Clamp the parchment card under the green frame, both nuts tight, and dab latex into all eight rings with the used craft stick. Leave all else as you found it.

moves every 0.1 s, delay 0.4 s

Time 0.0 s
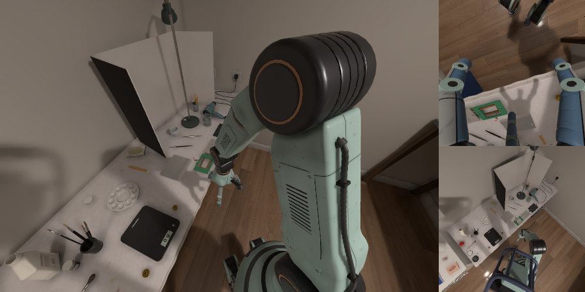C548 R506655331500600500406500467142t500418647i571541647m429541647e528517296

hold
B501499503
B504496511
B507493521
B511489532
B515486542
B518483551
B521480559
B524478567
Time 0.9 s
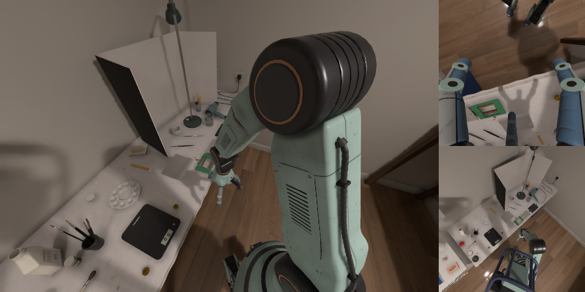C548 R506655331500600501406500467142t500418647i571541647m429541647e528517296

B526476572
B527475576
B528475578
B529475580
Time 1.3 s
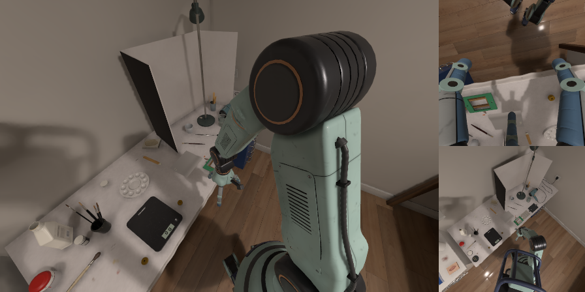C548 R506655331500600501406500467142t500418647i571541647m429541647e528517296

B528475578
B527475576
B526476573
B525478569
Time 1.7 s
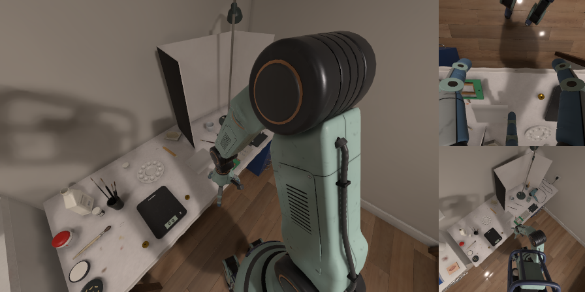C548 R506655331500600500406500467142t500418647i571541647m429541647e528517296

B522480562
B519482554
B516485547
B513488537
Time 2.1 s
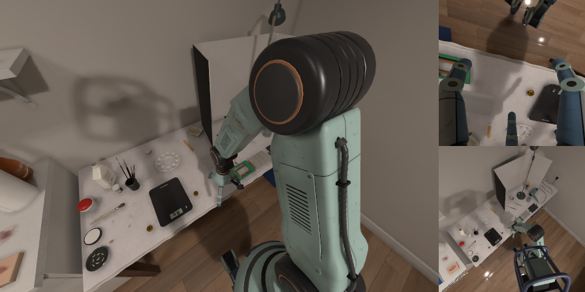C548 R506655331500600500406500467142t500418647i571541647m429541647e527517296

B509491527
B506494516
B502498506
hold
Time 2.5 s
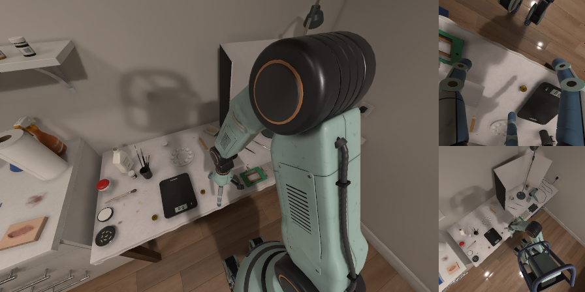C548 R506655331500600500406500467142t500418647i571541647m429541647e527517296

hold
hold
hold
R507494505499504499500
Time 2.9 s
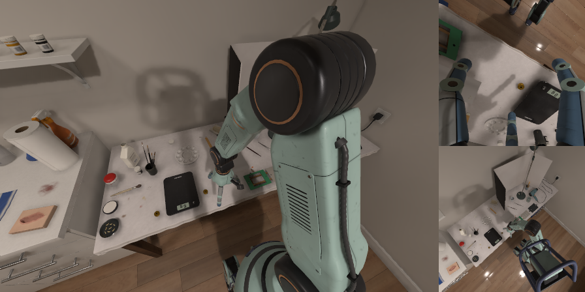C548 R506655331500600500406500467142t500418647i571541647m429541647e527517296

R516489512499510499500
R530492521498518498500
R542500528497525497500
R548507532497529497500
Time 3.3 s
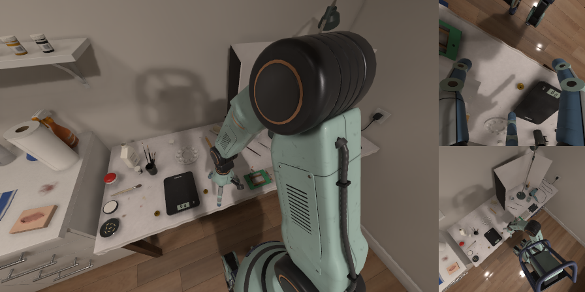C548 R506655331500600500406500467142t500418647i571541647m429541647e528517296

R552510533497531497500
R554512532498532498500
R555513530499532498500
R555513529500531498500
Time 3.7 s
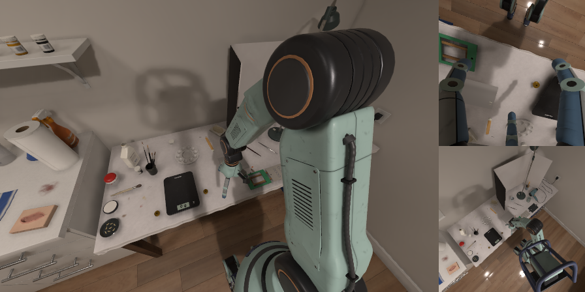C548 R518653340502600497400502492142t500418647i571541647m429541647e533517299

R554512529501530498500
R556511529502529499500
R556511527503529499500
R557511526504528499500
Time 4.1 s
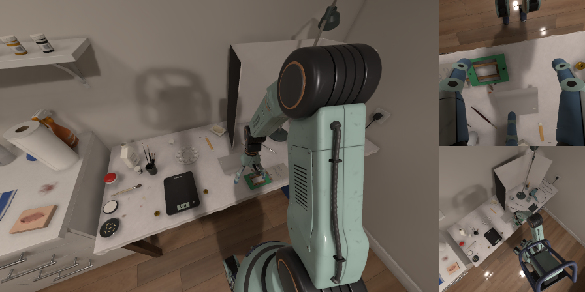C548 R538657352502600492406504533142t500418647i571541647m429541647e543523310

R556511525504526499500
R551511521504522499500
R542512516505517498500
R529513511504512498500
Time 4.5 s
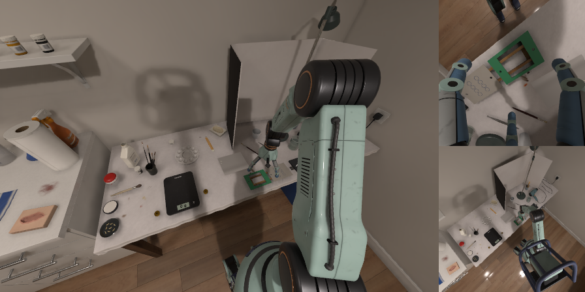C548 R565662365499600493433504574142t500418647i571541647m429541647e555531319

R516513506502506499500
R507509503501502500500
R502503501501501500500
hold
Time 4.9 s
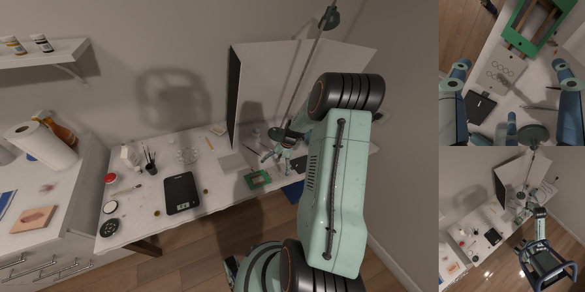C548 R585666374498600499460501591142t500418647i571541647m429541647e568538323

hold
hold
hold
R500510499500499500500
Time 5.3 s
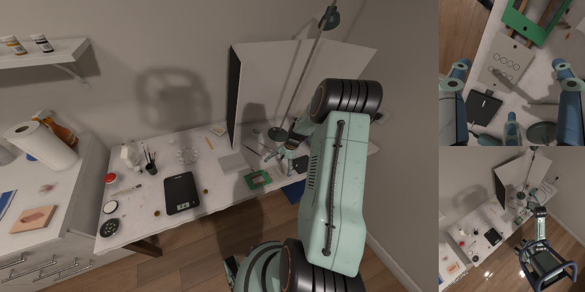C548 R591671376499600502468498595142t500418647i571541647m429541647e571541325

R499520499500498500500
R499522499
R500518500500499500500
R500516500
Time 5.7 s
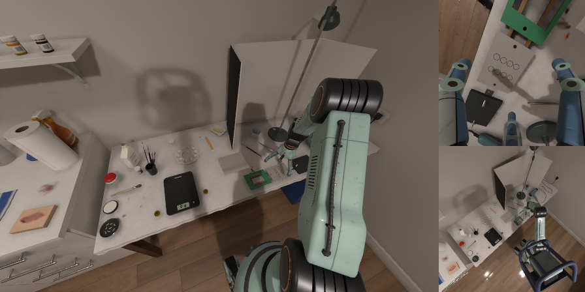C548 R591671377499600502468498595142t500418647i571541647m429541647e570541325

R500515500
R500514500
R500513500
R500507500
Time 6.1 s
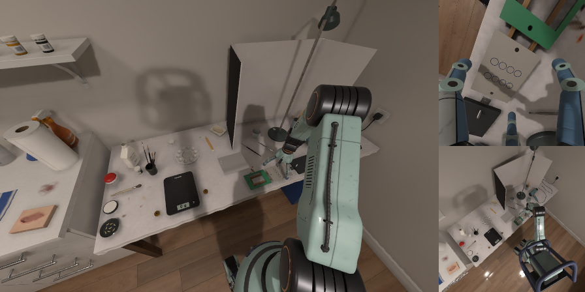C548 R591680376499600502466498594142t500418647i571541647m429541647e572547329

R500503499
hold
hold
Rt500505500i495497500m505497500
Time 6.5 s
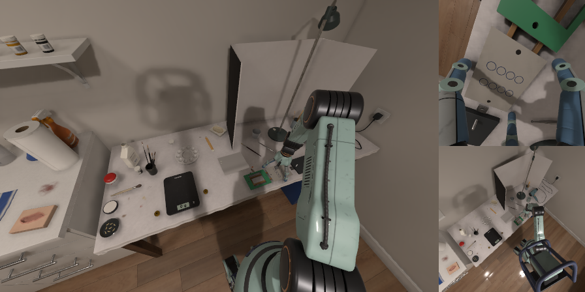C548 R591686376499600502466498594142t500418647i571541647m429541647e572551331

Rt500512500i490494500m510494500
Ri490494500m510494500
Rt500510499i491495499m509495499
Rt500502500i501500500m499500500
Rt500499502i497498502m503498502
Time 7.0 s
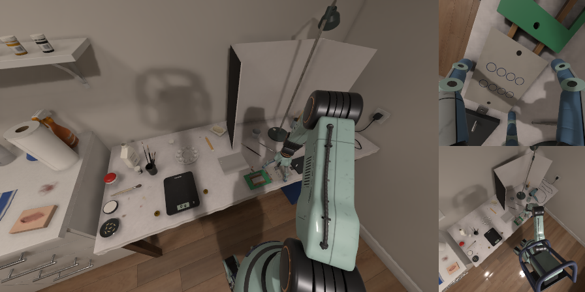C548 R591686376499600502466498594141t500421647i568539647m432539647e573551331

Rt500502503i493495503m507495503
Rm508495502
Rt500507501i492495501m508495501
Ri495496500m505496500
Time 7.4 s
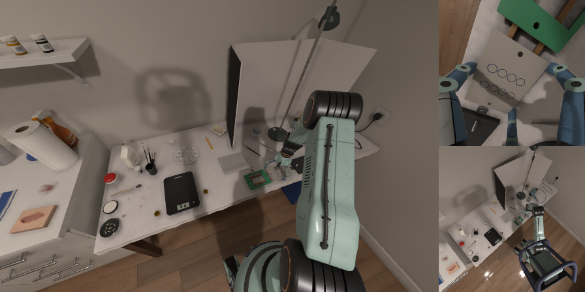C548 R591686376499600502466498594126t500428646i561536646m439536647e573551331

Ri494495500m506495500
hold
R500499500
R500498500
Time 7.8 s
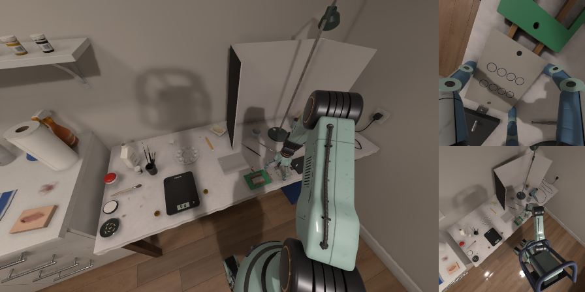C548 R591686376499600502466498594119t500428648i555534648m444534648e573551331

R500496500
R500493500
R500490500
R500488501
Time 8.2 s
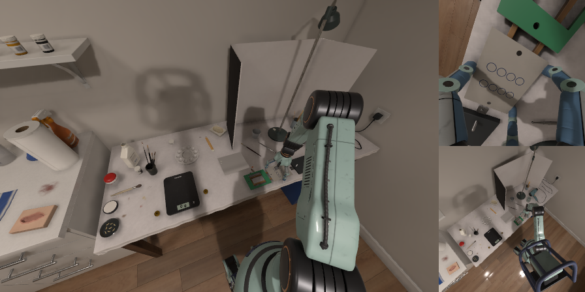C548 R591686376499600502466498594117t500427647i553533648m446533648e572551331

R500487501
R500486500
R500488500
R500491500
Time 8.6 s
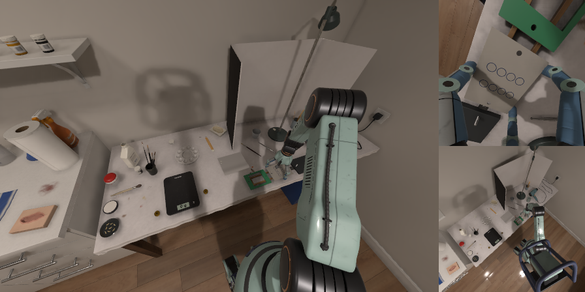C548 R591682376499600502466498594116t500427647i553533648m446533648e572549330

R500495500
hold
hold
hold
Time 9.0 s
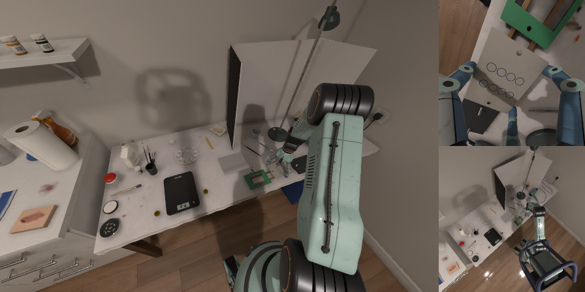C548 R591677376499600502466498594116t500427647i553533648m446533648e571545328

R507491502
R516484505499501500500
R532485511498501500500
R545490517
R555493521498500500500
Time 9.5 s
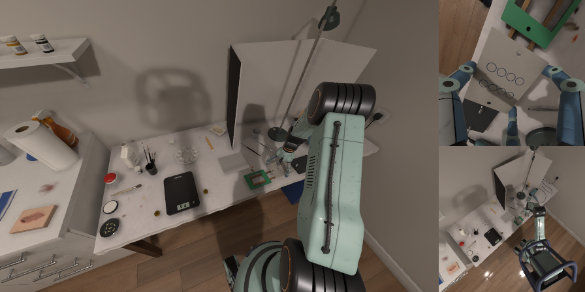C548 R591676376499600502466498594116t500427647i553533648m446533648e571544327

R558495521
R560497520500501499500
R558499518
R551506515
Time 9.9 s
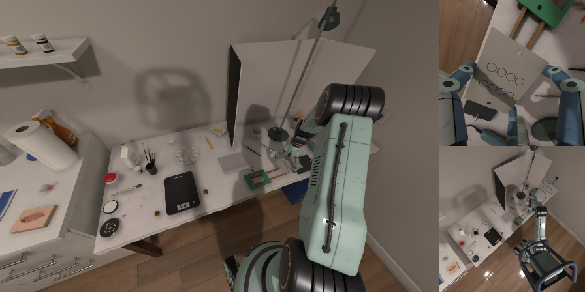C548 R604670381499600500466500594116t500427647i553533648m447533648e577546326

R541514511501501499500
R525518506
R511517503
R504511501
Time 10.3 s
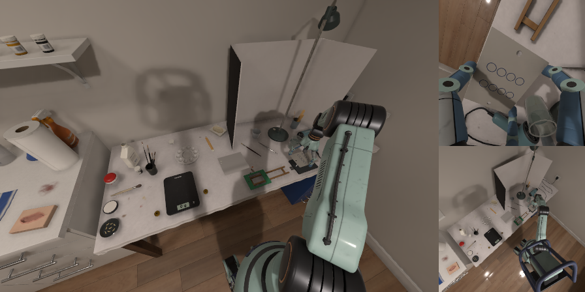C548 R629668389499600498467501594116t500427647i553533648m447533648e590560329

hold
hold
R499500500
hold
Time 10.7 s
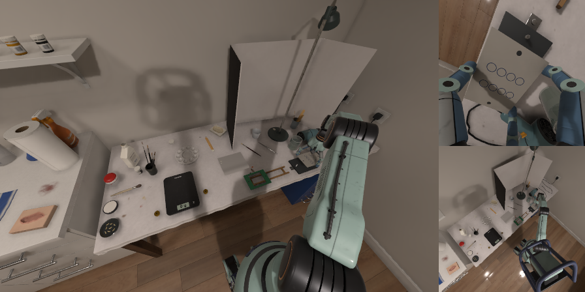C548 R641675392499600499468501595116t500427647i553533648m447533648e597573330

hold
hold
R494502499
R487504498500499500500
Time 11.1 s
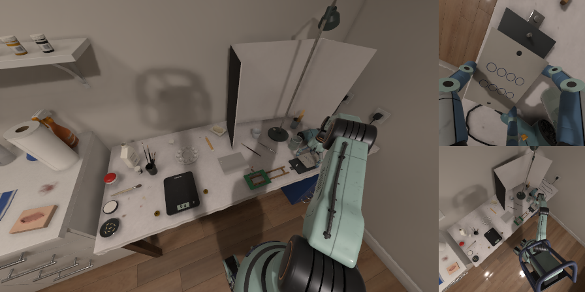C548 R642676392500600499468501595116t500427647i553533648m447533648e598573330

R484505497
R485505498500499500500
R490505498500499500500
R495505499
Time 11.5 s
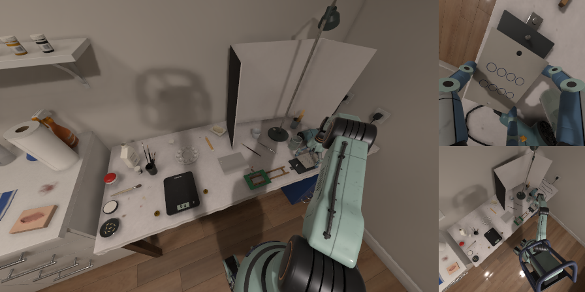C548 R640677392500600499468501595116t500427647i553533648m447533648e597573330

R497504499
R499503500
hold
R500502500
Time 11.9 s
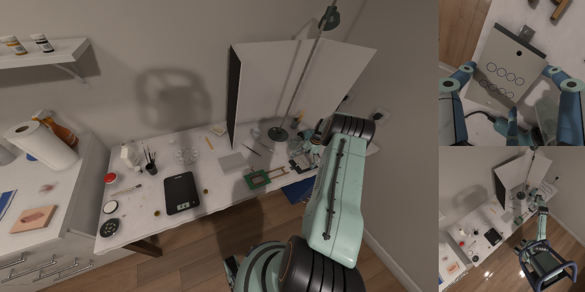C548 R635679391500600499466501594116t500427647i553533648m447533648e594570331

R500503500
R500503500
R500503500
R500503500
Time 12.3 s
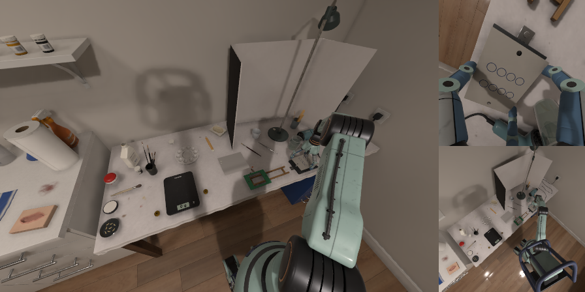C548 R634680391500600499466501594116t500427647i553533648m447533648e594570331

R500502500
R500501500
hold
hold
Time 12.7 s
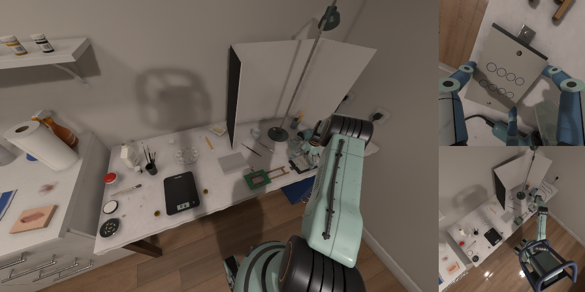C548 R634681391500600499466500594116t500427647i553533648m447533648e594571331

R500503500t500506501
R500505500t500502501i502499501m498499501
Rt500496500i511504500m489504500
R500500500t500495501i516507499m483508499
R500490500t500491499i516507498m484508498
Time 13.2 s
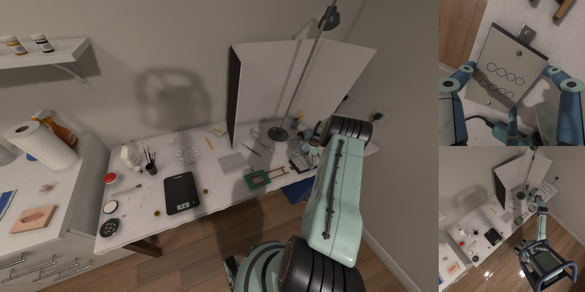C548 R634682391500600499466500594116t500427647i553533648m447533648e594572331

R500476500t500494499i509505498m491504498
R500470500t500497499i503502499m497501499
R500472500
R500483500
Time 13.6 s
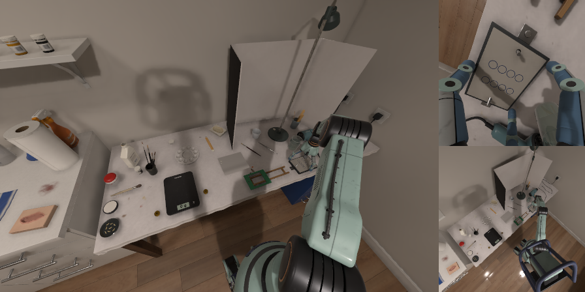C548 R634682391500600499466500594137t500422648i566538648m434538648e594572331

hold
hold
hold
hold
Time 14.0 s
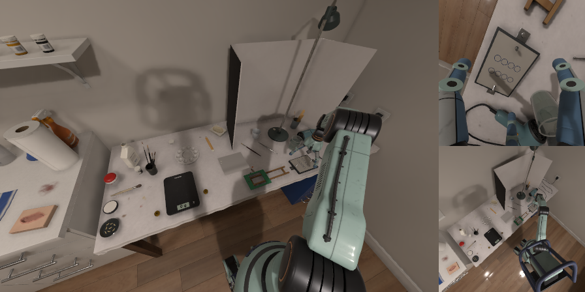C548 R634671391500600500466500594142t500418647i571541647m429541646e593565329

R492494498499500500500
R481488496498500501500
R465490493498500501500
R451496489497501501500
R444499486497501501500
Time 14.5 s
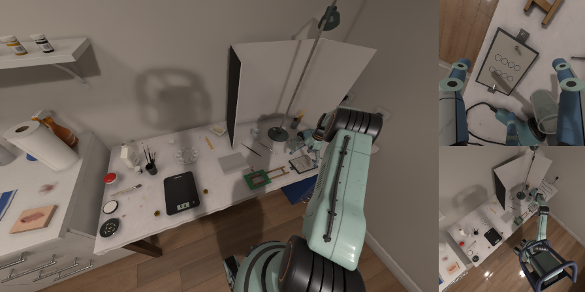C548 R634670391500600499466501594142t500418646i571541647m429541646e593564329

R441499483498502501500
R441498481499502500500
R441497480
R441497479501501499500
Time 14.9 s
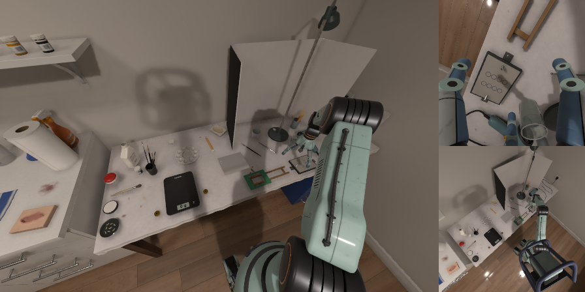C548 R617667387499600496467504594142t500418646i571541647m429541646e585555329

R441496478502501499500
R443496477503500500500
R445498477503499501500
R450501477503499501500
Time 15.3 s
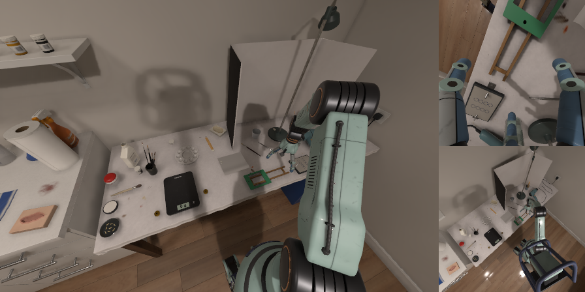C548 R591666379499600495469504595142t500418646i571541647m429541646e571543326

R459505480502499501500
R472510486501498501500
R485513493
R494510497
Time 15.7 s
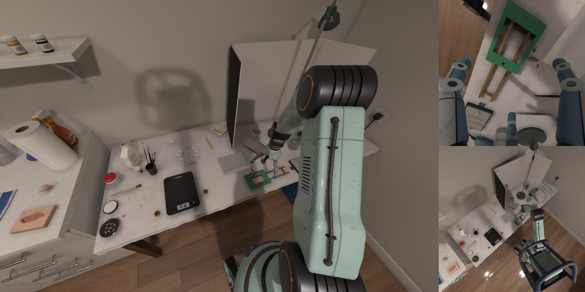C548 R569665370500600500469501595142t500418647i571541647m429541646e558533321

hold
hold
hold
hold
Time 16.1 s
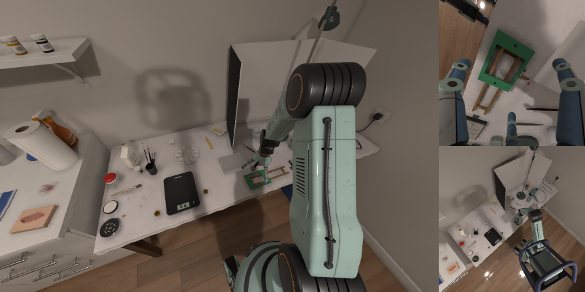C548 R556669364500600502467498594142t500418647i571541647m429541646e551532320

R500510500
R501521500500499500500
R501523500
R500520500501499500500
R500517499501499500500
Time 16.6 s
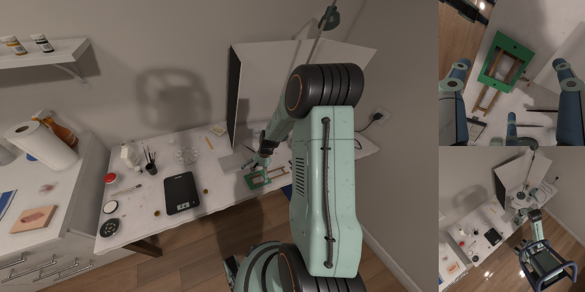C548 R556670364499600502467498594142t500418647i571541647m429541646e551532320

R500515499
R500514500
R500513501
R500508500
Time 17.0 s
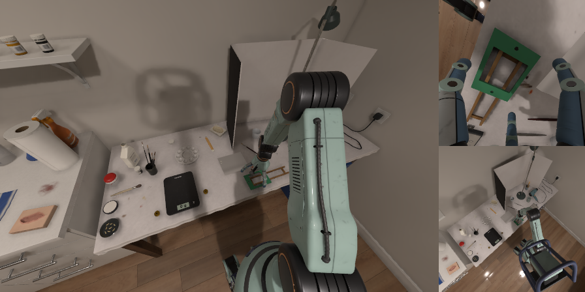C548 R556679364499600502466498594142t500418647i571541647m429541646e551538325

hold
hold
hold
Rt500506500i494497500m506497500
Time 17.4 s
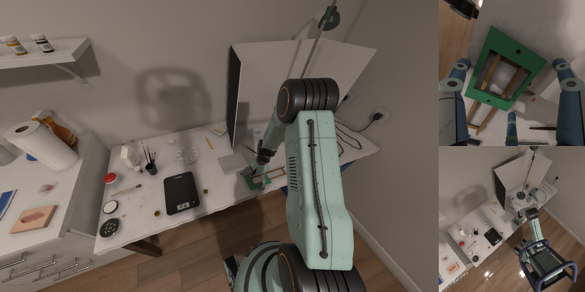C548 R556685364499600502466498594142t500418647i571541647m429541646e551543329

Rt500512500i489494500m511494500
Rt500512500i490494500m511494500
Rt500510500i491494500m510494500
Rt500501500i499499500m500499500
Rt500499501i496497501m503497501
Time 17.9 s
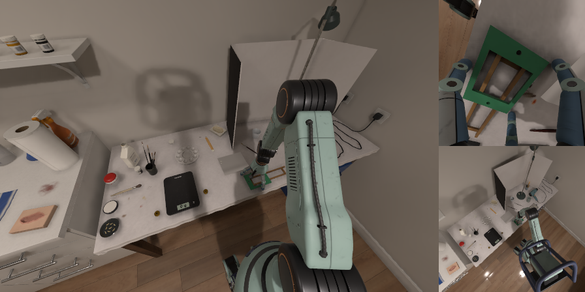C548 R556686364499600502466498594141t500421647i568539647m432539647e551543329

Rt500504502i493494502m507495502
Rt500507503i490493502m511493502
Rt500508503i493494502m508494502
Rt500513501i491493500m508492500
Ri493492500
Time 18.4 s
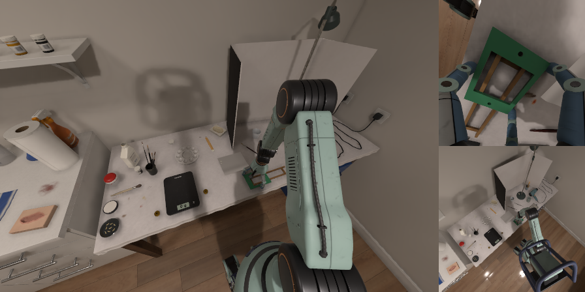C548 R556686364499600502466498594125t500427646i560536647m440535647e551543329

Rt500511501m506492500
Ri495491500m506491500
hold
R500499500i496491501m505491501
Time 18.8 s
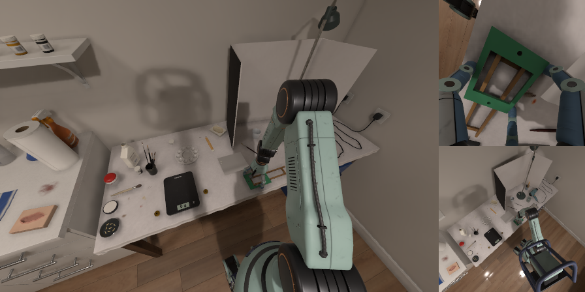C548 R556685364499600502466498594118t500427648i555533648m445533648e551543329

R500498500
R500496500i496491501m503491501
R500494500
R500491500
R500488500
R500486500
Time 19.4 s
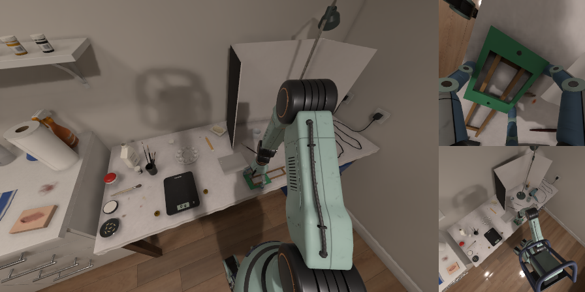C548 R556685364499600502466498594118t500427647i555532647m446532647e551543329

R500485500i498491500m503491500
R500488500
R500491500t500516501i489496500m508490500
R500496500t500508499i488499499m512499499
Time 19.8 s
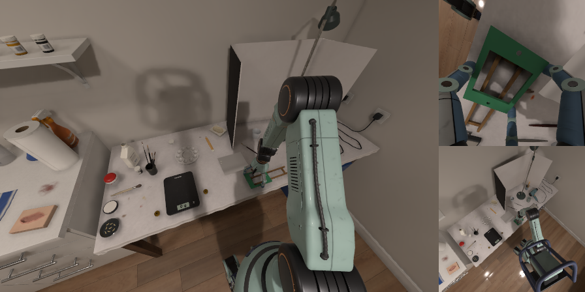C548 R556681363499600502466498594117t500426647i555532648m445532648e551540327

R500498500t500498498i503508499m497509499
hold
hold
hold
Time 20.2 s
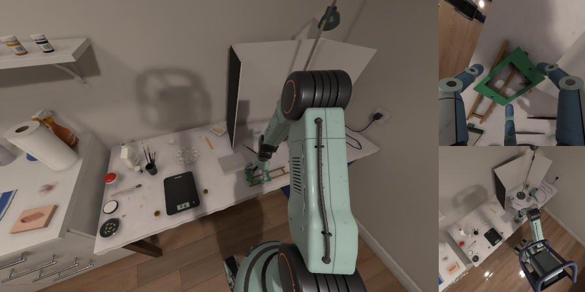C548 R556676364499600502466497594100t500439649i551524648m449523648e551536324

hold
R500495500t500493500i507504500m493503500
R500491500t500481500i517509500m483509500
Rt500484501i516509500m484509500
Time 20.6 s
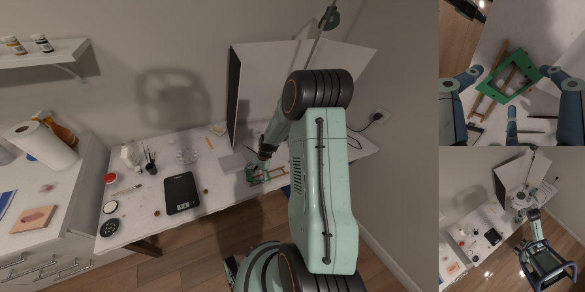C548 R556676363499600502466498594107t500438647i553531647m447531647e551536324

R500498500t500491500
Rt500497500
R500500500t500498499
hold
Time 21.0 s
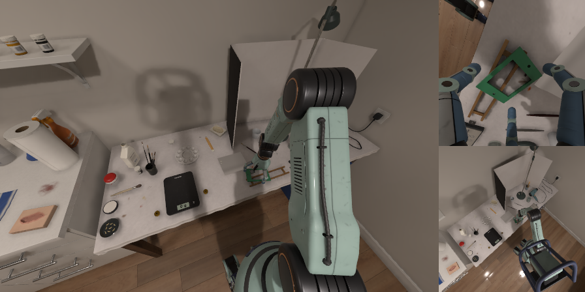C548 R556674363499600502466498594125t500429647i561535647m439535647e551535322

hold
hold
R503504506500508500500
R505509511499515500500
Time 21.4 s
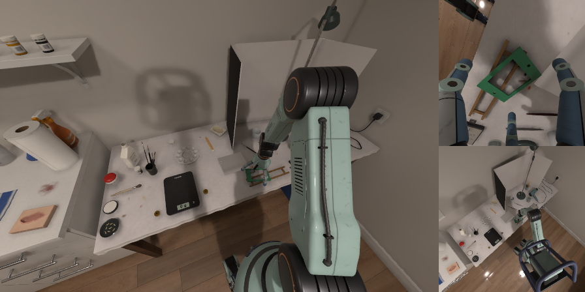C548 R556673363499600502466498594142t500419647i571541647m429541647e551534322

R506512512499518500500
R505512511500518500500
R504513508500512500500
R503515505500505500500
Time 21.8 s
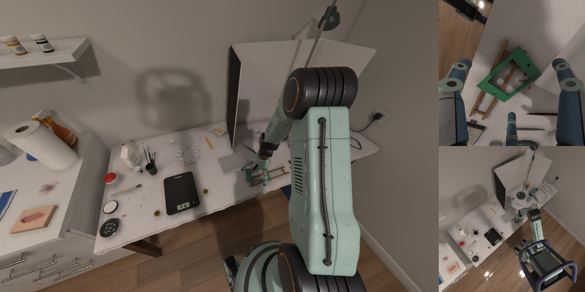C548 R556674365499600502470497595142t500418646i571541647m429541647e551535323

R501516502
R500515501
R500509500501500500500
R500504500
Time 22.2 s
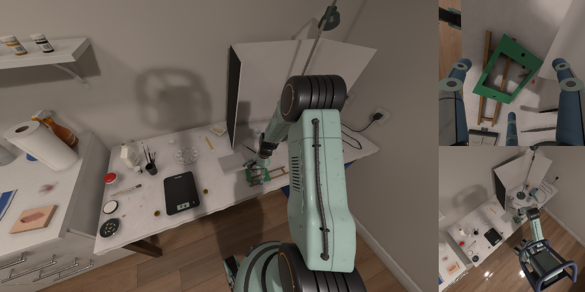C548 R559679369500600501493499600142t500418646i571541647m429541647e553541327

hold
hold
R500488500
R500477500
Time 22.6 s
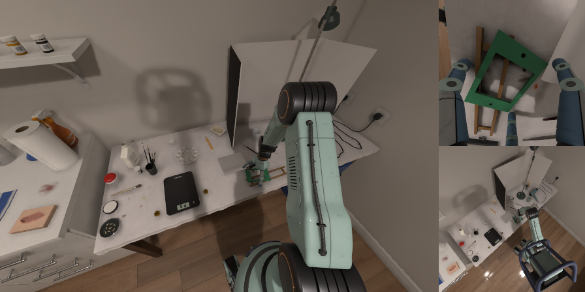C548 R559685370500600502494498600142t500418646i571541647m429541647e553545330

R500474500
R500476500
R500485500
hold
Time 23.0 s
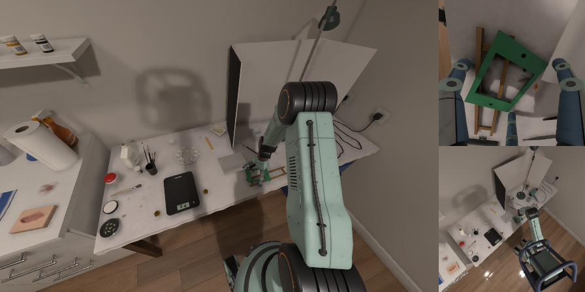C548 R559683370500600502494498600142t500418646i571541647m429541647e553544329

hold
hold
hold
R501497501500508500500
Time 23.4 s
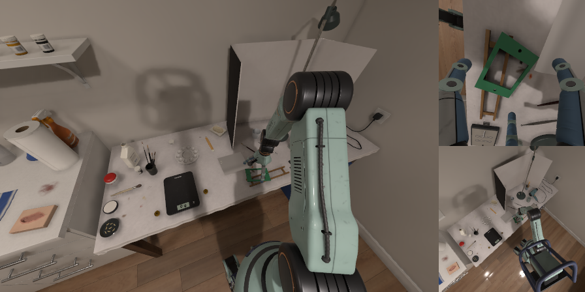C548 R559674370500600502494498600142t500418646i571541647m429541647e553537325

R502494502500517500500
R502491503501526500500
R501488504501533500500
R501487504501537501500
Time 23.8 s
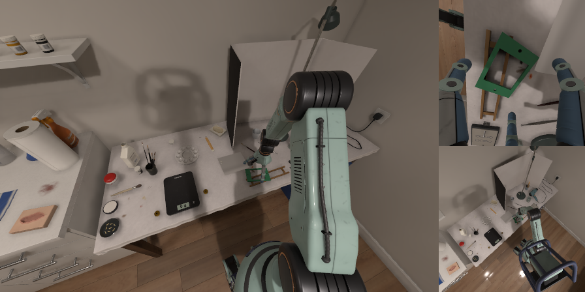C548 R559674370500600502494498600142t500418646i571541647m429541647e553537324

R501489504501538501500
R501490503501539501500
R501490503501540501500
R500492502501540501500
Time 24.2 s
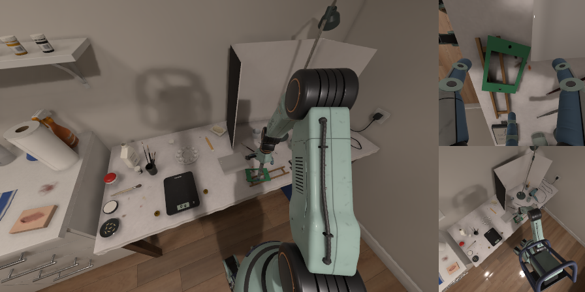C548 R560670371500600503531497595142t500418646i571541647m429541647e553535323

R500494501500539501500
R500495500500539501500
R500496500500540501500
R499499499500539501500
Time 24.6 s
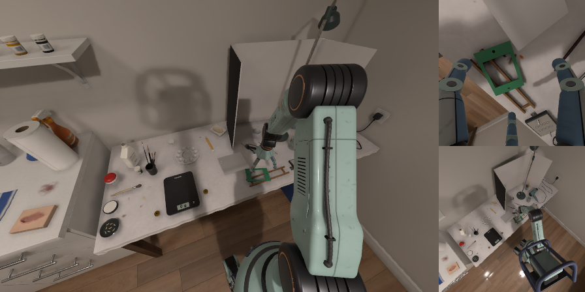C548 R560665372500600504579497562142t500418646i571541647m429541647e553532320

R499501498499540501500
R500503496499540501500
R500504495498539501500
R500506493498539500500
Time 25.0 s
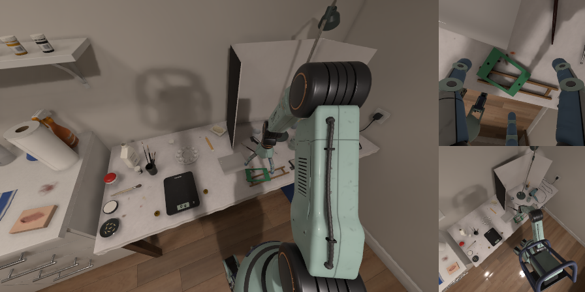C548 R560663373501600504599498514142t500418646i571541647m429541647e552531319

R500509492497539499500
R499512490496540499500
R500513488496540499500
R500513487496535498500
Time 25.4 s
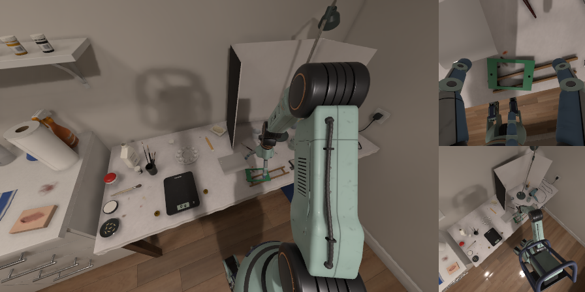C548 R560664371501600501586500449142t500418646i571541647m429541647e552532320

R500512487496530498500
R500510489497522498500
R501508492497515499500
R500504496498508500500
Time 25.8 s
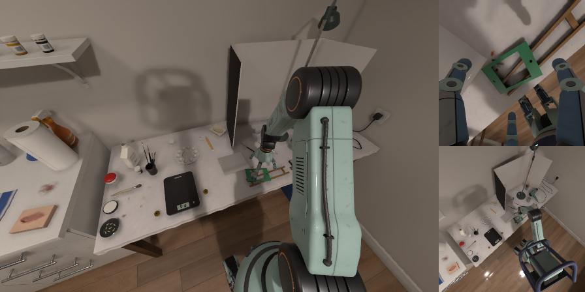C548 R560669366501600495543495410142t500418646i571541647m429541647e552534322

hold
R500500500
hold
hold
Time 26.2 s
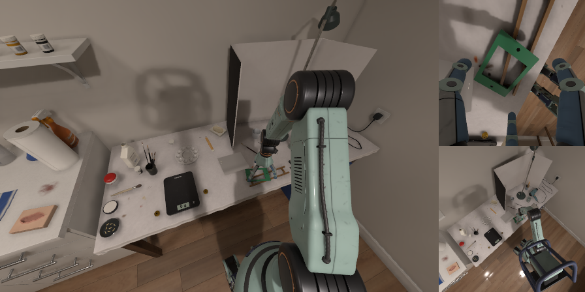C548 R560673362501600491511490401142t500418646i571541647m429541647e553537324

R499508500500501500500
R499516499
R499516499500501500500
R499513499
R499511499
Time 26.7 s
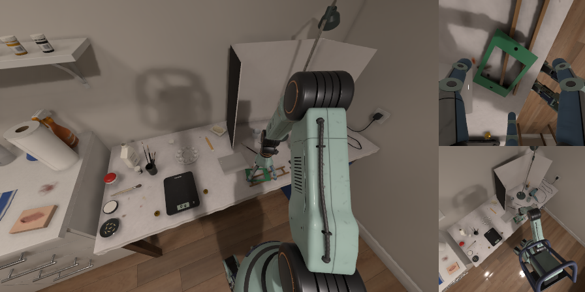C548 R560674361500599489507489401142t500418646i571541647m429541647e553537324

R500511500
R500510500
R500509500
R500506500
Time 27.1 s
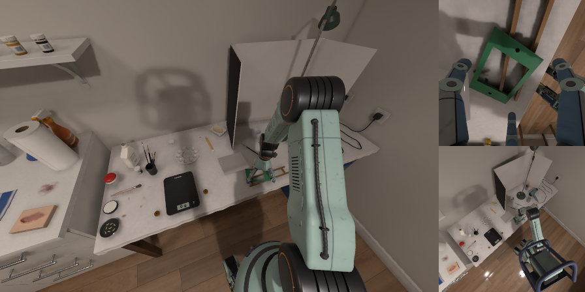C548 R559680361500599489505489401142t500418646i571541647m429541647e553541328

hold
hold
Rt500506501i495497500m505497500
Rt500513500i489494500m511494500
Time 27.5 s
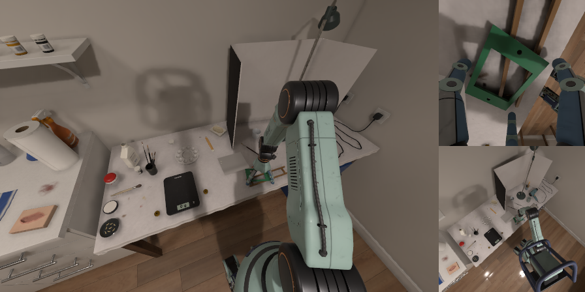C548 R559684361500599489505489401142t500418646i571541647m429541647e553545330

hold
Rt500512500i491495499m509495499
Rt500505501i499499500m501499500
Rt500500502i497498501m503498501
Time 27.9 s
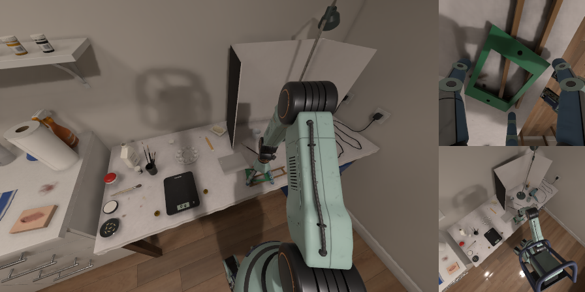C548 R559685361500600490505490401142t500418646i570540647m430540647e553545330

Rt500504503i493495502m507495502
Rt500506503i489493503m510493503
Ri491494502m508494502
Rt500511501i491493501m509493501
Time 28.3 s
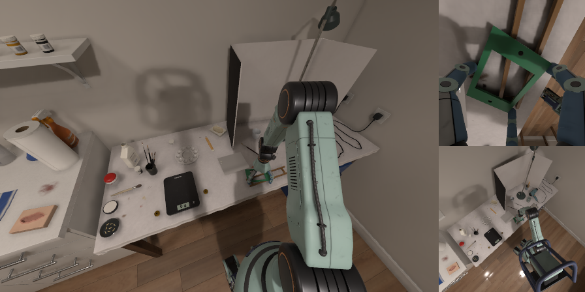C548 R559685361500600490505490401124t500428646i560535646m441535646e553545330

Ri494493500m508493500
Ri495493500m507492500
Ri496493500m505492500
hold
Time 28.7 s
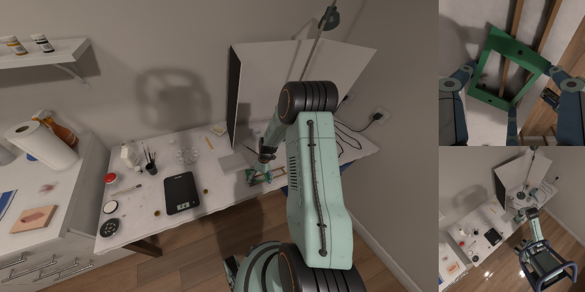C548 R559684361500600490505490401118t500427648i554533648m445533648e553544330

R500500500i497492500m504491500
R500499500
R500497500
R500494501m503490501
R500491500
R500488500t500513501i488495500m512494500
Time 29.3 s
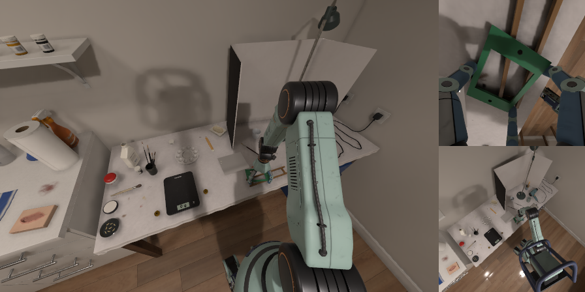C548 R559684361500599490505490401116t500427647i554532648m446533648e553545330

R500486500t500509499i489497499m512498499
R500486500t500498498i505506498m495508498
R500488500i510507499
R500493500
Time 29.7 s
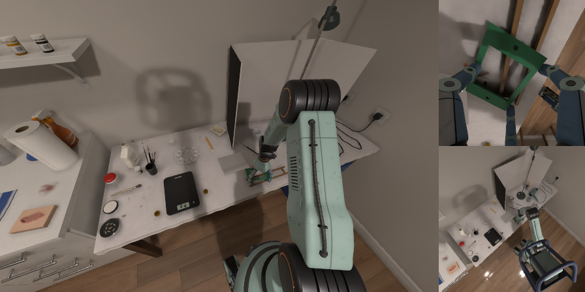C548 R559682361500599490505490401104t500436648i552526648m447525648e553543329

hold
Rm499501500
R500500500
Rt500504502i503502500m498501500
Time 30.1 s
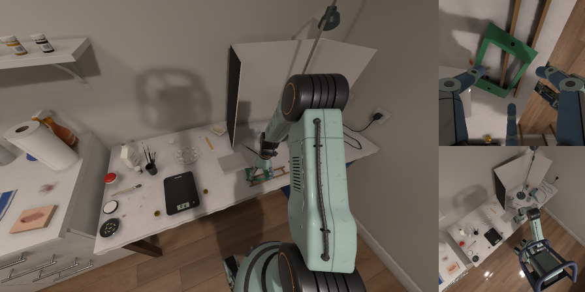C548 R559676361500599489505489401102t500439647i550529647m450529647e553539326

hold
Rt500504502i503502500m497501500
Rt500500501i502501500m498501500
Rm498501500
Rt500498500
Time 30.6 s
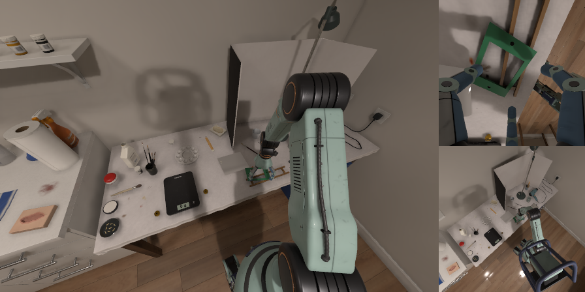C548 R559676361500599489505489401110t500438647i555532647m445532646e553538325

Rt500498500
Rt500498500
Rt500498500
Rt500498500
Rt500498500
hold
Rt500498500
hold
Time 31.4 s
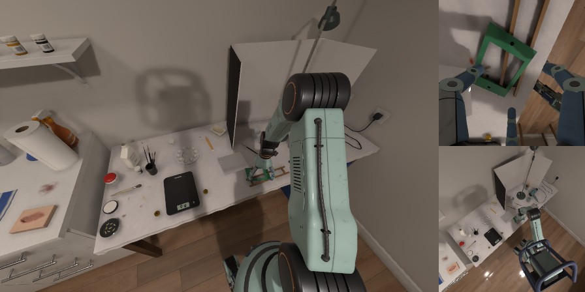C548 R559676361500599489505489401114t500438649i558534647m442533646e553538325

hold
Rt500498500
hold
hold
Rt500498500
hold
hold
Rt500498500
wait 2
R500502501t500492498i509505500m491506500
R500505502
R500506502t500494498m493504500
R501505502501499500500
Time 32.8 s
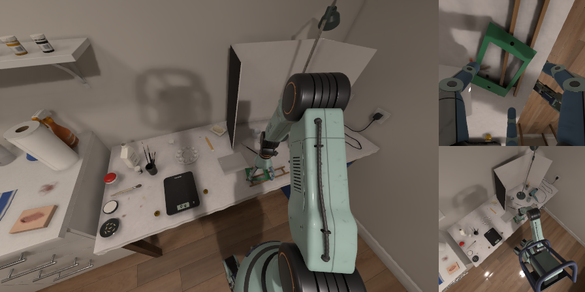C548 R559676361500599489505489401120t500430649i558534647m442533646e553538325

R501505502i501500500
R500505502
R500505502
R500505502
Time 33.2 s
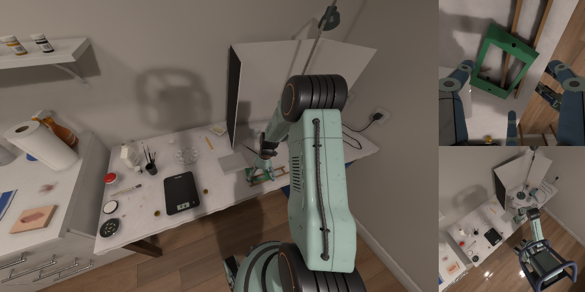C548 R559677362500599489505489401138t500423647i566538647m433539646e553540326

R501506502501500500500
R501505502
R500503501
R500501501
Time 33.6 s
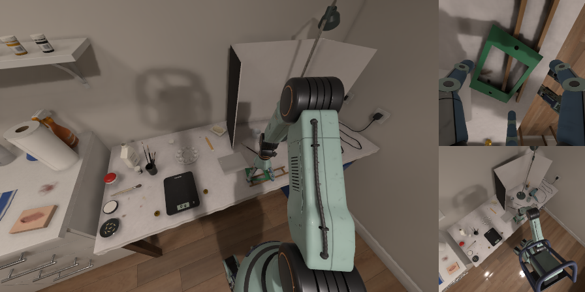C548 R559680363500600490506490401139t500422647i567539647m433539647e553541328

hold
hold
hold
R500502500500500501500
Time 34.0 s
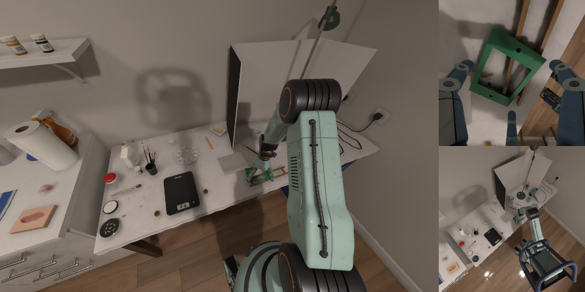C548 R560681363500600491506491401139t500422647i567539647m433539647e553543329

R500505500
R501506500500500501500
R500506500
R500505500
R500503500
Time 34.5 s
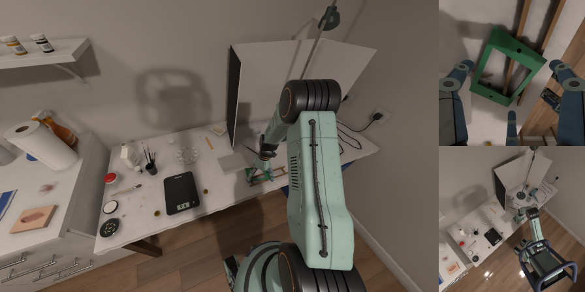C548 R560682363500600491506491401139t500422647i567539647m433539647e553543329

R501501498500498500500
R502500496500497500500
R502500495500496500500
R502500494500494501500
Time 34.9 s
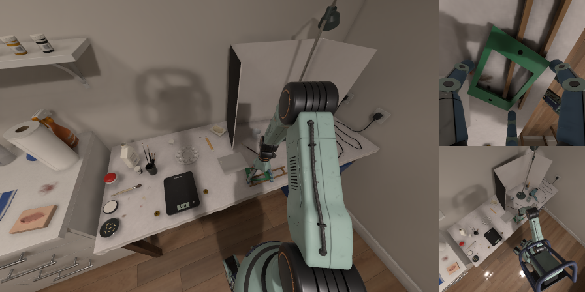C548 R560684363499600491506491401139t500422647i567539647m433539647e554545330

R503500494501493501500
R504500494501493501500
R503500494501494501500
R503500494502494501500
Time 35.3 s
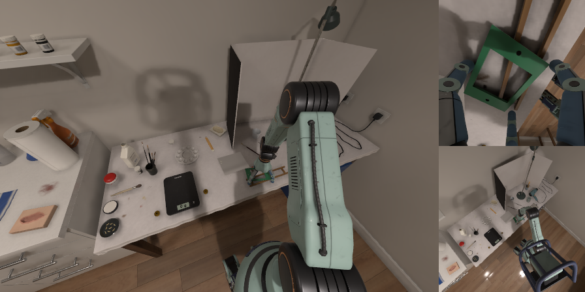C548 R560685362499600491511491401139t500422647i567539647m433539647e554545330

R504500494502493501500
R504499495502493501500
R503500494502494501500
R503501495502494501500
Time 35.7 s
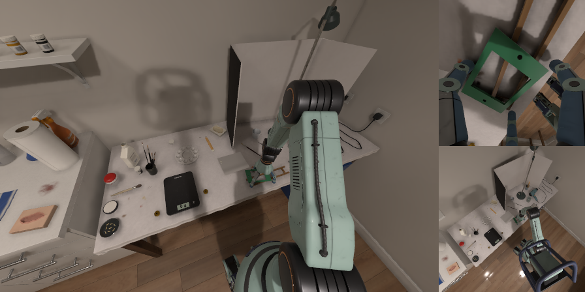C548 R562684360499600492520493402139t500422647i567539647m433539647e555544329

R502501495501495500500
R502500496501495500500
R501500497501496500500
R501500498501498500500
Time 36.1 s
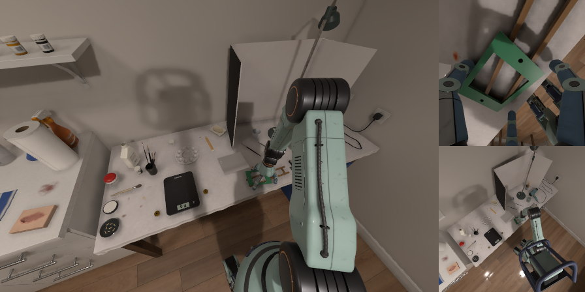C548 R563685357498600496531497405139t500422647i567539647m433539647e557542328

R501500499
hold
R500500501
R499500502
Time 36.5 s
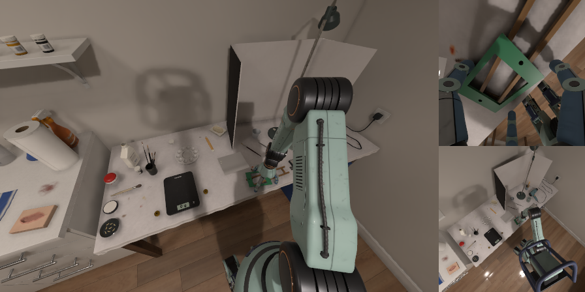C548 R564685355498600497537498407139t500422647i567539647m433539647e557541328

hold
hold
hold
hold
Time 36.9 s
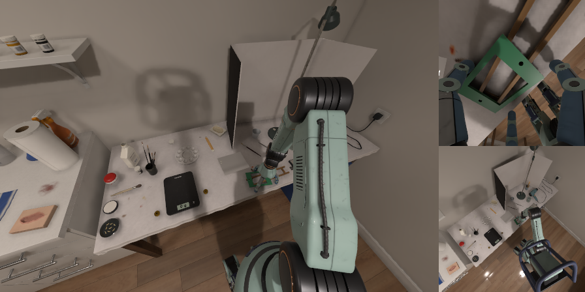C548 R564685355498600498537498407139t500422647i567539647m433539647e557541327

hold
Rt500496500i504502500m496502500
hold
Ri503502500m497502500
Rt500499500
R499500500500501500500
R498501499500504500500
R497502499501506499500
R496502499501506499500
R496501499500506499500
R497501499500507500500
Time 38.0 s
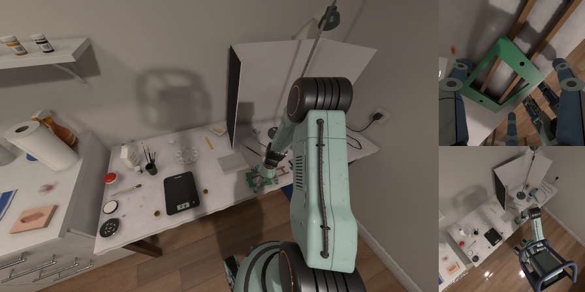C548 R564685356498600497537498407142t500418646i571541647m429541646e557541328

R497501499501507500500
R497501499501507499500
R496501498501507499500
R496501498501506499500
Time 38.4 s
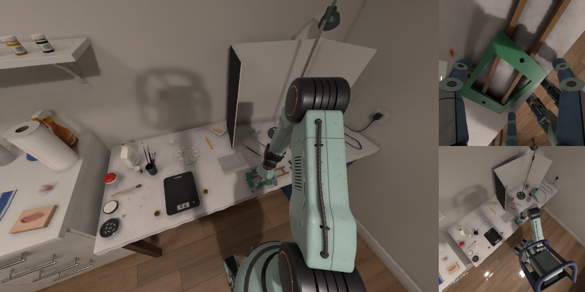C548 R563685355499600498528499404142t500418646i571541647m429541646e556542328

R497501499500505500500
hold
hold
hold
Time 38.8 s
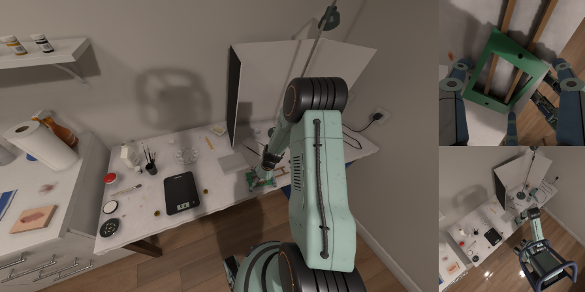C548 R561686355500600500518500402142t500418647i571541647m429541646e555541328

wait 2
Rt500512500i489494500m511494500
hold
Rt500511500i491495500m510494500
Rt500505500i493496500m503498500
Rt500498501i498498501m502498501
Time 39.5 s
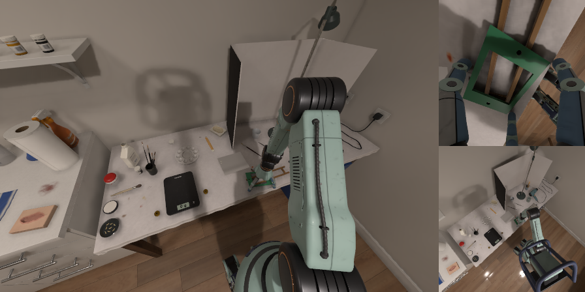C548 R560686354499600500513500401142t500418647i571541647m429541646e554542328

Rt500502502i494495502m507495502
Rt500504502
Rt500508501i491494501m509494501
Rm508495501
hold
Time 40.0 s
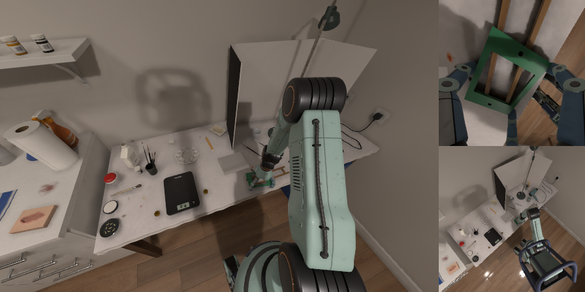C548 R560686354499600500513500401125t500428647i560535647m439536647e554542328

Rt500508501
Rm505494500
R500500500
R500498500
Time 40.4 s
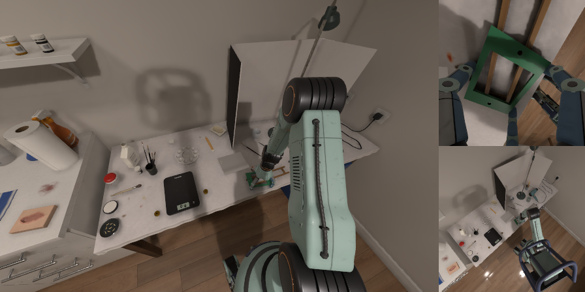C548 R560686354500600500513500401118t500428647i555533648m445534648e554541328

R500497500
R500494500
R500491500
R500489501
R500488500
R500487500
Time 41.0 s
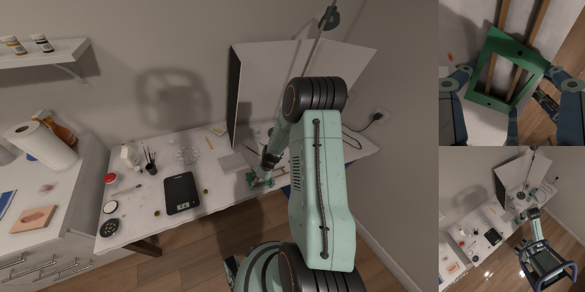C548 R560685354500600500513500401117t500428647i555533648m446534647e554541327

R500487500
R500490500
R500493500
R500496500
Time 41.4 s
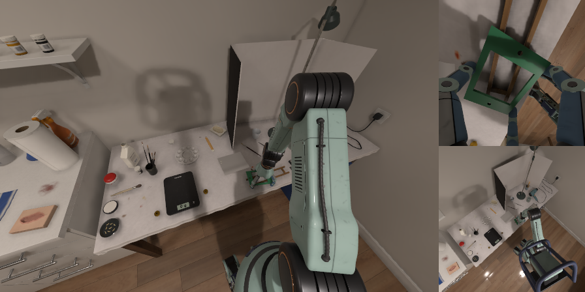C548 R560681354499600500513500401117t500428647i555533648m446534647e554537325

hold
hold
hold
hold
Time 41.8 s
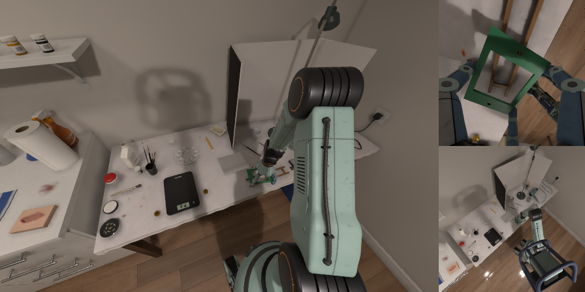C548 R560676354499600500513500401117t500428647i555533648m446534647e554534322

hold
R506493502
R514487505499500500500
R526487510498499500500
R537490514
R544491516498499500500
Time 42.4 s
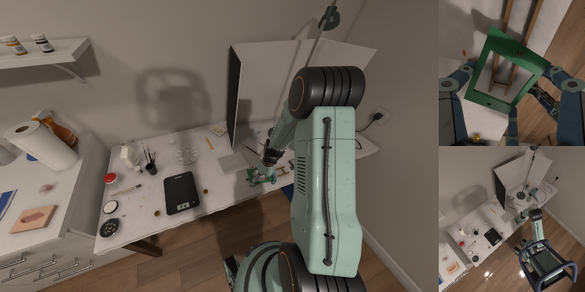C548 R561676354499600500513500401117t500428647i555534648m446534647e554534322

R547491516498498499500
R548490516499498499500
R548490515499498500500
R548490514500497500500
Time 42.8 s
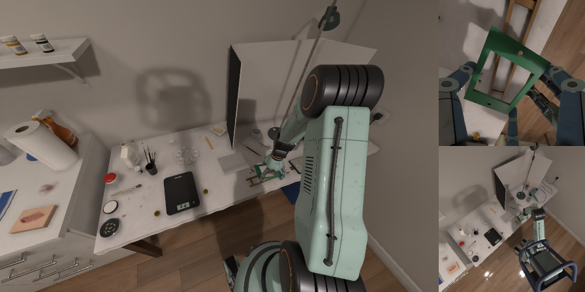C548 R573670359499600498514498401117t500428647i555534648m446534647e559532320

R548490514501497499500
R548491514501497499500
R548493514501496500500
R549497514501495500500
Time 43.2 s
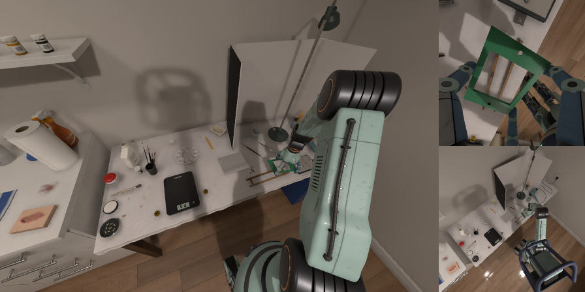C548 R594666366499600495518496402117t500428647i555534648m446534647e570535321

R547502515501495500500
R545511517502495499500
R540520518503495499500
R529527516502495500500
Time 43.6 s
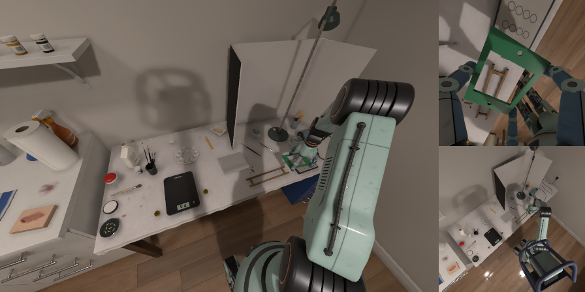C548 R615662372499600497523497403117t500428647i555534648m446534647e581540321

R518529512502496500500
R509526507
R503518504501499500500
R500510502
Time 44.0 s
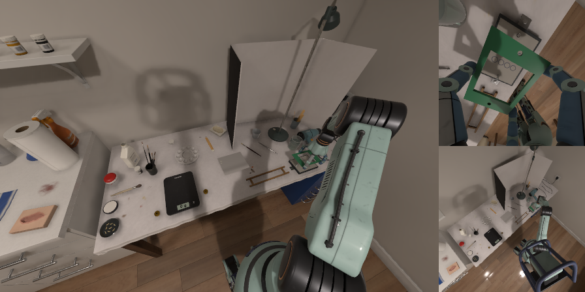C548 R632667378500600499530499405117t500428647i555533648m446534647e592552324

hold
hold
hold
hold
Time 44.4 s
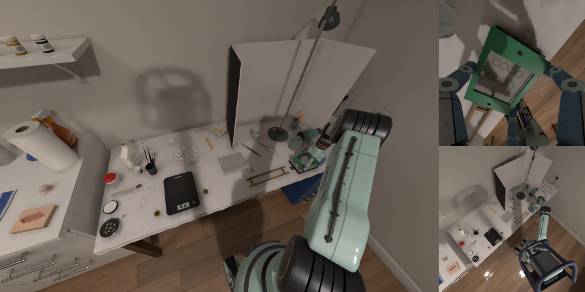C548 R638678382499600500534500406117t500428647i555534648m446534647e596563327

R500501499
R499502498500500499500
R499502498
R500501500
R500502500
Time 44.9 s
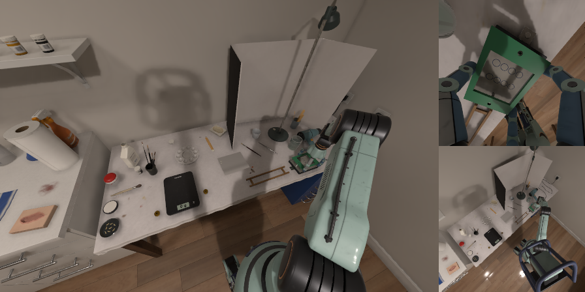C548 R638678382499600500534500406117t500428647i555534648m446534647e596564327

R500502500
R500502500
R500503500
R500503500
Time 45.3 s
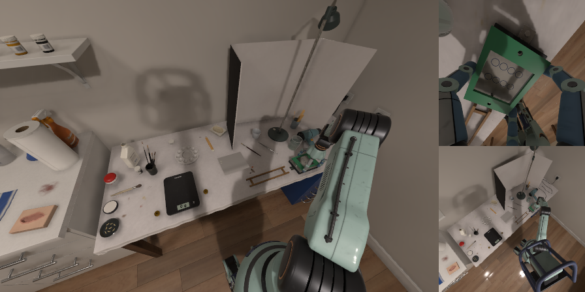C548 R638679381500600500534500406117t500428647i555534648m446534647e596563327

R500503500
R500502500
hold
R500501500
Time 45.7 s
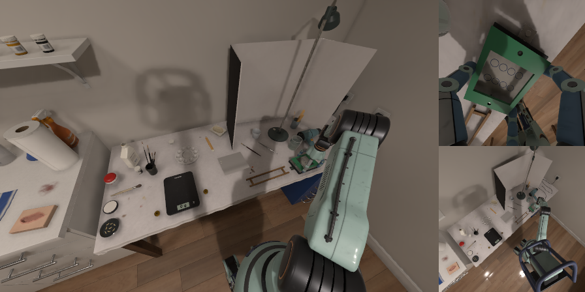C548 R637680381500600500534500406117t500428647i555534648m446534647e596564327

hold
R500500500
hold
R500500500m504495501
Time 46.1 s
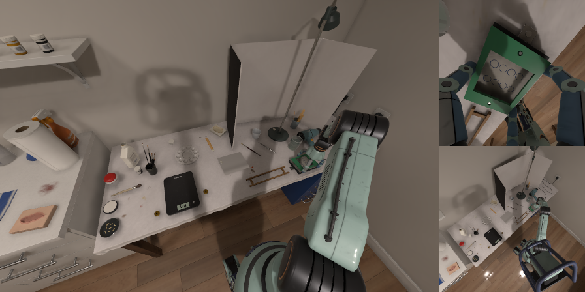C548 R637681381500600500534500406117t500428647i555534648m446534647e596565328

R500503500t500503501i501498501m499498501
R500505500t500497501i510504500m490503501
R500504500t500494501i515507499m484507499
R500499500t500491499i515507498m484507498
R500487500t500493499m491504498
R500475500i503501499m497501499
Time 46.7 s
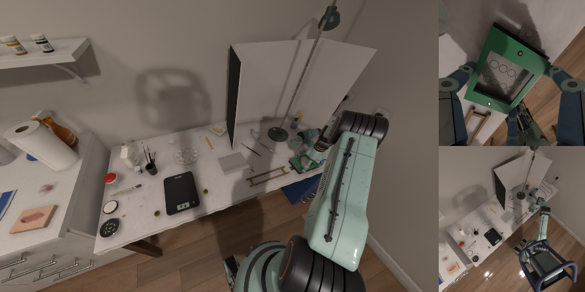C548 R638682382500600500534500406118t500428647i555534648m445534648e596565328

R500470500t500499500
R500473500
R500483500
hold
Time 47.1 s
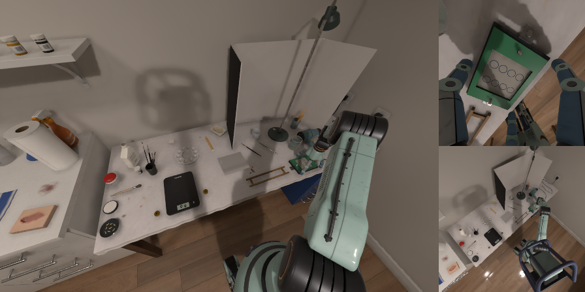C548 R637681381500600500534500406142t500419647i571541647m429541647e596564327

hold
hold
hold
R489501502499493501500t500506500i494497500m506497500
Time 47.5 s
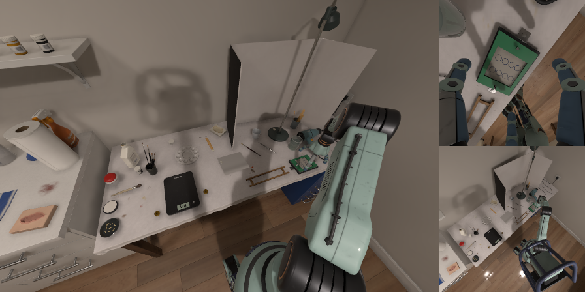C548 R638670382500600500534500406142t500418647i571541646m429541646e595557325

R476502504498485502500t500512500i489494500m511494500
R463503506497477502500t500512500i489494500m511494500
R454504507496470502500t500509500i490494500m510494500
R447504507496465503500t500506500i490494500m510494500
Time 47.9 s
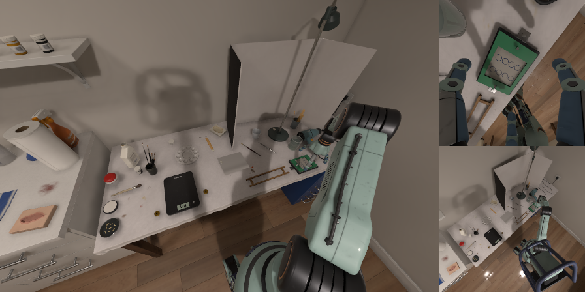C548 R637670382500600500535500406142t500418647i571541646m429541646e595557325

R446503506496463504500t500505500i490494500m510494500
R445503504496461504500t500505500i490494500m510494500
R444503502496460505500t500507500i490494500m510494500
R445502500496461505500t500508500i490494500m510494500
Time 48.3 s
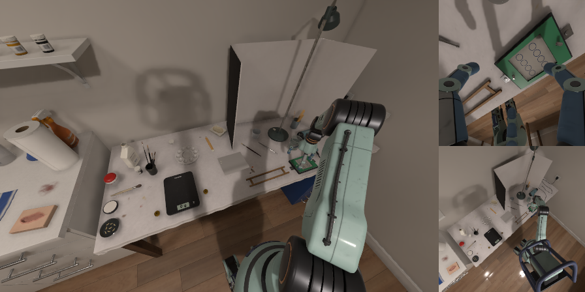C548 R620671384498600495568497426118t500432647i557533647m442533647e587556328

R446501499497461505500t500509500i490494500m510494500
R447501498497460506500t500509500i490494500m510494500
R447501496497460506500t500509500i489494500m511494500
R448501495497460506500t500509500i489494500m511494500
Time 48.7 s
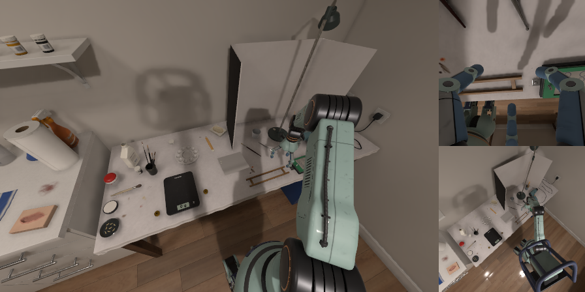C548 R596673385498599487597499477094t500439647i545526647m455526647e575554332

R449500494497460507500t500511500i489494500m511494500
R449500493497459507500t500512500i495497500m505497500
R449500492497459507500t500512500i496498500m504498500
R451500491497459507500t500513500i498499500m502499500
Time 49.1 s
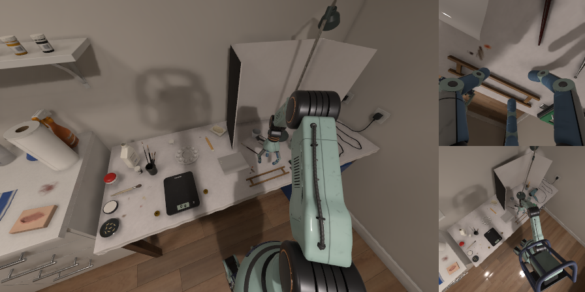C548 R572673384500598482593507536068t500451647i533519647m466519647e562552334

R451500490498459507500t500503499i494497499m506497499
R452500489498459507500t500505500i499499500m501499500
R451500487497459507500t500504499i497498499m504498499
R452500486497459507500t500508498i494496497m506496497
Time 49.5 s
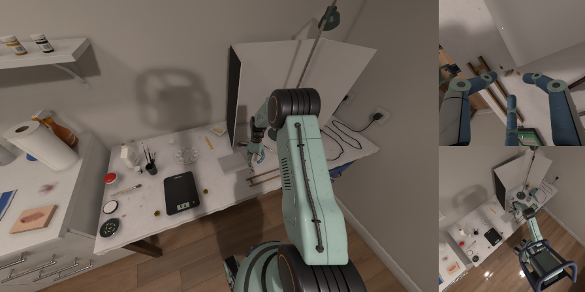C548 R550673381503598478553517583047t500465647i526515647m474515647e549551334

R453499486497459508500t500501500i501501500m499501500
R453499484497458508500i503502501
R453500483497458507500
R453500482498459507500
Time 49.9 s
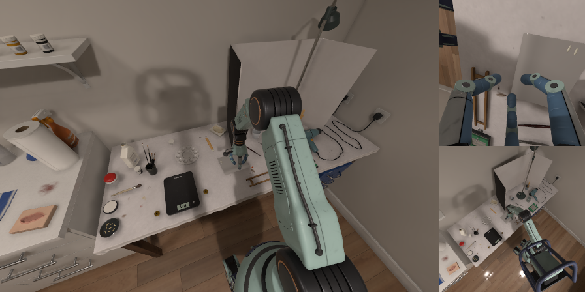C548 R529673376507597478493522597037t500472646i522513646m478513646e536549332

R454499482498459507500
R454499480497458507500
R454500479497458507500
R455500478498459507500
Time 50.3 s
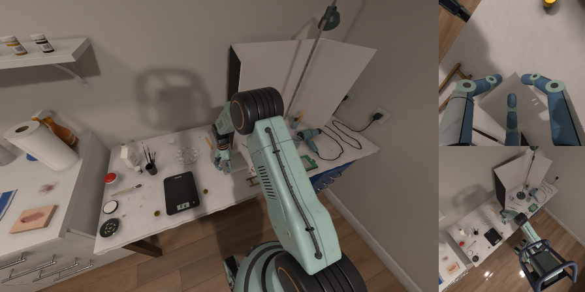C548 R508673369511597480435522573039t500472647i524514646m477514646e524548328

R454500476498459507500
R455500475498460507500
R456500474498460506500
R456500473498459506500
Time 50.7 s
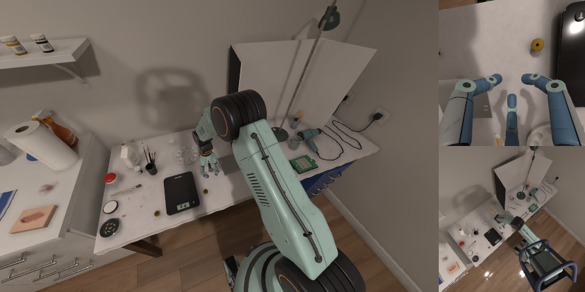C548 R491673361512598483405517527039t500472647i524514646m476514646e512547322

R457500471499460506500
R457500469499460506500
R457500467499459506500
R458500466499460506500
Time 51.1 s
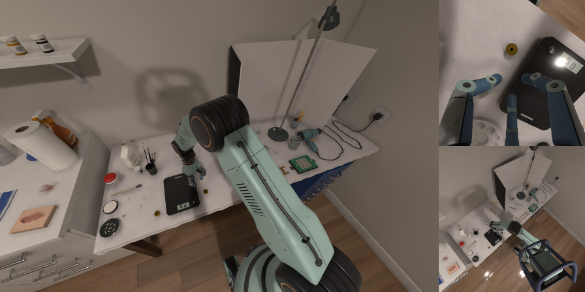C548 R468673349512599489409506458040t500472647i524514647m476514646e502547315

R458500465500461505500
R459501464500462505500
R461502462500462505500
R466502464500466505500
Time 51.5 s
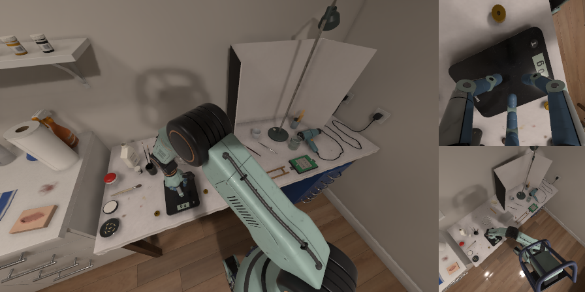C548 R449673335509599494450499413040t500472647i524514647m476514646e492547306

R472503469501472504500
R479504477501479503500
R487504485500487502500
R494503492500494502500
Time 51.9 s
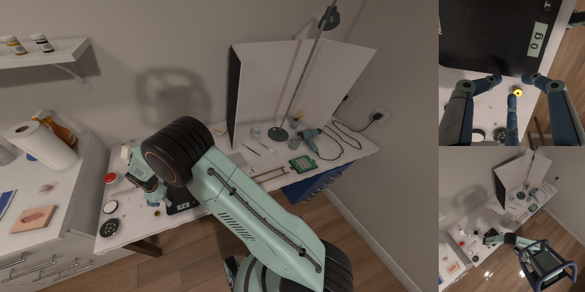C548 R432673320504600499505498400040t500472647i524514647m476514646e484548296

R498501498500498501500
R500500500
hold
hold
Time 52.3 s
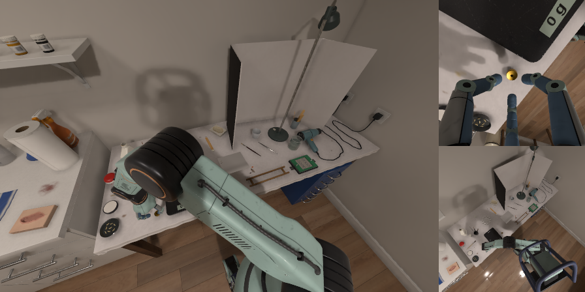C548 R424675311501600500531500405040t500472647i524514647m476514646e479549290

hold
R501509502
R502518503
R502519503
R501514502
R501513500
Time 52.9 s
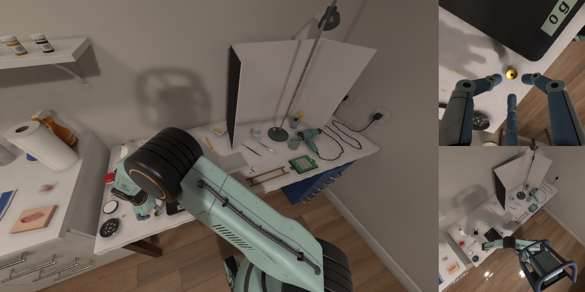C548 R424675310500600500533500406040t500472647i524514647m476514646e479549290

R501512500
R500508500
R500502500
hold
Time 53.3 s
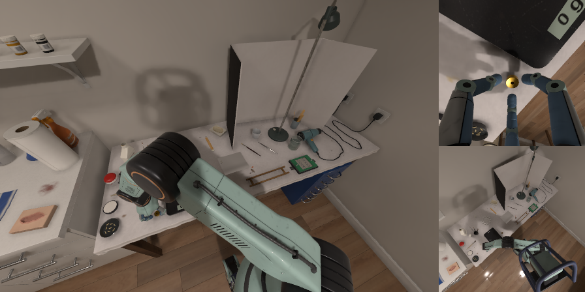C548 R424682312500600500533500406040t500472647i524514647m476514646e477554291

hold
hold
Rt500505500i496498500m504498500
hold
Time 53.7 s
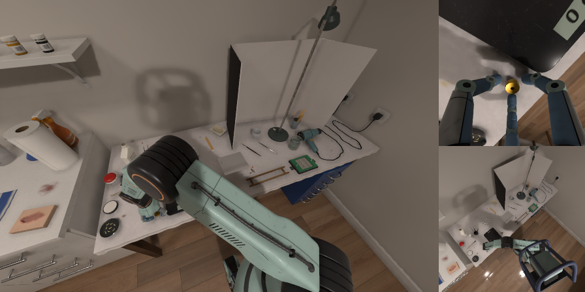C548 R424686312500600500533500406040t500472647i524514647m476514646e476557292

Rt500505500i496498500m504498500
Rt500505500i496497500m504497500
Rt500505500i496497500
Rt500505500i496497500m504497500
Rt500505500i496498500m504498500
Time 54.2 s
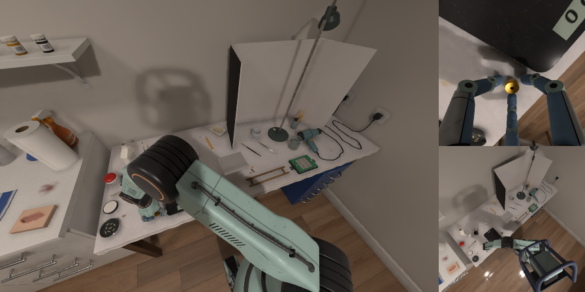C548 R424685312500600500533500406034t500475647i522513647m479513646e476556292

Rt500501500i495498500m500499500
Rt500503498i496498498m503498498
Rt500507496i491495495m509494495
Rt500510496i490494494m512494494
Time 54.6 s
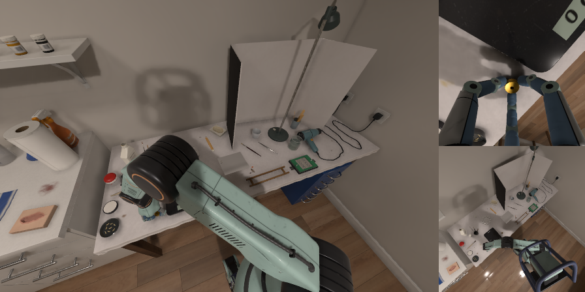C548 R424685312500600500533500406024t500481647i517510647m482510647e476556292

hold
R500499500t500508497
R500497500
R500494500
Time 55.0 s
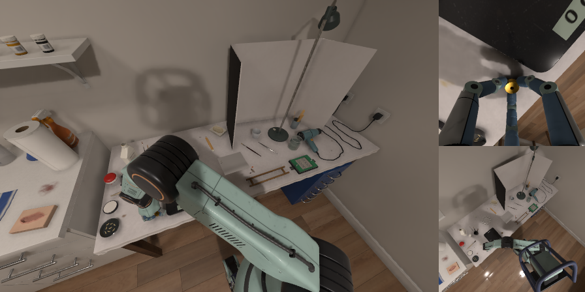C548 R424685312500600500533500406021t500482646i516509647m483510646e476556292

R500491500
R500489500
R500486500
R500485500
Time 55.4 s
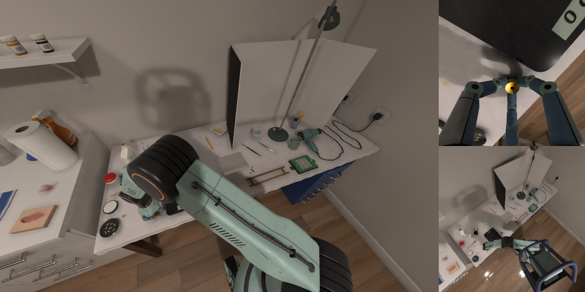C548 R424685312500600500533500406020t500483646i516509646m484510646e476556292

R499486500
R500490500
R500494500
R500497500
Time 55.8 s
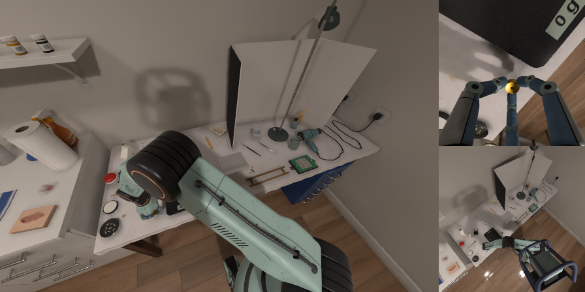C548 R424679312500600500533500406020t500483646i516509646m484510646e478553291

hold
hold
hold
R509498507499502499500
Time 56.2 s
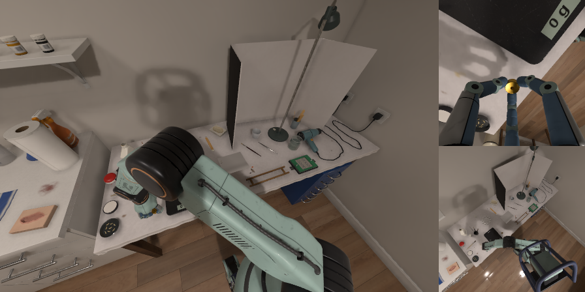C548 R424676311500600500533500406020t500483646i516509646m484510646e479550291

R519496516499504497500
R530496526498505496500
R539496533497506495500
R545496536497508494500
R548495537497509494500t500508496i489493494m511494495
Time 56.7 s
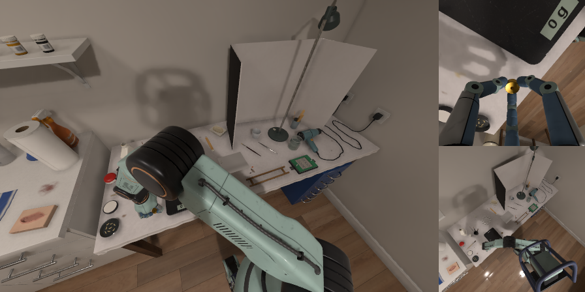C548 R426675313501600500532500405020t500483646i516509646m484510646e480549291

R549494537497509495500
R550494535497509496500t500510495i488492493m512493494
R551493534497509496500t500508497i490494495m510494496
R551492533497509497500t500509496i488493494m511493495
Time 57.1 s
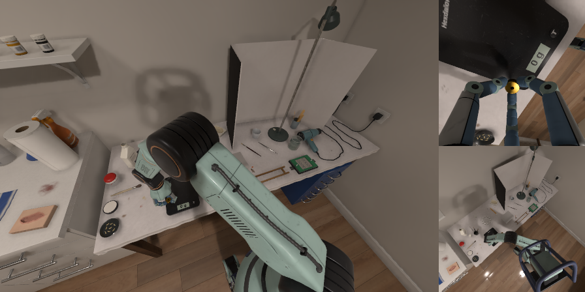C548 R442674325507600496523494403020t500483646i516509646m484510646e487547299

R552492532498510498500t500510495i487492493m513493494
R552491530498510498500t500508496i490494495m510495495
R553491530498510498500t500509496i489493494m511494495
R554492529498510499500t500508497i490494495m510494496
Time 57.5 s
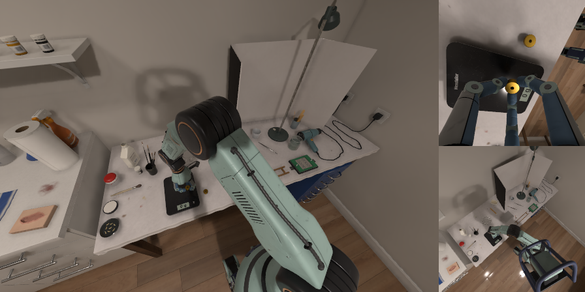C548 R464671341512599489509488401020t500483646i516509646m484510646e498544309

R554491527499510500500i489493494m510494495
R555491527499510500500i490494495
R555492526500510500500t500509496i489493494m512494494
R555494524501510501500t500508496i490494495m510495495
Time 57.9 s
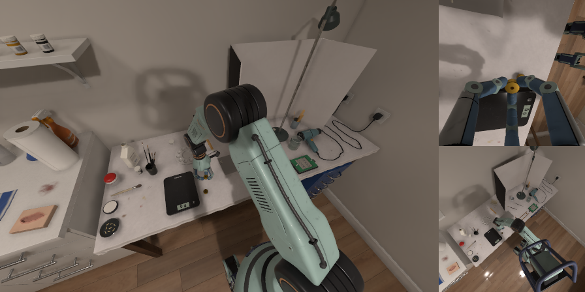C548 R487667354512598484493484401020t500483646i516509646m484509646e511541317

R557494523501510501500
R557495522501510501500
R557496520502510501500t500509496i488494494m511494495
R558498519503510501500t500508497i490494495m509495496
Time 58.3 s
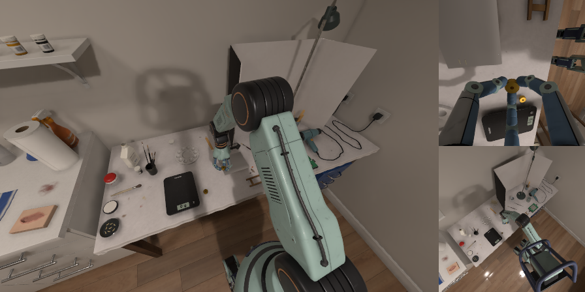C548 R511663366508598481478483404020t500483647i516508646m484509646e525540322

R559499517504510501500
R559500515504509501500t500509496i489494494m510494495
R560502513504509500500t500508496i490494495
R560504511504509500500
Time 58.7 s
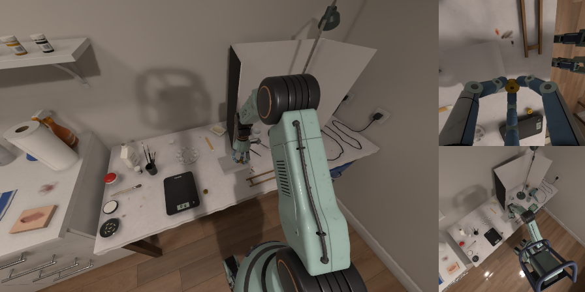C548 R533661374504598481466483408020t500483646i516508646m484509646e540539325

R561505509504509500500t500509496i488493494m511494494
R560507506504508499500t500508497i490494495m510495496
R561509503504508499500
R560511500504508499500t500510496i488494494m511494495
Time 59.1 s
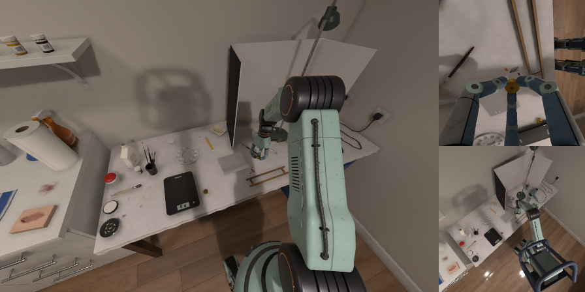C548 R562661382499599487451488414020t500483646i516509646m484509646e554541327

R559513498504508498500t500511495i487493493m513493493
R557515495504508498500t500512494i485492492m514492492
R550515493503507498500
R542514493502505498500
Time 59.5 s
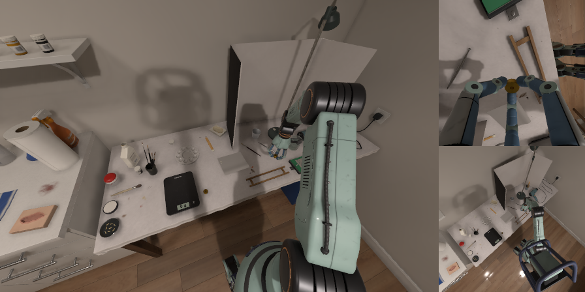C548 R588664385497600492440492420020t500483646i516508646m484509646e569545328

R530513494502504498500t500511495
R520511495502503499500t500509496i487493493m511493494
R509506497t500508496i489493494m510494495
Rt500507497i490494495
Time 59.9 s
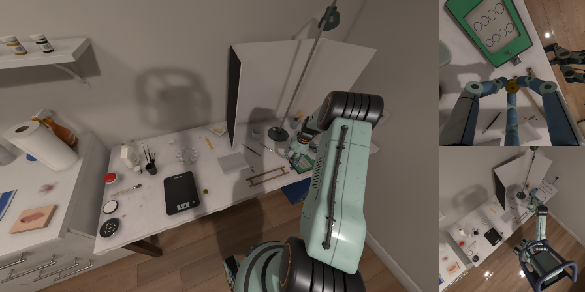C548 R613671383498600498431497427019t500483646i516509646m484509646e582551328

Rm510495496
hold
hold
R500502501
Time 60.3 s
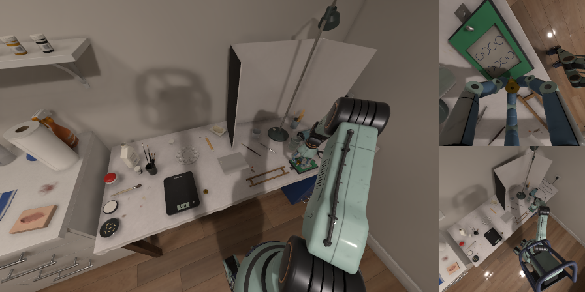C548 R623675381499600500428500430020t500483646i516509646m484509646e588555327

R500504502
R500505501
R500504500
R500503500
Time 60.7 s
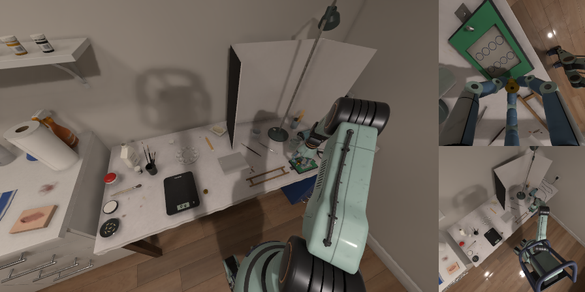C548 R623675381500600500428500430020t500483646i516509646m484509647e588555327

R500504500
R500505500
R500505500
R499505500
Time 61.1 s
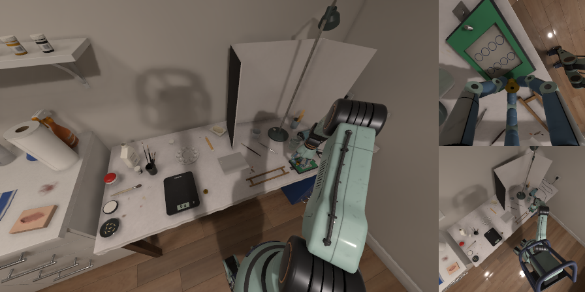C548 R623677381500600500428500430020t500483646i516509646m484509647e588556328

R499504500
Rt500509496i489494494m510495494
Rt500510495i487494493m511494493
Rt500512495i485493492m513493493
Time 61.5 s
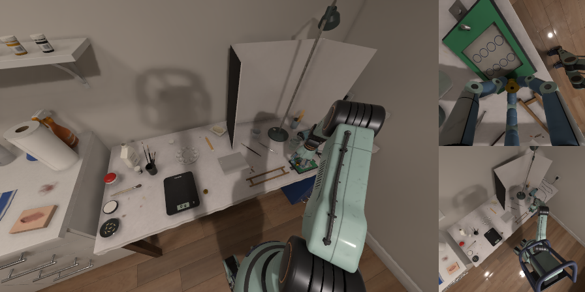C548 R623679381500600500428500430020t500483646i516509646m484509647e588557329

Ri485492492
R499501500500504500500t500512495i484492492m514493493
R499501500500522500500t500513494i484492491
R500501500500541500500i483492491
R500501500499550500500m513492493
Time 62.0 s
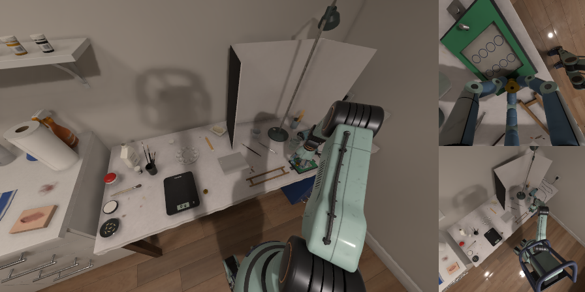C548 R623680382500600500428500430019t500483646i516508646m485509646e588558329

R499501500499553500500
R499500500500553500500
R499500500500553500500
R499500500500553500500
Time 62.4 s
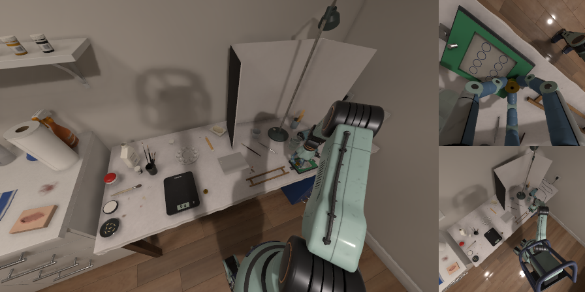C548 R623680382500600500406500465019t500483646i516508646m485509646e588558329

R499500500500552500500
R499500500500553500500
R499500500500552500500
R499500500500552500500
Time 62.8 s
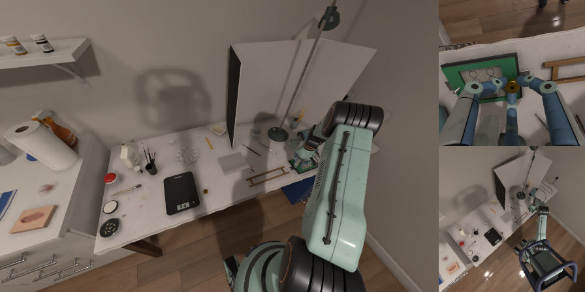C548 R623680382500600500409500541019t500483646i516508646m485509646e588558329

R499500501500553499500
R500500501500553499500
R500500501500552500500
R500500501500552500500
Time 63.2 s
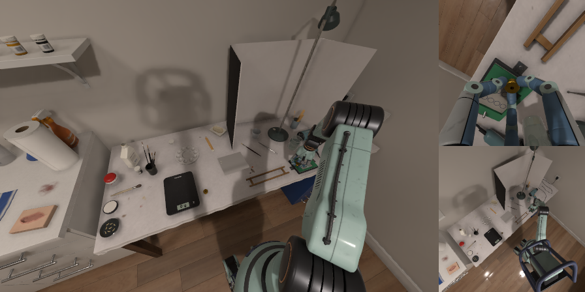C548 R623680381500600500456500590019t500483646i516508646m484509646e588558329

R500500501500552500500
R500500501501552500500
R500500501501553499500
R500500501500552499500
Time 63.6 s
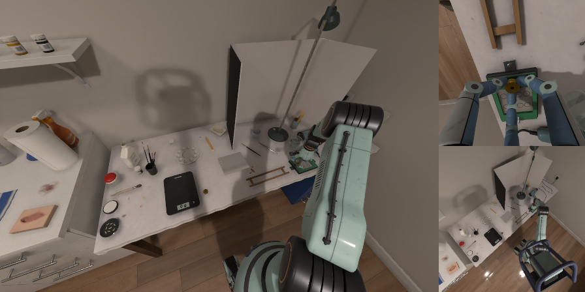C548 R623680381500600500542500591019t500483646i516508646m484509646e588558329

R500500501500552500500
R500500501500552500500
R500500501500552499500
R500500500500553499500
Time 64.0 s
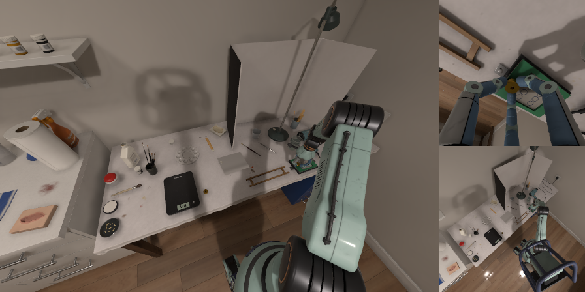C548 R623680381500600500594500534019t500483646i516508646m484509646e588558329

R500500500500552500500
R501500500500552500500
R501500500500552499500
R500500500500553499500
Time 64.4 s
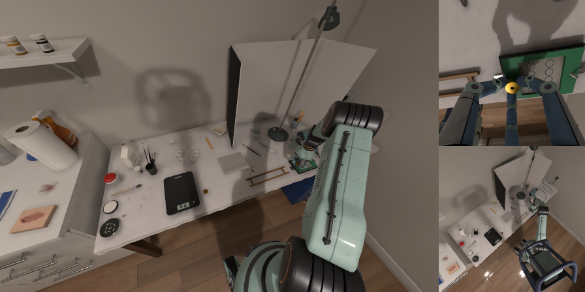C548 R623680381500600500591500458019t500483646i516509646m484509646e588558329

R500500500500553500500
R500500500500552500500
R500500500500548499500
R500500500500530499500
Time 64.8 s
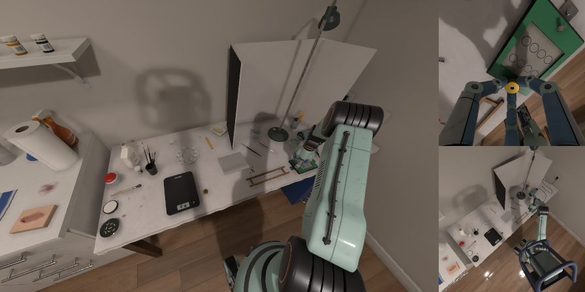C548 R623680382500600500535500406019t500483646i516509646m484509646e588558329

R500499500500511500500
Rt500510495i486493493m512494494
Rt500509496i489494494m510495495
R500500500t500507497i491495496m508496496
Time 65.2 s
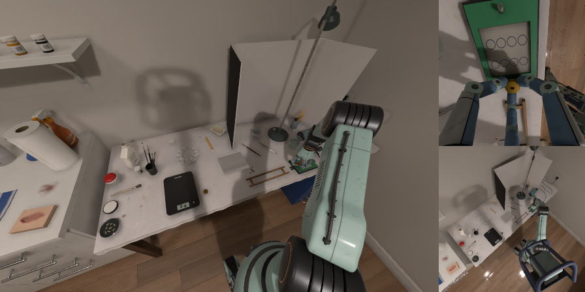C548 R623680382500600500464500407019t500483646i516509646m484509646e588558329

Rt500502499i497498499m503498499
R500500499500498500500t500499500i501500500m499500500
R500500499500491500500t500497500i502501500m497501500
R500500500500482500500t500496500i503502500m496502500
R500500500500466500500
R500500500500452501500t500497500m499501500
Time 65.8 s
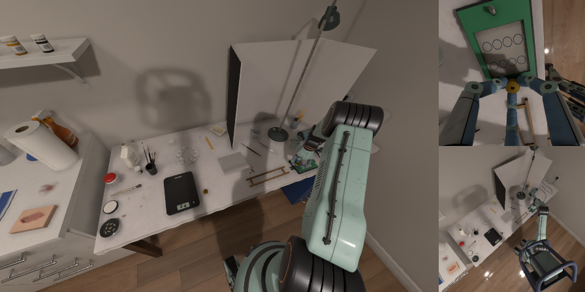C548 R623680382500600500461500408020t500483646i517509646m484510646e588558329

R500500500500447501500t500498500i501501500
R500501500500445500500i501501500m500501500
R500500500500446500500t500499500m499501500
R500500500500445500500
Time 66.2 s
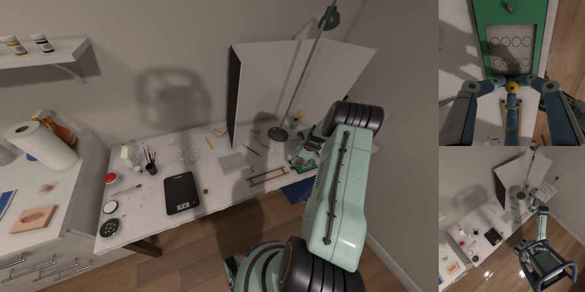C548 R623680381500600500489500401028t500479647i519510647m480511646e588558329

R500500500500446500500
R500500500500445501500
R500500500500445501500
R500500500500445500500
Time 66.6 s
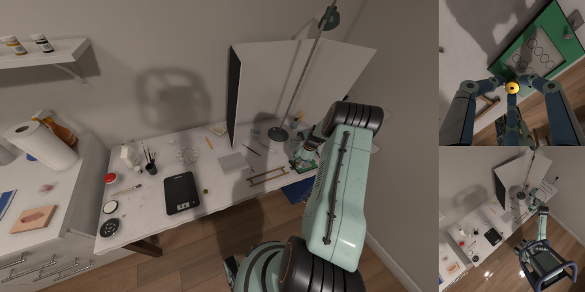C548 R623680381500600500564500424031t500477647i520511647m480512646e588558329

R500500500500446500500
R500500500500446501500
R500500500500446501500
R500500500500446500500
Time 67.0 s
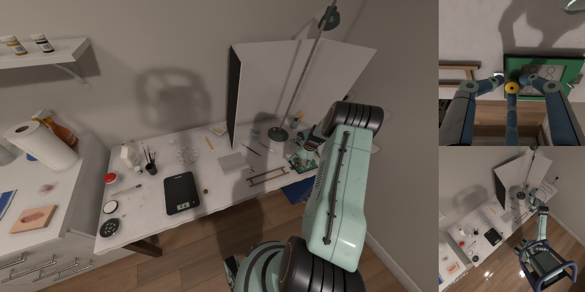C548 R623680381500600500600500495032t500476647i521511647m479512646e588558329

R500500500500446500500
R500500500500445500500
R500500500500446500500
R500500500500446500500
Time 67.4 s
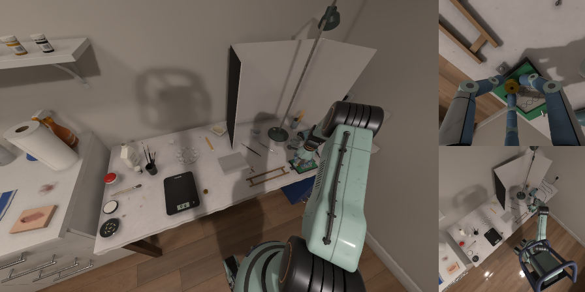C548 R623680381500600500572500570032t500476647i521511647m479512646e588558329

R500500500500445501500
R500500500500445501500
R500500500500446500500
R500500500500446500500
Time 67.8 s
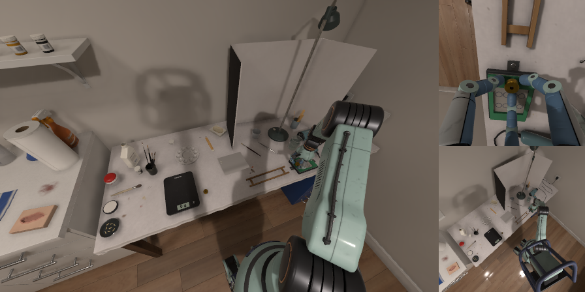C548 R623680381500600500498500600032t500476647i521511647m479512646e588558329

R500500500500445500500
R500500500500445500500
R500500500500446500500
R500500500500446500500
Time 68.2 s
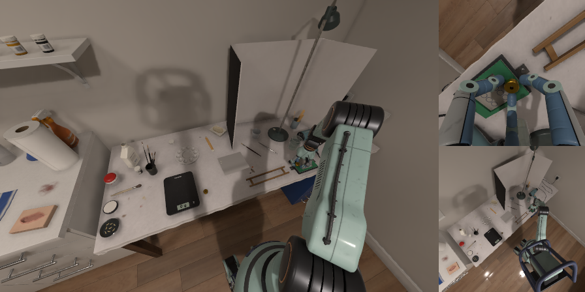C548 R623680381500600500433500574032t500476647i521511647m479512646e588558329

R500500500500445500500
R500500500500450500500
R500500500500468500500
R500500500500488500500
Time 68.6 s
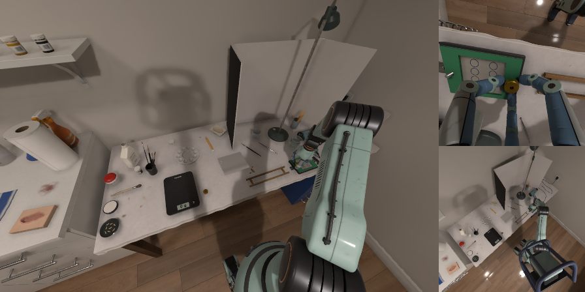C548 R623680381500600500400500501032t500476647i521511647m479512646e588558329

hold
hold
R500500500500501500500t500505500i495498500m504498500
R500500500500502500500
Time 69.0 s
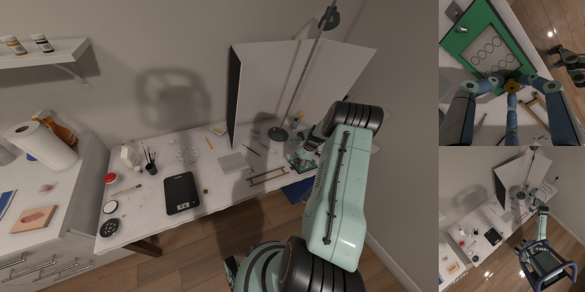C548 R623680381500600500428500431032t500476647i521511647m479512646e588558329

R500500500500504500500t500505500i495498500m504498500
R500500500500509500500t500505500i495497500m504497500
R500500500500527500500t500501500i500500499m504497500
R500500500500545500500t500501500i498499499m500499500
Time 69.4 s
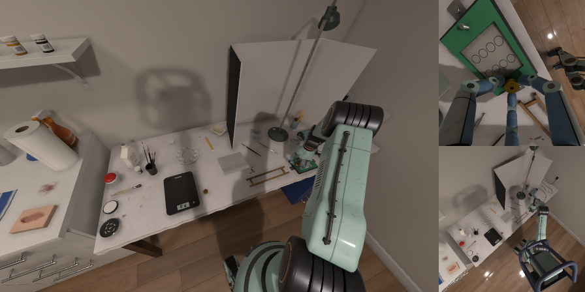C548 R623680381500600500429500430028t500479647i519511647m481511646e588558329

R500501500500553500500t500506497i491496496m506496497
R500501500500556500500t500511495i485492493m511492493
R500500500500555500500t500515493i482490491m516489491
R500500500500555499500i484491491
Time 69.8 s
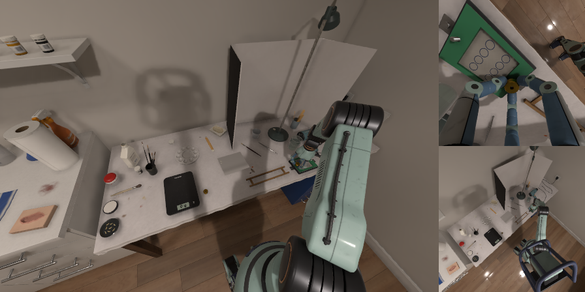C548 R623680381500600500412500453023t500481647i517510647m484510647e588558329

R500500501500556499500
R500500501500556500500i485490491m514490491
R500500500500555500500
R500500500500555500500
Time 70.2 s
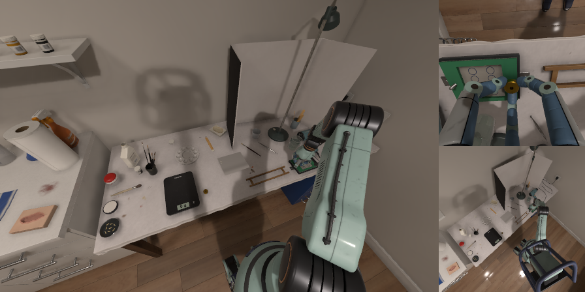C548 R623680381500600500406500534019t500482647i515509646m485510646e588558329

R500500500500556500500
R500499500500556500500
R500499500500556499500
R500500500500555499500
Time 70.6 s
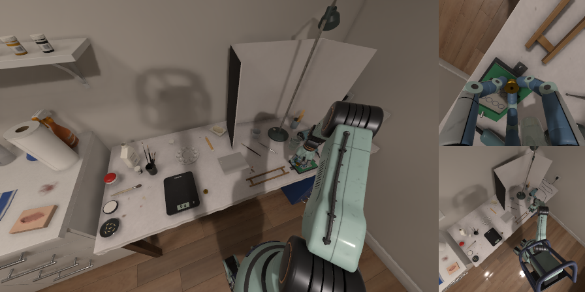C548 R623680381500600500461500592019t500482647i515509646m485510646e588558329

R500499500500555500500m514489492
R500499500500556500500
R500500500500556500500
R500499500500556499500
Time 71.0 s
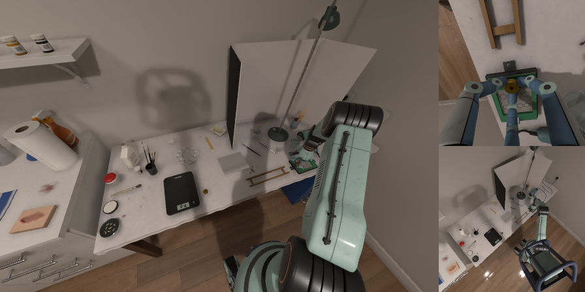C548 R623680381500600500543500590019t500482647i515509646m485510646e588558329

R500499500500555499500
R499500500500556499500
R500499500500555500500i486490492m514488491
R500499500500555500500
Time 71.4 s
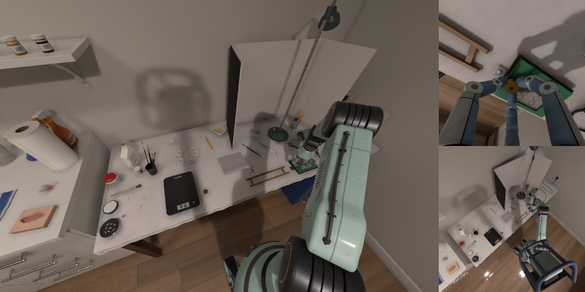C548 R623680382500600500596500530019t500482647i514509646m485509646e589559329

R499499500500556499500
R499499500500556499500
R500499500500556500500
R500499500500555500500
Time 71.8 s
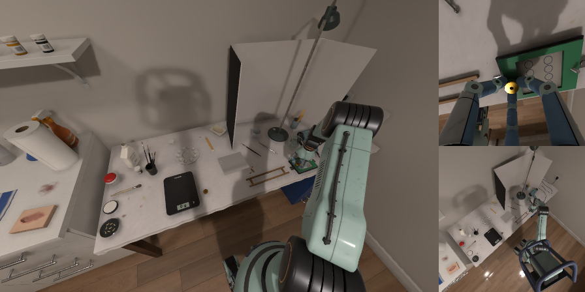C548 R623680381500600500586500449019t500482647i514509646m485509646e588559329

R499499501500555499500
R499499501500552499500
R500499501500532500500
R500499501500512500500
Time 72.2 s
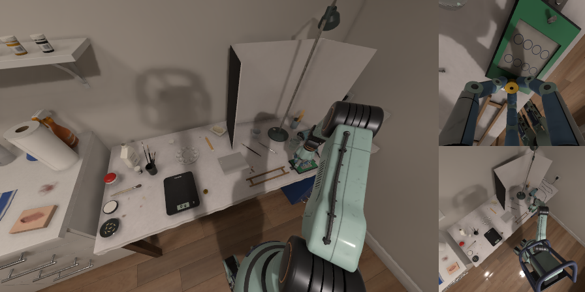C548 R623680381500600500520500402019t500483647i515509646m485509646e588558329

hold
hold
R500499501500498500500t500510495i489492494m510490493
R500499501500497500500t500504498i496497498m504497498
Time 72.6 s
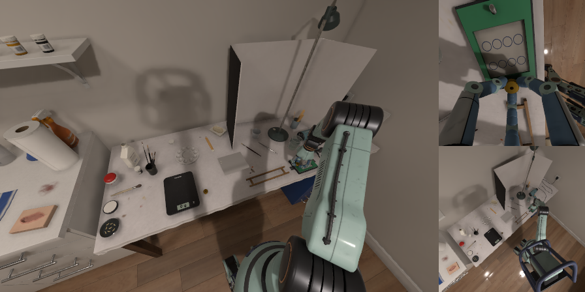C548 R623680381500600500463500407019t500483647i515509646m485509646e588558329

R500499501500490500500t500499500i501500500m499501500
R500500501500481500500t500497500i503501500m497502500
R500500500500466501500t500495500i504502500m496502500
R500500500500452501500t500495500i505501500m496502500
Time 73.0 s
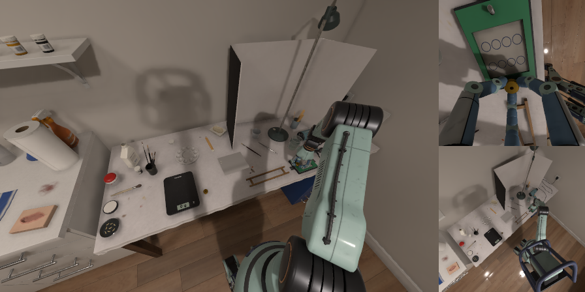C548 R623680381500600500461500408020t500482647i515509646m485509646e588558329

R500500500500446501500
R499500500500446500500m499500500
R500500499501445500500
R500500499500446501500
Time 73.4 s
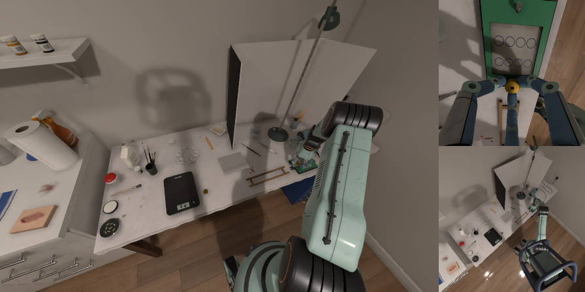C548 R623680382500600500499500400028t500478647i518512647m481511646e588559329

R500500500500446501500
R500501501500445500500
R500500500500445500500
R500500500500445501500
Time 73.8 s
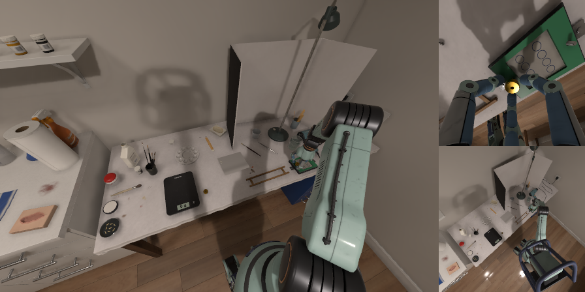C548 R623680381500600500572500431032t500476647i521512647m479512647e588558329

R500500500500445501500
R500500500500445500500
R500500500500445500500
R500500500500446501500
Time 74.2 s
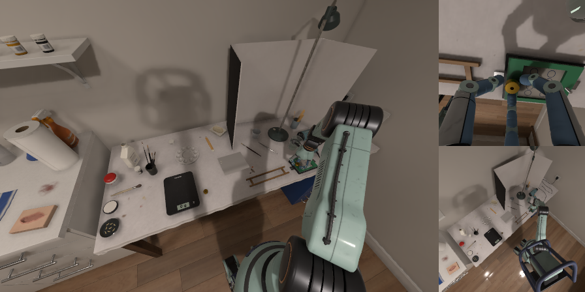C548 R623680381500600500600500505032t500476647i521512647m479512647e588558329

R500500500500446501500
R500500500500445500500
R500500500500446500500
R500500500500446500500
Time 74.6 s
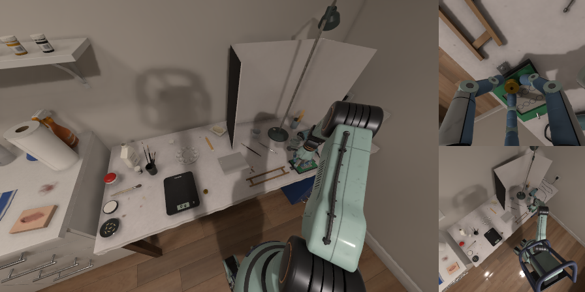C548 R623680381500600500564500577032t500476647i521512647m479512647e588558329

R500500500500445500500
R500500500500446500500
R500500500500446501500
R500500500500445501500
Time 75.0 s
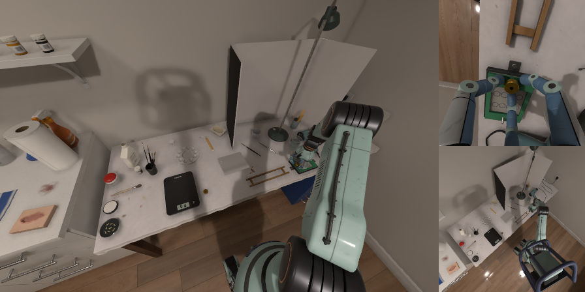C548 R623680381500600500498500600032t500476647i521512647m479512647e588558329

R500500500500445500500
R500500500500445500500
R500500500500445500500
R500500500500446500500
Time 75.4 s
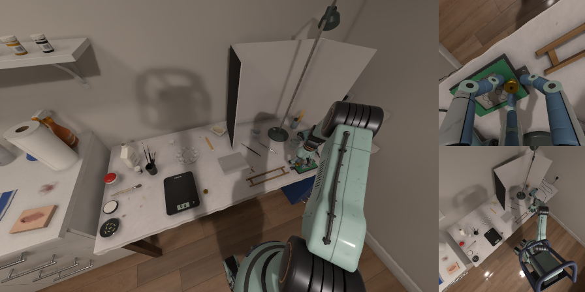C548 R623680381500600500419500559032t500476647i521512647m479512647e588558329

R500500500500446500500
R500500500500450500500
R500500500500468500500
hold
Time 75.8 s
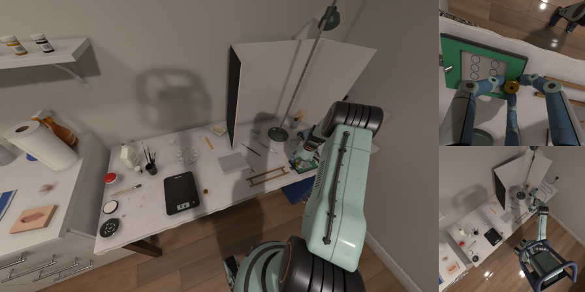C548 R623680381500600500402500480032t500476647i521512647m479512647e588558329

hold
hold
Rt500505500i495497500m504498500
R500500500500501500500
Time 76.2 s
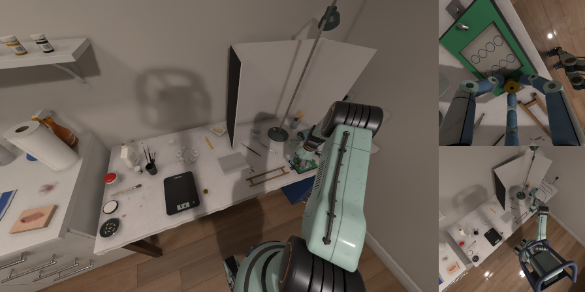C548 R623680381500600500430500429032t500476647i521512647m479512647e588558329

R500500500500504500500t500505500i495497500m504498500
R500500500500509500500t500505500i495497500m504497500
R500500500500527500500t500500499i499499499m504497500
R500500500500545500500t500502499i497499499m501500500
R500500500500554500500t500506497i491496495m506496496
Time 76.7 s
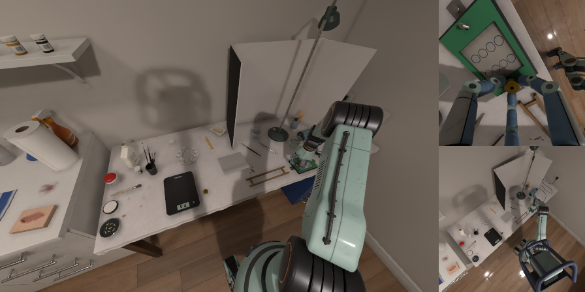C548 R623680381500600500429500430025t500480647i518510647m482510647e588558329

R500500500500556500500t500512496i484493493m512492493
R500500501500555500500t500514494i480491490m516489490
R500500501500555499500i481492490m515489491
R500500501500556499500
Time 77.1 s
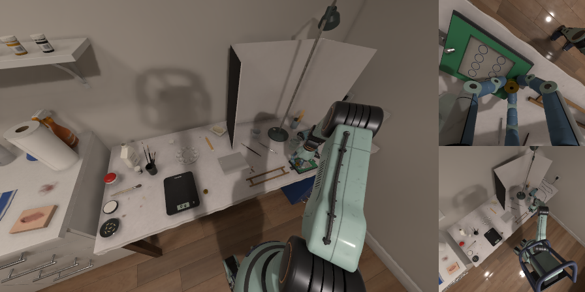C548 R623680381500600500404500471022t500481647i517509647m484510647e588558329

R500500501500557500500
R500500500500556500500
R500500500500555500500
R500500501500555499500
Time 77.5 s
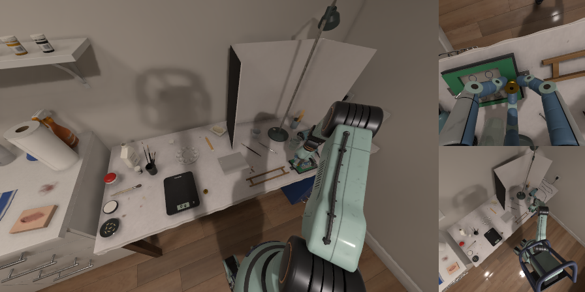C548 R623680381500600500414500551019t500483646i516508647m485510646e588559329

R501499500500556499500
R500499500500556500500
R500500500500556500500
R500500500500556500500
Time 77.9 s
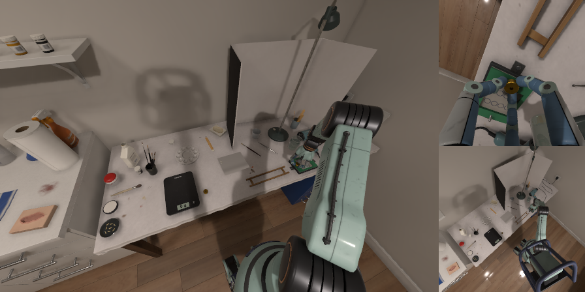C548 R623681381500600500481500598019t500482646i516508647m485509646e588559329

R500499500500555499500
R500499500500555499500
R500500500500556500500
R500499499500556500500i482493491m515488491
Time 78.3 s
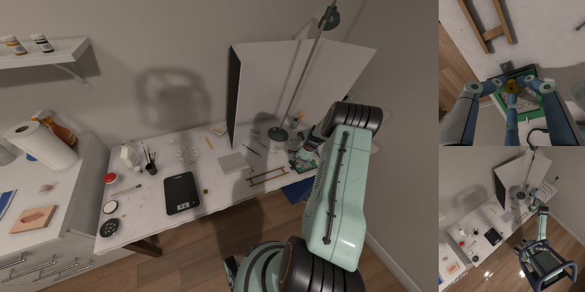C548 R623681382500600500560500580019t500483646i515508646m485509646e588559329

R500499499500555499500
R500500500500556499500
R500499500500555500500
R499499499500556500500
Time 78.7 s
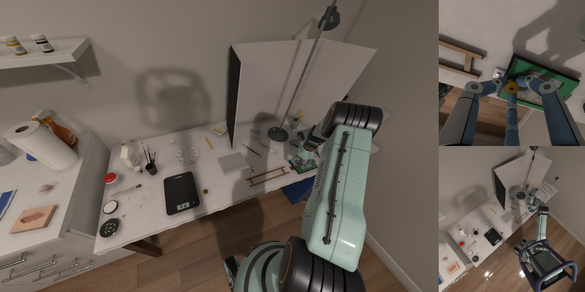C548 R623681382500600500600500510019t500483646i515508646m485509646e588559329

R499499500500556499500
R499499500500556499500
R499499500500556499500
R499499500500555500500
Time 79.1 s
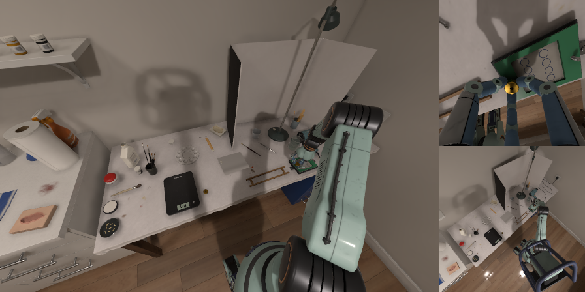C548 R623681382500600500574500433019t500483646i515509647m484509646e589559329

R499499500500551500500
R499499500500533500500
hold
R499499501500502500500
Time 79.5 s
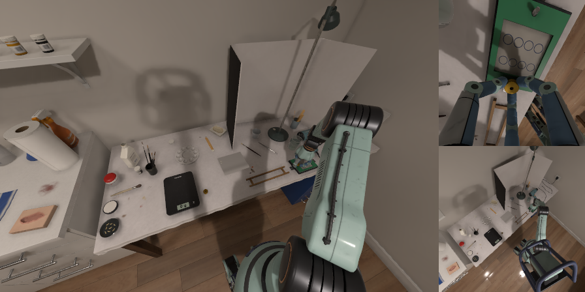C548 R623681381500600500499500400019t500483646i515509647m484509646e588559329

hold
hold
R499499501500498500500t500509496i487493494m512491493
R499499501500496500500t500503499i495498498m504497498
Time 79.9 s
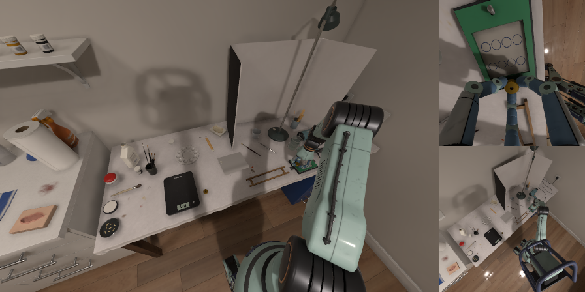C548 R623681381500600500461500408019t500483646i515509647m485509646e588559329

R499499501500490500500t500499500i501501500m499501500
R499500500500481500500t500497500i502502500m497502500
R499500500500466500500t500495500i504502500m496502500
R500500500500453500500t500495500i505502499m496502500
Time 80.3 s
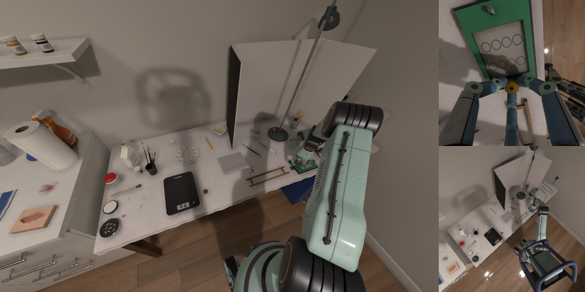C548 R623681381500600500462500408020t500483646i515509647m484509646e588559329

R500500500500446500500i504501499
R500500500500445501500i502501500
R500500500500445501500
R500500500500446501500
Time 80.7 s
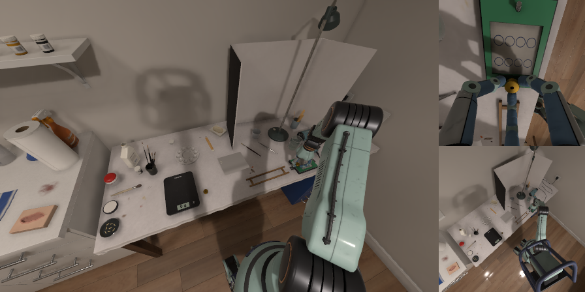C548 R623680381500600500499500400028t500478647i518511647m481511647e588559329

R500500500500446500500
R500500500500445500500
R500500500500445501500
R500500501500445501500
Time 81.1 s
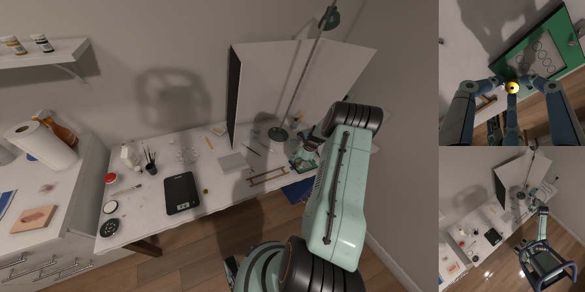C548 R623681381500600500572500431033t500476647i521512647m479512647e588559329

R500500500500446501500
R500500500500446500500
R500500500500446500500
R500500500500445501500
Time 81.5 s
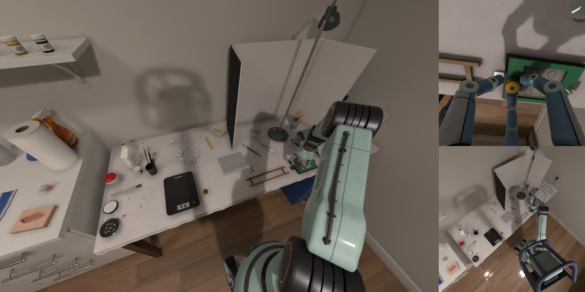C548 R623681381500600500600500506033t500476647i521513647m479512647e588559329

R500500500500445501500
R500500500500445500500
R500500500500445500500
R500500500500445500500
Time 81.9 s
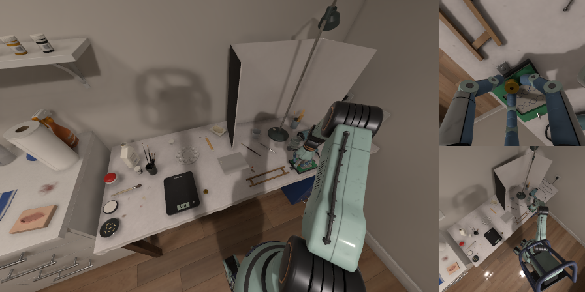C548 R623681381500600500564500577033t500476647i521513647m479512647e588559329

R500500500500446501500
R500500500500445501500
R500500500500446500500
R500500500500445500500
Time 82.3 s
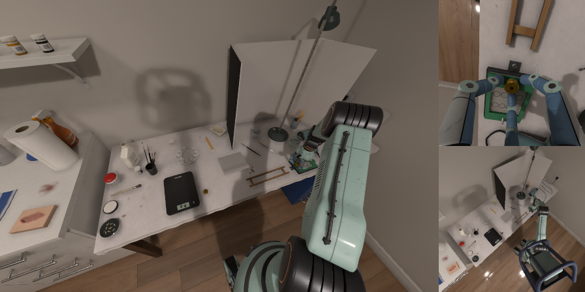C548 R623681381500600500488500599033t500476647i521513647m479512647e588559329

R500500500500446500500
R500500500500446500500
R500500500500445500500
R500500500500446501500
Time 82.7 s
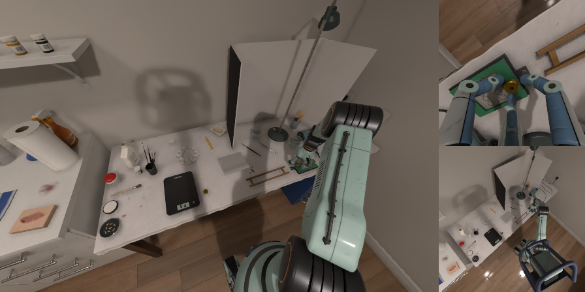C548 R623681381500600500419500558033t500476647i521513647m479512647e588559329

R500500500500445501500
R500500500500450500500
R500500500500468500500
R500500500500489500500
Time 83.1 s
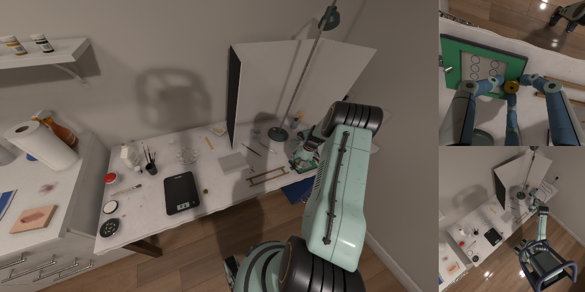C548 R623681381500600500402500480033t500476647i521513647m479512647e588559329

hold
hold
Rt500506500i495497500m505497500
R500500500500502500500
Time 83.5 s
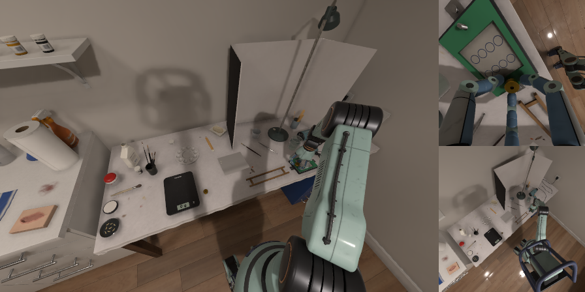C548 R623681381500600500429500429033t500476647i521513647m479512647e588559329

R500500500500504500500t500506500i495497500
R500500500500509500500t500506500i495497500m505497500
R500500500500527500500t500500499i495497500m505497500
R500500500500545500500t500504498i495497498m504497498
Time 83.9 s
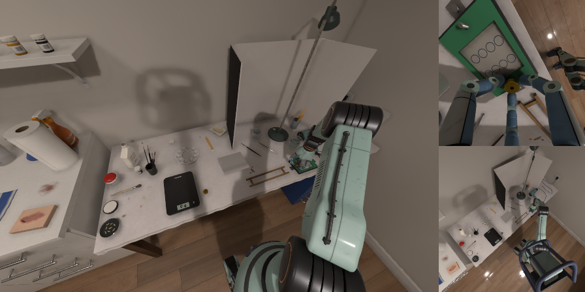C548 R623681381500600500429500429028t500478647i519511647m481511647e588559329

R500501500500553500500t500509495i489494493m510494494
R500501500500555499500t500515493i483492489m515491490
R500500500500556499500t500515493i482492489m516491490
R500499500500555500500i483492491m515491491
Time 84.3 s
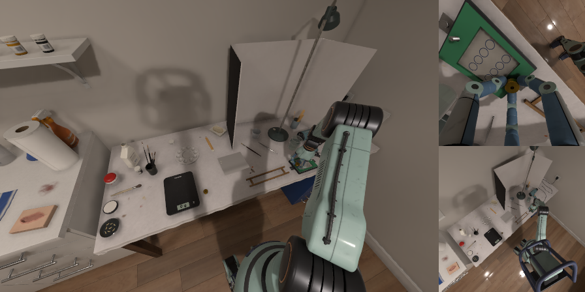C548 R623680382500600500412500453022t500481647i517509648m484509648e588559329

R500499500500556500500
R500499500500556500500
R499499500500555500500
R499499500500556500500
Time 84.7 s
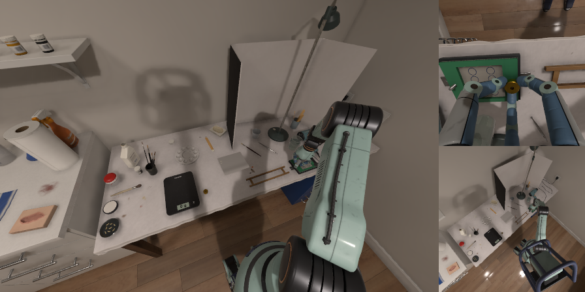C548 R623681381500600500403500523019t500482646i516508646m485509646e588559329

R499499500500556499500
R500499501500556499500
R500499501500556500500
R500499501500555500500
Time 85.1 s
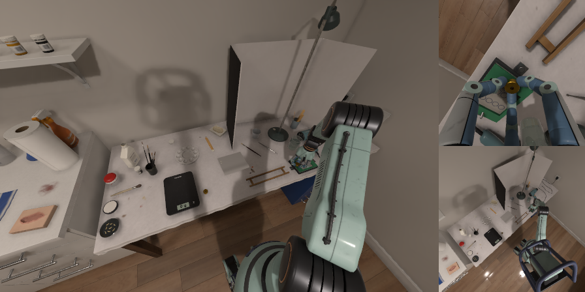C548 R623681381500600500461500592019t500482646i515509646m485508646e588559329

R500499501500556500500
R500499501500555500500
R500499501500556499500
R500499500500556499500
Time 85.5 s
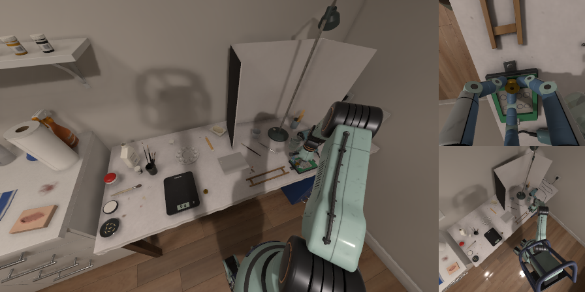C548 R623681381500600500542500591019t500482646i515509646m485508646e588559329

R500499500501556499500
R500499501501555499500
R500499501500556500500
R500499500500556500500
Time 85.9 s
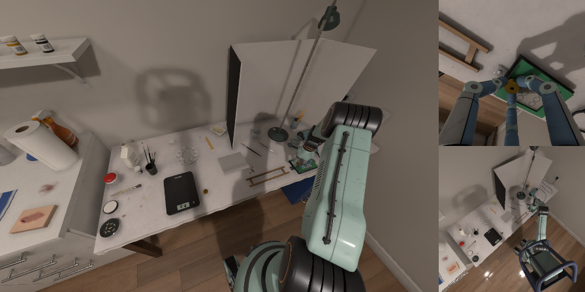C548 R623681381500600499596500529019t500482646i515509646m485508646e588559329

R501499500500555500500
R500499500500556499500
R500499500500555499500
R500499500500556500500
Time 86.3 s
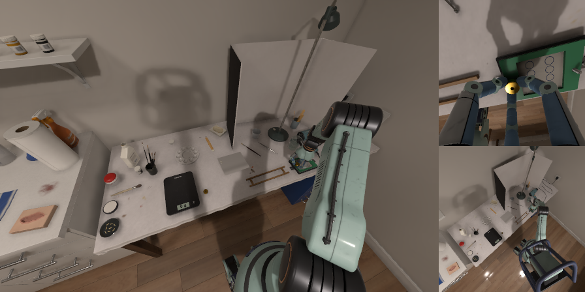C548 R623681381500600500586500449019t500483646i515509646m485509646e588559329

R500499500500556500500
R500499500500552500500
R500499500500533500500
hold
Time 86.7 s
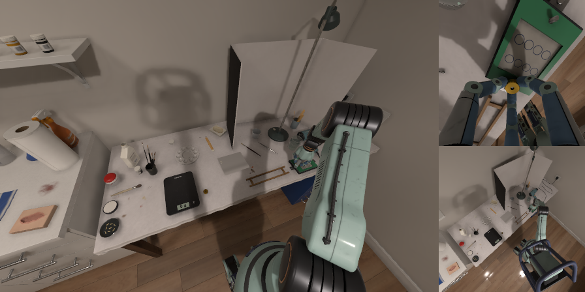C548 R623681381500600500520500402019t500483646i515509646m485509646e588559329

hold
hold
hold
hold
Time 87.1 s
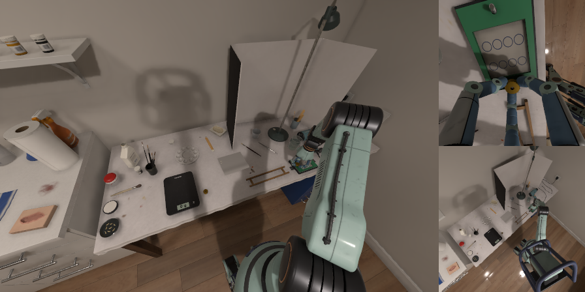C548 R623681382500600500461500408019t500483646i515509647m485509646e589559329

R500498499
Rt500512495i483490491m516490491
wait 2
R500498500t500507497i491495496m508495496
R500498500500498500500t500501500i500501500m500501500
R500498500500491500500t500498500i502501500m498501500
R500499500500482500500t500496500i503502500m497502500
R500500500500466500500t500496499i504502499m497502499
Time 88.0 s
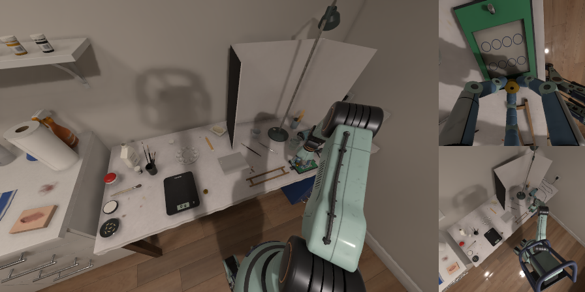C548 R623681381500600500461500408019t500482647i515509647m485508646e589559329

R500500500500453500500
R499500500500447500500
R499500500500445500500t500499500m499501500
R500500500500446500500
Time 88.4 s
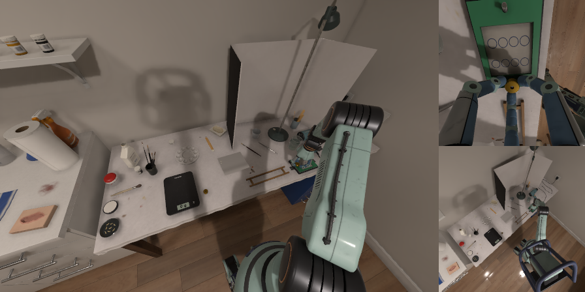C548 R623680382500600500481500402026t500479647i518511647m482510647e589558329

R500500500500446501500
R500500500500445501500
R500500500500446500500
R500500500500446500500
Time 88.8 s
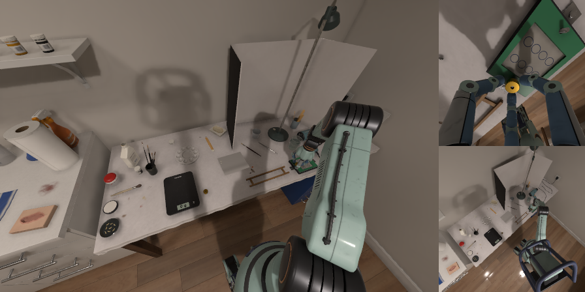C548 R623680382500600500556500417031t500477646i520512646m480511646e588558329

R500500500500446500500
R500500500500445501500
R500500500500446501500
R500500500500446500500
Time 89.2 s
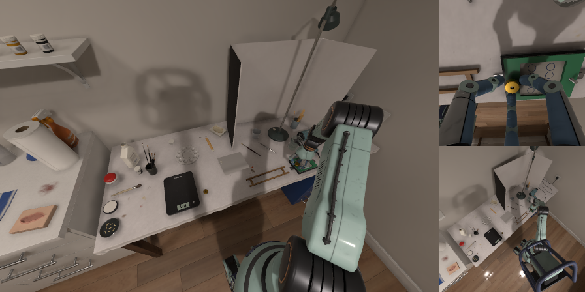C548 R623680382500600500599500484031t500477646i521512646m480511646e588558329

R500500500500446500500
R500500500500446500500
R500500500500446500500
R500500500500445500500
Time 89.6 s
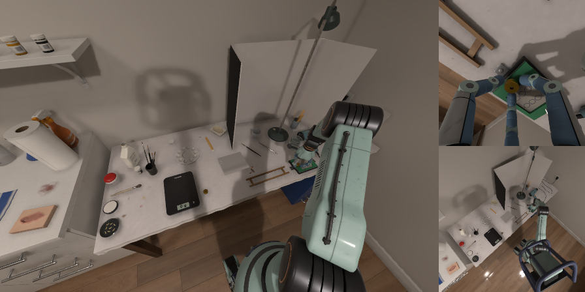C548 R623680381500600500579500562031t500477646i521512646m480511646e588558329

R500500500500445501500
R500500500500446501500
R500500500500446500500
R500500500500445500500
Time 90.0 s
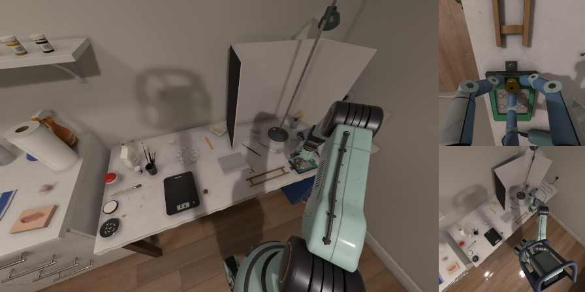C548 R623680382500600500509500600031t500477646i521512646m480511646e588558329

R500500500500445500500
R500500500500446500500
R500500500500446500500
R500500500500445500500
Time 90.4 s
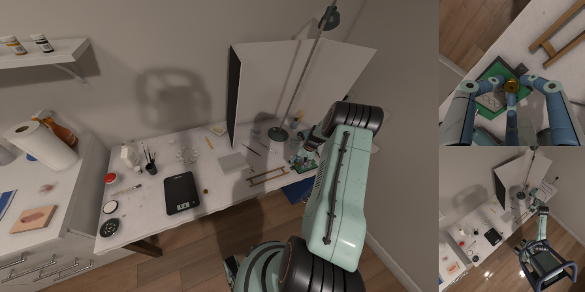C548 R623680381500600500433500575031t500477646i521512646m480511646e588558329

R500500500500445500500
R500500500500445500500
R500500500500449500500
R500500500500468500500
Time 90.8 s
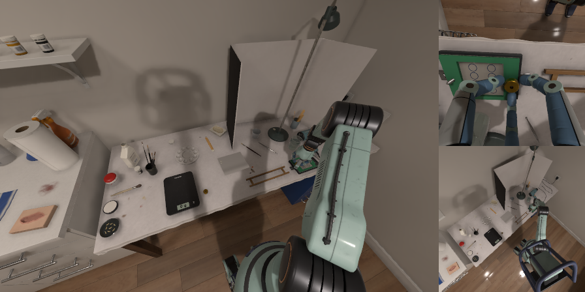C548 R623680381500600500400500503031t500477646i521512646m480511646e588558329

hold
hold
hold
hold
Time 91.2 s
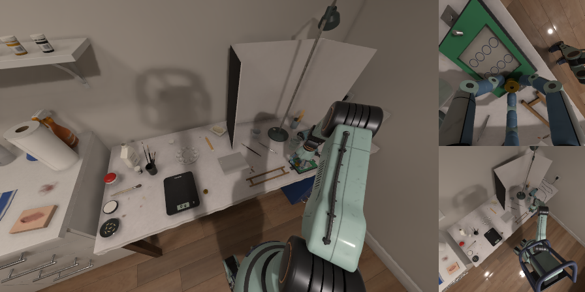C548 R623680381500600500425500433031t500477646i521512646m480511646e588558329

hold
R500501500
hold
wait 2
Rt500504500i496498500m503498500
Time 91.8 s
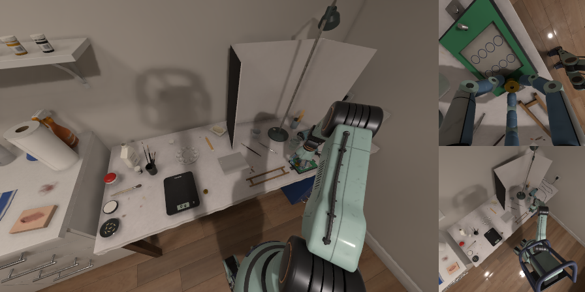C548 R623680381500600500428500430031t500477646i521512646m480511646e588558329

R500500500500501500500
R500500500500504500500t500504500i496498500m504498500
R500500500500509500500t500504500i496497500m504498500
R500500500500524500500t500504500i496497500
R500500500500541500500t500504499i495497498m505497498
R500501500500549500500t500514493i482490489m517489490
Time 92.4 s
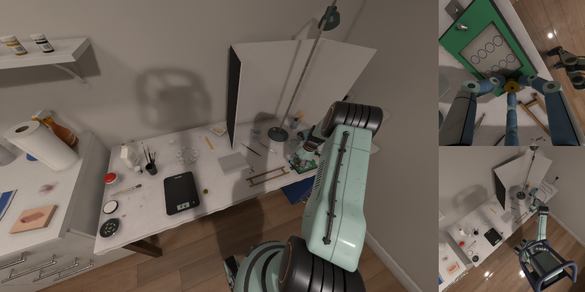C548 R623681381500600500428500431026t500479646i518511646m482510646e588559329

R500501500500550500500t500523486i471484478m528483479
R500500500500550500500t500526484i468483475m530481476
R500500500500550500500i469483477
R500499500500551500500i470483477
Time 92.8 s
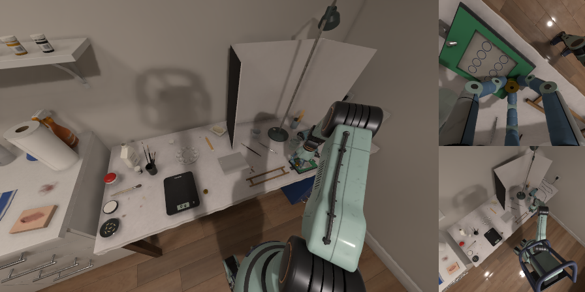C548 R623681381500600500412500452022t500481647i517509647m484510647e588559329

R500499500500551500500i471482477
R500499500500550500500
R500499500500550499500
R500499500500551499500
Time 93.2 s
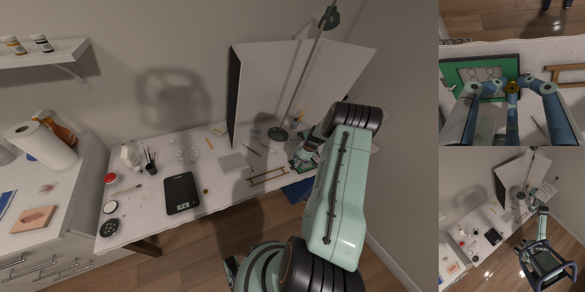C548 R623681381500600500406500534018t500483646i514509645m486510645e588559329

R500499500500551500500m528480477
R500499500500550500500
R500499500500550500500
R499499500500551500500
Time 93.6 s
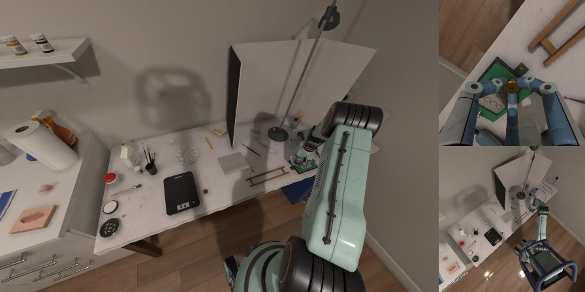C548 R623681381500600500455500589018t500483646i514509645m486510645e588559329

R500499500500551500500
R500499500500550500500
R499499500500551499500
R499499500500550499500
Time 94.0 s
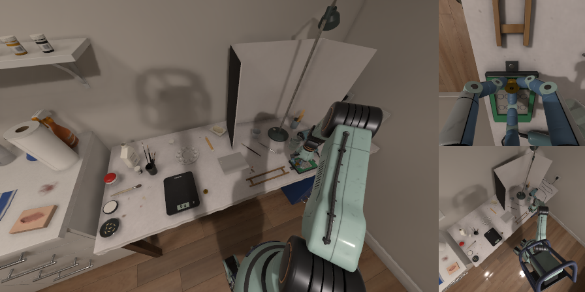C548 R623681381500600500528500596018t500483646i514509645m486509645e588559329

R500499500500547500500m527478478
R500499501500530500500
R499499501500511500500
Ri469485478m526477478
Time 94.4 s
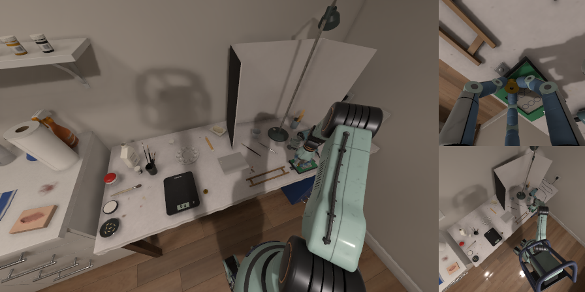C548 R623681381500600500587500550018t500483646i515509645m486510645e588559329

hold
R500499501501501500500
R500499501501511499500
R500499501500522499500i468485477m525477477
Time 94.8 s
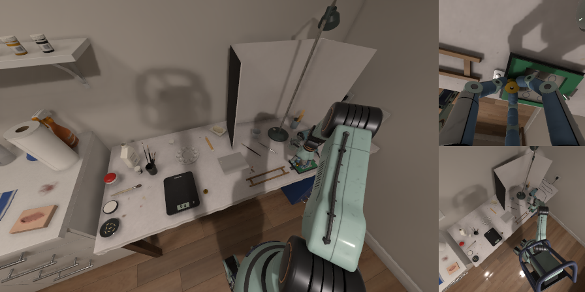C548 R623681381500600499600500507018t500483646i516508645m487510645e589559329

R499499501500527500500
R500499502500526500500
R500499502500517500500i466487476m526483480
hold
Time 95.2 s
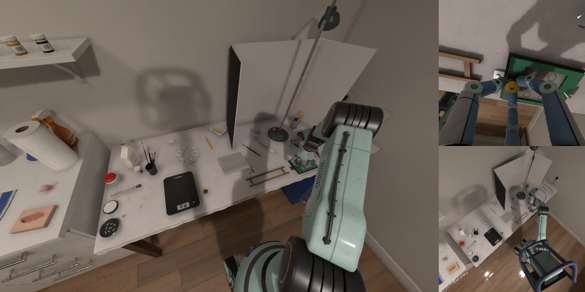C548 R623681381500600500600500500018t500483646i516508646m486510645e589559329

hold
R501499502500515500500m527485480
R501499502500528500500
R501499502500521499500
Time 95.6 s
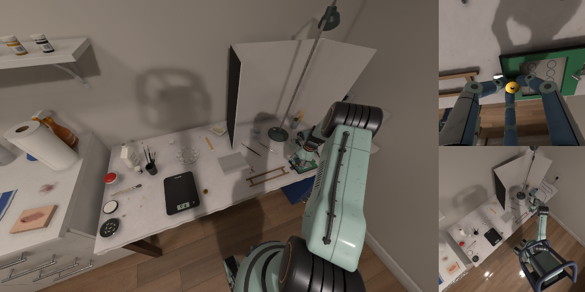C548 R623681381500600500595500468017t500484645i517507646m485504644e589559329

hold
Ri464490476m525481480
hold
R502499502501503500500
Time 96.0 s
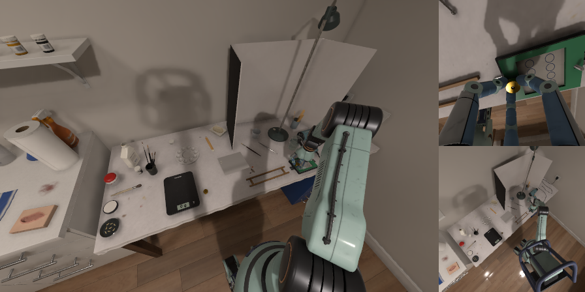C548 R622681381499600500586500449018t500484645i518506646m487507644e589559329

R502499502501514500500t501524485i463491475m524480480
R502499501500524500500
R501499500500519500500t501523486m526479479
Rt501523486i464494476m526477478
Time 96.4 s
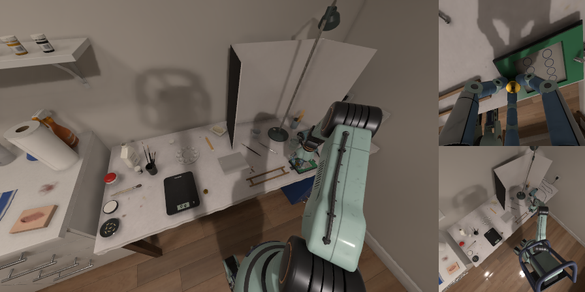C548 R622681381500600499582500443018t500484645i518506646m487508645e588559329

Rt501522487i463496477m525475478
hold
R501499500500502500500t501522486i462497476m524474478
R501499499500513500500
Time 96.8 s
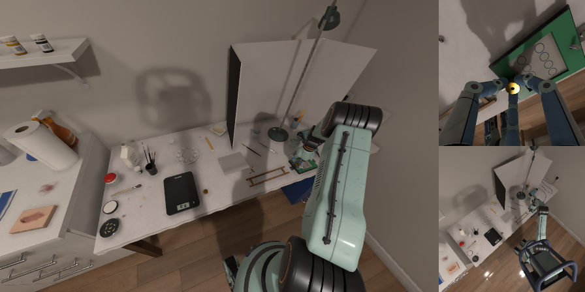C548 R623681381500600500567500426017t500485645i517503645m487511645e588559329

R501499499500522500500t501522486i462499476m524473477
R501499499500517500500
Rt501522487i462501476m523470477
Rt501522487i462502476m523470477
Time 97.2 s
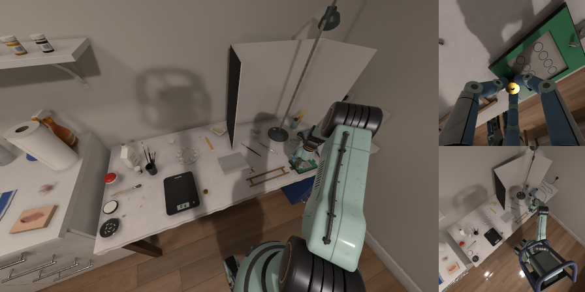C548 R623681382500600500564500423017t500485645i516503645m486511645e588559329

Rt501522487i461503476m522469477
R500499499500503499500t501521487
R500499499500513499500t501521487i461504476m522468476
R500499499500521500500t502521487
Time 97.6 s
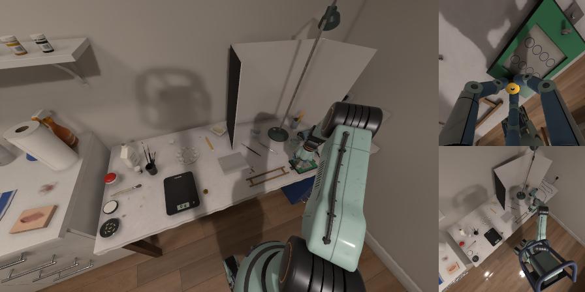C548 R623681382500600500548500412017t500485644i516502645m487512645e589559329

R500499498500517500500t502521488
Rt502521488m523468476
Rt502521487
Rt502522487
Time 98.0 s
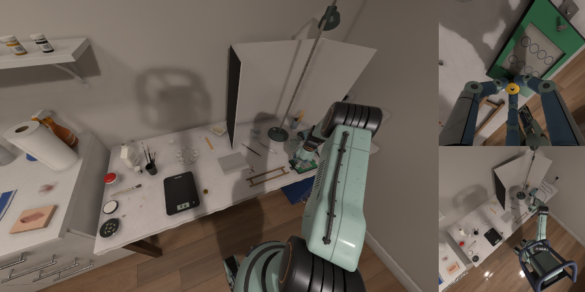C548 R623681382500600500538500407017t500485644i515504645m485511645e588559329

Rt501517491i469501483m522475481
Rt500506497i490498496m508492496
Rt500499500i501501500m499500500
R499500499t500497500i502502500m497501500
Rt500496500i503504500m495502500
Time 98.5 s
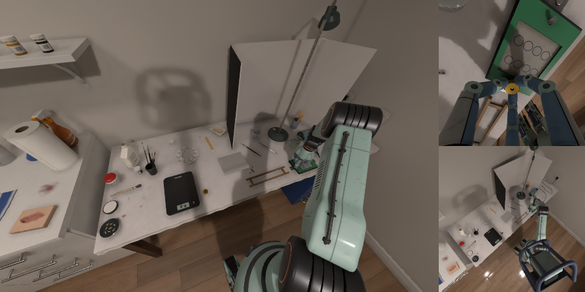C548 R623681382500600500529500404017t500485645i515504645m485511646e588559329

Rt500491500i507508500m491503500
Rt500491501i508510501m493502501
Rt500494501i505508501
R500498500i501504501
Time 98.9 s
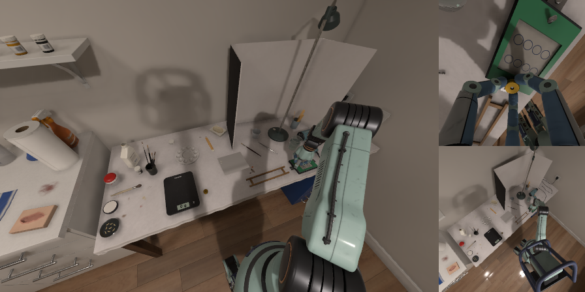C548 R623681382500600500528500404023t500481645i519504646m483512646e588559329

R500491500
R500483500
R500480500
R500482500
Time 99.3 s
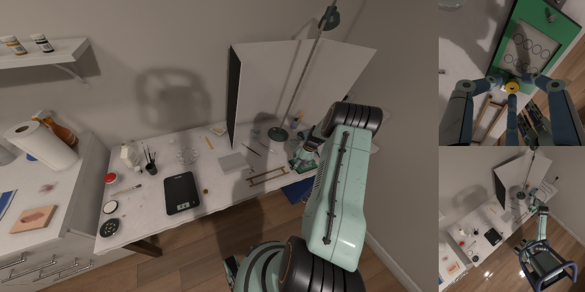C548 R623681381500600500528500404040t500473646i525514646m476515647e588559329

R500489500
hold
hold
hold
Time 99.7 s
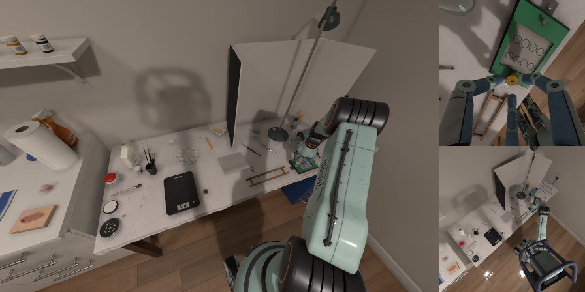C548 R623674382500600500528500404040t500472646i525514647m476515647e587555328

R493496502500492500500
R485492503500483500500
R476491504499472500500
R469492505498464500500
R464493505498459500500
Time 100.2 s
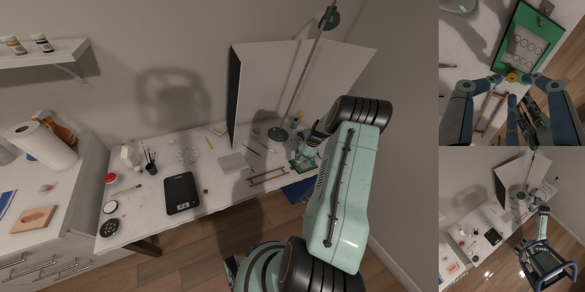C548 R623672381500600500528500404040t500472646i524514647m476515647e587553327

R462495503498457500500
R461497501498456501500
R461498500498456501500
R461499500498456501500
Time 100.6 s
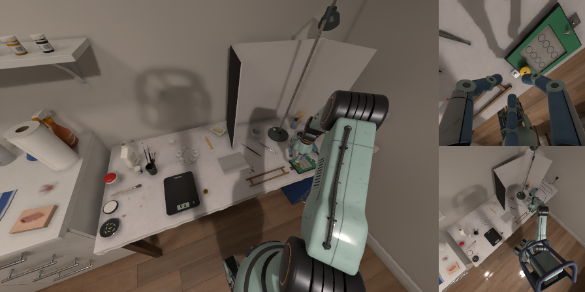C548 R613669383501600499563499422040t500472646i524514647m476515647e581549327

R461501498498456502500
R461501496498456502500
R461502495497456502500
R461503493497456502500
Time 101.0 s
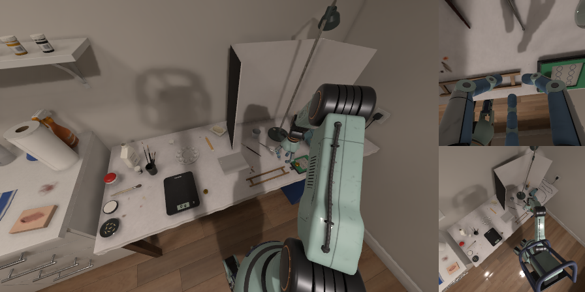C548 R596667384502600497597497477040t500472646i524514647m476515647e571545328

R461503492497456503500
R461502492498456503500
R462503491498457503500
R462504489497456503500
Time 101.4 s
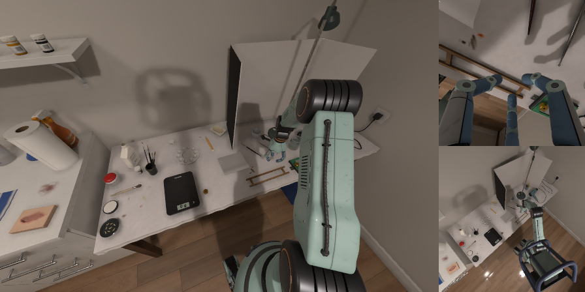C548 R579668383503600495591499541040t500472646i524514647m476515647e562543328

R462504488497456503500
R462503487497456503500
R463503487498456503500
R464504486498456503500
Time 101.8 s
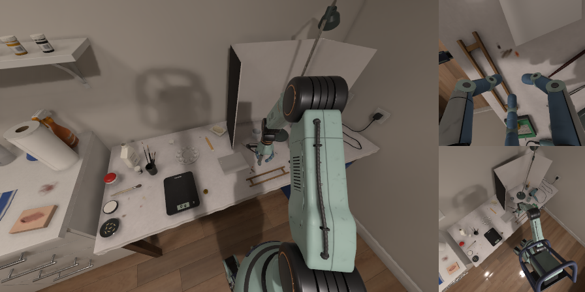C548 R562669379504600494546504589040t500472646i524514647m476515647e553541327

R465504485498457503500
R464503484497456504500
R464503484497456504500
R465503483498456504500
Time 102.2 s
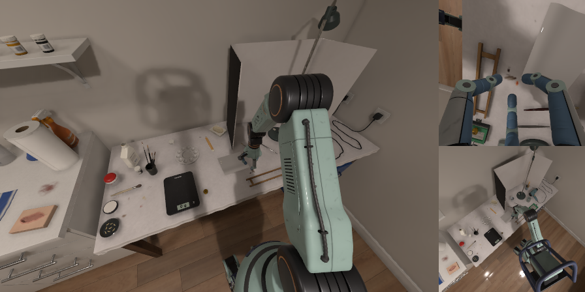C548 R546670373504600493481508598040t500472646i524514647m476515647e544539326

R466503482499457503500
R465502482499455503500
R465502481498455503500
R466502481498456504500
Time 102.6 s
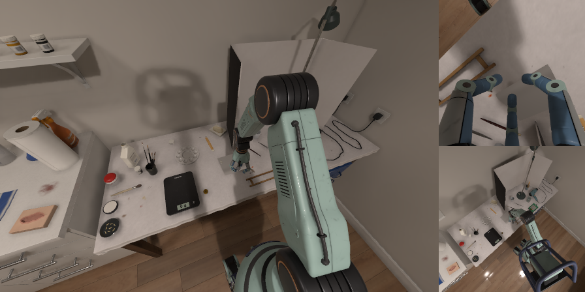C548 R530672367505600493424508564040t500472646i524514647m476515647e535538324

R466501480499456504500
R467500480500457504500
R466500479500456503500
R467501478500456503500
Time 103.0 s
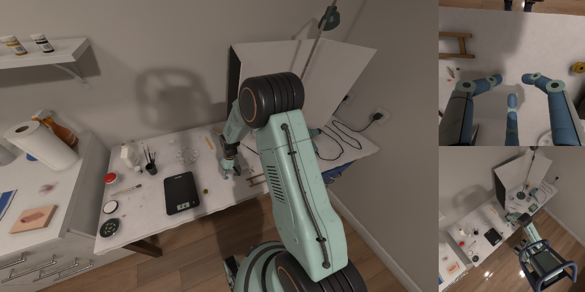C548 R515673359505600494400505503040t500472646i524514647m476515647e527537320

R467501479500457503500
R470501481500461503500
R474501483501466503500
R482502488501476502500
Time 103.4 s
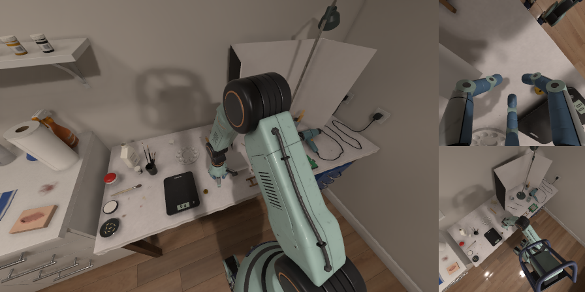C548 R502673351504600496415501448040t500472646i524514647m476514647e518536315

R487503492501484502500
R493503496500492501500
hold
hold
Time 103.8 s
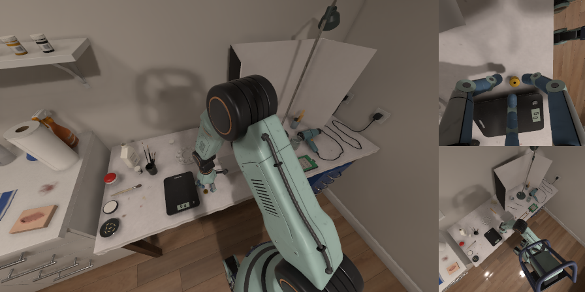C548 R487674342501600499466500406040t500472646i524514647m476514647e511535311

hold
hold
R501510501
R501519502
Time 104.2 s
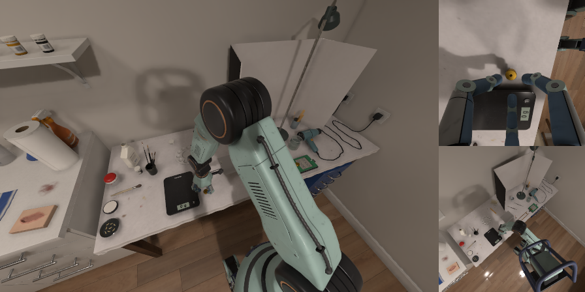C548 R483675339500600500481500402040t500472646i524514647m476514647e509536310

R500519502
R500514501
R501512500
R500511500
R500508500
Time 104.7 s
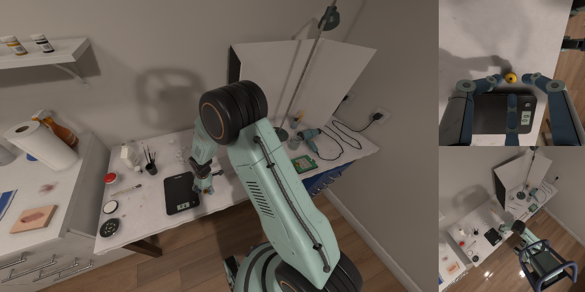C548 R483679340500600500481500402040t500472646i524514647m476514647e508539312

hold
Rm499500500
hold
hold
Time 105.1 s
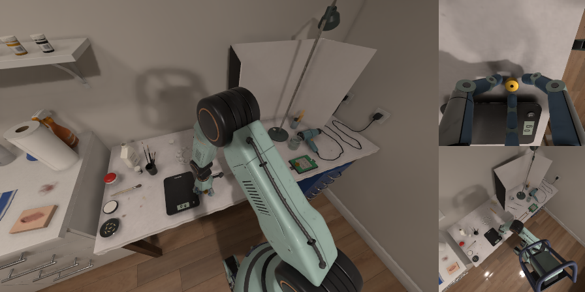C548 R483685340500600500481500402040t500472646i524514647m476514647e506543315

Rt500504500i495497500m504497500
hold
Rt500504500
Rt500504500i495497500m504498500
Rt500504500i495497500m504498500
Rt500504500i495497500m504498500
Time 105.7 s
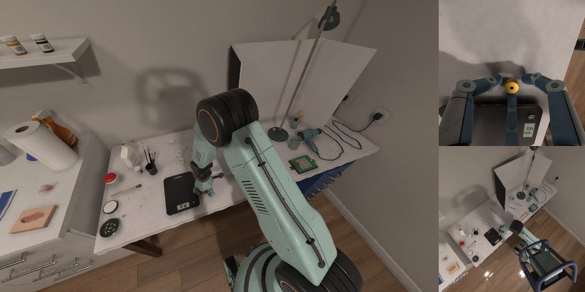C548 R483685340500600500481500402038t500473646i524514647m477514646e506543315

Rt500504500i495497500m504497500
Rt500504501i499500500m500499500
Rt500502499i495498498m504498498
Rt500506497i490494494m510495495
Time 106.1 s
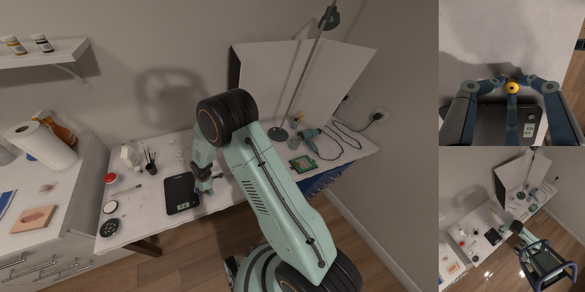C548 R483685340500600500481500402026t500479646i518510647m482511647e506543315

Rt500510494i484490490m516491491
Rt500511495
R500499500
R500497500t500510495i485492492m515493493
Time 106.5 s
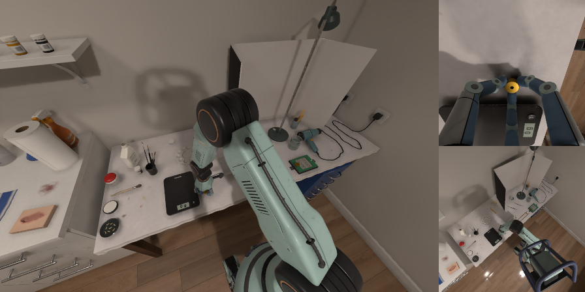C548 R483685340500600500481500402022t500481647i516509647m483510647e506543315

R500494500
R500491500
R500489500
R500486500
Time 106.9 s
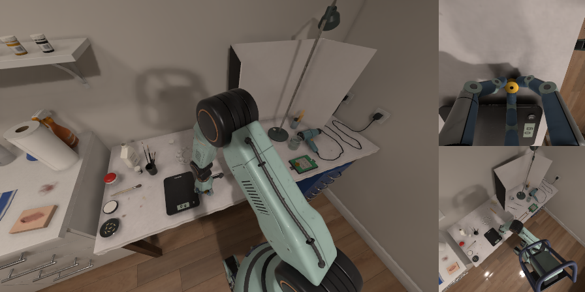C548 R484685340500600500481500402020t500482646i515508646m484508646e506543315

R500485500
R500487500
R500490500
R500493500
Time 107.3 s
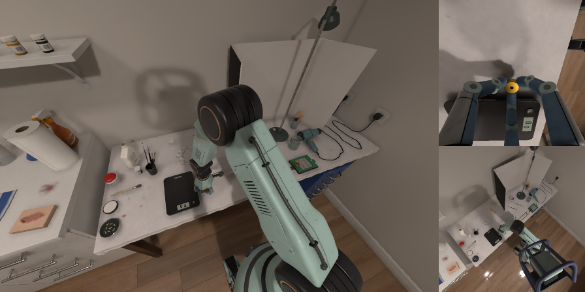C548 R484682340500600500481500402020t500482646i515508646m484508646e507541313

hold
hold
hold
R510499506499501499500
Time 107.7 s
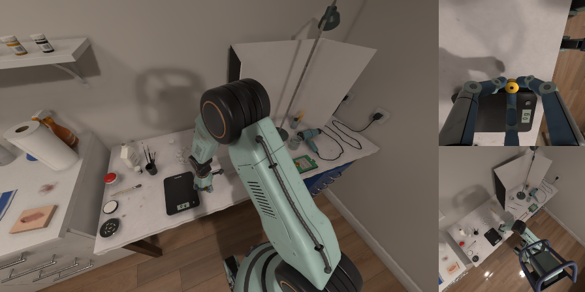C548 R484676340500600500481500402020t500482646i515508646m484508646e509537311

R522499512498503498500i485491492m515494492
R534500519497506496500
R544502525496508495500
R550502529495509495500
R552500530496509496500
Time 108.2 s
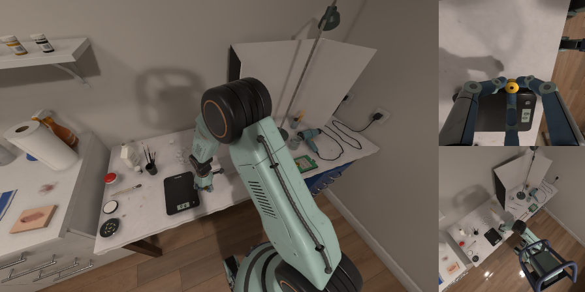C548 R485675341501600499480499402020t500482646i515508646m484509646e510536311

R554498530496509497500
R555497531496509497500
R555495531497509498500
R554494530498509498500
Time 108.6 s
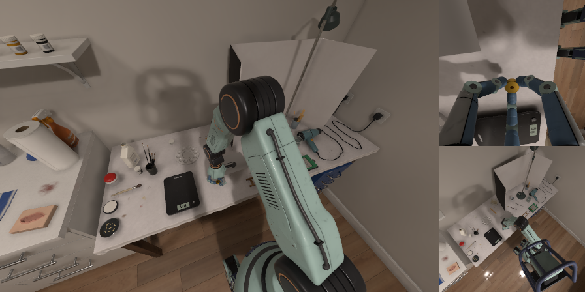C548 R503676351506600493470495405020t500482646i515508647m485509646e519538318

R554493528499508499500
R554492528499507500500
R555491527500507500500
R555490526501508500500
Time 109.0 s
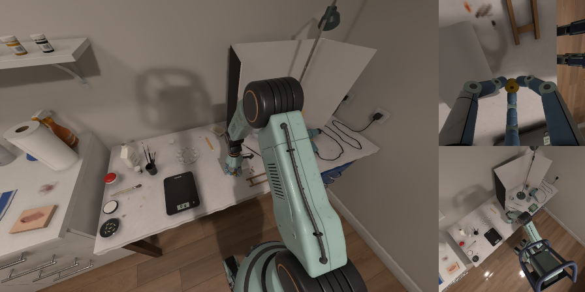C548 R527674364508599486457491410019t500482646i516508647m485509646e532541325

R556490525501507500500
R557490524502506501500
R558490522503506501500
R558491520503506501500i484492491m514494493
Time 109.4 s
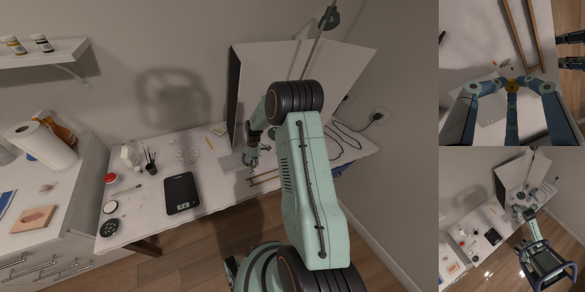C548 R551671376506598483446489416019t500482646i516508647m485509646e546544330

R558493518503506500500
R559495515503505500500
R560496513504505500500
R561498510505505500500
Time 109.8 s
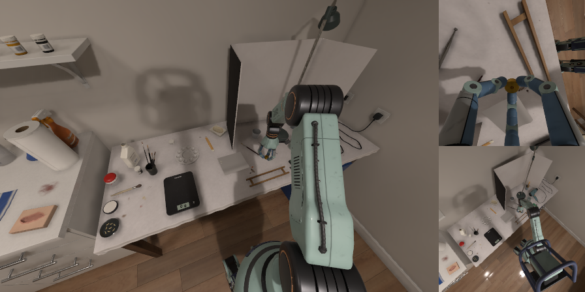C548 R576666386502599485438490422019t500482646i516508647m485509646e561548332

R561502506505505500500
R561505503504504500500
R561510500504504500500
R558514496504504499500
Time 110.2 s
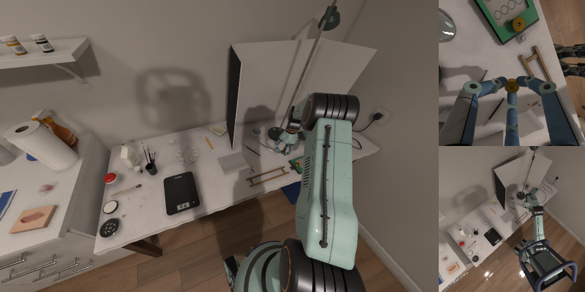C548 R602664393500599490432493427019t500482646i515508647m485509646e575554332

R550517493504503499500
R541518492503503499500
R529516493
R519513494501501499500
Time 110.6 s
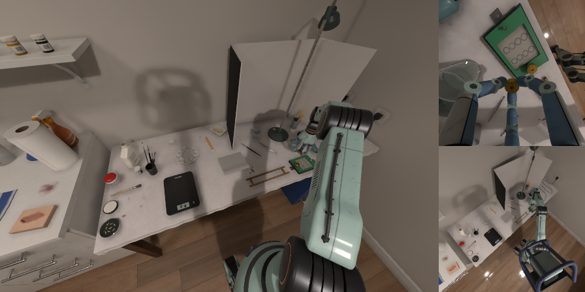C548 R628666395499600496427496431019t500482646i515508647m485509646e590564331

R508507497
hold
hold
R500500500
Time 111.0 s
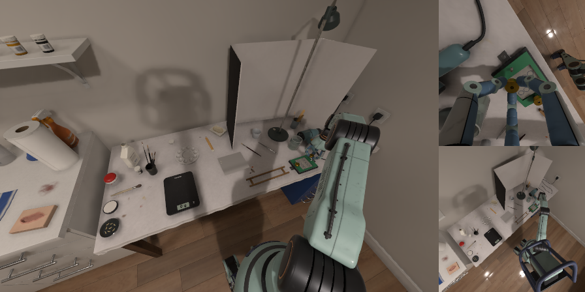C548 R647673392500600499425499434019t500482646i515508647m485509646e600575329

hold
hold
R500502500
R500504499
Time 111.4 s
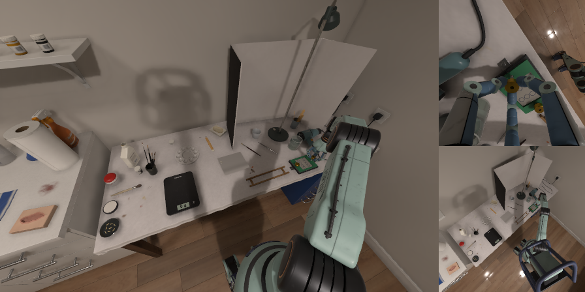C548 R649675391500600500424500435019t500482646i515508647m485509646e601576328

R501505499
R501504500i483493491m513494494
R500504500
R500504500
R500505500
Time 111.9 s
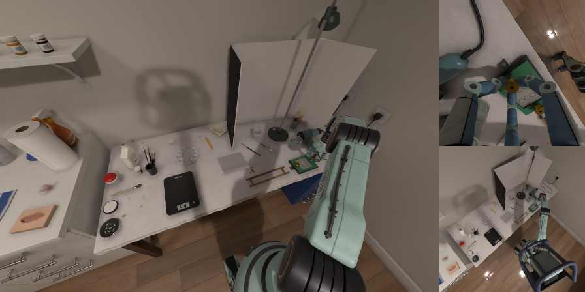C548 R649676391500600500424500435019t500482646i515508647m485509646e601577328

R500505500
R499505500
R499505500
hold
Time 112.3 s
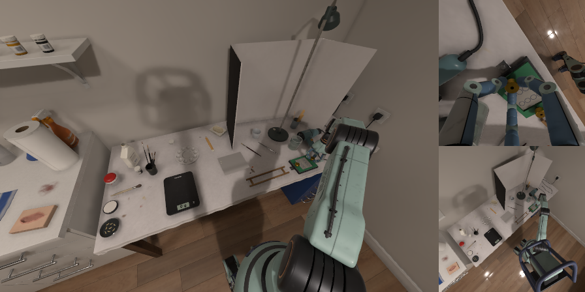C548 R649678391500600500424500435020t500482645i515509646m484509646e602578329

hold
R499502500500522500500t501511495i483491491m515494493
R499502500500544500500
R500502500500552500500
R500502500500553500500
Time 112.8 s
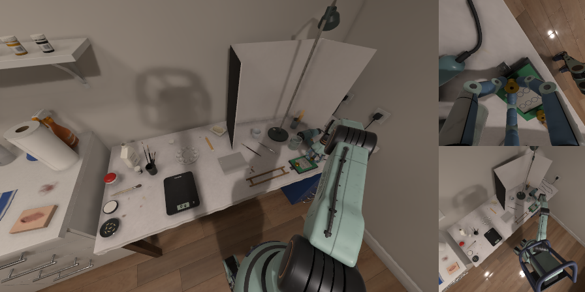C548 R649680391500600500424501435019t500482645i515509646m484509646e602579329

R500501500500554500500
R500501500500553500500
R500501500500553500500
R500501500500552500500
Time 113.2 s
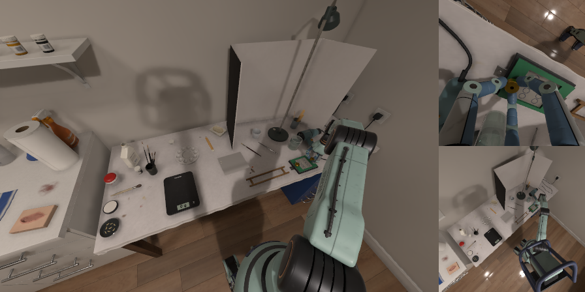C548 R649680391500600500402501479019t500482645i515508646m485509646e602579329

R500501500500552500500
R500501500500553500500
R500501500500552500500
R500501500500552500500
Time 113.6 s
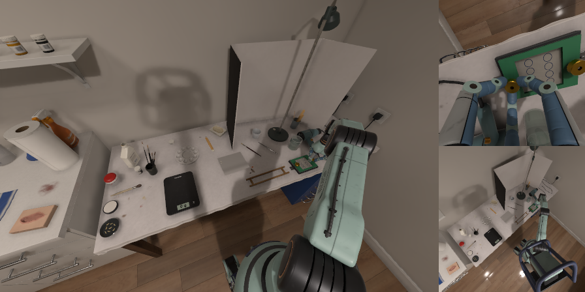C548 R649680391500600500417500556019t500482645i515508646m485509646e602579329

R500501500500552500500
R500501500500552500500
R500501500500552500500
R500501500500552500500
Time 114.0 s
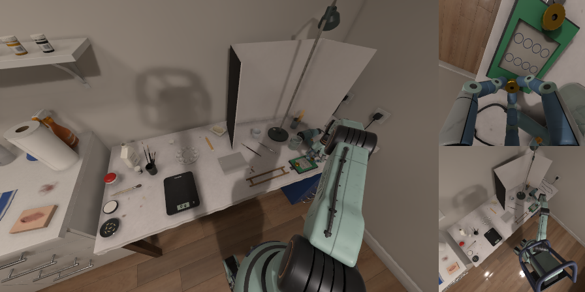C548 R649680391500600500472500596019t500482645i515508646m485509646e602579329

R500501500499552500500
R500501500499553500500
R500501500500552499500
R500500500500552499500t501511495i482492490m514492492
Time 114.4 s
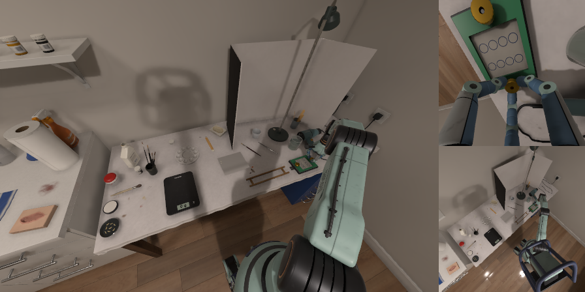C548 R649680391500600500556500583019t500482645i515508646m485509646e602579329

R500500500500553500500
R500501500500553500500
R500501500500553500500
R500500500500552500500
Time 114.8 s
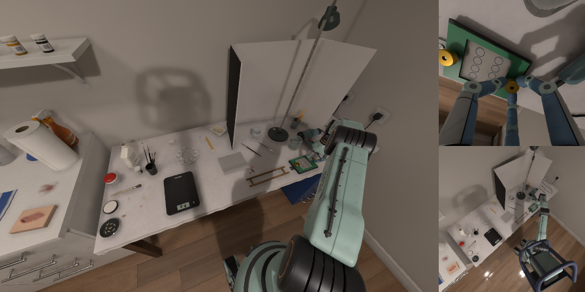C548 R649680391500600500598500519019t500482645i515508646m485510646e602580329

R500500500500552500500
R500500500500553499500
R500500500500553499500
R500500500500553500500
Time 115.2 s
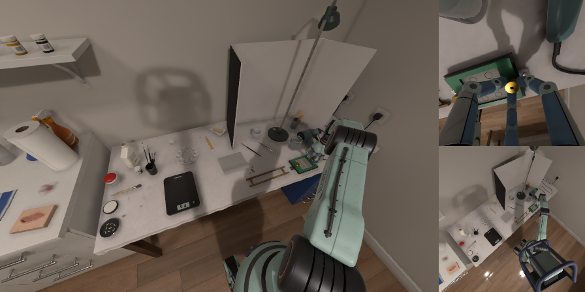C548 R649680391500600500583500444019t500482645i515508646m485509646e602580329

R500500500500552500500
R500500500500548500500
R500500500500530500500
R500500500500511500500
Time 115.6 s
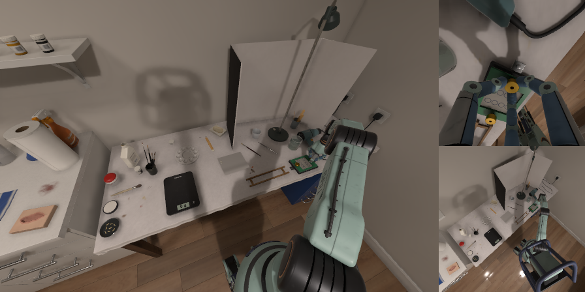C548 R649680391500600500519500402019t500482645i515508646m485509646e602579329

hold
hold
Rt501508496i486494493m511495495
R500501500500498500500t500503499i495498498m504498499
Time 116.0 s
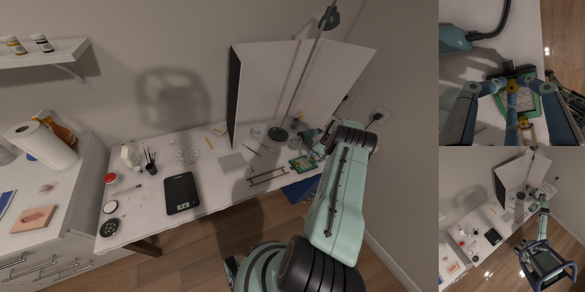C548 R649680391500600500456500410019t500482645i515508646m484509646e602579329

R500501500500491500500t500499500i501500500m499500500
R500501500500482500500t500497500i503501500m497501500
R500501500500466500500t500496500i503501500m497502500
R500501500500452500500
R500500500500446500500t500499500
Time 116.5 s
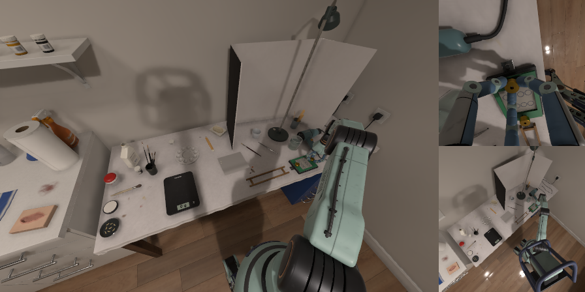C548 R649680391500600500455500411020t500482645i515509646m484509646e602580329

R500500500500445500500i502501500m499501500
R500500500500446501500t500499501
R500500500500446501500i502501500m499501500
R500500500500446500500i501501500
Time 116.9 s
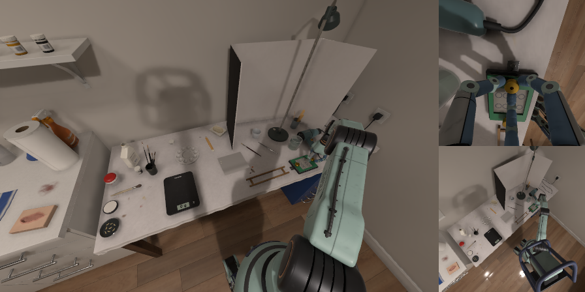C548 R649680391500600500501500400027t500478646i518510647m481510647e602580329

R500499500500446500500t500499500
R500500500500445500500
R501500500500446500500
R500500500500446501500
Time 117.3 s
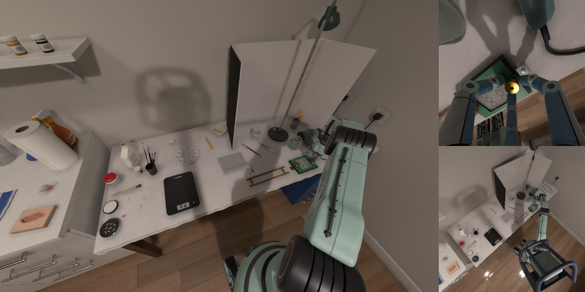C548 R649680391500600500574500433030t500477646i520511647m480511647e602580329

R500500500500445501500
R500500500500445500500
R500500500500446500500
R500500500500446500500
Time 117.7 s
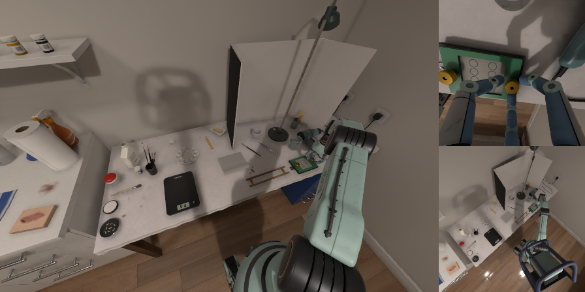C548 R649680391500600500600500508032t500476647i520512647m479512647e602580329

R500500500500446500500
R500500500500445501500
R500500500500446501500
R500500500500446500500
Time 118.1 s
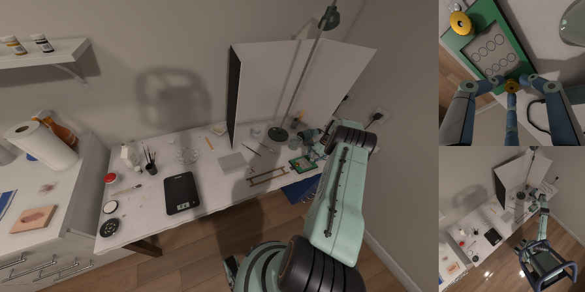C548 R649680391500600500561500579032t500476647i520512647m479512647e602580329

R500500500500445500500
R500500500500445500500
R500500500500446500500
R500500500500446500500
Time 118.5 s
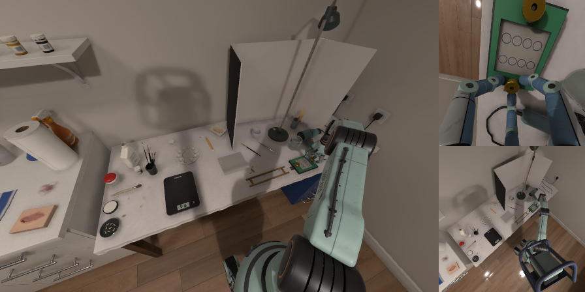C548 R649680391499600500485500599032t500476647i520512647m479512647e602580329

R500500500500446500500
R500500500500445500500
R500500500500445500500
R500500500500446501500
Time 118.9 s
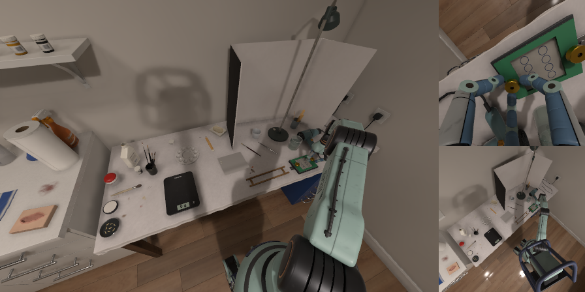C548 R649680391500600500417500556032t500476647i520512647m479512647e602580329

R500500500500449501500
R500500500500469500500
R500500500500488500500
hold
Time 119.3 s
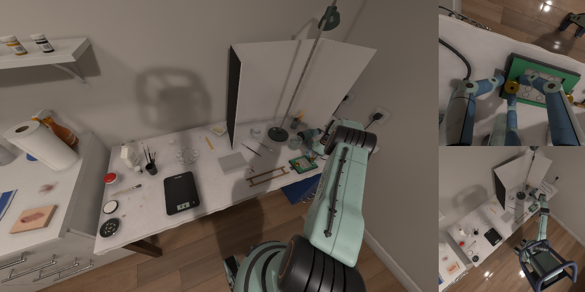C548 R649680391500600500402500478032t500476647i520512647m479512647e602580329

hold
R500500500500501500500t500505500i496497500m505498500
R500500500500502500500
R500500500500504499500t500505500i495497500m505498500
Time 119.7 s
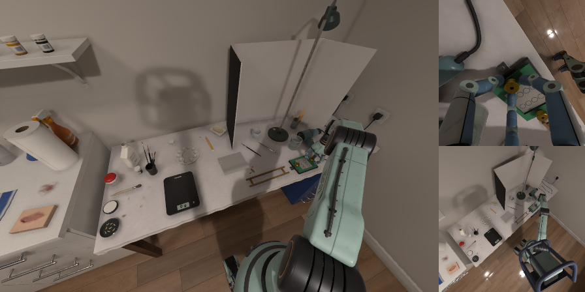C548 R649680391500600500424500435032t500476647i520512647m479512647e602580329

R500500500500509499500t500505500i495498500m505497500
R500500500500527500500t500503500i499500500m500499500
R500500500500545500500t500504498i493496497m506495497
R500501500500553500500t500509495i487493492m512492492
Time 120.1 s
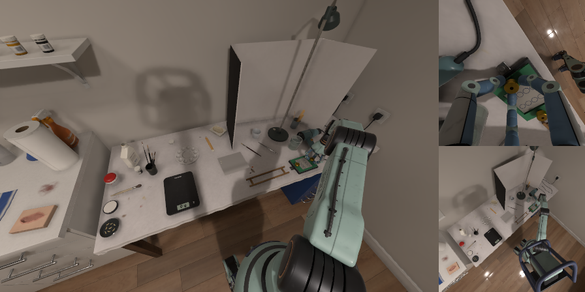C548 R649680391500600500424499435025t500480647i518510647m482511647e602580329

R500500500500555500500t500513493i482490489m517489489
R500500500500556499500i483491490m515490491
R500499500500555499500t500512494i484492491
R500499500500555500500
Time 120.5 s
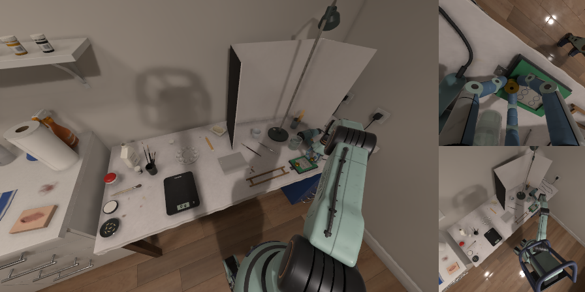C548 R649680391500600500405500470022t500482647i517509647m484510647e602580329

R500499500500556500500m514489491
R500499500500555500500
R500499500500556500500
R500499499500556500500
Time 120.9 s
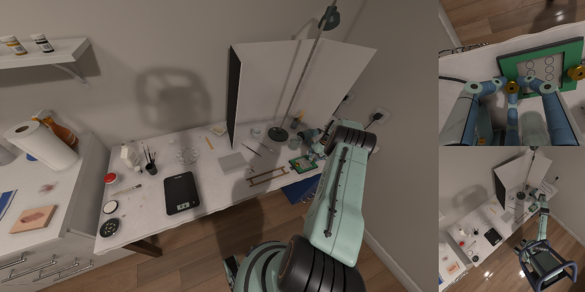C548 R649680391500600500413500549019t500482646i515508646m486510646e602580329

R500499499500556500500
R500499500500556500500
R500499500500556499500
R500499500500556499500m513489492
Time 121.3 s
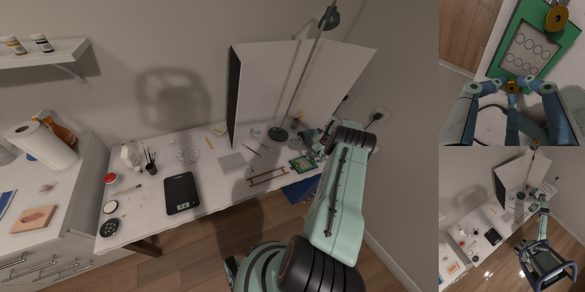C548 R649680391500600500478500598019t500482646i515509646m486510646e602580329

R500499499500556500500
R500499499500556500500
R500499500500556500500
R500499500500555500500
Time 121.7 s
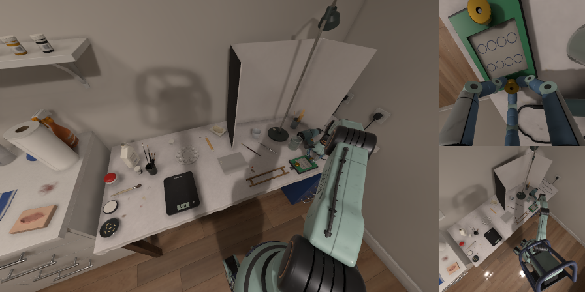C548 R649680391500600500558500582019t500482646i515509646m486510646e602580329

R500499500500556500500
R500499500500555500500
R499499500500555499500
R499499500500555499500
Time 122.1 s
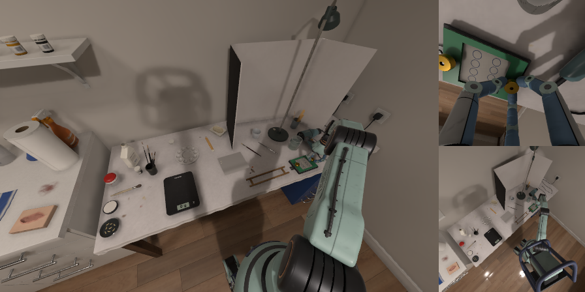C548 R649680391500600500599500512019t500482646i515509646m485510646e602580329

R500499500500555500500
R500499500500556500500
R500499500500555500500
R500499500500555500500
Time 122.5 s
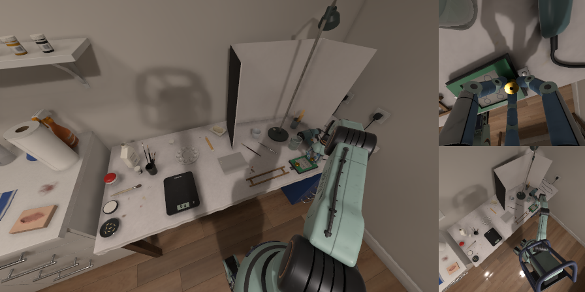C548 R649680391500600500582500442019t500482646i515509646m485509646e602580329

R500499500500552500500i485491492m513488492
R500499500499532500500
R500499500499512500500
Rt500510495i488492493m511490493
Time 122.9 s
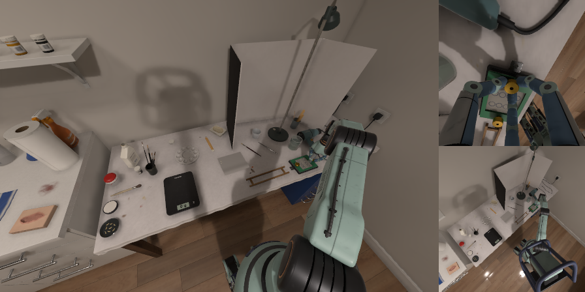C548 R649680391500600500503500400019t500482646i515509646m485510646e602580329

Rt500508497i490494495m509491495
hold
R500499501t500509496
Rt500505498i495497498m505496498
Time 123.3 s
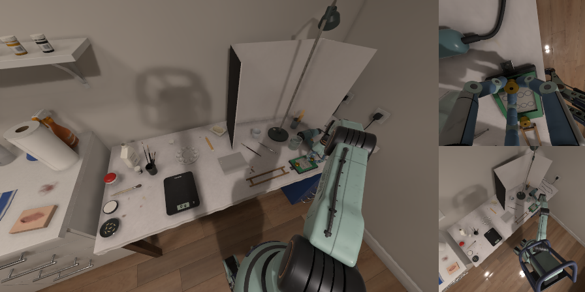C548 R649680390499600500454499411019t500482646i515509646m485509646e602580329

R500499501500499500500t500500499i499500500m501500500
R500499500500494500500t500498500i502501500m498501500
R500500500501487500500t500496500i503502499m496501499
R500500500501475500500t500496500m497501499
R500500500500459500500t500498500
R499500500500449500500t500499500i502501500m498501500
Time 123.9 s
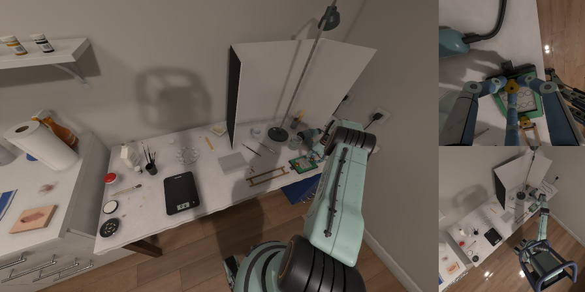C548 R649680391500600500456499410022t500481646i516510647m484510647e602581329

R500501500500446500500t500499500
R500500499500445500500
R500500499500446500500
R500500500500445501500
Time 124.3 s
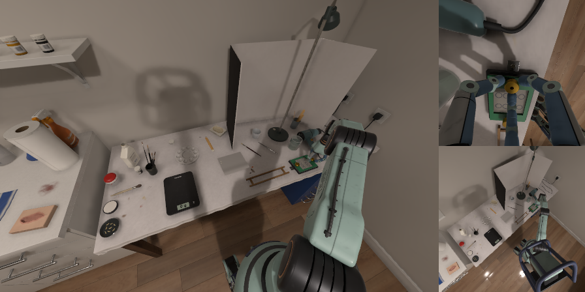C548 R649680391500600500501500400029t500477646i519511646m481511646e602580329

R500500500500445501500
R500500500500445500500
R500500500500446500500
R500500500500445500500
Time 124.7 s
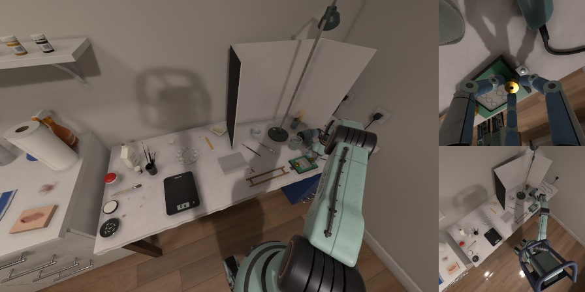C548 R649680391500600500574500433031t500476646i520512646m480512646e602579329

R500500500500446500500
R500500500500445501500
R500500500500445501500
R500500500500445500500
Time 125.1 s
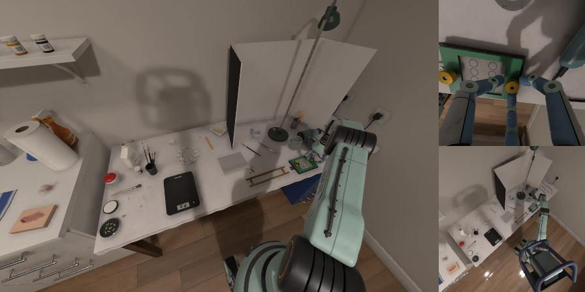C548 R649680391500600500600500508031t500476646i520512646m480512646e602580329

R500500500500445500500
R500500500500445500500
R500500500500445500500
R500500500500445500500
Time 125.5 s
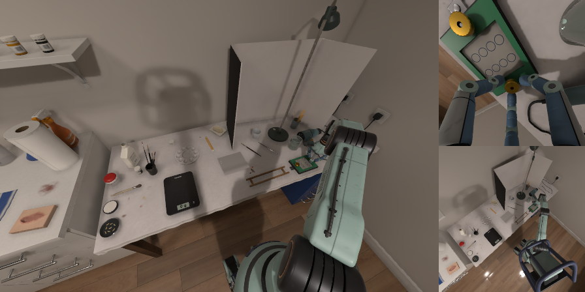C548 R649680391500600500562500579031t500476646i520512646m480512646e602580329

R500500500500446501500
R500500500500446501500
R500500500500446500500
R500500500500445500500
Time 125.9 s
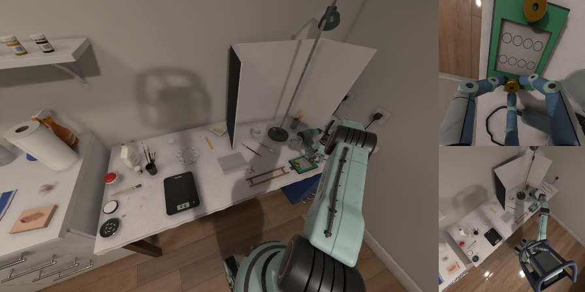C548 R649680391500600500484500599031t500476646i520512646m480512646e602580329

R500500500500446500500
R500500500500446500500
R500500500500445500500
R500500500500444500500
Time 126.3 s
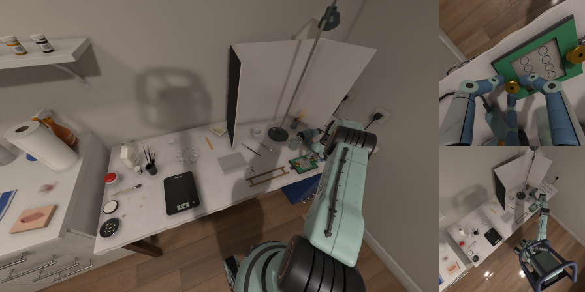C548 R649680391500600500417500556031t500476646i520512646m480512646e602580329

R500500500500445500500
R500500500500457500500
R500500500500480500500
R500500500500495500500
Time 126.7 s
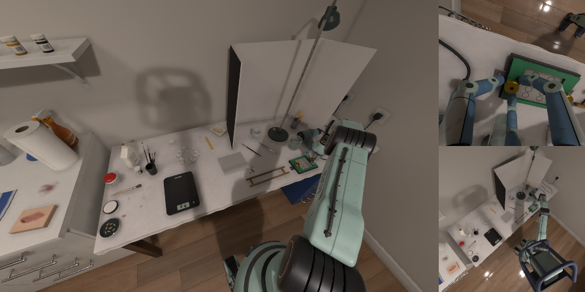C548 R649680391500600500402500478031t500476646i520512646m480512646e602580329

hold
hold
R500500500500501500500t500504500i497498500m504498500
R500500500500502500500
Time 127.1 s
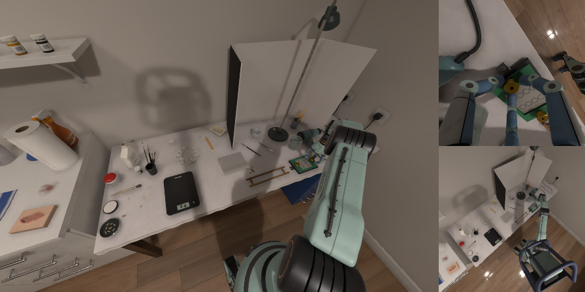C548 R649680391500600500424500434031t500476646i520512646m480512646e602580329

R500500500500504500500t500504500i497498500
R500500500500509500500t500504500i496498500m504498500
R500500500500527500500t500499500m504498500
R500500500500545500500t500499500i499499500m499500500
R500500500500553500500t500505498i494498497m505496497
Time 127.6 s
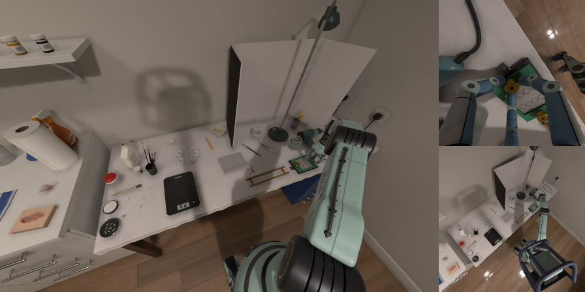C548 R649680391500600500424500435026t500479646i518511646m482510646e602580329

R500501500500555500500t500510496i488494494m511492494
R500500500500555499500t500514494i484491491m516489491
R500500500500555499500
R501500500500555500500i486492492
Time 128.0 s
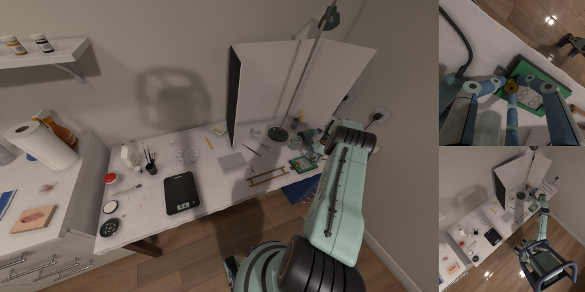C548 R649680391500600500405500469023t500480647i517509647m484510647e602580329

R501500500500556500500
R500500500500556500500
R500499500500555500500
R500499500500556500500
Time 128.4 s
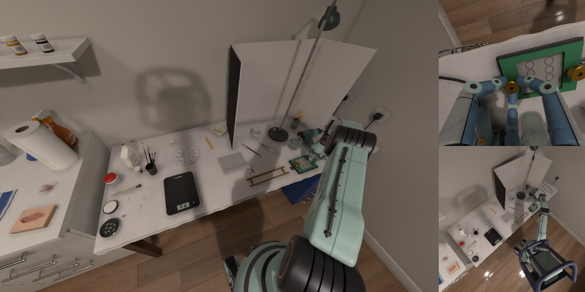C548 R649680391500600500413500549019t500482646i515508646m486510646e602580329

R500500499500556500500
R500500499500555500500
R500499499500556500500
R500499500500555500500
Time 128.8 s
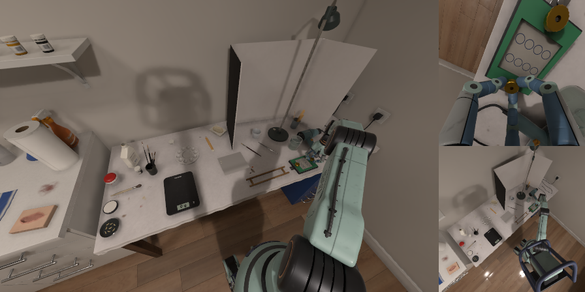C548 R649680391500600500478500598019t500482646i515508646m486511646e602580329

R500500500499556500500
R500499499499556500500
R500499500500556499500
R500499500500556499500
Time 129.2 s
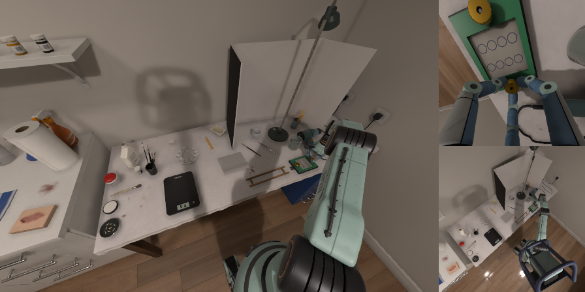C548 R649680391500600500557500582019t500482646i515509646m486511646e602580329

R499499500500555499500
R500499500500556500500m513488491
R500499500500556500500
R500499500500556499500
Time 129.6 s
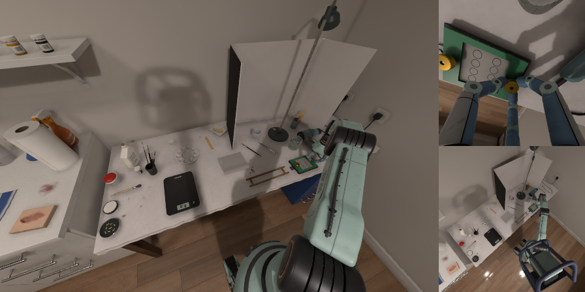C548 R649681391500600500599500512019t500482646i515508646m486511646e602580329

R499499500500556499500
R499499500500556500500
R500499500500556500500
R500499500500555499500
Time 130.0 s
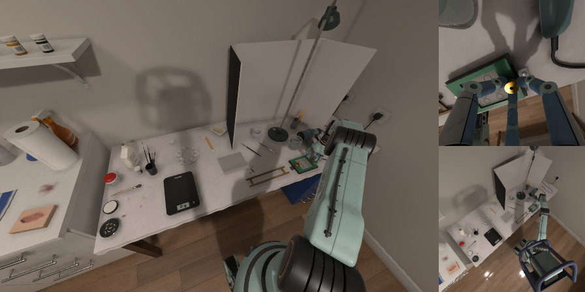C548 R649681391499600500576500435019t500482646i515508646m486510646e602581329

R500499500500551499500
R500499500500532500500
hold
R500499501500502500500
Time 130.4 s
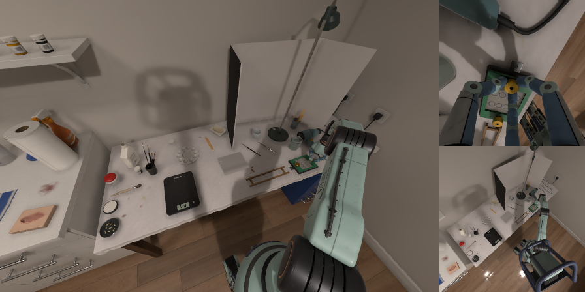C548 R649681391500600500502500400019t500482646i515509646m486510646e602580329

Rt500508497i492494496m509491495
Rt500509496i491493495m509491494
Rt500507497i492495496m508492495
R500499500500499500500t500503499i497498499m503497499
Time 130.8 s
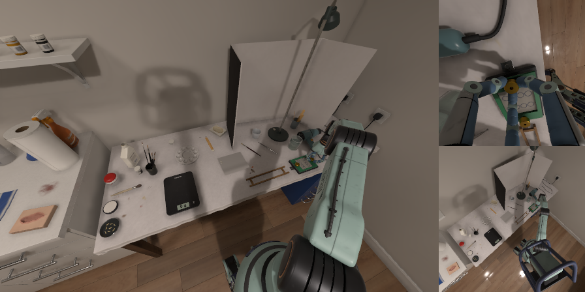C548 R649681391500600500455500411019t500482646i515509646m485510646e602580329

R500499500500497500500t500499500i501501500m499500500
R500500500500490500500t500497500i502502500m498501500
R500500500500481500500t500496499i503502499m497502499
R500500500500466500500
R500500500500453500500t500499500
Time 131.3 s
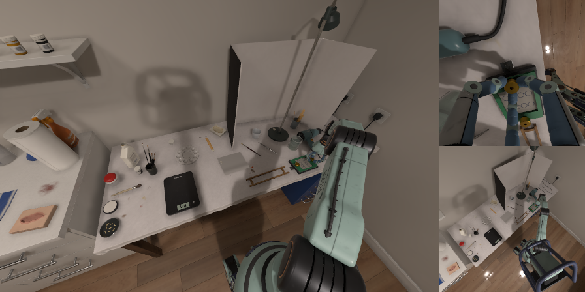C548 R649680391500600500455500411020t500482646i515509646m485510646e602580329

R500501500500447500500t500499500i501500500m498500500
R500501500500446501500t500499501i502500501
R500500500500446501500m498500501
R500500500500445500500i502501501
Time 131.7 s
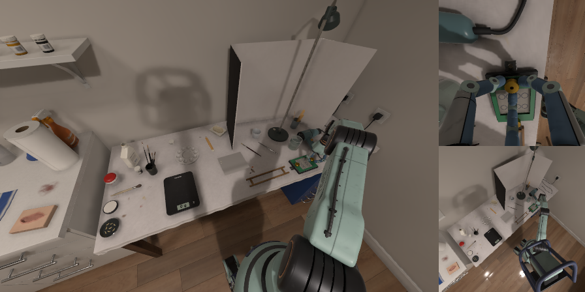C548 R649680391500600500474500403026t500478646i518511646m483512646e602580329

R500500500500445500500
R500500500500445500500
R500500500500446500500
R500500500500445501500
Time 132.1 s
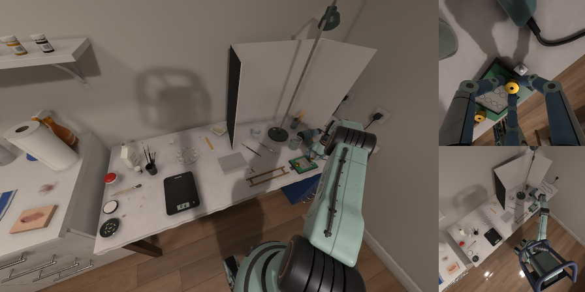C548 R649681391500600500559500419030t500477646i520511646m480512646e602580329

R500500500500445501500
R500500500500446500500
R500499500500445500500
R500500500500445500500
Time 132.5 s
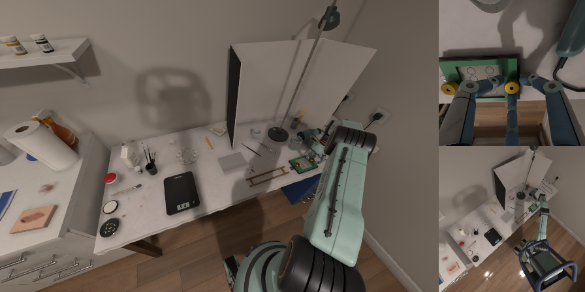C548 R649680391500600500599500488032t500476647i521512646m480513647e602580329

R500500500500446500500
R500500500500445501500
R500500500500445501500
R500500499500445500500
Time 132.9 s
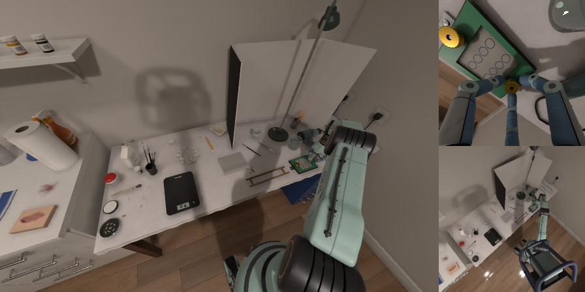C548 R649680391500600500576500565032t500476647i521512646m480513647e602580329

R500500500500446500500
R500500500500445500500
R500500500500446500500
R500500500500445500500
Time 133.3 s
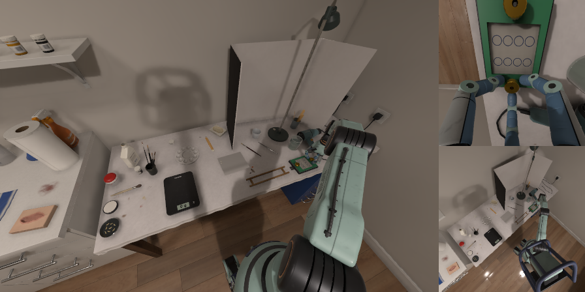C548 R649680391500600500504500600032t500476647i521512646m480513647e602580329

R500500500500445500500
R500500500500445500500
R500500500500445500500
R500500500500445501500
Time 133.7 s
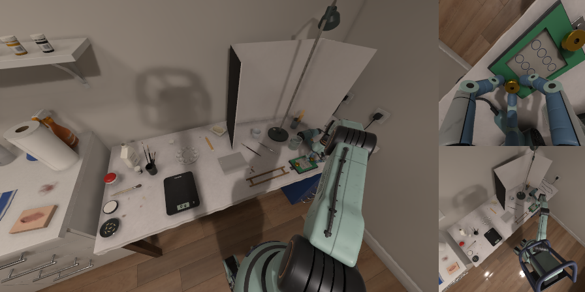C548 R649680391500600500431500572032t500476647i521512646m480513647e602580329

R500500500500445501500
R500500500500450500500
R500500500500469500500
R500500500500489500500
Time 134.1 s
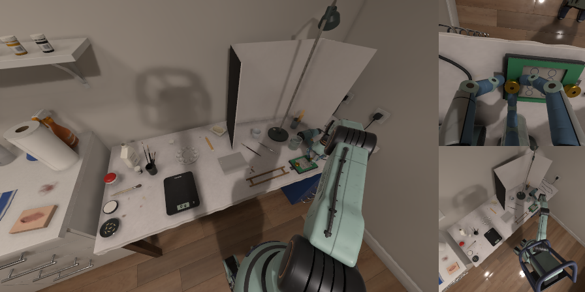C548 R649680391500600500400500498032t500476647i521512646m480513647e602580329

R500500500
hold
Rt500505500i496498500m504497500
hold
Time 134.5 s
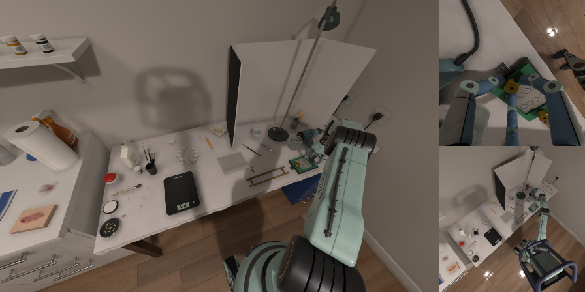C548 R649680391500600500423500436032t500476647i521512646m480513647e602580329

R500500500500501500500t500505500i496498500m505497500
R500500500500504500500t500501500i496497500m505497500
R500500500500509500500i496497500m505497500
R500501500500527500500t500502499i499499499m502498499
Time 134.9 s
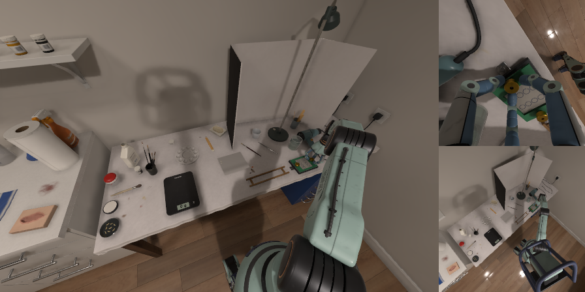C548 R649680391500600500424500434028t500479647i519511647m481511647e602580329

R500501500500545499500t500508497i493497496m507495496
R500501500500554499500t500512495i486494493m513491492
R500500500500556500500t500514494i483493491m516489490
R500500500500556500500
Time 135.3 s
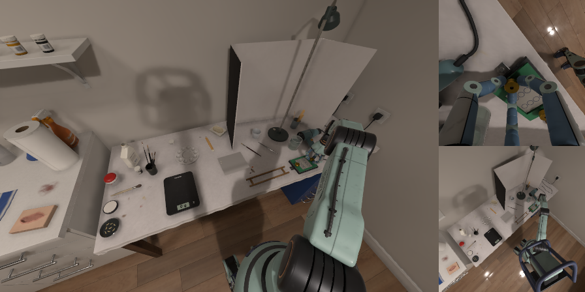C548 R649680391500600500417500444022t500480647i517509647m485510648e602580329

R500500500500555500500m515488490
R500500500500556500500
R500500500500555500500
R500500500500555500500
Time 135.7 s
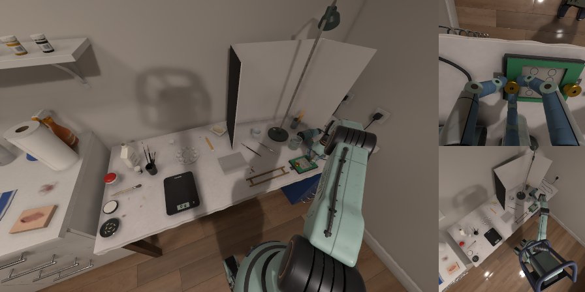C548 R649681391500600500402500520019t500483646i516508646m485510647e602580329

R500500500500556500500
R500499500500556500500i483495492
R500499500499556500500
R500500500500555500500
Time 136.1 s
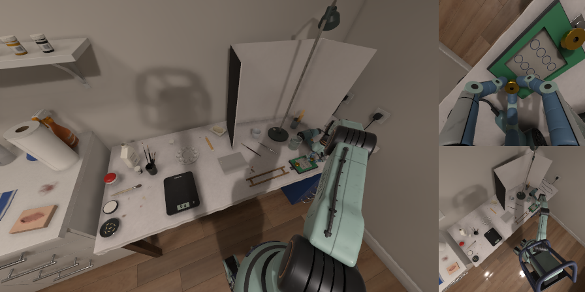C548 R649681391500600500449500586019t500483646i516508646m485510647e602580329

R501500500500555499500
R501499500500555500500
R501499500500556500500
R500500500500556500500
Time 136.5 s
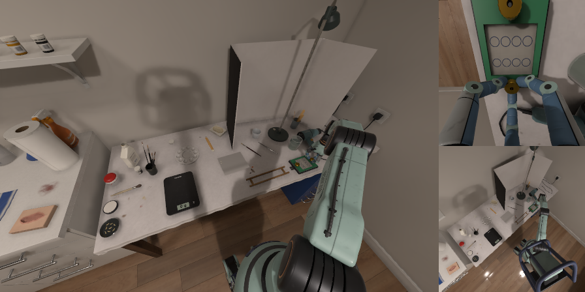C548 R649681391500600500530500595019t500483646i515508646m485510647e602580329

R500499499500555499500
R500499499500555499500
R500500499500556500500
R500499499500556500500
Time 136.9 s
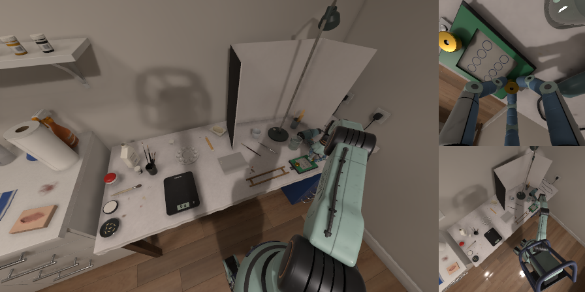C548 R649681391500600500591500542019t500483646i515508646m485509647e602580329

R500499499500556500500
R500499499500556500500
R500499499500555500500
R500499499499556500500
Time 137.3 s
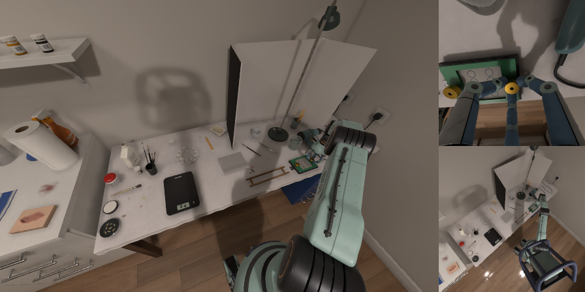C548 R649681391500600500592500462019t500483646i515509646m485509647e602580329

R499499500499555499500i483495492m516487490
R499499500500555499500
R499499500500551500500
R499499500500532500500
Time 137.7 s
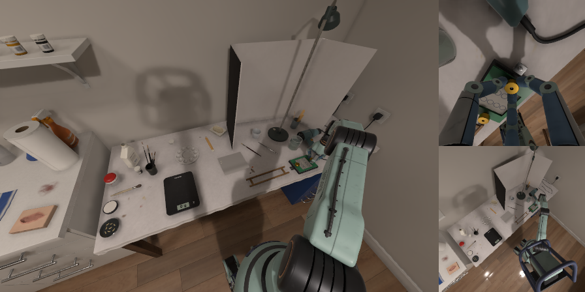C548 R649681391500600500533500406019t500483646i515508646m485509647e602580329

R499499500500512500500
hold
hold
Rt500506497i492498496m509494495
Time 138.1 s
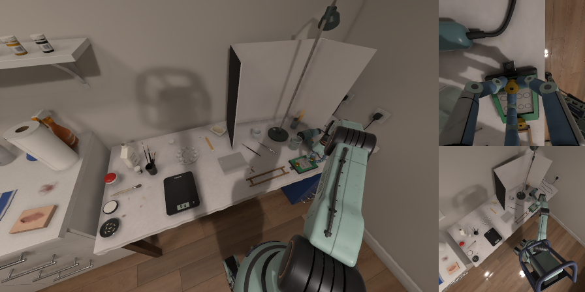C548 R649681391500600500459500409019t500483646i515509646m484509647e602580329

R499499500500497500500t500499500i499500500m501500500
R499499500500490500500t500498500i502501500m498501500
R499500500500481500500t500496500i503502500m496502500
R500500500500466500500t500496500i504502500
R500500500500453500500m497502500
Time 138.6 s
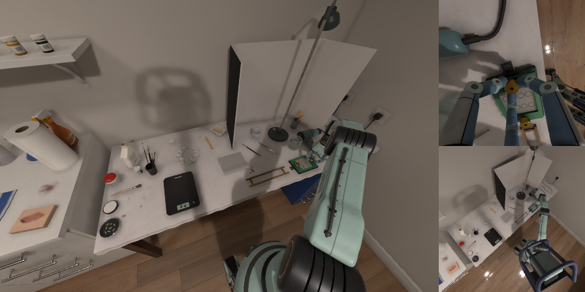C548 R649681391500600500454500411019t500483646i515509646m484509647e602580329

R500500500500447500500i502501500
R500500500500446500500
R500500500500446501500
R500500500500445501500i501500500
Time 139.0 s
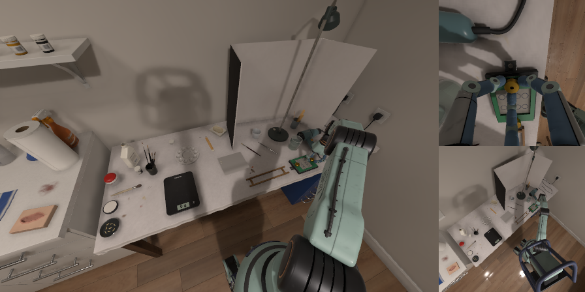C548 R649681391500600500483500402027t500478647i518511646m481511647e602580329

R500501500500445500500
R500500500500445500500
R500500500500446500500
R501500500500445501500
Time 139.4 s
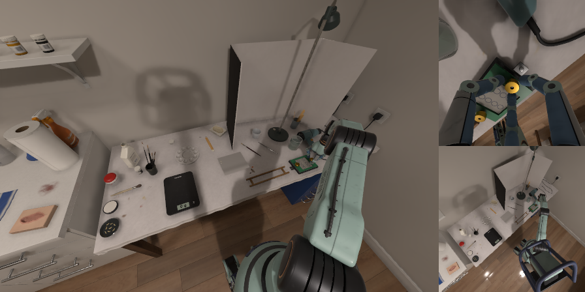C548 R649681391500600500559500419031t500477647i520512646m479512647e602580329

R500500500500446501500
R500500500500446500500
R500500500500446500500
R500500500500446500500
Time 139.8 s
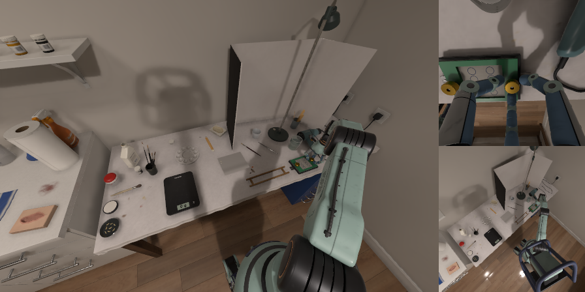C548 R649681391500600500599500488031t500477647i521512646m479512647e602580329

R500500500500445501500
R500500500500445501500
R500500500500445500500
R500500500500446500500
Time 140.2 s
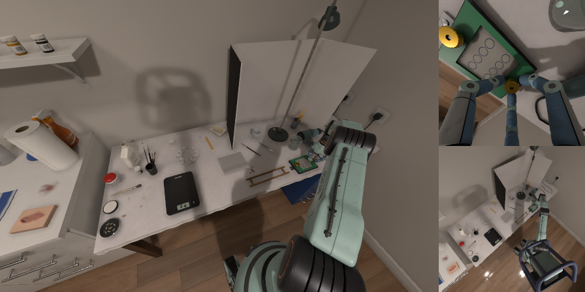C548 R649681391500600500577500564031t500477647i521512646m479512647e602580329

R500500500500445500500
R500500500500445500500
R500500500500445500500
R500500500500446501500
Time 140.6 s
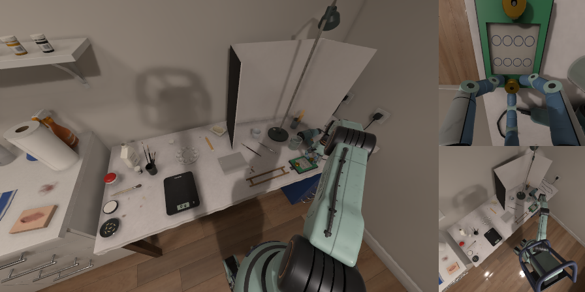C548 R649681391500600500505500600031t500477647i521512646m479512647e602580329

R500500500500446501500
R500500500500445500500
R500500500500446500500
R500500500500446500500
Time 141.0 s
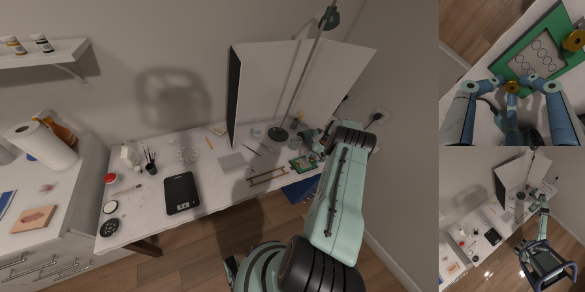C548 R649681391500600500430500571031t500477647i521512646m479512647e602580329

R500500500500445500500
R500500500500449500500
R500500500500468500500
hold
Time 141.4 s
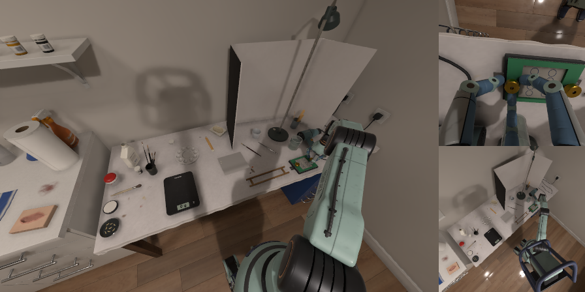C548 R649681391500600500400500509031t500477647i521512646m479512647e602581329

hold
R500500500500500500500
hold
Rt500505500i496498500m505497500
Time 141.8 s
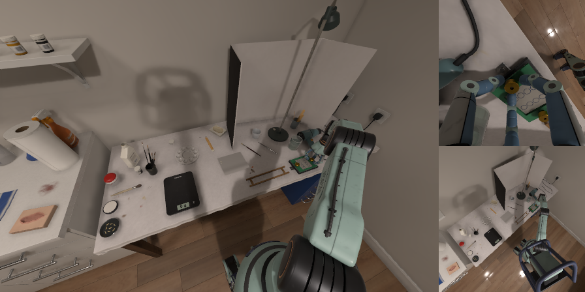C548 R649681391500600500423500436031t500477647i521512646m479512647e602580329

R500500500500501500500
R500500500500502500500t500506500i496498500m505497500
R500500500500504500500t500506500i496498500
R500500500500508500500t500500499i496498500m501500499
R500500499500524500500t500506497i494497497m507496496
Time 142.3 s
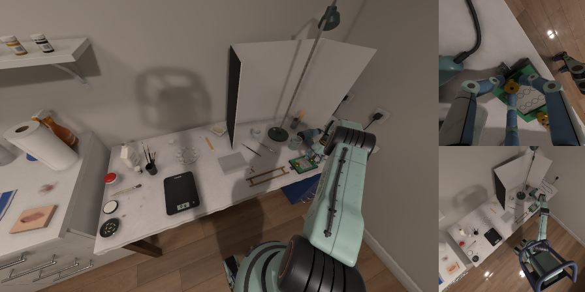C548 R649681391500600500424500435027t500479647i519511646m481511647e602580329

R500501499500541500500t500516492i482490489m520488488
R500500500500549500500t500522489i476487484m526484483
R500500500500550500500t500523487i474486482m528483481
R500500499500551500500t500525485i472484479m530483478
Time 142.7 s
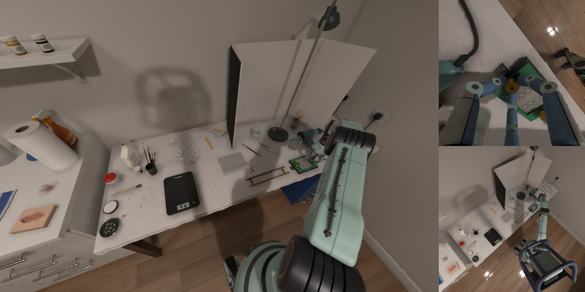C548 R649681391500600500417500444022t500481647i517509647m483510647e602580329

R500499499500551500500t500527484i469483476m532482476
R499499499500551500500
R499499500500550500500i469482476
R499499500499550500500
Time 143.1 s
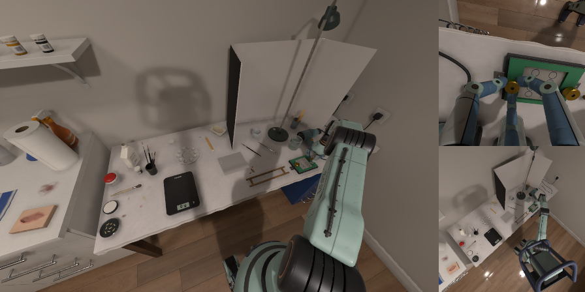C548 R649681391500600500401500512018t500483646i515509646m485508646e602581329

R499499500499550500500
R499499500500550499500
R499499500500551499500
R499499500500550500500
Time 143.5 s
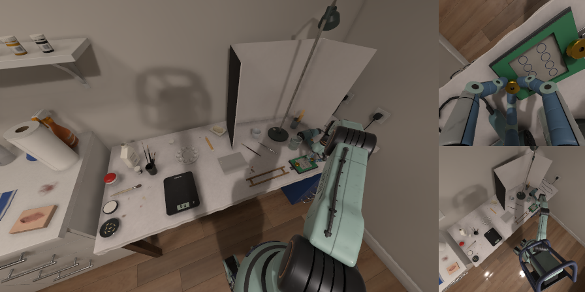C548 R649681391500600500436500577018t500484646i515509646m485508646e602580329

R499499500500550500500
R500499500500550500500
R500499501500550500500
R500499501500550499500
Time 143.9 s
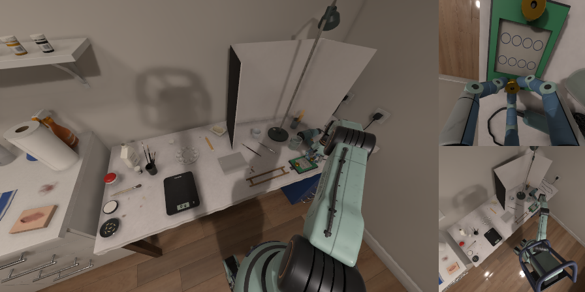C548 R649681391500600500498500600018t500484646i515509646m485508646e602581329

R500499501500551499500
R500499501500551499500
R500499501500547500500
R500499501501530500500
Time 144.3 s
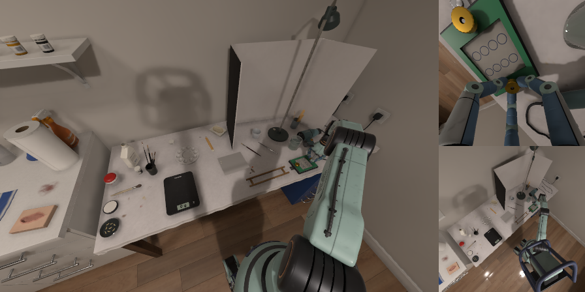C548 R649681391500600500573501568018t500484646i515508646m486508646e602581329

hold
Ri467485476m529480477
R501499502500500500500
hold
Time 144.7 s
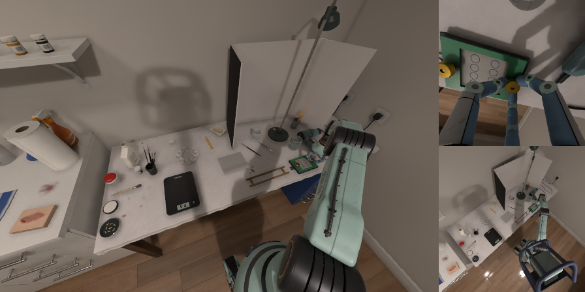C548 R649681390499600500600501505018t500484646i517507646m487510646e602581329

hold
R500499501500519499500i466486475m528479477
R500499501500536499500
R501499502500527500500
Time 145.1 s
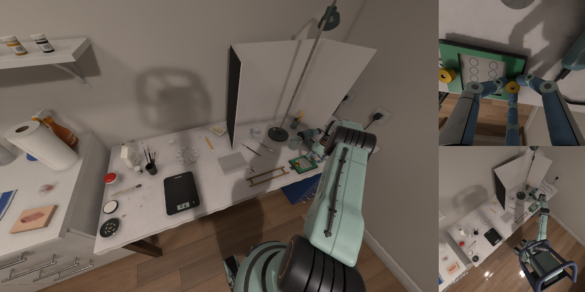C548 R649681390499600500600501502018t500484646i517507646m487510646e602580329

R501499501500510500500t501524486i467491478m523476479
R501499500t501520489i472496484m518476484
Rt501522487i468495481m521474481
R501499500500502500500t501526484i464493476m525471476
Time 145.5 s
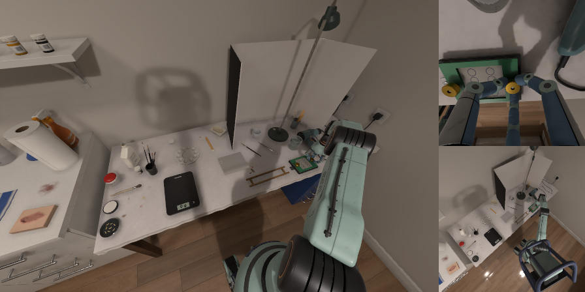C548 R649681391500600500596500471018t500484646i517504645m489513646e602580329

R501499500500512500500t501526484
R501499500500522500500t501526484i464494476m524470475
R500499499500527499500t501526484i464496477m524469475
R500499499500527499500
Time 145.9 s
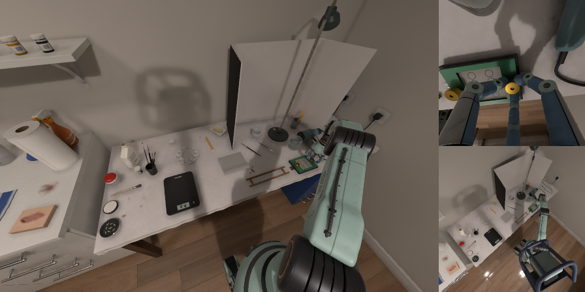C548 R649681391500600500594500467018t500484646i517504645m488513646e602581329

R501499499500517500500t501526484i463500477m521465475
Rt501525485i463502478m519463475
Rt501525485i462503478m518462475
Rt502525484i462504477m518461474
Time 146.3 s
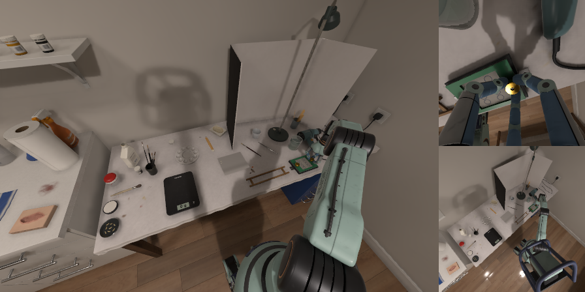C548 R649681391500600500580500440017t500484646i517500644m491515646e602581329

Rt501520489i469502484m520470478
Rt500507497i490499496m506489495
Rt500499500i501500500m499500500
Rt500497500i502502500m497501500
Rt500496500i503504500m495502500
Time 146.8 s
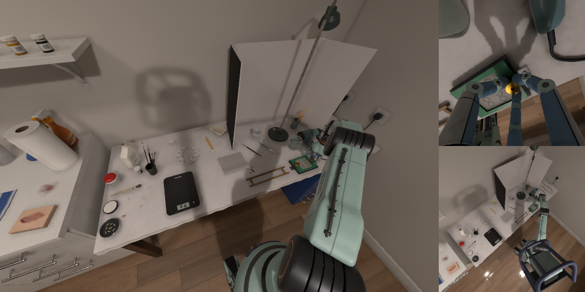C548 R649681391499600500574500433018t500484646i517500644m492516645e602581329

Rt500490500i508509501m487503501
Rt500489500i509511501m487499501
Rt500493500i504511502m490497501
Rt500499500i500507501
Ri498504501m498498500
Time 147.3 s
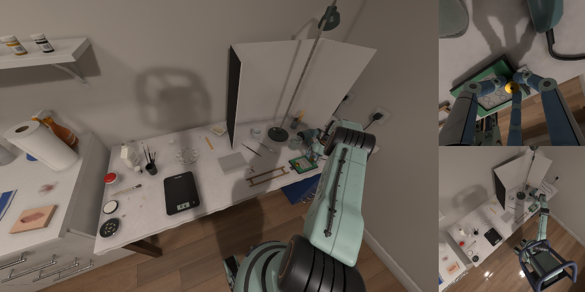C548 R649681391500600500573500432024t500480646i520500645m489517645e602581329

R500498500i498501500
R500491500
R500483500
R500480500
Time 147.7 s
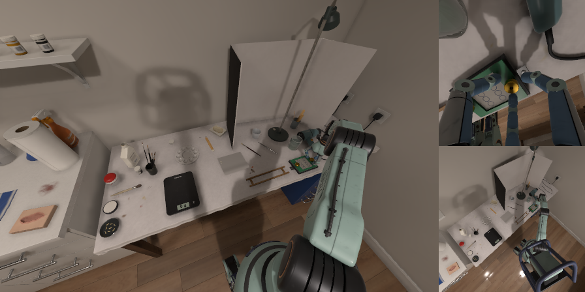C548 R649681391500600500573500432041t500471646i526513646m477515647e602581329

R499482500
R500489500
hold
hold
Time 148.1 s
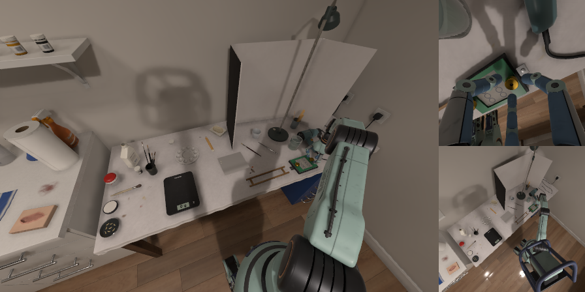C548 R649677391500600500573500432040t500472646i525514647m476514647e602578328

hold
R493492503
R485485506
R473483508
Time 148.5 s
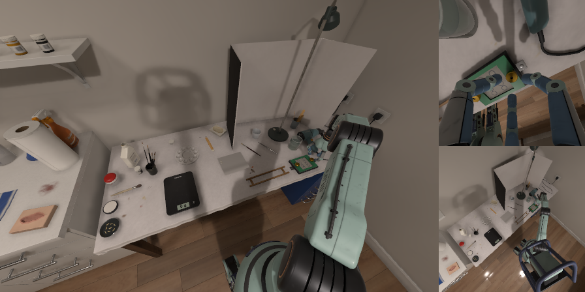C548 R649672391500600500573500432040t500472646i524514647m476514647e601575328

R461485508
R452488507500501500500
R447493504
R446497501
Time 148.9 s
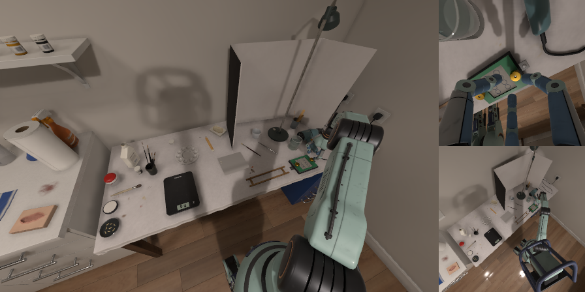C548 R646669392500600500573500432040t500472646i524514647m476514647e599572328

R448498500499500500500
R452498499
R459498499
R470498500
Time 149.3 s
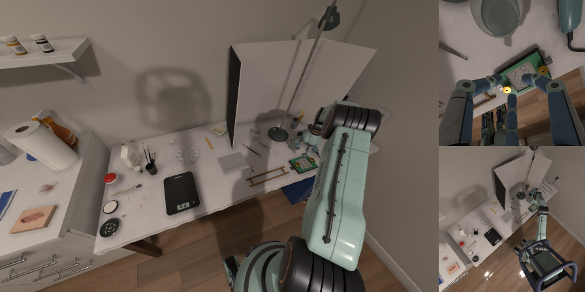C548 R627664395500600500573500431040t500472646i524514647m476514647e588559330

R480498500501499501500
R490499500
hold
hold
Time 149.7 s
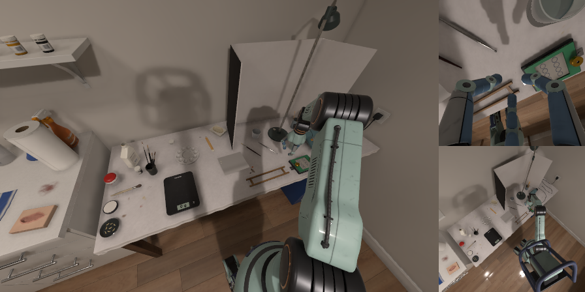C548 R606663394501600499573499431040t500472646i524514647m476514647e577551330

hold
hold
B505504500
B513510500
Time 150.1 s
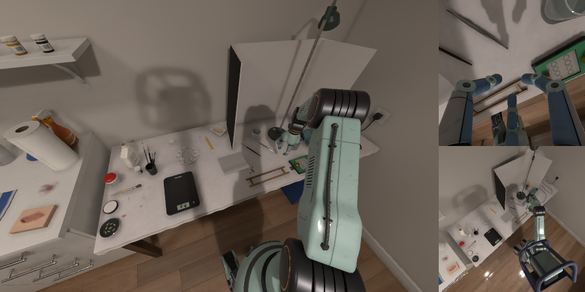C548 R600663395500600500573500432040t500472646i524514647m476514647e574549330

B522518500
B529524500
B535529500
B539532500
B540533499
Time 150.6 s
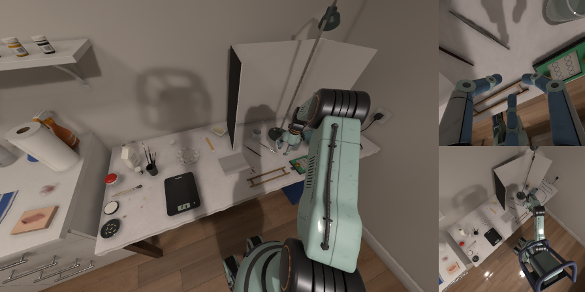C548 R600663395499600500573501432040t500472646i524514647m476514647e573550330

B538532499
B536529500
B530524500
B524519500
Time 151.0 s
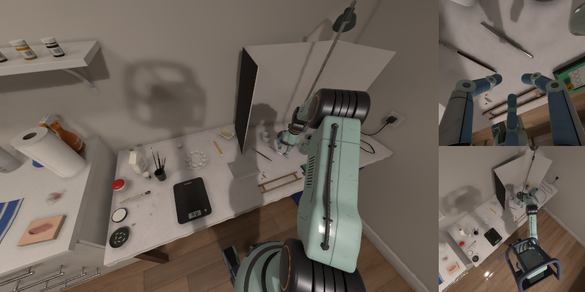C548 R600663395500600500573501432040t500472646i524514647m476514647e574550330

B516513500
R501499499
hold
hold
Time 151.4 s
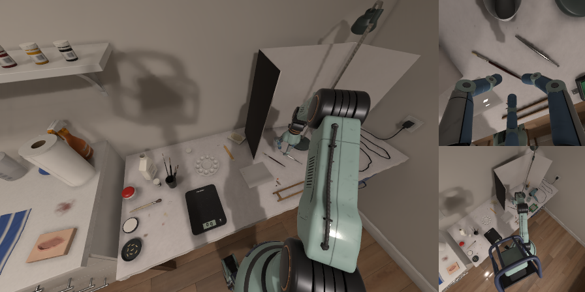C548 R601663394500600500573500432040t500472646i524514647m476514647e575549329

hold
hold
hold
hold
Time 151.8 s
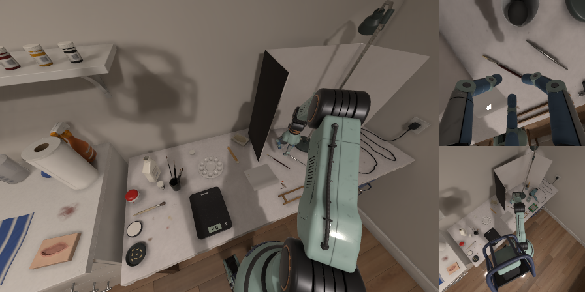C548 R601663394500600500573500432040t500472646i524514647m476514647e574549330

hold
Rt500498501i502501501m498501501
Rt500486504i512507504m488507504
Rt500469505i528517505m471516505
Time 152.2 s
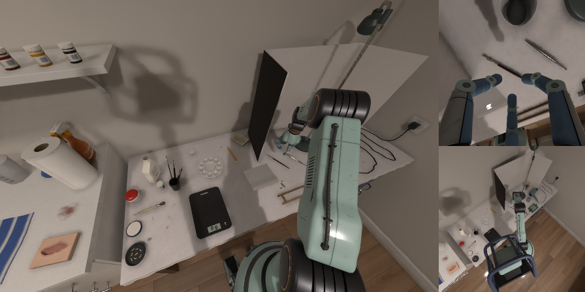C548 R601663395500600500573500432040t500472646i524514647m476514647e574549330

Rt500455500i539523500m460522500
Rt500461496i535521496m464520496
hold
Rt500489497
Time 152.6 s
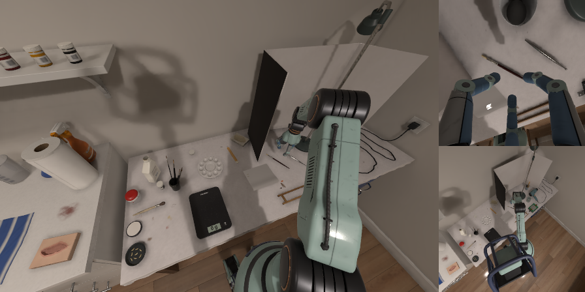C548 R601663395500600500573500432055t500464649i531517649m470518649e574549330

Rt500496499
hold
hold
R496499489498500501500t500512501i491495500m509495500
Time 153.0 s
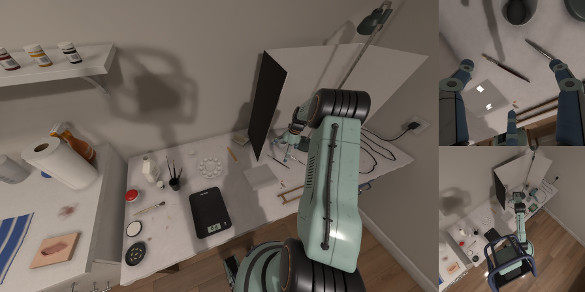C548 R601663395500600500573500432142t500420647i569540648m431540648e574549330

R492499476496500502500t500513500i490494500m510494500
R485500463495498504500t500511499i491495499m509495499
R478503455493495505500t500507499i492495499m508495499
R471503451491491504500t500506500i491494500m509495500
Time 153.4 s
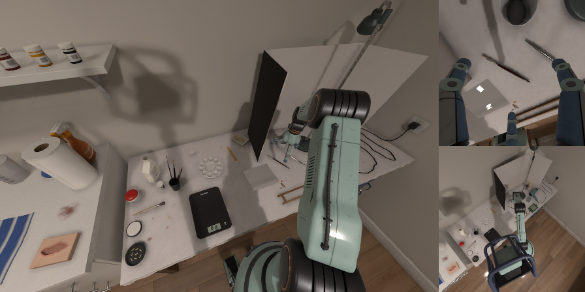C548 R600663394500600500573500432142t500418647i570541647m429541647e574549330

R465503449490486504500t500505500i490494500m510494500
R461502450491481504500t500506500i490494500m510494500
R459501453491476505500t500507500i490494500m510495500
R457500459491469505500t500508500i490494500m510494500
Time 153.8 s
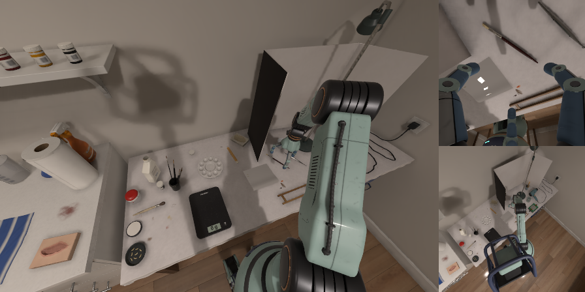C548 R592663377494599491577499436118t500433647i557533647m442533647e572543326

R456500468492463505500t500508500i490494498m510494499
R457500482493458506500t500508500i490494494m510494495
R460501498495455507500t500508500i490494490m510494490
R461502516497455507500t500508500i489494488m511494487
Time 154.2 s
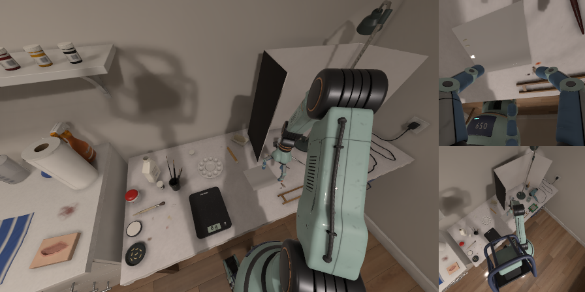C548 R575664356494597477593497463094t500441647i545526647m454527647e564535321

R462503529499457507500t500512494i490494491m510494490
R463504540501461507500t500512491i496498495m504498495
R464505547502465507500t500512489i497499499m503498499
R465504551504469507500t500512491i498499500m503499500
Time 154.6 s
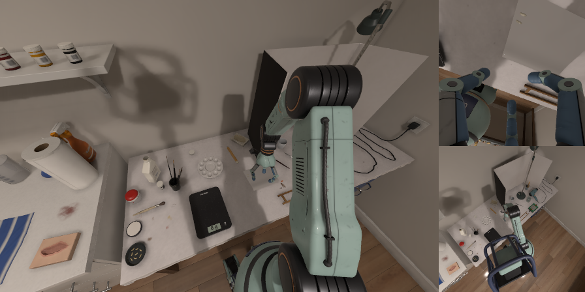C548 R557664350505595468596504527067t500451647i532518639m467519640e552533321

R466504552505473507500t500509496i498499499m502499499
R468504552505476506500t500504501i490494495m510494495
R469504555506478506500t500496502i499499500m501499500
R471503555507481507500t500498498
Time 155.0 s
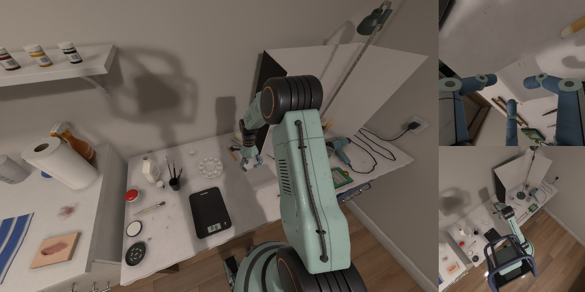C548 R542666369512596474565512575046t500466637i525515633m474515633e541540326

R474503555508483508500t500501497
R479502551508486507500
R485503544507489507500t500503499
R491504533506493506500
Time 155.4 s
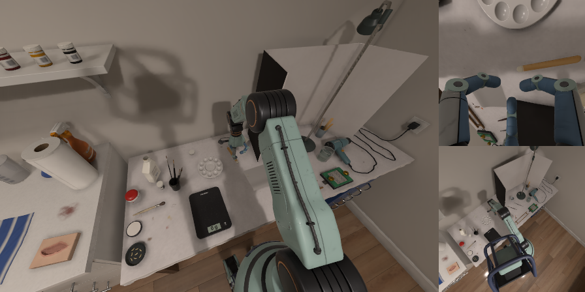C548 R528667392511598486534510594035t500470636i520512631m480512631e534552332

R497505522505497504500
R499503512503499502500
hold
hold
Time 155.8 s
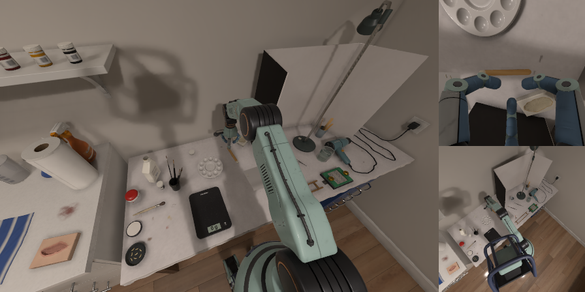C548 R519668413503600497513503599038t500472633i523513632m477513632e532566338

R501500500
hold
hold
hold
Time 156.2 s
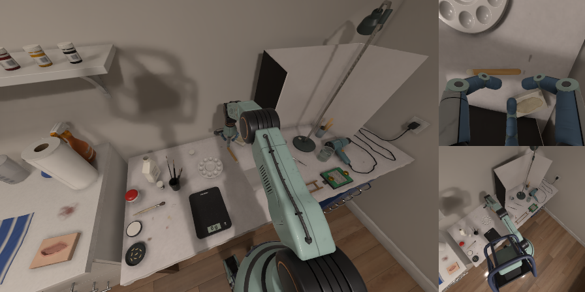C548 R518669417500600500511500599037t500473632i523513632m477513632e533571340

R501512499
R501525497500499500500
R502532496
R502531496
R502527497
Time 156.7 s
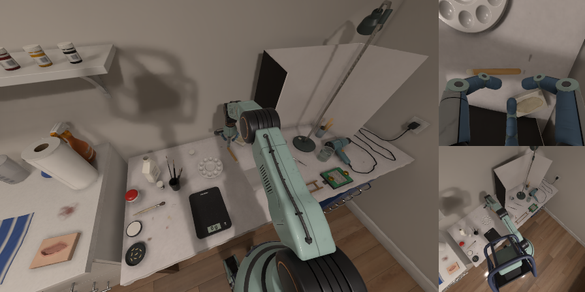C548 R518669417500600500511500599037t500473632i523513632m477513632e533570340

R501521499
R500515499
R500509500
R500506500
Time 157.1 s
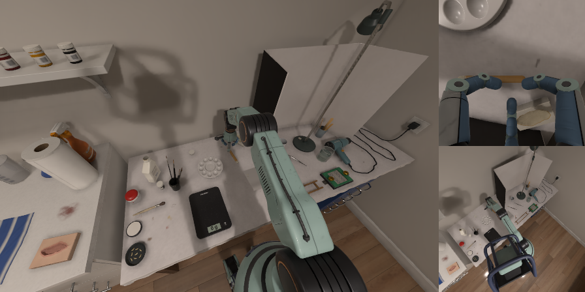C548 R519681416500600500511500599037t500473632i523513632m477513632e533577342

R500505500
hold
hold
hold
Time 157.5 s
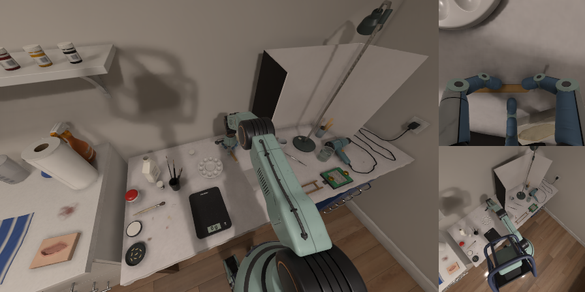C548 R519688415500600500511500599037t500473632i523513632m477513632e533581342

Rt500505500i496498500m504498500
hold
Rm504498500
Rt500503500i496498500m504498500
Rt500503500i496498500m504498500
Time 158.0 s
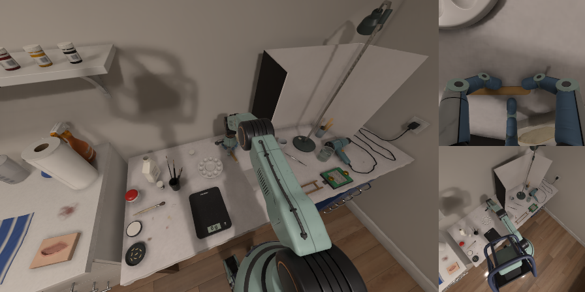C548 R519690415500600500511500599037t500473632i523513632m477513632e532582343

Rt500503500m504498500
Rt500503500i496498500m504498500
Rt500504500i501500500m500500499
Rt500502500i501501500m500500499
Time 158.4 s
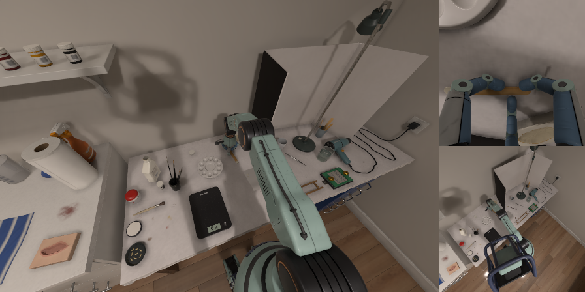C548 R519690415500600500511500599026t500479632i518510632m482510632e532582343

Rt500501498i497499498m504498497
Rt500501498i494497497m507496497
hold
R500499500i495499498m506497497
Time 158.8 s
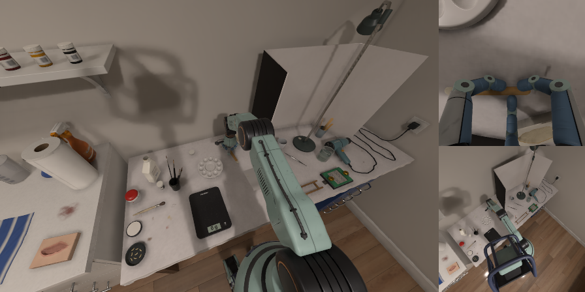C548 R519689415500600500511500599022t500482633i517509633m483510633e532582343

R500496500i497501499
R500493500
R500491500i498502500
R500490500
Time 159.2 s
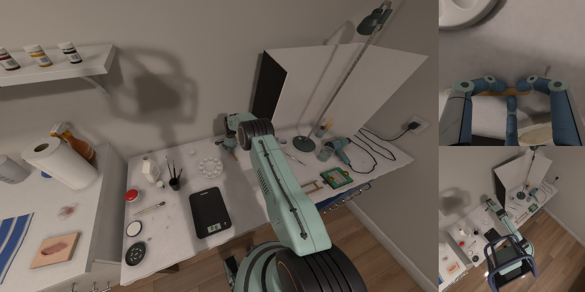C548 R519689415500600500511500599020t500482632i515506631m483510633e532582343

R500489500
R500489501
R500491500i497503500m506495496
R500494500
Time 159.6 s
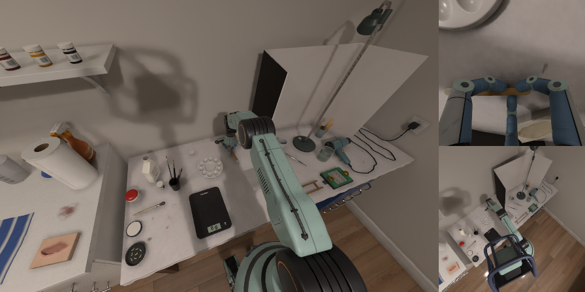C548 R519686415500600500511500599020t500482631i514506631m482510633e533580342

R500496500
Ri497500498m507497496
hold
hold
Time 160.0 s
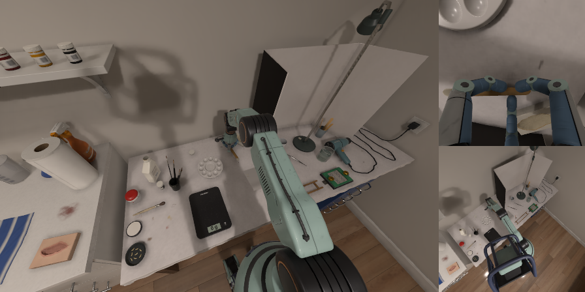C548 R519682415500600500511500599020t500482631i514506631m482510633e533577342

R493492501502499501500
R484484501504499503500
R470479501506499505500
R458479502509499506500
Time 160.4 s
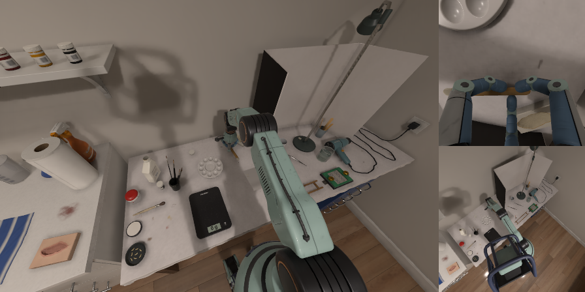C548 R519681415500600500511500599020t500482631i514506631m482510633e533576341

R450480502511499508500
R446481500512499509500
R447481499513499509500
R448480498514499509500
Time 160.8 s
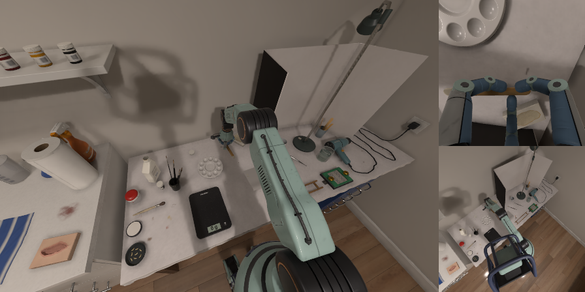C548 R510675416495600507509493599020t500482631i514506631m482510633e530570339

R448479496515499510500
R448478494516499510500
R451477491516499509500i497500499
R453476489516499509500
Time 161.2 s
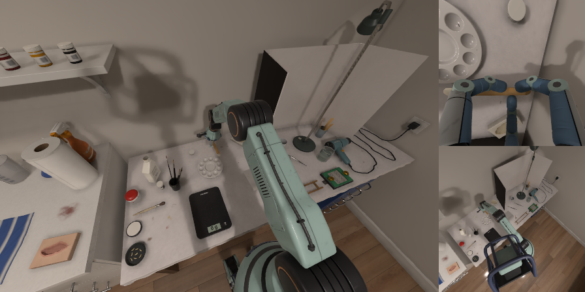C548 R487666417483595525510476597020t500482631i514506631m482510633e523560334

R454475487516499510500
R456474485516500509500
R457472482517500509500m506496496
R457470479518499509500
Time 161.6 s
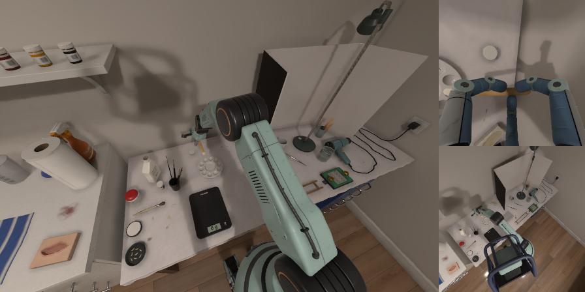C548 R464656414470583546513456589020t500482631i514506631m482510633e515551326

R460469476518499508500
R464470474517499508500
R467470471517499508500
R468470467517499508500
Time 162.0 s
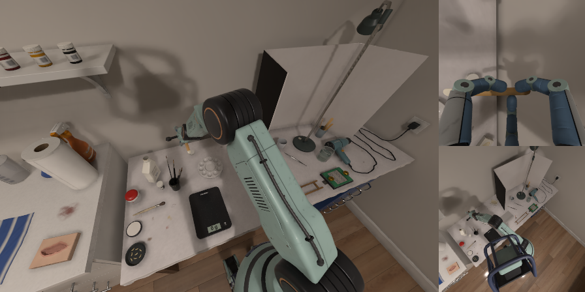C548 R445644408460564565520437575020t500482631i514506631m482510633e509545318

R469470464517499508500
R470471463516498508500
R472473461515498507500
R473475458514498507500
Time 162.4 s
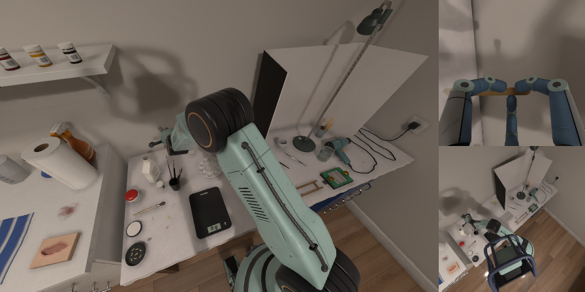C548 R429630396453541578528423557020t500482631i514506631m482510633e502540309

R476480461512497507500
R479486466510497506500
R485493475507498504500
R490499483505498503500
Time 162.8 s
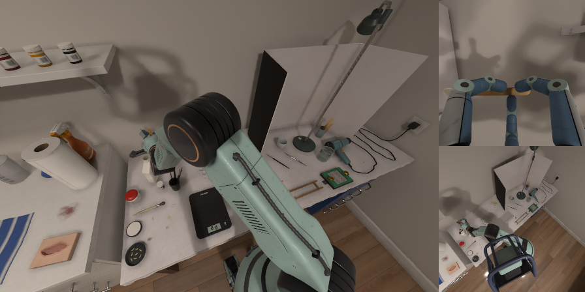C548 R417617379448517584535415539020t500482631i514506631m482510633e495538300

R495500491
R498500497
hold
hold
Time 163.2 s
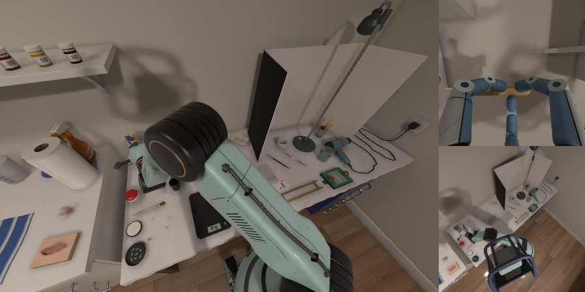C548 R409611366444502583541413529020t500482631i514506631m482510633e489539294

hold
R497504504500502500500
R494507508500504500500
R493508510500505500500
R494508509500505500500
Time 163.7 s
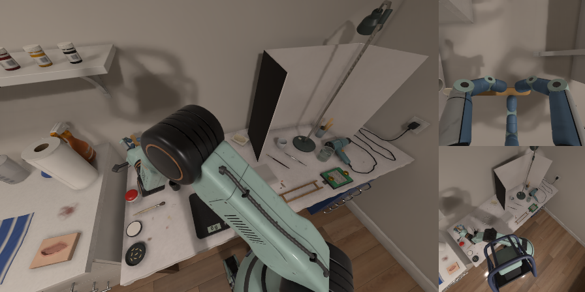C548 R408611364443500582541413528020t500482631i514506631m482510633e488540293

R496508505
R499509502
R500509501
R500509500
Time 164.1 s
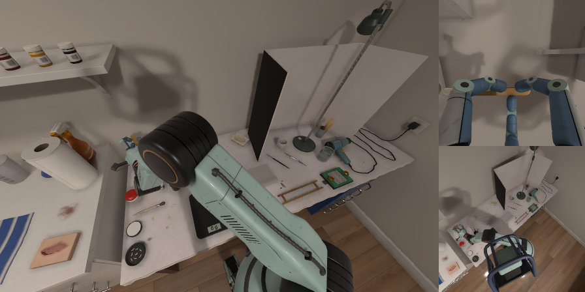C548 R406614368448500586543414526020t500482631i514506631m482510633e486544294

R500510500
R500512500
R501517500
R501523500
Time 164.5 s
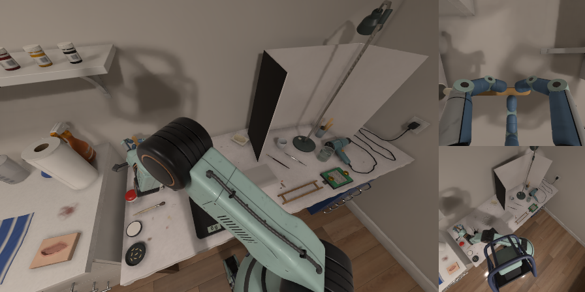C548 R405617369449500586543414525020t500482631i514506631m482510633e483547294

R500527500
R500528499
R500526499
R500523500
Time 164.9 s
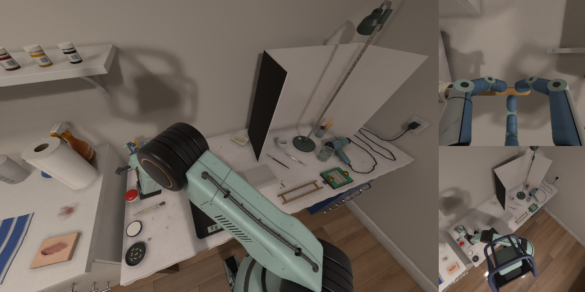C548 R405624369449500586543414525020t500482631i514506631m482510633e481551296

R500514500
R500503500
R500489500
R500479500
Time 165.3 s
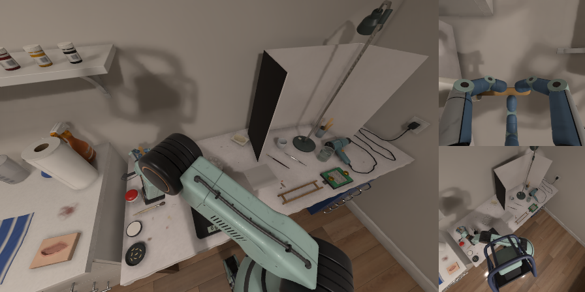C548 R405636369449500586543414525020t500482631i514506631m482510633e477560297

R500471500
R500467500
R500465500
R500466500
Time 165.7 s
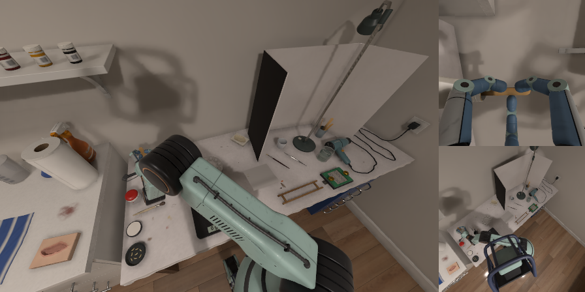C548 R405635369449500586543413525020t500482631i514506631m482510633e477562298

R500471500
R500477500
R499486500
hold
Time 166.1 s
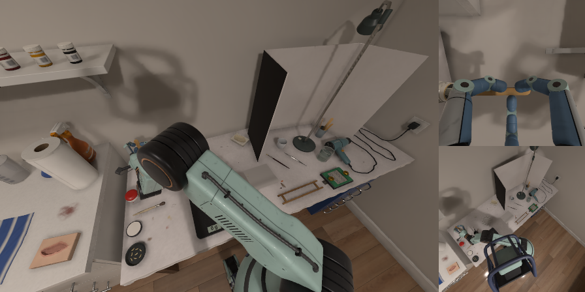C548 R405620369449500586543413525020t500482631i514506631m482510633e481551296

hold
hold
R511497504500503500500
R523494509499506500500
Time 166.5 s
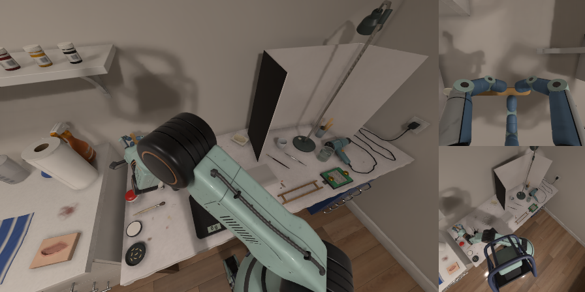C548 R405612369449500586543414525020t500482631i514506631m482510633e485544293

R537493513498509500500
R548495516497512501500
R556497518497514501500
R559498518497514500500
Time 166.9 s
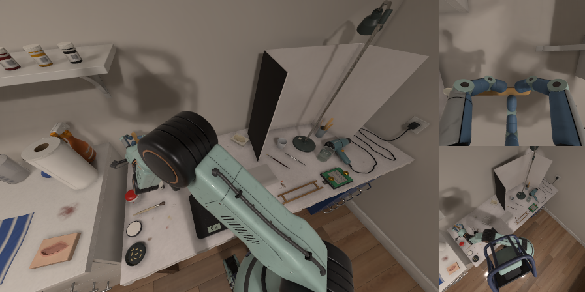C548 R408611370452500588544414524020t500482631i514506631m482510633e486543293

R560499516497514500500
R562500514497515500500
R563501513498515500500
R562501512498515500500
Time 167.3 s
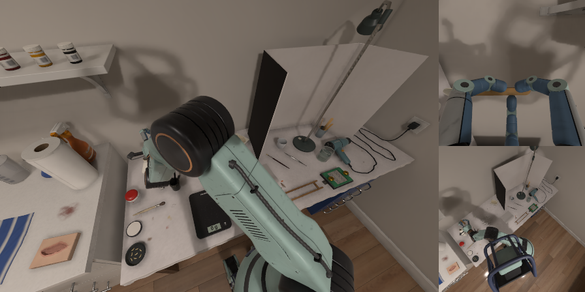C548 R430610377468504595548415520020t500482631i514506631m482510633e492537295

R562501510498515500500
R562501508499515500500
R562502506499515499500
R562502504499515499500
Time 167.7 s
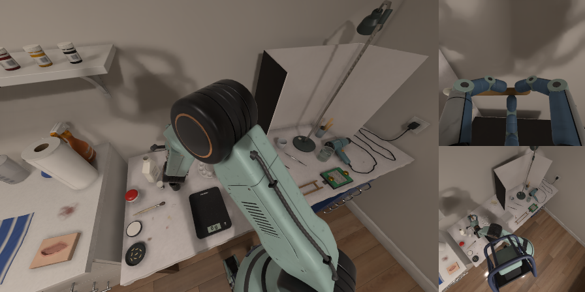C548 R457610383487507599552416513020t500482631i514506631m482510633e500531297

R563502503499515499500
R563502501499515499500
R563502499499515499500
R564502498499515499500
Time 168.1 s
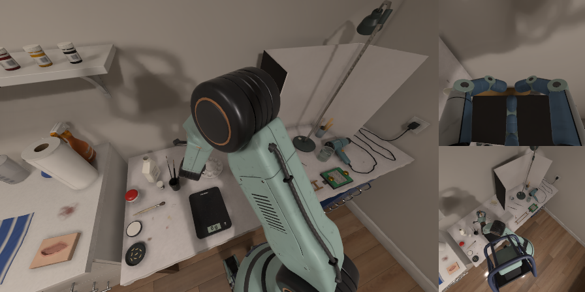C548 R484610386508509599553415503020t500482631i514506631m482510633e508528299

R562502497500515499500
R562502496500515499500
R562502494500515499500
R563502493500515499500
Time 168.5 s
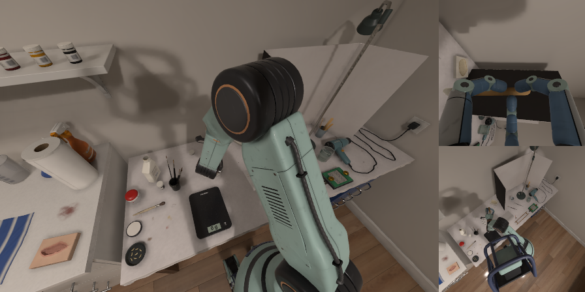C548 R512611386529511595552415494020t500482631i514506631m482510633e515525301

R562503493500514499500
R562504492501514498500
R562505491501514498500
R562505491500514499500
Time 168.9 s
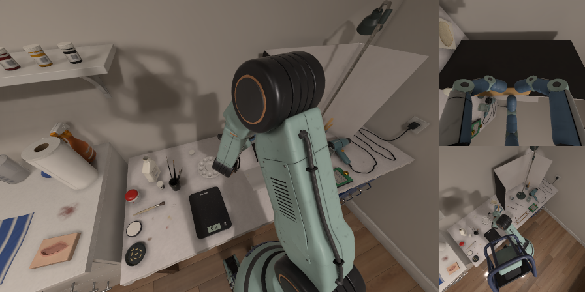C548 R540612383549510587548414483020t500482631i514506631m482510633e523524305

R562506491500513499500
R562508492501513499500
R562510493501512499500
R562511493501511499500
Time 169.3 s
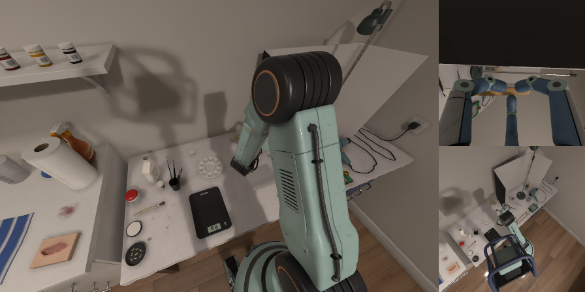C548 R568614379566508575542413473020t500482631i514506631m482510633e531525310

R562512493501509499500
R560514494501508499500
R560517494501507500500
R560518495500506500500
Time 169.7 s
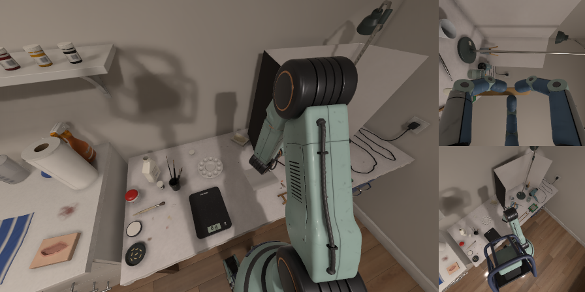C548 R595617375578507562535413465020t500482631i514506631m482510633e543528316

R560520494500505500500
R560522493501504500500
R558523493501503501500
R558525492
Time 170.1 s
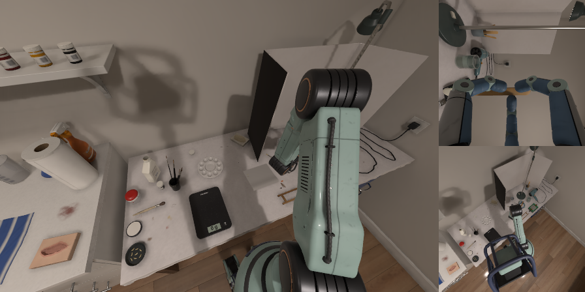C548 R622624372585505553530413460020t500482631i514506631m482510633e558535323

R556528491
R554530490
R547529490
R538527491500499501500
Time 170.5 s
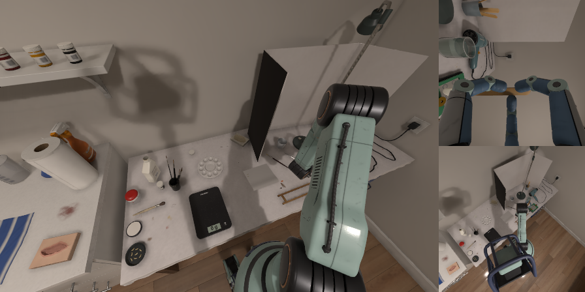C548 R648633369588505547527414458020t500482631i514506631m482510633e577545326

R525523494500498501500
R514518496
R506510499499499500500
hold
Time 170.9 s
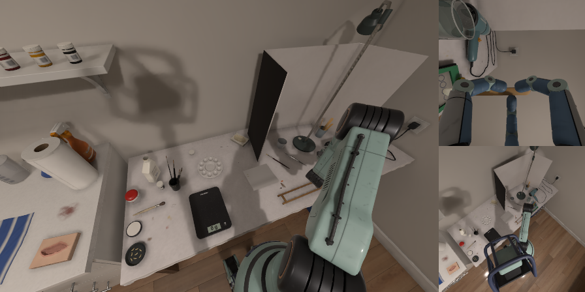C548 R670645365588505547527414458020t500482631i514506631m482510633e596557324

hold
hold
R500500500
hold
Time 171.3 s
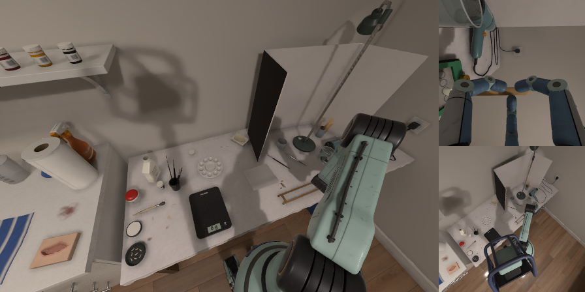C548 R676652363587505549528414459020t500482631i514506631m482510633e603565323

hold
R495503505
R490507509
R487508511
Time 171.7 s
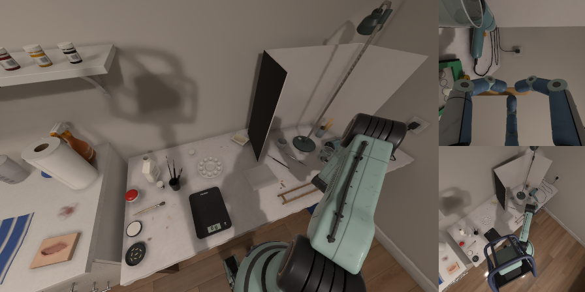C548 R676652363587505549529413459020t500482631i514506631m482510633e603565323

R488507510
R493508506
R498509502
R500506500
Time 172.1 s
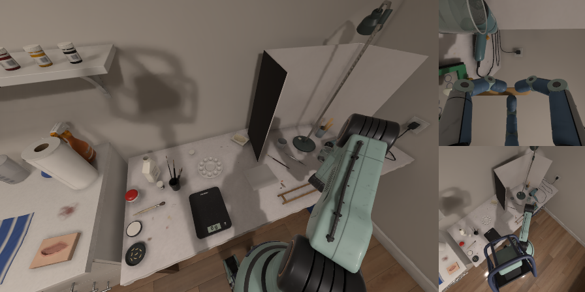C548 R674654366587505549529414459020t500482631i514506631m482510633e602566325

R500501500
R500497500
R501493499
R503494492
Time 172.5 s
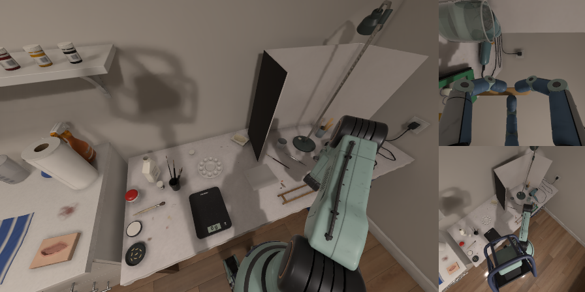C548 R671657368587505549529413459020t500482631i514506631m482510633e599569327

R505498486
R504504489
R501507497
R500506500
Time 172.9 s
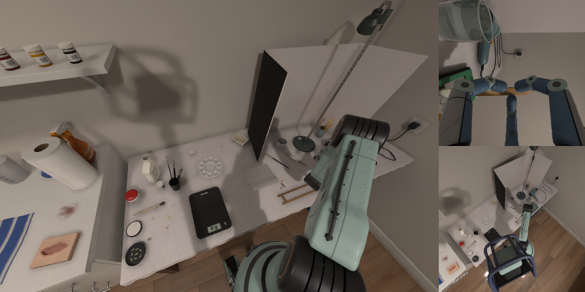C548 R671656368587505549529413459019t500482631i514506631m483510633e599568327

R500501500
R500496500
R501493499
R503495493
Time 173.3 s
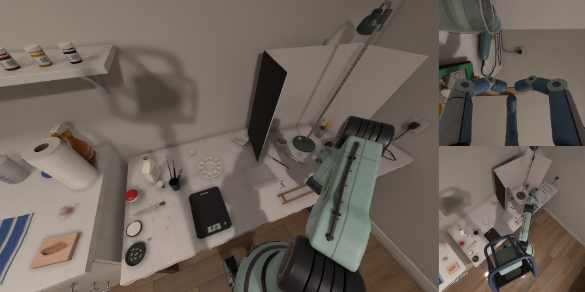C548 R672657364587505549529413459019t500483631i514506631m483510633e602569326

R505499486
R503504489
R501507496
R500505500
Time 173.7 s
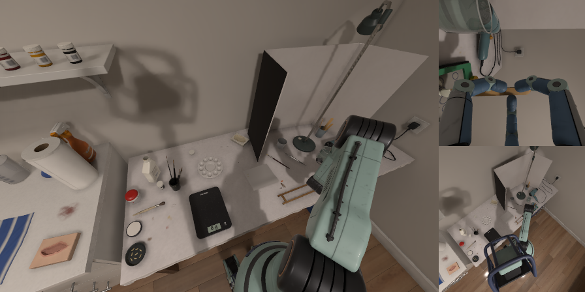C548 R673655363587505549529413459019t500483631i514506631m483510633e602568325

hold
R500496500
R501493499
R503494493
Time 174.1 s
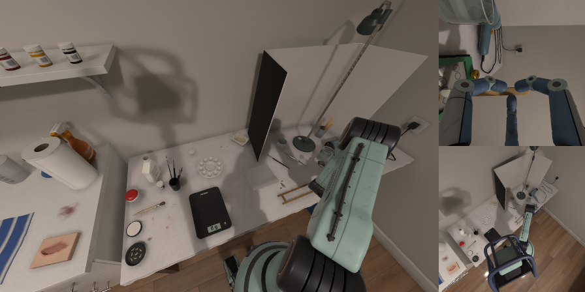C548 R674657360587505549529413459019t500483631i514506631m483510633e604569324

R505499487
R503504489
R501507496
R500506500
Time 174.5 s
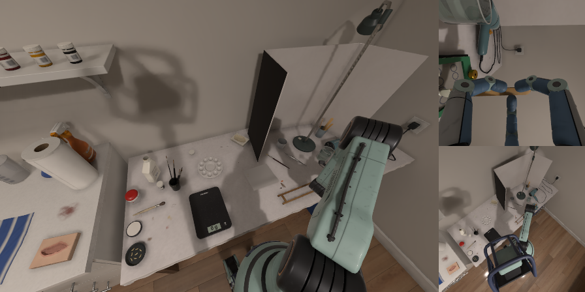C548 R674655359587505549529413459019t500483631i514506631m483510633e604567324

R500501500
R500496500
R500492500
R500487501
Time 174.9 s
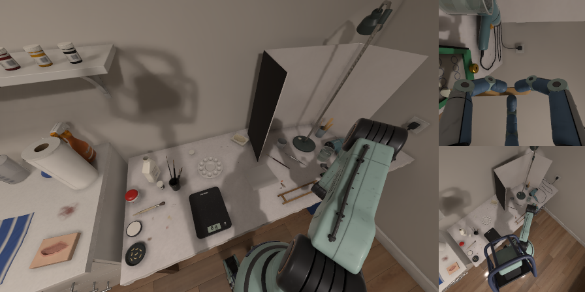C548 R675657356587505549529413459019t500483631i514506631m483510633e606568322

R499483502
R495485506
R492489509
R494494507
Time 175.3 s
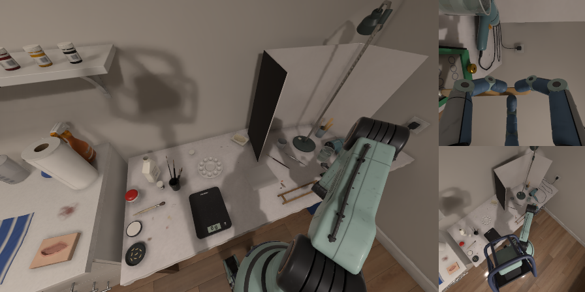C548 R675655356587505549529413459019t500483631i514506631m483510633e606567322

hold
hold
hold
hold
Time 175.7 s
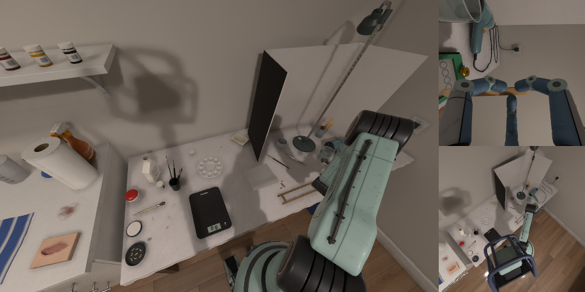C548 R673649359587505549529414459019t500483631i514506631m483510633e603561322

R492492501500501499500
R482483501498502498500
R467477502497504496500
R455475504496504495500
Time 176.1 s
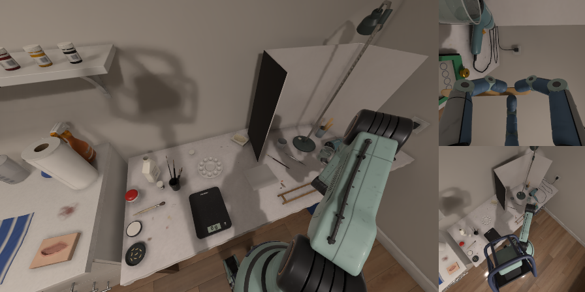C548 R673649359587505549529413459019t500483631i514506631m483510633e602561322

R447475506496504495500
R443476507497504495500
R441479509498502495500
R441481510498501495500
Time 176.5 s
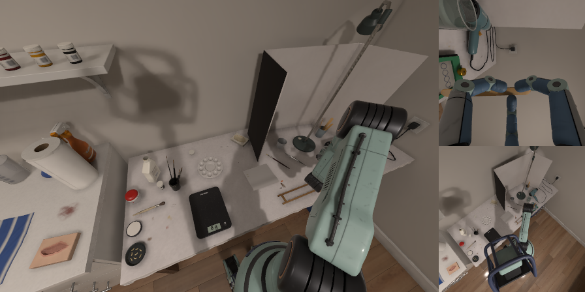C548 R662641359589503546524411461019t500483631i514506631m483510633e595555324

R440483511499500496500
R441485512500499497500
R441486513501498497500
R440489514501497498500
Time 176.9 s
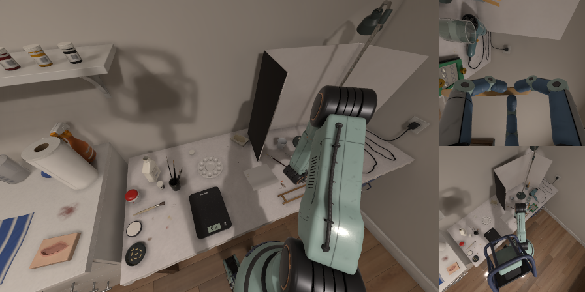C548 R638632363591499542516408464019t500483631i514506631m483510633e575547328

R440491515502496499500
R440492515503496500500
R440494515503495501500
R440496514503494502500
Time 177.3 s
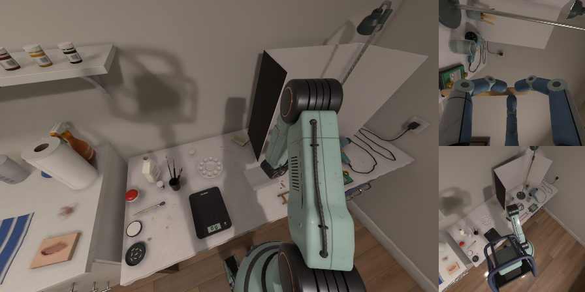C548 R612625368590496544513407464019t500483631i514506631m483510633e554543329

R440497514503493502500
R440498514503492503500
R440498513503492504500
R439499512503492504500
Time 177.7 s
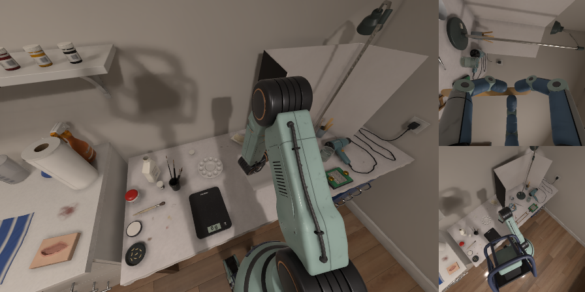C548 R585622374586495550517409462019t500483631i514506631m483510633e536541326

R440500510502492504500
R439500509502492504500
R438500508502491504500
R439500507502491504500
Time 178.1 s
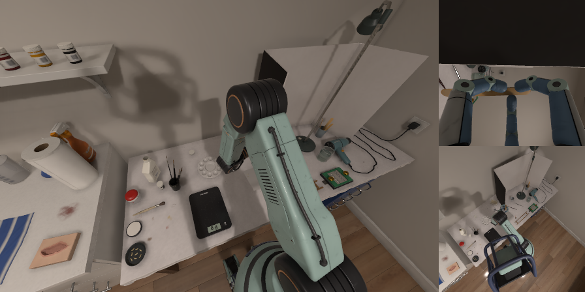C548 R562621380581496558524412460019t500483631i514506631m483510633e521541321

R439500505502491504500
R440499504501490504500
R439498502501490504500
R438498501501490504500
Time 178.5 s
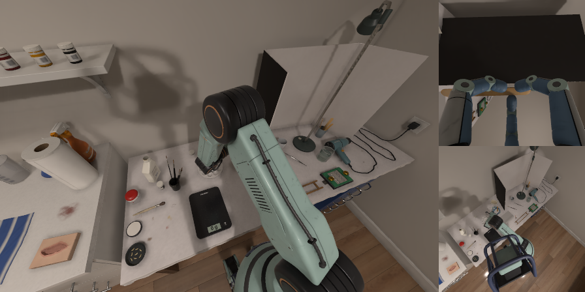C548 R531621385573499569536415461019t500483631i514506631m483510633e509542316

R438498499501490504500
R440497498501490504500
R440497496500490503500
R439497494500489502500
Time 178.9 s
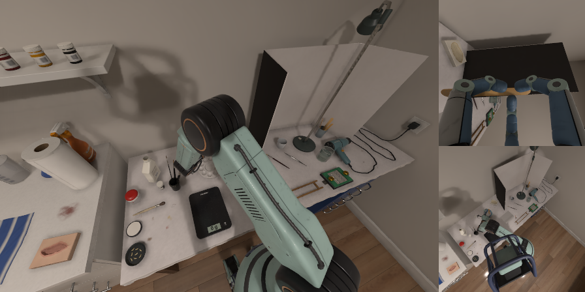C548 R508621386564502577545418464019t500483631i514506631m483510633e499545310

R439495492501489502500
R440494491501489501500
R441493490501489501500
R440493488501489500500
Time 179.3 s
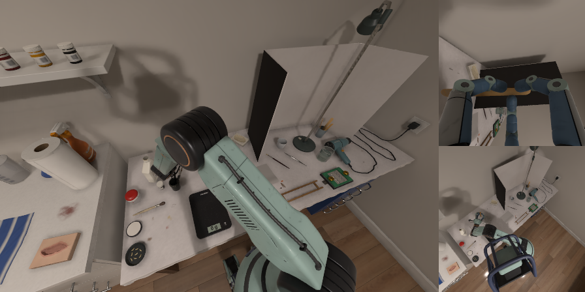C548 R477620385550504586555421472019t500483631i514506631m483510633e490548304

R441492486501489499500
R442492484501489498500
R442491483501489496500
R443491482502489494500
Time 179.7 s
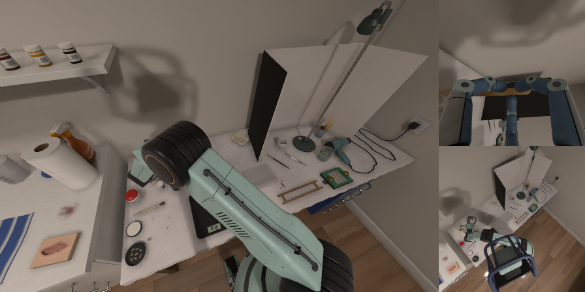C548 R450617382536504593560423480019t500483631i514506631m483510633e482552297

R450492483502490493500
R458493485502492493500
R469497489502494493500
R479501492502495493500
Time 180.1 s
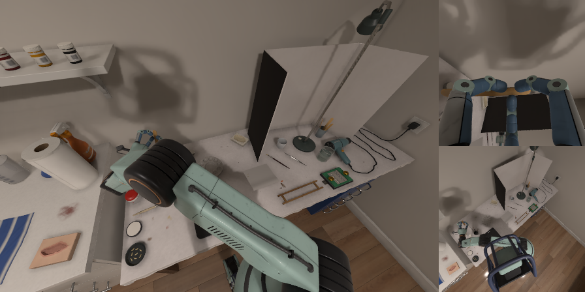C548 R424613375522501598559420488019t500483631i514506631m483510633e475558291

R490502496
hold
hold
hold
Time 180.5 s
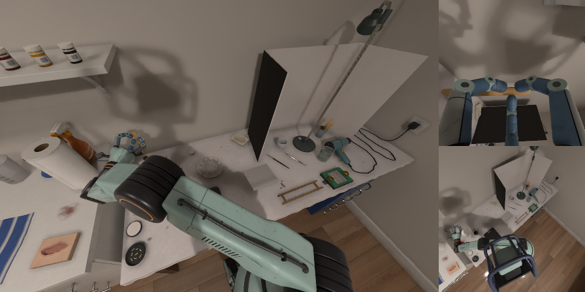C548 R407611369511497599551414491019t500483631i514506631m483510633e469565286

R500500500
hold
hold
R499507503
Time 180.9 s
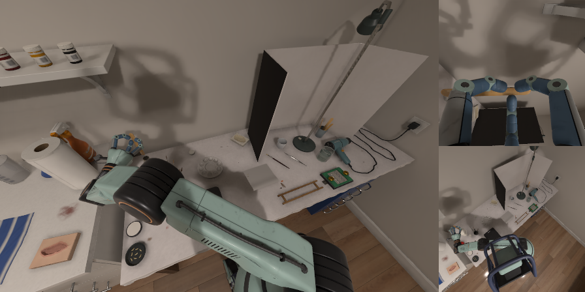C548 R406611368510496599549413492019t500483631i514506631m483510633e468566285

R499512505
R499513504
R500511501
R500509500
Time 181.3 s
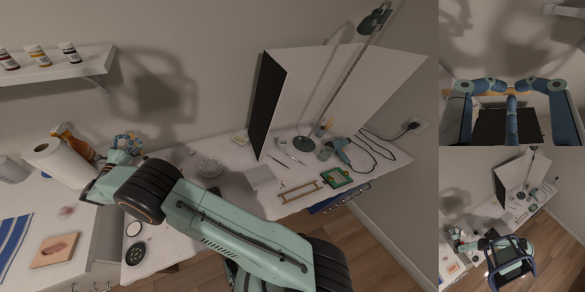C548 R405611368510496599550414492019t500483631i514506631m483510633e468566285

R500509500
R500511500
R500512500
R500517500
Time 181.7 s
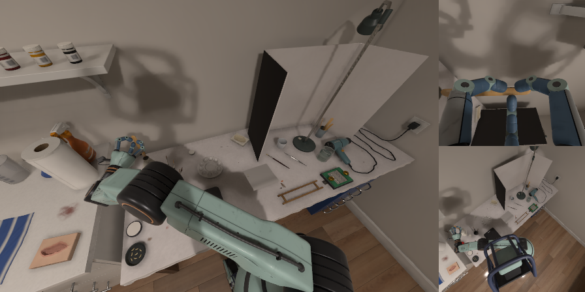C548 R405616370510496599550414492019t500483631i514506631m483510633e467570286

R500523499
R500527499
R500527500
R501526500
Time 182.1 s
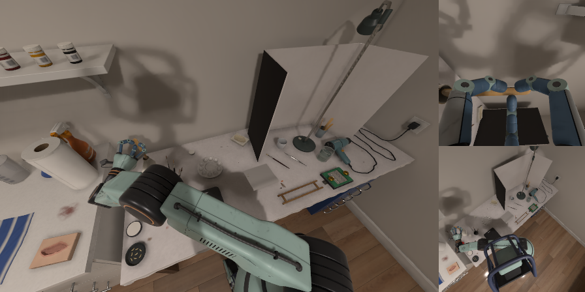C548 R405621370510496599550414492019t500483631i514506631m483510633e467573286

R501523500
R500514500
R500503500
R500489500
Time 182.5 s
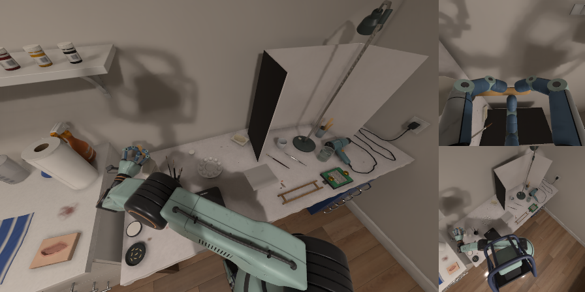C548 R405633370510496599549413492019t500483631i514506631m483510633e465582286

R500479500
R499471500
R500468500
R500466500
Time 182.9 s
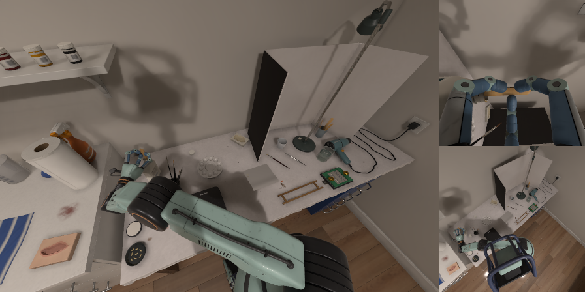C548 R405637370510496599549413492019t500483631i514506631m483510633e464587286

R500466500
R500470500
R500476500
R499487500
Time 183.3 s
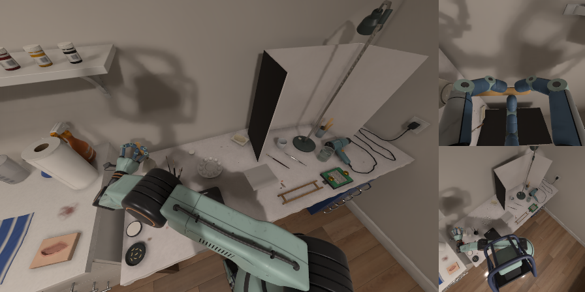C548 R405624370509496599550414492019t500483631i514506631m483510633e466578286

hold
R500500500
hold
R502499501
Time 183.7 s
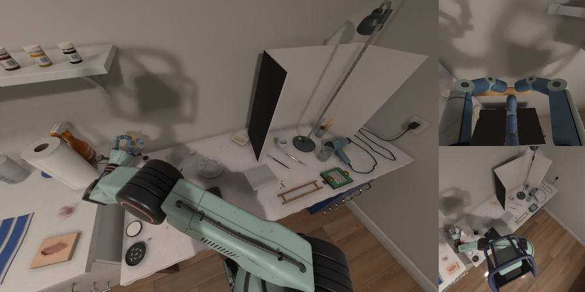C548 R405613370510496599550414492019t500483631i514506631m483510633e468568286

R510496503500502499500
R520493507500504497500
R535492512500506495500
R547494516501508494500
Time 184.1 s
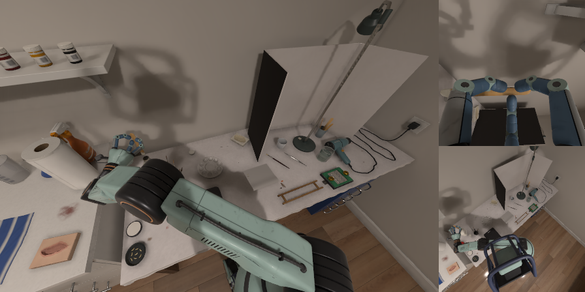C548 R405612369510496599549413492019t500483631i514506631m483510633e468567285

R554496518501509494500
R556498517500510494500
R558499516499510494500
R559500515499511494500
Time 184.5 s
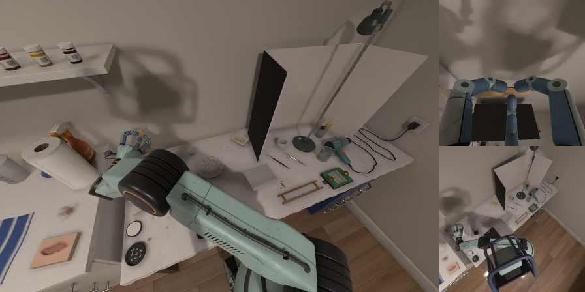C548 R417609373516495599544411488019t500483631i514506631m483510633e471562288

R559501514500511495500
R559502512500510495500
R560502511499510495500
R560501509499510495500
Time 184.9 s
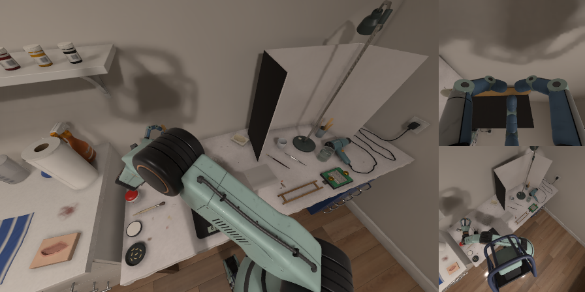C548 R442609380529493596534407483019t500483631i514506631m483510633e479553294

R560501507499510495500
R560501506500511495500
R560502504500511496500
R560502503499510496500
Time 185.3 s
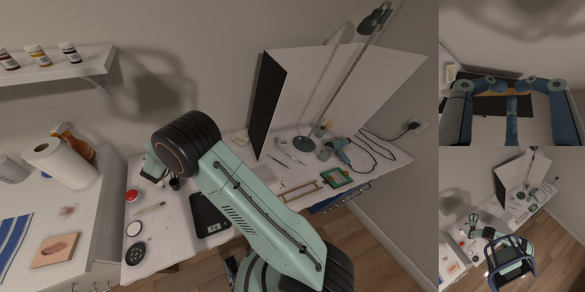C548 R468609385541491591524405480019t500483631i514506631m483510633e487548300

R560502501499510496500
R560502499499510496500
R560502497499510497500
R560502496499510497500
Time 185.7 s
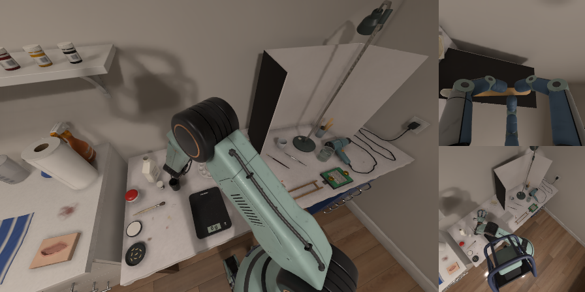C548 R495610387553488584514403478019t500483631i514506631m483510633e495544306

R560502494499511497500
R559502493499510498500
R560503491499510498500
R559503490500510498500
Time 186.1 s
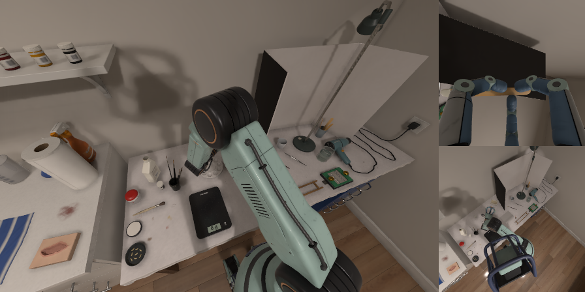C548 R522611386564486576505403478019t500483631i514506631m483510633e505541312

R559504489500510499500
R558505487499510499500
R558505486500510499500
R559506485500510500500
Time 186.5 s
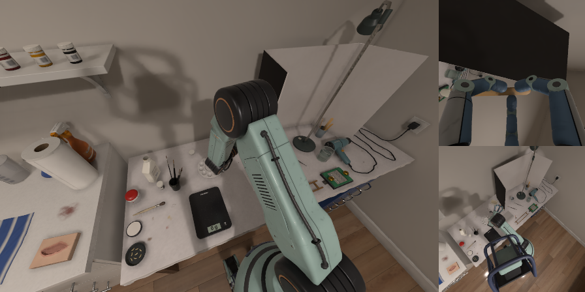C548 R548612382574485566498402479019t500483631i514506631m483510633e515540317

R558507485500509501500
R558508484501509502500
R556510484502509502500
R557511483502509503500
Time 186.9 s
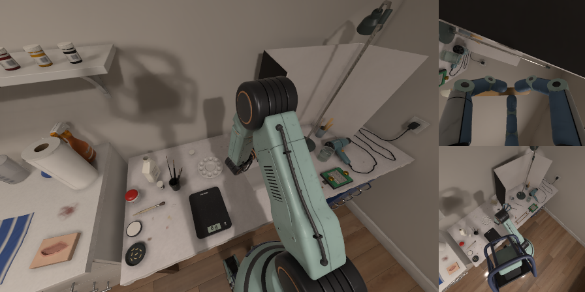C548 R574614376582483554494402480019t500483631i514506631m483510633e526540323

R556513484502508503500
R556515485503507504500
R556516487504506505500
R556518488505505505500
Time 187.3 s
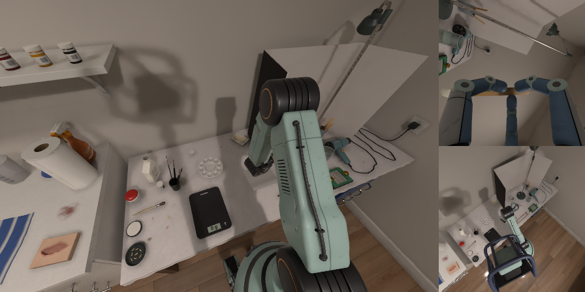C548 R600618369589485543493402479019t500483631i514506631m483510633e540542327

R556520490506504505500
R556522491506504505500
R555523494507502506500
R554524497507500506500
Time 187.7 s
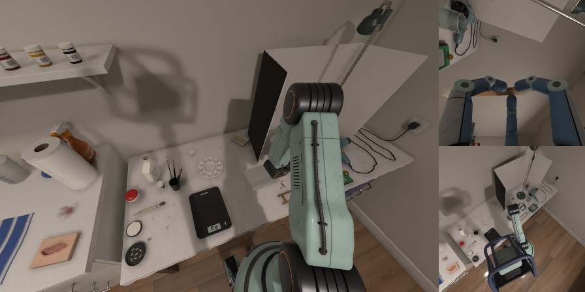C548 R625624362594488533497403474019t500483631i514506631m483510633e557546330

R554526501508499505500
R553527504508498505500
R546526507507496505500
R537524508506495504500
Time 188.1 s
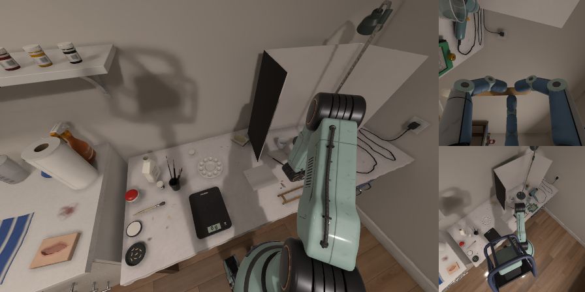C548 R649634359596492527503407464019t500483631i514505631m483510633e575553331

R525520508505495502500
R514515506503497501500
R506509504501498501500
hold
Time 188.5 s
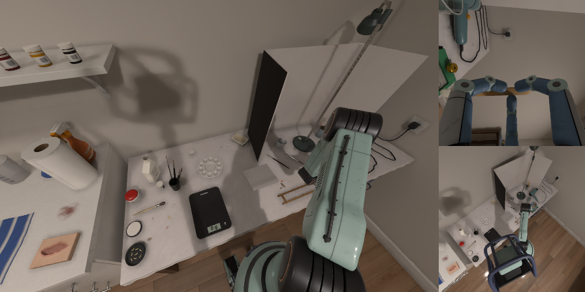C548 R671645360595495530510412454019t500483631i514505631m483510633e592563329

hold
R499500500
hold
hold
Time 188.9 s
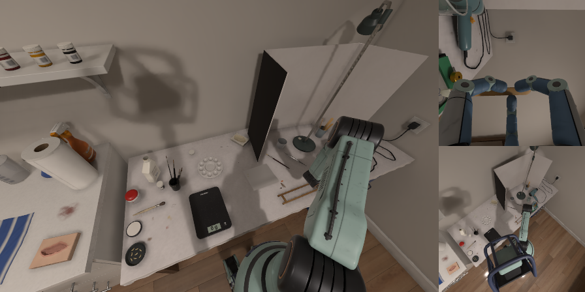C548 R677651362594495533513414451019t500483631i514505631m483510633e599571328

hold
R499500501
hold
hold
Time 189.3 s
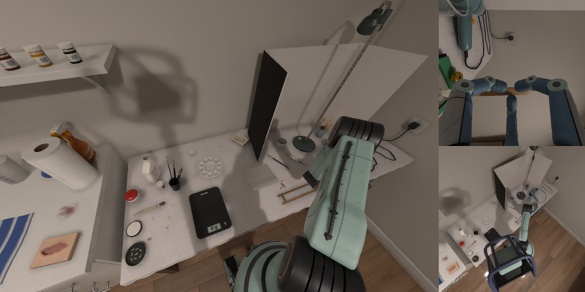C548 R677651362594496533513414451019t500483631i514505631m483510633e599571328

hold
R506504495
R511508491
R513510490
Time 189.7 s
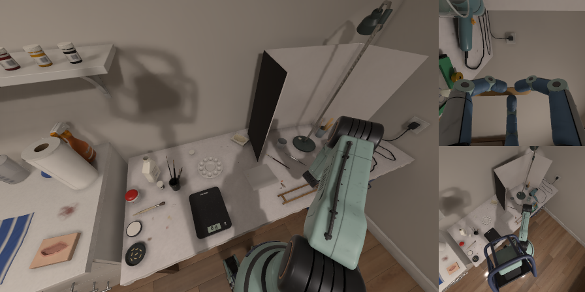C548 R676651363594496533513414451019t500483631i514505631m483510633e599571328

R512509490
R507509494
R503508498
R500505500
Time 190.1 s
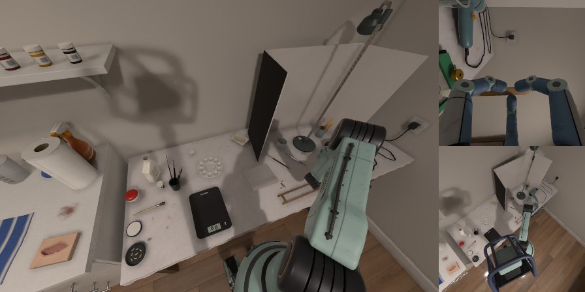C548 R679653360594495533513414451019t500483631i514505631m483510633e601572327

hold
R500497500
R499493501
R497493508
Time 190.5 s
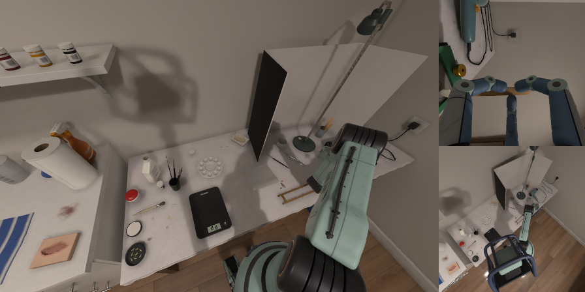C548 R682657358594495533513414451019t500483631i514505631m483510633e604576326

R495496514
R497499511
R499500504
hold
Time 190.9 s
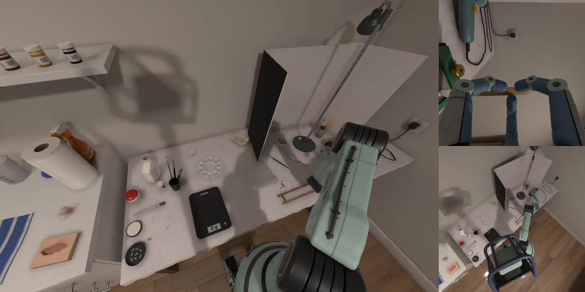C548 R682655358594496533513414451019t500483631i514505631m483510633e604575326

hold
hold
R500502500
R500505500
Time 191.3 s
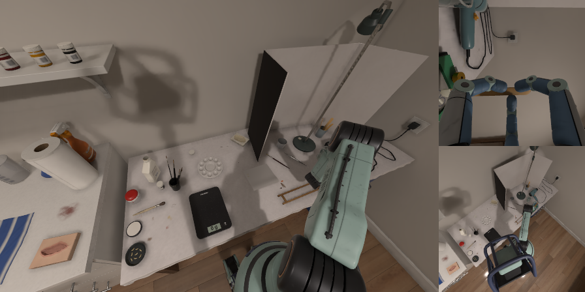C548 R681655362594496533513414451019t500483631i514505631m483510633e602575328

R500507500
R500505500
hold
R500497500
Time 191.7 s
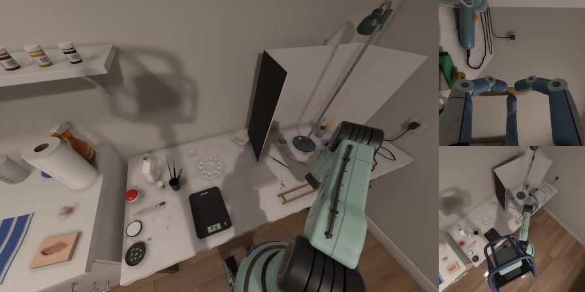C548 R681655362594496533513414451019t500483631i514505631m483510633e602575328

R499494501
R497495507
R495498513
R496503511
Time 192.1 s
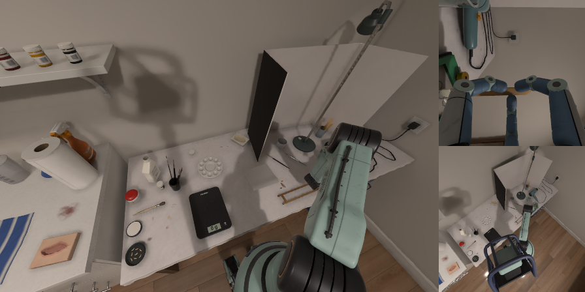C548 R681657362594496533513414451019t500483631i514505631m483510633e602577328

R499507504
R500506500
R500501499
R500497500
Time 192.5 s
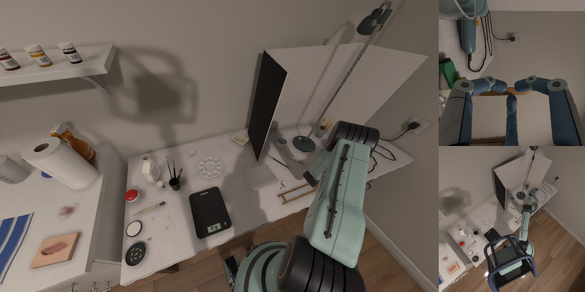C548 R679655366594495533513414451019t500483631i514505631m483510633e600575329

R500494502
R497495508
R495498513
R496503510
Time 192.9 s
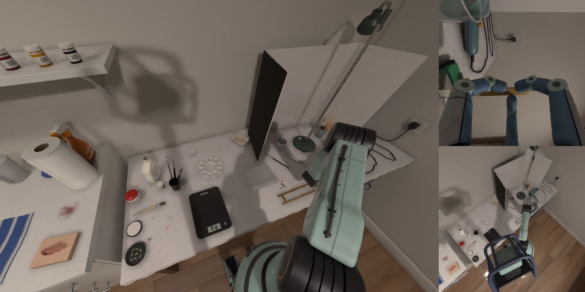C548 R679657366594496533513414451019t500483631i514505631m483510633e600577330

R499507504
hold
hold
R500497499
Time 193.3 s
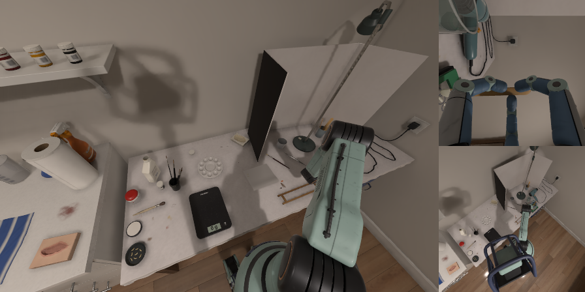C548 R678655370594496533513414451019t500483631i514505631m483510633e598576330

R500493500
R500488500
R500486500
R500486500
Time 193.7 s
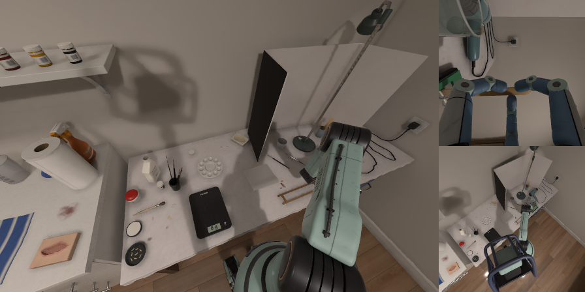C548 R678657370594496533513414451019t500483631i514505631m483510633e598578331

R500487500
R500492500
R500497500
hold
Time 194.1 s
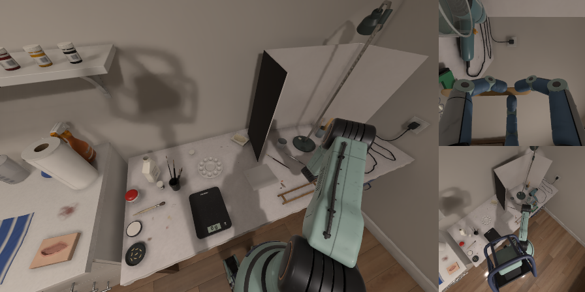C548 R678651370594496533513414451019t500483631i514505631m483510633e597574330

hold
hold
R489497501499500501500
R476495502498500503500
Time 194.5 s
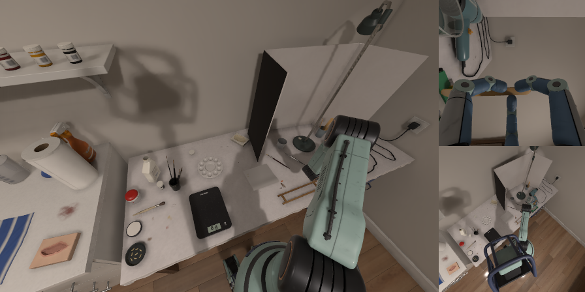C548 R678649370594496533513414451019t500483631i514505631m483510633e597570329

R461496504498499504500
R449500504497498505500
R442501504496498506500
R439500503495498505500
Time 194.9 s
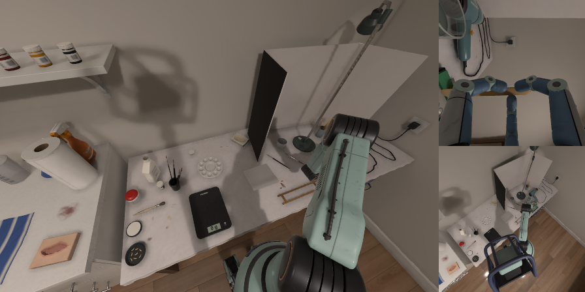C548 R674648370594497533514413452019t500483631i514505631m483510633e595569330

R437500501495498504500
R436499500495497504500
R436497500496496504500
R437496500496496504500
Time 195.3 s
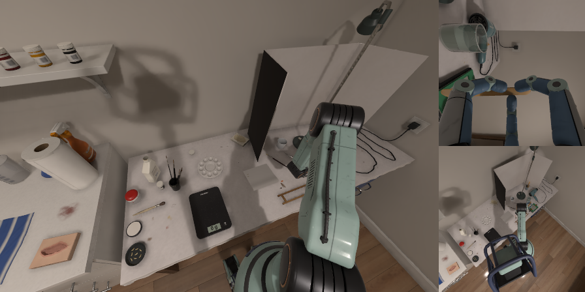C548 R655648372593505536522413456019t500483631i514505631m483510633e582561333

R437495500496495503500
R437494500496494502500
R437494502496494502500
R438493503497493502500
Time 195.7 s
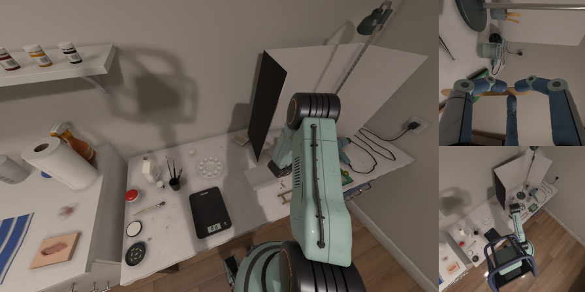C548 R625648372590514540530411465019t500483631i514505631m483510633e563554335

R438493505498492502500
R438493507498491501500
R439493509498491501500
R439493510499491502500
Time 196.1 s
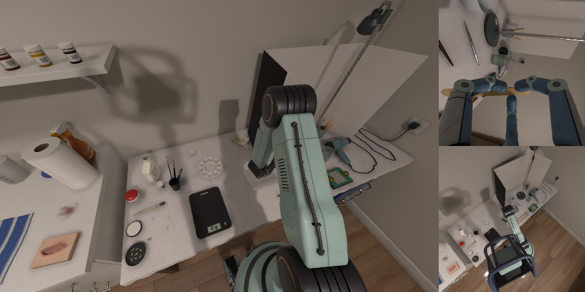C548 R597645373586520547536411473019t500483631i514505631m483510633e544548332

R439493511500490502500
R439493511500490501500
R439493512500490501500
R440492512501490501500
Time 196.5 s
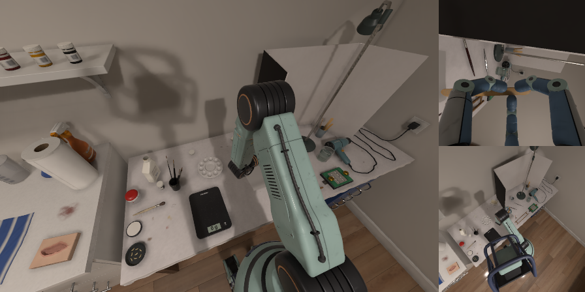C548 R570642376578524558541411481019t500483631i514505631m483510633e527543325

R439492511501490501500
R440492510501490501500
R440491509502489501500
R441490508502490501500
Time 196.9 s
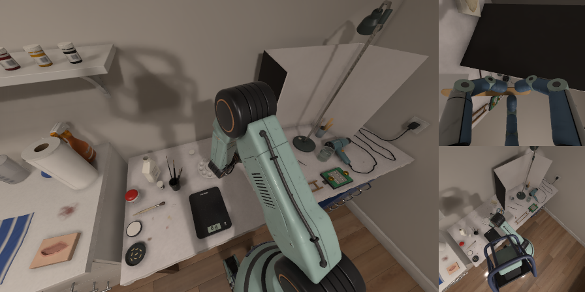C548 R546640381570525567545412486019t500483631i514505631m483510633e515541319

R440490506502490501500
R440490505503490501500
R439489504503490501500
R439487502503490500500
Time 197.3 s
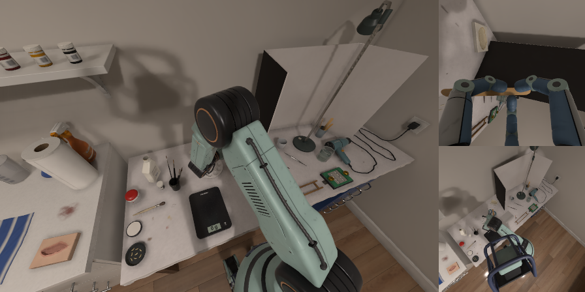C548 R516635386557524579548413492019t500483631i514505631m483510633e505541313

R439486499504490500500
R439486498504490500500
R440486496504491500500
R441486494504491500500
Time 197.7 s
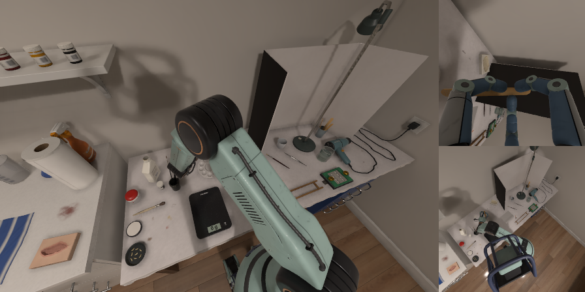C548 R489630388545522587550414495019t500483631i514505631m483510633e497543307

R441485491505491500500
R441484488505491500500
R441485485505492500500
R442484483506492500500
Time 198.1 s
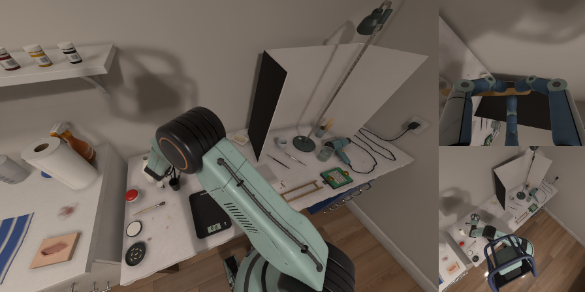C548 R462624387533516593550414497019t500483631i514505631m483510633e489546302

R443485480506492499500
R445486477506492499500
R452489476506494499500
R460492478506495499500
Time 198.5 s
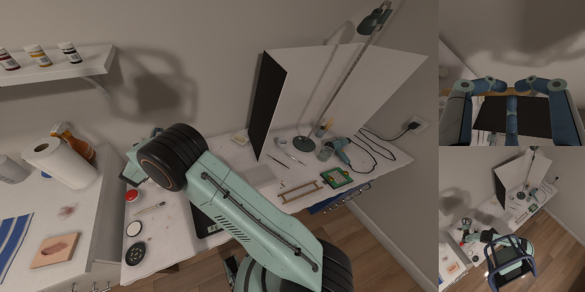C548 R436617382522509597551414497019t500483631i514505631m483510633e481552295

R471496483505496499500
R481500488503497500500
R491502493
R498500498501499500500
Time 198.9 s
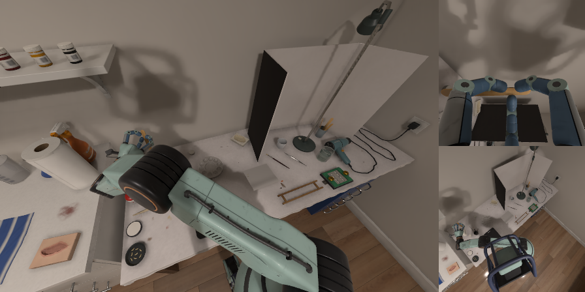C548 R414611372513501599550413494019t500483631i514505631m483510633e473559288

R500500500
hold
hold
hold
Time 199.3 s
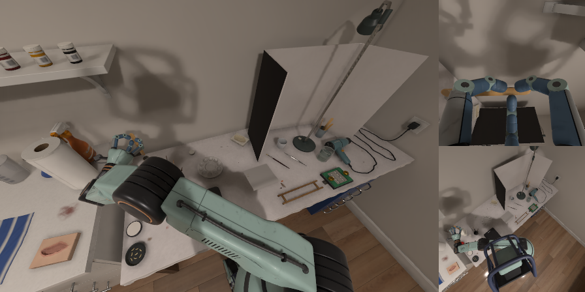C548 R406611368510497599550414493019t500483631i514505631m483510633e469565285

R499507504
R497513507
R497514506
R499511502
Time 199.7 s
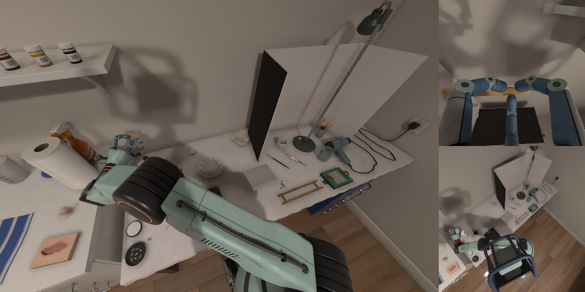C548 R406611368509496599550414492019t500483631i514505631m483510633e469565285

R500509500
R500509500
R500511500
R500513500
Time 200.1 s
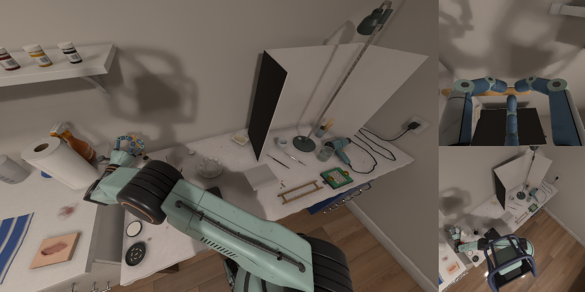C548 R405615370510496599550413492019t500483631i514505631m483510633e468569286

R500517500
R500522500
R500526499
R500528499
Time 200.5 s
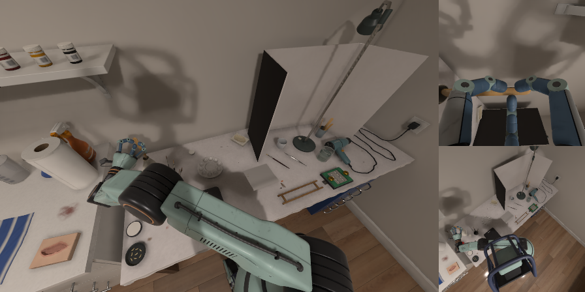C548 R405620370509496599550413492019t500483631i514505631m483510633e467572286

R500526500
R501524500
R500514500
R500503500
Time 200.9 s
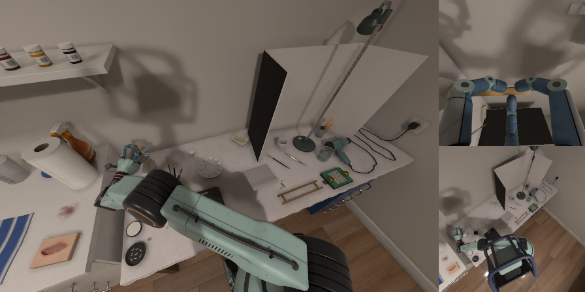C548 R405630370510496599550414492019t500483631i514505631m483510633e465579286

R500489500
R500478500
R500471500
R500467500
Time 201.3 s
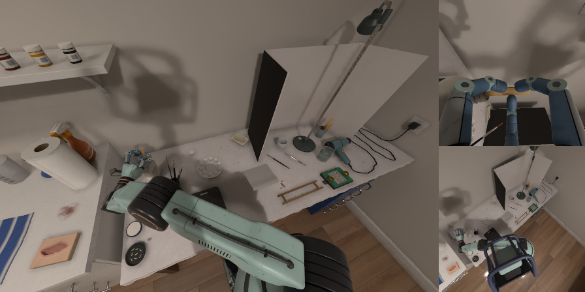C548 R405638370510496599550414492019t500483631i514505631m483510633e464587287

R500466500
R500467500
R499471500
R499476500
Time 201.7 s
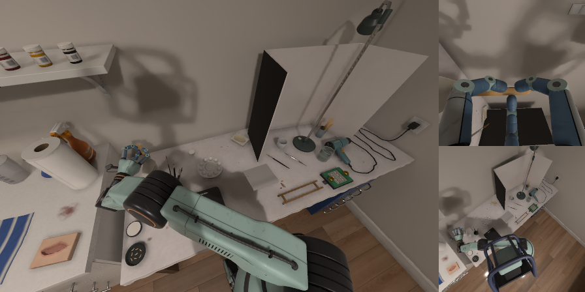C548 R405628370509496600550414492019t500483631i514505631m483510633e465580287

R500486500
hold
hold
hold
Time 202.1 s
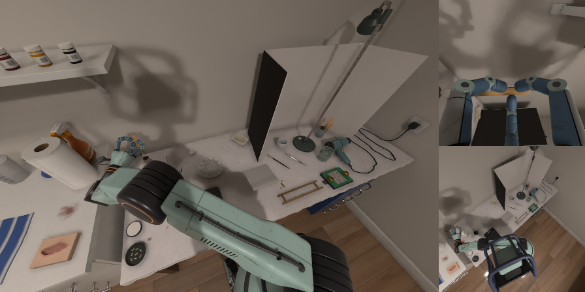C548 R405615370509497600550413492019t500483631i514505631m483510633e468570286

R510497504500502499500
R523494509501505498500
R538494513501507496500
R549497516501509495500
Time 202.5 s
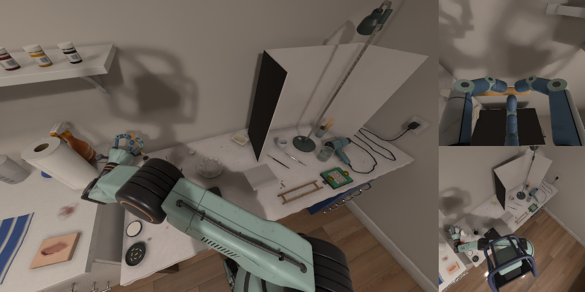C548 R405612370509497599550413492019t500483631i514505631m483510633e468567286

R555498517501511495500
R560499517501512494500
R561500515501511494500
R562500513501511494500
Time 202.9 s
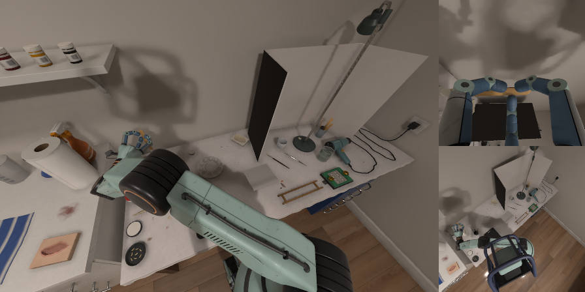C548 R415611373515495599546412489019t500483631i514505631m483510633e471563288

R561499511501511494500
R562499510501511494500
R563500509501511494500
R564500507501512495500
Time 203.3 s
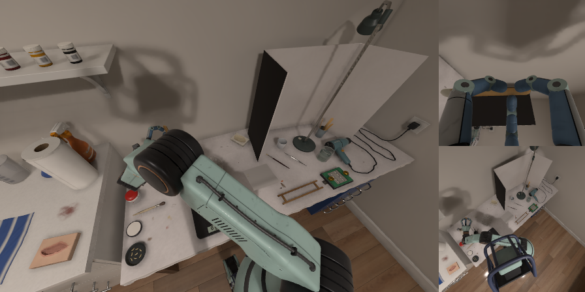C548 R444610380531491595535408480019t500483631i514505631m483510633e478555295

R562499505501511495500
R563500503501511495500
R563499501500511495500
R563500500500511495500
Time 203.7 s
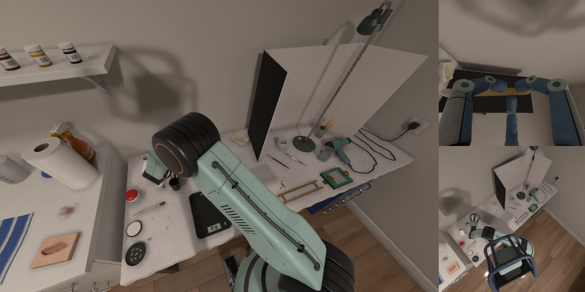C548 R471610384544487589523406474019t500483631i514505631m483510633e486549301

R562500499501510495500
R562500498500510495500
R563500496500510496500
R563500495500510496500
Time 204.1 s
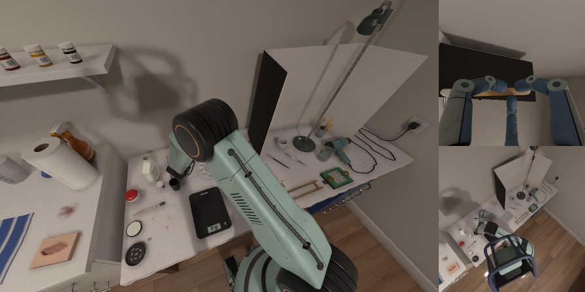C548 R499609385556482581511405471019t500483631i514505631m483510633e495545307

R562501495500510497500
R562502494500510497500
R562503492500510498500
R561505492500509499500
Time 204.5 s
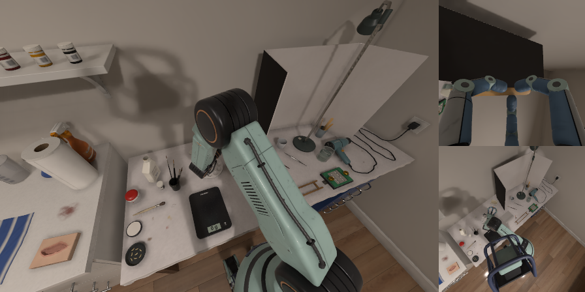C548 R527609383565477572500405470019t500483631i514505631m483510633e505543314

R562506491500509500500
R561508491500509500500
R561509491501508501500
R560511492501508502500
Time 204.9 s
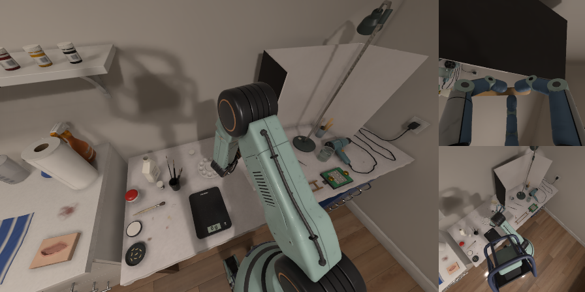C548 R554610380574475562492405471019t500483631i514505631m483510633e517542320

R560513491501507504500
R560515491502507504500
R560516492502506505500
R559518493502506506500
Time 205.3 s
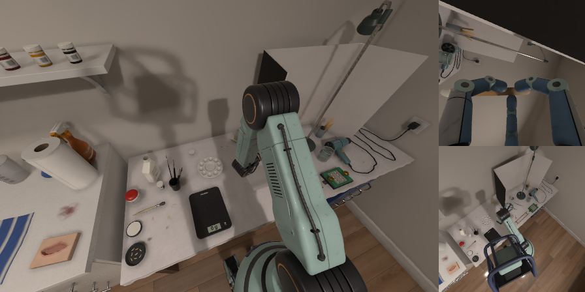C548 R582613375581475552489405471019t500483631i514505631m483510633e531544327

R558519492503505506500
R558521492504504506500
R559522493504504507500
R559523493504503507500
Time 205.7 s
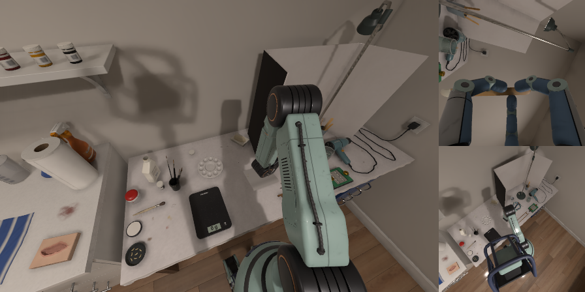C548 R605619372587478545491405470019t500483631i514505631m483510633e547548332

R557523492504502507500
R557524492505502508500
R557526493505501508500
R555526493505501507500
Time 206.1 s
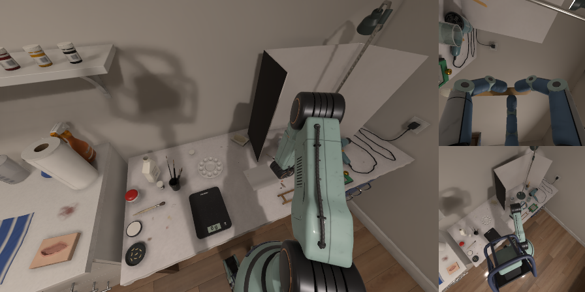C548 R634630368592484536498407464019t500483631i514505631m483510633e565554334

R549524494505500506500
R540522495504499505500
R528518497503499504500
R517515498
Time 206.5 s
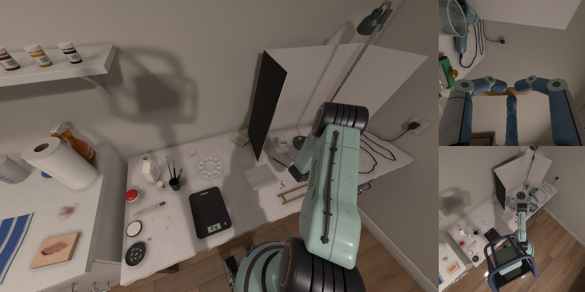C548 R659641365594491533507410457019t500483631i514505631m483510633e584561332

R508509500
R502503500500499501500
hold
hold
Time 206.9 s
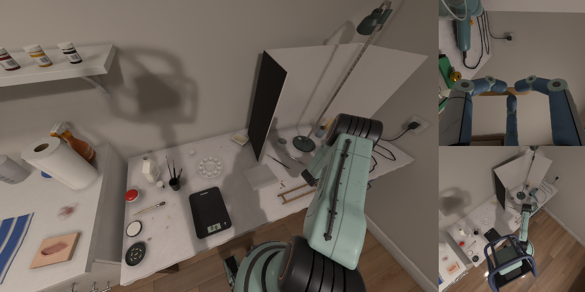C548 R675649363594495533512413452019t500483631i514505631m483510633e597569329

hold
R495504501
R490508501
R489509501
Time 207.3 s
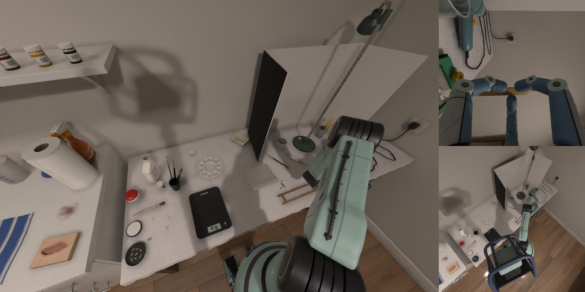C548 R676651362594496533513413452019t500483631i514505631m483510633e599570328

R490508501
R494508501
R498509500
R500506500
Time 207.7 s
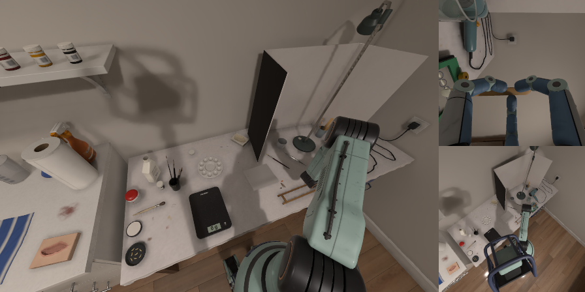C548 R673653363594496534514413452019t500483631i514505631m483510633e597572329

R500501500
R500496500
R501493499
R503495492
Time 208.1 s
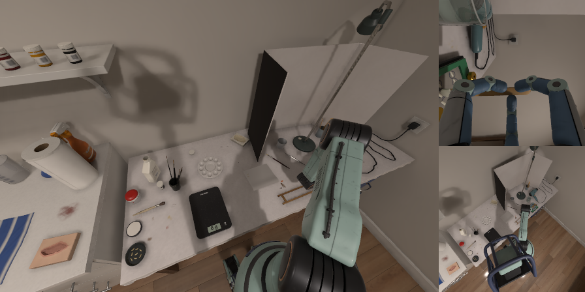C548 R671657363594496533514413452019t500483631i514506631m483510633e596575331

R505499486
R504504490
R502507496
R500505500
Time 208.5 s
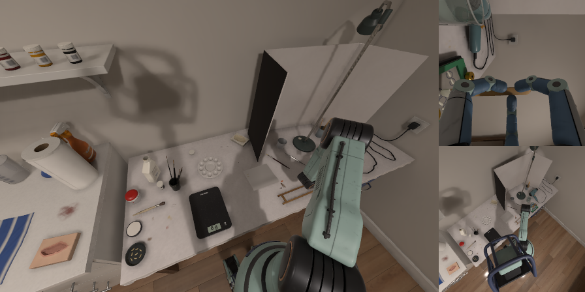C548 R672655362594496534514414452019t500483631i514505631m483510633e596574331

hold
R500496500
R500493499m506497497
R503495493
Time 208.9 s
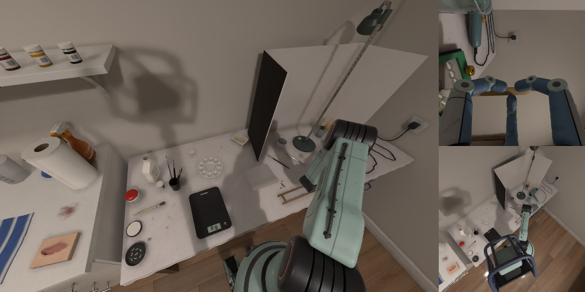C548 R673657359594496534514413452019t500483631i514505631m483510633e599574330

R505499486
R504504490
R501507496
hold
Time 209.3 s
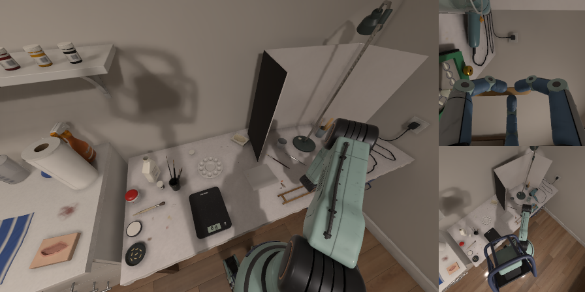C548 R673655359594496534514413452019t500483631i514505631m483510633e598573329

hold
R500496500
R500492500
R500487501
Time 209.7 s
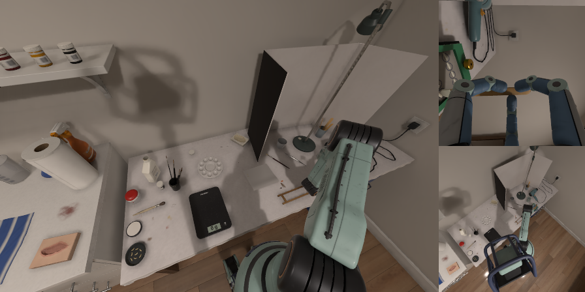C548 R674657355594496534514413452019t500483631i514505631m483510633e601574328

R499484501
R494485504
R490489506
R492494505
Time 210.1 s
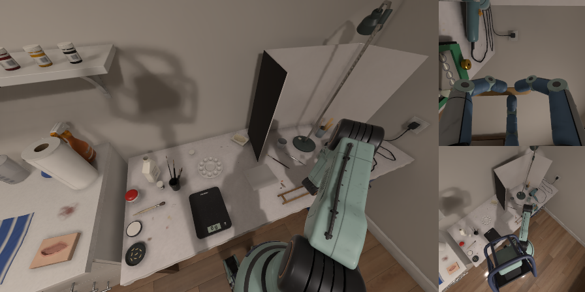C548 R674654355594496534514413452019t500483631i514505631m483510633e600573328

hold
hold
hold
hold
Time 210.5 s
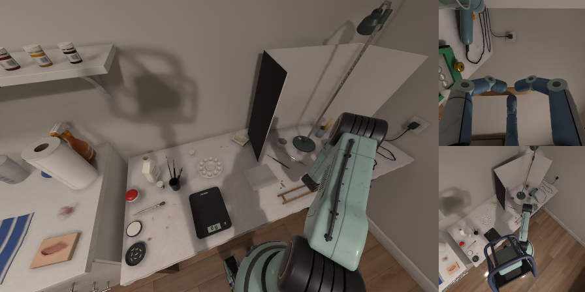C548 R671649357594496534514413452019t500483631i514505631m483510633e598567328

R500489502501500503500
R499479504501498508500
R491478505500496515500
R481482507499494519500
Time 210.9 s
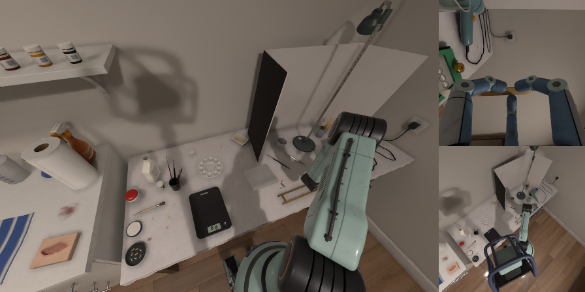C548 R671649357594496533514413452019t500483631i514505631m483510633e597567328

R469490508496492521500
R462499508494491521500
R457506507493490520500
R453511506491490519500
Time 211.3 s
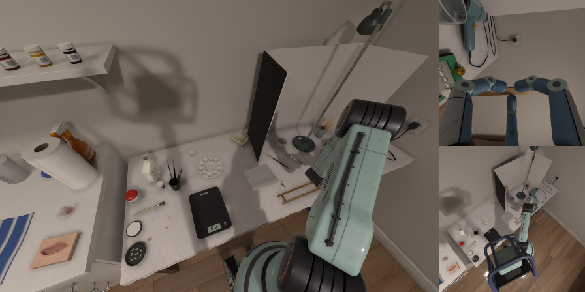C548 R668642359592511537529417452019t500483631i514505631m483510633e594554324

R450515505489490518500
R448517504489489517500
R447518503488488516500
R447519502488488515500
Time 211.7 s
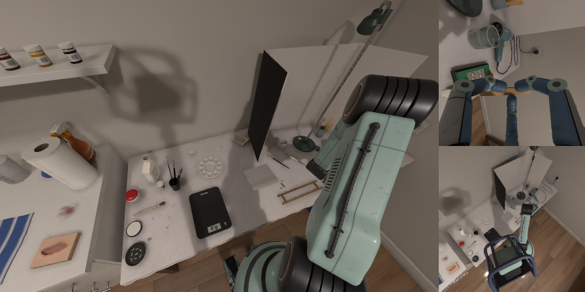C548 R651643363579540547558427465019t500483631i514505631m483510633e583536316

R447519502487487514500
R446519501486487513500
R445519500486486512500
R445519500486485512500
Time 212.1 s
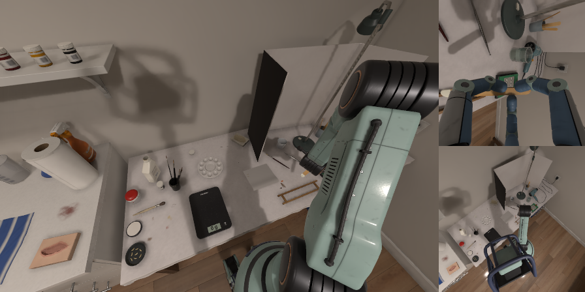C548 R627651364558565549579439488019t500483631i514505631m483510633e574529312

R445518501485484511500
R444518502484483510500
R444517504484482509500
R444516507485480508500
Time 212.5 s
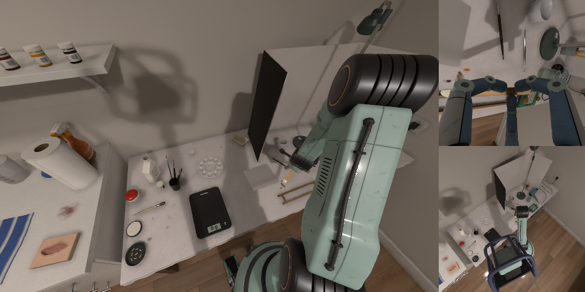C548 R603659364535583544588455515019t500483631i514505631m483510633e567526312

R443515512485478507500
R442515517485477506500
R442514524486476505500
R445514529488476504500
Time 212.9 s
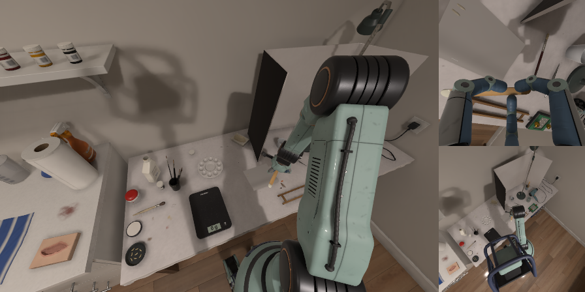C548 R579667364513595529585474546019t500483631i514505631m483510633e560527315

R449513535490476503500
R452512540493477502500
R455511544495478501500
R459510547498480500500
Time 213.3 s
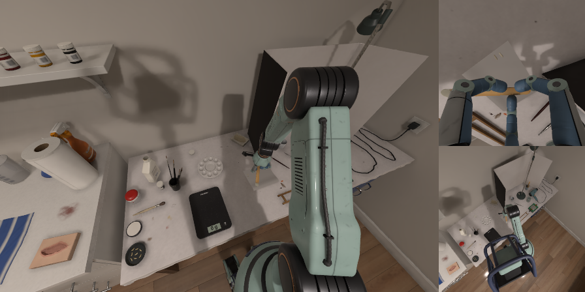C548 R554673371499599510565493576019t500483631i514505631m483510633e551534322

R463509550500482500500
R468509550502484500500
R475510547504487499500
R482512539505491499500
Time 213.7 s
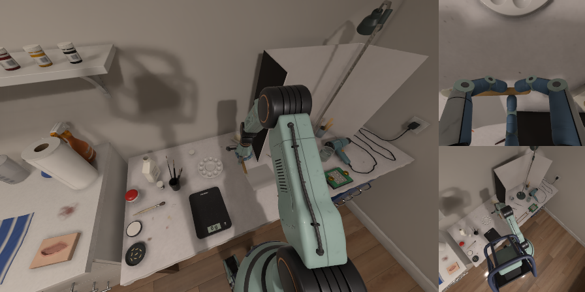C548 R534678389497600498536503593019t500483631i514505631m483510633e541548332

R489514527504494500500
R496515515503497500500
R499512507
R500509503
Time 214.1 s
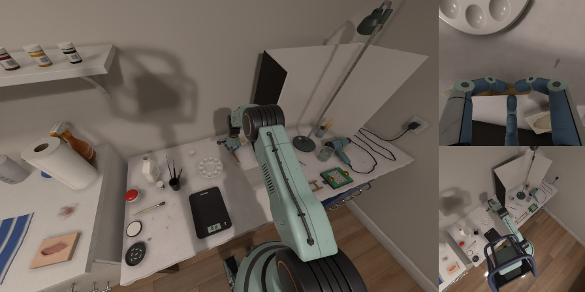C548 R521682409499600500515500599019t500483631i514505631m483510633e534567339

R500506501
R500505500
hold
hold
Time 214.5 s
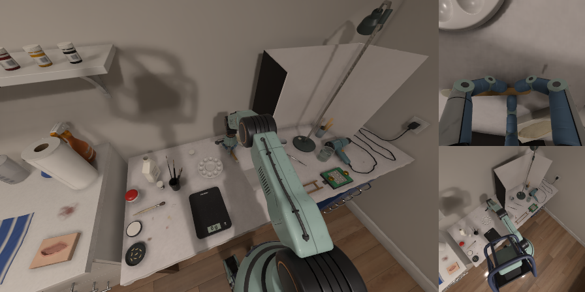C548 R519687415499600503510497599019t500483631i514505631m483510633e533577342

hold
Ri498502499m505497497
Rt500496500i503504500m500500498
Rt500492501i507507501m495503499
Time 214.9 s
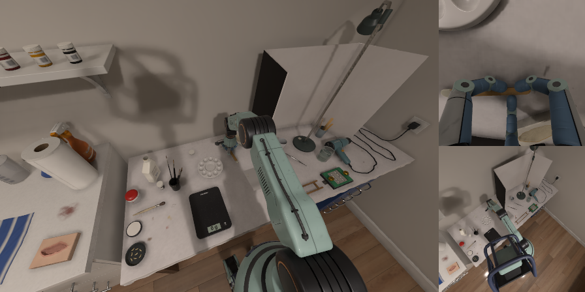C548 R519689415499600503511497599019t500483631i514505631m483510633e533579342

Rt500491502i509508502m494504500
hold
hold
Rt500499500
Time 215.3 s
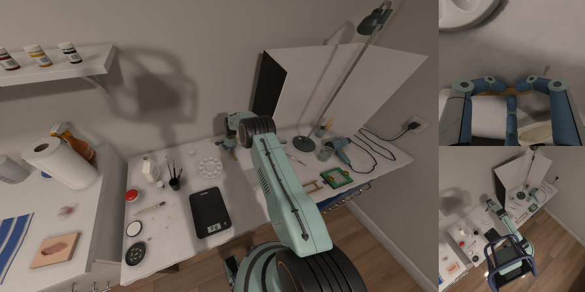C548 R519689415499600503511497599021t500481631i515507631m483510632e533579342

hold
hold
hold
R500494500
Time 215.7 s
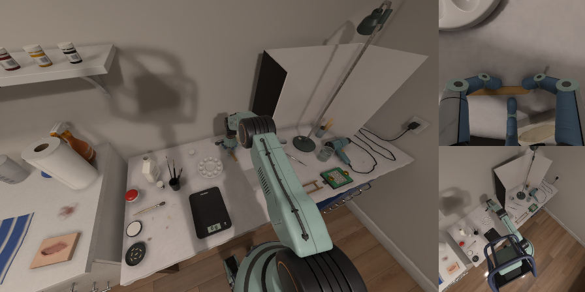C548 R519689415499600503511497599037t500473633i523513633m477513633e533579342

R500483500
R501474498
R502471494
R502469489
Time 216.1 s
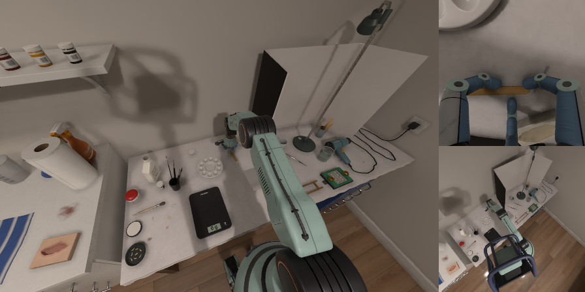C548 R519689415499600503511497599038t500473633i523514633m477513633e533579342

R503466483
R504468481
R504473483
R502483488
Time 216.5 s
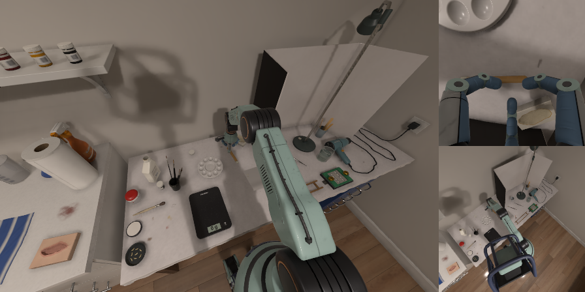C548 R519678413499600504511496599038t500473633i523514633m477513633e533570340

R501492495
hold
hold
hold
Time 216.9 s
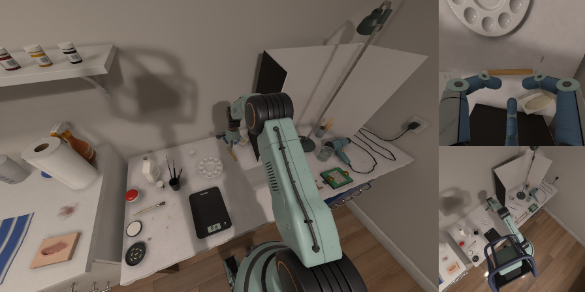C548 R521665406499600504511496599038t500473633i523514633m477513633e534555334

hold
hold
hold
hold
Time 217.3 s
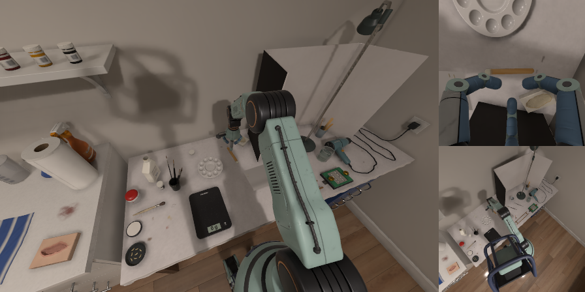C548 R521664405499600503511497599038t500473633i523514633m477513633e534553333

hold
hold
hold
hold
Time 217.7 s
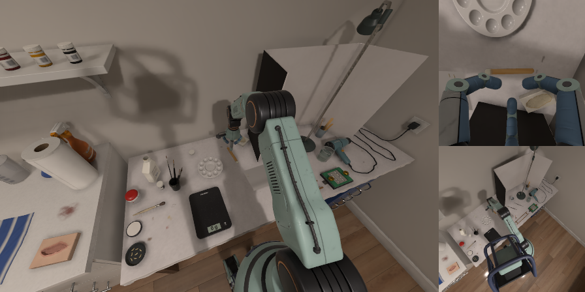C548 R521664405499600503511497599038t500473633i523514633m477513633e534553333

hold
hold
hold
hold
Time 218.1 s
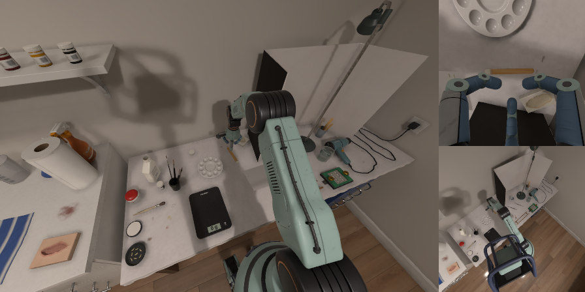C548 R521664405499600503511497599038t500473633i523514633m477513633e534553333

hold
hold
hold
hold
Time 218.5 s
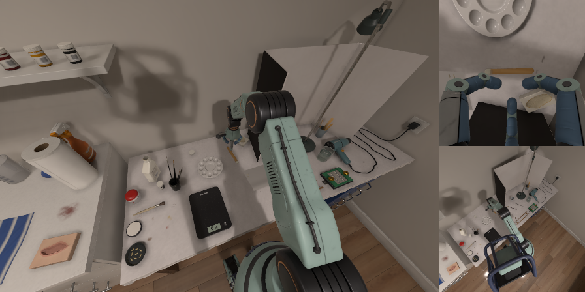C548 R521664405499600503511497599038t500473633i523514633m477513633e534553333

done
